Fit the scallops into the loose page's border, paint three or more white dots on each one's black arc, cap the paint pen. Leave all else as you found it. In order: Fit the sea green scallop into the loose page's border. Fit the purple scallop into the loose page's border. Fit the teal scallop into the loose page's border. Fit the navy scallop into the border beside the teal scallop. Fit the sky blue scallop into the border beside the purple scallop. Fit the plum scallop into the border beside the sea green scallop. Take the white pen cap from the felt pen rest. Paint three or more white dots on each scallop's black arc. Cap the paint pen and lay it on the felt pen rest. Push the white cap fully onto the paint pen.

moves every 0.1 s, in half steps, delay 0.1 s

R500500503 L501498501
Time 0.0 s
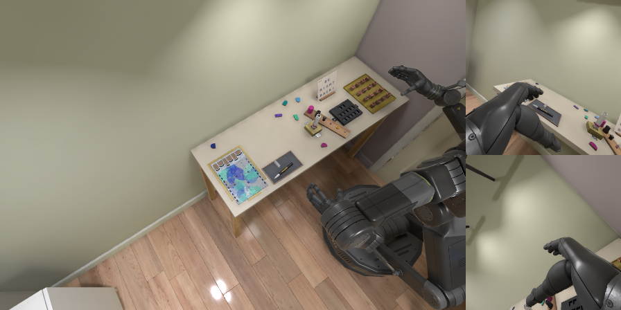C563 R670712441402497481482474595096t515488623i521606624m504606625r487607622l472604602e764752370 L584740333498541591596528490096t515512623i521394624m504394625r487393622l472396602e568667284

B500503502
B500512507
B499525514
L494502500 B498537521
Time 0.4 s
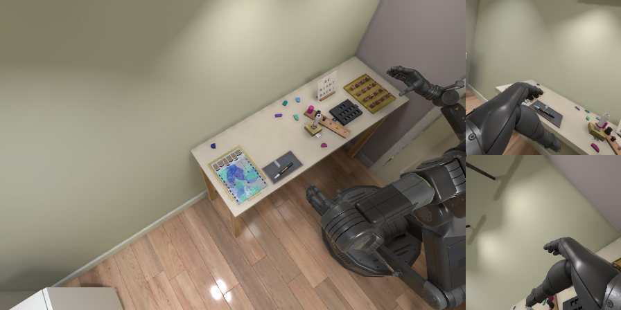C563 R665713439402496479480474595096t515488623i521606624m504606625r487607622l472604602e759752369 L581740329495541591596528492096t515512623i521394624m504394625r487393622l472396602e564667279

B497546526
B497553530
B497556532
R503500503 B497557533
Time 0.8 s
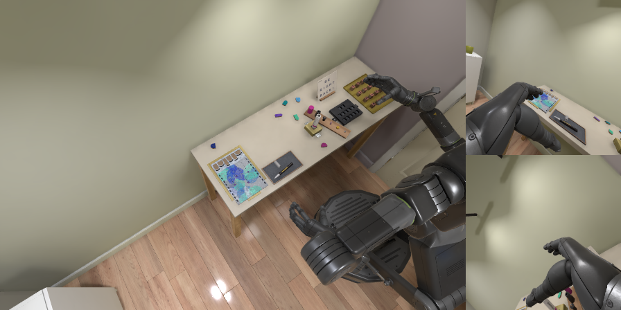C563 R629712424405497469471474592096t515488623i521606624m504606625r487607622l472604602e734752365 L557740307487541590596527502096t515512623i521394624m504394625r487393622l472396602e549667258

B497554531
B497550529
B497542524
B498533519
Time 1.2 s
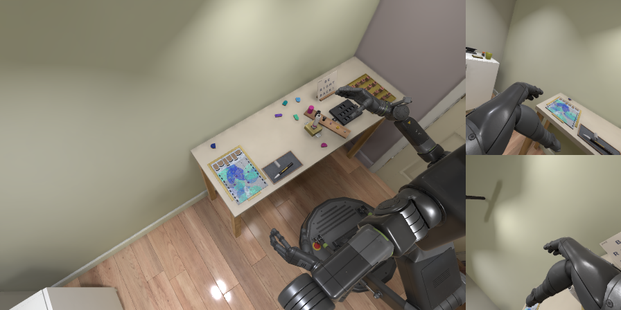C563 R605712410408497462464474590096t515488623i521606624m504606625r487607622l472604602e711752359 L542741288480541589596527509096t515512623i521394624m504394625r487393622l472396602e535667236

B499521512
B500509506
hold
hold
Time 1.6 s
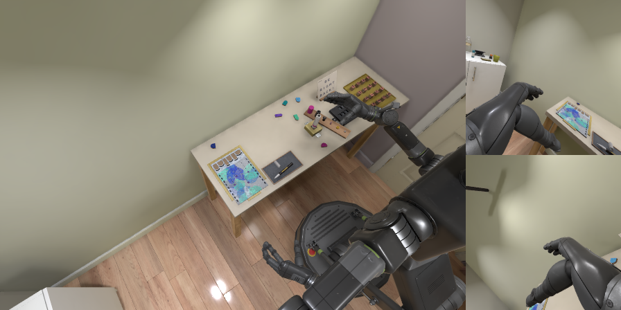C563 R599712407408497460462474589096t515488623i521606624m504606625r487607622l472604602e706752357 L538740283478541589595528511096t515512623i521394624m504394625r487393622l472396602e532667231

hold
hold
hold
hold
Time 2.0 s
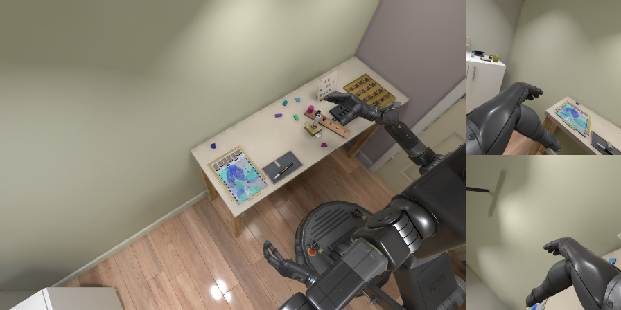C563 R598712406408497460462474589096t515488623i521606624m504606625r487607622l472604602e706752357 L538740283478541589596527511096t515512623i521394624m504394625r487393622l472396602e533667231

hold
hold
R500506503e507502507 L500502503
R499520501e524508524 L500516503e491520513
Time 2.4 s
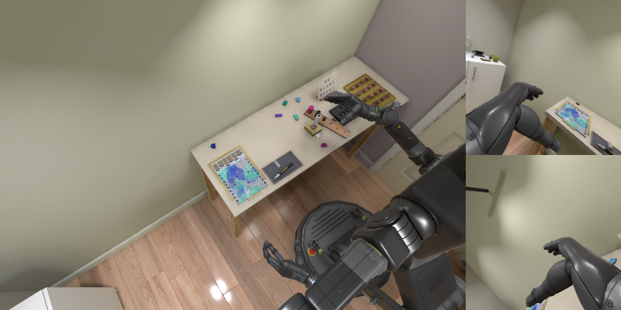C563 R598713406408497460462474589096t515488623i521606624m504606625r487607622l472604602e706752358 L538741283478541589595528511096t515512623i521394624m504394625r487393622l472396602e532668231

R499538504499500499500e536520537 L500534503499500499500e483540522
R500552506e539528543 L500550503e480556528
R500556506e536530540 L500554503e482564527
R500550503e532528539 L501550501e484562524
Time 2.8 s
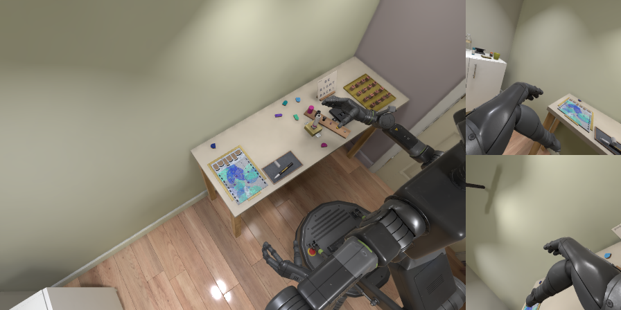C563 R598724407408497460462475589096t515488623i521606624m504606625r487607622l472604602e713757366 L538751283478542588596527511096t515512623i521394624m504394625r487393622l472396602e529678236

R501538501e528528541 L501540501e486552522
R503518500e519526536 L501522501501500501500e486536522
R503504500501500501500e513512525 Le490518515
Re505500512
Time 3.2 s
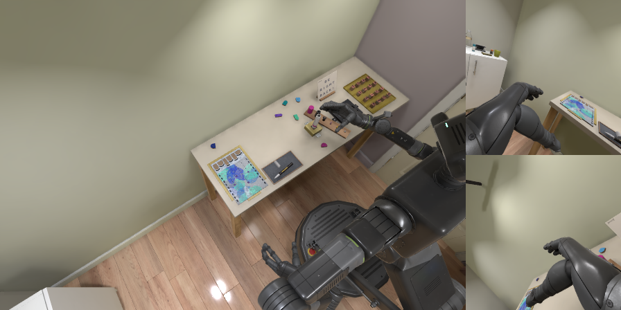C563 R598727407408497460462474589096t515488623i521606624m504606625r487607622l472604602e718762372 L538755283478541588596527511096t515512623i521394624m504394625r487393622l472396602e526686240

hold
hold
hold
L500498503
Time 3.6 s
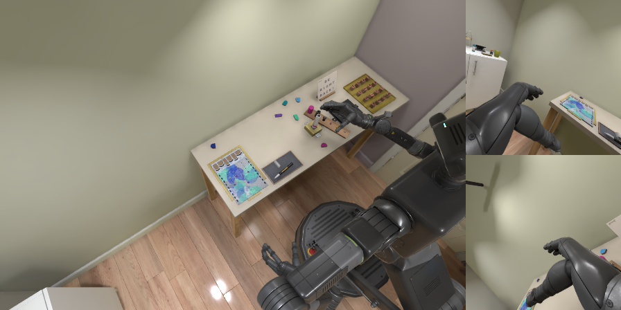C563 R598727407408497460462474589096t515488623i521606624m504606625r487607622l472604602e718761373 L538755283478541589596527511096t515512623i521394624m504394625r487393622l472396602e526686240

Li499500500m500505500r500501500
Li497500500m500529496r500518501l500505503
Li495500500m501553477r501547490l503533506
Li495500500m502553460r502563461l507560489
Lm502532455r502545449l507558460
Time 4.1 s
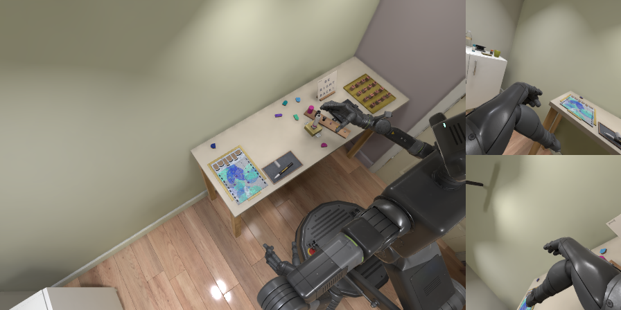C563 R598727407408497460462474589096t515488623i521606624m504606625r487607622l472604602e718761373 L538755283478541589596527511074t515512623i516395624m505451595r489452599l477444602e526686240

Lr501518457l502530454
Lm500501489r501502480l500506469
Lm500501496l501499489
Lr500500498l501500496
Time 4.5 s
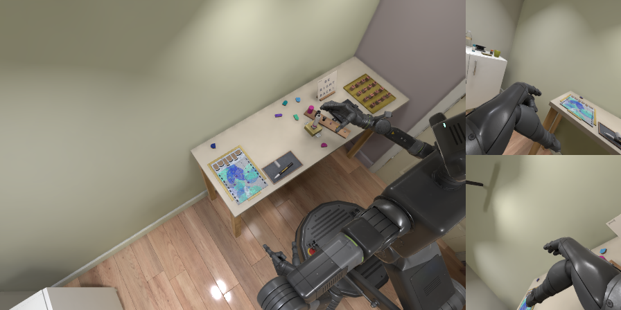C563 R598727407408497460462474589096t515488623i521606624m504606625r487607622l472604602e718761373 L538755283478541589596527511072t515512623i515395624m506456575r490460568l478461561e526686240

Li500502501r500500498
R499498513503502497500 L501506514497502503500t500494502i500512502r500500499
R498498530507504493500 L502520531491502508500t500489501i500517499
R496496550510508485500 L502536555485504514500t500489501i500514497
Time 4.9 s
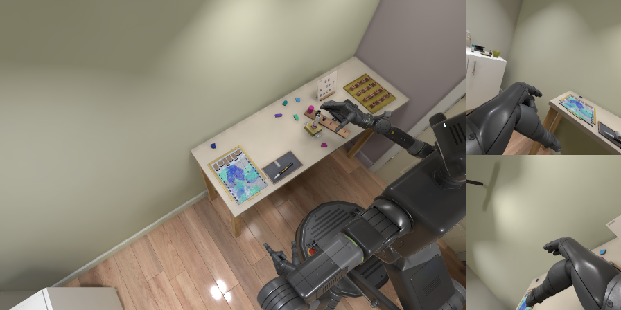C563 R598727409408500461463473589096t515488623i521606624m504606625r487607622l472604602e717761374 L538757285478543588595530509060t515507624i515406626m506457574r490460566l479461560e526687240

R498496568516512476500 L502546576480508517500t500489500i500510490
R505498576518516473500 L503548591477512517500t500491496i501510484
R513500576521516473500 L506542599477514517500t500489489i501510486
R523502571521516473500 L508532606478518515500t500488483i500503493
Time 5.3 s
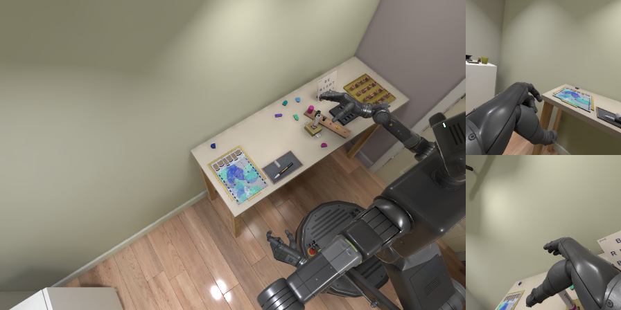C563 R599728423406520471466469589096t515488623i521606624m504606625r487607622l472604602e712761379 L538767302478552582591541498038t516492621i516422609m506457574r490460566l479461560e527697239

R532502566521516473500 L508522609479522511500t500491486i500502498
R542506558520516472500 L511510608481524507500t499497498i500503499
R551508554521516470500 L512498610480526504500t500493502i502511497m500500498r500500498l500499498
R560510550521516470500 L514488611483528501500t500499499i500501500m500499500r500500499l501500500
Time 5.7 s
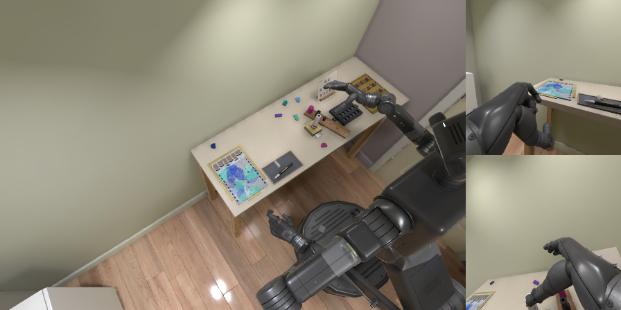C563 R607730436410542486469462587096t515488623i521606624m504606625r487607622l472604602e717756385 L541771324488562577586545478027t515484611i517427607m506457574r490460566l479461559e526703241

R567512546521516473500e543476503 L514482611484530500500t501494495i501504499m500500499r500500499l500500499
R570514538521516473500e545480494 L514480608486530498500t500503496i499495501m500500501r500500501l500500501
R570516530521516473500 L514478608484530497500t500503500i500499500
R568518520521514470500 L514478608484530497500t500502499i499496501m500500501
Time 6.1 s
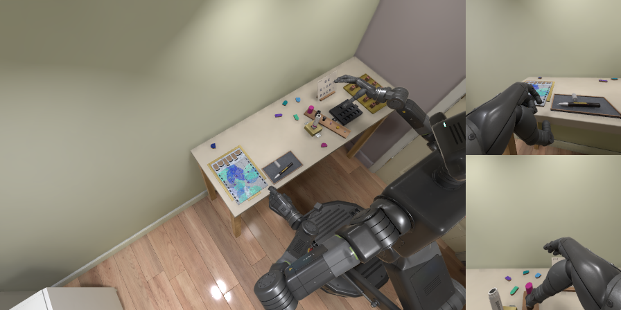C563 R623734445421561505471455584096t515488623i521606624m504606625r487607622l472604602e726751384 L545767349506571570578540453026t516483608i517426607m506457574r490460566l478461559e525706245

R569520510520514472500 L514478608486530498500
R558516504517512478500 L511482590489526498500
R538512499510508485500 L508488558493516499500
R521506497506506490500 L503492532496508499500
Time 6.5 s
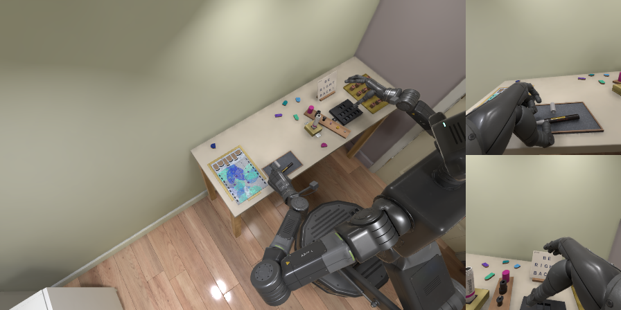C563 R633737447431570517470451582096t515488623i521606624m504606625r487607622l472604602e734748380 L547764364516575564571536439026t516482606i516424607m506457574r490460566l478461560e522712253

R515506495505504494500 L503494524496506499500
R517506496505504494500 L503494524496508499500e491500522
R517506496505504494500 L504494525496508499500
R517504496504504493500 L506494527499506499500e490498526
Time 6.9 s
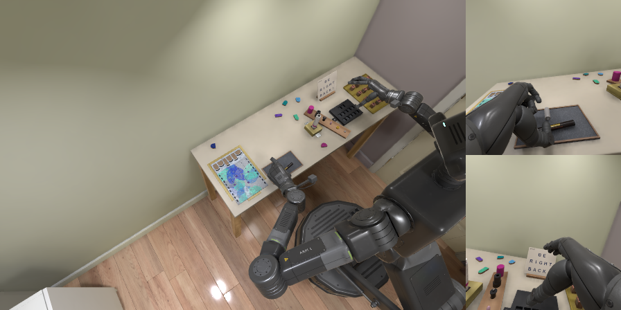C563 R636739446435573522470449581096t515488623i521606624m504606625r487607622l472604602e736749377 L548764369520577560568534434026t516482606i516424607m506457574r490460566l478461560e521713257

R517504496504502493500 L506494527499506499500e484484536
R517504496505502494500 L505494528497508500500e475464550
R517508496505504494500 L505494528496508499500e472450558
R515506495505504494500 L502494525496506499500e474442560
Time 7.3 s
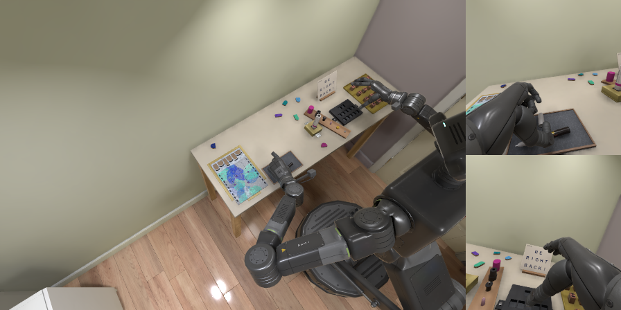C563 R640741445439575526470448580096t515488623i521606624m504606625r487607622l472604602e738748375 L549763376524578558564532430026t516482606i516424607m506457574r490460566l478461560e517707266

R517504493504504493500 L503492524496506499500e480442559
R515506492502502494500 L503494524496506502500e482442559
R515504492504502496500 L503492527496508502500e488444559
R517506493505504494500 L502494525497508500500e492446557
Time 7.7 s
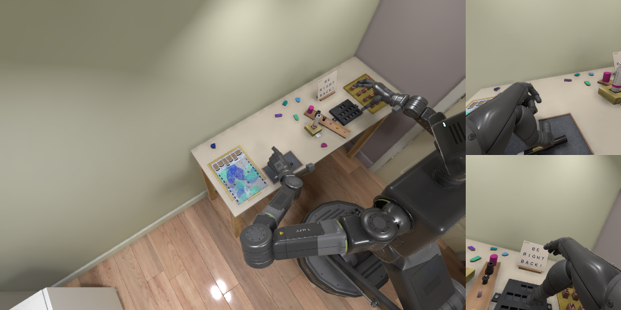C563 R643742444443577529469447579096t515488623i521606624m504606625r487607622l472604602e740748372 L550762380526579555561530427026t516482606i516424607m506457574r490460566l478461560e513696278

R517504493505504494500 L502494525496508499500e496450553
R517506493504504493500 L503494527496508499500e501452557
R521506492505504491500 L509488553493514499500e509426593
R526510488508506491500 L512484586490522499500e523402628
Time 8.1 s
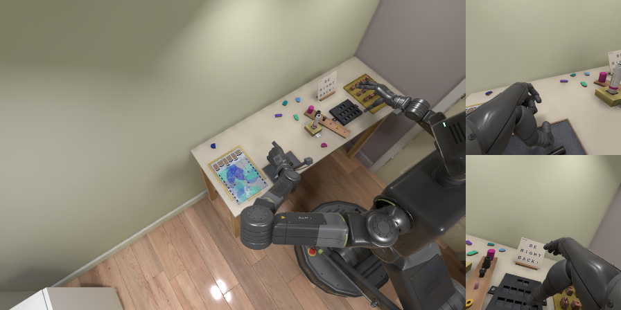C563 R647743443448578533468446578096t515488623i521606624m504606625r487607622l472604602e741748368 L551761387531581550556527422026t516482606i516424607m506457574r490460566l478461560e513684291

R522508490507504493500 L514478608486528501500e540404636
L514478611484530500500e547434619
L517478611484530497500e546460599
L517478611486530498500e545482591
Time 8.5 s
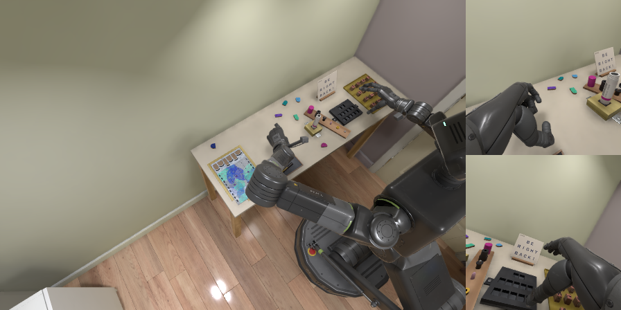C563 R650745442451579536468445577096t515488623i521606624m504606625r487607622l472604602e743748365 L554757409541585534539518410026t516482606i516424607m506457574r490460566l478461560e522670316

L522482608484526500500e548500591
L530490604483522504500e554510590
L545500594482510508500e574498600
R501498499 L558510576481500513500e600476604
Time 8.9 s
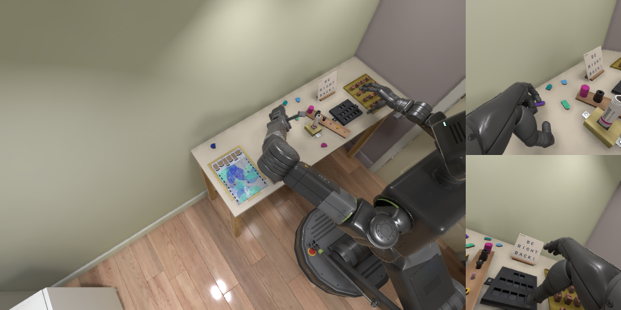C563 R649745442451579536468445577096t515488623i521606624m504606625r487607622l472604602e743748365 L562756432542589515524505403026t516482606i516424607m506457574r490460566l478461560e534670335

L556516552485494514500e597472586
L541512529489494512500e570482554
L528510514494494510500e540496530
L513504506498494506500e521500516
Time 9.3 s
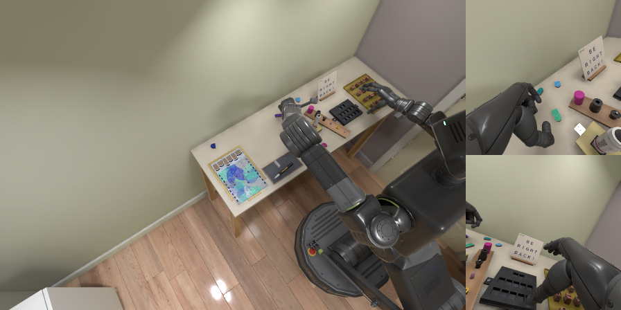C563 R650745442451579536468445577096t515488623i521606624m504606625r487607622l472604602e743748365 L570759437535593510527500404026t516482606i516424607m506457574r490460566l478461560e548667348

Le509502508
hold
hold
R500498497
hold
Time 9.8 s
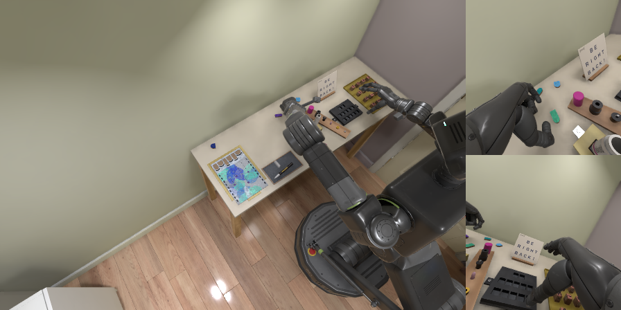C563 R650745442451579536468445577096t515488623i521606624m504606625r487607622l472604602e743748365 L570760438534594510529500404026t516482606i516424607m506457574r490460566l478461560e549667349

hold
R498496496 L500496497
hold
L500496497
R500496497
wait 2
L507520501
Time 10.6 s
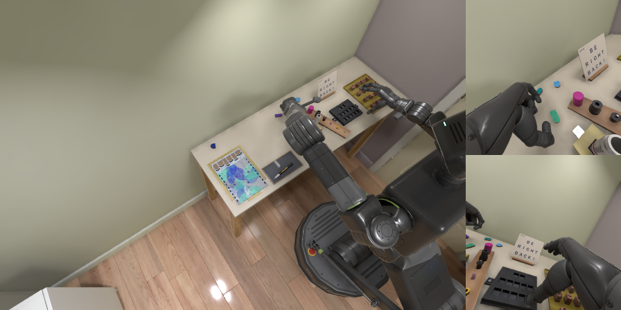C563 R650744442451579536468445577096t515488623i521606624m504606625r487607622l472604602e743748365 L570759438534594510529500404026t516482606i516424607m506457574r490460566l478461560e549667349

L513542503e511532518
L519552506e507546519
L513544506e505542515
L509526502e506524511
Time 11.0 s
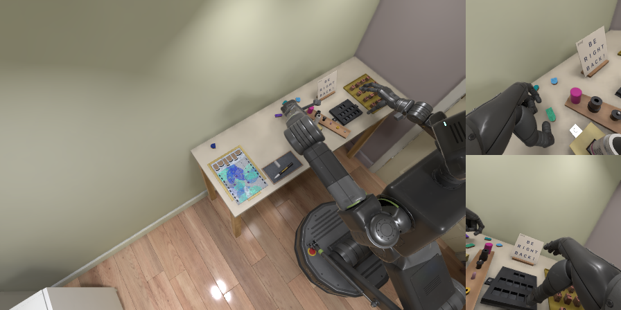C563 R650745442451579536468445577096t515488623i521606624m504606625r487607622l472604602e743748365 L573768439534594510529500404026t516482606i516424607m506457574r490460566l478461560e551674352

Le504508504
hold
hold
hold
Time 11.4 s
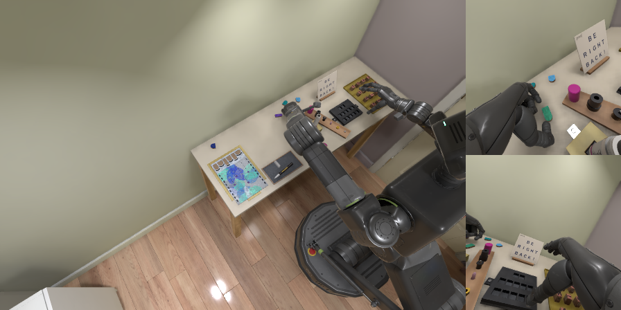C563 R650744442451579536468445577096t515488623i521606624m504606625r487607622l472604602e743748365 L573770439534594510529500404026t516482606i516424607m506457574r490460566l478461560e552675352

hold
L506506500
L511516502
L510520501
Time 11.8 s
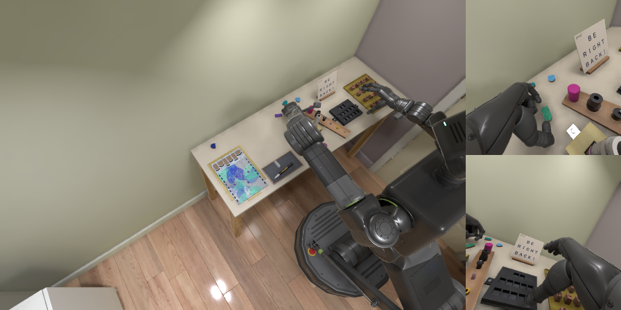C563 R650744442451579536468445577096t515488623i521606624m504606625r487607622l472604602e743748365 L575772440534594510528500404026t516482606i516424607m506457574r490460566l478461560e552677353

L503516500
L499510499
hold
L501498499500502500500
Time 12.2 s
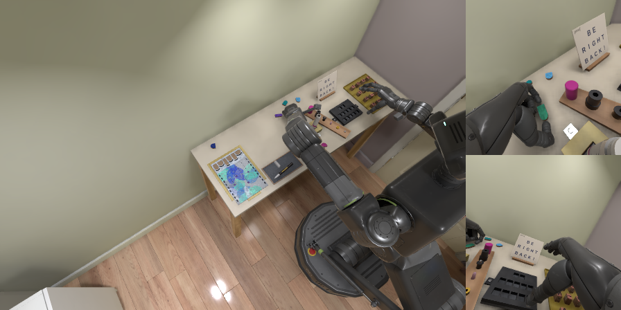C563 R650744442451579536468445577096t515488623i521606624m504606625r487607622l472604602e743748365 L575774440534594510529500404026t516482606i516424607m506457574r490460566l478461560e551680353

hold
hold
hold
Lt501496500i501505500
hold
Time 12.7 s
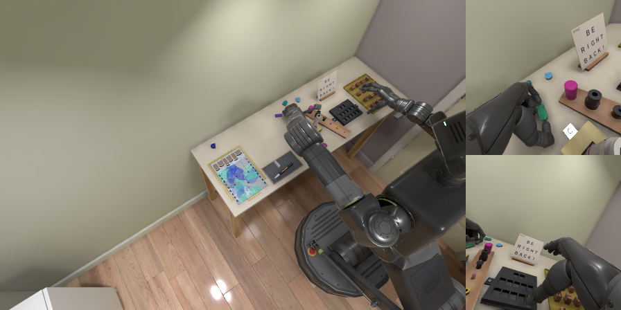C563 R650744442451579536468445577096t515488623i521606624m504606625r487607622l472604602e743748365 L575774440534594510528500404025t516481606i516425607m506457574r490460566l478461560e552679354

Lt501496500i501505500
Li500505500
Lt500498500i500505500
Li500505500
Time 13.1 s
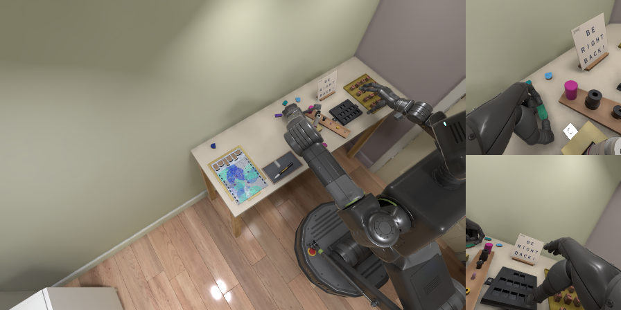C563 R650744442451579536468445577096t515488623i521606624m504606625r487607622l472604602e743748365 L575774440534594510528500404018t517478606i517431607m506457574r490460566l478461560e552679354

Lt500498500i500502500
Lt500499499i500502499
Lt500496499i501504498m500500497r500500497l501500498
Lt500495498i501506497
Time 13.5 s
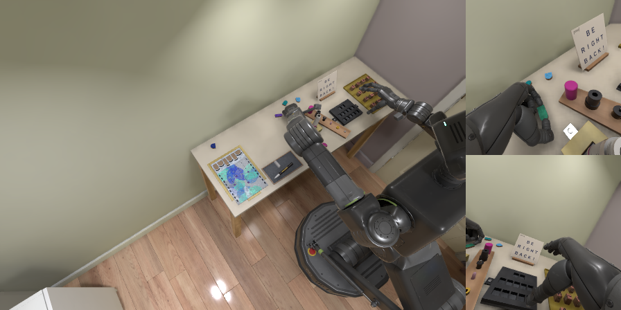C563 R650744442451579536468445577096t515488623i521606624m504606625r487607622l472604602e743748365 L575774440534594510528500404017t517477606i517432608m506457573r490460565l479461559e552679354

Lm500500497r500500497l501500497
Lt500494498i501508497m500500497r500500497l501500497
Lm500500497r500500497
Lm500500497r500500497l500500498
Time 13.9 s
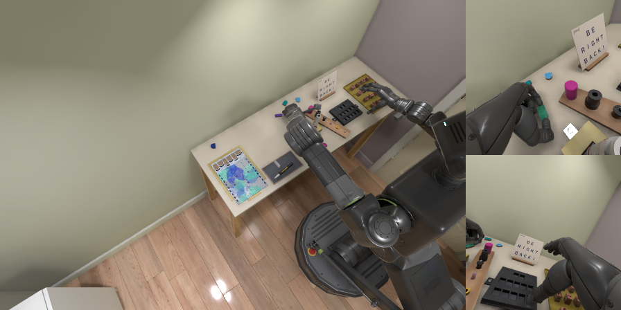C563 R650744442451579536468445577096t515488623i521606624m504606625r487607622l472604602e743748365 L575774440534594510528500404017t517476607i517432608m506456569r490460561l479461556e552679354

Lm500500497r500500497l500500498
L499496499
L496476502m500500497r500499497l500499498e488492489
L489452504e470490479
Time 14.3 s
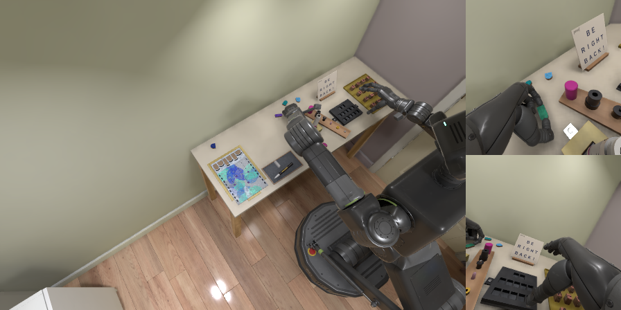C563 R650745442451579536468445577096t515488623i521606624m504606625r487607622l472604602e743748365 L575773440534594510528500404017t517476607i517432608m506456566r490460558l479460553e552678353

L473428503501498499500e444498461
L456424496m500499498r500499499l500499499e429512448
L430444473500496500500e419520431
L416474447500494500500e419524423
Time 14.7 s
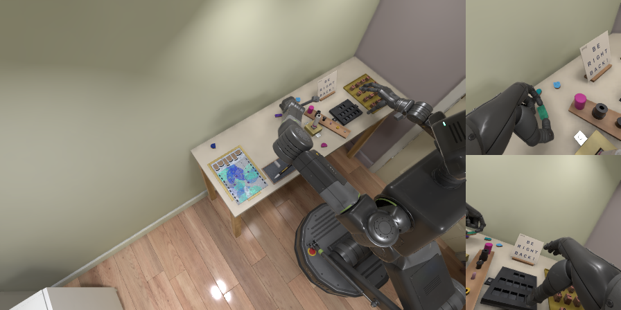C563 R650744442451579536468445577096t515488623i521606624m504606625r487607622l472604602e743748365 L564760438533594511530500405017t517476607i517432608m506455563r490459557l478459552e539679343

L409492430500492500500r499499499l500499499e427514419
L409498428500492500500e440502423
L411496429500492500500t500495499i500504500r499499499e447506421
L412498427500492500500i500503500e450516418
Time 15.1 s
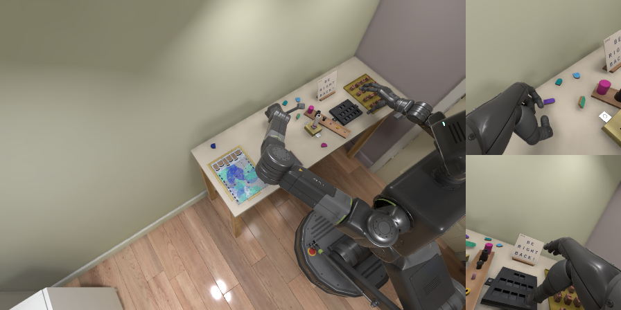C563 R650744442451579536468445577096t515488623i521606624m504606625r487607622l472604602e743748365 L546759424533594513536500407006t517469605i519441605m506455563r490458556l478458551e525681327

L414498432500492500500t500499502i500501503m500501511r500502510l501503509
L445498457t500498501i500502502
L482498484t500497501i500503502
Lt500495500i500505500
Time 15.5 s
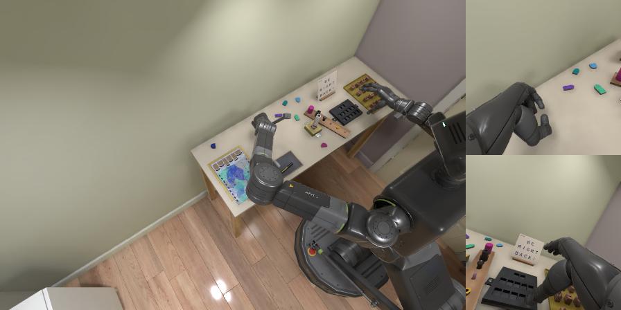C563 R649744442451579536468445577096t515488623i521606624m504606625r487607622l472604602e743748365 L536759417532594514538501408002t517467606i519443608m506457573r490460565l479461559e520683316

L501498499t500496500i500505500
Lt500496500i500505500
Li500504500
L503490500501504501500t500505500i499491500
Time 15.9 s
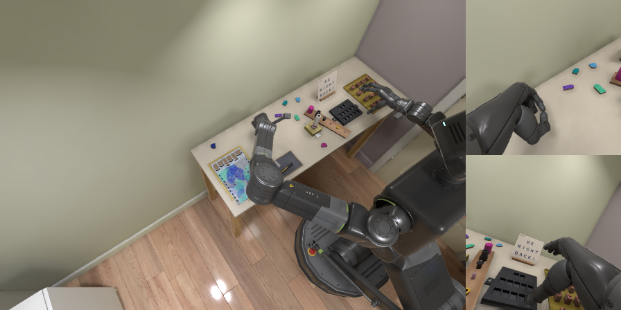C563 R649744442451579536468445577096t515488623i521606624m504606625r487607622l472604602e743748365 L536759417532594514538500407000t517462606i519448608m506457574r490460566l479461560e520683316

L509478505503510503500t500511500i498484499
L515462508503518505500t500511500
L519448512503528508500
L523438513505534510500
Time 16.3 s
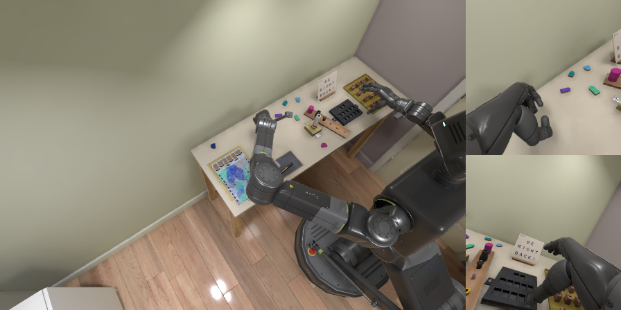C563 R649744442451579536468445577096t515488623i521606624m504606625r487607622l472604602e743748365 L539753419530595512527503404013t517473606i517433607m506456574r490460566l479461560e520682316

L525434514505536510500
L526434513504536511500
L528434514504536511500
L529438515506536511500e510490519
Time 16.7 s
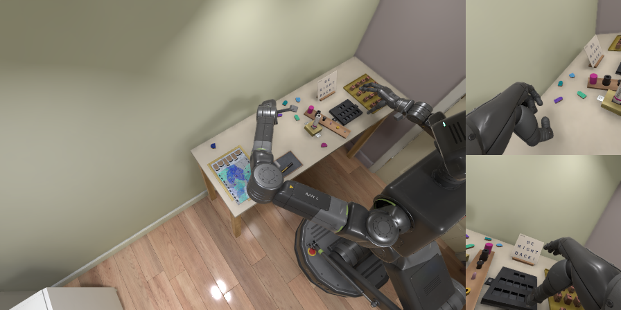C563 R649744442451579536468445577096t515488623i521606624m504606625r487607622l472604602e743748365 L544738422525597507498508400014t517474606i517432607m506456574r490460566l479461560e520682318

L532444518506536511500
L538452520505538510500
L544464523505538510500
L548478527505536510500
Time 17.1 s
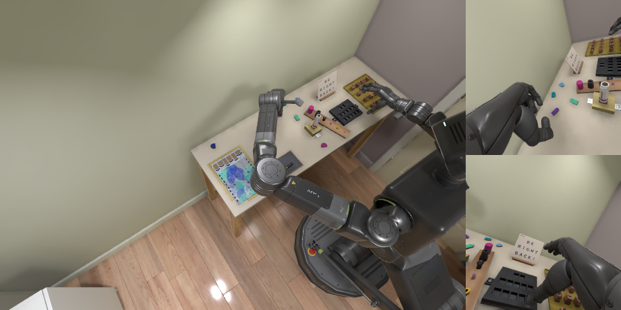C563 R650744442451579536468445577096t515488623i521606624m504606625r487607622l472604602e743748365 L551730426520598505475510404014t517474606i517432607m506456574r490460566l479461560e523681324

L554492529505536512500
L554506529505536512500
L551520527505536510500
L541532523505536510500e532526545
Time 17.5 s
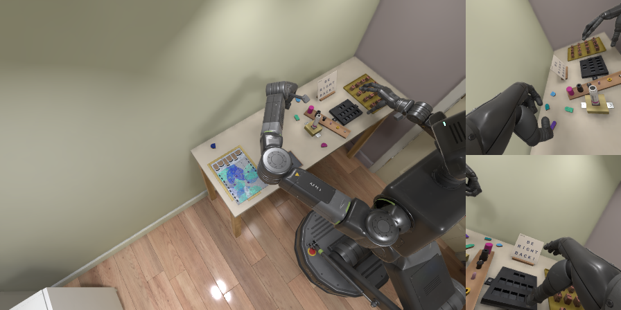C563 R650744442451579536468445577096t515488623i521606624m504606625r487607622l472604602e743748365 L562732433513599504448510415014t517474606i517432607m506456574r490460566l479461560e530685334

L532544518505536510500e532530539
L526554513506536511500e531536538
L523562510506536511500e532542533
L520564510506536511500e536542535
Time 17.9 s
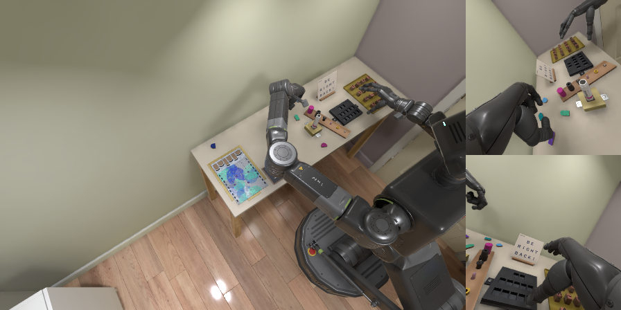C563 R650744442451579536468445577096t515488623i521606624m504606625r487607622l472604602e743748365 L567742436508600505430509429014t517474606i517432607m506456574r490460566l479461560e536692342

L519564509506536511500
L522564509505536510500
L522564509504536511500
L522564509505536512500
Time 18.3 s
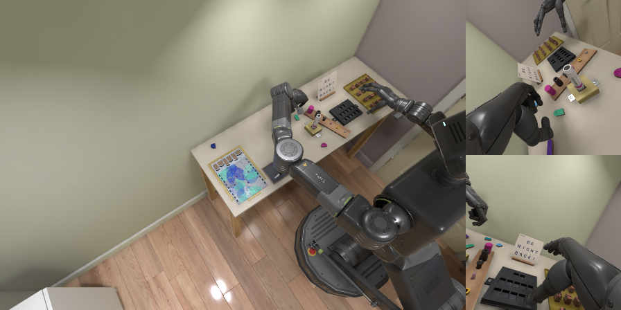C563 R650744442451579536468445577096t515488623i521606624m504606625r487607622l472604602e743748365 L571756438502600506414505450014t517474606i517432607m506456574r490460566l479461560e545700349

L519562509506534511500
L516554506505528510500
L510548504503520505500
L506536500502510504500
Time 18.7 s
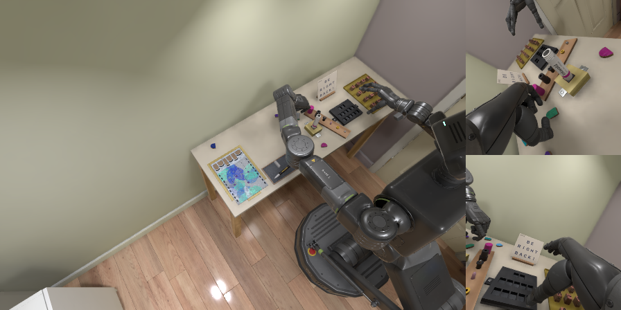C563 R650744442451579536468445577096t515488623i521606624m504606625r487607622l472604602e743748365 L575769440497599510405500469014t517474606i517432607m506456574r490460566l479461560e557706356

L500518497501504501500
hold
hold
hold
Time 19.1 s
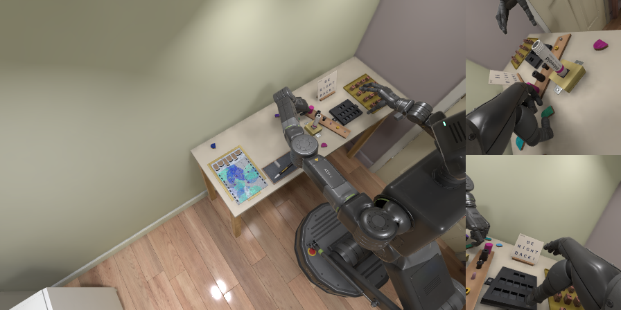C563 R650744442451579536468445577096t515488623i521606624m504606625r487607622l472604602e743748365 L575771440497599510405500470014t517474606i517432607m506456574r490460566l479461560e559708356

L501508501
L503520503
L503518500
hold
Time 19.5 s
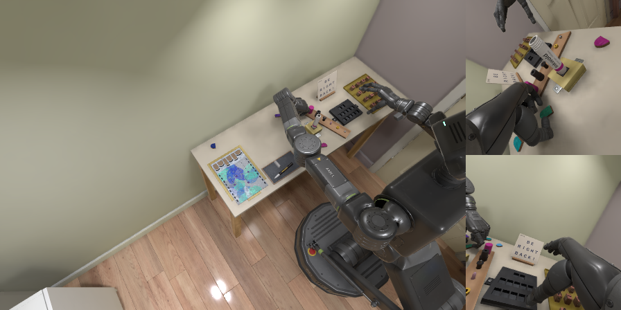C563 R650745442451579536468445577096t515488623i521606624m504606625r487607622l472604602e743748365 L575774441497599510405500470014t517474606i517432607m506456574r490460566l479461560e563709358

hold
hold
Lt500495500i500505500
hold
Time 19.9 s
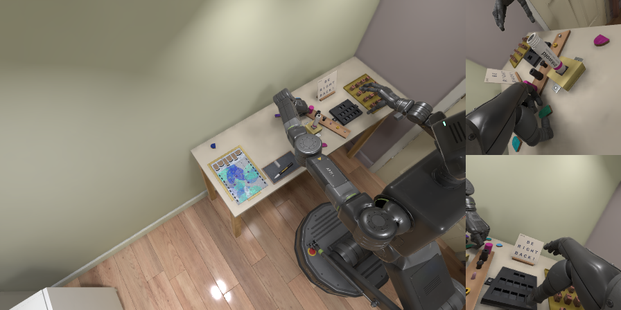C563 R650744442451579536468445577096t515488623i521606624m504606625r487607622l472604602e743748365 L575774440497599510405500470011t517472606i517434608m506456574r490460566l479461560e563709358

hold
Li500505500
Lt500499500
Lt500499500i500505500
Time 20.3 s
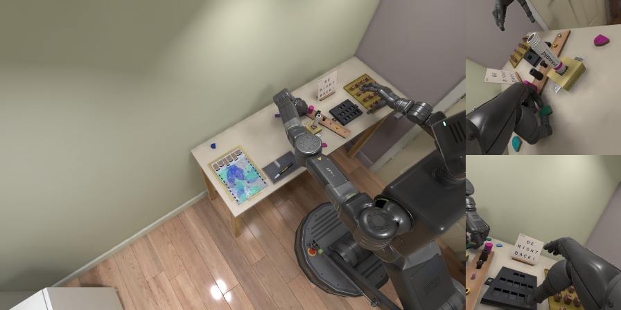C563 R650744442451579536468445577096t515488623i521606624m504606625r487607622l472604602e743748365 L575774440497599510405500470006t517469606i518439608m506456574r490460566l479461560e563709358

Lt500497500i500505500
Lt500497500i500505500
Lt500496500i500505500
Lt500497500i501505500
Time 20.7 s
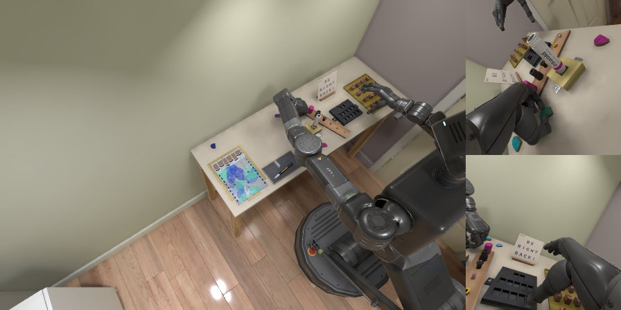C563 R650744442451579536468445577096t515488623i521606624m504606625r487607622l472604602e743748365 L575774440497599510405500470000t517465606i519445608m506456574r490460566l479461560e563709358

Lt500497500i501505500
Lt500497500i500500499
Lt500497500i500499500
Lt500496500
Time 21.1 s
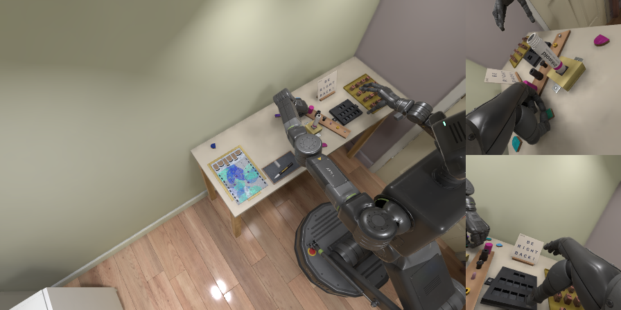C563 R650744442451579536468445577096t515488623i521606624m504606625r487607622l472604602e743748365 L575774440497599510405500470000t517461607i519446608m506456574r490460566l479461560e563709358

Lt500496500
Lt500500499i500501499
Lt500498498i500504498m500500499r500500499l500500499
Lt501496497i501506497m500500497r500500497l501500497
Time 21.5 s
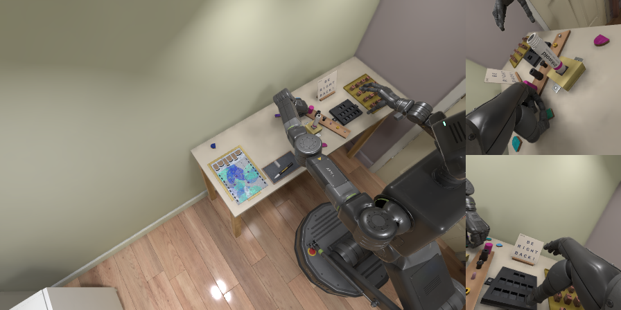C563 R650744442451579536468445577096t515488623i521606624m504606625r487607622l472604602e743748365 L575774440497599510405500470000t517460606i519447607m506456573r490460565l478461559e563709358

Lt501494497i501506497
Lt501497499i501503499m500500498
L500494497t500501500i499498500
L500492497t500508501i499490501m500500502r500500502l500500501
L500490497t500512501i498485500l500500502
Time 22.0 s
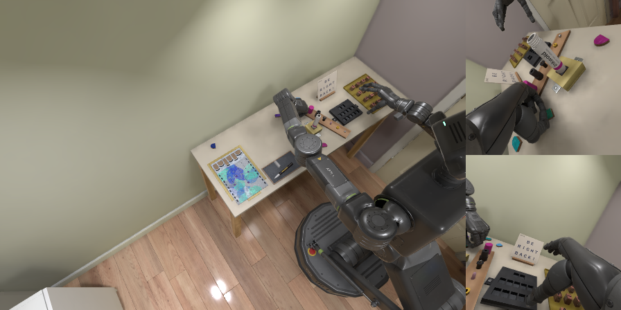C563 R650744442451579536468445577096t515488623i521606624m504606625r487607622l472604602e743748365 L575773440497599510405500470000t517460606i519447607m506456571r490460563l479461557e563709358

L500490497t499513500i498487500
L496488496500506500500t500509500i499492500m500500502r500500502
L493486493500512500500t500504500l500500501
L493486493500512500500
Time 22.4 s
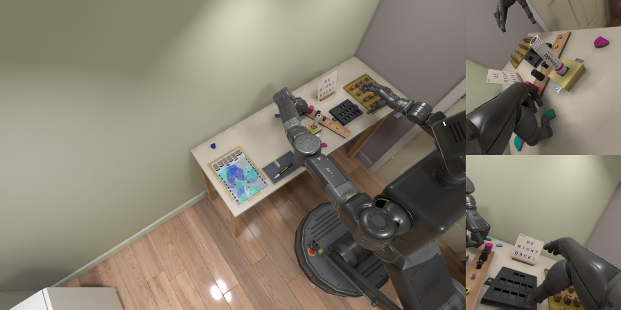C563 R650744442451579536468445577096t515488623i521606624m504606625r487607622l472604602e743748365 L574772440497599510404500472014t517474606i517432608m506456574r490460566l479461559e566707359

L493488493
L494492495
Le490500496
Le488502495
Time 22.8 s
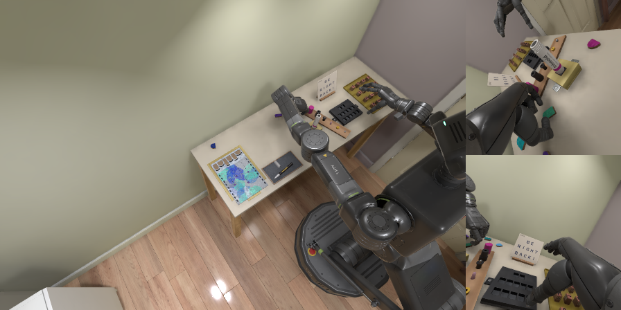C563 R650744442451579536468445577096t515488623i521606624m504606625r487607622l472604602e743748365 L573770440498599510403500476014t517474606i517432608m506456574r490460566l479461560e568706360

Le494500498
Le501500499
Le503500500
Le501500499
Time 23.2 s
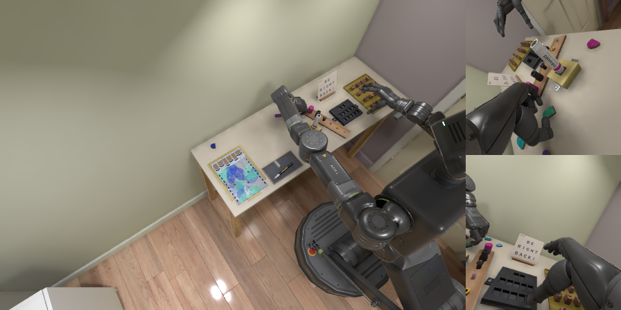C563 R650744442451579536468445577096t515488623i521606624m504606625r487607622l472604602e743748365 L573770440497599510403500476014t517474606i517432608m506456574r490460566l479461560e567706360

Le503500500
Le501500499
Le501500499
L499502499504500501500
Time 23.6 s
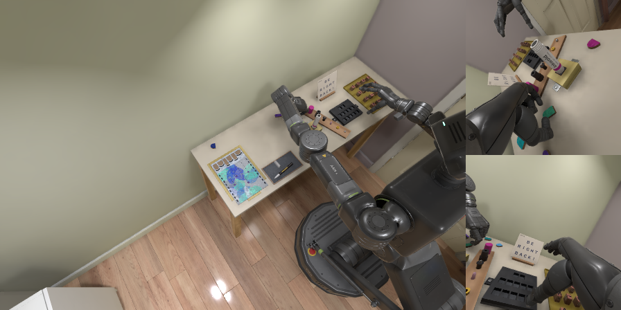C563 R650744442451579536468445577096t515488623i521606624m504606625r487607622l472604602e743748365 L573770440497599510403500476014t517474606i517432608m506456574r490460566l479461560e567706360

L499506499509500502500
L501514496509500502500
L501520496509500502500
L501518499507500501500
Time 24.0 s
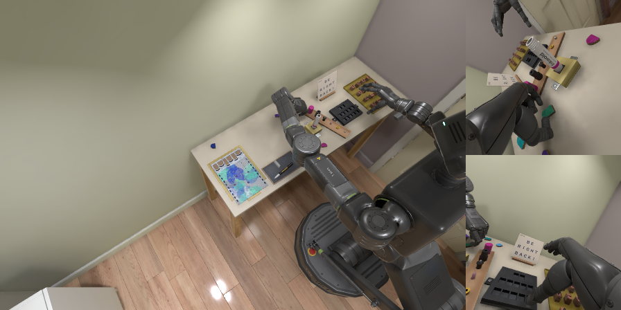C563 R649744442451579536468445577096t515488623i521606624m504606625r487607622l472604602e743748365 L573773440496599515403500476014t517474606i517432608m506456574r490460566l479461560e559709356

hold
hold
hold
Lt500497500i500503500
Lt500495500i500505500
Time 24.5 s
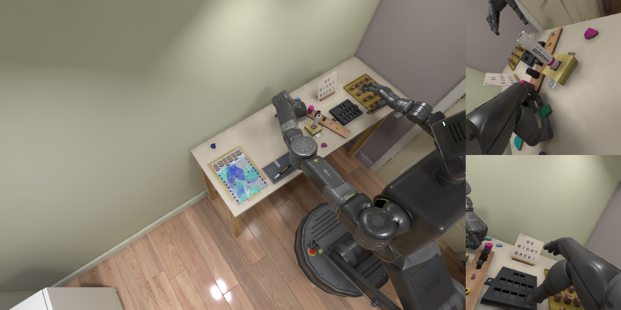C563 R650744442451579536468445577096t515488623i521606624m504606625r487607622l472604602e743748365 L573775440496598517403500476013t517473606i517433608m506456574r490460566l479461560e559709356

hold
Li501505500
Li501505500
Lt500499500i501505500
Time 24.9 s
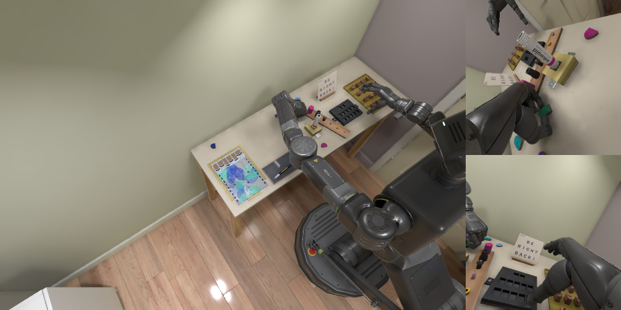C563 R650744442451579536468445577096t515488623i521606624m504606625r487607622l472604602e743748365 L573775440496598517403500476006t517469607i518439608m506456574r490460566l479461560e559709356

Lt500498500i500505500
Lt500500499i500501499
Lt500498498i500503498m500500498r500500498l500500499
Lt501497498m500500497r500500497l501500497
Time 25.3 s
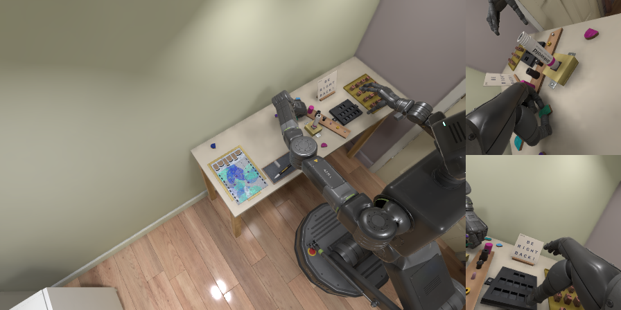C563 R650744442451579536468445577096t515488623i521606624m504606625r487607622l472604602e743748365 L573775440496598517403500476005t517469606i518440608m506456573r490460565l478461559e559709356

Lt501495498i501505498m500500497
Li501506497m500500497r500500497
Lt500495498i501507497m500500497r500500497l501500497
Lm500500497
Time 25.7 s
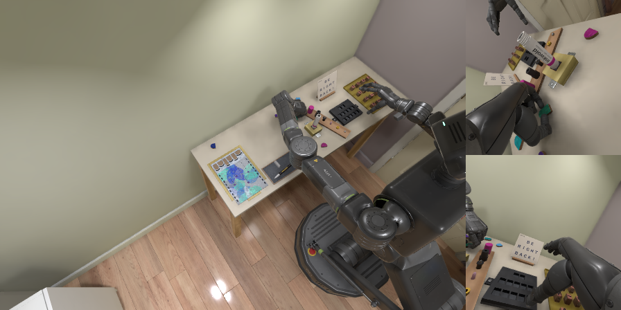C563 R650744442451579536468445577096t515488623i521606624m504606625r487607622l472604602e743748365 L573774440496598517403500476005t517468606i518440608m507456569r490460562l479461556e559709356

Lm500500497r500500497
Lm500500497r500499497l500500498
L500488497500496500500
L497468495500492500500m500500497r500499497l500499498
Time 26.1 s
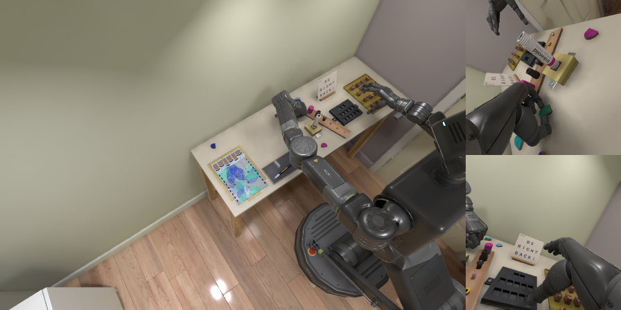C563 R650745442451579536468445577096t515488623i521606624m504606625r487607622l472604602e743748365 L573773440495598517403500475005t517468607i518440608m507456566r490459559l479461553e558709355

L490450491500484500500
L482444487500472500500
L481448483500464500500m500499498r500499499l500499499
L479448481501462499500
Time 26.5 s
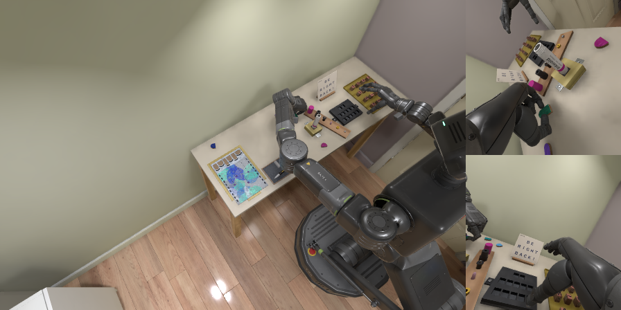C563 R650744442451579536468445577096t515488623i521606624m504606625r487607622l472604602e743748365 L570763438492598515410499456005t517468607i518440608m507456563r490459557l479459552e545704348

L480448480501460499500e445452459
L479448481501460499500r499499499l500499499e454446465
L479446481500460500500
L479448481499460499500
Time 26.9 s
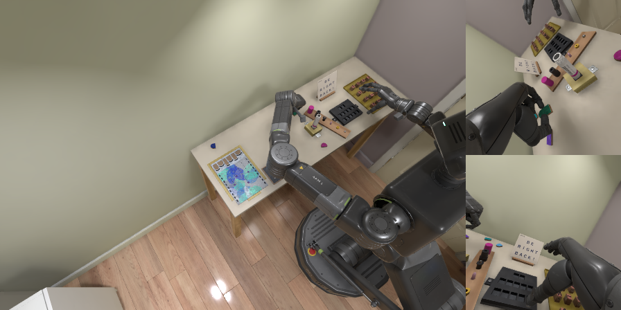C563 R650745442451579536468445577096t515488623i521606624m504606625r487607622l472604602e743748365 L566754435488598514423500436005t517468607i518440608m507455563r490458556l478458551e535693340

L479446484499460499500
L479448484500460500500
L478448483500460500500
L478446483500458500500e494432479
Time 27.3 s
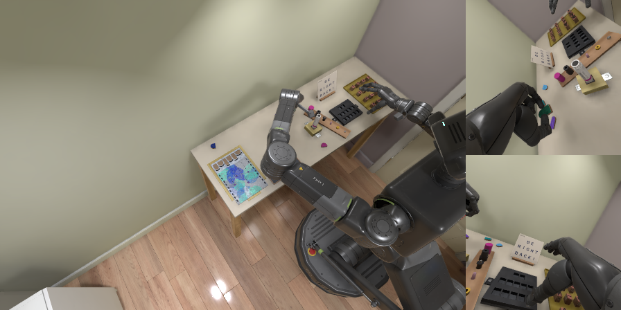C563 R650744442451579536468445577096t515488623i521606624m504606625r487607622l472604602e743748365 L561744432485598510444500417005t517468607i518440608m507455563r490458556l478458551e531681335

L478448483500460500500e499434480
L476450482500460500500e502436480
L473458479499460499500
L472462478500458500500
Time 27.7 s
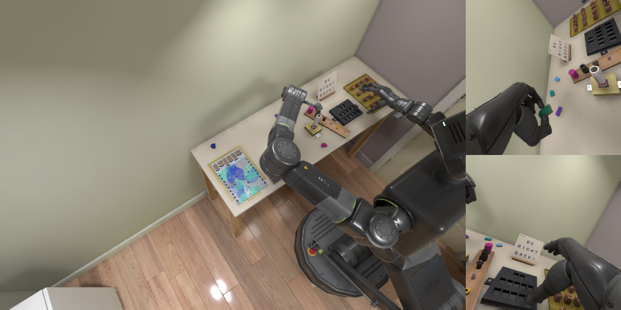C563 R650745442451579536468445577096t515488623i521606624m504606625r487607622l472604602e743748365 L555734428483598504473500404005t517468607i518440608m507455563r490458556l478458551e531669331

L467468474500458500500
L463474473500460500500
L460482470500460500500
L458490469500460500500
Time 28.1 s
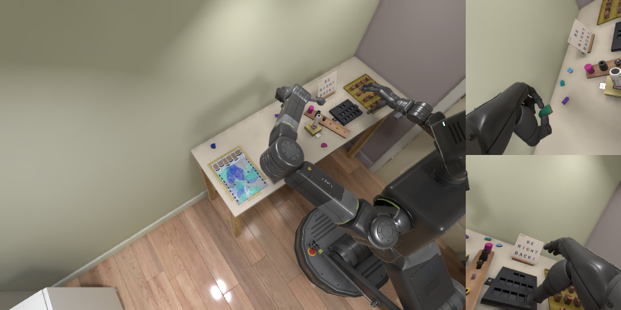C563 R650744442451579536468445577096t515488623i521606624m504606625r487607622l472604602e743748365 L548729422482598500502500400005t517468607i518440608m507455563r490458556l478458551e530662327

L457492467500460500500e499476480
L453496466500460500500
L451496465500460500500
L451500465500460500500
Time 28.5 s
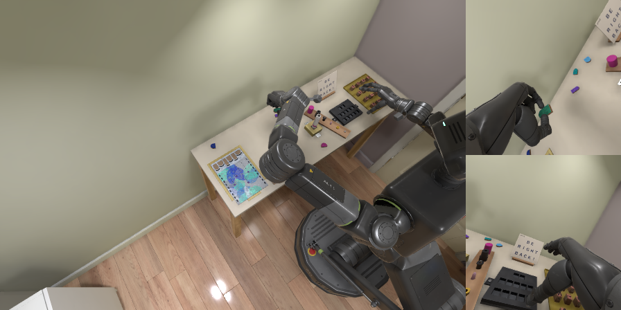C563 R650744442451579536468445577096t515488623i521606624m504606625r487607622l472604602e743748365 L540729416483598496526500403005t517468607i518440608m507455563r490458556l478458551e529659323

L454498465500460500500
L452498463500460500500
L452498463500460500500
L453498466499460501500e489510488
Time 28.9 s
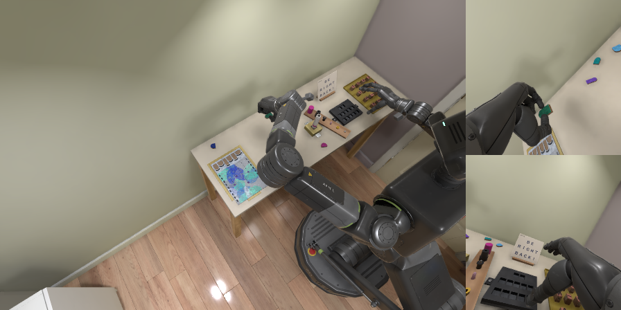C563 R650744442451579536468445577096t515488623i521606624m504606625r487607622l472604602e743748365 L529729408486599491555500416005t517468607i518440608m507455563r490458556l478458551e528658319

L453498466497460500500
L453498466499460499500
L453500466500460500500
L455504466500460500500
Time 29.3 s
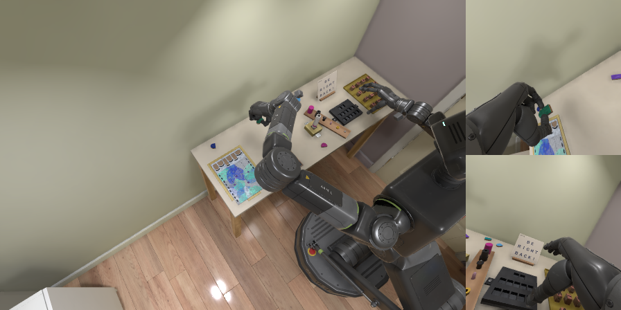C563 R649744442451579536468445577096t515488623i521606624m504606625r487607622l472604602e743748365 L520729403489599487574499433005t517468607i518440608m507455563r490458556l478458551e526660317

L458510469499460501500
L461516471499460501500
L466524475499460501500e492528509
L470530476500460500500e494530513
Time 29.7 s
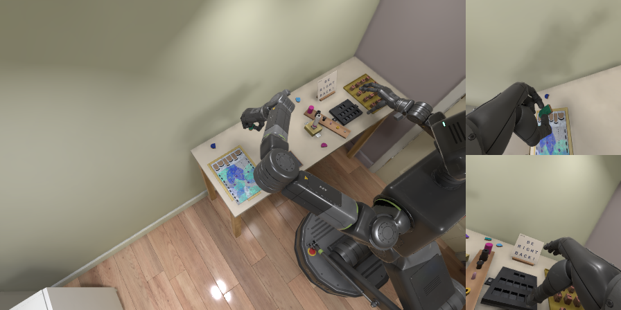C563 R650744442451579536468445577096t515488623i521606624m504606625r487607622l472604602e743748365 L512732397493598484590500456005t517468607i518440608m507455563r490458556l478458551e525662318

L472536478500460500500
L475540480500460500500
L478542483500460500500
L479546484500460500500
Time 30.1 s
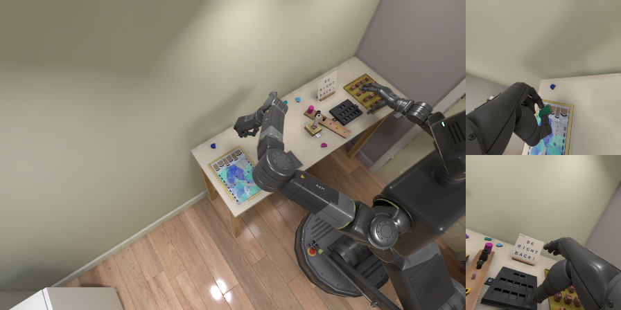C563 R650744442451579536468445577096t515488623i521606624m504606625r487607622l472604602e743748365 L507742393499598482599499487005t517468607i518440608m507455563r490458556l478458551e525668322

L479546484500460500500
L478546483499460501500
L478546483499460501500
L479546481500462500500e509532526
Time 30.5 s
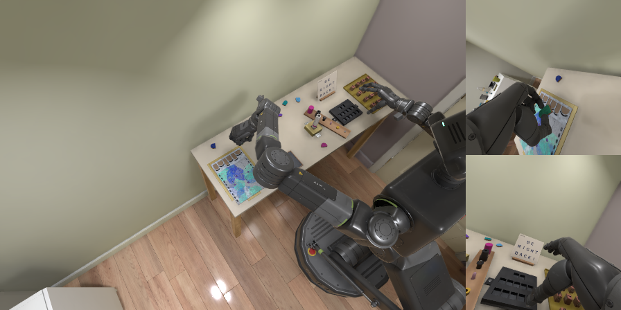C563 R649744442451579536468445577096t515488623i521606624m504606625r487607622l472604602e743748365 L502752390503598482599500515005t517468607i518440608m507455563r490458556l478458551e526676327

L479546481501460501500
L478546483501460501500
L478548483500460500500
L479544484500464500500
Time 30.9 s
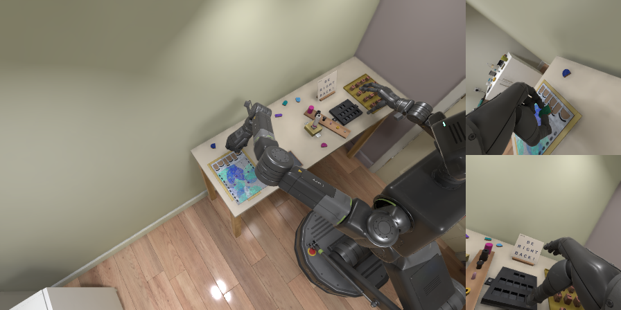C563 R650744442451579536468445577096t515488623i521606624m504606625r487607622l472604602e743748365 L498761387507598484592500539005t517468607i518440608m507455563r490458556l478458551e528683331

L484542485500470500500
L488540489500478500500
L495530493500488500500
L498516496
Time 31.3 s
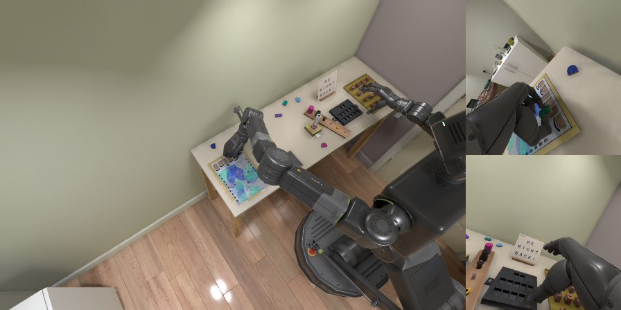C563 R649744442451579536468445577096t515488623i521606624m504606625r487607622l472604602e743748365 L496770385510598485584500554005t517468607i518440608m507455563r490458556l478458551e530691335

hold
hold
hold
L499502499500498500500
L497508497
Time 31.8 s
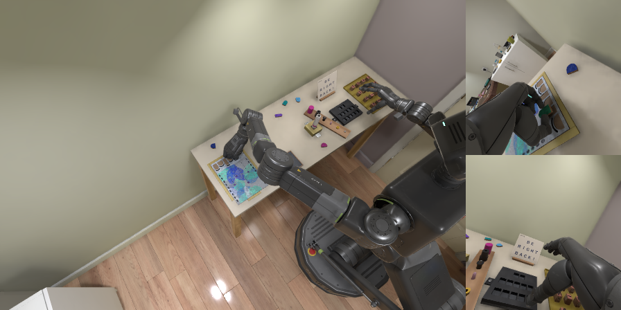C563 R650744442451579536468445577096t515488623i521606624m504606625r487607622l472604602e743748365 L496770385510598485584500554005t517468607i518440608m507455563r490458556l478458551e530692335

L499510499500498500500
L500510497
L501506499
L501504499
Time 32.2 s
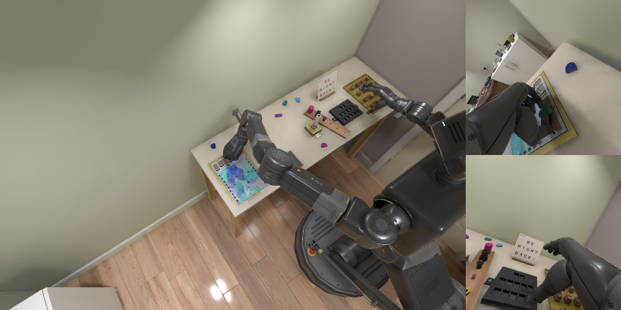C563 R649744442451579536468445577096t515488623i521606624m504606625r487607622l472604602e743748365 L495772385510598485584500555005t517468607i518440608m507455563r490458556l478458551e531693335

L500502500
hold
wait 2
L500500497
L501502496
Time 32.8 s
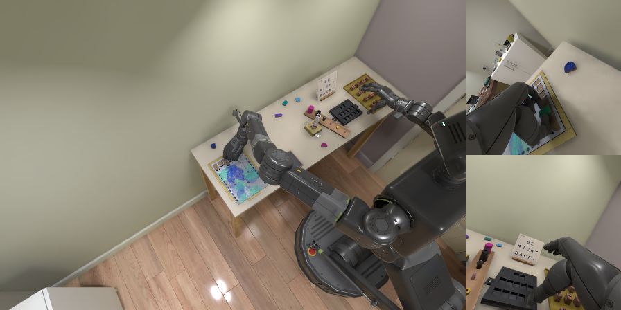C563 R650744442451579536468445577096t515488623i521606624m504606625r487607622l472604602e743748365 L495773385510598485584500555005t517468607i518440608m507455563r490458556l478458551e531694336

L501504496
L500506497
L500508497
L500508497
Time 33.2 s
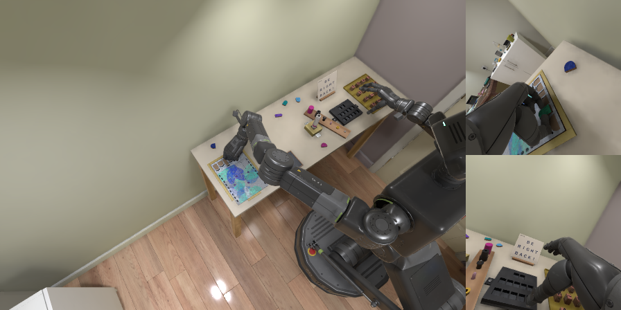C563 R650744442451579536468445577096t515488623i521606624m504606625r487607622l472604602e743748365 L495773385510598485584500555005t517468607i518440608m507455563r490458556l478458551e531694336

hold
L500508497
hold
hold
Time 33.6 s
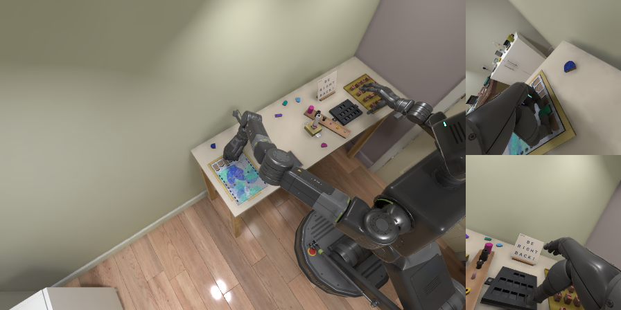C563 R650744442451579536468445577096t515488623i521606624m504606625r487607622l472604602e743748365 L495774385510598485584500555005t517468607i518440608m507455563r490458556l478458551e531695336

L500504497
L500500497
hold
L498502496
L500504497
L500506497
L500508497
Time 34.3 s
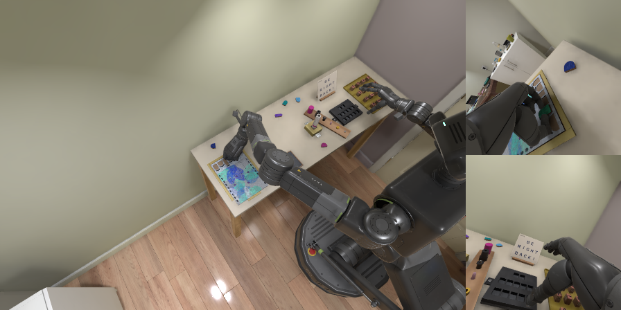C563 R650744442451579536468445577096t515488623i521606624m504606625r487607622l472604602e743748365 L495774385510598485584500555005t517468607i518440608m507455563r490458556l478458551e531695336

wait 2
L498504496
L498500496e502494504
L500500497500498500500
L500502497
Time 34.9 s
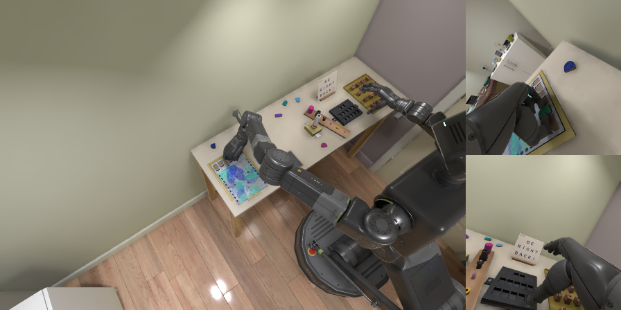C563 R650744442451579536468445577096t515488623i521606624m504606625r487607622l472604602e743748365 L495774385510598485583500555005t517468607i518440608m507455563r490458556l478458551e531694336

L500504497
L500506497
hold
L500504497
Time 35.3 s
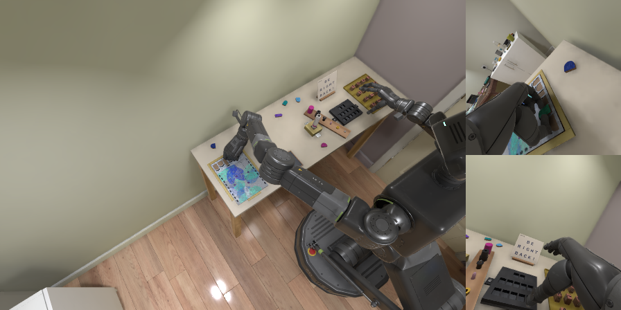C563 R650744442451579536468445577096t515488623i521606624m504606625r487607622l472604602e743748365 L495774385510598486583500556005t517468607i518440608m507455563r490458556l478458551e532694336

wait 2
L500500497t500497498i501504498
L500498497t500499500i500501500
Lt500501500i500499500
L500494497t500502500i500498500
L503476500501502501500t500503500i500497500
L509454505504504501500t500504500i499496500m500500501
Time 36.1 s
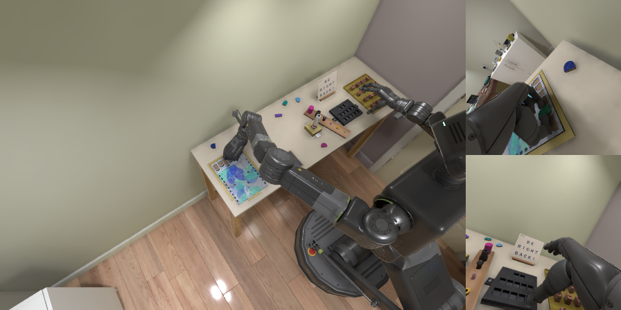C563 R649744442451579536468445577096t515488623i521606624m504606625r487607622l472604602e743748365 L495773385510598485583500555007t517469606i518438608m507455563r490458556l478458551e531693336

L522434520509508502500t500508501i499491499m500501505r500502503l500501501
L540430536513512503500t499512500i498487499m500500506r500502506l501502505
L557446553516516506500t498510501i499488500m500500506r500501505l500502504e507456507
L569470564517518507500t499506500i499493500m500500506r500500503l501502504
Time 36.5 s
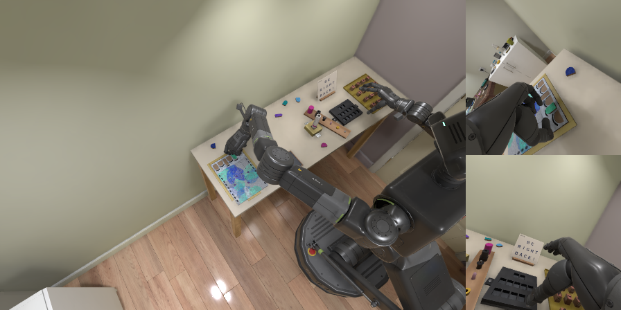C563 R649744442451579536468445577096t515488623i521606624m504606625r487607622l472604602e743748365 L501761391507599492587498550023t517480607i517427608m507456568r490460560l478460554e530684334

L577488570519518506500m500501505r500500502l501501505
L578494575519516506500l501500504
L578498575519516506500m500500502r500500502e535498539
L578500572519516506500r500500502l500500501e538498539
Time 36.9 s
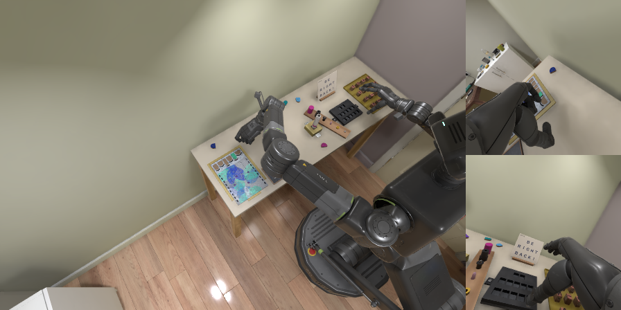C563 R650744442451579536468445577096t515488623i521606624m504606625r487607622l472604602e743748365 L518759408501600505593497537029t516483607i516423608m507457574r490460563l479461559e536682341

L578498572519516506500r500500502e536512537
L575498572517516505500r500500502e536524535
L574500571517516505500
L574500571519516506500
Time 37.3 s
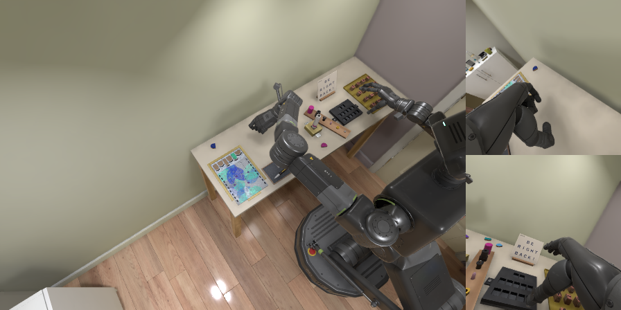C563 R650744442451579536468445577096t515488623i521606624m504606625r487607622l472604602e743748365 L534759423499598517597497526029t516483607i516423608m507456574r490460565l479461559e544685348

L575500572519518509500
L575504572517518507500
L565524563519516506500
L551544548517514505500
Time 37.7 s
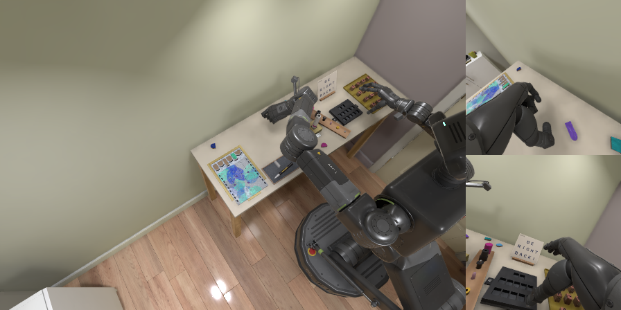C563 R650744442451579536468445577096t515488623i521606624m504606625r487607622l472604602e743748365 L547760437497596528599499515029t516483607i516423608m507456574r490460566l479461559e554690356

L531554528513510503500e523558510
L513546512509506502500e510556501
L503528500e501536499
hold
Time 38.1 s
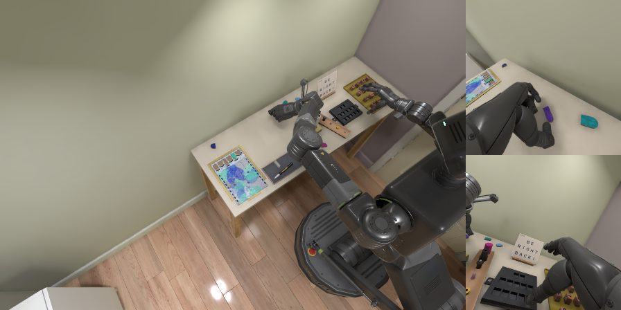C563 R650744442451579536468445577096t515488623i521606624m504606625r487607622l472604602e743748365 L553770443497593536600500509029t516483607i516423608m507456574r490460566l479461559e557700357

L500498497
hold
hold
L496506504
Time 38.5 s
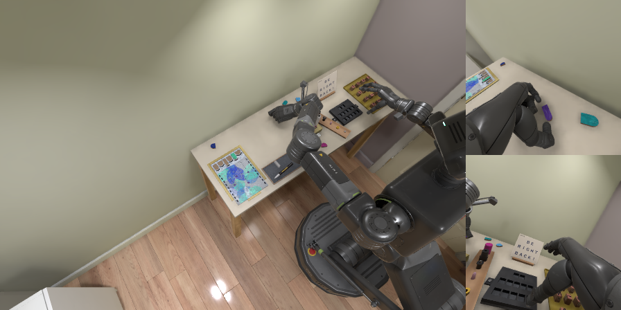C563 R650744442451579536468445577096t515488623i521606624m504606625r487607622l472604602e743748365 L553770443497593536600500509029t516483607i516423608m507456574r490460566l479461559e557700357

L495514509e514524505
L496518507e516530503
L497518503e510526501
hold
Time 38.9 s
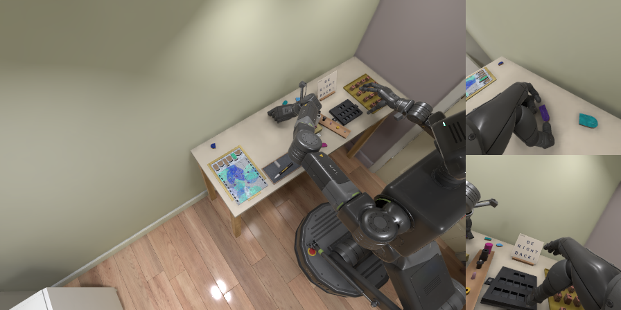C563 R650744442451579536468445577096t515488623i521606624m504606625r487607622l472604602e743748365 L552773444497593536600500509029t516483607i516423608m507456574r490460566l479461559e559704357

L501504499500500500500
hold
hold
hold
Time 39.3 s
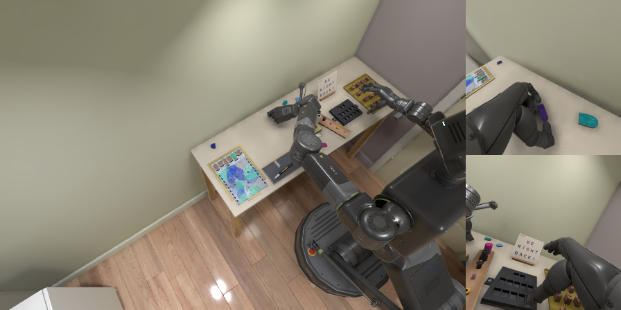C563 R650744442451579536468445577096t515488623i521606624m504606625r487607622l472604602e743748365 L552774445497593535600500509029t516483607i516423608m507456574r490460566l479461559e560705357

Lt501494499i501505500
hold
Li501505500
Li500505500
Lt500499500i500505500
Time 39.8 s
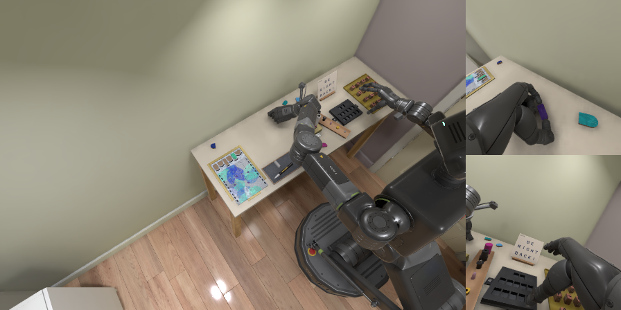C563 R650744442451579536468445577096t515488623i521606624m504606625r487607622l472604602e743748365 L552775445497593535600500509021t517478606i517428608m507456574r490460566l479461559e560705357

Li500505500
Lt499501500i500501499
L500498497t500498499i501503498m500500498r500500498l500499498
Lt500495498i501505497m500500497r500500497l501500497
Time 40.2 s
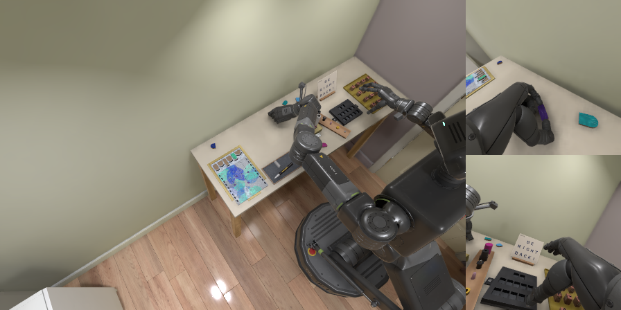C563 R650744442451579536468445577096t515488623i521606624m504606625r487607622l472604602e743748365 L552774445497593535600500509020t517479607i517430608m507456574r490460566l479461559e560705357

Lm500500497l501499497
Lt500494498i501507498m500500497r500500497l501499497
Lm500500497r500500497
Lm500500497l500500498
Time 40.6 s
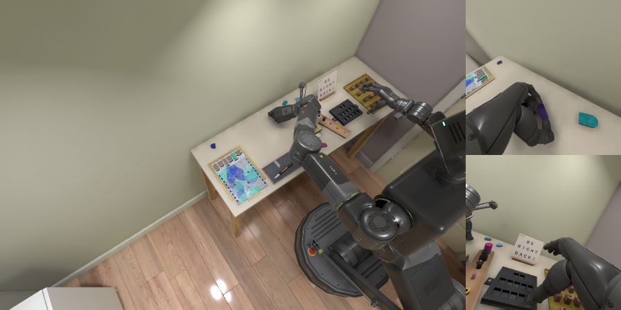C563 R650744442451579536468445577096t515488623i521606624m504606625r487607622l472604602e743748365 L552774445497593535600500509019t517478607i517430607m507456570r490460562l479460556e560705357

Lm500500497r500499497l500500498
hold
L498494496m500500497r500499497l500499498
L495476493500502500500e484498491
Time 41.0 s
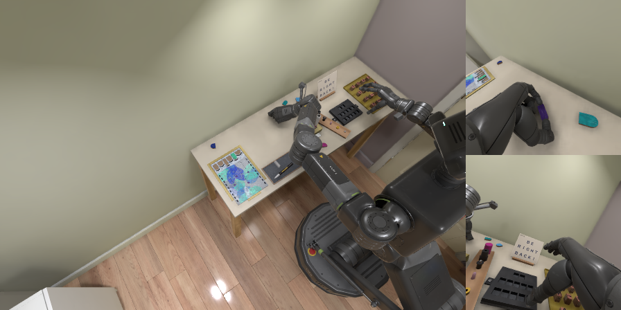C563 R650744442451579536468445577096t515488623i521606624m504606625r487607622l472604602e743748365 L552774444497593535600500509019t517478607i517430608m507456566r490459558l478459553e559705357

L490450491500508500500m500500497r500499498l500499498e462486482
L476424476500516500500e431462466
L462412464500526500500e410444447
L447412448500532500500m500499499r500499499e399438427
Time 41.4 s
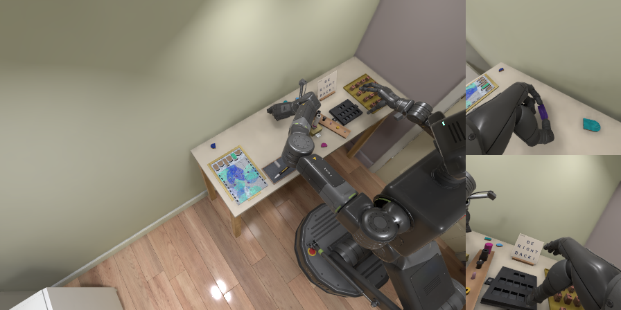C563 R650744442451579536468445577096t515488623i521606624m504606625r487607622l472604602e743748365 L548761441500593536600501498019t517478607i517430608m507456564r490458556l478459551e547698351

L440424439501536499500e398446410
L428448428501536499500e403462398
L420472421499536499500e414478392
L416490417499534499500e425488386
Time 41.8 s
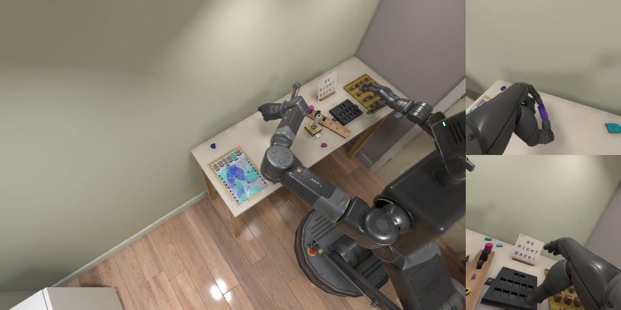C563 R650744442451579536468445577096t515488623i521606624m504606625r487607622l472604602e743748365 L532750425510594534596500471020t517478607i517430608m507455563r490457556l478459551e527690331

L416496417500532500500e438494383
L416498417500532500500e451496387
L416498417500534500500e460496385
L416498417500534500500e471496388
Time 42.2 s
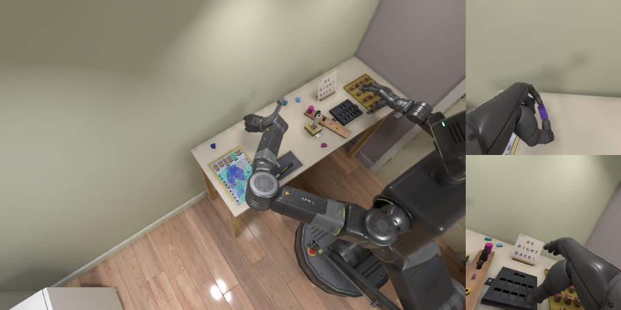C563 R650744442451579536468445577096t515488623i521606624m504606625r487607622l472604602e743748365 L517750410517594531588500452020t517478607i517430608m507455563r490457556l478459551e516688307

L416498417500532500500e479498396
L414498419500532500500e487500406
L417506419500534500500e494502420
L425526425500536500500
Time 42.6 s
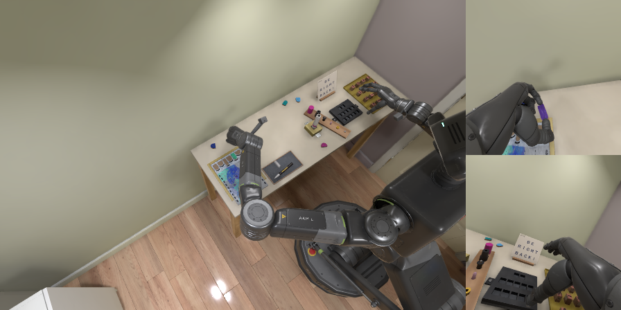C563 R649744442451579536468445577096t515488623i521606624m504606625r487607622l472604602e743748365 L500751394524593526574500433020t517478607i517430608m507455563r490457556l478459551e513688288

L431548431500536500500
L443570444500534500500
L455578457501532501500
L473572473501524501500
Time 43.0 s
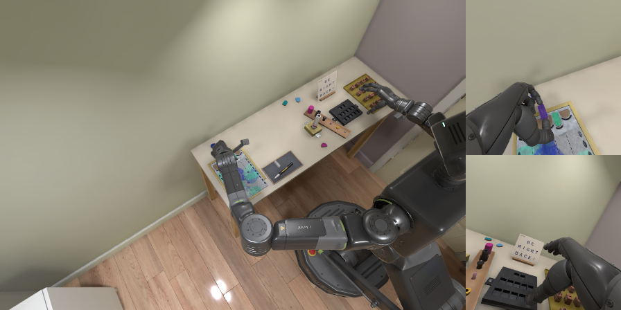C563 R649744442451579536468445577096t515488623i521606624m504606625r487607622l472604602e743748365 L488763382530593520557500418020t517478607i517430608m507455563r490457556l478459551e513696282

L486556485499514501500
L497530495
hold
hold
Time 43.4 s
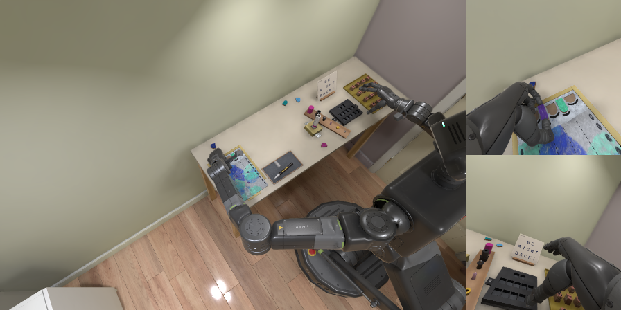C563 R649744442451579536468445577096t515488623i521606624m504606625r487607622l472604602e743748365 L486771380530594518552500414020t517478607i517430608m507455563r490457556l478459551e514701283

hold
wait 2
L504496501
hold
hold
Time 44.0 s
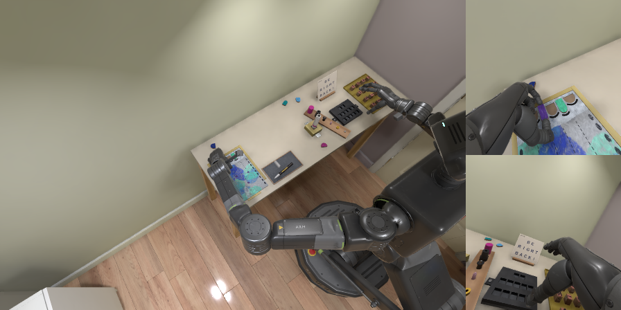C563 R649744442451579536468445577096t515488623i521606624m504606625r487607622l472604602e743748365 L486771380530594518552500414020t517478607i517430608m507455563r490457556l478459551e513700284

hold
L500500497
L497502495
L497504495
L500502497
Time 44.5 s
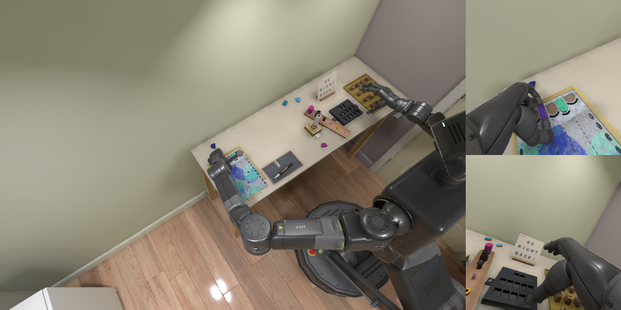C563 R649744442451579536468445577096t515488623i521606624m504606625r487607622l472604602e743748365 L486772380530594518552500414020t517478607i517430608m507455563r490457556l478459551e514701283

hold
hold
hold
L500502500
L500504500
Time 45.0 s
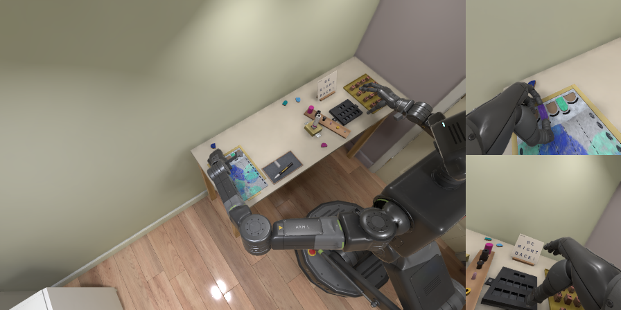C563 R649744442451579536468445577096t515488623i521606624m504606625r487607622l472604602e743748365 L486773380530594518552500414020t517478607i517430608m507455563r490457556l478459551e514701284

L501504499
L501504499
L501506499
L501508499500500500500
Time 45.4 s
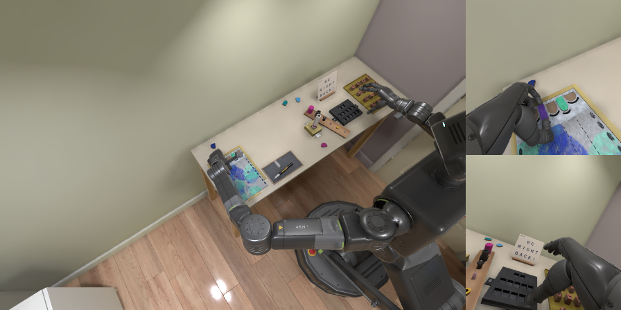C563 R649744442451579536468445577096t515488623i521606624m504606625r487607622l472604602e743748365 L486773380530594518552500414020t517478607i517430607m507455563r490457556l478459551e514702284

hold
hold
hold
hold
L504498498500502500500
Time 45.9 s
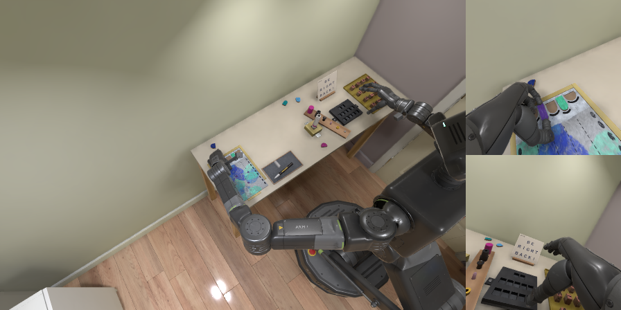C563 R649744442451579536468445577096t515488623i521606624m504606625r487607622l472604602e743748365 L486774380530593519552500414020t517478607i517430607m507455563r490457556l478459551e514702284

L504496498500504500500
hold
hold
L501500499
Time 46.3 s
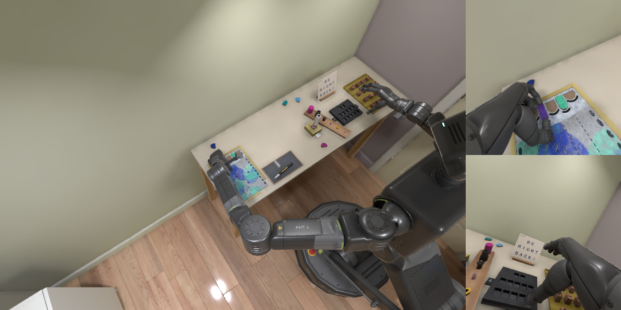C563 R649744442451579536468445577096t515488623i521606624m504606625r487607622l472604602e743748365 L486774380531593518550500414020t517478607i517430608m507455563r490457556l478459551e514702284

L501502499
hold
hold
Rm500499500
Ri498500500m500485500r500492501l500499501
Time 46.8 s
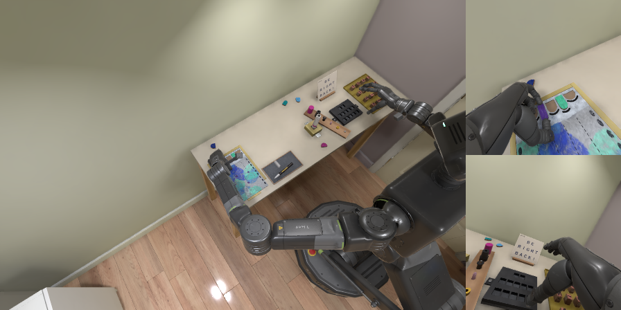C563 R649744442451579536468445577096t515488623i521606624m504606625r487607622l472604602e743748365 L486774380531593518550500414020t518478606i517430608m507455563r490457556l478459551e514702284

Ri496500500m500453485r500462496l502480507
Ri495500500m501445465r502437471l505448498
Rm502458453r502446450l507437471
Ri498500500m502482464r502473451l505458452
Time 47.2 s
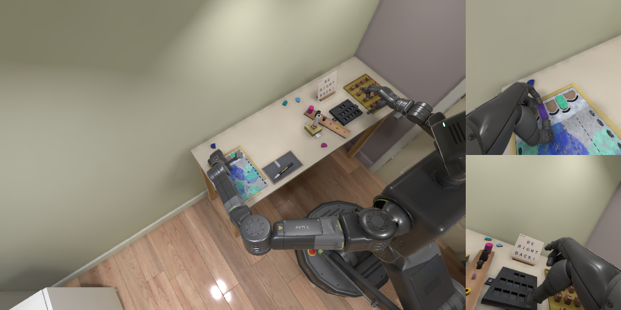C563 R649744442451579536468445577074t515488623i516605624m505549593r489545595l477553600e743748365 L486774380531593518550500414020t518478606i517430608m507455563r490457556l478459551e514702284

Rr501495472
Rm501498494l500500482
hold
R506488502499502501500t500505501i500495501r500500499l501500498 Lt500497499i501504500
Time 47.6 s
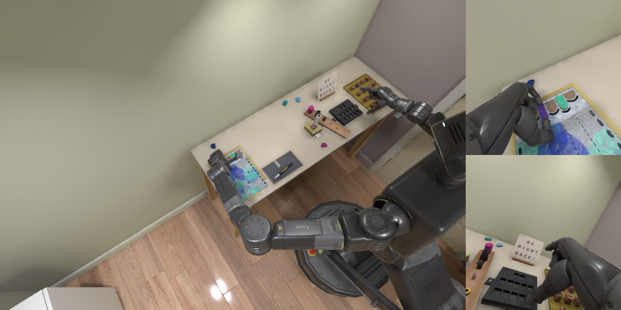C563 R649744442451579536468445577072t515488623i516605624m506543575r490540567l478538561e743748365 L486774380531593518550500414020t518478606i517430608m507455563r490457556l478459551e514702284

R513472506496508502500t500511501i500489501 L501496499t501500500i500501500
R526452513492516501500t500512501i500489501 Lt500501500i500499500
R542440519489522501500t500511499i499488495 Lt499502500i499498500
R558440528487528502500t500511494i500487488 L500482500t499503500i499497500
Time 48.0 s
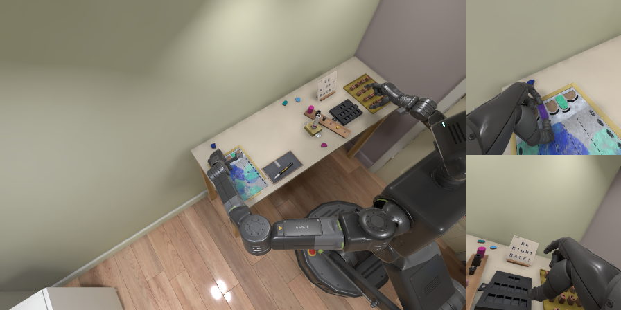C563 R654736444454581537476449582052t515501624i515592624m507543574r490540567l479539560e743746370 L486774380531593518550500414021t518478606i517429608m507455563r490457556l478459551e514702283

R573450535486530501500t500512486i501486483 L500458500t499504500i499497500e497476495
R583466542486530501500t500511484i501489487 L500430500i499495499m500501505r500502503l501502502
R589482544486530501500t500509488i500497494e510488504 L504412498m500500506r500502506l501502505
R590492543486530501500t500505494i500497499e507494498 L504410498i500498500m500500506r500502506l501502505
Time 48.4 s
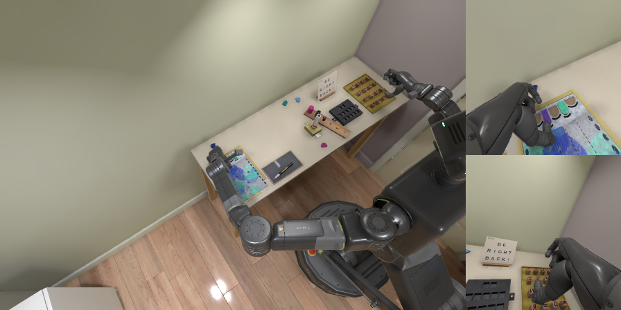C563 R670729452460584538495457590030t516515609i516576608m507543574r490540567l479539560e745742373 L486762380531593518550500414027t517482606i516424607m507456567r490459559l479460553e513696281

R590496543487528502500t500503498e507494498 L501424499m500500506r500500503
R589498544487526502500i500497499e509490502 L500450500m500501505r500500502l500500502
R583500542487526502500t501503499i501495498m500500498r500501498l500501498e507488507 Lr500500502l500500502
R570498535490522499500t500501500i500499500m499500500r500500499l500500499e506488508 L501492499m500500502
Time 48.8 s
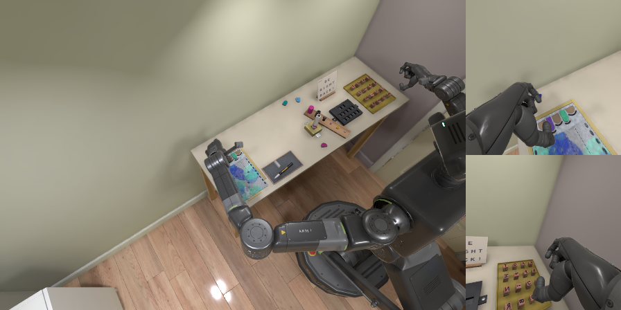C563 R690729462466587536515467593024t516519606i517572607m506543573r490540565l479539559e747741373 L486751380530594518550500414027t517482606i516424608m507457573r490460563l479461557e513693279

R554496526493516499500t501501500i500501501 Lr500500502l500500502
R536496516496512499500m500500501r500500501l500500501 Lr500500502
Ri500501500
R503498500500502500500
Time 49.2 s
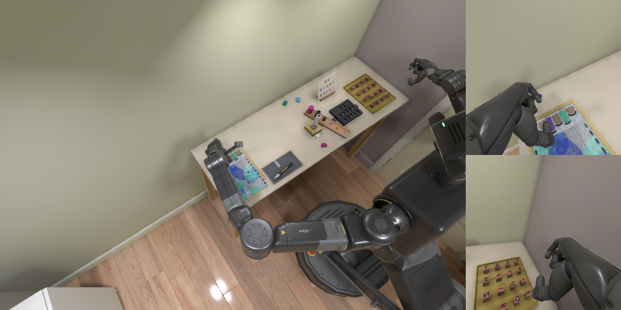C563 R696729465469588536521469593024t517520606i517574608m506543574r490540566l479539560e748739374 L486751380531594518550500414027t517482606i516424608m507456574r490460565l478461559e513693279

Lr500500501
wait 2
B501504502
B503511504
B505520508
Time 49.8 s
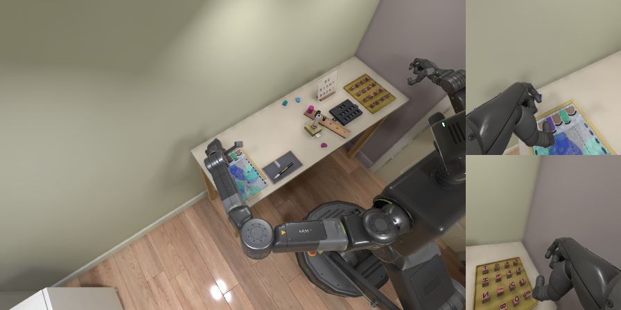C563 R695729465469588536521470593024t517520606i517574607m506543574r490540566l479539560e745739374 L485751379530594518551500414027t517482606i516424608m507456574r490460566l478461559e511693278

B507528511
B509535514
R499498499 B511542516
B512547519
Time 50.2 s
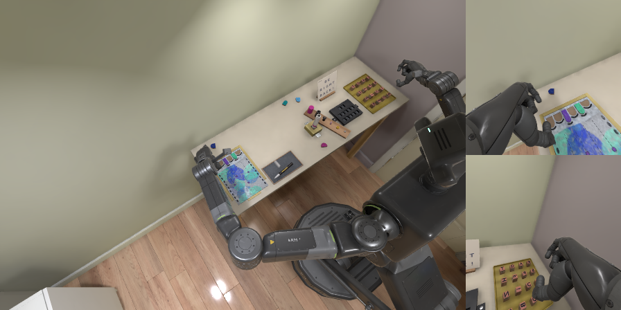C563 R673729461467588535517469594024t517520606i517574607m506543574r490540566l479539560e728739373 L467751366530594519554500416027t517482606i516424608m507456574r490460566l478461559e498693267

B513553522
B513558523
B514563525
B515565526
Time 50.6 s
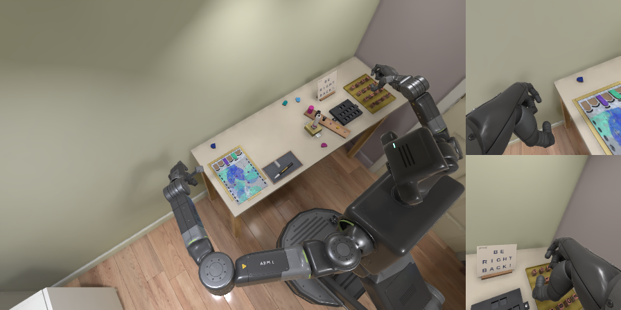C563 R643729455465588532511470595024t517520606i517574607m506543574r490540566l479539560e699739369 L443751348528594521559500419027t517482606i516424608m507456574r490460566l478461559e477693248

B516567527
B517568527
B517569528
B516568527
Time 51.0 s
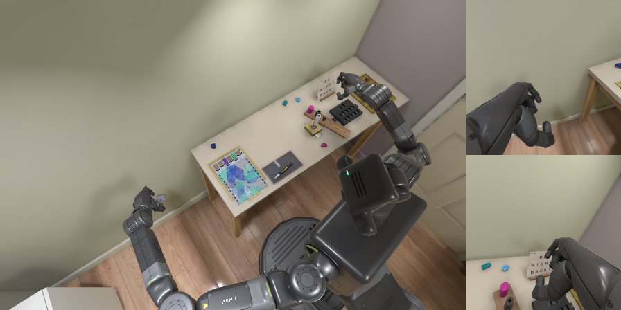C563 R596729442463588529502470595024t517520606i517574607m506543574r490540566l479539560e664739362 L407751316526594524566500425027t517482606i516424608m507456574r490460566l478461559e453693223

B515566526
B515563525
B514559524
B513556522
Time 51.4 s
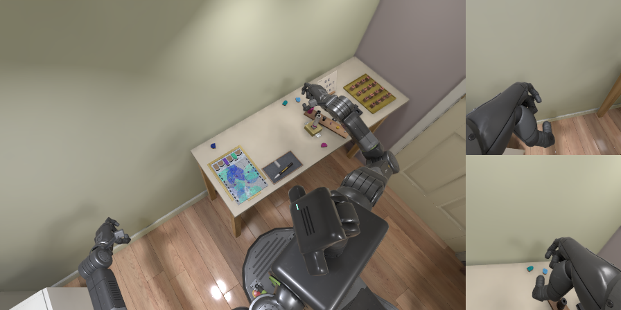C563 R559729427461588526495469595024t517520606i517574607m506543574r490540566l479539560e633739353 L380751287525593526572500431027t517482606i516424608m507456574r490460566l478461559e433693198

B512550520
B511544518
B510538515
B508530512
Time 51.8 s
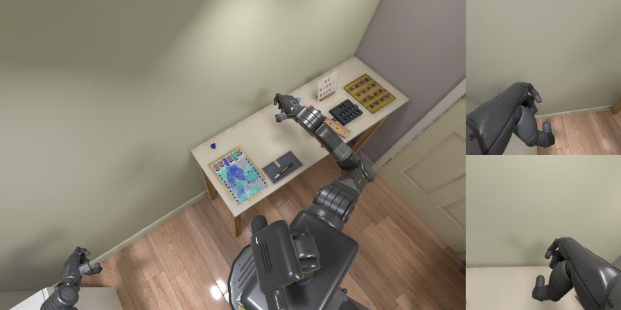C563 R535729416459588524490469595024t517520606i517574607m506543574r490540566l479539560e611739345 L363751267523593527575500434027t517482606i516424608m507456574r490460566l478461559e420693179

B506522509
B503514506
B501506502
hold
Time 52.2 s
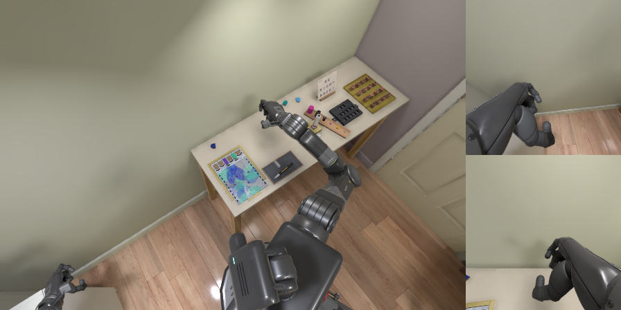C563 R524729410459588523488469594024t517520606i517574607m506543574r490540566l479539560e604739342 L356752258523593528577500436027t517482606i516424608m507456574r490460566l478461559e416693172

hold
hold
hold
hold
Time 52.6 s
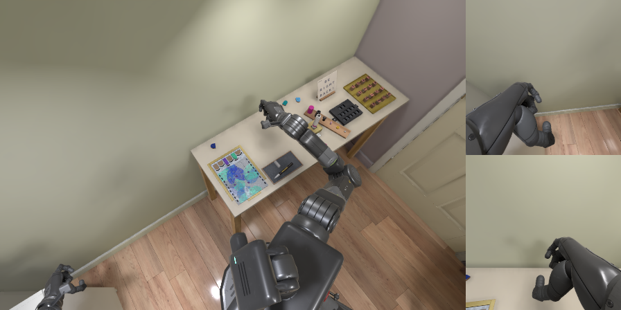C563 R525729410459588523488470594024t517520606i517574607m506543574r490540566l479539560e604739342 L356751258523594527577500436027t517482606i516424608m507456574r490460566l478461559e416693173

hold
hold
R518498516497506500500
R538498536493514499500
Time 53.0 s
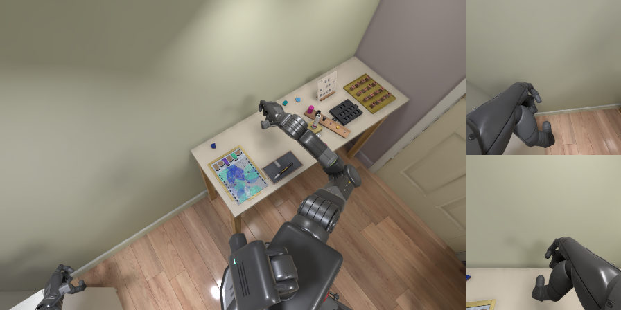C563 R525729411459588523489470595024t517520606i517574607m506543574r490540566l479539560e604739343 L356751258523593527577500436027t517482606i516424608m507456574r490460566l478461559e416693173

R559498557490522496500
R571496571489526498500
R578496577487528497500e499476523
R580496579487530497500e496474526
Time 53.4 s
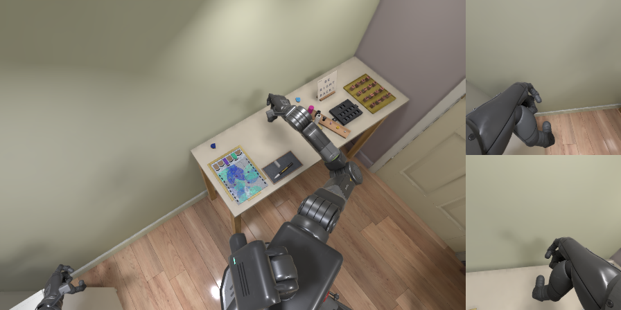C563 R539729425464591522505478597024t517520606i517574607m506543574r490540566l479539560e604735346 L356751258523593527577500436027t517482606i516424608m507456574r490460566l478461559e416693173

R580502579486532495500e496468529
R580510579484532497500
R575530575484534497500
R568552568486536495500
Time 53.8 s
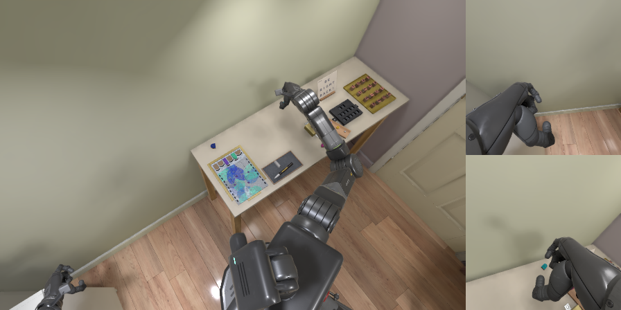C563 R553731439470594519523488597024t517520606i517574607m506543574r490540566l479539560e604728352 L356751258523593527577500436027t517482606i516424608m507456574r490460566l478461559e416693173

R556574555486534495500e488488516
R542588546486532495500e485494516
R528598544487530497500e490480520
R517598547490524496500e489464528
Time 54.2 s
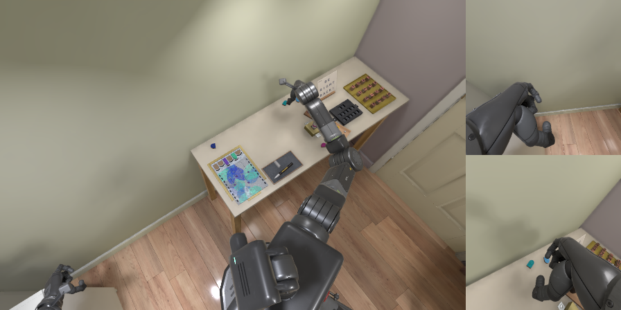C563 R564747450477596515545497589024t517520606i517574607m506543574r490540566l479539560e602725355 L356751258523594527577500436027t517482606i516424608m507456574r490460566l478461559e416693173

R505590552494516498500e471470533
R492580554
R485566541
R486552522
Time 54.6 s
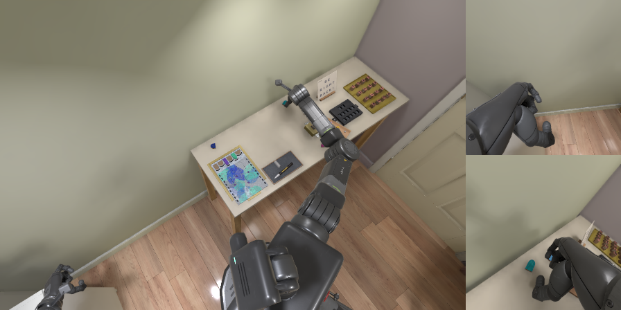C563 R565765461480597512553500585024t517520606i517574607m506543574r490540566l479539560e594722361 L356751258522594527577500436027t517482606i516424608m507456574r490460566l478461559e416692173

R492528509
Re496500502
hold
hold
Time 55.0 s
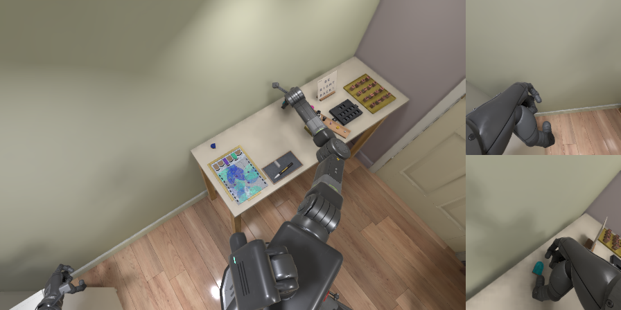C563 R564771463480597513553500585024t517520606i517574607m506543574r490540566l479539560e592723362 L356751258522594527577500436027t517482606i516424608m507456574r490460566l478461559e416692173

hold
R496506502
R492514503
R492518503
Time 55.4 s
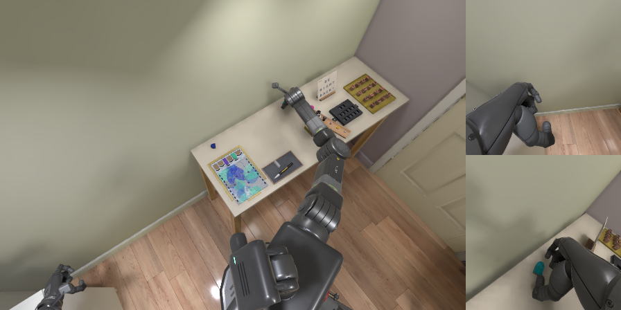C563 R562773463479597513553500585024t517520606i517574607m506543574r490540566l479539560e590724362 L356751258523594527577500436027t517482606i516424608m507456574r490460566l478461559e416693173

R496514502e495500503
R499508499
R501500499
hold
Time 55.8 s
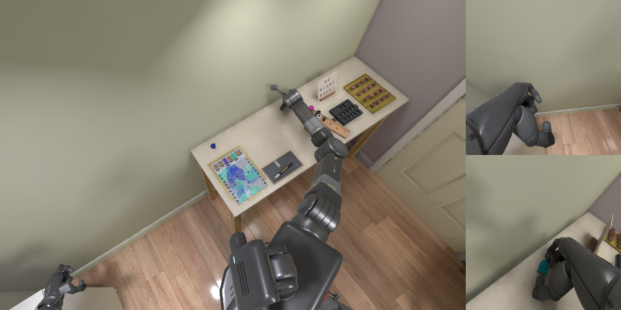C563 R562775464479597513553500585024t517520606i517574607m506543574r490540566l479539560e590724363 L356751258523594527577500436027t517482606i516424608m507456574r490460566l478461559e416693173

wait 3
R501496499
hold
hold
Rt500504500i500495500
hold
Ri501495500
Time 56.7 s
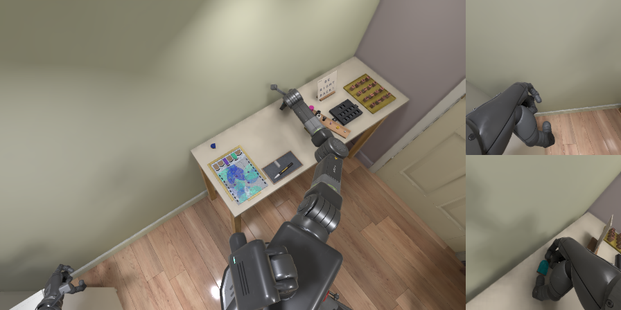C563 R562775464479597513553500585019t517523606i517570608m506543574r490540566l479539560e590724363 L356751258523594527577500436027t517482606i516424608m507456574r490460566l478461559e416693173

Rt500503500i500495500
Rt500503500i500495500
Ri500495500
Rt500498500i500499500
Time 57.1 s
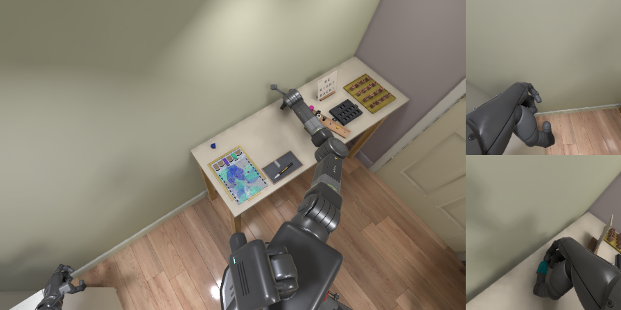C563 R562775464479597513553500585015t517525607i517566608m506543574r490540566l479539560e590724363 L356751258523594527577500436027t517482606i516424608m507456574r490460566l478461559e416693173

Rt500501499i500498499m500500499r500500499l500500499
Rt501504498i501496498m500500497r500500497l501500497
Rt500503499
Rt500505498i501494498m500500497r500500497
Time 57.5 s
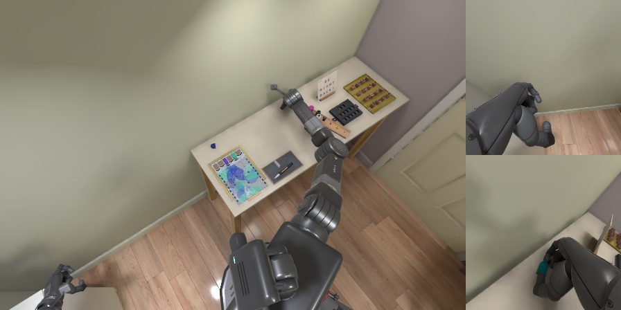C563 R562774464479597513553500585015t517525607i518566608m506543571r490540563l479539557e590724363 L356751258523594527577500436027t517482606i516424608m507456574r490460566l478461559e416693173

Rm500500497r500500497l500500498
Rt500503499i501495499m500500497l500500498
Rt499502499i500496499m500500497r500500497l500500498
Rm500500497r500501498l500501498
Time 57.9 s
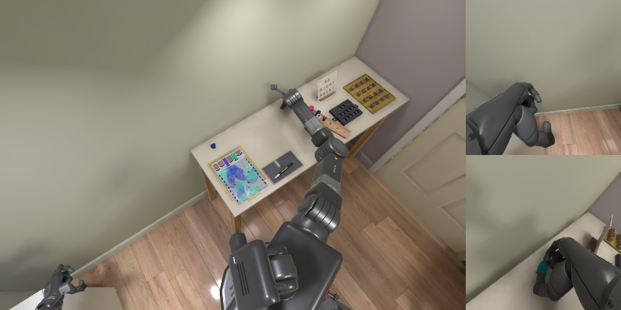C563 R562774464479597513553500585015t517525607i518566608m506543568r490540561l479539555e590724363 L356751258523594527577500436027t517482606i516424608m507456574r490460566l478461559e416693173

R501496499m500501498
R504480490500504500500
R507462474500510500500
R514454448500520500500e557462487
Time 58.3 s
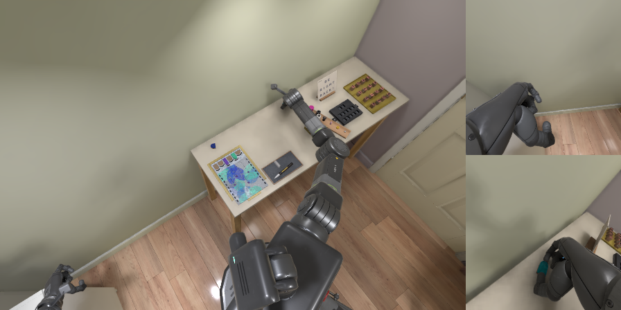C563 R563771462480597514556500583015t517525607i517566608m506544566r490541559l478540554e593722362 L356751258523594527577500436027t517482606i516424608m507456574r490460566l478461559e416693173

R516460421500530500500i501495498r500501500e571448480
R515464404500536500500t500503498r500501499e567452476
R511468400499538501500i501494497m500500499l500501499e548478476
R501472405499540501500t500504498i501493497m500500498r500501498l500501498e530500478
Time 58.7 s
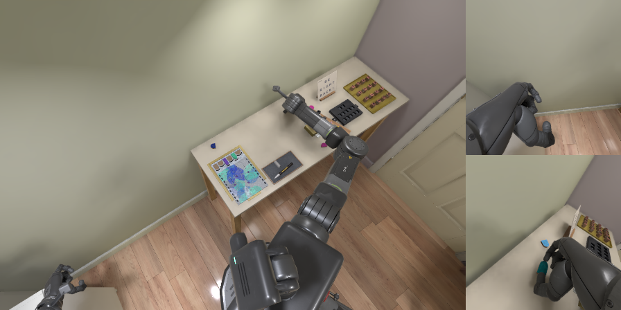C563 R566763442484597519576500565015t517525607i517566608m506544566r490542559l478541553e606714357 L356751258523593527577500436027t517482606i516424608m507456574r490460566l478461559e416692173

R487476409497540500500m500500497e512496492
R469480411499540499500t500505497i501492496r499501498l500501498e499466513
R458488415499540499500e486460525
R450494421497538500500i501492497m500501499e472476529
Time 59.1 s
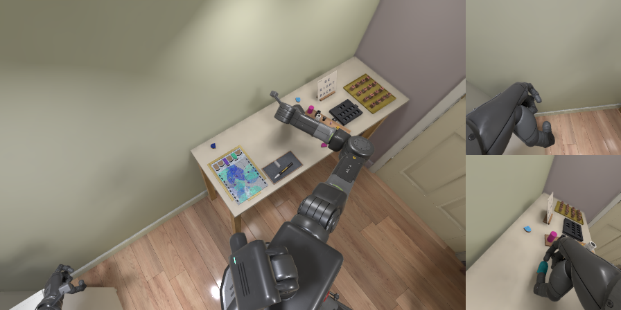C563 R559760425490597523591499542015t517525607i517566608m506544563r490543557l478542551e606710358 L356751258523594527577500436027t517482606i516424608m507456574r490460566l478461559e416693173

R445496430499536501500r500500499e456512525
R450496442499528501500e456530520
R456498456499522501500e459526517
R465498464497518500500e467502519
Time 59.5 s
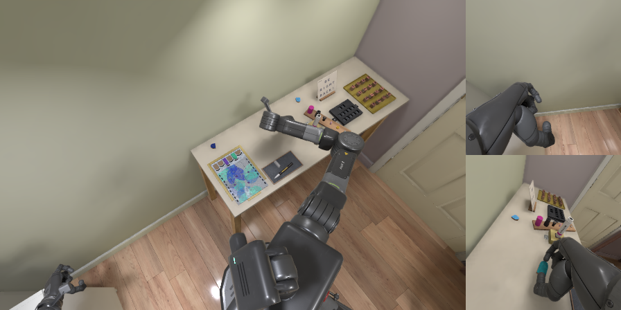C563 R549760414494597524597500524015t517525607i517566608m506545563r490543556l478542551e599713362 L356751258523594527577500436027t517482606i516424608m507456574r490460566l478461559e416693173

R467496468500516500500t500504498i501493497e470474524
R470498468500516500500t500501498i501496498m500500501e470458527
R471498466499516501500t500502498i501495498m500499502r500500501l501499501e472452526
R471498466499516501500r500500502l501499502e469458523
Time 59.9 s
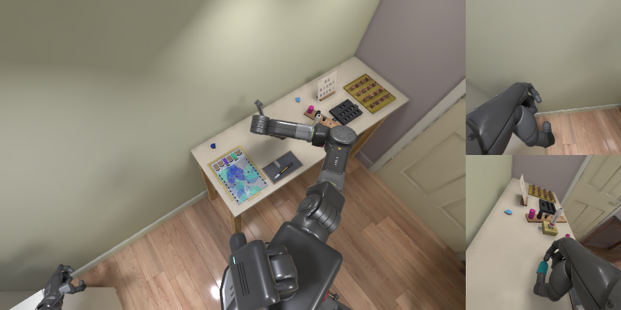C563 R543760408497597524599500513015t517525607i517566608m506545564r490543557l478542551e593707368 L356751258523594527577500436027t517482606i516424608m507456574r490460566l478461559e416692173

R471500466499516501500m500499502e465464522
R471498466499516499500t500501499e463468521
R470498465499516499500m500500502r500499501e459470520
R456498453500524500500e443470522
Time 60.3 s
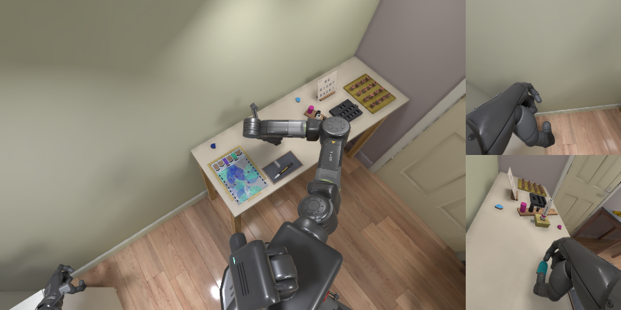C563 R536760401500597524600500501015t517525607i517566608m506544566r490542558l478541553e585700372 L356751258523594527577500436027t517482606i516424608m507456574r490460566l478461559e416693173

R444498440499530501500l500499501e429470523
R432496429500536500500t500502499e416474522
R430496425500538500500t500503499i501495498e413484517
R427498425499540499500i501494497m500500499r500501499l501501499e412484512
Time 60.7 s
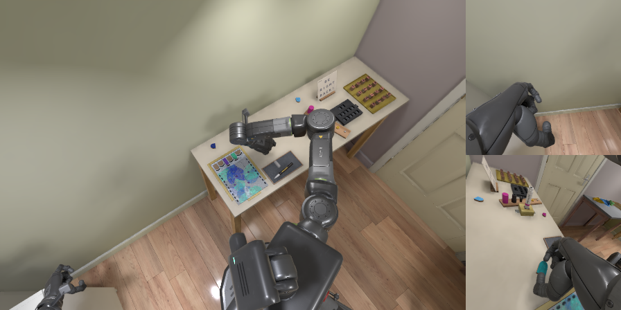C563 R525760389505597524598500479015t517525607i518566608m506544567r490542559l478540554e570695376 L356751258523593527577500436027t517482606i516424608m507456574r490460566l478461559e416693173

R427500425497540500500t499504498m500500498r500501498e408478507
R422502434499540501500t500505498i501493497m500500497l500501498e405470502
R420504445499538501500t500506497r500501498e403468495
R415510460500540500500m500501498e403484489
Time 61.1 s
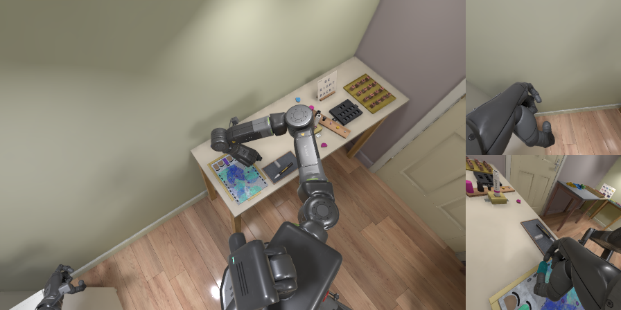C563 R507761374513597521587500450015t517525607i518566608m506544564r490543557l478541552e551689377 L356751258523593527577500436027t517482606i516424608m507456574r490460566l478461559e416692172

R410514471500540500500e407504484
R407520484499538501500
R403520495500538503500
R406522500500538503500
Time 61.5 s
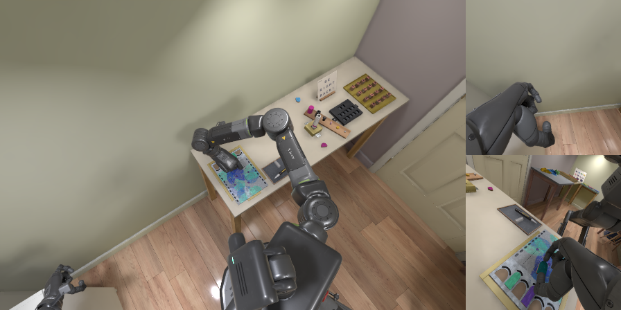C563 R490764372518597518572500431015t517525607i517566608m506545563r490543556l478541551e532692373 L356751258523593527577500436027t517482606i516424608m507456574r490460566l478461559e416693172

R411522504500534503500
R432526504499526501500
R459530504499516501500
R485524502
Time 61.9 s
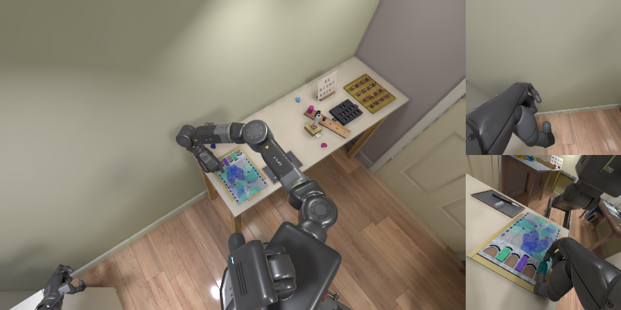C563 R475771372521597513556499417015t517525607i517566608m506545563r490543556l478541551e517699366 L356752258523593527577500436027t517482606i516424608m507456574r490460566l478461559e416693172

R496510502501502501500t500503498i501494498l500501499
Rt500502498i501496498m500499501l501500500
Rm500499502r500499501l501500501
Rm500499503r500499502l501499502
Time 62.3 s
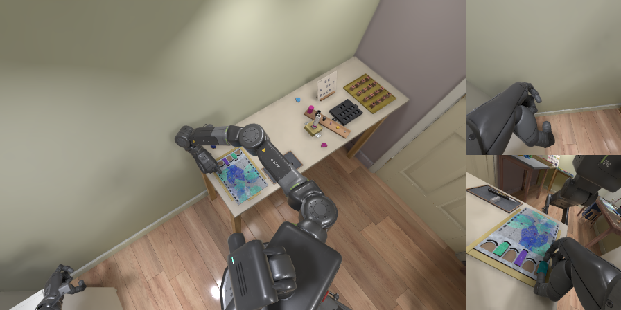C563 R474771372520597514556500417015t517525607i518566608m506545564r490543556l478542551e516700365 L356751258523593527577500436027t517482606i516424608m507456574r490460566l478461559e416693172

Rr500499502
hold
R504498501
R506498502
hold
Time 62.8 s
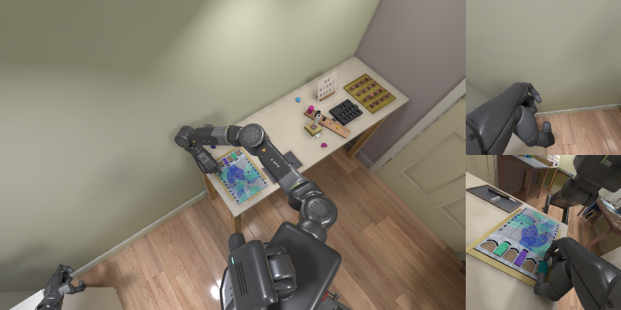C563 R475771372520597514556500417015t517525607i518566608m506544566r490542558l479541553e516700365 L356751258523593527577500436027t517482606i516424608m507456574r490460566l478461559e416693172

hold
hold
R500500500500506500500
R499502501500512500500
R500504500500512500500
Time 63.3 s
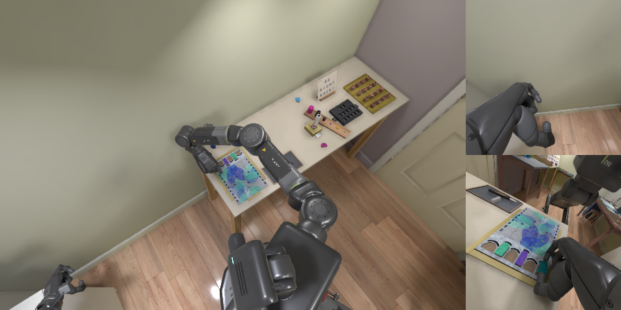C563 R475772373521597513554500416015t517525607i518566608m506544566r490542558l479541553e516700365 L356751258523593527577500436027t517482606i516424608m507456574r490460566l478461559e416693172

R501504501
R503504500
hold
hold
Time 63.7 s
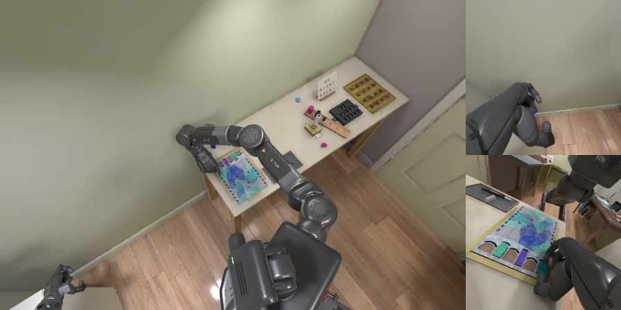C563 R474773373521597512551500414015t517525607i518566608m506544566r490542558l479541553e516701365 L356751258523593527577500436027t517482606i516424608m507456574r490460566l478461559e416693172

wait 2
R503500500
R503504500
R503504500
R503504500
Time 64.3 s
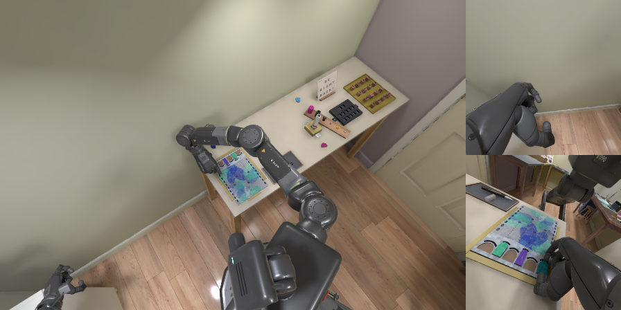C563 R474774373521597512551500414015t517526607i518566608m506544566r490542558l479541553e516702365 L356751258523593527577500436027t517482606i516424608m507456574r490460566l478461559e416693172

R503504500
hold
Ri500495499m500500501r500500501l500500501
Rt500503499m500501500r499500500
Rt500503498i500494498m500500499r500500499l500500499
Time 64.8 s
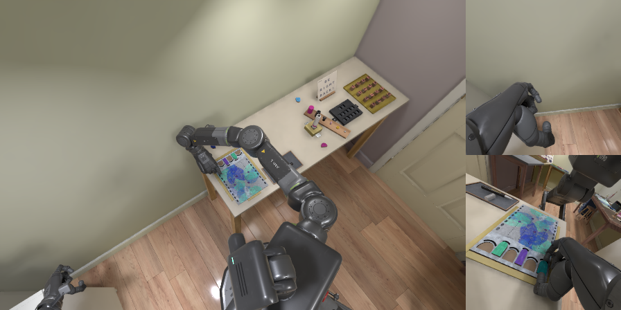C563 R474774373521597512551500414015t517525607i518566608m506544566r490542559l478541554e516702364 L356751258523593527577500436027t517482606i516424608m507456574r490460566l478461559e416693172

Rt500504498i501493498m500500498r500501498l500501498
R503500500t500502499i501497499m500500499r500500499l500500499
R503498500t500500499i501500500m500500501r500500501l500500501
R503496500t500499500i500501500
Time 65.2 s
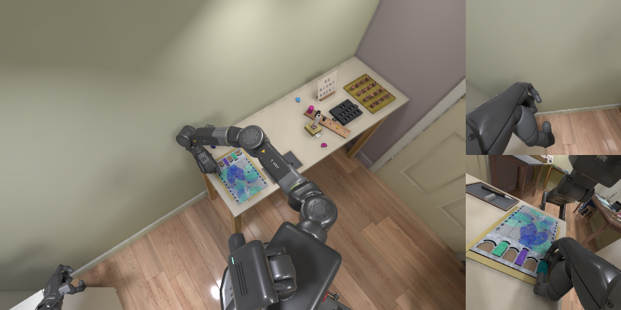C563 R474774373521597512551500414015t517525607i518566608m506544565r490542558l478541553e516702364 L356752258523593527577500436027t517482606i516424608m507456574r490460566l478461559e416693172

Rt500498500i500502500
R506486500501498501500t499497500i499503500
R511468496501494501500t500496500i499506500m500499504r500498503l500500502
R524452491504488498500m500500505
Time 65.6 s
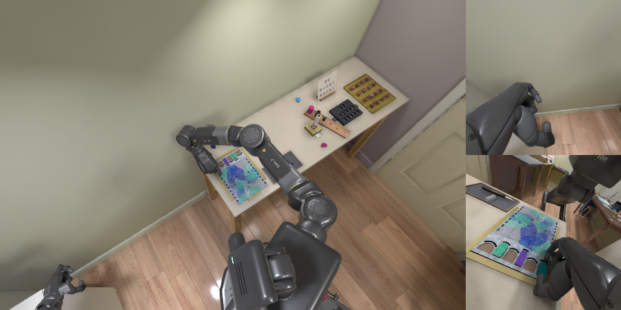C563 R475771372521597513552501415020t516522607i517570608m506544567r490542559l478541554e518700366 L356751258523593527577500436027t517482606i516424608m507456574r490460566l478461559e416693172

R537450485505478497500t500498500m500500506r500498504l501498503
R550452480508468497500m500500504r500499503l501498503
R555452477510464495500m500500503r500500502l501499503e538442518
R555452480511466494500r500500502l501499502e530436511
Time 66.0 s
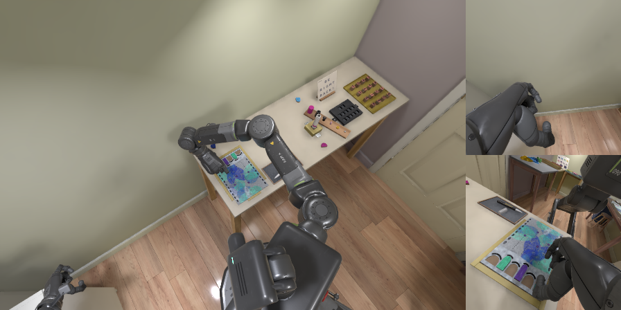C563 R484761369519595523568504427023t517520607i517573608m506544573r490540564l479539557e526690371 L356751258523593527577500436027t517482606i516424608m507456574r490460566l478461559e416693172

R553452483509466492500m500500501l500500502
R542462497508464494500r500500502
R527474521510464495500
R507488541510466495500
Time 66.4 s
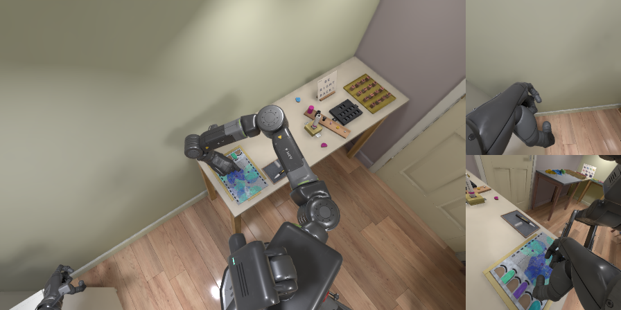C563 R492754369516593534584505447023t517520607i517573608m506544574r490540566l478539559e531682372 L356751258523593528577500436027t517482606i516424608m507456574r490460566l478461559e416692172

R489502555510466495500
R477514557511464494500
R466522553511464494500
R459526549510464495500
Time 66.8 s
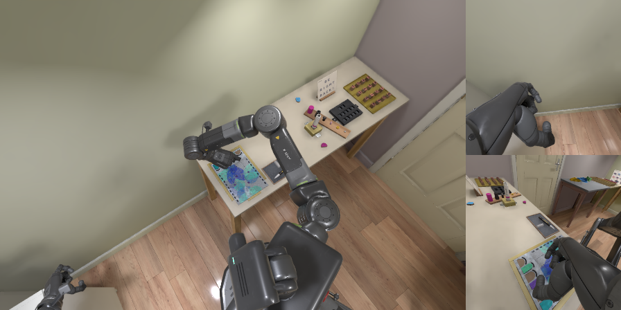C563 R487756380510589544595505469023t517520607i517573608m506544574r490540566l478539559e526682370 L356751258523593527577500436027t517482606i516424608m507456574r490460566l478461559e416692173

R458530548511464496500
R456530547511464496500
R456530547511464496500
R458530548511464496500
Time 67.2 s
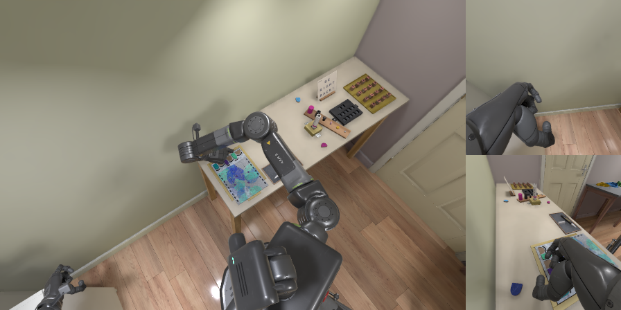C563 R477763392500585552600502497023t517520607i517573608m506544574r490540566l478539559e519686367 L356751258523593527577500436027t517482606i516424608m507456574r490460566l478461559e416692172

R463530545510466498500
R468528536507472498500
R480532522504482498500
R491526513503490500500
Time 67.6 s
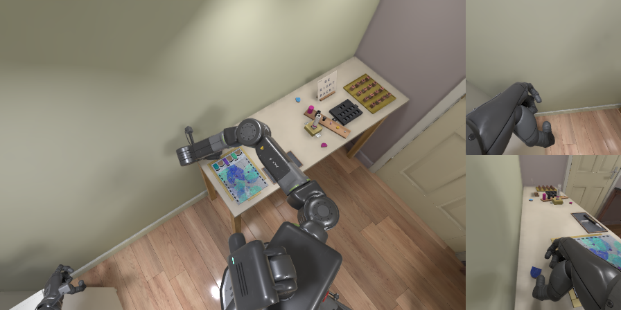C563 R470769399492583555599500514023t517520607i517573608m506544574r490540566l478539559e514690364 L356751258523593527577500436027t517482606i516424608m507456574r490460566l478461559e416692172

R499514504
hold
hold
hold
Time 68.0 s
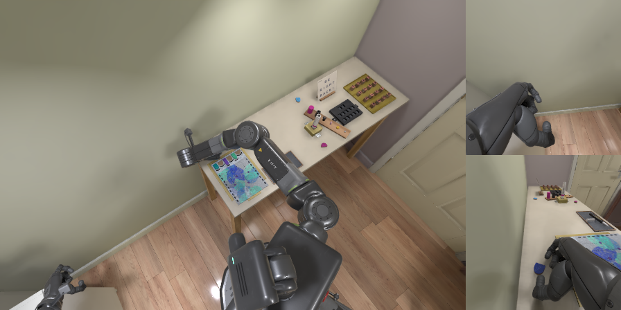C563 R470770399491583555599500515023t517520607i517573608m506544574r490540566l478539559e514691364 L356751258523593527577500436027t517482606i516424608m507456574r490460566l478461559e416692172

R499506510
R500512518
R500518518
R502518510
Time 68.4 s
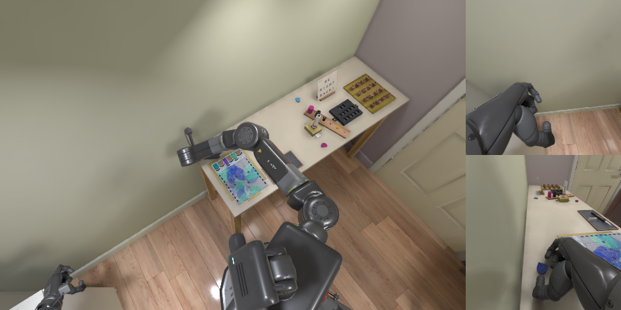C563 R470773402491583555599500515023t517520607i517573608m506544574r490540566l478539559e513693363 L356751258523593527577500436027t517482606i516424608m507456574r490460566l478461559e416692172

R502512504
R501504501
hold
hold
hold
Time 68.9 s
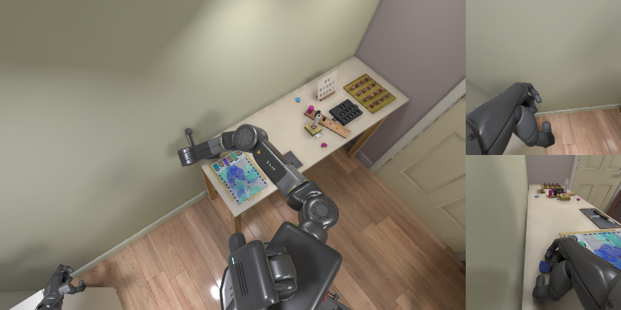C563 R469775402491583555599500515023t517520607i517573608m506544574r490540566l478539559e513695363 L356751258523593527577500436027t517482606i516424608m507456574r490460566l478461559e416692172

Rt500505500i500495500
hold
Ri500495500
Rt501502500i501495500
Rt501502500i501495500
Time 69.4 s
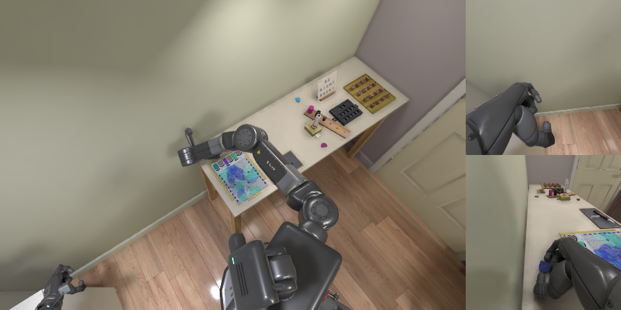C563 R469775402491583555599500515015t517525607i517567608m506544574r490540566l478539559e513695363 L356751258523593527577500436027t517482606i516424608m507456574r490460566l478461559e416692172

Ri501495500
Rt500503500i500495500
Rt500503500i500495500
Rt500504500i500497500
Rt500501499i501498499
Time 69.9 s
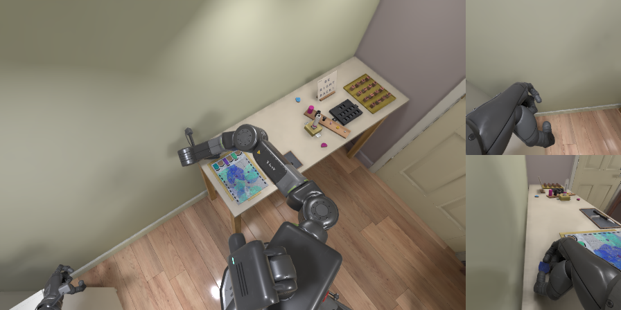C563 R469774402491583555599500515010t517528607i518562609m506544574r490540566l478539559e513695363 L356751258523593527577500436027t517482606i516424608m507456574r490460566l478461559e416692172

Rt500504498i501496497m500500497r500501498l501500498
Rt500505497i501494496r500500497
Rt500506497i501493496m500500497l501500497
Ri501492497m500500497r500500497
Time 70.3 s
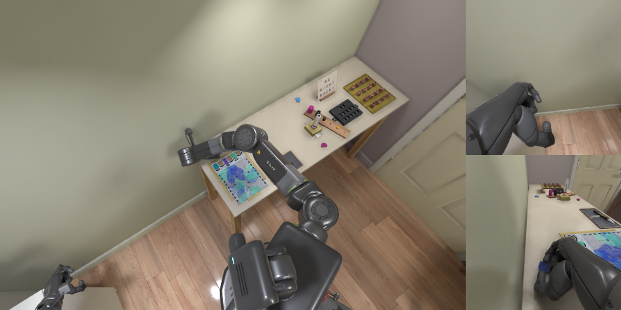C563 R469774402491583555599500515010t518529607i518563608m506544571r490540563l479539557e513695363 L356751258523593527577500436027t517482606i516424608m507456574r490460566l478461559e416692172

Rm500500497r500500497l501500497
Rm500500497r500500497
hold
R503496500m500500497r500500497l500500498
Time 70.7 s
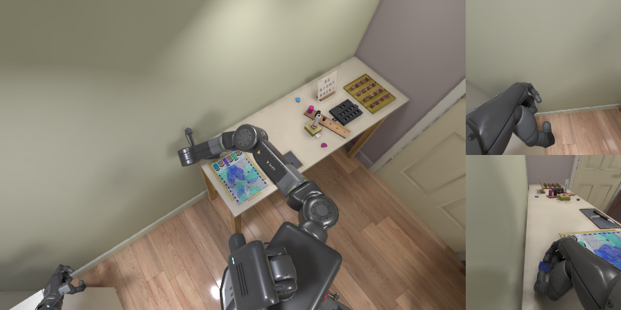C563 R469774402491583555599500515010t518529607i518563608m506544568r490540560l480539555e513695363 L356751258523593527577500436027t517482606i516424608m507456574r490460566l478461559e416692172

R501476496500496500500
R497454492500490500500
R490442481501478501500m500500497r500501498l500501499
R484444470500468500500
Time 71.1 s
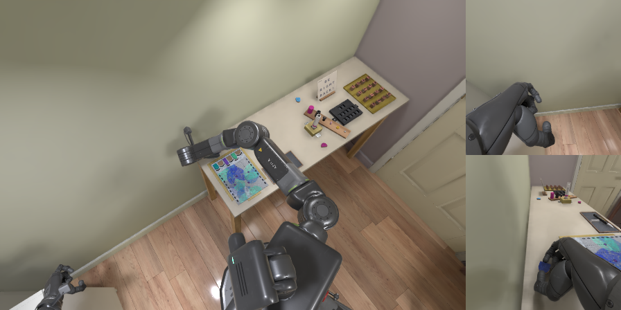C563 R468766399485583554597500526010t518529607i518563609m506544564r491540558l479540552e515689365 L356751258523593527577500436027t517482606i516424608m507456574r490460566l478461559e416692172

R479452460500462500500
R473464455500462500500i502491496m500501499r499501499l500501499
R467480447500462500500
R464492441500460500500r499502499l500501499
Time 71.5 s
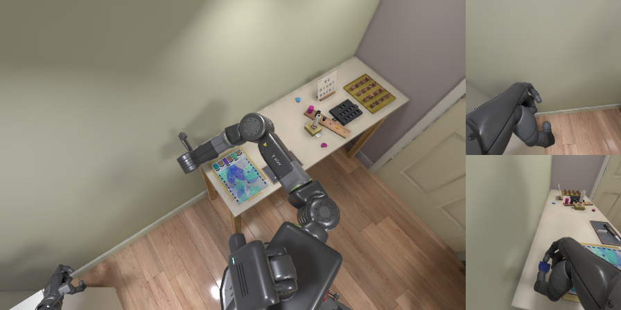C563 R461760389472583548586500551010t518529607i518563609m506545562r490541557l478541551e517681365 L356751258523593527577500436027t517482606i516424608m507456574r490460566l478461559e416692172

R462498437500460500500l500501499
R462500437500460500500
R461498439500460500500
R462498440499460501500e490502494
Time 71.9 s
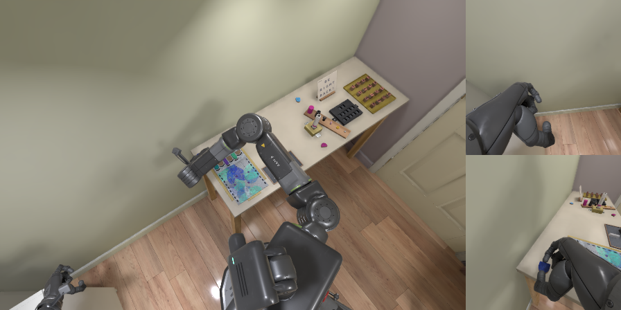C563 R453760377461583540571499571010t518529607i518563609m506545562r490542556l478542551e514679363 L356751258523593527577500436027t517482606i516424608m507456574r490460566l478461559e416692172

R462498440499460501500e496510499
R462498440500460500500e493508496
R462498440500460500500
R462498440500462500500
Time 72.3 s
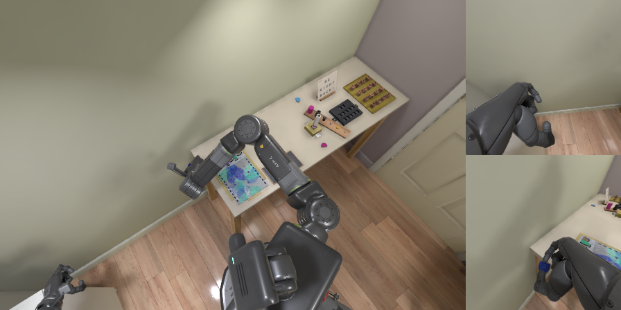C563 R444760365451583527548500588010t518529607i518563609m506545562r490542556l478542551e512680362 L356751258523593527577500436027t517482606i516424608m507456574r490460566l478461559e416692172

R464498441499462501500
R464498447499464501500
R472498456499470501500
R480498469500478500500
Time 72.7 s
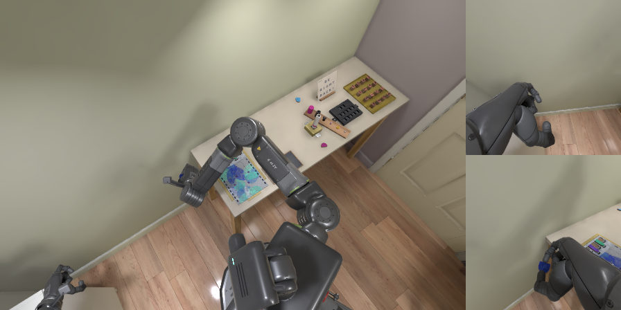C563 R437760353446583514526500597010t518529607i518563609m506545562r490542556l478542551e509679360 L356751258523593527577500436027t517482606i516424608m507456574r490460566l478461559e416692172

R490498484
R498498493500496500500
hold
hold
hold
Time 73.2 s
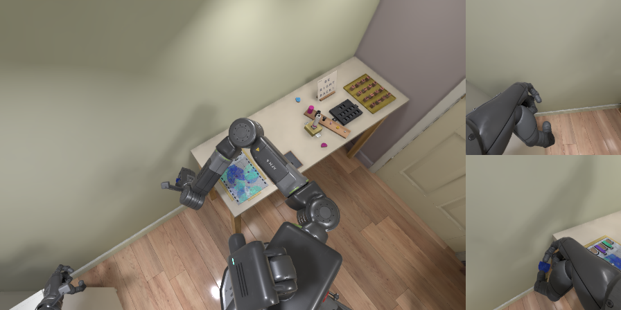C563 R435760351446583511520500598010t518529607i518563609m506545562r490542556l478542551e509679359 L356751258523593527577500436027t517482606i516424608m507456574r490460566l478461559e416692173

B499497497
B498488489
B496474478
R507498507 B493461467
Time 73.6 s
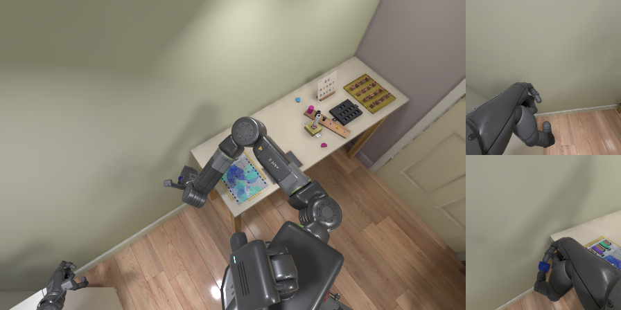C563 R445760360447583514525500597010t518529607i518563609m506545562r490542556l478542551e517679364 L362752270524593527574500433027t517482606i516424608m507456574r490460566l478461559e418692180

B491451458
B489444450
B488440447
B488439447
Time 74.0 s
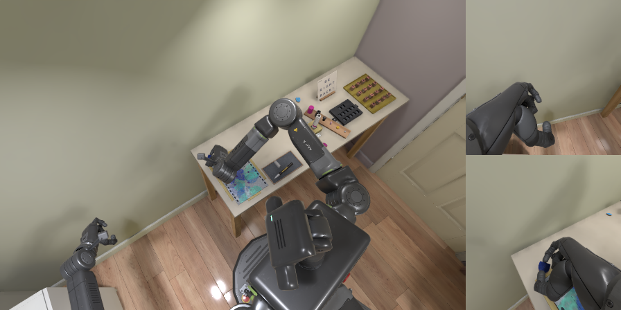C563 R484760389449583522539500592010t518529607i518563609m506545562r490542556l478542551e553679381 L388751314527594522563500422027t517482606i516424608m507456574r490460566l478461559e428692213

B488441449
B489447452
B491456460
B494466469
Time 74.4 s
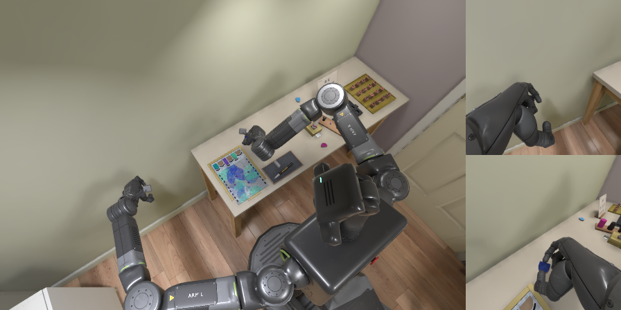C563 R519760408452583528550500586010t518529607i518563609m506545562r490542556l478542551e590679393 L414751345530594519553500415027t517482606i516424608m507456574r490460566l478461559e444692244

R497498497 B496478481
hold
hold
hold
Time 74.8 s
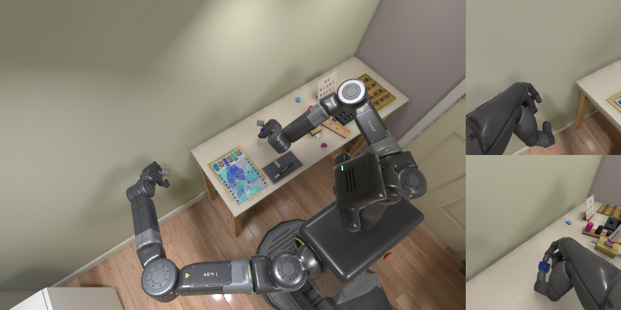C563 R527760412453583529553500585010t518529607i518563609m506545562r490542556l478542551e599679395 L421752352531593518550500413027t517482606i516424608m507456574r490460566l478461559e448692251

hold
hold
hold
hold
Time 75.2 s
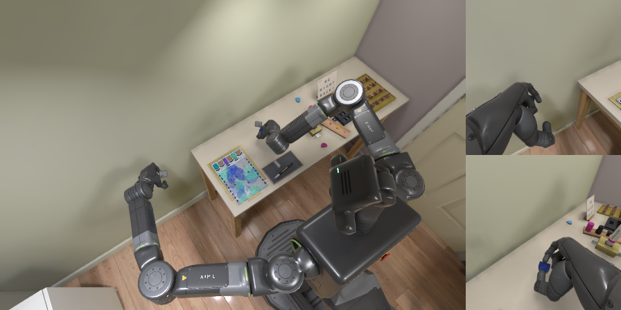C563 R528760412453583529553500585010t518529607i518563609m506545562r490542556l478542551e599679395 L421751352531593518550500413027t517482606i516424608m507456574r490460566l478461559e448692251

hold
hold
R490498491500492500500
R478498483500484500500
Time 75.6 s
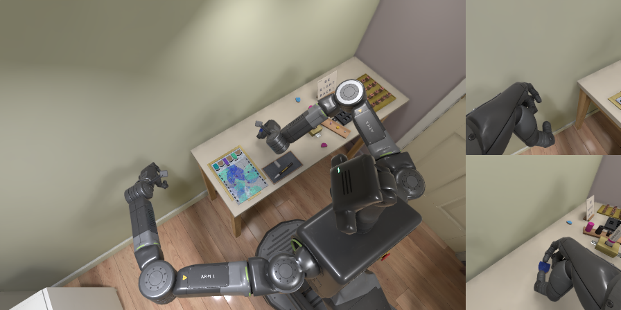C563 R527760412453583529552500586010t518529607i518563609m506545562r490542556l478542551e599679395 L421751352531593518550500413027t517482606i516424608m507456574r490460566l478461559e448692251

R463498473500474500500
R452496463500468500500 L503496500
R445496459500462500500
R444496458500462503500
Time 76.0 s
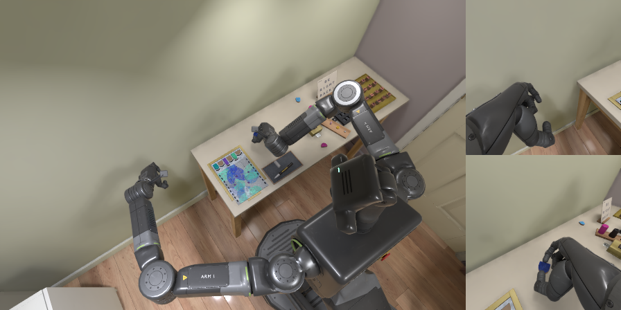C563 R515760404447584516529500596010t518529607i518563609m506545562r490542556l478542551e596679393 L421751352531593518550500413027t517482606i516424608m507456574r490460566l478461559e448692251

R444498461500462503500
R442498460499462501500
R442498460500460500500
R444498458500462500500e487518497
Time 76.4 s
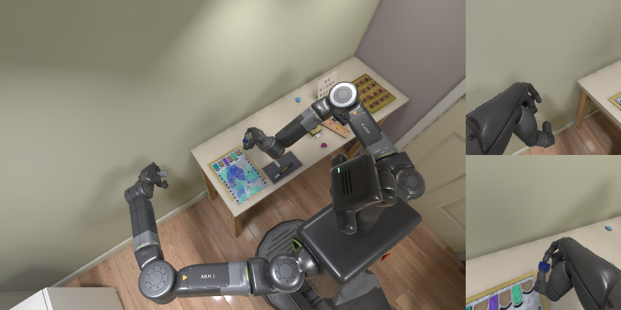C563 R505760396445583503506500600010t518529607i518563609m506545562r490542556l478542551e592679392 L421751352531593518550500413027t517482606i516424608m507456574r490460566l478461559e448692251

R445498459500462500500e490528499
R444498461499462501500e492536501
R442496460500462503500e486526495
R442496460500462503500
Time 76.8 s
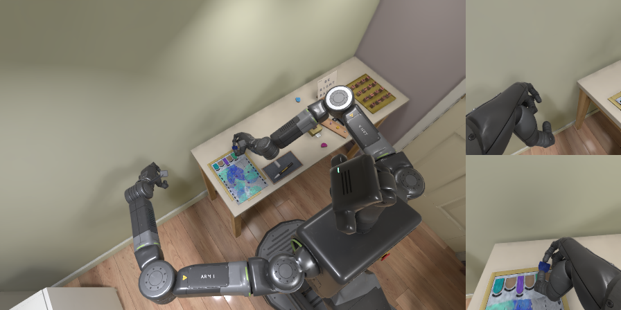C563 R491760386446583486476500597010t518529607i518563609m506545562r490542556l478542551e590685392 L421751352531593518550500413027t517482606i516424608m507456574r490460566l478461559e448692251

R444502461501462501500e474516487
R448514465500462500500e478532491
R459528471500464500500e481540491
R467538476499468501500e485546492
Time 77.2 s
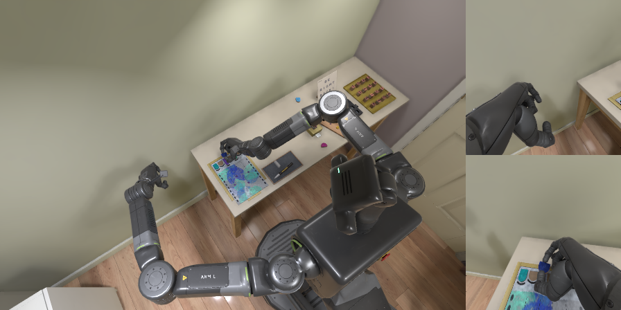C563 R481764379452583473451500587010t518529607i518563609m506545562r490542556l478542551e586690390 L421751352531593518550500413027t517482606i516424608m507456574r490460566l478461559e448692251

R481542486499476501500e491552492
R491540492499486501500e495546493
R497522497501494501500e496526496
hold
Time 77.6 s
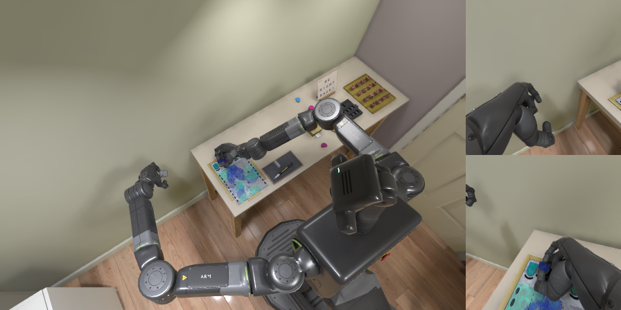C563 R478771377454583468443500582010t518529607i518563609m506545562r490542556l478542551e584698389 L421751352531593518550500413027t517482606i516424608m507456574r490460566l478461559e448692251

hold
hold
R503498500
R503500500500502500500
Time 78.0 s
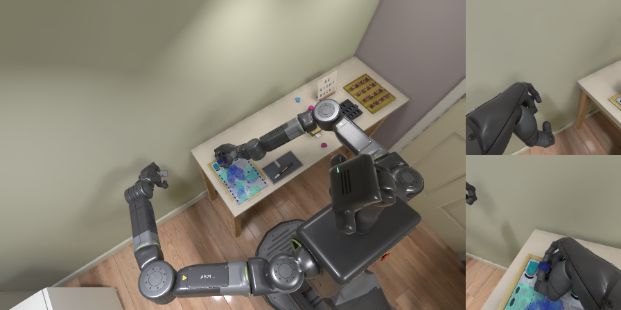C563 R478771377454583469443500583010t518529607i518563609m506545562r490542556l478542551e584698389 L421751352531593518550500413027t517482606i516424608m507456574r490460566l478461559e448692251

R504502498500504500500
R504502498500504500500
R504504498
hold
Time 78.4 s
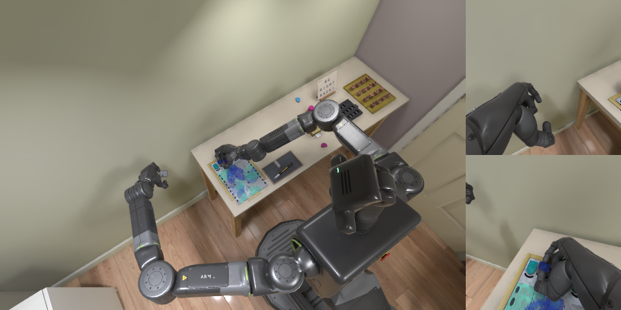C563 R479772377454583469445500584010t518529607i518563609m506545562r490542556l478542551e584699389 L421751352531593518550500413027t517482606i516424608m507456574r490460566l478461559e448692251

hold
hold
R503502497
R503504497
R503504497
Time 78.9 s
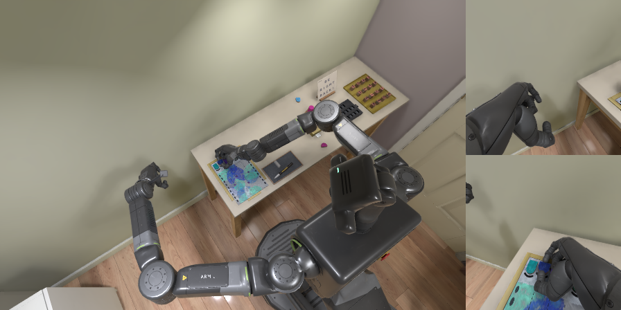C563 R479773377454583469445500584010t518529607i518563609m506545562r490542556l478542551e584700388 L421751352531593518550500413027t517482606i516424608m507456574r490460566l478461559e448692251

R501502499
R501504499
hold
R503502500
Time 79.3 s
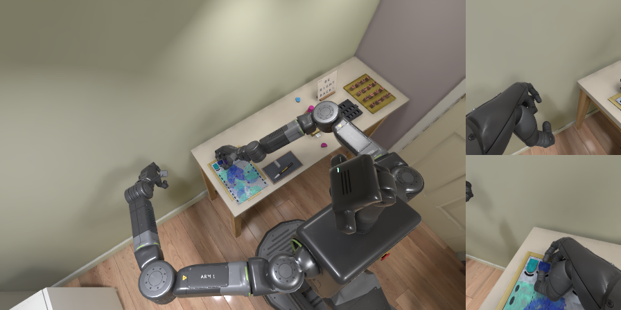C563 R479774377454583469445500584010t518529607i518563609m506545562r490542556l478542551e584701388 L421751352531593518550500413027t517482606i516424608m507456574r490460566l478461559e448692251

hold
hold
R503498500t500503499i500495498
R503496500t499500500i500499500
Rt500499500i500501500
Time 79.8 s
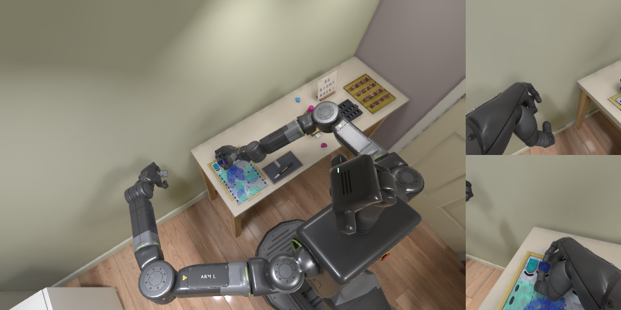C563 R479774377454583469445500584010t518529607i518563609m506545562r490542556l478542551e584701388 L421751352531593518550500413027t517482606i516424608m507456574r490460566l478461559e448692251

R504492498t500498500i500502500
R507472501500502500500t500497500i500503500
R513448509501504499500t500497500i500504500m500500501
R530432527501506496500t499492500i499509499m500499505r500498503l500499501
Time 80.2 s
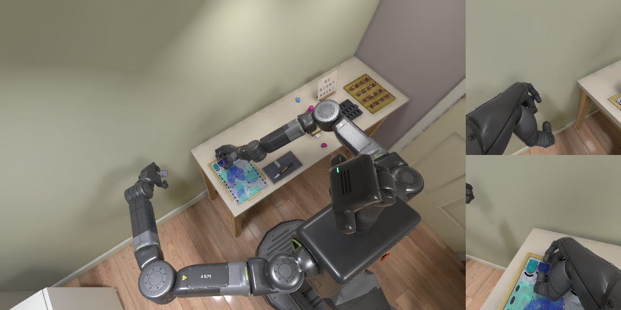C563 R480769378454583470446500584015t518526607i518566609m506545563r490542556l478542551e585697389 L421751352531593518550500413027t517482606i516424608m507456574r490460566l478461559e448692251

R549430544502508491500t499495500i499507499m500498507r500498506l501498505
R569450561504510490500t499497499m500498508l500498504
R581476569504512490500i499501500m500500506l501499506e558456522
R587494574504512490500m500501504r500500502e562468520
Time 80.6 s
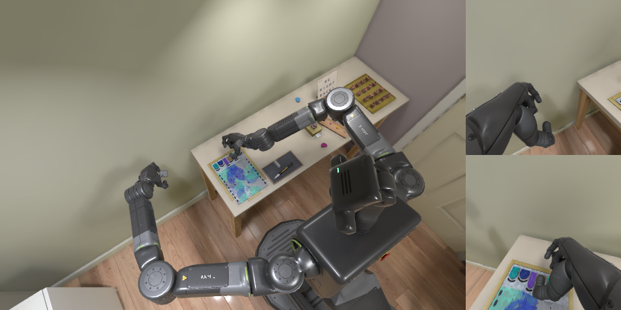C563 R494759391457587476453502588022t516521606i517573608m506543572r490540562l478540557e596686394 L421751352531593518550500413027t517482606i516424608m507456574r490460566l478461559e448692251

R585496576502510491500m500501503r500500502l501499504e565472517
R588498575504510490500r500500502l500500502
R587496574504510490500r500500502
R588498575504512490500r500500502
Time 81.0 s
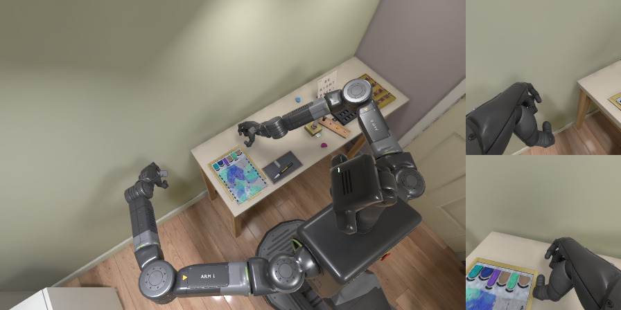C563 R510759404461590480459502591022t516521606i517573608m506544574r490540564l478539559e610681397 L421751352531593518550500413027t517482606i516424608m507456574r490460566l478461559e448692251

R587496577504512490500e557478505
R585498576504510490500e560492505
R585496576504510490500e564502503
R588498575504512490500e562506502
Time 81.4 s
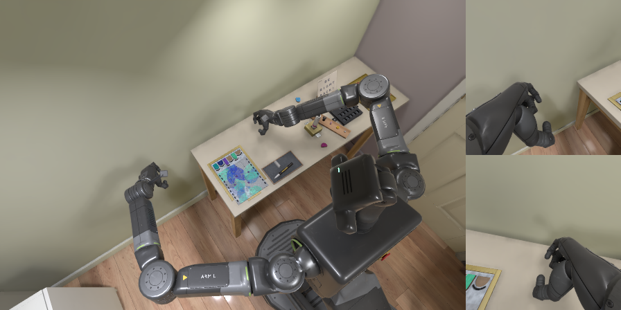C563 R529759422467593486468503595022t516521606i517573608m506544574r490540566l478539559e623679398 L421751352531593518550500413027t517482606i516424608m507456574r490460566l478461559e448692251

R585496576504512490500e562510499
R587500574504512490500e555512498
R587498577504510490500
R587496577504510490500e545506494
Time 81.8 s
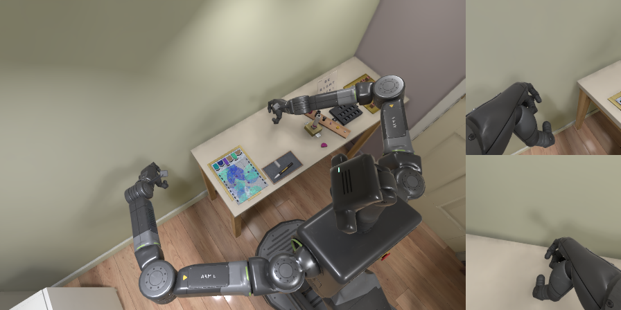C563 R547759438473596491475503597022t516521606i517573608m506544574r490540566l478539559e635680398 L421751352531593518550500413027t517482606i516424608m507456574r490460566l478461559e448692251

R585496576504510490500e546514493
R587498574504512490500
R587500574504512490500
R585498576504512490500
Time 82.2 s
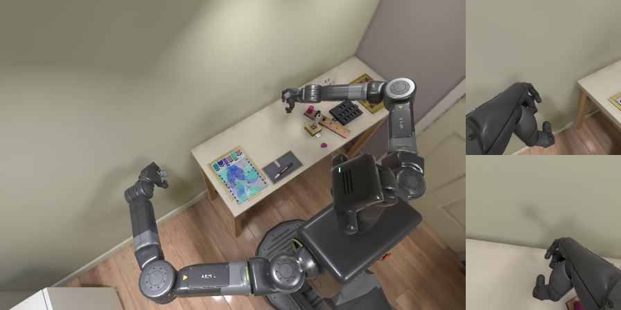C563 R565759453479598494483502599022t516521606i517573608m506544574r490540566l478539559e643682396 L421751352531593518550500413027t517482606i516424608m507456574r490460566l478461559e448692251

R584500574505512491500
R575520566505512491500
R563544556504510490500
R542554534e489536506
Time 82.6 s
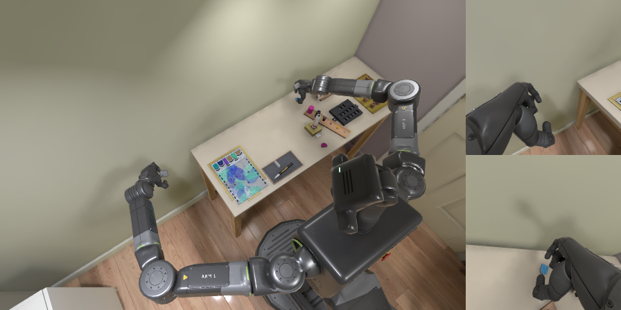C563 R579765466485599498491501600022t516521606i517573608m506544574r490540566l478539559e645685396 L421751352531593518550500413027t517482606i516424608m507456574r490460566l478461559e448692251

R522546517503504497500e492534503
R509526505
R500506500
hold
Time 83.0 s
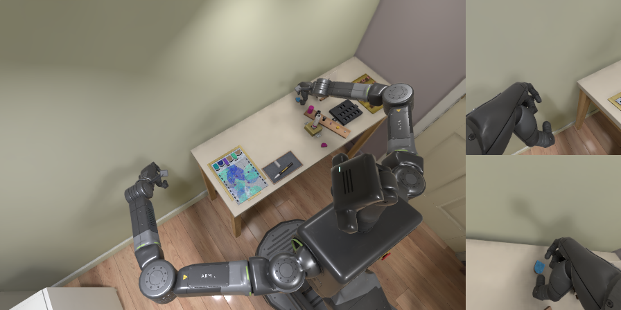C563 R581770467486599499492500600022t516521606i517573608m506544574r490540566l478539559e645689396 L421751352531593518550500413027t517482606i516424608m507456574r490460566l478461559e448692251

hold
R501498499
hold
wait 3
R497514500
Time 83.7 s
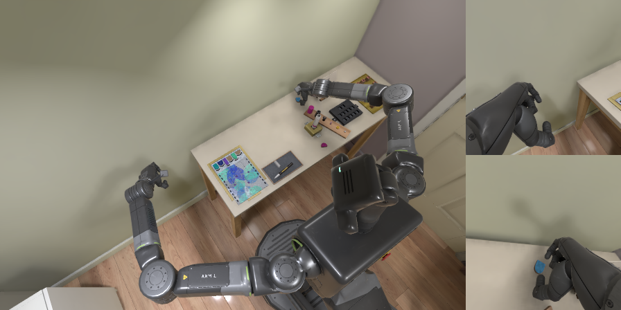C563 R581770467486599499492500600022t516521606i517573608m506544574r490540566l478539559e645689396 L421751352531593518550500413027t517482606i516424608m507456574r490460566l478461559e448692251

R494528500
R494524500
hold
R501498499
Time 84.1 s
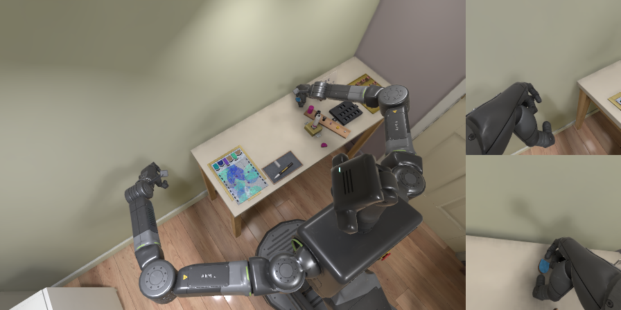C563 R580775468486599499492500600022t516521606i517573608m506544574r490540566l478539559e642692397 L421751352531593518550500413027t517482606i516424608m507456574r490460566l478461559e448692251

hold
hold
Rt501505500i501495500
hold
Ri501495500
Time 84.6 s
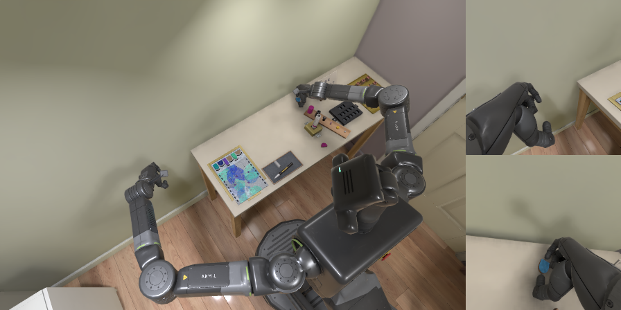C563 R580775468486599499492500600019t517523606i517570608m506544574r490540566l478539559e643692397 L421751352531593518550500413027t517482606i516424608m507456574r490460566l478461559e448692251

Rt500502500i500495500
Ri500495500
Rt500502500i500495500
Ri500499500
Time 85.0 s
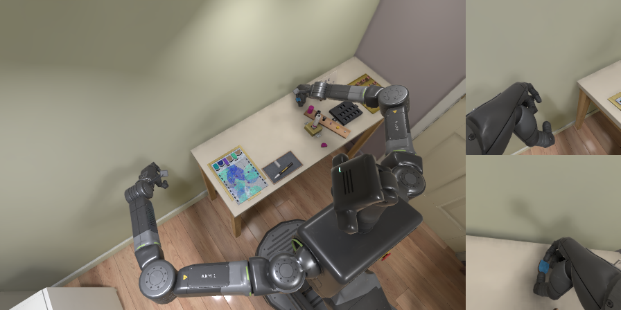C563 R580775468486599499492500600013t517526607i517564608m506544574r490540566l478539559e643692397 L421751352531593518550500413027t517482606i516424608m507456574r490460566l478461559e448692251

Rt500501499i500498498m500500499
Rt500503498i501496497m500500497r500500498l501500498
Rt500505498i501493497r500500497
Rm500500497l501500497
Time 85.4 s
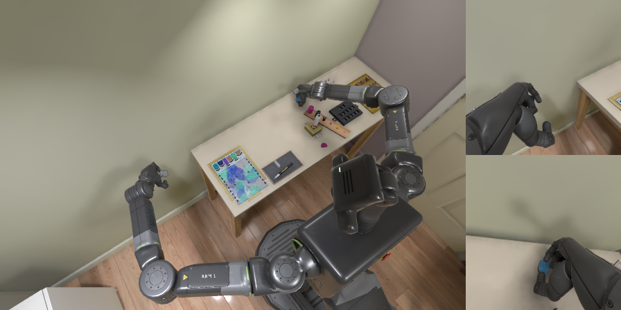C563 R580775468486599499492500600013t517527606i518565608m506544572r490540565l479540558e643692397 L421751352531593518550500413027t517482606i516424608m507456574r490460566l478461559e448692251

Rt500506498m500500497r500500497
Ri501492497m500500497r500500497l501500498
Rm500500497l500500498
Rm500500497r500500497l500500498
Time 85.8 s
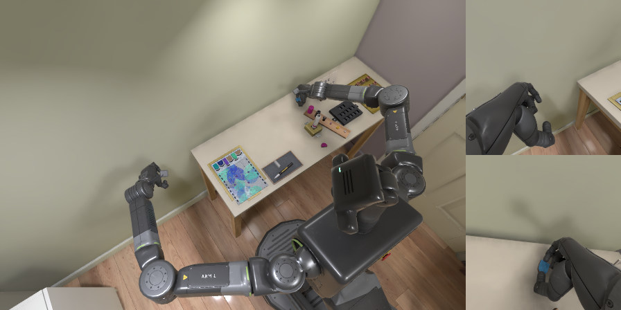C563 R580775468486599499492500600012t517527607i517565608m506544569r490540561l479540556e643692397 L421751352531593518550500413027t517482606i516424608m507456574r490460566l478461559e448692251

R501494499500498500500
R497476495m500500497r500501497l500501498
R491452489500498500500
R473432473500494500500
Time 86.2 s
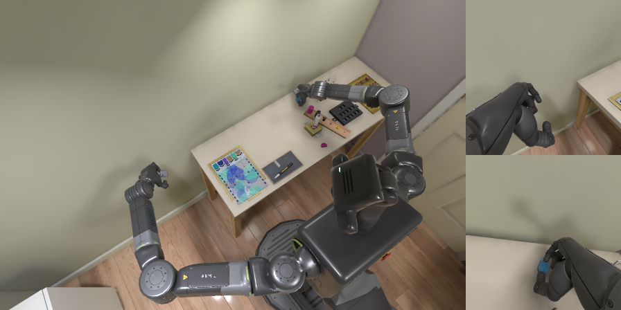C563 R579770467486599499491500600012t517527607i517564608m506544565r490541558l478540553e644690396 L421751352531593518550500413027t517482606i516424608m507456574r490460566l478461559e448692251

R455428455500490500500t500506497m500501498r500501499l500501498
R435448437500486500500
R423474427500486500500
R417494421500486500500r500501499e464488508
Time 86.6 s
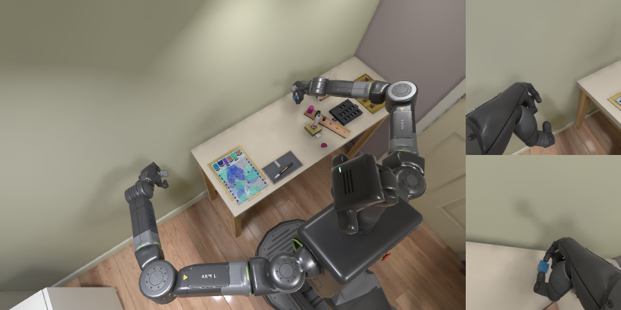C563 R567760456486599498482500598013t517527607i517564608m506545563r490541557l478541551e643685396 L421751352531593518550500413027t517482606i516424608m507456574r490460566l478461559e448692251

R417498419500488500500
R419498420500488500500
R420496421499488501500
R419498420499486501500
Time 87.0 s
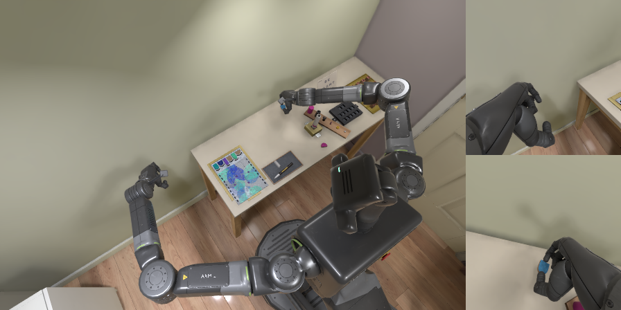C563 R550760440486599497474500597013t517527607i517564608m506545563r490542556l478541551e635683398 L421751352531593518550500413027t517482606i516424608m507456574r490460566l478461559e448692251

R419498420500486500500
R419498420500486500500e431496503
R419500420500488500500
R419498423499488501500
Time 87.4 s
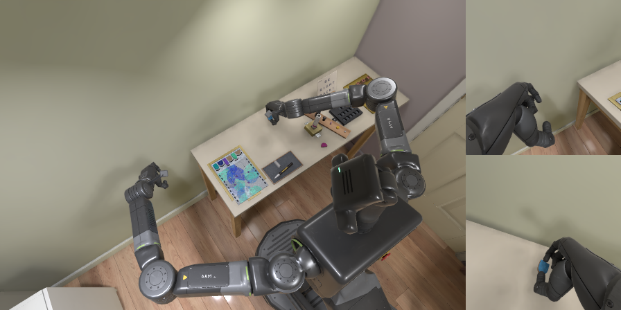C563 R535760425487599496466500594013t517527607i517564608m506545563r490542556l478541551e622683399 L421751352531593518550500413027t517482606i516424608m507456574r490460566l478461559e448692251

R419498420499488501500
R419496420500486500500
R420498421500486500500
R420498421500488500500
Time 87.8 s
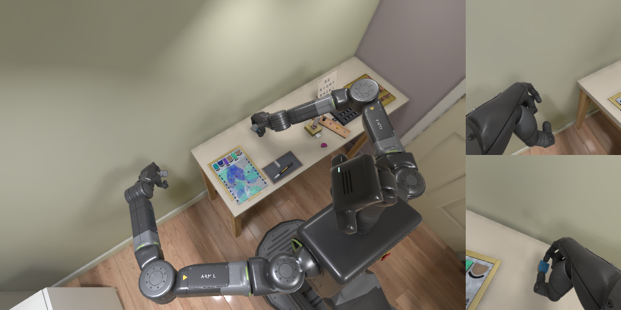C563 R515760408487599494456500590013t517527607i517564608m506545563r490542556l478541551e607684397 L421751352531593518550500413027t517482606i516424608m507456574r490460566l478461559e448692251

R420498421499488501500e416504477
R419498420499488501500
R420502424501486501500
R431522431501486501500
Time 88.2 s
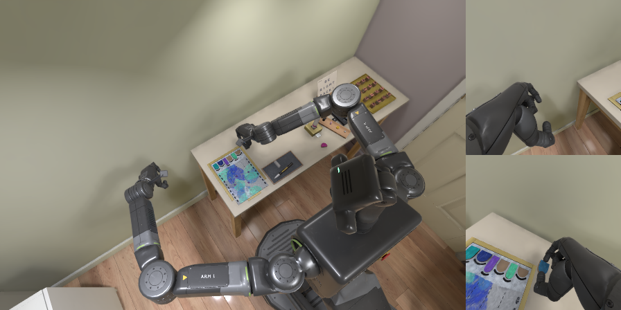C563 R498761392488599493449500586013t517527607i517564608m506545563r490542556l478541551e590685392 L421751352531593518550500413027t517482606i516424608m507456574r490460566l478461559e448692251

R443542444501488501500
R465552464499492501500
R482546481
R497526495
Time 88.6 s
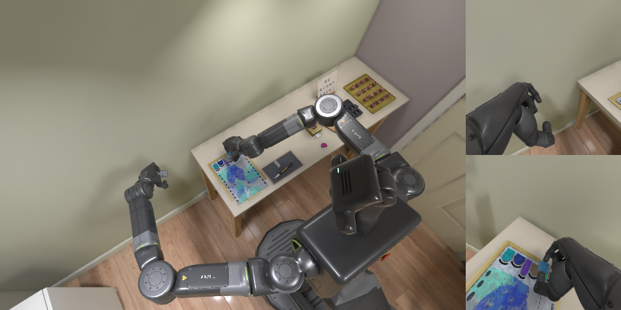C563 R490770383488599492444500583013t517527607i517564608m506545563r490542556l478541551e581692387 L421751352531593518550500413027t517482606i516424608m507456574r490460566l478461559e448692251

hold
R503498500
hold
hold
hold
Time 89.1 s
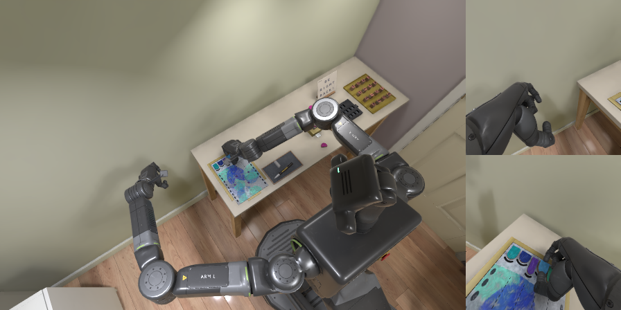C563 R489771383488599492443500582013t517527607i517564608m506545563r490542556l478541551e581693387 L421751352531593518550500413027t517482606i516424608m507456574r490460566l478461559e448692251

hold
R501498501
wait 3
R506500500501500499500
hold
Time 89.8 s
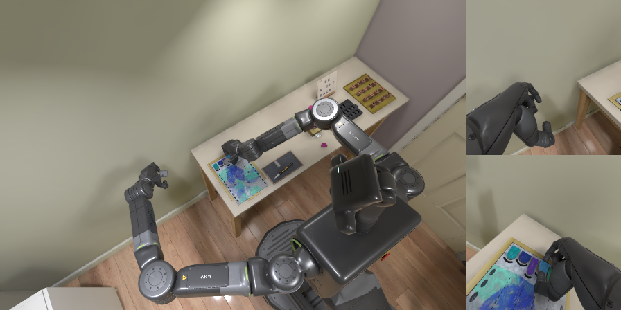C563 R489772383488599492444500583013t517527607i517564608m506545563r490542556l478541551e581694387 L421751352531593518550500413027t517482606i516424608m507456574r490460566l478461559e448692251

R504502501
R503504500
hold
hold
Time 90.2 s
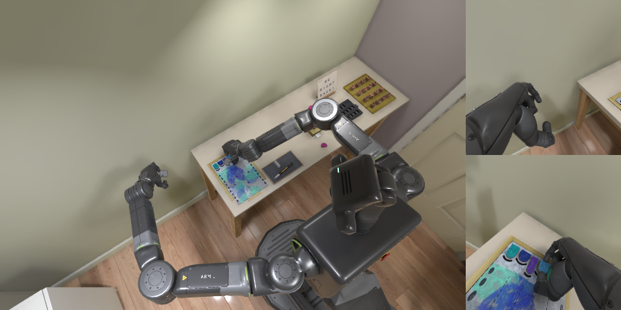C563 R490773383488599492444500583013t517527607i517564608m506545563r490542556l478541551e581694387 L421751352531593518550500413027t517482606i516424608m507456574r490460566l478461559e448692251

hold
R501500499
R500502500
R500502500
R503502500
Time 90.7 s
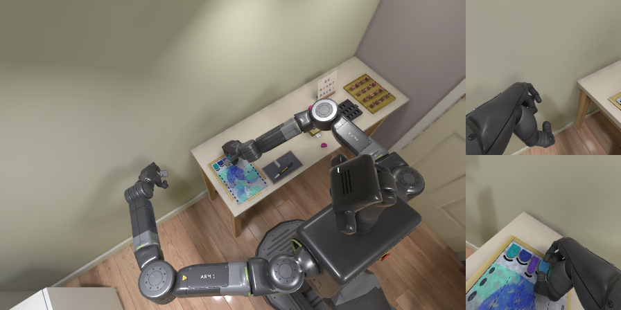C563 R489773384488599492444500583013t517527607i517564608m506545563r490542556l478541551e580695386 L421751352531593518550500413027t517482606i516424608m507456574r490460566l478461559e448692251

R504504498
R504504498
hold
hold
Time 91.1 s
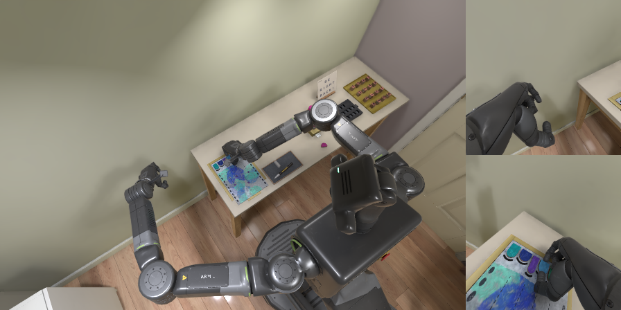C563 R490774384488599492444500583013t517527607i517565609m506545563r490542556l478541551e580695386 L421751352531593518550500413027t517482606i516424608m507456574r490460566l478461559e448692251

R501498499t500503498i501496499
R501496499t500500501i500499500
Rt500499500i500501500
R503492500t500498500i500502500
R506476500501504501500t500497500i500503500
R510456501501510501500t499496500i499505500m500500501r500500501l500500501
R516450500503522503500i499505499m500499505r500500503l500500503
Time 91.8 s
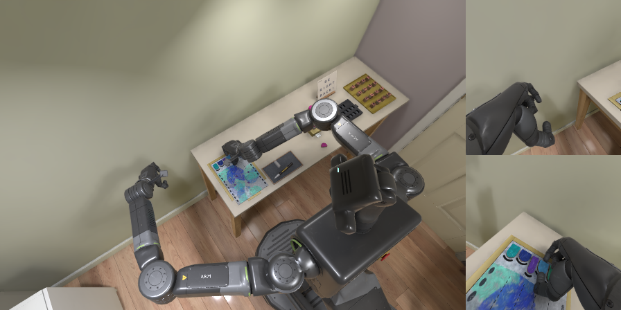C563 R490771383488599493445499583016t517525607i517567609m506545563r490542556l478541551e581692387 L421751352531593518550500413027t517482606i516424608m507456574r490460566l478461559e448692251

R523452501506532502500m500498507r500499503l500499503
R527454500506538502500t500499499m500499507r500498507l501498505
R528454501506538502500m500500506l500499503
R528454501506538502500l500500503
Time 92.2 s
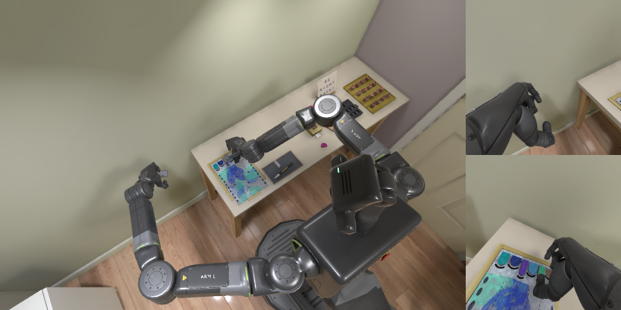C563 R494762384485599499465495593020t517522607i517572608m506543570r490540562l478540555e580687387 L421751352531593518550500413027t517482606i516424608m507456574r490460566l478461559e448692251

R526454501506540502500m500500503r500500502l500500502
R526452501507540501500r500500502
R527454500507538501500l501499502
R527454500509538502500
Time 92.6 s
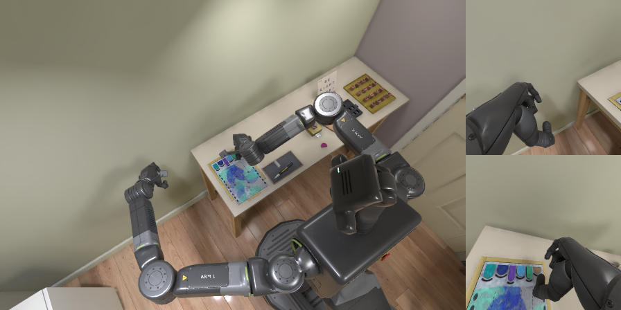C563 R500751385485598509495490599020t517522606i517572608m506543574r490540566l478540558e578683385 L421751352531593518550500413027t517482606i516424608m507456574r490460566l478461559e448692251

R528456501506540502500
R530458502506540502500
R534462504506538502500
R540470503507538501500
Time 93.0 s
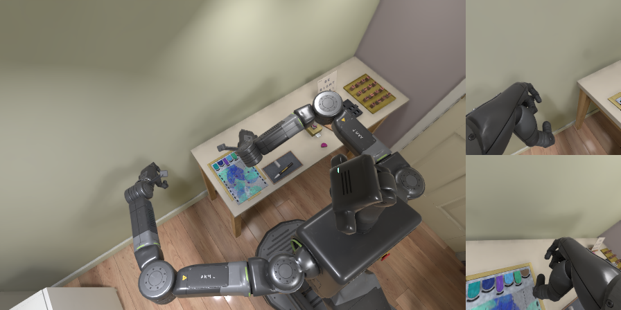C563 R505743386486597518523486596020t517522606i517572608m506543574r490540566l479539559e576680383 L421751352531593518550500413027t517482606i516424608m507456574r490460566l478461559e448692251

R544476504507540501500e491478489
R547480504506540502500e491464486
R551484505506540502500e495454485
R558490506506538502500e498458487
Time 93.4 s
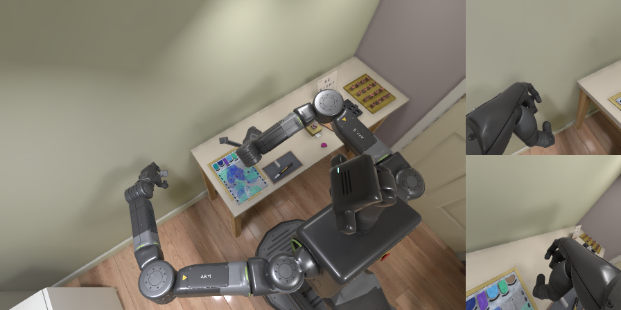C563 R515739387491596525549482586020t517522606i517572608m506543574r490540566l479539559e575673381 L421751352531593518550500413027t517482606i516424608m507456574r490460566l478461559e448692251

R563494507506538502500e499456486
R564500509506540502500e502468491
R563498507506540502500e505480497
R563500507507540501500e507482498
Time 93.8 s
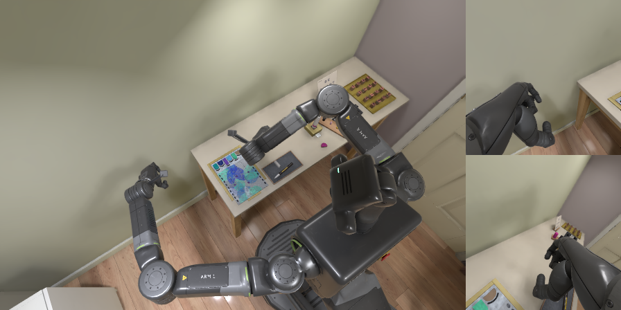C563 R527739389496595532570480568020t517522606i517572608m506543574r490540566l479539559e577666380 L421751352531593518550500413027t517482606i516424608m507456574r490460566l478461559e448692251

R563498507507538501500e507482498
R563498507506538502500
R564498509506540502500
R566498510506540502500
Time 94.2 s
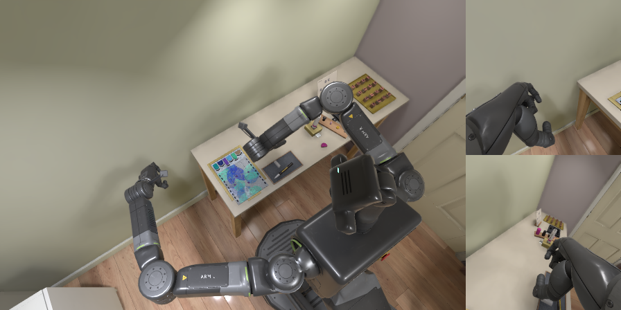C563 R540739390504593536586479545020t517522606i517572608m506543574r490540566l479539559e580664382 L421751352531593518550500413027t517482606i516424608m507456574r490460566l478461559e448692251

R564498509506540502500
R564498509506540502500
R563500507506540502500
R563500507506540502500
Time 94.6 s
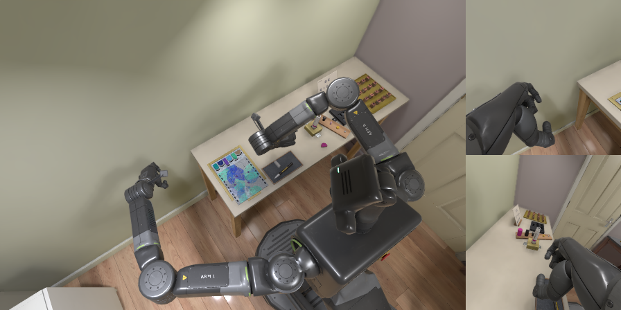C563 R553739392513592538596479519020t517522606i517572608m506543574r490540566l479539559e587665386 L421751352531593518550500413027t517482606i516424608m507456574r490460566l478461559e448692251

R564498509506538502500
R563498510506538502500e533494514
R563498510507538501500e529476504
R563498510506540502500e533476505
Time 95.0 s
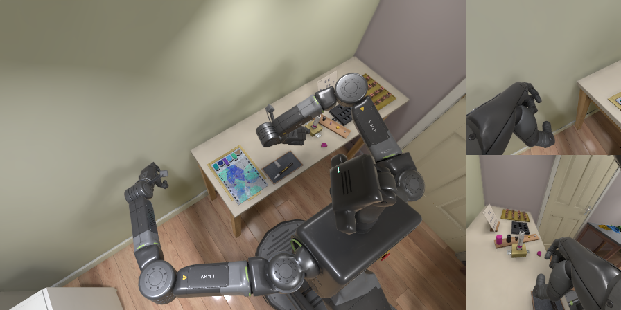C563 R564739394520591537598480495020t517522606i517572608m506543574r490540566l479539559e594663389 L421751352531593518550500413027t517482606i516424608m507456574r490460566l478461559e448692251

R563498507506540502500
R561502509506540502500
R559506509506540502500
R553510510506540502500
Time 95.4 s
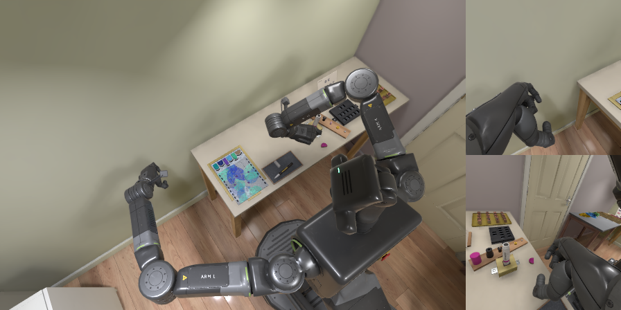C563 R578740396530589534592483464020t517522606i517572608m506543574r490540566l479539559e603662391 L421751352531593518550500413027t517482606i516424608m507456574r490460566l478461559e448692251

R547516507506540502500
R542520507506538502500
R537526506506538502500
R534532506507540504500
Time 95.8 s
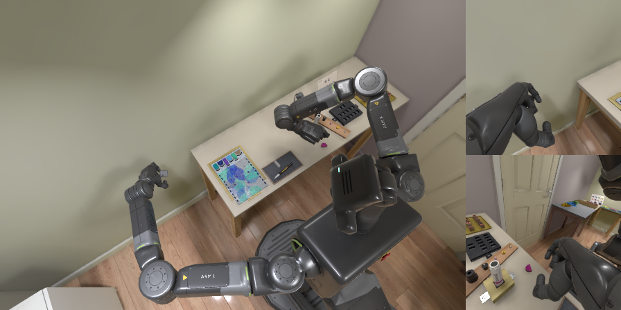C563 R586743397536588529580486442020t517522606i517572608m506543574r490540566l479539559e611665394 L421751352531593518550500413027t517482606i516424608m507456574r490460566l478461559e448692251

R530538505507540504500
R527540505506538502500
R526540504506538502500
R523540504507538504500
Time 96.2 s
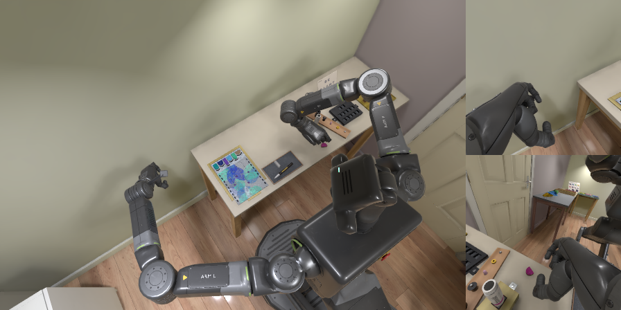C563 R592751398542588522561490422020t517522606i517572608m506543574r490540566l479539559e616670396 L421751352531593518550500413027t517482606i516424608m507456574r490460566l478461559e448692251

R523542504507538504500
R524542506506538502500e542546510
R526542504506538502500e545552510
R526540504506538502500
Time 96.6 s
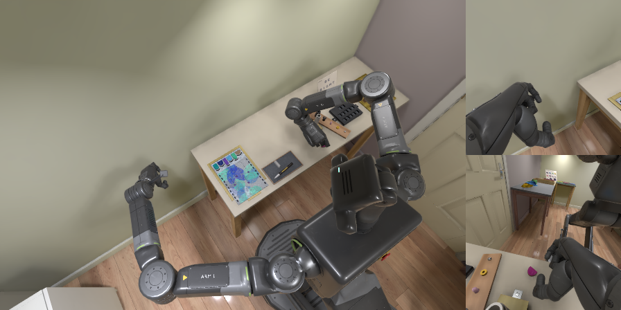C563 R597761399546588513535496406020t517522606i517572608m506543574r490540566l479539559e624679398 L421751352531593518550500413027t517482606i516424608m507456574r490460566l478461559e448692251

R523538504507534504500e537534503
R516538503504526504500e530538502
R511536502503516503500e517536502
R506522500
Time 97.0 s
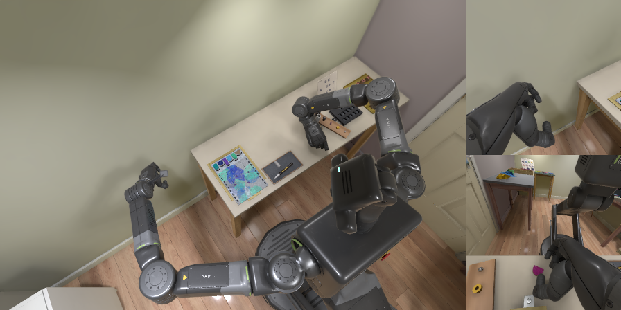C563 R601769399547588507516499401020t517522606i517572608m506543574r490540566l479539559e630686399 L421751352531593518550500413027t517482606i516424608m507456574r490460566l478461559e448692251

hold
R501498499500500500500
hold
hold
R510508501t500501500i500499499
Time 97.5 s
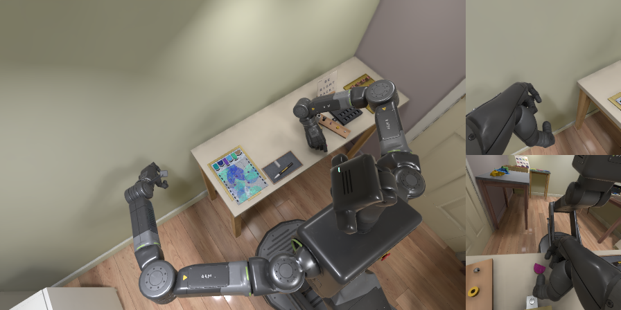C563 R601770399547588507515500401020t517522606i517572608m506543574r490540566l479539559e630686399 L421751352531593518550500413027t517482606i516424608m507456574r490460566l478461559e448692251

R517516502t500503500i500496499m500500499r500500499l500500499
R517520502500498500500t500501500i500499500m500501500r499500500l500500501
R510518501t500503500i500498500m500500499r500500499l500500499e506518500
R504512501t500501500m500500501r500500501l500500501
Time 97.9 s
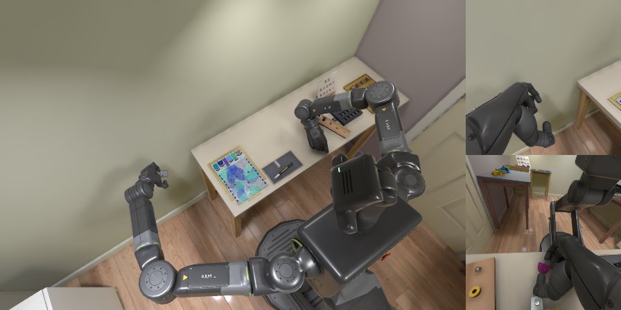C563 R603774400547588507516500401017t517524606i517569607m506544574r490540565l479539559e631689399 L421751352531593518550500413027t517482606i516424608m507456574r490460566l478461559e448692251

Ri500498500m499500500r500501500
Ri500500501m500500501r500500501
hold
Ri500501500
hold
hold
R501498499
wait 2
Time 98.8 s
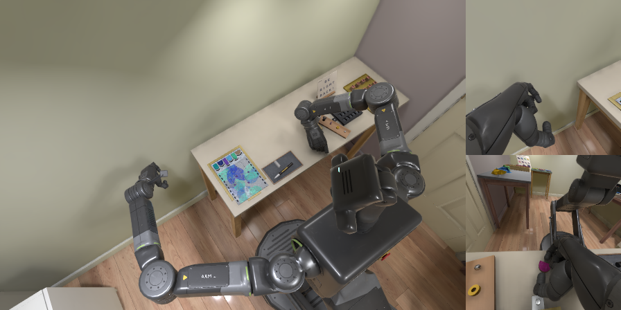C563 R603775400547588507516500401016t517525606i517569608m506543575r490540566l479539560e631690399 L421751352531593518550500413027t517482606i516424608m507456574r490460566l478461559e448692251

Rt501505500i501495500
hold
R501500499i500495500
Ri500495500
Rt500501500i500495500
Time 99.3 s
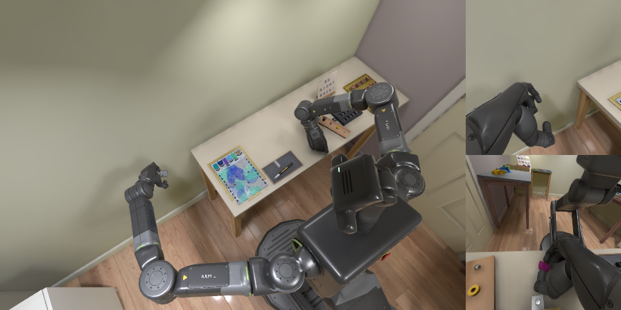C563 R603775400547588507516500401009t518530606i518563608m506543575r490540566l479539560e631690399 L421751352531593518550500413027t517482606i516424608m507456574r490460566l478461559e448692251

Rt500501500i501495500
Rt500499500i500499500
Rt500501499i501498498m500500499r500500499l500500499
Rt500503499i500497498m500500497r500500497l501500497
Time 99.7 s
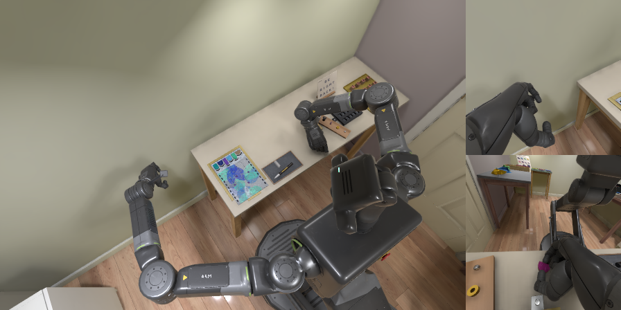C563 R603775400547588507516500401008t518529606i518561608m507543574r490540566l479539560e631690399 L421751352531593518550500413027t517482606i516424608m507456574r490460566l478461559e448692251

hold
Rt500504498i500495498m500500497r500500497
Ri501495498m500500497r500500497l500500498
Rt500502499i501496499m500500497r500500497l500500498
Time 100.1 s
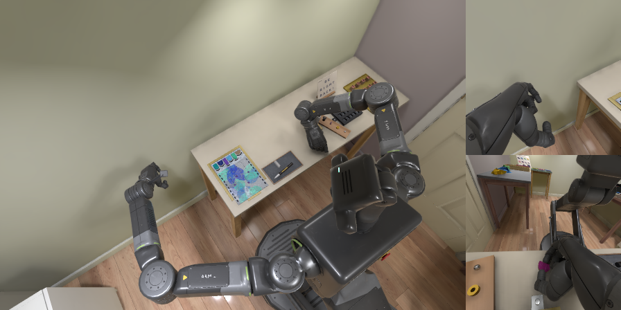C563 R603775400547588507516500401007t518531606i518562608m507544571r490540563l479539556e631690399 L421751352531593518550500413027t517482606i516424608m507456574r490460566l478461559e448692251

Rm500500497l500501498
Rm500500497r500501498
R501496499l500501499
R501480493500504500500
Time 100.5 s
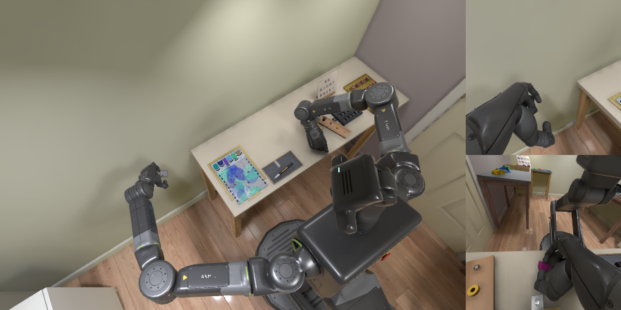C563 R603775400547588507516500401007t518530607i518561608m507544567r490540560l479540554e631690399 L421751352531593518550500413027t517482606i516424608m507456574r490460566l478461559e448692251

R498464485500512500500
R492460469501522501500
R490468454500532500500
R488472447500536500500
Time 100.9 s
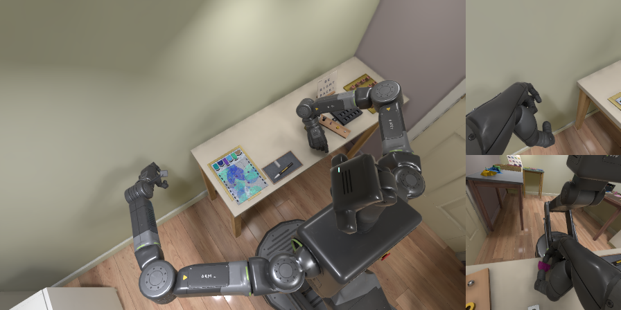C563 R601767392547588500499500400007t518530607i518561608m507544567r490541560l479540554e636687398 L421751352531593518550500413027t517482606i516424608m507456574r490460566l478461559e448692251

R485474447500538500500
R481474449499540501500
R477476453499540501500i500496498r499501499
R474482461500540500500
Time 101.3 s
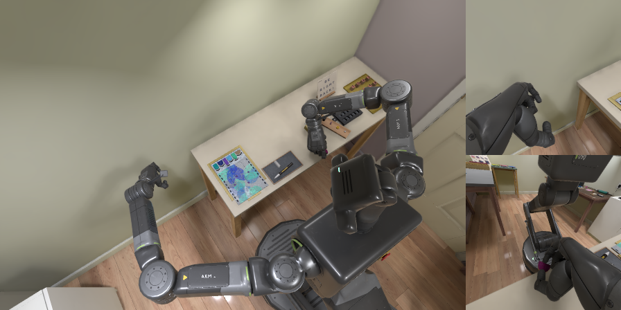C563 R597763383545588488475500403007t518530607i518561608m507544567r490541560l479540554e643685397 L421751352531593518550500413027t517482606i516424608m507456574r490460566l478461559e448692251

R465484467500538500500m500501499l500500499
R459488474499538501500m500501500
R452490479499540501500
R448494486500540500500l501500500e493498502
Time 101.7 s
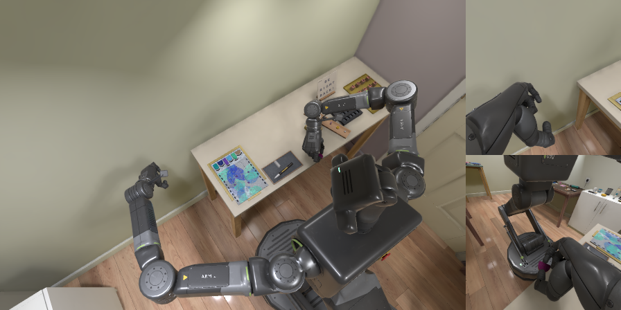C563 R587761376540588475447500415008t518530607i518561608m507545566r490541559l478540553e645685396 L421751352531593518550500413027t517482606i516424608m507456574r490460566l478461559e448692251

R443496492500540500500e490496502
R440498495500538500500
R437498495500540503500t499502498
R439500494500538503500
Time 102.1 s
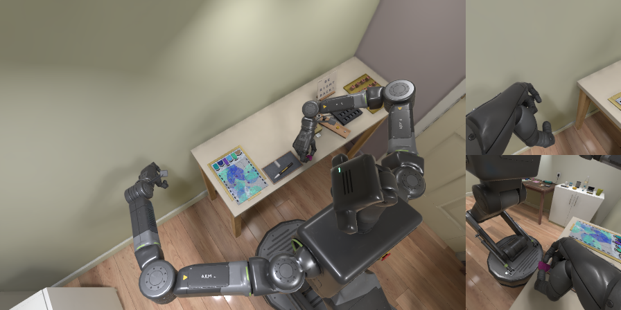C563 R574760375531588465426500433008t518531607i518562608m507545566r490541559l479540553e643685397 L421751352531593518550500413027t517482606i516424608m507456574r490460566l478461559e448692251

R439498494500540500500
R439498494500538500500t500503498
R439498494501538501500t500502498m500500499r500501499
R440498495500540503500
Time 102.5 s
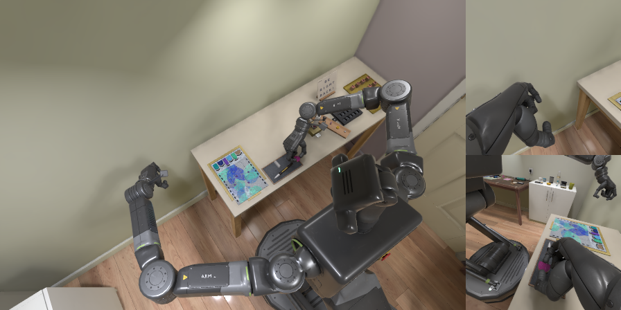C563 R562760374523588458412500452008t518531607i518562608m507545566r490542559l479540553e640685397 L421751352531593518550500413027t517482606i516424608m507456574r490460566l478461559e448692251

R440498495500540503500
R439498494500540500500t499503498i501494497m500500499l500501499
R439498494500538500500t499504498m500500498r500500498
R439498494501540501500t499503498r500501498l500501498
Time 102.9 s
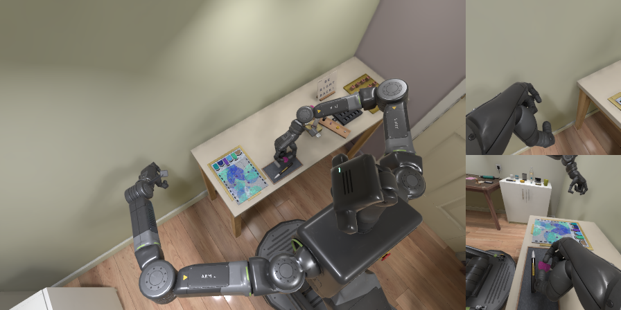C563 R549760373510588454402500478008t518531607i518562608m507545565r490542558l478541553e636684398 L421751352531593518550500413027t517482606i516424608m507456574r490460566l478461559e448692251

R442500494501540501500t500501499i501496498r500500499l500500499
R442500496501538501500t500502498m500500501r500500501l501499501
R442502502500538500500m500500502
R444502506499538501500
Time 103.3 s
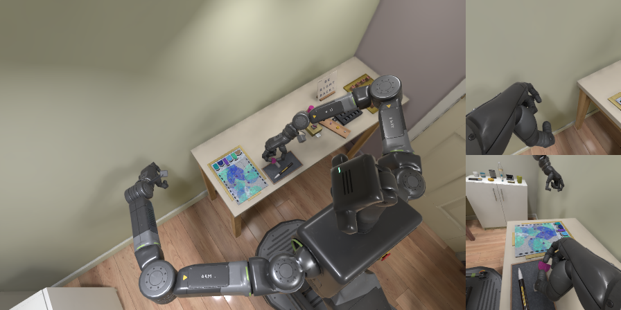C563 R536761372498588453400500506008t518531607i518562608m507545565r490542558l479541553e628679398 L421751352531593518550500413027t517482606i516424608m507456574r490460566l478461559e448692251

R445504510500540503500r500500501l500500501e433454491
R447506515501540501500i501495497
R446508522503540500500i501496498
R448510526500540500500t500501499
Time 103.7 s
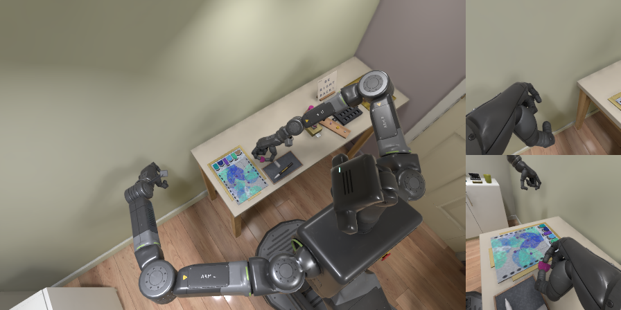C563 R524762375484588455406500533008t518531607i518562608m507545566r490542559l478541553e614670396 L421751352531593518550500413027t517482606i516424608m507456574r490460566l478461559e448692251

R449510530500540500500t500502499i500495498e434486484
R451512531501540501500t500501499i500496498
R451512531503538500500t500502498
R449510530501538501500e441504482
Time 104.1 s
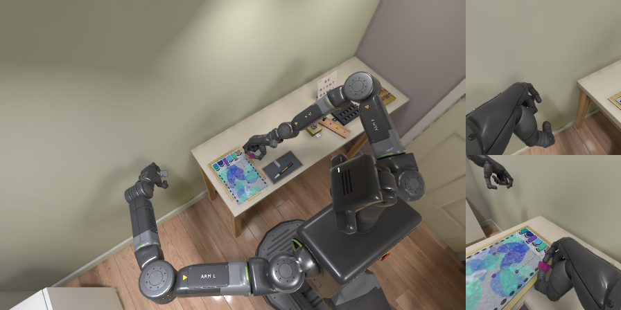C563 R513765382473588461418500557008t518531607i518562608m507545566r490542559l478541554e601668393 L421751352531593518550500413027t517482606i516424608m507456574r490460566l478461559e448692251

R448510529500538500500e447514485
R451512529500538500500i501495498e449516485
R456514525500536500500i501496498r500500499l500500499e452518484
R469520520500526500500e467528492
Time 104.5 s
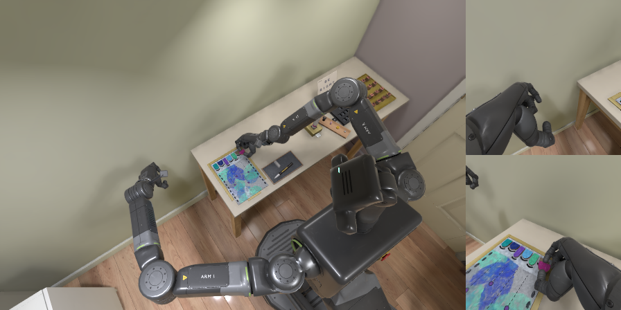C563 R501769389463588470438500578008t518531606i518562608m507545566r490542558l478541553e591671390 L421752352531593518550500413027t517482606i516424608m507456574r490460566l478461559e448692251

R481524513500516500500t499501499r500499500l501500500e482536500
R493516507501508501500m500500501
R500504500r500500501
R503498500
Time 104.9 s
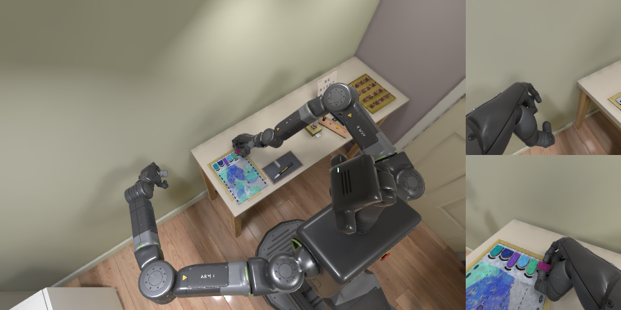C563 R499772391461588473442500581008t518531607i518562608m507545566r490542559l479541553e589676390 L421751352531593518550500413027t517482606i516424608m507456574r490460566l478461559e448692251

hold
hold
R501500501500502500500
R501502501500504500500e503510503
R501504501e506516505
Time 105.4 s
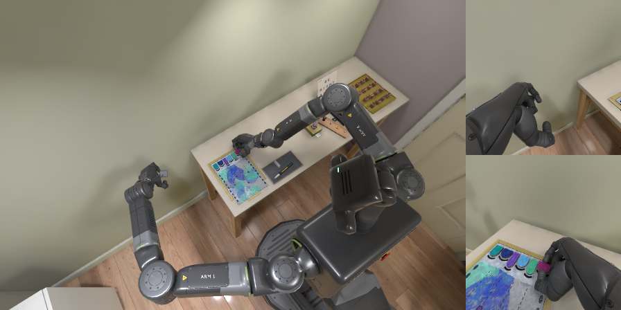C563 R499772391461588473442500582008t518531607i518562608m507545567r490542559l479541553e589677390 L421751352531593518550500413027t517482606i516424608m507456574r490460566l478461559e448692251

R503504503e506516505
hold
hold
hold
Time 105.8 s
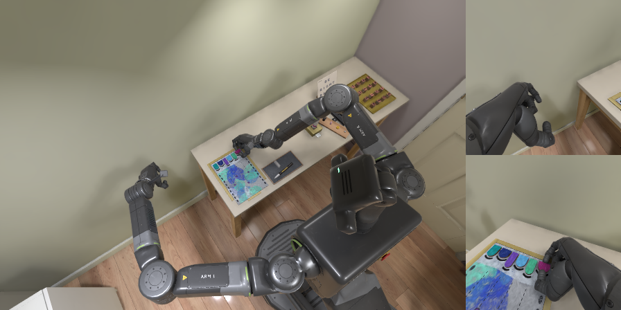C563 R499773391461588474443500582008t518531607i518562608m507545567r490542559l479541553e590679391 L421751352531593518550500413027t517482606i516424608m507456574r490460566l478461559e448692251

hold
R501500499
R501504499500502500500e504516504
R501506499
R501506499
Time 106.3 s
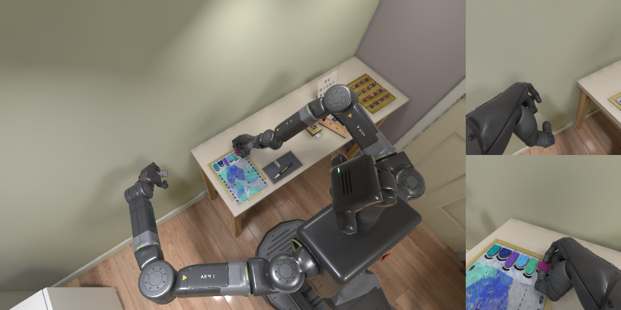C563 R499774391461588474444500583008t518531606i518562608m507545567r490542559l479541553e591681392 L421751352531593518550500413027t517482606i516424608m507456574r490460566l478461559e448692251

Rt500502499
hold
Rt500503498i500495498m500500499r500500499
Ri501494498m500500498r500501498l500501499
Rt501504498m500500497l500501498
R503500500t500502499i500497499m500500499r500500499l500500499e503508503 L514498502501504501500t500495500i500506500
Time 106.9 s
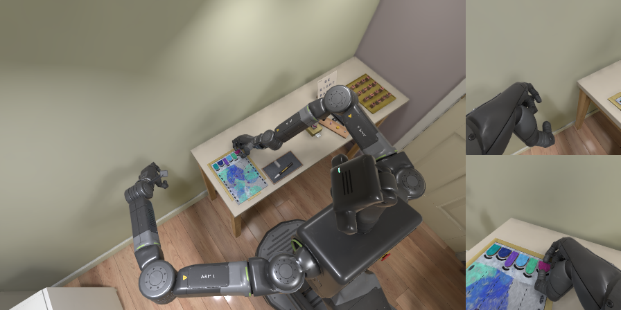C563 R499774391461588474444500583008t518531606i518562608m507545565r490542558l479541553e591681392 L421751352531593518550500413027t517482606i516424608m507456574r490460566l478461559e448692251

R504496498t499500500i499500500m500500502r500499501l500499501e509510505 L536498505500512503500t501489500i501511500
Rt500499500i500501500 L562500512500520506500t500498500i501502499r500500499
R503496500t500498500i500502500 L586500517501528508500i500501500r499500500
R501484499t500497500i500503500 L600502519502532510500t500501500i500503500
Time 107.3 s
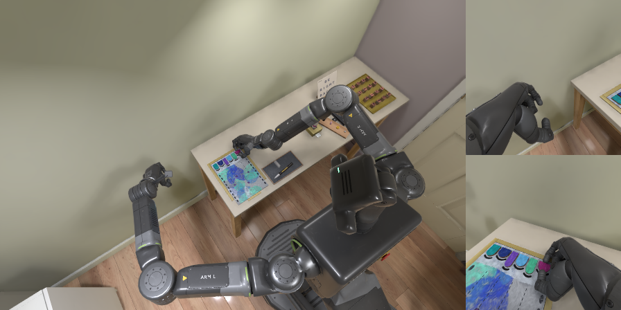C563 R499774391461588474444500583009t518530606i518563608m507545567r490542559l478540553e592682392 L432752354529594515539502408020t517478607i517429607m507456574r490460566l478461559e448692251

R501460499t500496500i500505500m500500501r500500501l501500501e514486505 L608504520502534510500i500505500
R501430499i499504500m500499504r500500502l500500502e530472508 L610504520503536508500t500496500
R504408501m500499505e536464508 L612504522503536508500t500495500r501500500
R503392500m500499505r500500502e534442501 L612504522502536510500l501500501
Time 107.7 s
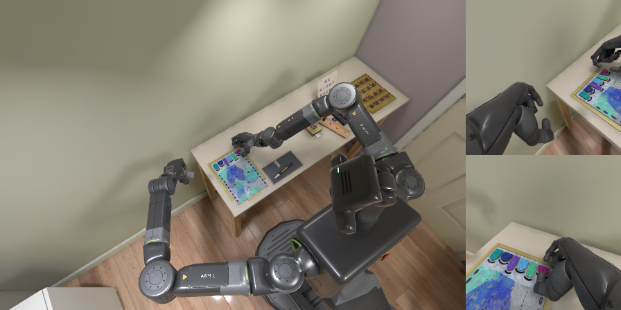C563 R499765391461588474444500583015t518526606i517567608m507544569r490542560l478540555e597677394 L451753358526596510518506402015t517476607i517434608m507456574r490460566l478461559e448693253

R503388500m500500504r500500502l500500502e528438495 L610504520501536508500t500500499i500501500
R501388499e526436491 L609504519501536508500t500499499i500504499m500500498r500500499l500500499
R501390499r500500502e519428485 L610504520503536508500t500501500i500501500m499500500r499500500l500499500
R501404499r500500502l500500502e513432479 L612504522503536508500t500498499i500502499r500500499l500500499e503496554
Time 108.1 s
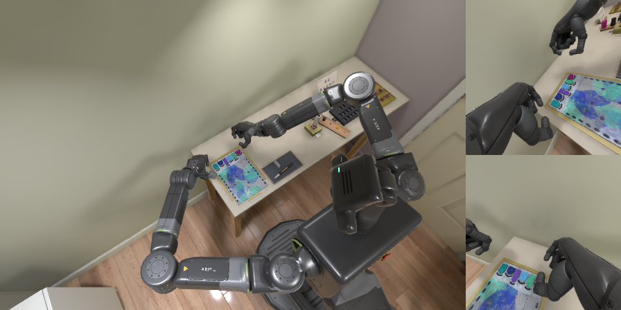C563 R499742391461588474444500583015t518526606i517568608m507544574r490542562l478540557e603664392 L473755362522597505492507401012t517473606i518436607m507456573r490460566l479461559e448693261

R501424499e509446481 L610504520502536510500t501499500i500498500m500500501r500500501l500500501
R503452500r500500502e508468488 L610504520502536510500
Re502486494 L610504520502536510500
Rr500499501l501499501 L610506520502536510500i500500501
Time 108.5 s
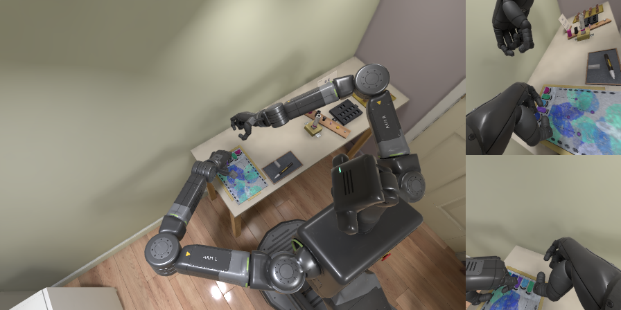C563 R499729391461588474444500583015t518526606i517568608m507544574r490541565l478540558e605656389 L498756366515599501463507407011t518472606i518434607m506456574r490460566l478461560e450692274

R501498499r500499501 L609502522502534510500
L612504519503534508500
L610504517503536508500e533502583
L609504519502536510500e539498585
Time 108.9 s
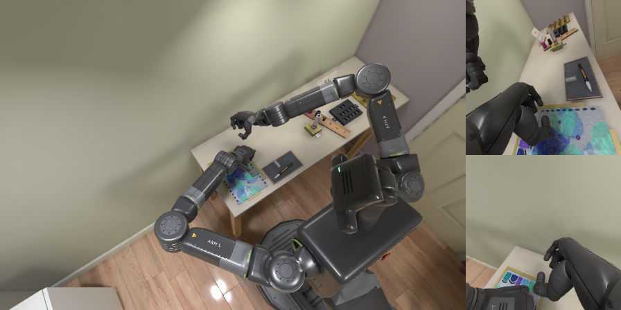C563 R499729391461588474444500583015t518526606i517568608m507544574r490540566l479539559e605656389 L519758370509600500441505419011t518472606i518435608m506456574r490460566l478461560e455693290

L610504520502536510500e547500589
L603514519502534510500e550510582
L589530514503532508500e551520572
L564540509502526507500
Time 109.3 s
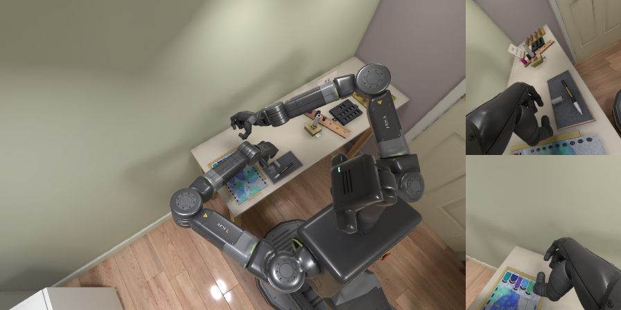C563 R499729391461588474444500583015t518526606i517568608m507544574r490540566l479539559e605656389 L538760374503600499425502434011t518472606i518435608m506456574r490460566l478461560e465694307

L537544503502518504500
L516534500
hold
L501504499
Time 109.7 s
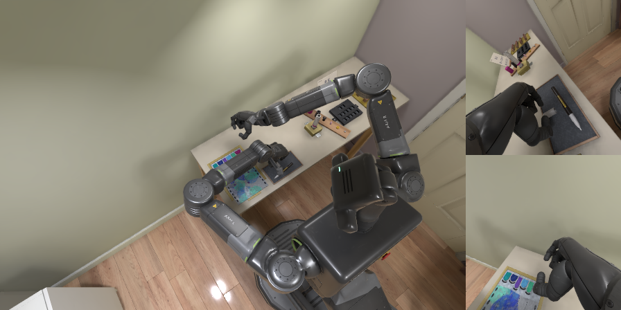C563 R499729391461588474444500583015t518526606i517568608m507544574r490540566l479539559e605656389 L544768375500600500418500443011t518472606i518435608m506456574r490460566l478461560e469699311

L500498500500500500500
hold
hold
hold
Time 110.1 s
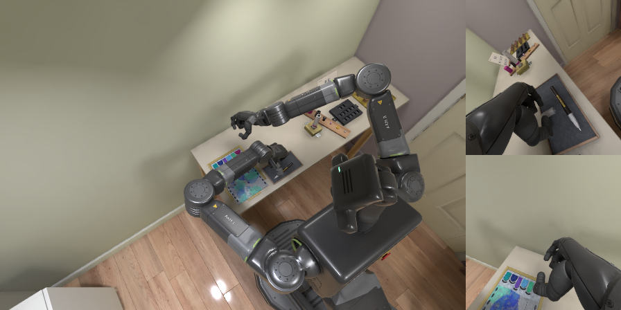C563 R499729391461588474444500583015t518526606i517568608m507544574r490540566l479539559e605656389 L544768375500600500418500443011t518472606i518435608m506456574r490460566l478461560e469699311

hold
L500498497
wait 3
L503510500500506500500
L506522500500510500500
L504528498500508500500
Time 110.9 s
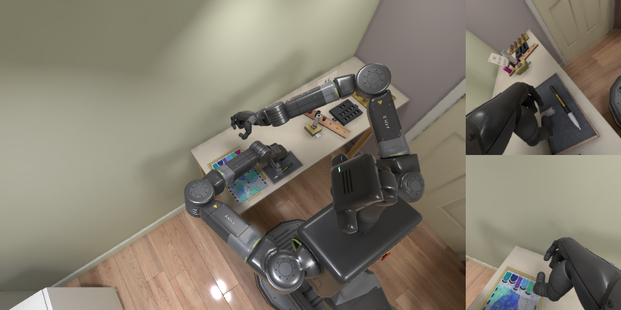C563 R499729391461588474444500583015t518526606i517568608m507544574r490540566l479539559e605656389 L545771375500600500416500445011t518472606i518435608m506456574r490460566l478461560e470701312

L504526498500504500500
L501516499
hold
hold
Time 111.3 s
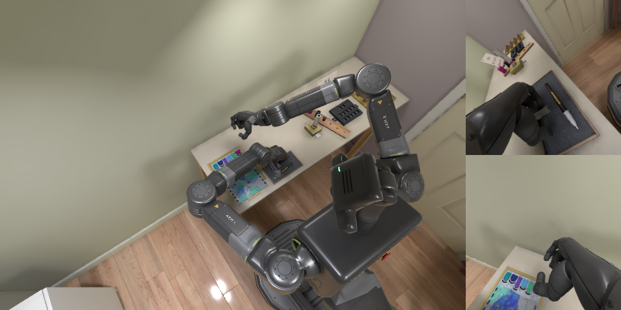C563 R499729391461588474444500583015t518526606i517568608m507544574r490540566l479539559e605656389 L545774375500600500415500447011t518472606i518435608m506456574r490460566l478461560e471703312

hold
Lt500495501i501505500
hold
Li500505499
Lt500498500i500505500
Li500505500
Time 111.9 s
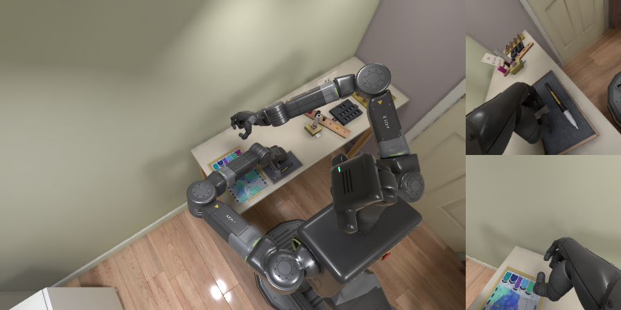C563 R499729391461588474444500583015t518526606i517568608m507544574r490540566l479539559e605656389 L545774375500600500415500447004t518467607i518440608m506456574r490460566l478461560e471703312

Lt500503499i500501500
Lt500495496i501506496m500500499r500500498l501500498
Lt502486492i503512491m500500497r500500497
Lt502481490i503516489l501500497
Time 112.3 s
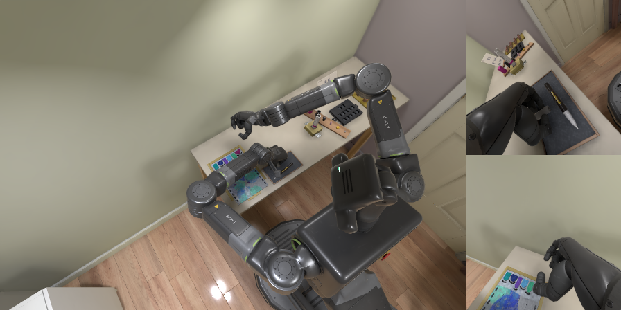C563 R499729391461588474444500583015t518526606i517568608m507544574r490540566l479539559e605656389 L545774375500600500415500447002t518466605i519442607m506456573r490460565l479461558e471703312

Lt502483491m500500497r500500497l501500497
Lt502482490i501518489m500500497r500500497
Lm500500497r500500497l500500498
Lm500500497r500500497l500500498
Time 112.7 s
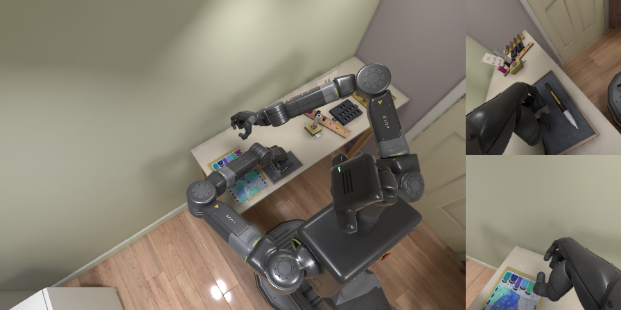C563 R499729391461588474444500583015t518526606i517568608m507544574r490540566l479539559e605656389 L545774375500600500415500447001t517465606i519442608m506456569r490460561l479461555e471703312

Li504518487m500500497l500500498
Lm500500497r500500497l500499498
Lr500502499l500499498
hold
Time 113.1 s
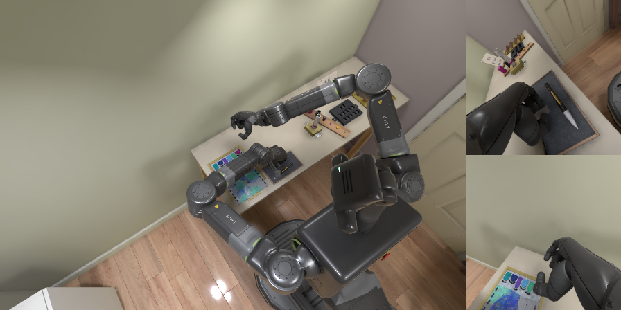C563 R499729391461588474444500583015t518526606i517568608m507544574r490540566l479539559e605656389 L545774375500600500415500447001t517466606i518442608m507456565r491461559l479460553e471703312

hold
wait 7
L499482499501496499500
L496466499505490497500e487476491
L491464498508480494500
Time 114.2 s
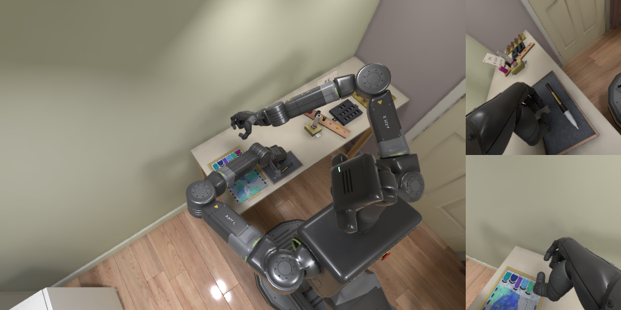C563 R499729391461588474444500583015t518526606i517568608m507544574r490540566l479539559e605656389 L544770375501600502418502443001t518465606i518443608m507456565r491462559l479460552e469701311

L488474495511472491500
L486482495512468489500
L486482495513466488500
L486482495513466488500
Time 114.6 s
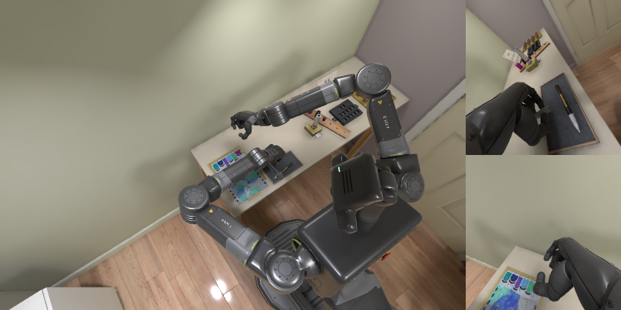C563 R499729391461588474444500583015t518526606i517568608m507544574r490540566l479539559e605656389 L542767375507599510431512429001t518465606i518443608m507456565r491462559l479460552e464701304

L487484494513466488500
L486484495515464489500
L486484495515464489500
L487482497515464489500
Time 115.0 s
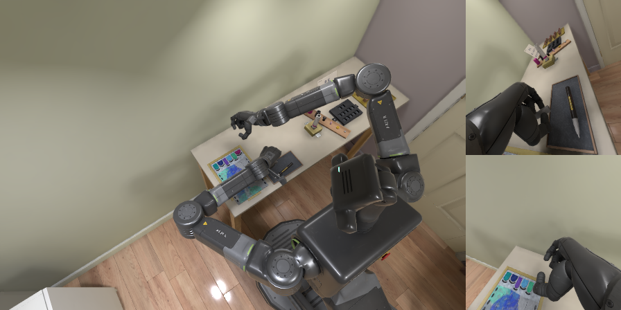C563 R499729391461588474444500583015t518526606i517568608m507544574r490540566l479539559e605656389 L539764375511597522452525416001t518465606i518443608m507456565r491462559l479460552e461713295

L487482497515464489500
L487482497515466489500
L486484495512466489500e510546471
L487484497512466489500e514544475
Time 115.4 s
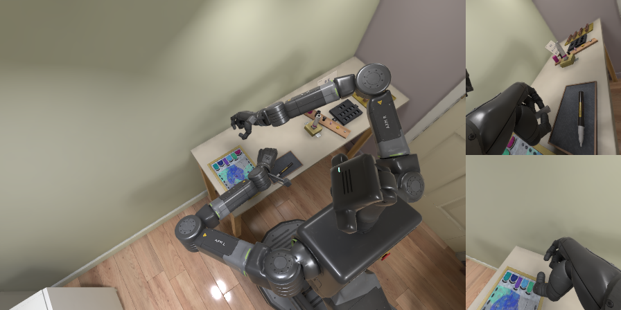C563 R499729391461588474444500583015t518526606i517568608m507544574r490540566l479539559e605656389 L536760374512593534476536410001t518465606i518443608m507456565r491462559l479460552e462725287

L487484497515464489500e517546478
L488484495515464489500e521548479
L488484495515466489500
L490482496514466491500
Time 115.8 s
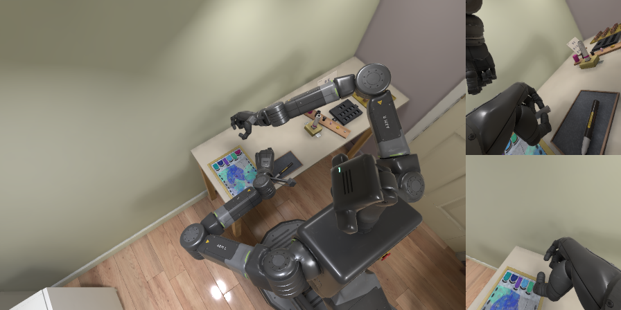C563 R499729391461588474444500583015t518526606i517568608m507544574r490540566l479539559e605656389 L533757374510588546502546411001t518465606i518443608m507456565r491462559l479460552e466734282

L489484498514466491500
L489484498515466489500
L487484497513464488500
L490482496513464488500e534538504
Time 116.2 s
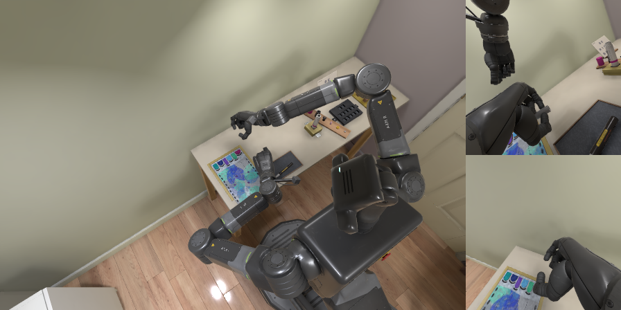C563 R499729391461588474444500583015t518526606i517568608m507544574r490540566l479539559e605656389 L530754374504583556527553419001t518465606i518443608m507456565r491462559l479460552e472743281

L490484496514464491500e535532509
L490484496514466491500
L491486498512470489500
L494488498509476492500
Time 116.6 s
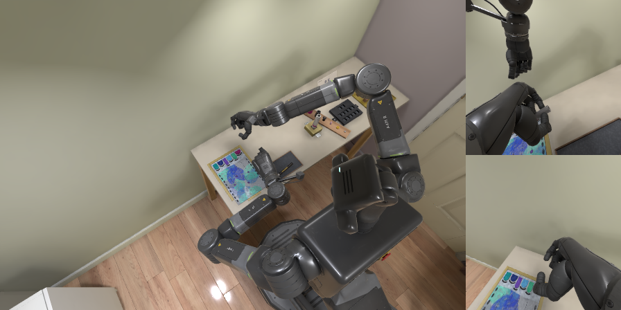C563 R499729391461588474444500583015t518526606i517568608m507544574r490540566l479539559e605656389 L527750374496577564551556435001t518465606i518443608m507456565r491462559l479460552e479749282

L494492498507482495500
L497494497504488498500
L499496499
hold
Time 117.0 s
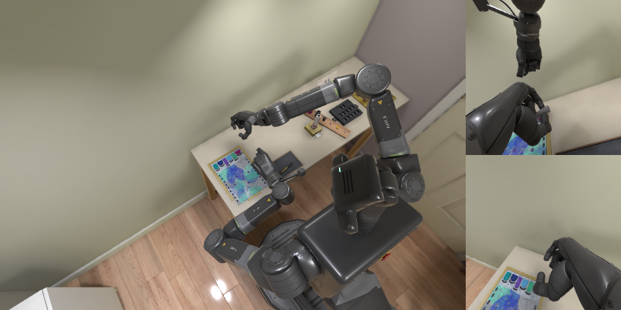C563 R499729391461588474444500583015t518526606i517568608m507544574r490540566l479539559e605656389 L526750374492576565556557440001t518465606i518443608m507456565r491462559l479460552e483752283

hold
B498503503
B490510513
B480520527
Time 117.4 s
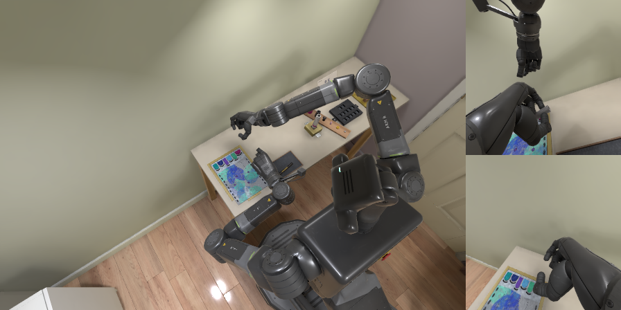C563 R496730386461588472442500581015t518526606i517568608m507544574r490540566l479539559e602656387 L523750370491576564557557441001t518465606i518443608m507456565r491462559l479460552e482752279

B470530539
B463537548
B459541554
B457541557
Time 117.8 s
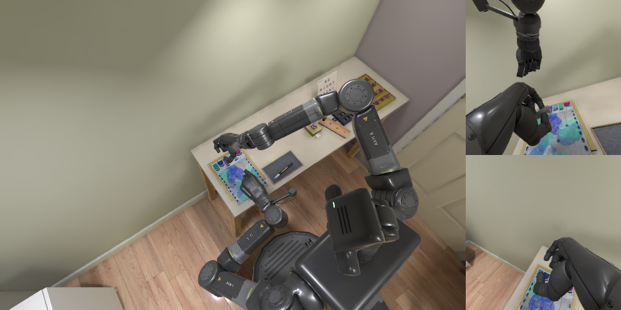C563 R475729347466588467430500572015t518526606i517568608m507544574r490540566l479539559e582655367 L505750335481576563566557451001t518465606i518443608m507456565r491462559l479460552e478752244

B459539554
B465534547
L502500504500500500500 B473527537
B482518525
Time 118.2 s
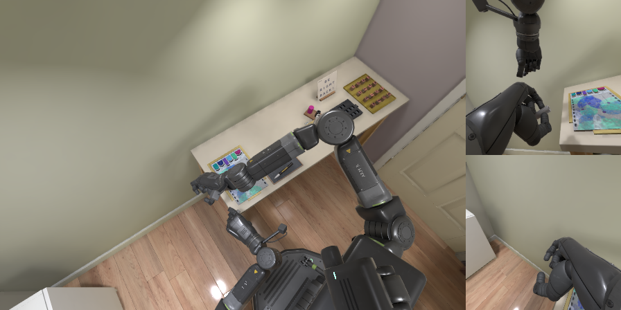C563 R463729312471588464421500562015t518526606i517568608m507544574r490540566l479539559e565656345 L494750305473575560571557460001t518465606i518443608m507456565r491462559l479460552e480752208

L503500505 B492508511
hold
hold
hold
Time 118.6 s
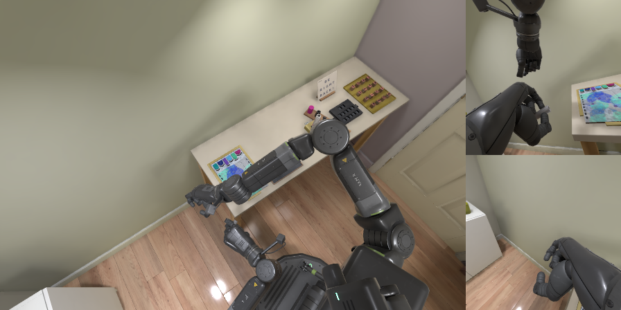C563 R463729312471588463421500561015t518526606i517568608m507544574r490540566l479539559e564656342 L494750304473576559572557460001t518465606i518443608m507456565r491462559l479460552e481752203

hold
hold
hold
hold
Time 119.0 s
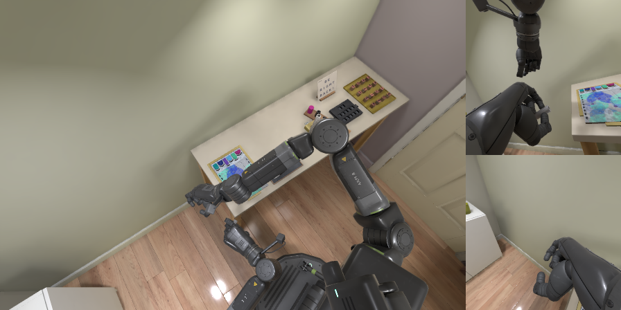C563 R463729311471588463421500561015t518526606i517568608m507544574r490540566l479539559e563656342 L494750303473576560572557460001t518465606i518443608m507456565r491462559l479460552e481752203

hold
R520504510501502499500t499501500i500499500
R540510522504502496500t500503499i501497498m500500499r500500499
R562516536507504495500t500502500i500497500m499500500r500500501e546518535
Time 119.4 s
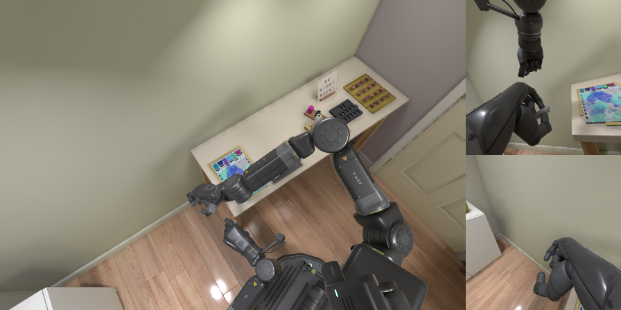C563 R468731314472589465422500562013t517527606i518566607m507544574r490540565l479539559e566656343 L494750303473576560572557460001t518465606i518443608m507456565r491462559l479460552e481752203

R575522545508504494500i500498500r499500500e558522540
R582526552509504492500t500503499i500497499m500500499r500500499l500500499e566520540
R587528553509504490500t500499500i500499500m500500501r500499500l500500501e570526538
R587526553509506490500t500502499i500497499m501500500r500500499l501500500e573528535
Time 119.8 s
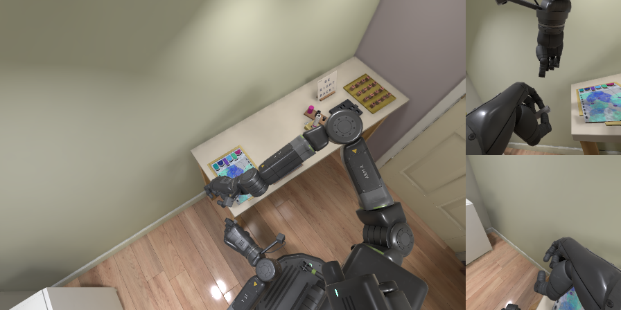C563 R482735323475592471423500564009t517529606i518564607m506543573r490540565l478539559e580660352 L494750303473576560572557460001t518465606i518443608m507456565r491462559l479460552e481752203

R588528551509506490500t500500501i500501501m500500501r500500501l500500501e579536535
R587528553511504491500e583538530
R587528553511504491500e582542528
R587530553509506490500e585540519
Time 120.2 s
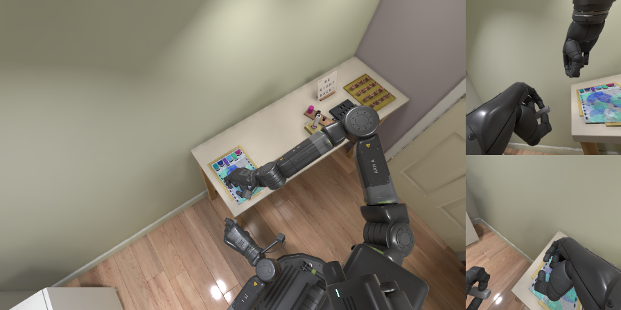C563 R500742334481596478426500567010t517530607i518565608m506543574r490540566l478539560e596668358 L494750303473576559572557460001t518465606i518443608m507456565r491462559l479460552e481752203

R587526553509506490500e586538512
R587526553509504490500e585544506
R585528551511504491500e589546502
R585530551511506491500e585546495
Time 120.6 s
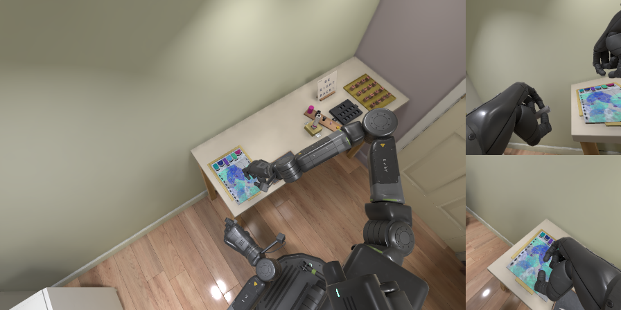C563 R521749347487598486429501570010t517529607i518565608m506543574r490540566l478539560e615677360 L494750303473576559572557460001t518465606i518443608m507456565r491462559l479460552e481752203

R584526553511506491500
R585528551509506490500
R585526551509506490500e582538477
R587526553511506491500
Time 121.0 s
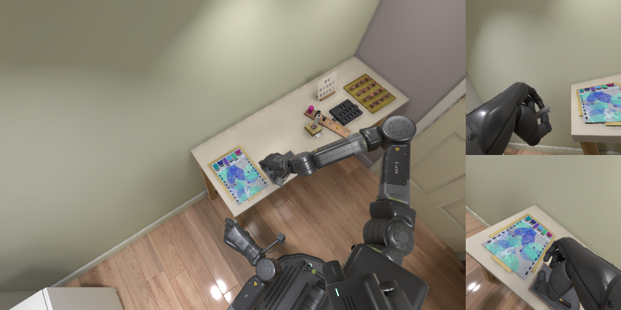C563 R536754357492599492432501573010t517529607i518565608m506543574r490540566l478539560e632684356 L494750303473576559572557460001t518465606i518443608m507456565r491462559l479460552e481752203

R587530553511506491500
R577540546508504491500
R560548537508504491500
R538550523
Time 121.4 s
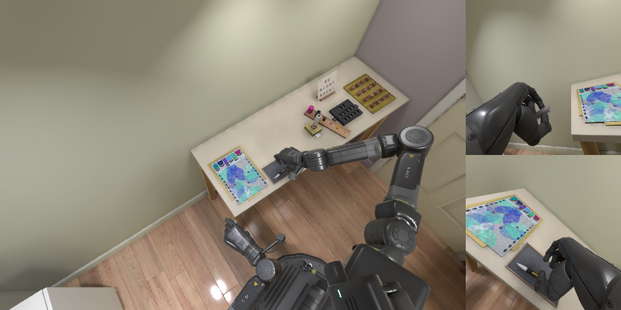C563 R552762367498600498434500575010t517529607i518565608m506543574r490540566l478539560e644689350 L494750303473576559572557460001t518465606i518443608m507456565r491462559l479460552e481751202

R519544512505502497500
R507524501
R501508499
hold
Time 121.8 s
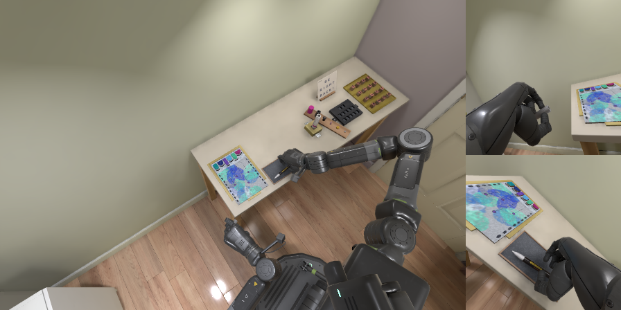C563 R555769369500600500435500576010t517529607i518565608m506543574r490540566l478539560e644690351 L494750303473576559572557460001t518465606i518443608m507456565r491462559l479460552e481751202

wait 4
R499496499
R497494497
hold
hold
hold
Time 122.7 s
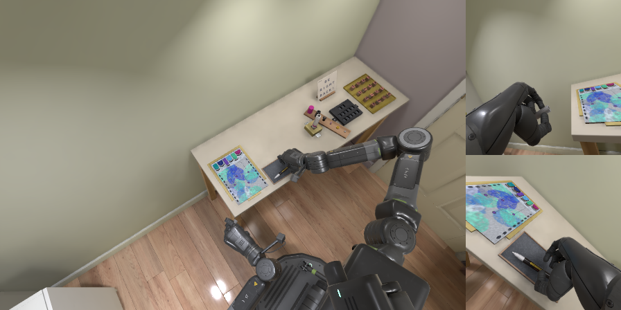C563 R554768369500600500435500576010t517529607i518565608m506543574r490540566l478539560e644690351 L494750303473576559572557460001t518465606i518443608m507456565r491462559l479460552e481751202

R501512496
R500526494
R500530494
R500524497
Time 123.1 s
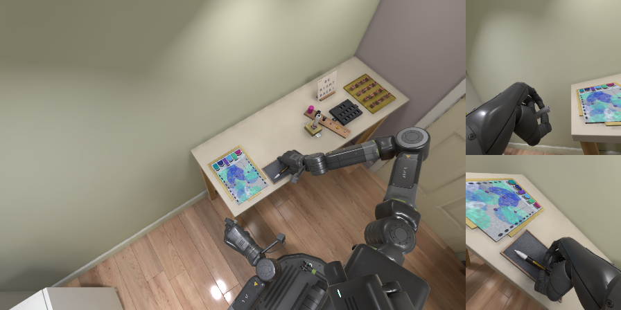C563 R554773368500600500435500576010t517529607i518565608m506543574r490540566l478539560e642691352 L494750303473576559572557460001t518465606i518443608m507456565r491462559l479460552e481751202

R501512499
hold
hold
Rt500503500i500497500
Rt500505500i500495500
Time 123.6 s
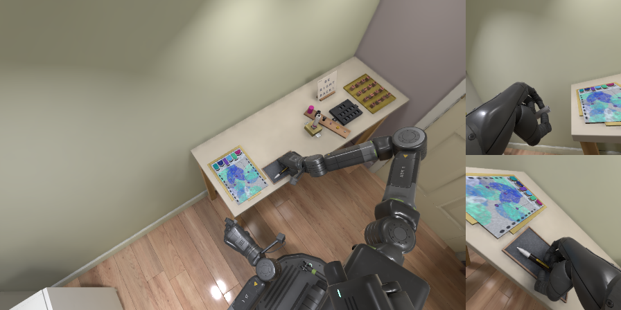C563 R554774368500600500435500576009t517530607i518564608m506543574r490540566l478539560e642691352 L494750303473576559572557460001t518465606i518443608m507456565r491462559l479460552e481751202

Ri500495500
Ri501495500
R500498497i501495500
Rt500501500i500499500
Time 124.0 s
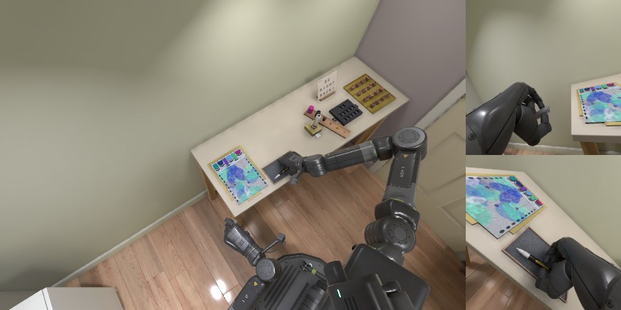C563 R554774368500600500435500576002t517534607i519558609m506543574r490540566l478539560e642691352 L494750303473576559572557460001t518465606i518443608m507456565r491462559l479460552e481751202

Rt500500498i500497498
Rt501508495i502490494m500500498r500500498l501500498
Rt502515491i503484490m500500497r500500497
Rt503518490i504483489m500500497l501500497
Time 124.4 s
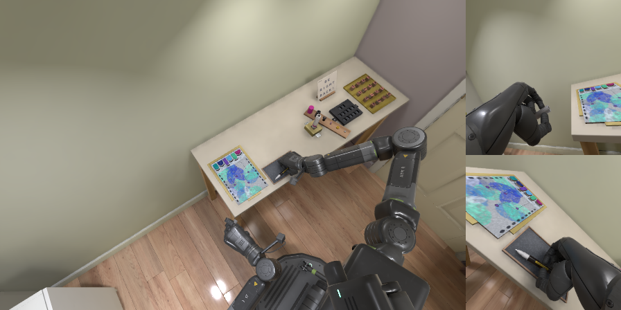C563 R554775368500600500435500576001t518535606i519557607m506543572r490540564l479539558e642691352 L494750303473576559572557460001t518465606i518443608m507456565r491462559l479460552e481751202

Ri503482488m500500497r500500497
Rt502519489m500500497r500500497l501500497
Rt502518489m500500497r500500497
Rm500500497r500500497l500500498
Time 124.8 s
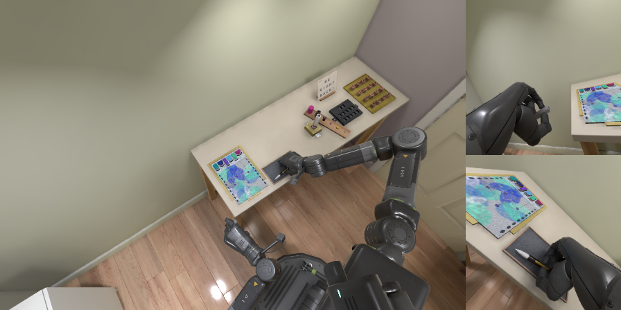C563 R554775368500600500435500576000t518536605i519557608m506543568r490540561l479539555e642691352 L494750303473576559572557460001t518465606i518443608m507456565r491462559l479460552e481751202

Rm500500497r500500497l500500498
hold
Rm500500498r500498499l500500498
hold
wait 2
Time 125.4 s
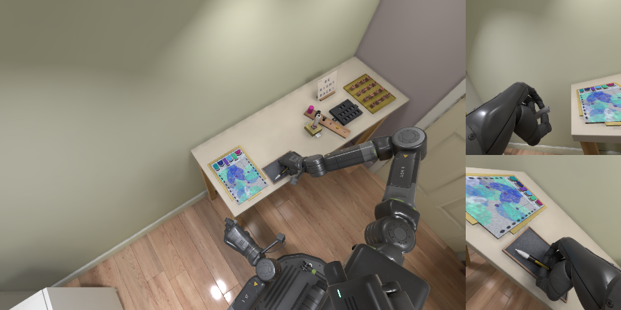C563 R554775368500600500435500576000t518536605i519557608m506544565r491538558l479539552e642691352 L494750303473576559572557460001t518465606i518443608m507456565r491462559l479460552e481751202

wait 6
R496476499503502497500 L500498494
R487452499505504494500 L501498493
R469436496511508488500 L501498493
R451434494517512481500
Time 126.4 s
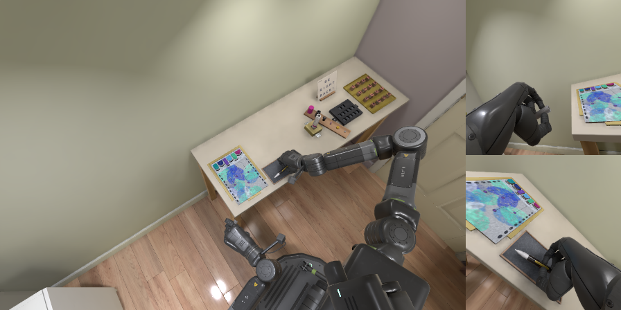C563 R552767368504600504437499578000t518536605i519557608m506544565r491538558l479539552e639690353 L494750302473576560572557460001t518465606i518443608m507456565r491462559l479460552e481751202

R433442497521516476500
R422458498524518476500e356470539
R412476497525518474500e332472527
R405486499525518474500e325482511
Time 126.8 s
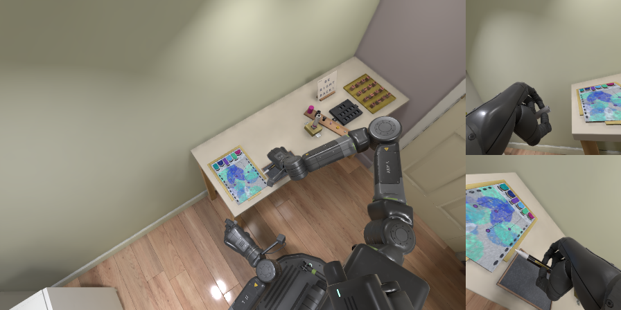C563 R535758369524595519448496585000t518536605i519557608m506544565r491538558l479539552e612685361 L494750302473576559572557460001t518465606i518443608m507456565r491462559l479460552e481752202

R402490496524518476500e328492492
R402492496524518476500e336500475
R402492496524516476500e343506460
R403494497524516476500e351514445
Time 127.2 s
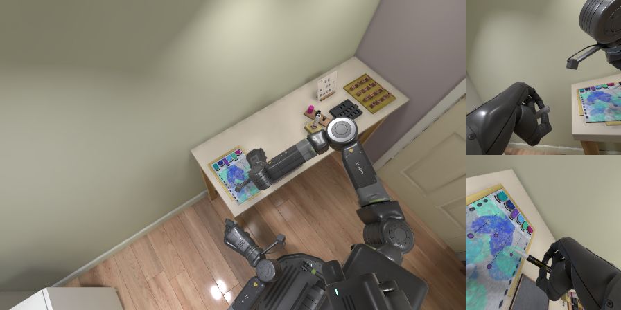C563 R516757370543585530457490590000t518536605i519557608m506544565r491538558l479539552e578684357 L494750302473576559572557460001t518465606i518443608m507456565r491462559l479460552e481752202

R403496497524516476500
R402494499524516476500
R408494499524516476500
R415494500523514480500
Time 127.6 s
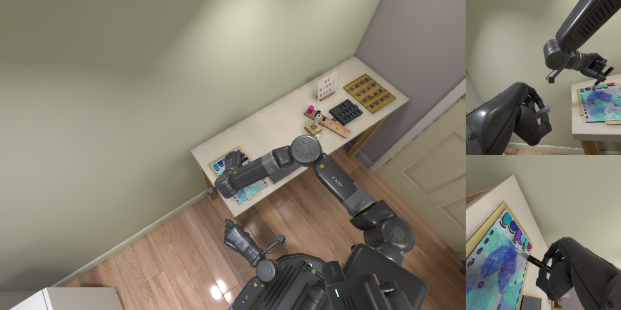C563 R499756370559573535465483592000t518536605i519557608m506544565r491538558l479539552e550690341 L494750302473576559572557460001t518465606i518443608m507456565r491462559l479460552e481752202

R432496498519512485500
R451496502513508488500
R473496503
R492496503504500498500
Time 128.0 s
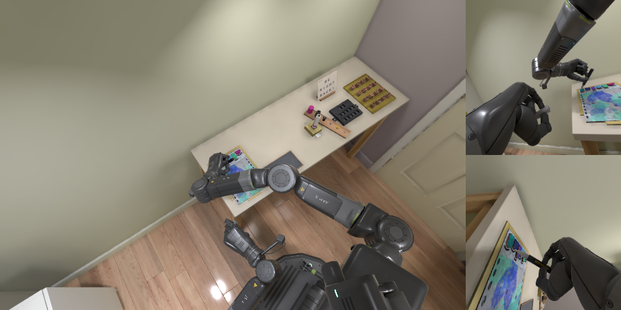C563 R488755370568563537469478593000t518536605i519557608m506544565r491538558l479539552e536699325 L494750302473576560572557460001t519465606i518443608m507456565r491462559l479460552e481752202

hold
hold
R503498500
L501498499
hold
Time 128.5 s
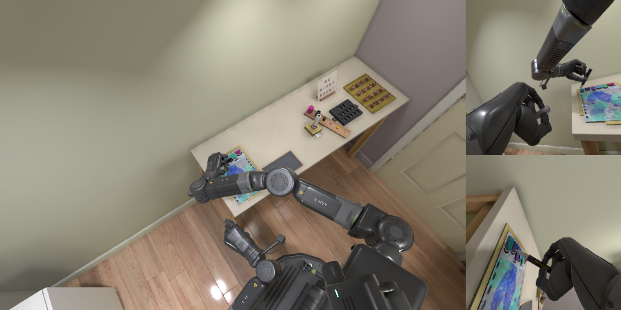C563 R488755370568563538469477592000t518536605i519557608m506544565r491538558l479539552e536699325 L494750302473576560572557460001t519465606i518443608m507456565r491462559l479460552e481752202

R506498500
hold
hold
hold
R501504499
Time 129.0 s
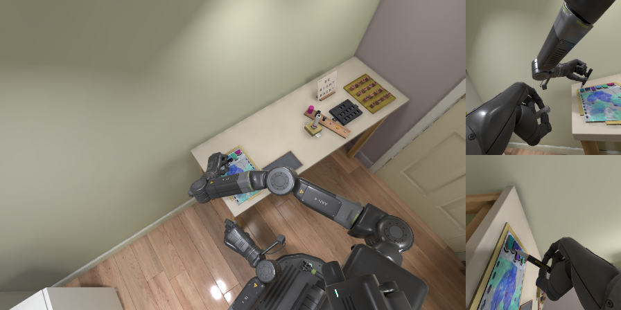C563 R489755370568563538469477592000t518536605i519557608m506544565r491538558l479539552e537699325 L494750302473576560572557460001t519465606i518443608m507456565r491462559l479460552e481752202

R500514497
R498518496e496528489
R498516496e498528490
R500514497e499524492
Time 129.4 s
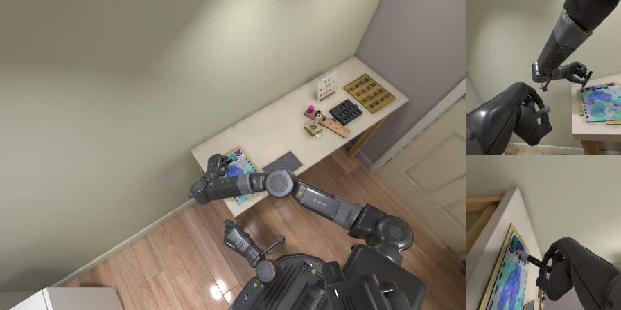C563 R488759370568563538469477592000t518536605i519557608m506544565r491538558l479539552e536703324 L494750302473576559572557460001t519465606i518443608m507456565r491462559l479460552e481752202

R501512499e500520494
R503506500e501516496
Re501512499
R503492500
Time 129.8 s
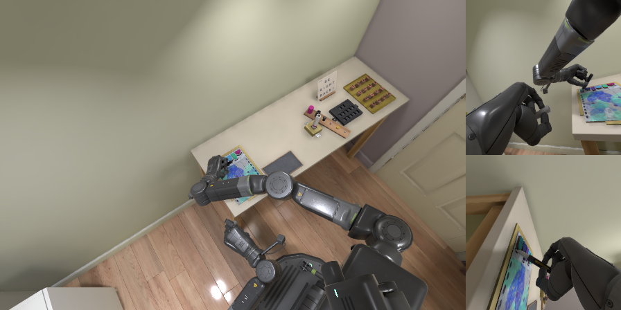C563 R488760370568563538469477592000t518536605i519557608m506544565r491538558l479539552e537706323 L494750302473576560572557460001t519465606i518443608m507456565r491462559l479460552e481752202

R504488498
R507488501
R513494503
R511502502
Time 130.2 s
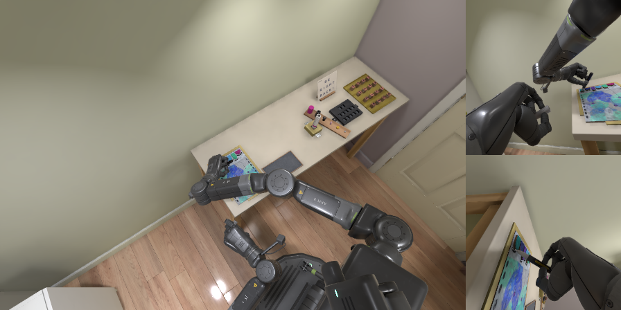C563 R489759370568563538469477592000t518536605i519557608m506544565r491538558l479539552e538705326 L494750302473576560572557460001t519465606i518443608m507456565r491462559l479460552e481752202

R507506501
R501506499
R501502499
R501494499
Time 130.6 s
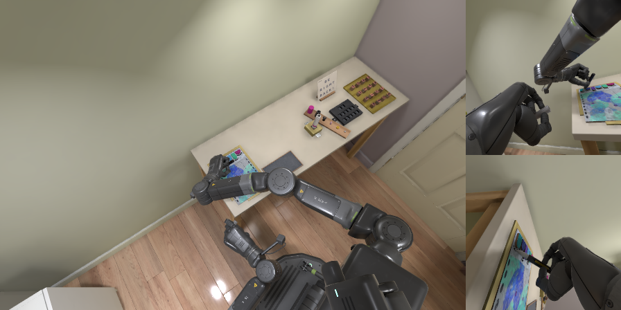C563 R490761370568563538469477592000t518536605i519557608m506544565r491538558l479539552e538705326 L494750302473576560572557460001t519465606i518443608m507456565r491462559l479460552e481752202

R503488500
R506486505
R510492509
R510502506
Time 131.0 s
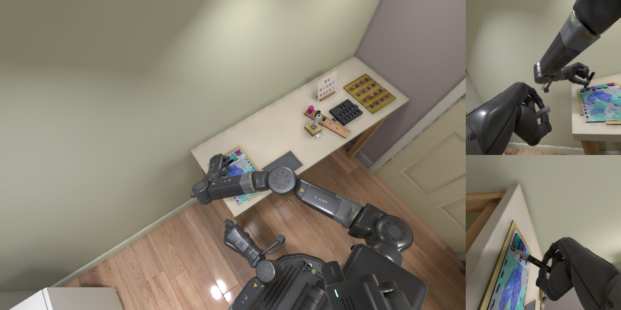C563 R490759371568563538469477592000t518536605i519557608m506544565r491538558l479539552e539704327 L494750302473576560572557460001t519465606i518443608m507456565r491462559l479460552e481752202

R506508502
R503508500
hold
R501492499
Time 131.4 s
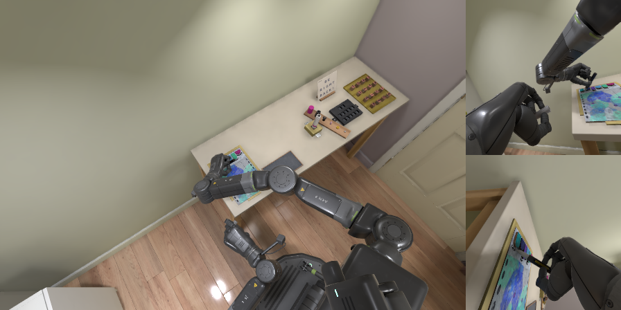C563 R491761372568563538469477592000t518536605i519557608m506544565r491538558l479539552e539705327 L494750302473576560572557460001t519465606i518443608m507456565r491462559l479460552e481752202

R503486500
R508486512
R514492523
R513496519
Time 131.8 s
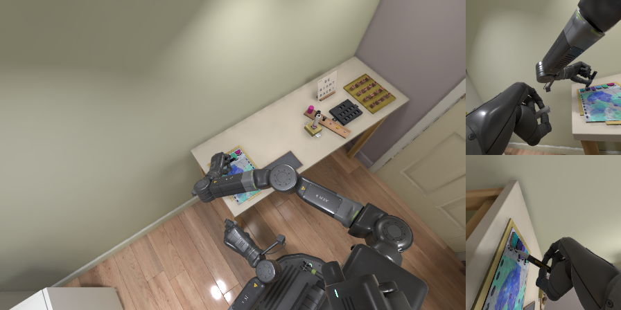C563 R492759374568563538469477592000t518536605i519557608m506544565r491538558l479539552e541704329 L494750302473576560572557460001t519465606i518443608m507456565r491462559l479460552e481752202

hold
hold
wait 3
R501500499
R501506499
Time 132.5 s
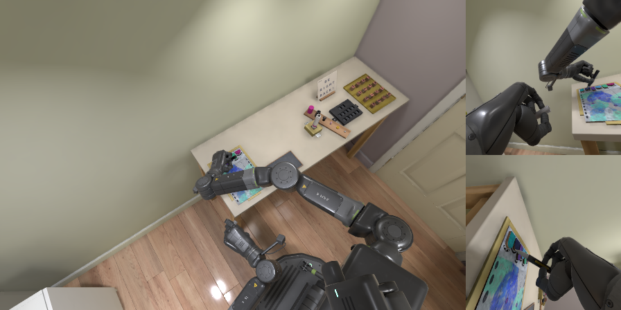C563 R493759375568563538469477592000t518536605i519557608m506544565r491538558l479539552e541704330 L494750302473576560572557460001t519465606i518443608m507456565r491462559l479460552e481752202

R501510499
hold
R503500500
R503492500
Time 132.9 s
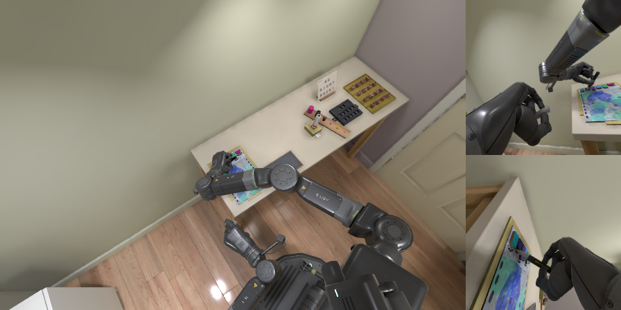C563 R492761375568563538469477592000t518536605i519557608m506544565r491538558l479539552e541705329 L494750302473576560572557460001t519465606i518443608m507456565r491462559l479460552e481752202

R503486500
R509488502
R514494502
R513502503
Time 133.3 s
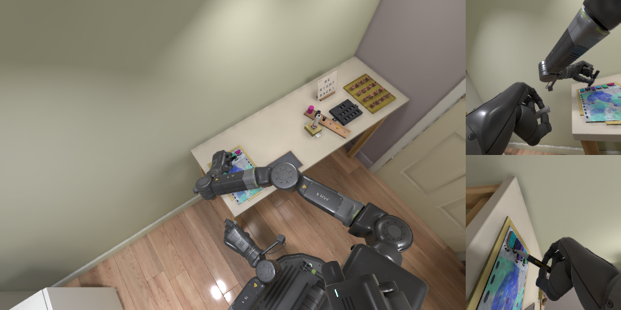C563 R494759375568563538469477592000t518536605i519557608m506544565r491538558l479539552e542704332 L494750302473576560572557460001t519465606i518443608m507456565r491462559l479460552e481752202

R507506501
R503508500
hold
R501492499
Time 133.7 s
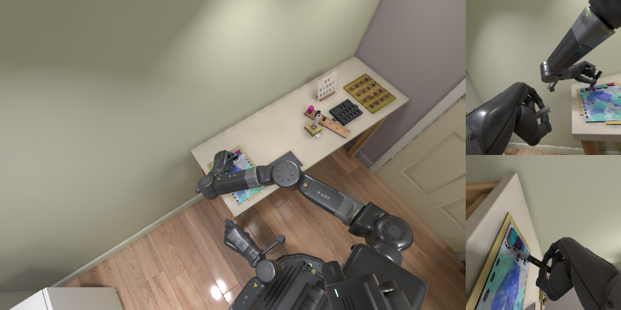C563 R494761375568563538469477592000t518536605i519557608m506544565r491538558l479539552e543705332 L494750302473576560572557460001t519465606i518443608m507456565r491462559l479460552e481752202

R503486500
R507488504
R510494509
R507502507
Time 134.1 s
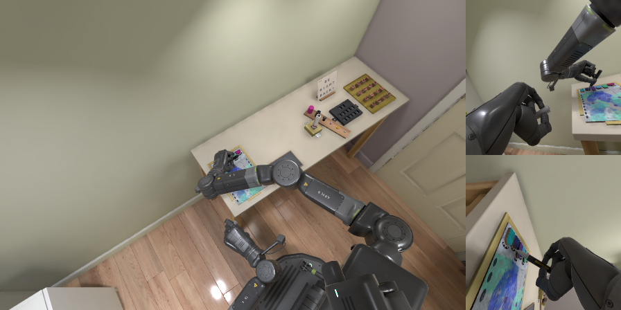C563 R495759376568563538469477592000t518536605i519557608m506544565r491538558l479539552e544703333 L494750302473576560572557460001t519465606i518443608m507456565r491462559l479460552e481752202

R504506501
R501508499
hold
R503492500
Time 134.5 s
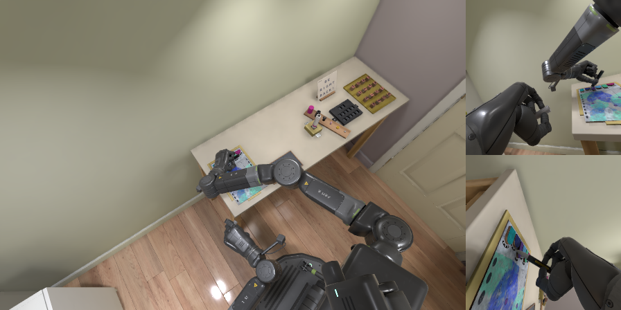C563 R495761377568563538469477592000t518536605i519557608m506544565r491538558l479539552e544705333 L494750302473576560572557460001t519465606i518443608m507456565r491462559l479460552e481752202

R504486498
R511484496
R519488493
R525492493
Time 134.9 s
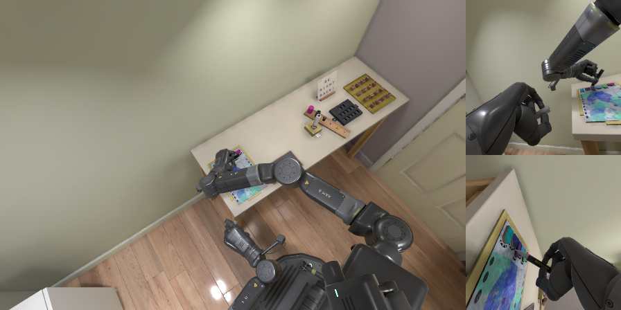C563 R497759376568563538469477592000t518536605i519557608m506544565r491538558l479539552e546703336 L494750302473576560572557460001t519465606i518443608m507456565r491462559l479460552e481752202

R522498493
R514500496
R507500498
hold
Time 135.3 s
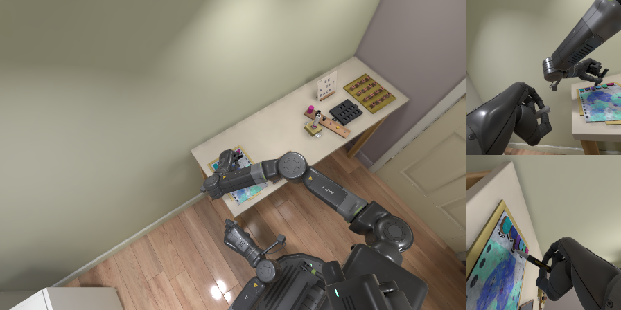C563 R500759376568563538469477592000t518536605i519557608m506544565r491538558l479539552e548702338 L494750302473576560572557460001t519465606i518443608m507456565r491462559l479460552e481752202

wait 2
R501498499
R501500499
R501504499
R501508499
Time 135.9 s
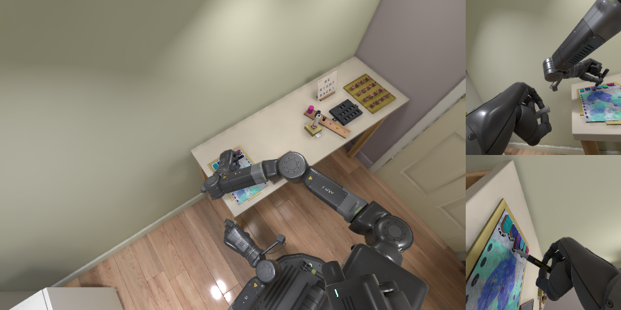C563 R500760375568563538469477592000t518536605i519557608m506544565r491538558l479539552e548703338 L494750302473576560572557460001t519465606i518443608m507456565r491462559l479460552e481752202

R501506499
R501502499
R501494499
R503488500
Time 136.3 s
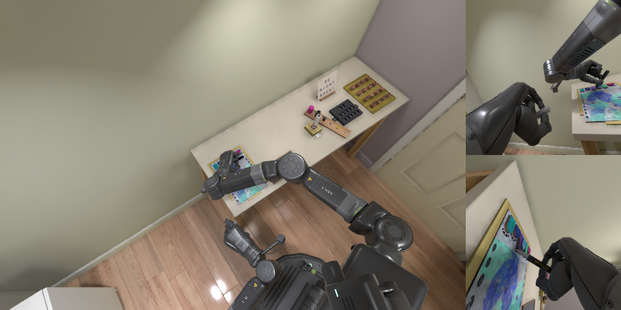C563 R500760375568563538469477592000t518536605i519557608m506544565r491538558l479539552e548703338 L494750302473576560572557460001t519465606i518443608m507456565r491462559l479460552e481752202

R507488501
R509494502
R507502501
R504506501
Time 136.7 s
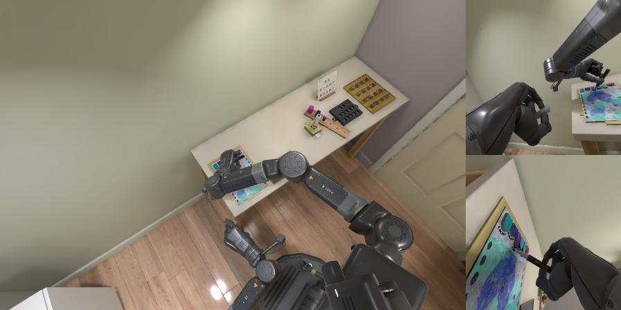C563 R501760376568563538469477592000t518536605i519557608m506544565r491538558l479539552e549703339 L494750302473576560572557460001t519465606i518443608m507456565r491462559l479460552e481752202

R503506500
hold
R501494499
R501488499
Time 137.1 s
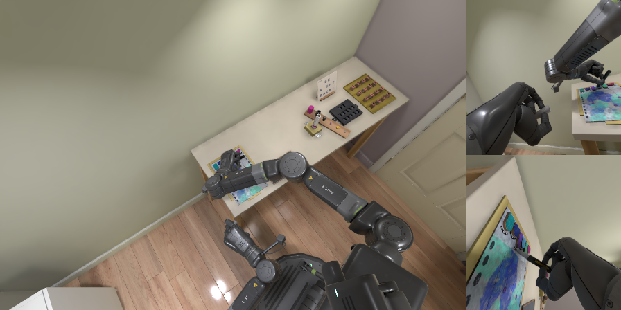C563 R501760376568563538469477592000t518536605i519557608m506544565r491538558l479539552e549703339 L494750302473576560572557460001t519465606i518443608m507456565r491462559l479460552e481752202

R504488501
R507494504
R507502504
R503506503
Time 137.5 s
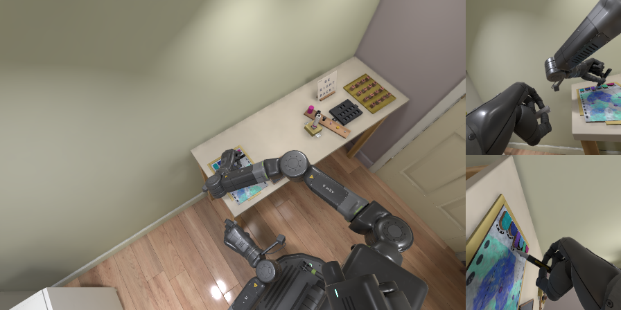C563 R502760377568563538469477592000t518536605i519557608m506544565r491538558l479539552e550703340 L494750302473576560572557460001t519465606i518443608m507456565r491462559l479460552e481752202

R501506499
hold
R501494499
R503486503
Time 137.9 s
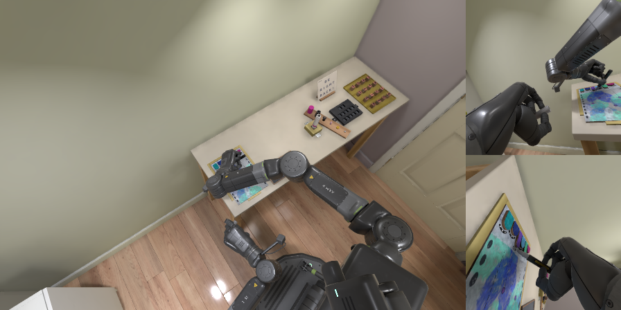C563 R502760377568563538469477592000t518536605i519557608m506544565r491538558l479539552e550703339 L494750302473576560572557460001t519465606i518443608m507456565r491462559l479460552e481752202

R507486514
R507492522e503490505
R505496518
R503496508
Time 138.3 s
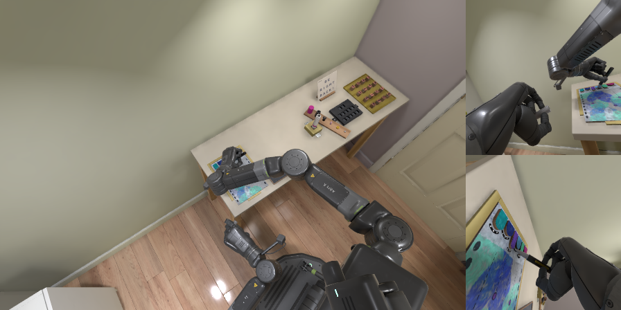C563 R503759380568563538469477592000t518536605i519557608m506544565r491538558l479539552e551701341 L494750302473576559572557460001t519465606i518443608m507456565r491462559l479460552e481752202

hold
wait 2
R500498500
R500500500
R500504500
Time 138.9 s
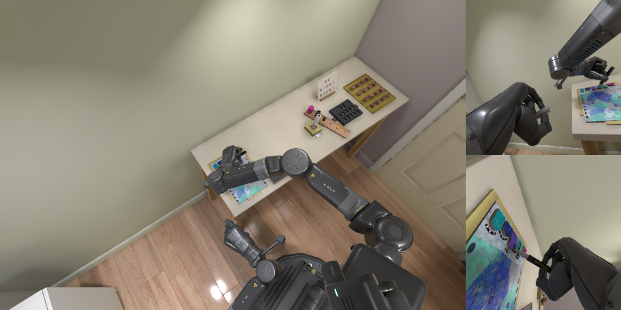C563 R503759380568563538469477592000t518536605i519557608m506544565r491538558l479539552e551701341 L494750302473576560572557460001t519465606i518443608m507456565r491462559l479460552e481752202

R501508499
R501506499
hold
R500492500
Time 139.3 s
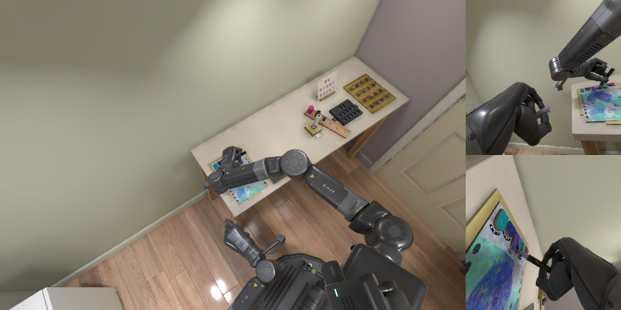C563 R503761381568563538469477592000t518536605i519557608m506544565r491538558l479539552e550703340 L494750302473576560572557460001t519465606i518443608m507456565r491462559l479460552e481752202

R501488499
R507488501
R514494502
R513502503
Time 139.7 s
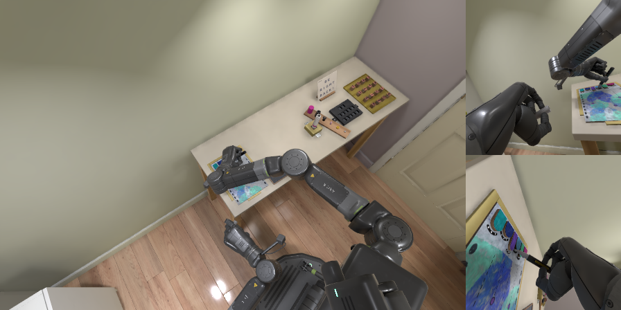C563 R504759381568563538469477592000t518536605i519557608m506544565r491538558l479539552e552701341 L494750302473576560572557460001t519465606i518443608m507456565r491462559l479460552e481752202

R507508501
hold
hold
R501492499
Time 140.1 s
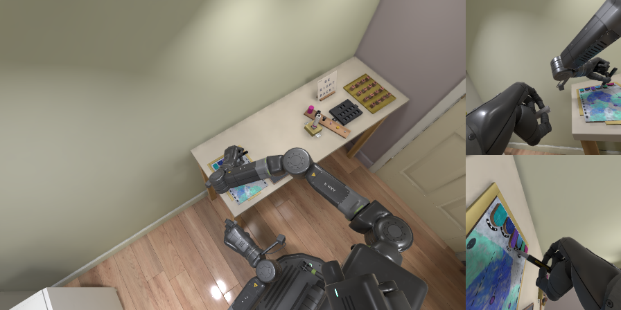C563 R505761381568563538469477592000t518536605i519557608m506544565r491538558l479539552e552702342 L494750302473576559572557460001t519465606i518443608m507456565r491462559l479460552e481752202

R501488499
R506488505
R509494508
R509502508
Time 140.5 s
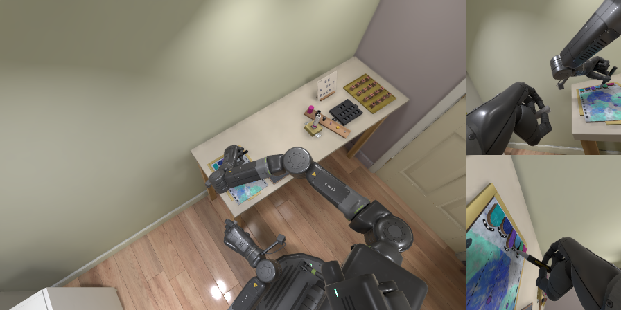C563 R506759382568563538469477592000t518536605i519557608m506544565r491538558l479539552e553701343 L494750302473576560572557460001t519465606i518443608m507456565r491462559l479460552e481752202

R506508502
hold
hold
R500492497
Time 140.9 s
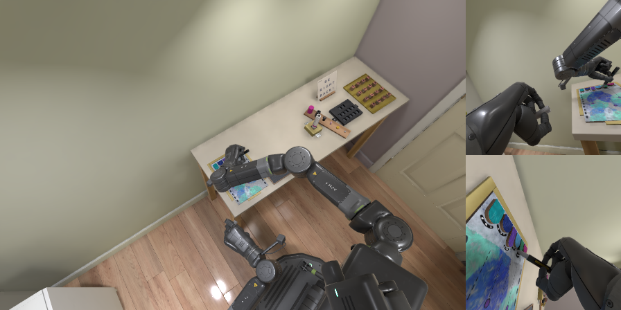C563 R506761383568563538469477592000t518536605i519557608m506544565r491538558l479539552e553702343 L494750302473576559572557460001t519465606i518443608m507456565r491462559l479460552e481752202

R503488497
R514488499
R524492500
R521494500
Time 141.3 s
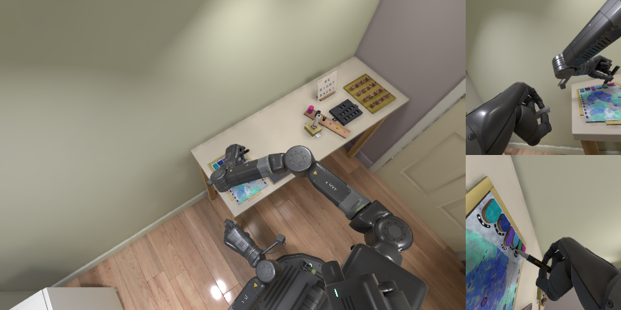C563 R508759383568563538469477592000t518536605i519557608m506544565r491538558l479539552e556701345 L494750302473576560572557460001t519465606i518443608m507456565r491462559l479460552e481752202

hold
hold
hold
hold
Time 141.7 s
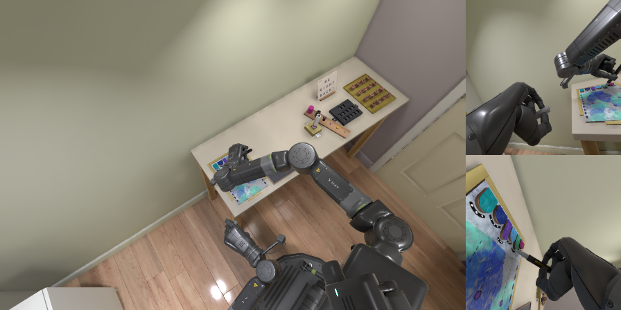C563 R509759383568563538469477592000t518536605i519557608m506544565r491538558l479539552e557701345 L494750302473576559572557460001t519465606i518443608m507456565r491462559l479460552e481752202

R501498499
R500500497
R500506497
R501508499
R501506499
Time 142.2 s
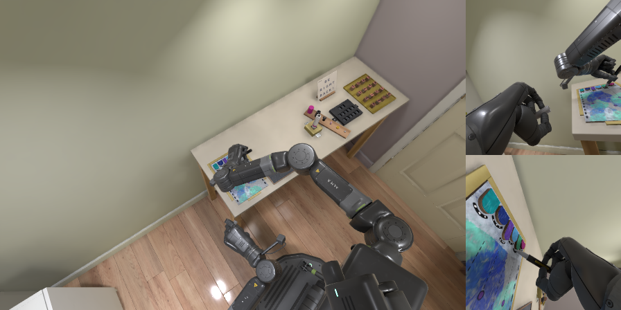C563 R509760383568563538469477592000t518536605i519557608m506544565r491538558l479539552e556701345 L494750302473576559572557460001t519465606i518443608m507456565r491462559l479460552e481752202

hold
R501494499
R501488499
R507488501
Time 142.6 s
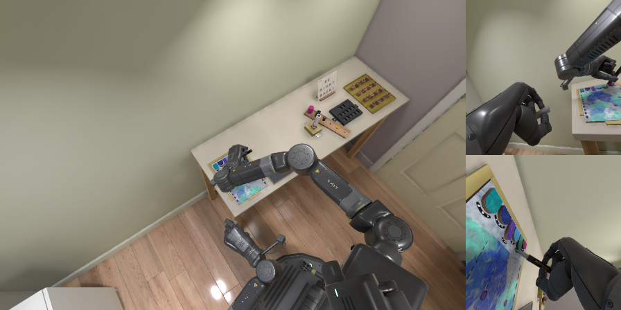C563 R509760382568563538469477592000t518536605i519557608m506544565r491538558l479539552e556701345 L494750302473576560572557460001t519465606i518443608m507456565r491462559l479460552e481752202

R511494502
R510502501
R506506500
R501506499
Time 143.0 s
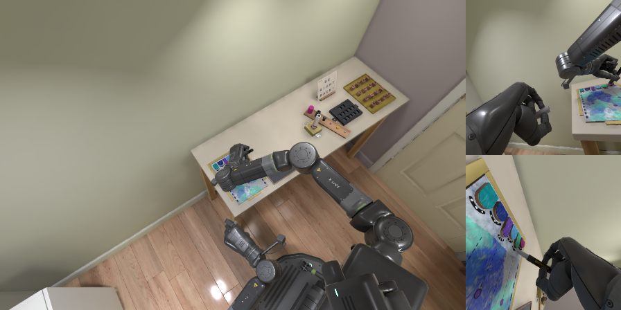C563 R511760383568563538469477592000t518536605i519557608m506544565r491538558l479539552e558701346 L494750302473576560572557460001t519465606i518443608m507456565r491462559l479460552e481752202

hold
R500492497
R501486499e497488500
R504488504
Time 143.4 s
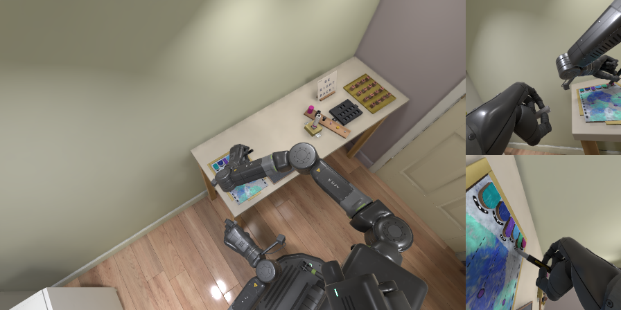C563 R511760383568563538469477592000t518536605i519557608m506544565r491538558l479539552e558701346 L494750302473576559572557460001t519465606i518443608m507456565r491462559l479460552e481752202

R507494507
R507502507
R503506503
R501506499
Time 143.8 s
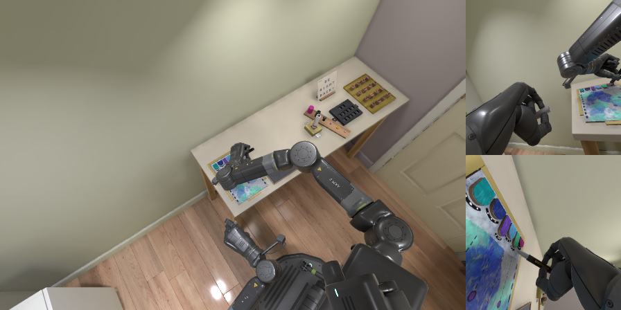C563 R512760384568563538469477592000t518536605i519557608m506544565r491538558l479539552e558700347 L494750302473576559572557460001t519465606i518443608m507456565r491462559l479460552e481752202

hold
R501494499
R503488500
R503484508
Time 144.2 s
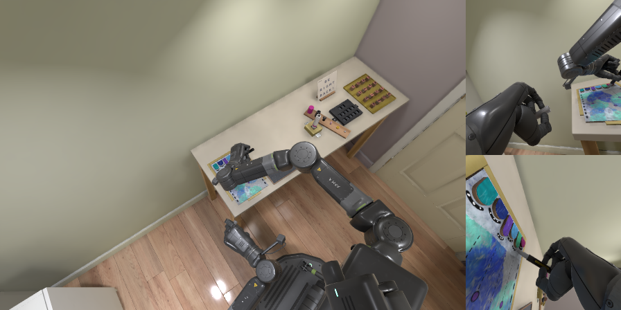C563 R512759384568563538469477592000t518536605i519557608m506544565r491538558l479539552e559700347 L494750302473576559572557460001t519465606i518443608m507456565r491462559l479460552e481752202

R504486517
R506492524
R506500521
R505502512
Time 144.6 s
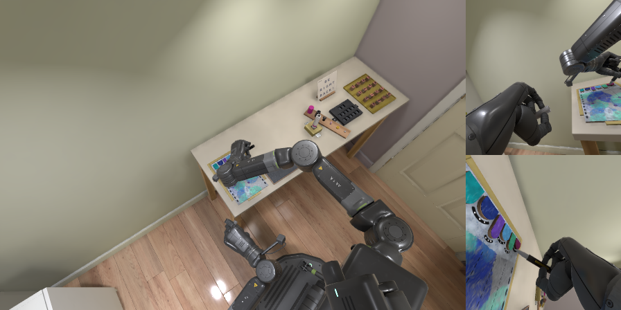C563 R513759389568563538469477592000t518536605i519557608m506544565r491538558l479539552e560700348 L494750302473576559572557460001t519465606i518443608m507456565r491462559l479460552e481752202

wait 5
R500496497
hold
hold
hold
R501498499
R500500500
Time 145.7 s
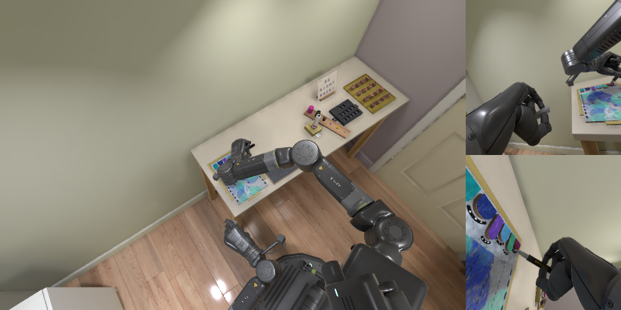C563 R513759389568563538469477592000t518536605i519557608m506544565r491538558l479539552e560700348 L494750302473576559572557460001t519465606i518443608m507456565r491462559l479460552e481752202

R500506500
R501508499
R503506497
hold
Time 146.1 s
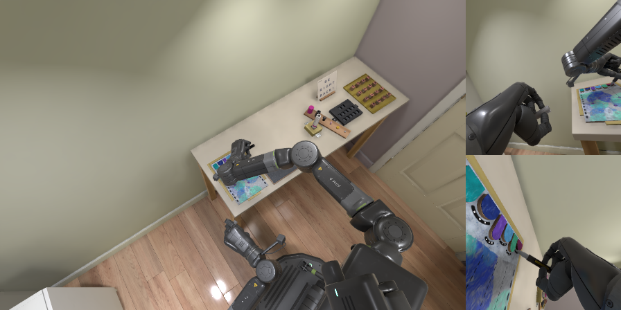C563 R513761389568563538469477592000t518536605i519557608m506544565r491538558l479539552e559701347 L494750302473576559572557460001t519465606i518443608m507456565r491462559l479460552e481752202

R501494499
R503488500
R507488501
R513492503
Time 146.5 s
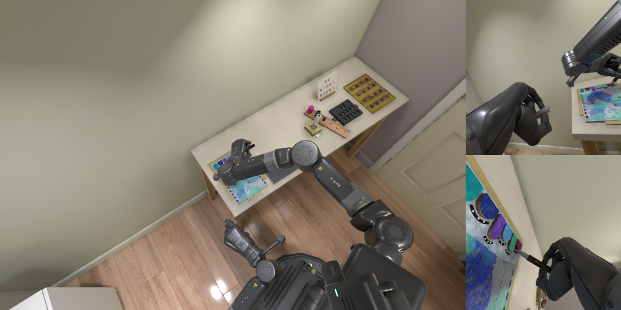C563 R514759389568563538469477592000t518536605i519557608m506544565r491538558l479539552e560700348 L494750302473576560572557460001t519465606i518443608m507456565r491462559l479460552e481752202

R511500502
R506506500
R501508499
hold
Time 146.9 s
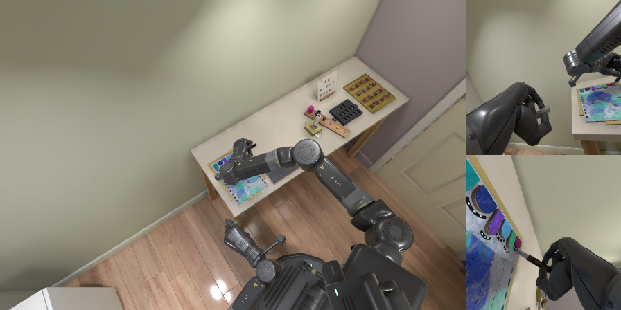C563 R515761390568563538469477592000t518536605i519557608m506544565r491538558l479539552e561701348 L494750302473576559572557460001t519465606i518443608m507456565r491462559l479460552e481752202

R501494499
R501486499
R507486504
R509494508
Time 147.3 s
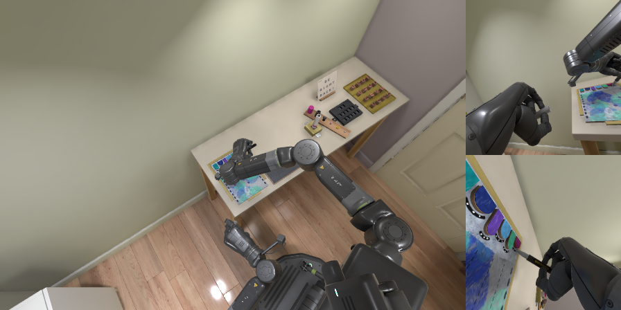C563 R515759390568563538469477592000t518536605i519557608m506544565r491538558l479539552e562700349 L494750302473576559572557460001t519465606i518443608m507456565r491462559l479460552e481752202

R507502507
R504508501
hold
R501502499
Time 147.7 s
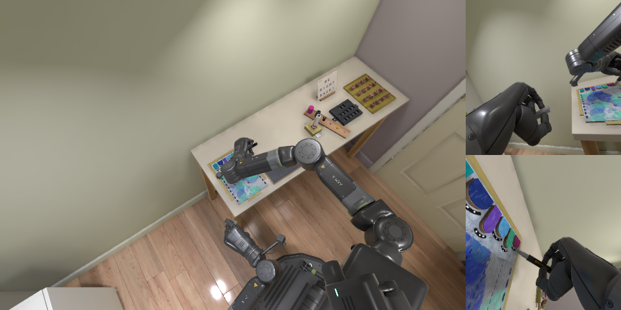C563 R516761391568563538469477592000t518536605i519557608m506544565r491538558l479539552e563701349 L494750302473576559572557460001t519465606i518443608m507456565r491462559l479460552e481752202

R501492499e496492499
R501486499
R510476504
R522472511
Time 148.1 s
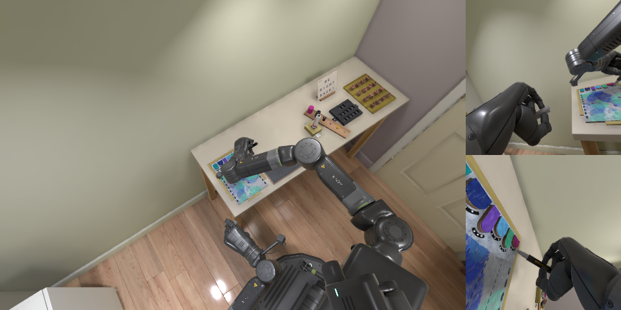C563 R516759391568563538469477592000t518536605i519557608m506544565r491538558l479539552e563699350 L494750302473576560572557460001t519465606i518443608m507456565r491462559l479460552e481752202

R531474517
R531482517
R520490510
hold
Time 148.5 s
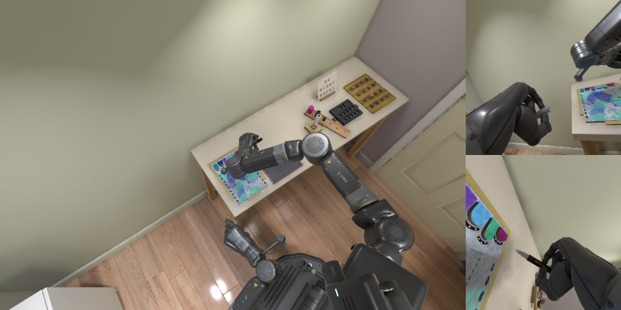C563 R522755395568563538469477592000t518536605i519557608m506544565r491538558l479539552e569696353 L494750302473576559572557460001t519465606i518443608m507456565r491462559l479460552e481752202

hold
hold
R496482489496496504500
R493468478489490509500
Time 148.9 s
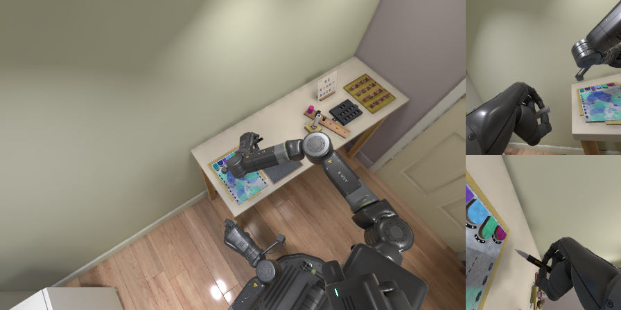C563 R522755394567564538469478592000t518536605i519557608m506544565r491538558l479539552e569696353 L494750302473576559572557460001t519465606i518443608m507456565r491462559l479460552e481752202

R483462461484486515500
R475468446478484518500e525472511
R467478431476480521500e519478509
R463486424476480521500e516486506
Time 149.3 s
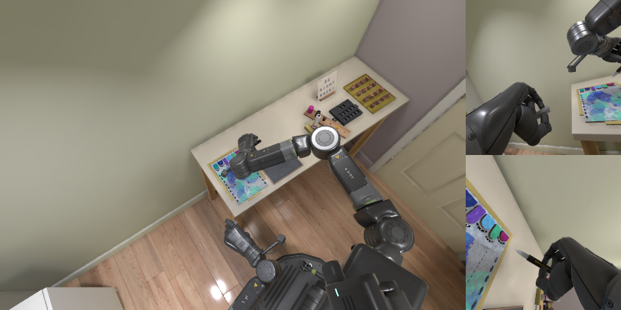C563 R515749382551578535458487590000t518536605i519557608m506544565r491538558l479539552e575690356 L494750302473576559572557460001t519465606i518443608m507456565r491462559l479460552e481752202

R464494426479480521500e510496504
R466496430479482521500
R474496442483486517500
R482496457485490511500
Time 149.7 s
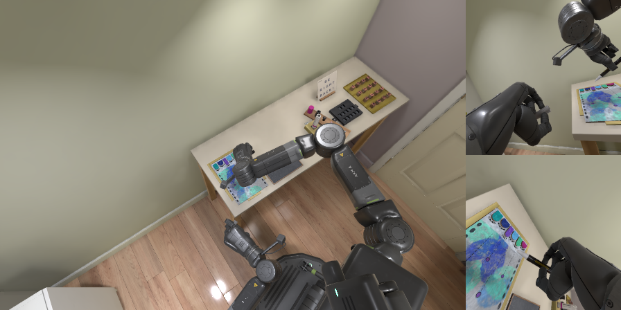C563 R509749370538588530450492586000t518536605i519557608m506544565r491538558l479539552e577690357 L494750302473576560572557460001t519465606i518443608m507456565r491462559l479460552e481752202

R490496478492494506500
R497498492
hold
hold
hold
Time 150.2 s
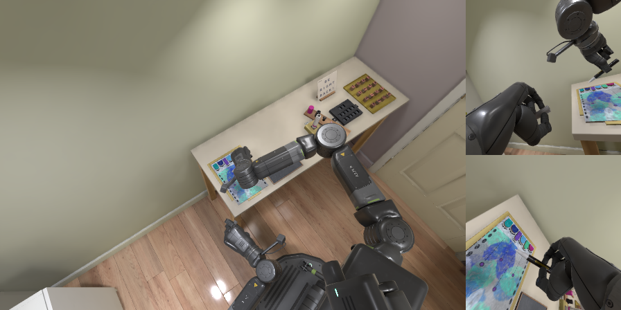C563 R507749367535590527448494585000t518536605i519557608m506544565r491538558l479539552e577690357 L494750302473576559572557460001t519465606i518443608m507456565r491462559l479460552e481752202

B500497496
B498489483
B495478466
B492468450
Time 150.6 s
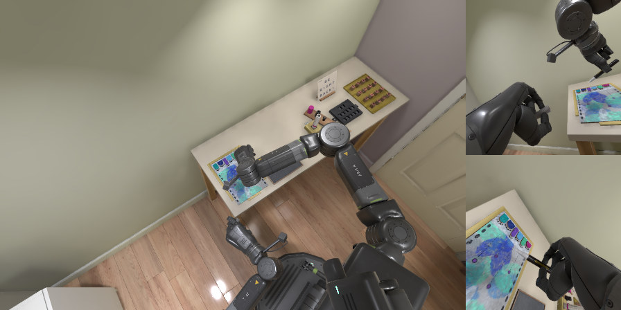C563 R521749375537589525454494589000t518536605i519557608m506544565r491538558l479539552e587690360 L504750312477576561569557455001t519465606i518443608m507456565r491462559l479460552e483752210

B491461440
B490458436
B490460438
B492466447
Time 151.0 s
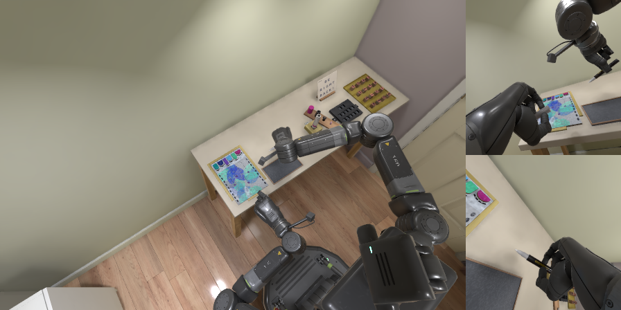C563 R561749394540590518470494595000t518536605i519557608m506544565r491538558l479539552e627690367 L533750333487576564560557444001t519465606i518443608m507456565r491462559l479460552e497752239

B494474459
B497486476
hold
hold
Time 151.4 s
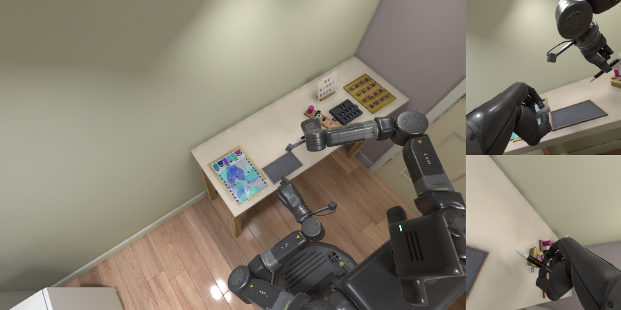C563 R580749399541590515477494597000t518536605i519557608m506544565r491538558l479539552e644690367 L548750341493576565556557440001t519465606i518443608m507456565r491462559l479460552e504752250

hold
hold
hold
hold
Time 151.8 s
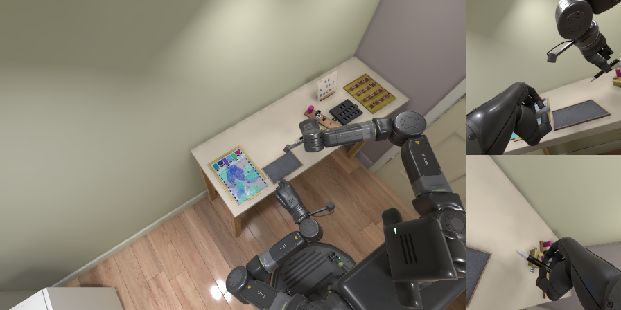C563 R580749399542590515477494597000t518536605i519557608m506544565r491538558l479539552e643690367 L547750341493576565556557440001t519465606i518443608m507456565r491462559l479460552e503752250

hold
hold
R486496485498496506500 L487506512499500507500
R473496470494490513500 L470514527495498514500
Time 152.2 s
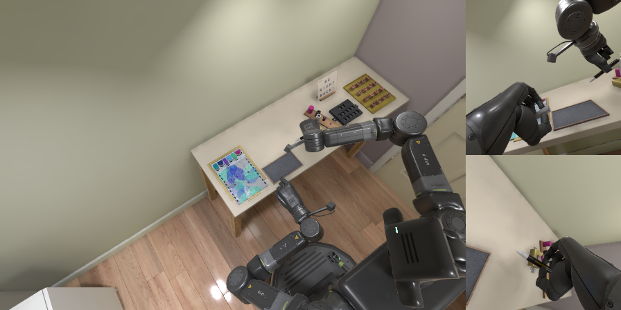C563 R578749397539591515476495597000t518536605i519557608m506544565r491538558l479539552e643690367 L546751343490576564554558440001t519465606i518443608m507456565r491462559l479460552e503752250

R459496456488486519500 L453524544493498523500
R449496446486482525500 L445528556493498526500e481476521
R441496440485480526500 L440532559493498529500e483474525
R440498439483480528500 L442532556493498529500e489478525
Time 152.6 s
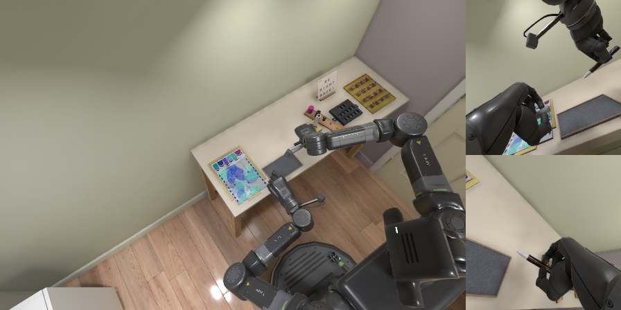C563 R569749388524596511466498594000t518536605i519557608m506544565r491538558l479539552e644692367 L536756353477576561545564438001t519465606i518443608m507456565r491462559l479460552e500748254

R444510442485480529500 L457534542494498524500e497488519
R452524449485480529500 L475530526495498517500e504494511
R462542458485480529500 L488518511
R471552466486480525500 L497506503499500504500
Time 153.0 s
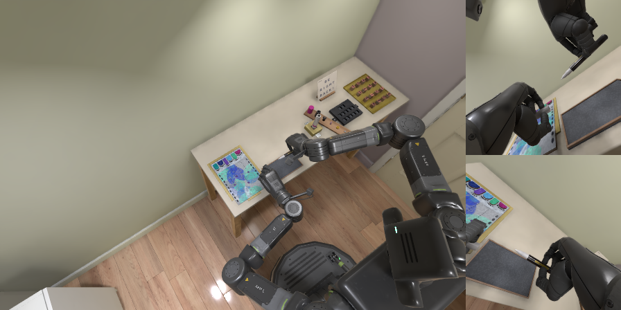C563 R557754378503600502453500588000t518536605i519557608m506544565r491538558l479539552e646697367 L529762359466574558538567436001t519465606i518443608m507456565r491462559l479460552e500746257

R483556477490486518500 L501500499
R489546488495492512500e508526497
R494528495498496506500
hold
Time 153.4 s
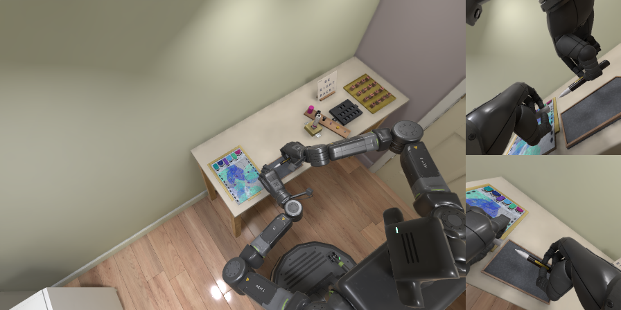C563 R554764374494600497446500584000t518536605i519557608m506544565r491538558l479539552e648703366 L529763359466574558537567435001t519465606i518443608m507456565r491462559l479460552e500746257

hold
hold
hold
R501498499 L504500501505502494500
L509500502509504487500
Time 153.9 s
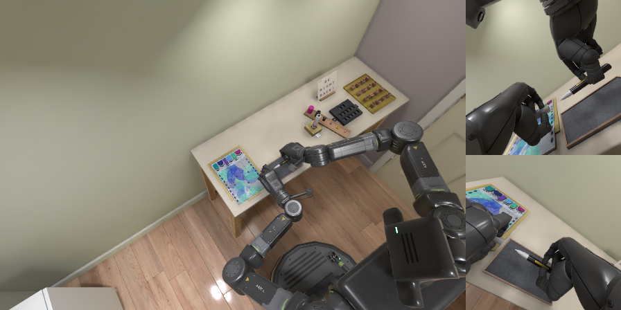C563 R554764374494600497446500584000t518536605i519557608m506544565r491538558l479539552e648703366 L529763360468574559538567437001t519465606i518443608m507456565r491462559l479460552e500746256

L512500505512504484500
L512500508513504482500
L512502508512506481500
L512500508512506481500
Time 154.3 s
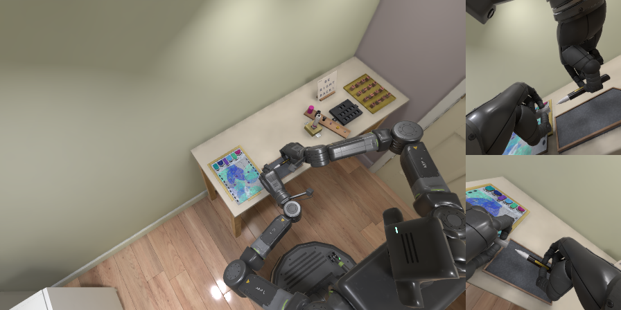C563 R554764374494600497446500584000t518536605i519557608m506544565r491538558l479539552e648703366 L532763361479573565544567440001t519465606i518443608m507456565r491462559l479460552e501748254

L516500509510504485500e506504500
L520500510509502490500e512506508
L523498513507502493500e515506513
L522500511e516506515
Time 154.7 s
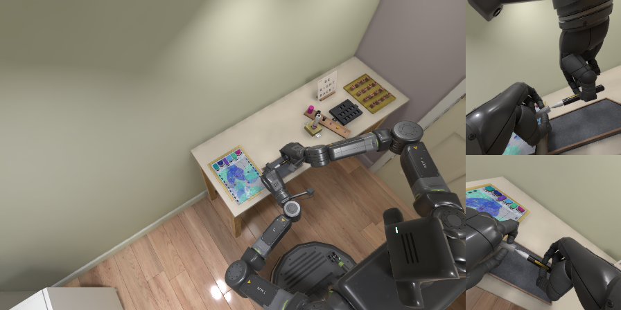C563 R554764374494600497446500584000t518536605i519557608m506544565r491538558l479539552e648703366 L536763364486570570548567443001t519465606i518443608m507456565r491462559l479460552e503749255

L515498508
hold
hold
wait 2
L503498500
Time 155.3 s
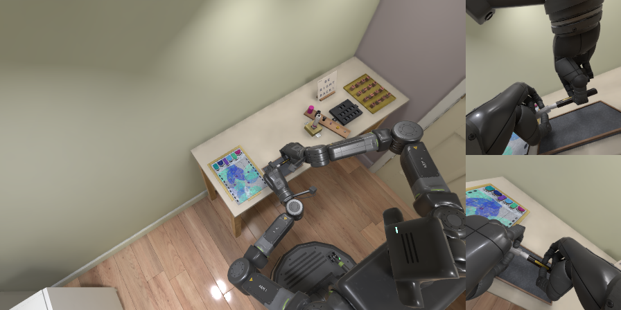C563 R554764374494600497446500584000t518536605i519557608m506544565r491538558l479539552e648703366 L538763365487570570549567443001t519465606i518443608m507456565r491462559l479460552e505750257

L504500501
L506500502501500499500
L506500502503500497500
L504498501505500491500
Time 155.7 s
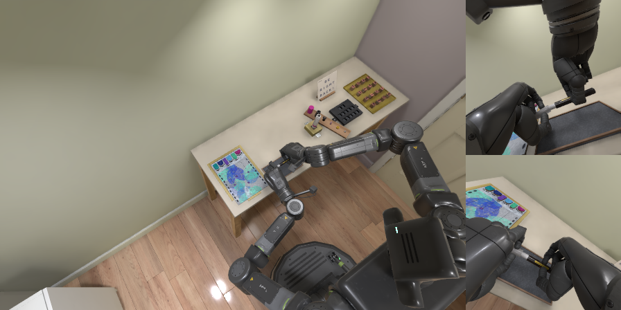C563 R554764374494600497446500584000t518536605i519557608m506544565r491538558l479539552e648703366 L539764366488569571550566444001t519465606i518443608m507456565r491462559l479460552e506750257

L503498500508500488500
L501496499509500487500
L501496499506500490500
L503494500500500500500
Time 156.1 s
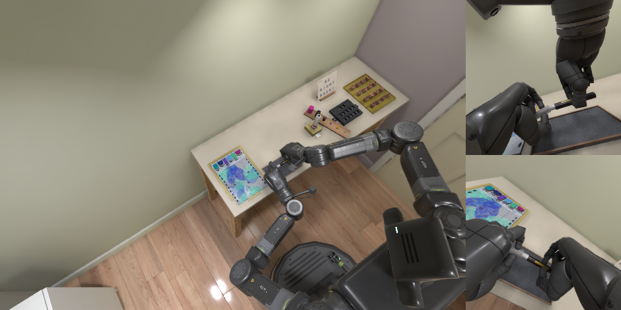C563 R554764374494600497447500585000t518536605i519557608m506544565r491538558l479539552e648703366 L539764366493567574555565447001t518465606i518443608m507456565r491462559l479460552e506752255

L503492500494500510500
L504492501490500518500
L506494500488500519500e497486521
L507496501488500519500
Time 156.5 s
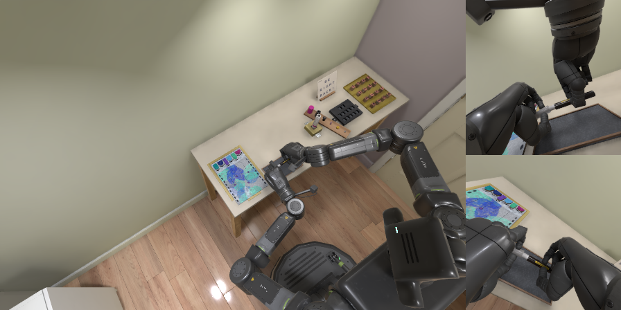C563 R554764374494600497447500585000t517536605i519557608m506544565r491538558l479539552e648703366 L539763366486570570548567443001t518465606i518443608m507456565r491462559l479460552e506750258

L506494502488500516500
L506496502492500512500
hold
hold
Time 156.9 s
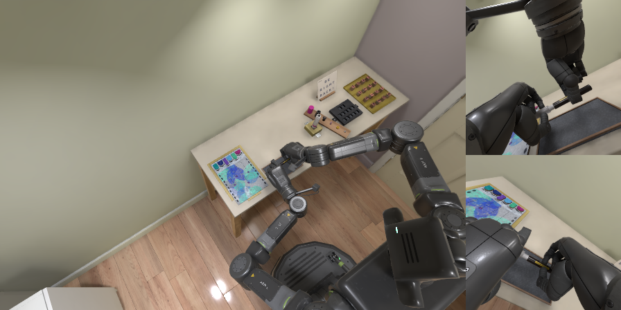C563 R555764375494600497447500585000t517536605i519557608m506544565r491538558l479539552e649703366 L539763367480572566543567440001t518465606i518443608m507456565r491462559l479460552e506749260

hold
L494496492
L485496487
L476498482
L473498482
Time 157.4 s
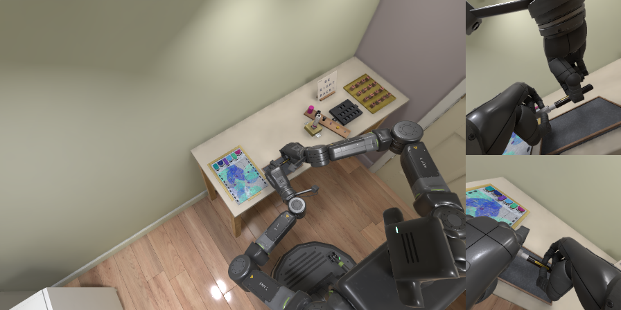C563 R554764374494600496446500584000t517536605i519557608m506544565r491538558l479539552e648703366 L537763365480572566543567440001t518465606i518443608m507456565r491462559l479460552e504749258

L473498482
L475498483e476492482
L475498483
L479496484
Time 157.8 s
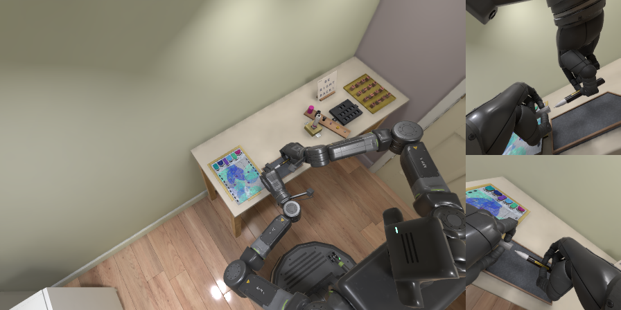C563 R554764374494600497446500584000t517536605i519557608m506544565r491538558l479539552e648703366 L531763361480572566543567440001t518465606i518443608m507456565r491462559l479460552e500747254

L488496489
hold
hold
hold
L509502505504504493500
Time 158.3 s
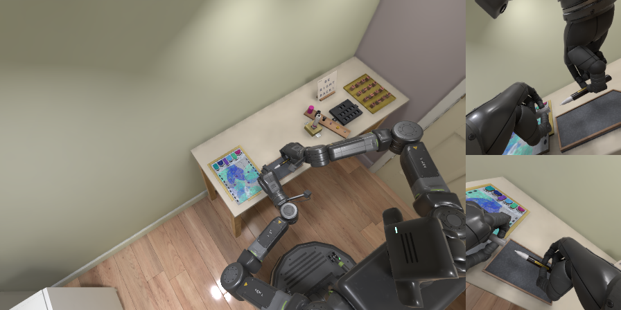C563 R554764374494600497446500584000t517536605i519557608m506544565r491538558l479539552e648703366 L530763360480572566543567440001t518465606i518443608m507456565r491462559l479460552e499747253

L518506510509506487500
L525506514509506487500
L526504515508504491500
L526500515505502494500
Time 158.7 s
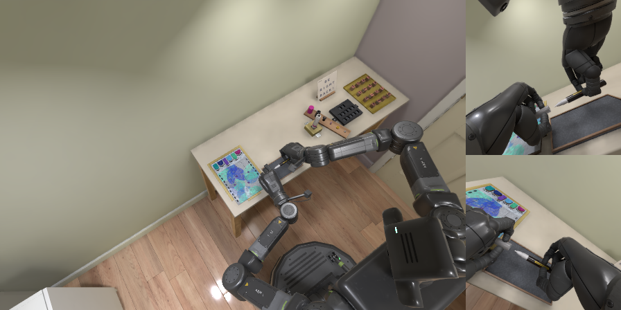C563 R554764374494600497446500584000t517536605i519557608m506544565r491538558l479539552e648703366 L535764363488570571546567442001t518465606i518443608m507456565r491462559l479460552e502749253

L523498513504502496500e514502518
L515496508
hold
hold
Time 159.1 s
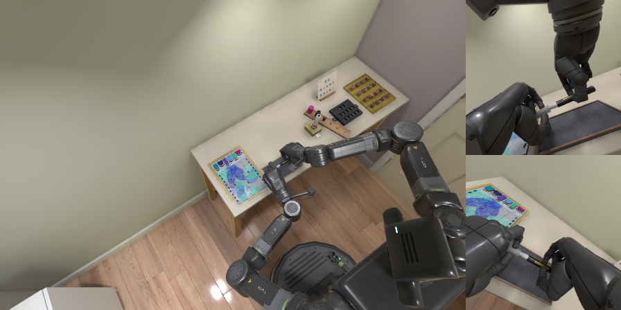C563 R554764374494600497446500584000t517536605i519557608m506544565r491538558l479539552e648703366 L538764365490569572547567442001t518465606i518443608m507456565r491462559l479460552e503750255

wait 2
L503500500
L504500501
L506500502
L506498502503500497500
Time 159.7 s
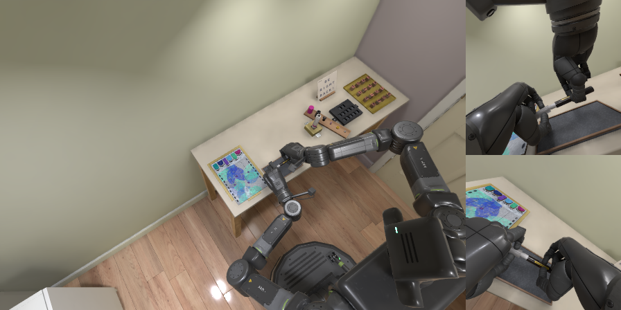C563 R554764374494600497446500584000t518536605i519557608m506544565r491538558l479539552e648703366 L539764366490569572547567442001t518465606i518443608m507456565r491462559l479460552e504750256

L504498501507500493500
L503498500508500488500
L501498499509500487500
L501496499506500490500
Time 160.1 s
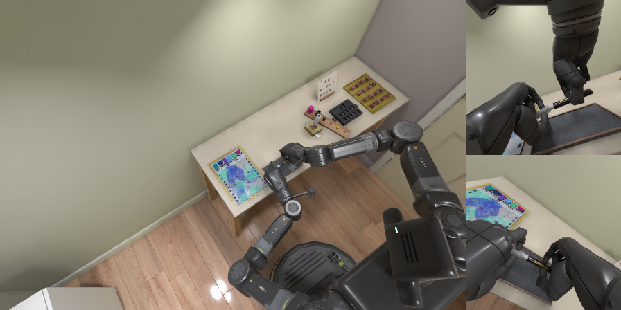C563 R554764374494600497446500584000t518536605i519557608m506544565r491538558l479539552e648703366 L540764367494567574551566445001t518465606i518443608m507456565r491462559l479460552e505751255

L501494499500500500500
L501492501494500510500
L503492500490500518500
L504494501488500519500e497486521
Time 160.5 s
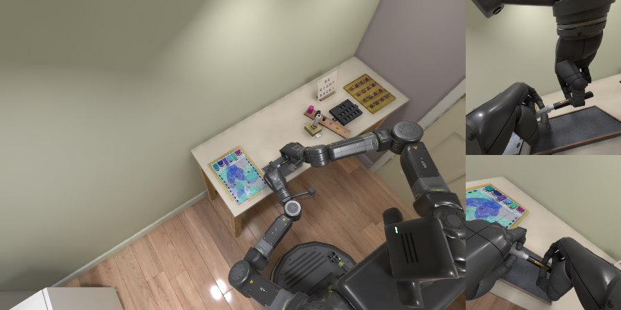C563 R554764374494600497447500584000t518536605i519557608m506544565r491538558l479539552e648703366 L540764367493567574550566444001t518465606i518443608m507456565r491462559l479460552e505751256

L504496501488500519500
L504496501488500516500
hold
L501496499497500503500
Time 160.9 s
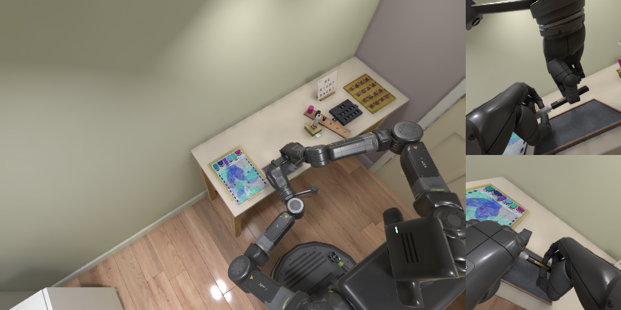C563 R554764374494600496446500584000t518536605i519557608m506544565r491538558l479539552e648703366 L540763367485572568541567439001t518465606i518443608m507456565r491462559l479460552e505749259

hold
hold
L504498501
L507498504
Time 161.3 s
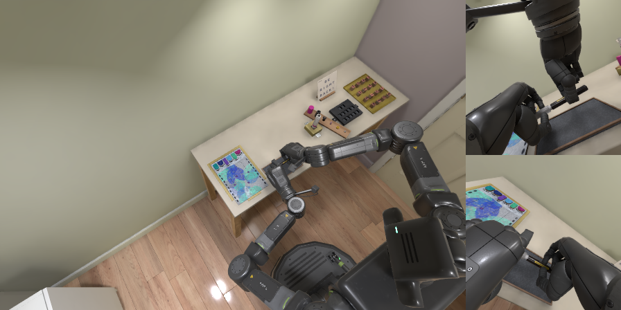C563 R554764374494600497446500584000t518536605i519557608m506544565r491538558l479539552e648703366 L540763367484572568541567438001t518465606i518443608m507456565r491462559l479460552e505749260

L510498506
L513496506
L515496508
L517496507
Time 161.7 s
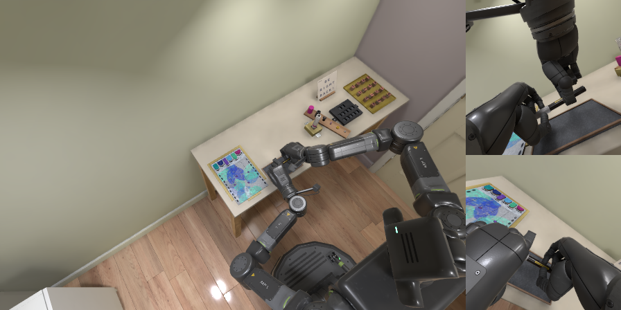C563 R555764375495600497447500585000t517536605i519557608m506544565r491538558l479539552e649703366 L542764369484572568541567438001t518465606i518443608m507456565r491462559l479460552e507749261

L517496507
L516496506
hold
hold
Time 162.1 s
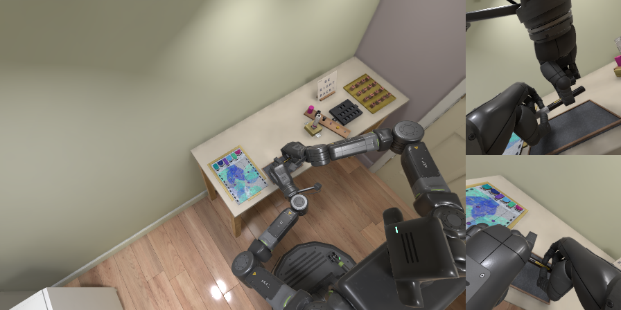C563 R555764375495600497447500585000t516536605i519557608m506544565r491538558l479539552e649703366 L543764369483572567541567439001t517465606i518443608m507456565r491462559l479460552e508749262

hold
L505496497
L498496493e493494499
L492496491
L492496491500500500500
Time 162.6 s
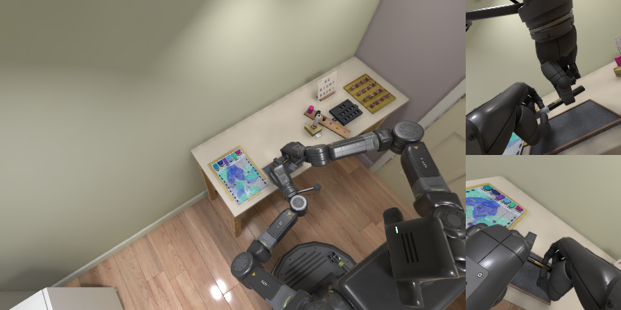C563 R555764375494600497447500585000t517536605i519557608m506544565r491538558l479539552e649703366 L542763368484572568541567439001t518465606i518443608m507456565r491462559l479460552e507749261

R497498495500500500500 L495498493
hold
hold
Lt501486492i503514491
Lt500495498i501505498
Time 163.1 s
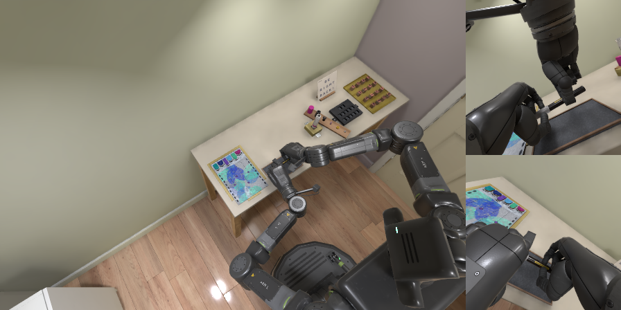C563 R554764374494600496447500585000t517536605i519557608m506544565r491538558l479539552e648703366 L541763368484572568541567438001t518465606i518443608m507456565r491462559l479460552e506749260

Lt500501500i500499500
Lt500502500
Lt500502500i499498499
Lt500503500i499498500
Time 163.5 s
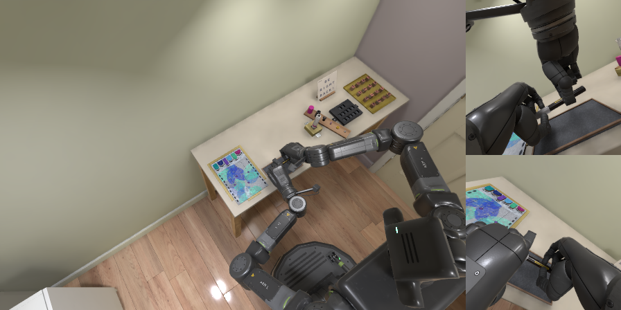C563 R554764374494600496447500585000t518536605i519557608m506544565r491538558l479539552e648703366 L541763368484572568541567438003t518467606i518441608m507456565r491462559l479460552e506749260

Lt500506500i499493500m500500501r500500501l500500501
Lm500500505r500500502l500500503
Lt500502500m500500506r500499505l500501503
Lm500500506
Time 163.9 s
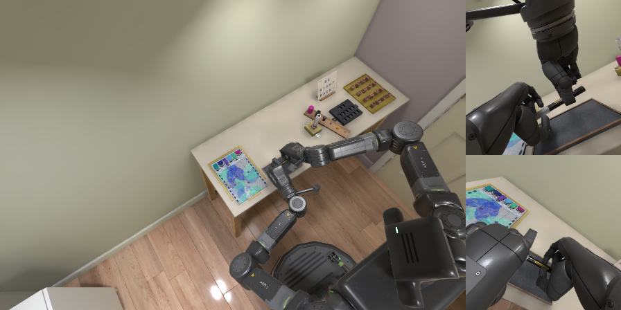C563 R554764374494600496447500585000t518536605i519557608m506544565r491538558l479539552e648703366 L541763368484572568541567438012t518473606i517435608m507456568r491462560l479460554e506749261

Lm500500505l501502503
hold
Lr500499501l500500502
Ll500500501
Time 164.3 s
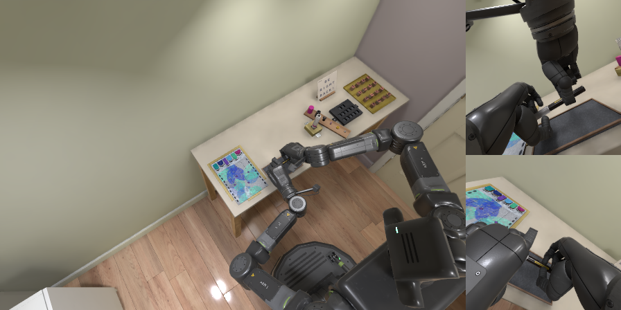C563 R554764374494600496447500585000t518536605i519557608m506544565r491538558l479539552e648703366 L541763368484572568541567438011t518472606i517434608m507456574r491460564l479462558e506749261

L500496494r499499501l500500501
L499482480r499499501l500500501
L494470465r500499501
L466472451r500500501l500499501e459488461
L437486444497502497500e440480441
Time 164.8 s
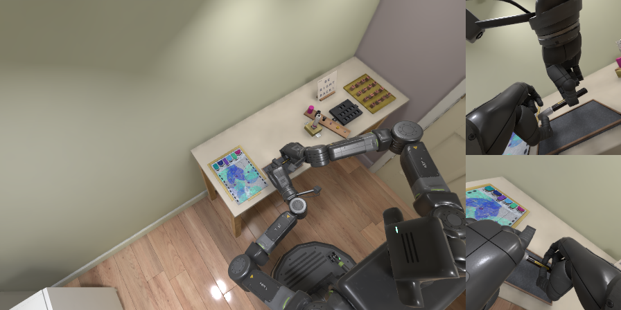C563 R554764374494600496447500585000t518536605i519557608m506544565r491538558l479539552e648703366 L540760363484572568541567438011t518472606i517434608m507456574r490460565l479462559e502748256

L433494454491506489500e436468443
R500500497 L450500472482512481500
R500514497499502501500 L472500489477516477500
R500532497497502503500 L484502497476516476500
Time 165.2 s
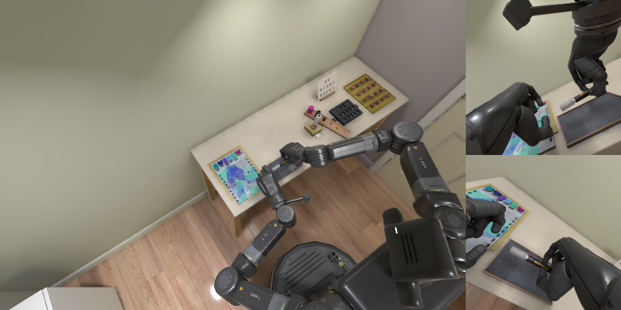C563 R554765374494600496447500585000t518536605i519557608m506544565r491538558l479539552e648704366 L529760355497580560543555429011t518472606i517434608m507456574r490460566l479461559e491741247

R497540497498502506500 L492502501477516474500
R497540497498502506500 L490502502476516473500
R498532496 L490502502474518475500
R500524497 L490504502476518476500e471450509
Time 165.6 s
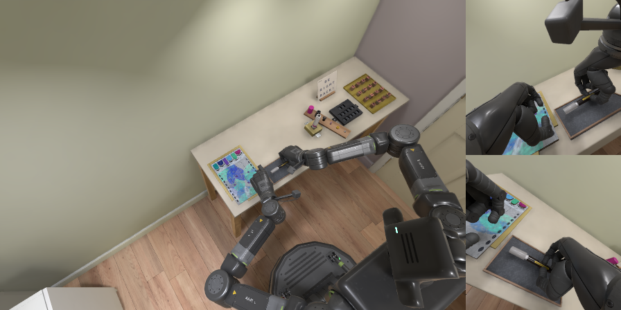C563 R553773374491599494448500586000t518536605i519557608m506544565r491538558l479539552e648709365 L528761355518588545542534416011t518472606i517434608m507456574r490460566l479461559e485733247

L493504502477516474500e474450512
R501504499 L492504503476516473500
L492504503476516476500
L492504501477514477500
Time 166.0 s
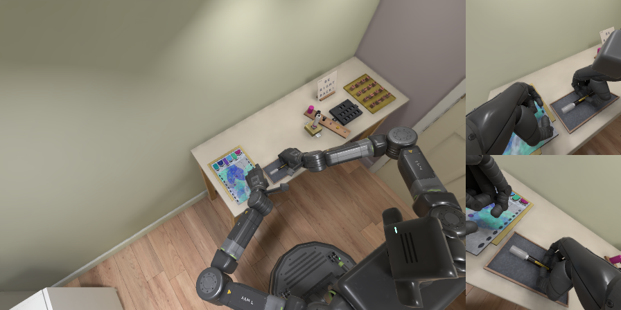C563 R553775374491599495448500586000t518536605i519557608m506544565r491538558l479539552e648710364 L526763356537589527536513408011t518472606i517434608m507456574r490460566l479461559e480723250

L494504500482512481500
L496500502488508487500
L500498500494504492500
L501498499
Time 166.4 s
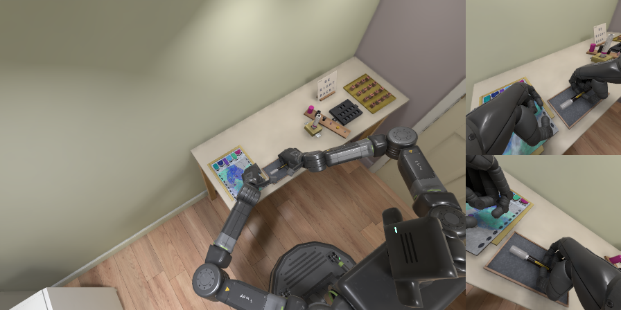C563 R553775374491599494448500586000t518536605i519557608m506544565r491538558l479539552e648710364 L526763356547587516531501405011t518472606i517434608m507456574r490460566l479461559e479719252

hold
hold
hold
Rt502513492i503486491 Lt500497500i501503500
Rt501505498i501495498 Lt500495500i501505500
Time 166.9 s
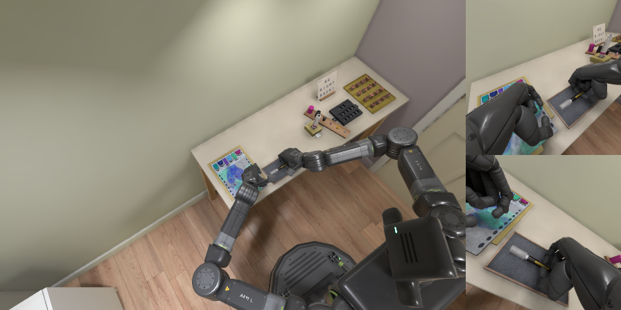C563 R553775374491599495448500586000t518536605i519557608m506544565r491538558l479539552e648710364 L526763356548586516531500405011t518471606i517434608m507456574r490460566l479461559e479719252

Rt500499500i501500500 Li501505500
Rt500499500i500501500 Li500505500
Rt500498500i500502500 Li500505500
Rt500497500i499502500 Lt500499500i501505500
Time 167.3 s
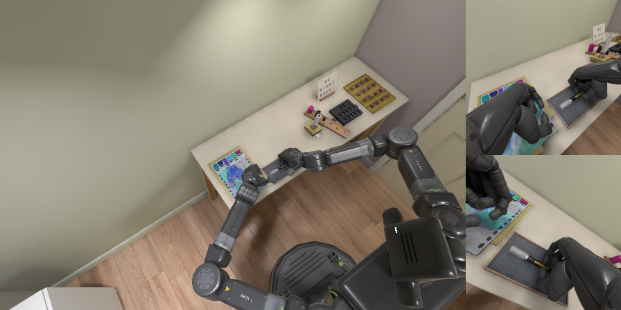C563 R553775374491599495448500586002t518534606i519558608m506544565r491538558l479539552e648710364 L526763356548586516531500405003t518467606i518440608m507456574r490460566l479461559e479719252

Rt500496501i500504500 Lt500498500i501506500
Rt500496501 Lt500497500i501506500
Rt500499500i500503500m500500503r500500502l500500502 Lt499496500i500505499
Ri499501500m500500506r500500503 Lt500497500
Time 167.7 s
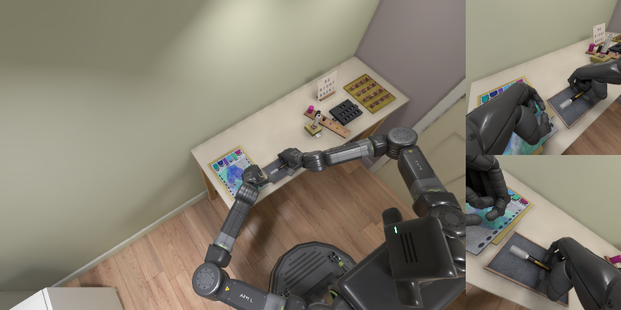C563 R553775374491599495448500586008t518530606i519562608m506544565r491538558l479539552e648710364 L526763356548586516531500405000t518465606i519447608m507456574r490460566l479461559e479719252

Rt500501500m500500506r500502506l500500504 Lt500497500
Rm500500506 Lt500497500i500501500
R500494500 Lt500496500
R503476500497498503500l500500502 Lt500495500
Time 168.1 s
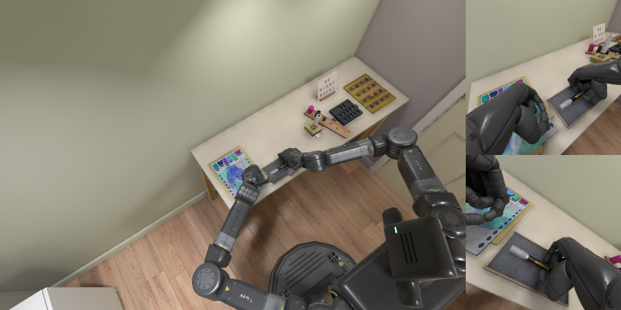C563 R553775374491599495448500586007t518531606i518563608m506543572r491540564l479539556e648710364 L526763356548586516531500405000t517461607i519448608m507456574r490460566l479461559e479719252

R507460504495496506500m500500501r499500502e520476504 Lt501496497i501505497m500500499r500500499
R518466510489490512500l500500502e544478502 Lt501498498i501503498m500500497r500500497l500500497
R528486514484484518500m500500501e563488495 L503498500
R535498518480480525500l501500501e573494490 L512508505t500498499m500500497r500500497
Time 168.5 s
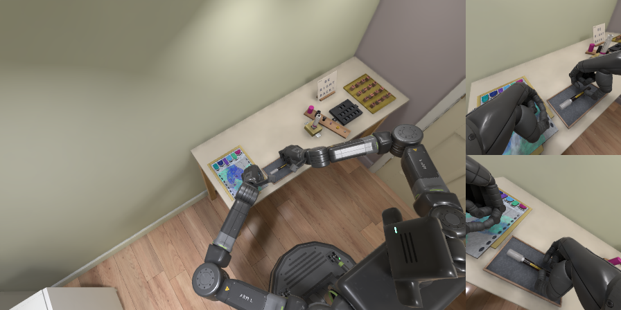C563 R555769375486598489444501583007t518531606i518563608m506543573r490540566l478539558e656707364 L526763356548586516531500405000t518460606i519449608m507456572r490460564l479461558e479719252

R534498519479478527500l501500501e570492487 L519520512500502500500m500500497r500499498l500499498
R534498519480478525500 L525528517r500499498
R529498518482480524500 L524526518
R525500514483484519500 L524524516r500499499
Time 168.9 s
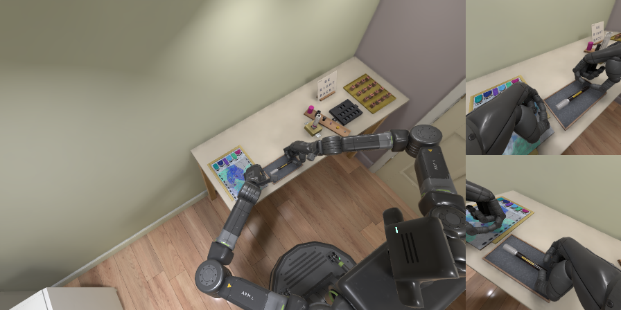C563 R561769378472592472432501573007t518531606i518563608m506543574r490540566l479539559e669705362 L530768358548586515530500405000t517460606i520449608m507456569r490459561l478460555e482722256

R518496510488488516500 L521520513500502500500
R509496505 L515512508
hold
Lt500498499i500502499
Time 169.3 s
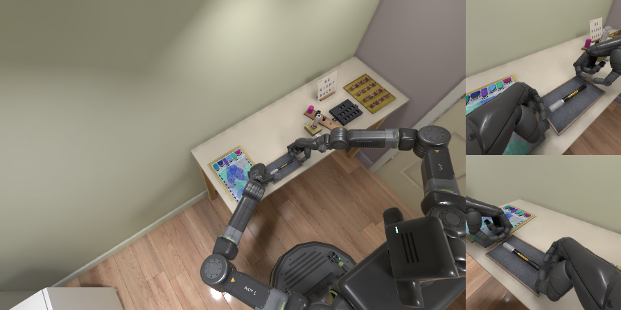C563 R564769380466587464427500568007t518531606i518563608m506543574r490540566l479539559e671705361 L533772361548586514529500404000t517460606i520449608m507456569r490459561l478460555e484724258

hold
hold
hold
R500504497t500503500i500497500 L501502499t500499499
R500512497t500505500i501495500 L503504500
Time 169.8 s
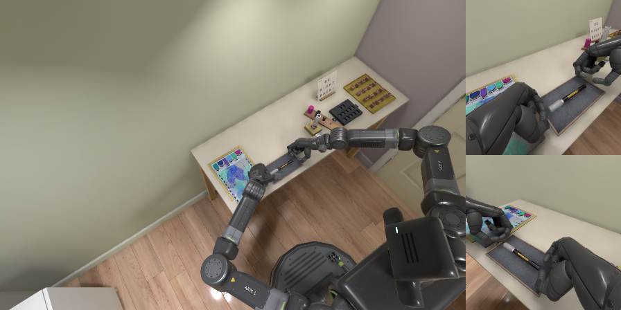C563 R564769380466587464427500568007t518531606i518562608m506543574r490540566l479539559e671705361 L533772361548586515529500404000t517460606i519449608m507456569r490459561l478460555e484725258

R501516499i501495500 L503506500i500501499
R501512499i501494500 L500506500
R500510497i500495500 L499506499
R500510497t500501500i500495500 L500504497
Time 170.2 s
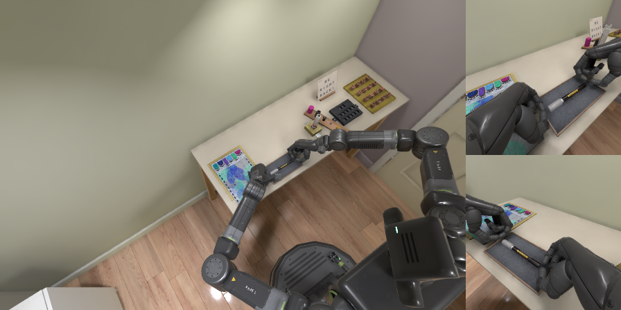C563 R564773380466587464427500568000t518536606i519555608m506543574r490540566l479539559e671706361 L533774361548586515529500404000t517461606i519449608m507456569r490459561l478460555e485725258

R500508497t500502500i500495499 L500504497
R500506497t500503500 L501504499
Rt500503500
Rt500504500i500499500 L500502497t502491495i502508495l501500500
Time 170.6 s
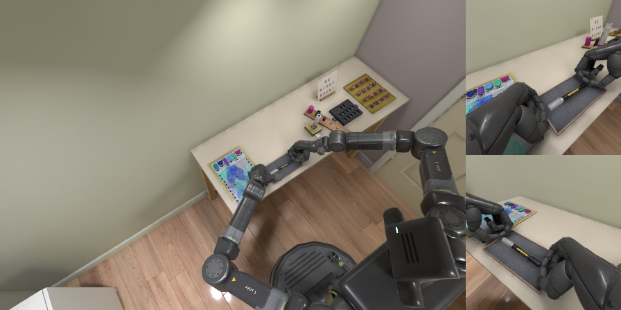C563 R564774380466587464427500568000t518538607i519551608m506543574r490540566l479539559e670707361 L534774361548586515529500404000t517461606i519449607m507456569r490459561l478460555e485726258

R500498500t500505500 Lt502484490i503514490m500500499r500500499l501500499
Rt500500499 Lt503481487i504516487m500500497r500499497l500499498
Rt501502498i501497498m500500498r500501498l500500499 Lt502486491i503512492l500499498
Rm500500497r500500497l500500498 Lt501490494i502508495m500500497r500499497l500499498
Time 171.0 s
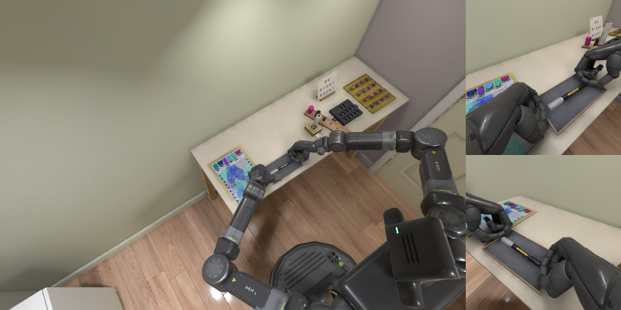C563 R564774380466587464427500568000t517539607i519552608m506543574r490540566l479539559e670707361 L534774361548586515529500404000t518460605i520450606m507456566r490458558l478459553e485726258

R498498496500502500500m500500497l500500497 L501500501500502500500t500495497i501503498m500500497r500499497l500499498
R498498493500504500500t500503499m500500497r500500497 L503500503500504500500t500500499i501499500m500500497
R495498490500504500500l500501498 L504500504m500499498r499499499l500500499
R494498492m500501498r500501498 L507500504m500499501r499501501l501501501
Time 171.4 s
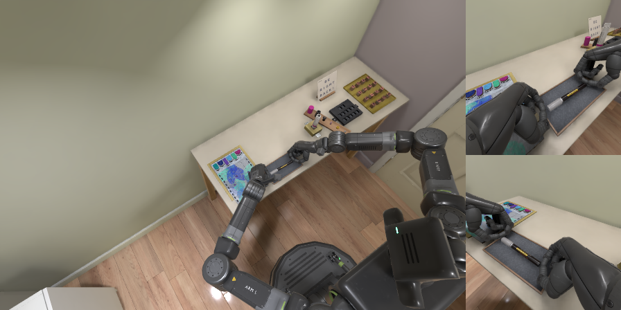C563 R564775379465587464428500570000t518540606i520551608m507543570r490540563l478540556e670707361 L534774362548586514528500404000t517461605i520449607m507456563r490457556l478458551e485726259

R493496493t500502499r500501498 L510500504t501493496i501506496m500500504r500501503l501501502
R491496492 L512500505t502486492i502512491m500500503
R488496489m500500499r500501499e488496505 L514500505t503483489i502514489m499500500r500499500l501500500
R490498491 L512498505t502488493i500510493m500500497r500499497l500499498
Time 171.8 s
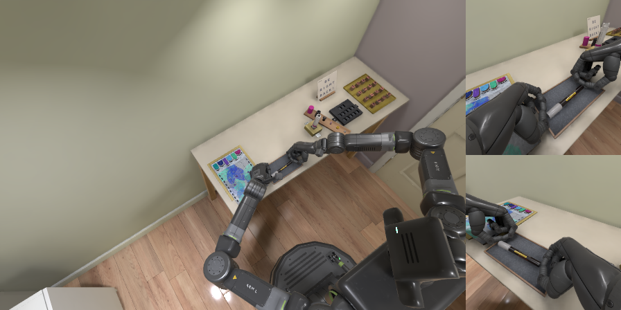C563 R562775378465587464429500570000t517540606i520551608m506544569r490541561l478540555e669707361 L536775363548586514527500404000t516459604i520450606m507456566r490458558l479459553e486726260

R488498492 L512496505t503493496i502507496m500500497
R490498491 L510496504t502498499i501502499m500500497l500500498
R492498491t500501499i500499499 L509498502t502502501i501498501m500499497r499499498l500499498
R497498495 L506498500t502503501m500499500r499500500l500500499
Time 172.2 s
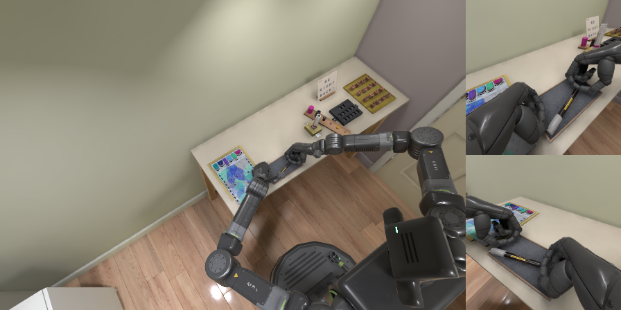C563 R560774377465587464428500570000t517540606i520551608m507544568r490541561l478540555e667707362 L538775364549586514527500404000t517460604i520449606m506455562r490457555l478458550e488727262

R497498497 L503498500t501502501m500500503r500501502l500501502
Lt501498498i501502498m500501505r500501504l501502504
Lt502489494i502510493m500501504
Lt503483489i503515488m500500501r500500501l501500501
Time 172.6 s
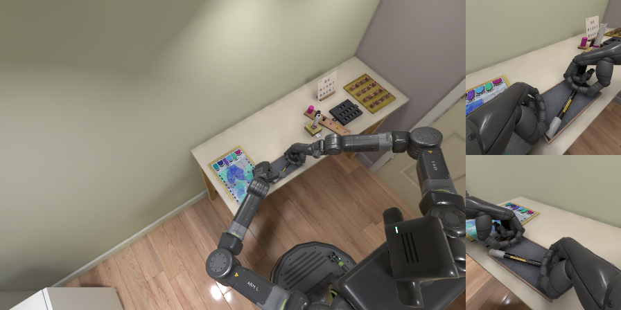C563 R560775377465587464429500570000t517539606i520551607m507544568r490541561l478540555e667708362 L538775364549586514527500404000t517459603i519449606m507456566r490458559l478460554e488727262

Lt502486491i503513491m500499498r500499498l500499498
R498498496 L501498499t502491495i503509495m500500497
R488498489 L512498505t501496498i502505498m500500497r500499498l500499498e505494512
R479498484 L522498511t501500500i501500500m500500497r500499498l500499498e511496521
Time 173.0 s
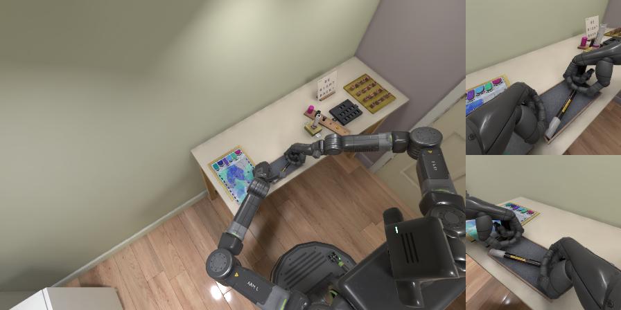C563 R559775377465587465429500570000t517539606i520551607m507544568r490541561l478540555e667708362 L539775365548586514528500404000t517459604i520449606m507456563r490457557l478458551e488726263

R478496483t501505497i501496498 L520496510t500503501i500498501m500499498r500499498e511500518
R485496484t502512493i502489494l501500499 L510498501i499498501m500500502r500500501l501500501
R502494491t503519488i503484489m500500498r500501498l501500498 L489498485m500501504r500501503l501501503
R518494500i503483489m500500497r500501497l500501498 L470500473501500501500t502499499i501503498m500501505r500502504l501502504
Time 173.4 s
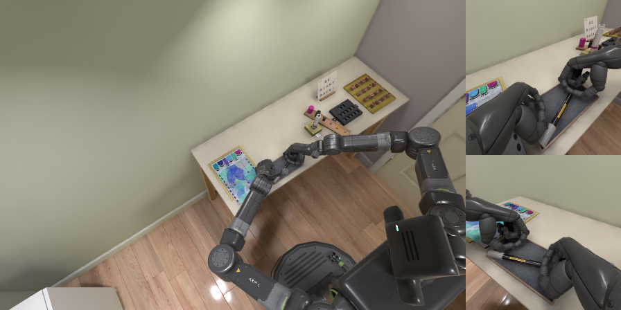C563 R559775376465586464429500570000t517541605i520550606m507544567r490542560l479541554e667708362 L539774365549586513527500404000t517460604i521447607m507456565r490457558l479459552e489726264

R525496508t503519488m500500497l500501498 L467500474t502492495i502510493
R523498513m500500497r500501497l500501498 L475498483t503485490i503515488m500500501r500501500l500500501
R519498512m500501498 L484498491t502487492i503512491m500500497r500499497l500499498
R516498509m500501498l500500498 L485498492t502491495i503508495
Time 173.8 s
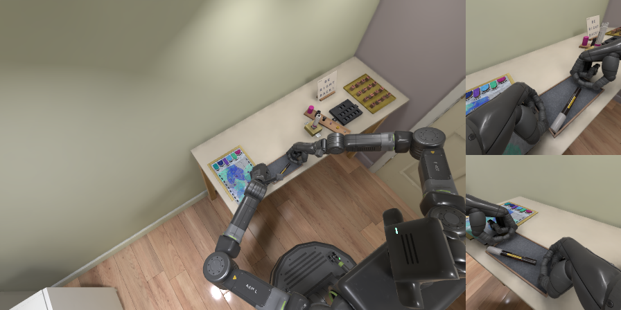C563 R563774378465587464428500570000t517541606i520550607m507544564r490543557l478542552e670707361 L535775362548587514527500404000t517459603i520449606m507456566r490458558l478459553e486725260

Ri504483487l500500499 L490498494t501496498i502504498l500499498
R503498500t503515490i503487490m500501498r500501498l500501498 Lt500501500i501499500m500500497r500499498l500499498
Rt502510494i502491494m500501497 Lt501499500i501501500m500499498
Rt501505496i501496497r499501498l500501498 Lt502492496i501507495m500499501r500500501l501500500
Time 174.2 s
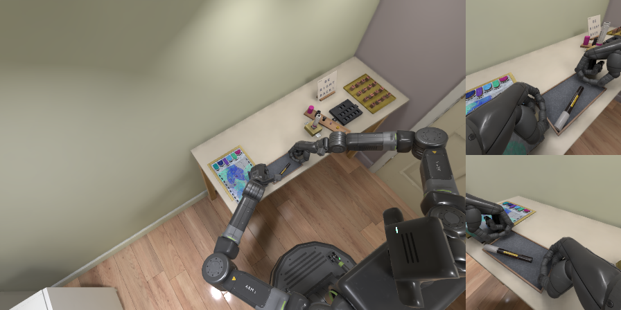C563 R564775379465587464429500570000t517541606i519550607m507546561r490543555l478543550e671707361 L533775361548587514527500404000t517460603i521448606m507456562r490457555l478458551e485725259

Rt501500499i501501500m500501498r499501498 Lt503485491i502514490l501501501
R498486496t500499499i500502500m500500501r500500499 L500488497t503483490i504516489m500500501r499500501
R497468495501500499500t500494500i499508501m500499505r500497503l500499503 L500468497
R489458488505498494500t500490501i499513501m500498508r500499507l501497506 L500442494504502504500t503483490r500500499
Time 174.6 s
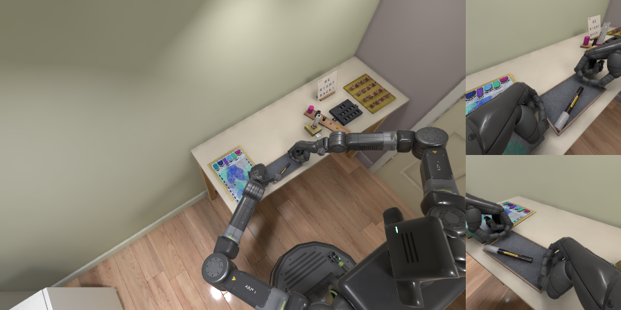C563 R564771379466587465429500570000t517537606i519555608m507545563r490542555l478542550e671706361 L533771361548587514527501404000t517459604i519449607m507455563r490457557l478459552e485724259

R479468473515498486500t500489502i498513500m500498508r500498508l501497510 L501422490506504511500t503485491i504514490m500499498r500499498l500499499
R466482460522496482500t500493501m500500506l501498507e460486515 L502410483511504518500t502490494i503510493m500499497l500499498e477460493
R462492456526496477500t500497500i499503500m500500506 L500402479515504522500t502495496i502506496r500499498e477456490
R459496456527496476500m500500505r500500502l501500502 L501402477518506524500t501500499i501501499m500499497r500499498l500499498e478458489
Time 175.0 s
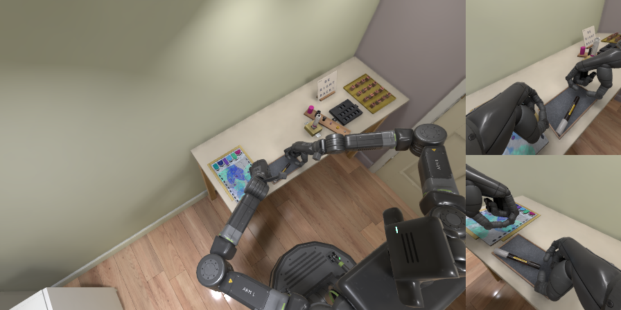C563 R558768372479595478427500568012t517528607i518566608m507544572r490541562l478539558e665703363 L533753359537591521524513404000t518459605i522450607m507454560r490456555l478458550e480717257

R459496456526496477500t500500499i500499500r500500502 L500408479517506523500t500502500i500499500m500500501r500500499l500499500e484462491
R460498454526496477500t500501500r500500502 L502422483514506520500m500501504r500501502l501501502e487466494
R464496460524496479500r500500502 L501440487511504515500m500502506r500502504l501502504
R470498465522496482500i500499500 L501462490506504511500t500497499i500503498m500501506r500502505l501502504
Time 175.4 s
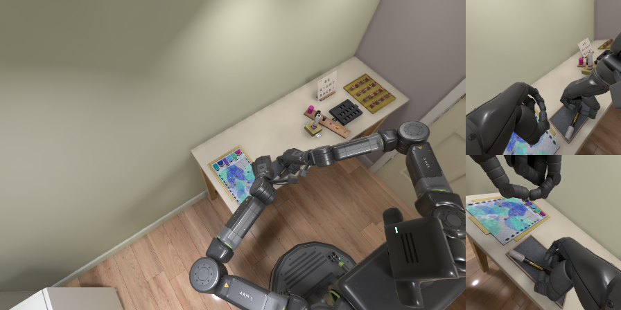C563 R551768365493599492425500566011t517529606i518565608m507544574r490541565l479539560e650703366 L533740356526592528518524405000t517461605i520448607m507455564r490457556l478458551e477710255

R477498472515498486500r500499501 L500482494503502505500t502489494i502510493
R487498481509498492500r500499501 Lt503483489i503515488m500500501r500500501l500500501
R494498492504500496500 Lt502487492i503512492m500500497r500499497l500499498
R500498497501500499500 Lt501493496i502507496r500499497
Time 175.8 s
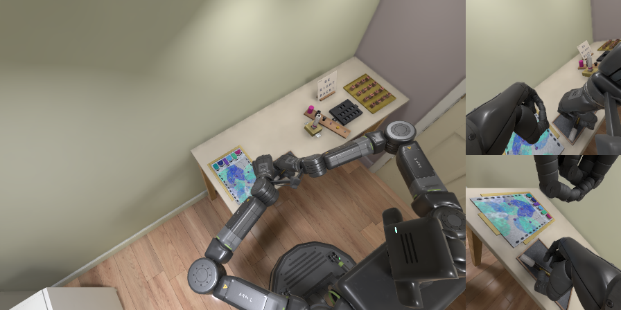C563 R548768362500600500424500565010t517529607i518564608m507544574r490540566l479539560e642703366 L532738355524593529517525405000t517459604i519449606m507456566r490458559l478459553e477709255

Lt501498498i502503498m500500497
Lt500502501i500498501m500500497r499499498l500499498
R501500499 Lt500503501m500499499r499499499l500500499
R499512501 Li499498501m500500502r500500501l501501501
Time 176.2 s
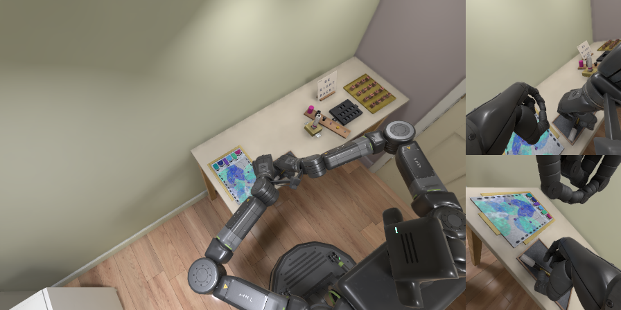C563 R548769362500600500424500565010t517529607i518564608m507544574r490540566l479539560e642703366 L532738355524593529517525405000t517461605i520448607m507455562r490457556l478458551e477709255

R497524503 Lt501498498i501503498m500500504r500501503l501502503
R496528502500498500500 Lt502489494i503510493m500501504r500501503l501501503
R497524500 Lt503482489i503516488m500500501r500500501l500500501
L503496497t502485491i503513491m500499497r500499498l500499498
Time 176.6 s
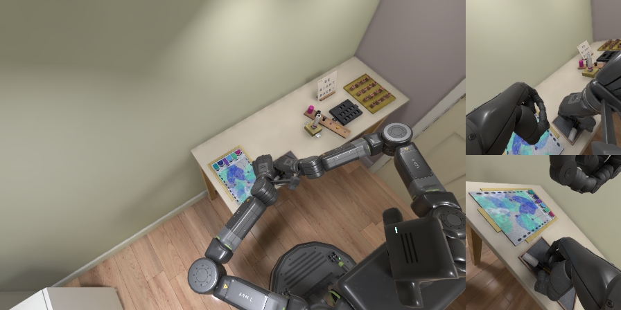C563 R547774362500600500424500565010t517529607i518564608m507544574r490540566l479539560e641706365 L532738356524593529517525405000t517459604i519449606m507456566r490458559l478459553e477709255

R501504499 Lt502490494i503509494m500500497
Lt501495497i502505497m500500497r500499498
Lt501500500i501500500m500499497r500499498l500499498
Lt500502501i500498501m500499498
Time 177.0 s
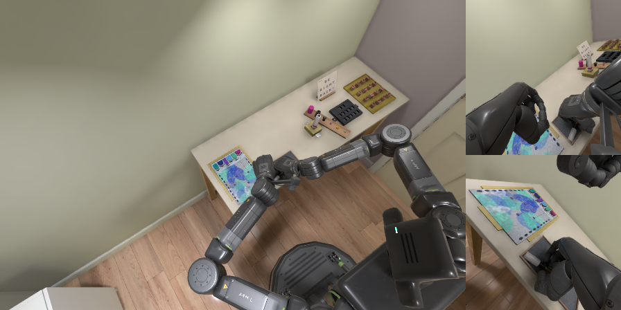C563 R547774362500600500424500565010t517529607i518564608m507544574r490540566l479539560e641706365 L533737355524593529517525405000t518459604i522449606m507455562r490457556l478458551e477709255

Rt500505500i500495500 Lt500502501m500500502r500501501l501500501
Lm500501504r500502503l501501503
Ri501495500 Lt501494496i501506496m500501505r500502504l501502504
Ri501495500 Lt502486491i503513490l500501502
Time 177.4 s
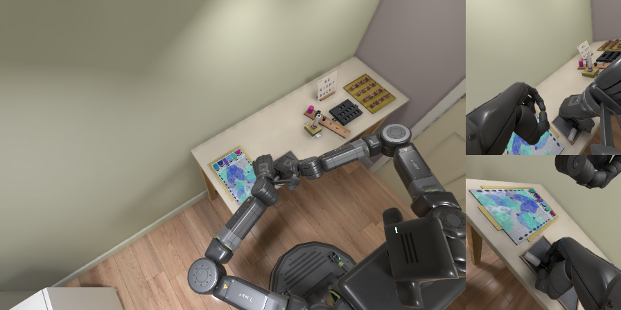C563 R547774362500600500424500565003t517534607i518559608m507544574r490540566l479539560e641706365 L533737355524593529517525405000t518460604i521449606m507456566r490459559l479460553e477709255

Ri501495500 Lt503483489i503516488m499500500r500499499l500500499
Rt501497499i500499499 Lt502488493i502511493m500500497r500499497
Rt501505496i501494496m500500499r500501498l500500499 Lt502493496i502507496l500499498
Rt502514492i502488491m500500497r500500497l500500497 Lt501498499i501503499m500500497r500499498l500499498
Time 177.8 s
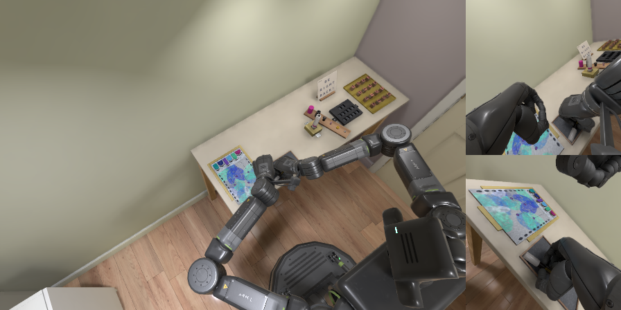C563 R547774362500600500424500565002t518534605i519557607m507544573r490540565l479539559e641706365 L533737355524593529517525405000t517459604i519449606m507456564r490458557l478459551e477709255

Rt502519490i503484490 Lt501503501i501498501m500499497r500499498l500499498
Rt502517491m500500497r500500497 Lm500499500r499499499l500499500
R501498499t502518490i499483489m500500497r500500497l501501498 Lt500502501m500500503r500501502l501501502
Ri502482488m500500497l501501498 Lt500497498i500503498m500501505r500501504l501501503
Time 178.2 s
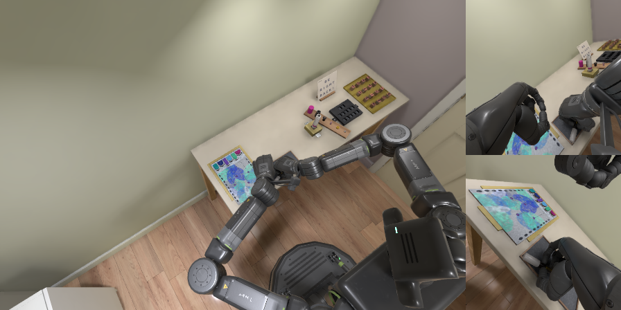C563 R547774362500600500424500565000t517536605i520557608m507544569r490540561l479540556e641706365 L533737355524593529517525405000t517462605i520447607m507455564r490457557l478459552e477709255

Rm500500497r500500497l501501498 Lt502488494i502510493r500501503l501501503
Rm500500497l500500498 Lt503482489i503516488m500500501r500500501l500500501
Lt503485491i504514490m500500497r500499498l500499498
Rt504518489m500500497r500501497l500500498 Lt501491495i503509494m500500498r500500498l500500498
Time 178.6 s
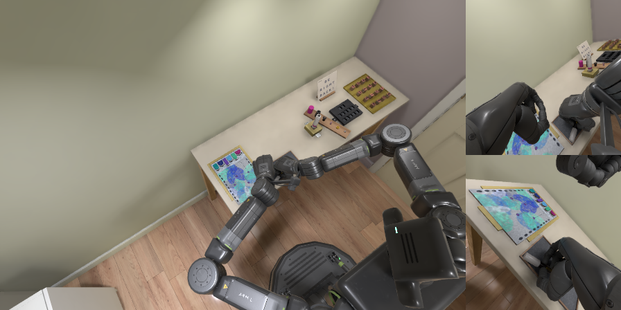C563 R548774362500600500424500565000t517535606i519557608m507544566r490540559l479540554e641706365 L533737355524593529517525405000t517459604i519449606m507456565r490457558l478459552e477709255

Lt511485495i500497505m500502504l500500499
Lt528475494i497467516m499498532r500505514l501502503
Rm500501498r499501499l500501498 Lt538464487i502426507m496461559r498488550l500500528
R501498499 Lt532460479i504421489m497404542r493439561l491471551
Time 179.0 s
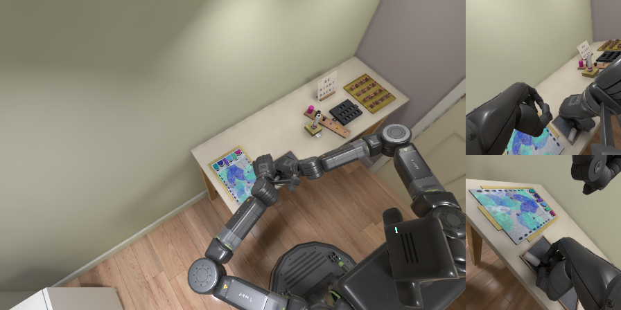C563 R548774362500600500424500565000t518535606i519557608m507544564r490541557l479541552e642706365 L533737355524593529517525405000t543438601i517415623m505454598r490463575l479462559e477709255

Lt514462474i508442475m498399510r491395526l480427537
Rr500502499 Lt499470478i507475480m502433483r494408491l481423510
Lt494482484i504494495m502477485r499461484l487450487
Lt497496498i499510510m501498499r501493494
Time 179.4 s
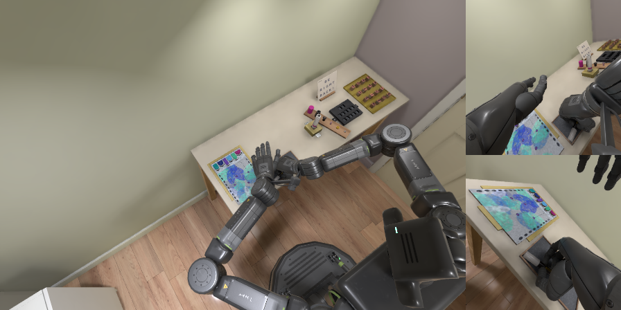C563 R548774362500600500424500565000t518535606i519556608m507545563r490543556l478541551e642706365 L533737355524593529517525405025t555397572i526360601m504353608r483362604l459384592e477709255

Lt500514509i492538525m499536517r501519512l499501500
Lt493530515i491570526m500586504r504568511l506538513
Lt480542510i495577514m502594469r507594478l515571495
Lt470544499i499552502m503563449r506574454l517569467
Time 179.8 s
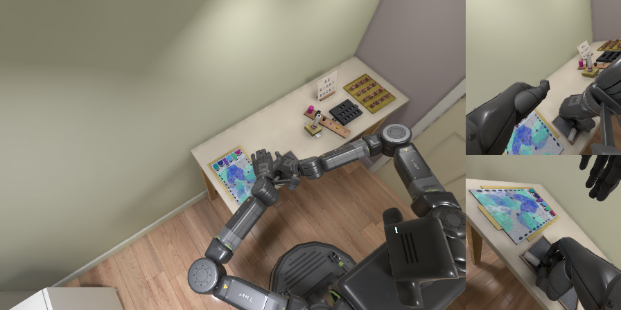C563 R548774362500600500424500565000t518535606i519556608m507545563r490543556l478541551e642706365 L533737355524593529517525405000t542431586i517437628m505448600r488447603l473439598e477709255

Li500521497r504531453l507540458
Lt485518498i500505499l504510473
Lt495504498r500500492l504500494
R501494499 Lt496503498i500503499m500500499r500500497l501499497
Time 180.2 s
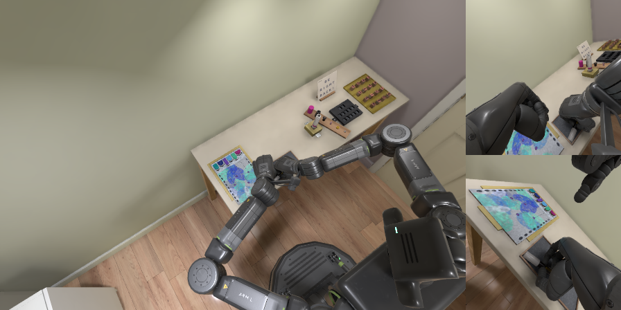C563 R548774362500600500424500565000t518535606i519556608m507545563r490543556l478541551e642706365 L533737355524593529517525405000t523455582i517449626m506457575r490460568l476462562e477709255

R501478499497502503500 Lt498501499i500503499
R501460501492502506500 Lt499501499
R504460504484502512500t501518490i504482487 Lt499500499
R506468505477504520500e541490502
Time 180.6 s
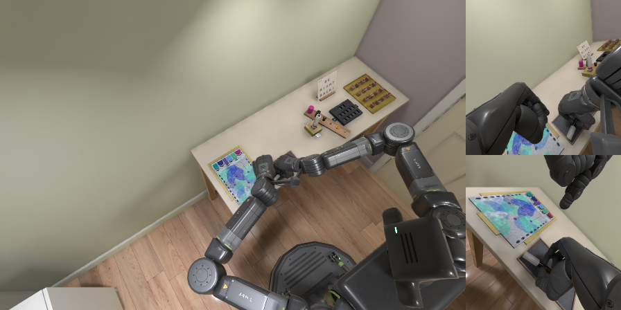C563 R548768363494600492425500566000t518535606i519556608m507545563r490543556l478541551e645704366 L532737355524593529517525405000t521456580i517453624m506457574r490460566l477461560e477709255

R506474508473504524500
R506476508470504527500
R506476508469506526500 Li500499500
R507476507469506526500
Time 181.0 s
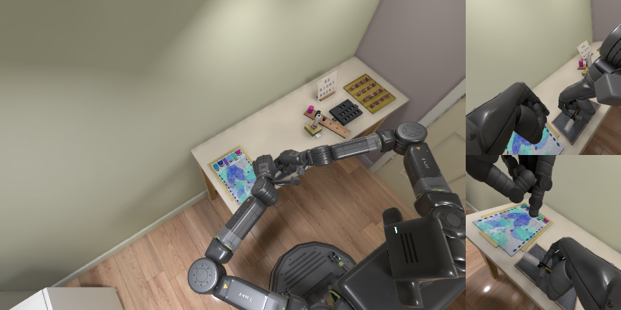C563 R548764364478594475427500568000t518535606i519556608m507545563r490543556l478541551e655705365 L533737355524593529517525405000t521456580i517453624m506457574r490460566l477461560e477709255

R506476505469504526500
R507480507470504524500
R505482507470506524500 Li500498501
R506484505470506527500
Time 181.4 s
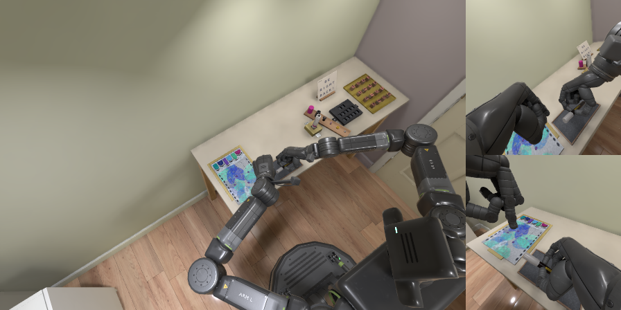C563 R548759364461582457429502570000t518535606i519556608m507545563r490543556l478541551e663706363 L533737355524593529517525405000t521456580i518454624m506457574r490460566l477461560e477709255

R506488505470504527500e525506493
R506488505470504524500e521512492
R503490505470506524500e519528487
R503492503469506526500
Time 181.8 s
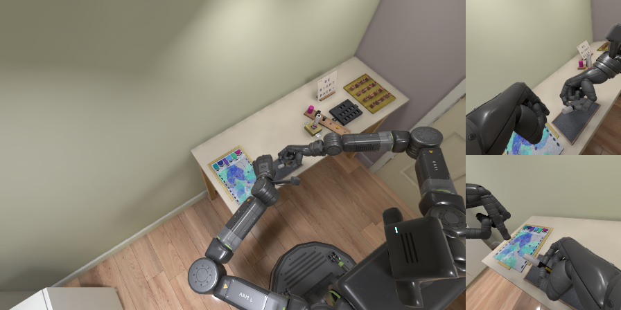C563 R549757365446563444431504572000t518535606i519556608m507545563r490543556l478541551e668709361 L533737355524593529517525405000t521456580i518452625m506457574r490460566l477461560e477709255

R504494504469506526500
R506496502469504526500 L503498500
R504496501470504527500 L515494508503500503500
R503496503472504526500 L531488517505502507500
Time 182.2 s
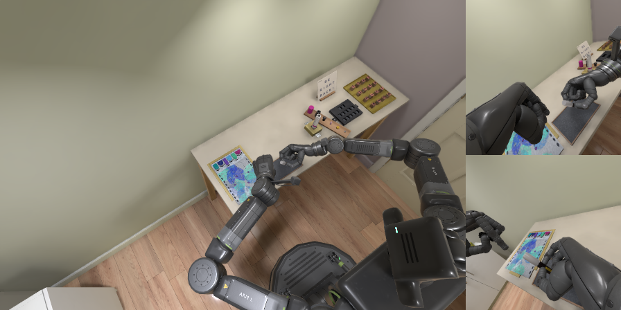C563 R549755366434539435432507573000t518535606i519556608m507545563r490543556l478541551e671723355 L533737356524593529517526405000t521456580i518452625m506457574r490460566l477461560e478709256

R503494503472504526500 L548482527508502512500
R501498501473504524500 L559478533511502515500
R503510500480504517500 L562478536512504516500e535496563
R501520499488502511500 L559482533511504515500e535494557
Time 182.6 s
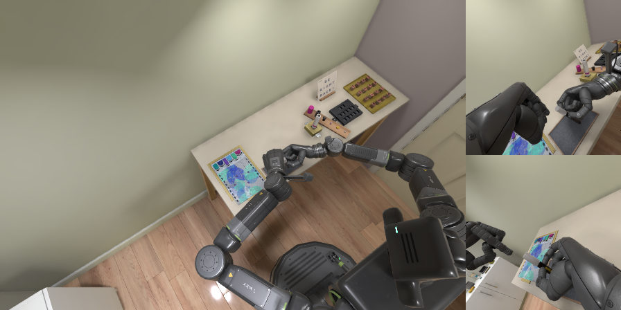C563 R550755367428516433433510574000t518535606i519556608m507545563r490543556l478541551e670736348 L544734363516592535512533406000t521456580i518452625m506457574r490460566l477461560e483710267

R500514497 L541500523506502511500
R500504497499500501500 L520516510503500505500
R499498499 L506516502
hold
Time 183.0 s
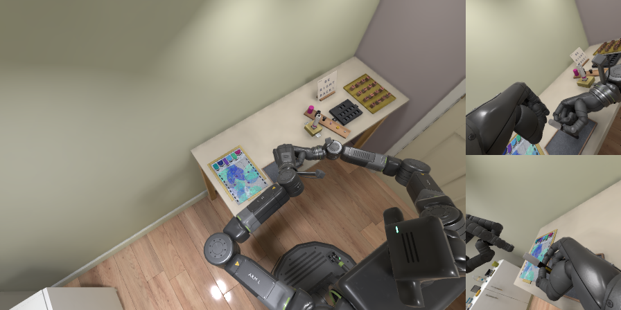C563 R550757367427513432433510574000t518535606i519556608m507545563r490543556l478541551e670739346 L550736367511592538510537407000t521456580i518452625m506457574r490460566l477461560e488711273

hold
Rt501517490i504481486
hold
hold
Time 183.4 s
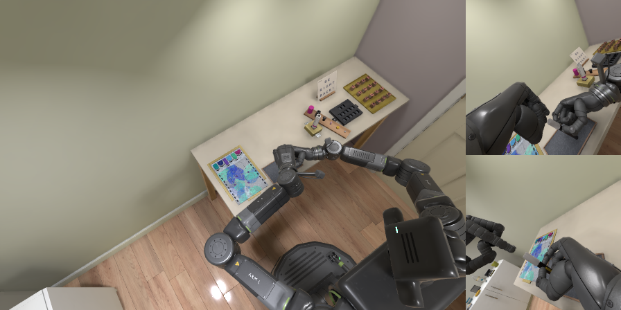C563 R550757367427513432433510574000t518535606i519556608m507545563r490543556l478541551e669739346 L550736367512592538510537408000t521456580i518452625m506457574r490460566l477461560e488711273

hold
L498498496
hold
hold
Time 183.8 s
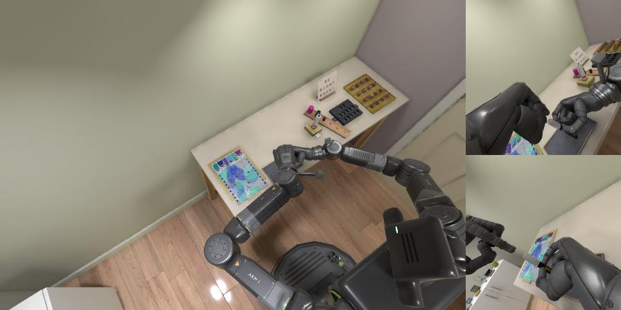C563 R550757367427513432433510574000t518535606i519556608m507545563r490543556l478541551e670739346 L550736366512592538510537408000t521456580i518452625m506457574r490460566l477461560e487711272

hold
R501496496499504504500
R502496494498506509500
R504498493498508511500
R504496493498508511500 L500498497503500500500
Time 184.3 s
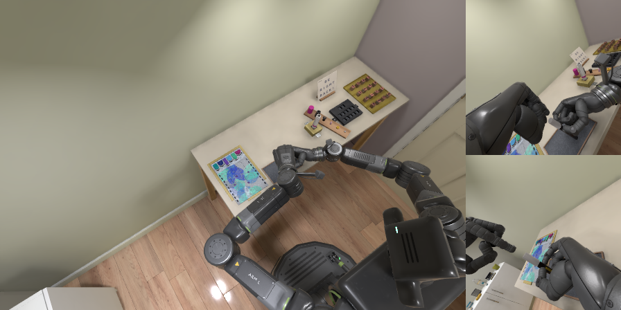C563 R550757366424508436436507576000t518535606i519556608m507545563r490543556l478541551e670742343 L550736366512592538510537408000t521456580i518452625m506457574r490460566l477461560e487711272

R502498491497508513500 L501504493507500495500
R502498494497508513500e496536465 L501514487509498492500
R502502494498508511500 L501522487507498493500
R501502496499506507500 L502522491504498496500
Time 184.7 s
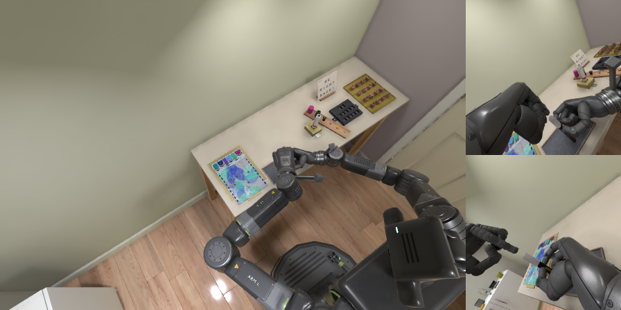C563 R550757366420500440440504580000t518535606i519556608m507545563r490543556l478541551e670748337 L550739365515589542512541409000t521456580i518452625m506457574r490460566l477461560e487716269

R501502496499504504500 L501514496
hold
hold
hold
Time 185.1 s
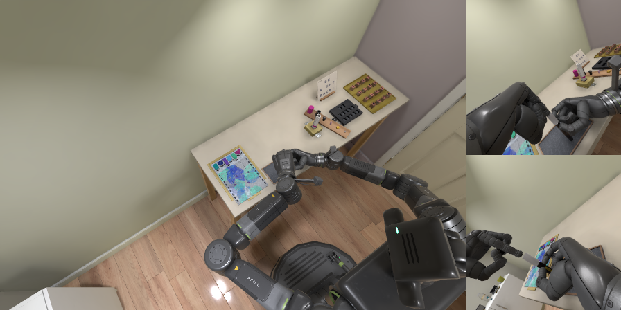C563 R551757365420499441441503580000t518535606i519556608m507545563r490543556l478541551e670750335 L550740365515589543513541410000t521456580i518452625m506457574r490460566l477461560e487718269

L499500499
L500502500
L501504499
L501506499
L501508499
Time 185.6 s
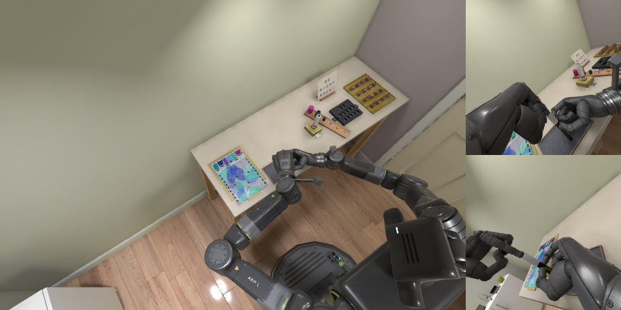C563 R551757365420499441441503580000t518535606i519556608m507545563r490543556l478541551e670750335 L550741365515589543513541410000t521456580i518452625m506457574r490460566l477461560e488718269

L501510499
L501514499500500500500i499500500
L501516499
L500516497
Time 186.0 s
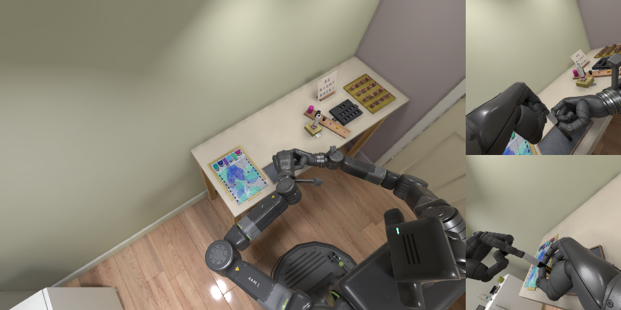C563 R551757366419499441441503581000t518535606i519556608m507545563r490543556l478541551e670750335 L551742365515588544512542410000t521456580i517451625m506457574r490460566l477461560e488719268

Li500502499
L499516499
hold
L500516497497500500500i500501500
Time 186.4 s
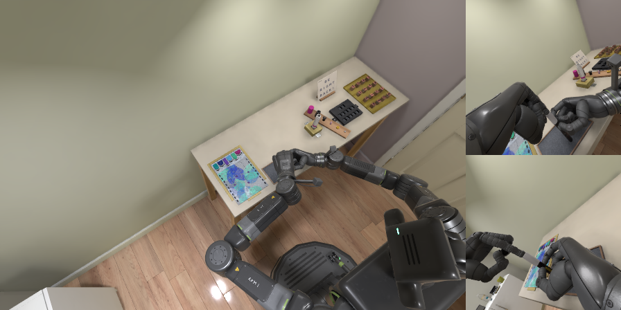C563 R551757366419499441441503581000t518535606i519556608m507545563r490543556l478541551e670750335 L550741365515588544512543410000t521456580i517450625m506457574r490460566l477461560e488719268

L500518497i499500500
L501522496i500501500
L501526496i501505498
L501528496i501506498
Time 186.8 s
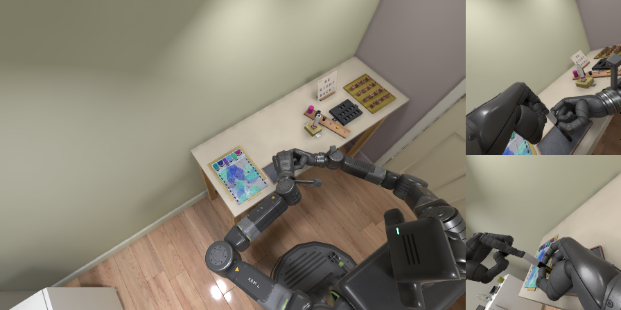C563 R551757366419499441441503581000t518535606i519556608m507545563r490543556l478541551e670750335 L551742365516588545512543411000t521456580i517448626m506457574r490460566l477461560e488720268

Rt501517491i504481485 L500530497
Li501509497
Li501507498
Li501508497
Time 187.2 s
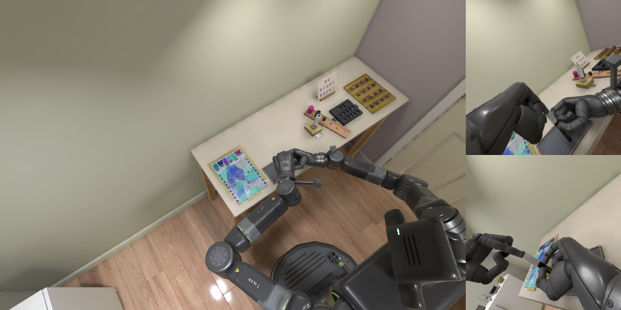C563 R551757366419499441441503581000t518535606i519556608m507545563r490543556l478541551e670750335 L551742365516588546512544411000t521456580i517450625m506457574r490460566l477461560e488720268

Li501508497
hold
L500534500i501504499
L501536501i501504499
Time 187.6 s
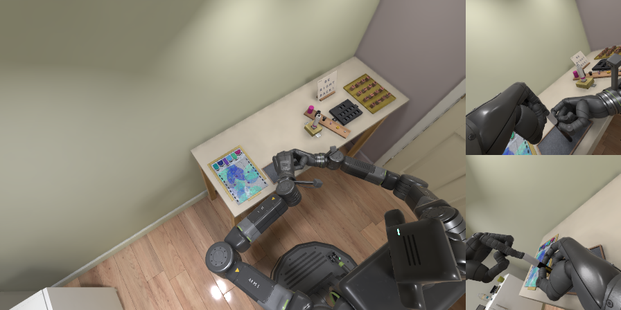C563 R551757365419499441441503580001t518535606i519556608m507545563r490543556l478541551e670750335 L551742365516588546512544411000t521456580i517453624m506457574r490460566l477461560e488720268

L503540500e504508501
L501542499i500505498
hold
Li501508497
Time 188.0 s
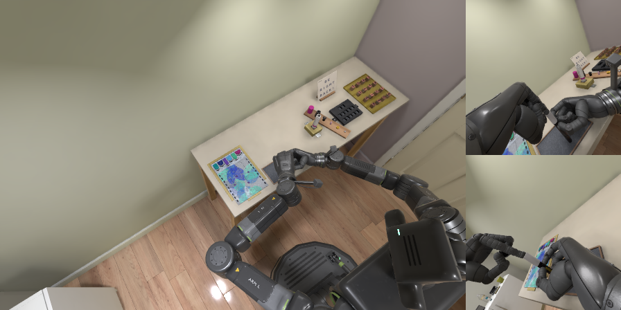C563 R551757366419499441441503581000t518536606i519557608m507545563r490543556l478541551e670750335 L551742365516587546512545411000t521456580i517449625m506457574r490460566l477461560e488720268

hold
hold
L499528499
L497516500i501510496
L494504500
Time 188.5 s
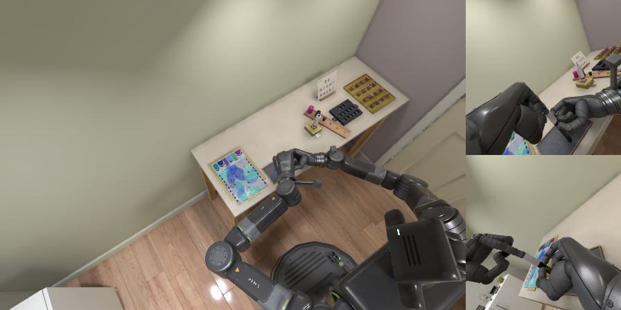C563 R551757365420499441441503580000t518535606i519556608m507545563r490543556l478541551e670750335 L550742365515588545512543411000t521456580i517452624m506457574r490460566l477461560e488719268

L496490499i502510496
L497478497i501507497
L498468496i500503499
L498476496i499495502
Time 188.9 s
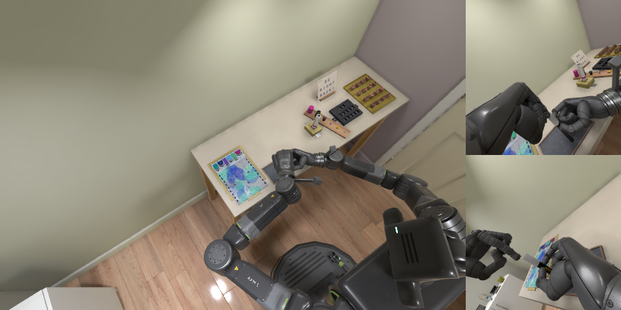C563 R550757366420499441441503580000t518535606i519556608m507545563r490543556l478541551e670750335 L550738365515589543512541410000t521456580i518459622m506457574r490460566l477461560e487717269

Li499493503
hold
hold
L501498499
L498496496
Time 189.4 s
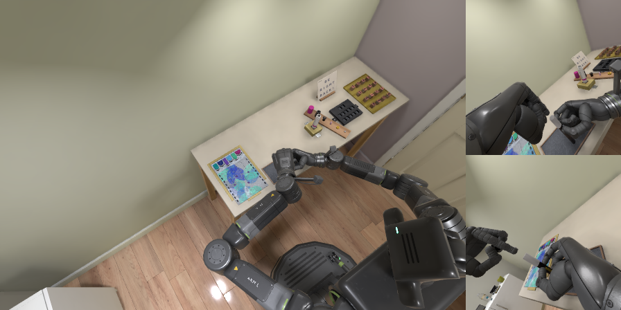C563 R551757365420499441441503580000t518535606i519556608m507545563r490543556l478541551e670750335 L550737365515589543512541410000t521456580i517452625m506457574r490460566l477461560e487716269

L485488487501496499500
R500500497501498499500 L466480475503490500500e479490473
R499492499504496496500 L448476459504486498500e469490457
R499484501508496491500 L436476446505482497500e464492441
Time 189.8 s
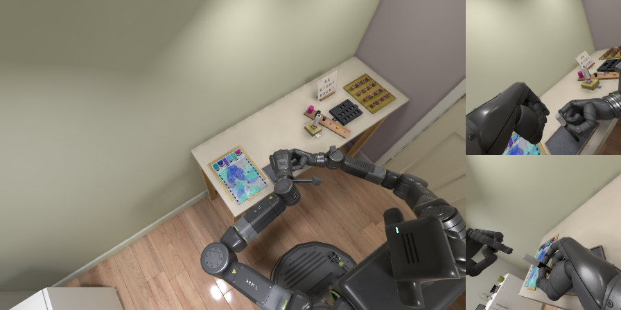C563 R551757365420501440440503580000t518535606i519556608m507545563r490543556l478541551e670749336 L544734360513588545518543411000t521456580i517452625m506457574r490460566l477461560e483715264

R499482501516492485500 L429484432505478497500e464500426
R497490500521490479500 L427492425505478497500e468504416
R497498503524488476500 L430502422505478497500e472506408
R497500503524488476500 L430508422505478497500e476504407
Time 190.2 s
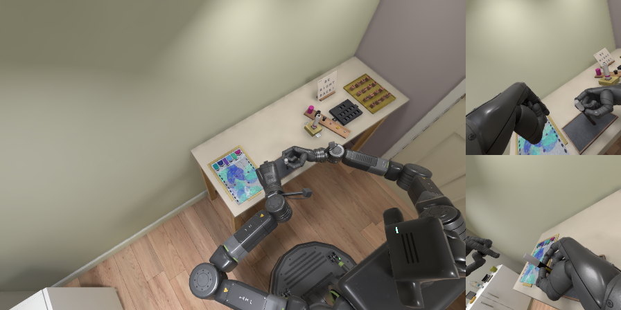C563 R550756366426519436435501576000t518535606i519556608m507545563r490543556l478541551e672739345 L529732346508586551532546417000t521456580i517452625m506457574r490460566l477461560e476715247

R496498504527486476500 L436508425504480498500e480500408
R497500503527486476500 L440508429504482498500e485498412
R497500503527488473500 L454504443504484498500e491494428
R499502501527490473500 L466504460504488498500e495494448
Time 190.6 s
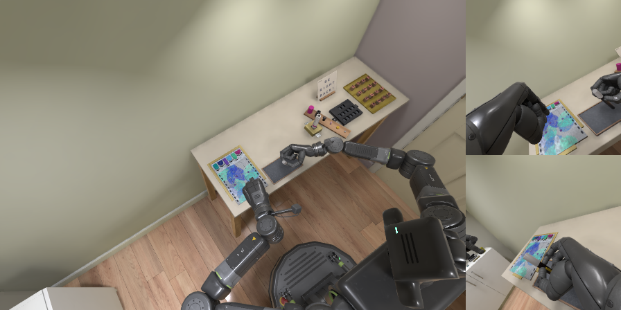C563 R550757367437543435428500570000t518535606i519556608m507545563r490543556l478541551e670728353 L516734333503584554543548424000t521456580i517452625m506457574r490460566l477461560e473715229

R496502502527492473500 L482500478
R497510500527494473500
R497508500527498473500
R499510499527500473500
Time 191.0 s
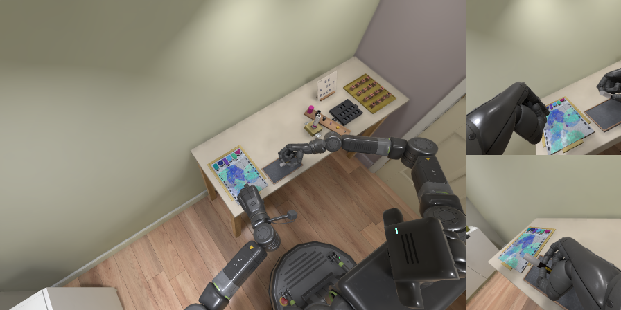C563 R550759367450565443426501567000t518535606i519556608m507545563r490543556l478541551e667716359 L514734330502583555545549425000t521456580i517452625m506457574r490460566l477461560e472714225

R499512499527502473500
R496514499527504473500
R496516499527506473500
R496516499528506474500t501517491i505481484
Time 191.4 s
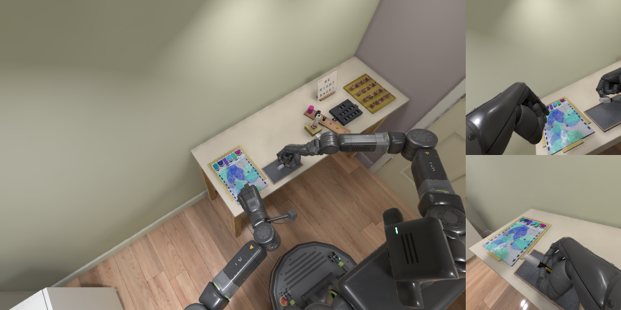C563 R549764368465584460428503569000t518535606i519556608m507545563r490543556l478541551e662710363 L514734330502583555545549425000t521456580i517452625m506457574r490460566l477461560e472714225

R496518499528508474500
R497518497528508474500
R497518497527508473500
R496518499527506473500
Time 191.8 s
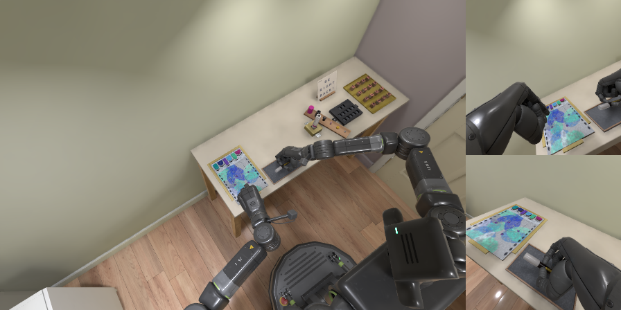C563 R549768369478594476432502573000t518535606i519556608m507545563r490543556l478541551e656710364 L514734330502583555545549425000t521456580i517452625m506457574r490460566l477461560e472714225

R496516499526506477500e454496504
R497516497522506482500e459496504
R500520497513504488500
R501524499507502493500
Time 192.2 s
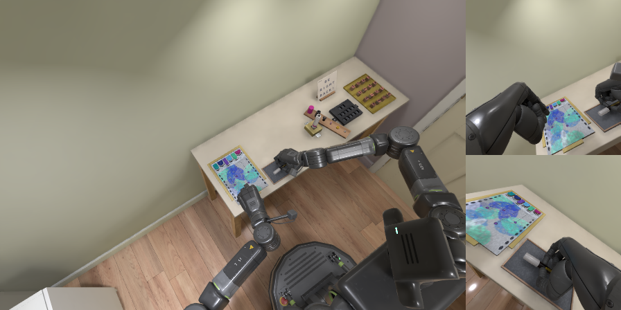C563 R549772369490599491435501576000t518535606i519556608m507545563r490543556l478541551e648710364 L514734330502583555545549425000t521456580i517452625m506457574r490460566l477461560e472714226

R500516500
hold
hold
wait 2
R503498500
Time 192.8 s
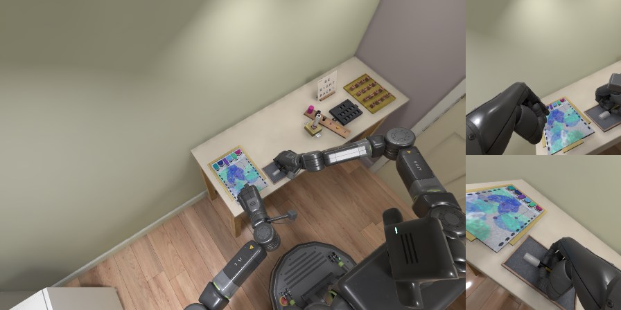C563 R549774369491599492435501576000t518535606i519556608m507545563r490543556l478541551e647711364 L514734330502583555545549425000t521456580i517452625m506457574r490460566l477461560e472714225

L503500500
R503500500
hold
R503498500
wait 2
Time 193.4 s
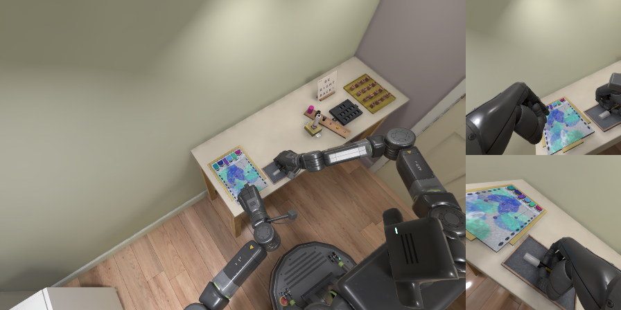C563 R549774369491599492435501576000t518535606i519556608m507545563r490543556l478541551e647711364 L514734330502583555545549425000t521456580i517452625m506457574r490460566l477461560e472714226

Rt500509496i502489493
Rt500501500i500499500
Rt500499500i500501500
Rt500498500i500502500
Rt500497501i500502500
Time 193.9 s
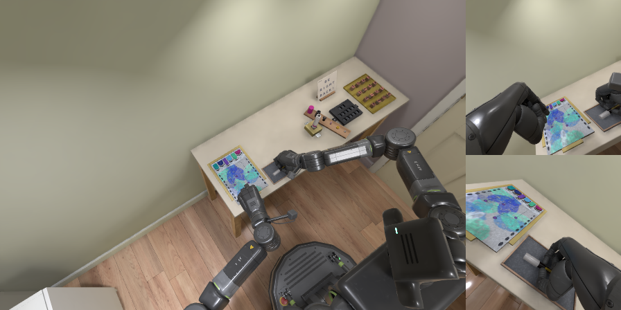C563 R549774369491599492435501576003t518534607i518557608m507545563r490543556l478541551e647711364 L514734330502583555545549425000t521456580i517452625m506457574r490460566l477461560e472714226

Rt500497501i500503499
Rt499493499i498510500m500499504r500498504l500499503
Rt499488500i498514500m500499506r500499503
Rr500498507l501498506
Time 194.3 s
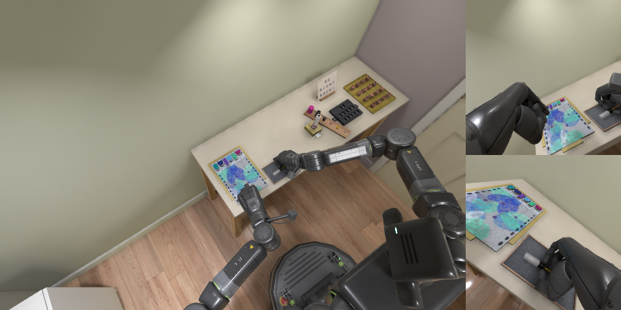C563 R549775369491599492435501576011t517528607i518564608m507544565r490542558l478541552e647711364 L514734330502583555545549425000t521456580i517452625m506457574r490460566l477461560e472714226

R501498499m500500506r500500504l500499504
Rt500499499m500500506r500500504l500500502
Rt500500499r500500502l500500502
Rr500500502
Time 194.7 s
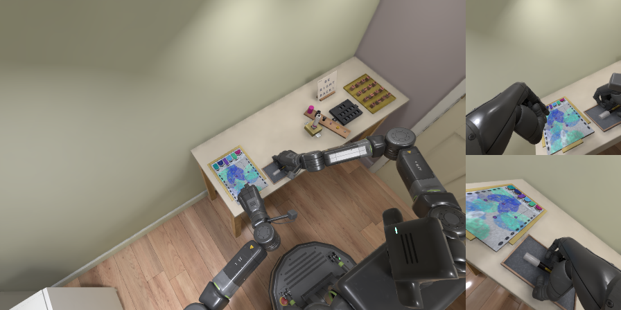C563 R549775369491599492435501576023t517520606i516573608m507544573r490541563l478540557e647711364 L514734330502583555545549425000t521456580i517452625m506457574r490460566l477461560e472714226

hold
Rr500500502l501500502
Rr500499501
R501484499r500499501
R504460498501500501500
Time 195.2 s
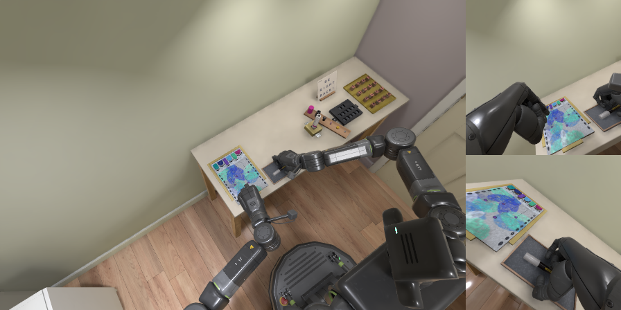C563 R549773369491599492435501576023t517520606i516573608m507544574r490541566l479539560e647711364 L514734330502583555545549425000t521456580i517452625m506457574r490460566l477461560e472714226

R514434496505504510500
R528418493510510519500
R539414489513514525500e561482498
R543416487515516529500e565486493
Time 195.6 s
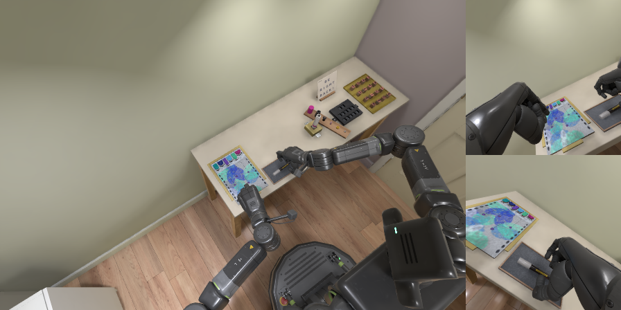C563 R553759368480598498440489580023t517520606i516573608m507544574r490540566l479539560e656707364 L514734330502583555545549425000t521456580i517452625m506457574r490460566l477461560e472714226

R545418489515518532500e565492490
R543422487515518532500e562496488
R539434489513516528500
R529446491511512521500
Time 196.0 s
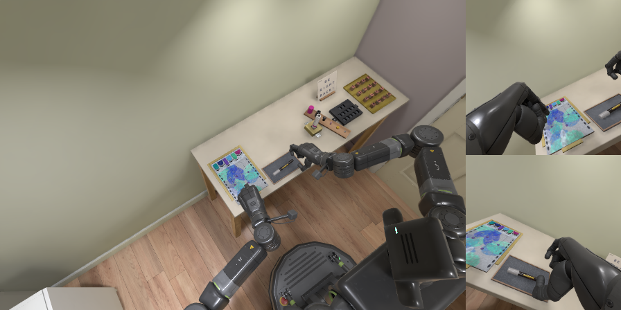C563 R562742367459590513456468584023t517520606i516573608m507544574r490540566l479539560e668706362 L514734330502583555545549425000t521456580i517452625m506457574r490460566l477461560e472714226

R519466493507508514500
hold
hold
hold
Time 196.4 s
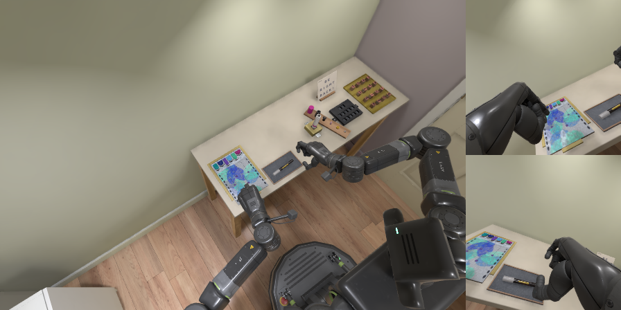C563 R563739366455588516460464584023t517520606i516573608m507544574r490540566l479539560e671706361 L514734330502583555545549425000t521456580i517452625m506457574r490460566l477461560e472714226

hold
hold
hold
hold
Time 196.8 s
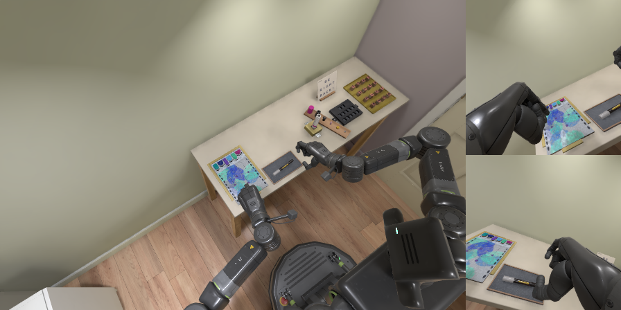C563 R563739366456588516460465584023t517520606i516573608m507544574r490540566l479539560e671706361 L514734330502583555545549425000t521456580i517452625m506457574r490460566l477461560e472714226

hold
hold
hold
hold
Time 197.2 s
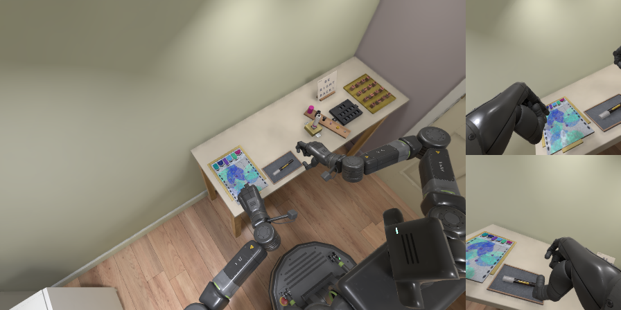C563 R563739366456588516460465584023t517520606i516573608m507544574r490540566l479539560e671706361 L514734330502583555545549425000t521456580i517452625m506457574r490460566l477461560e472714226

done
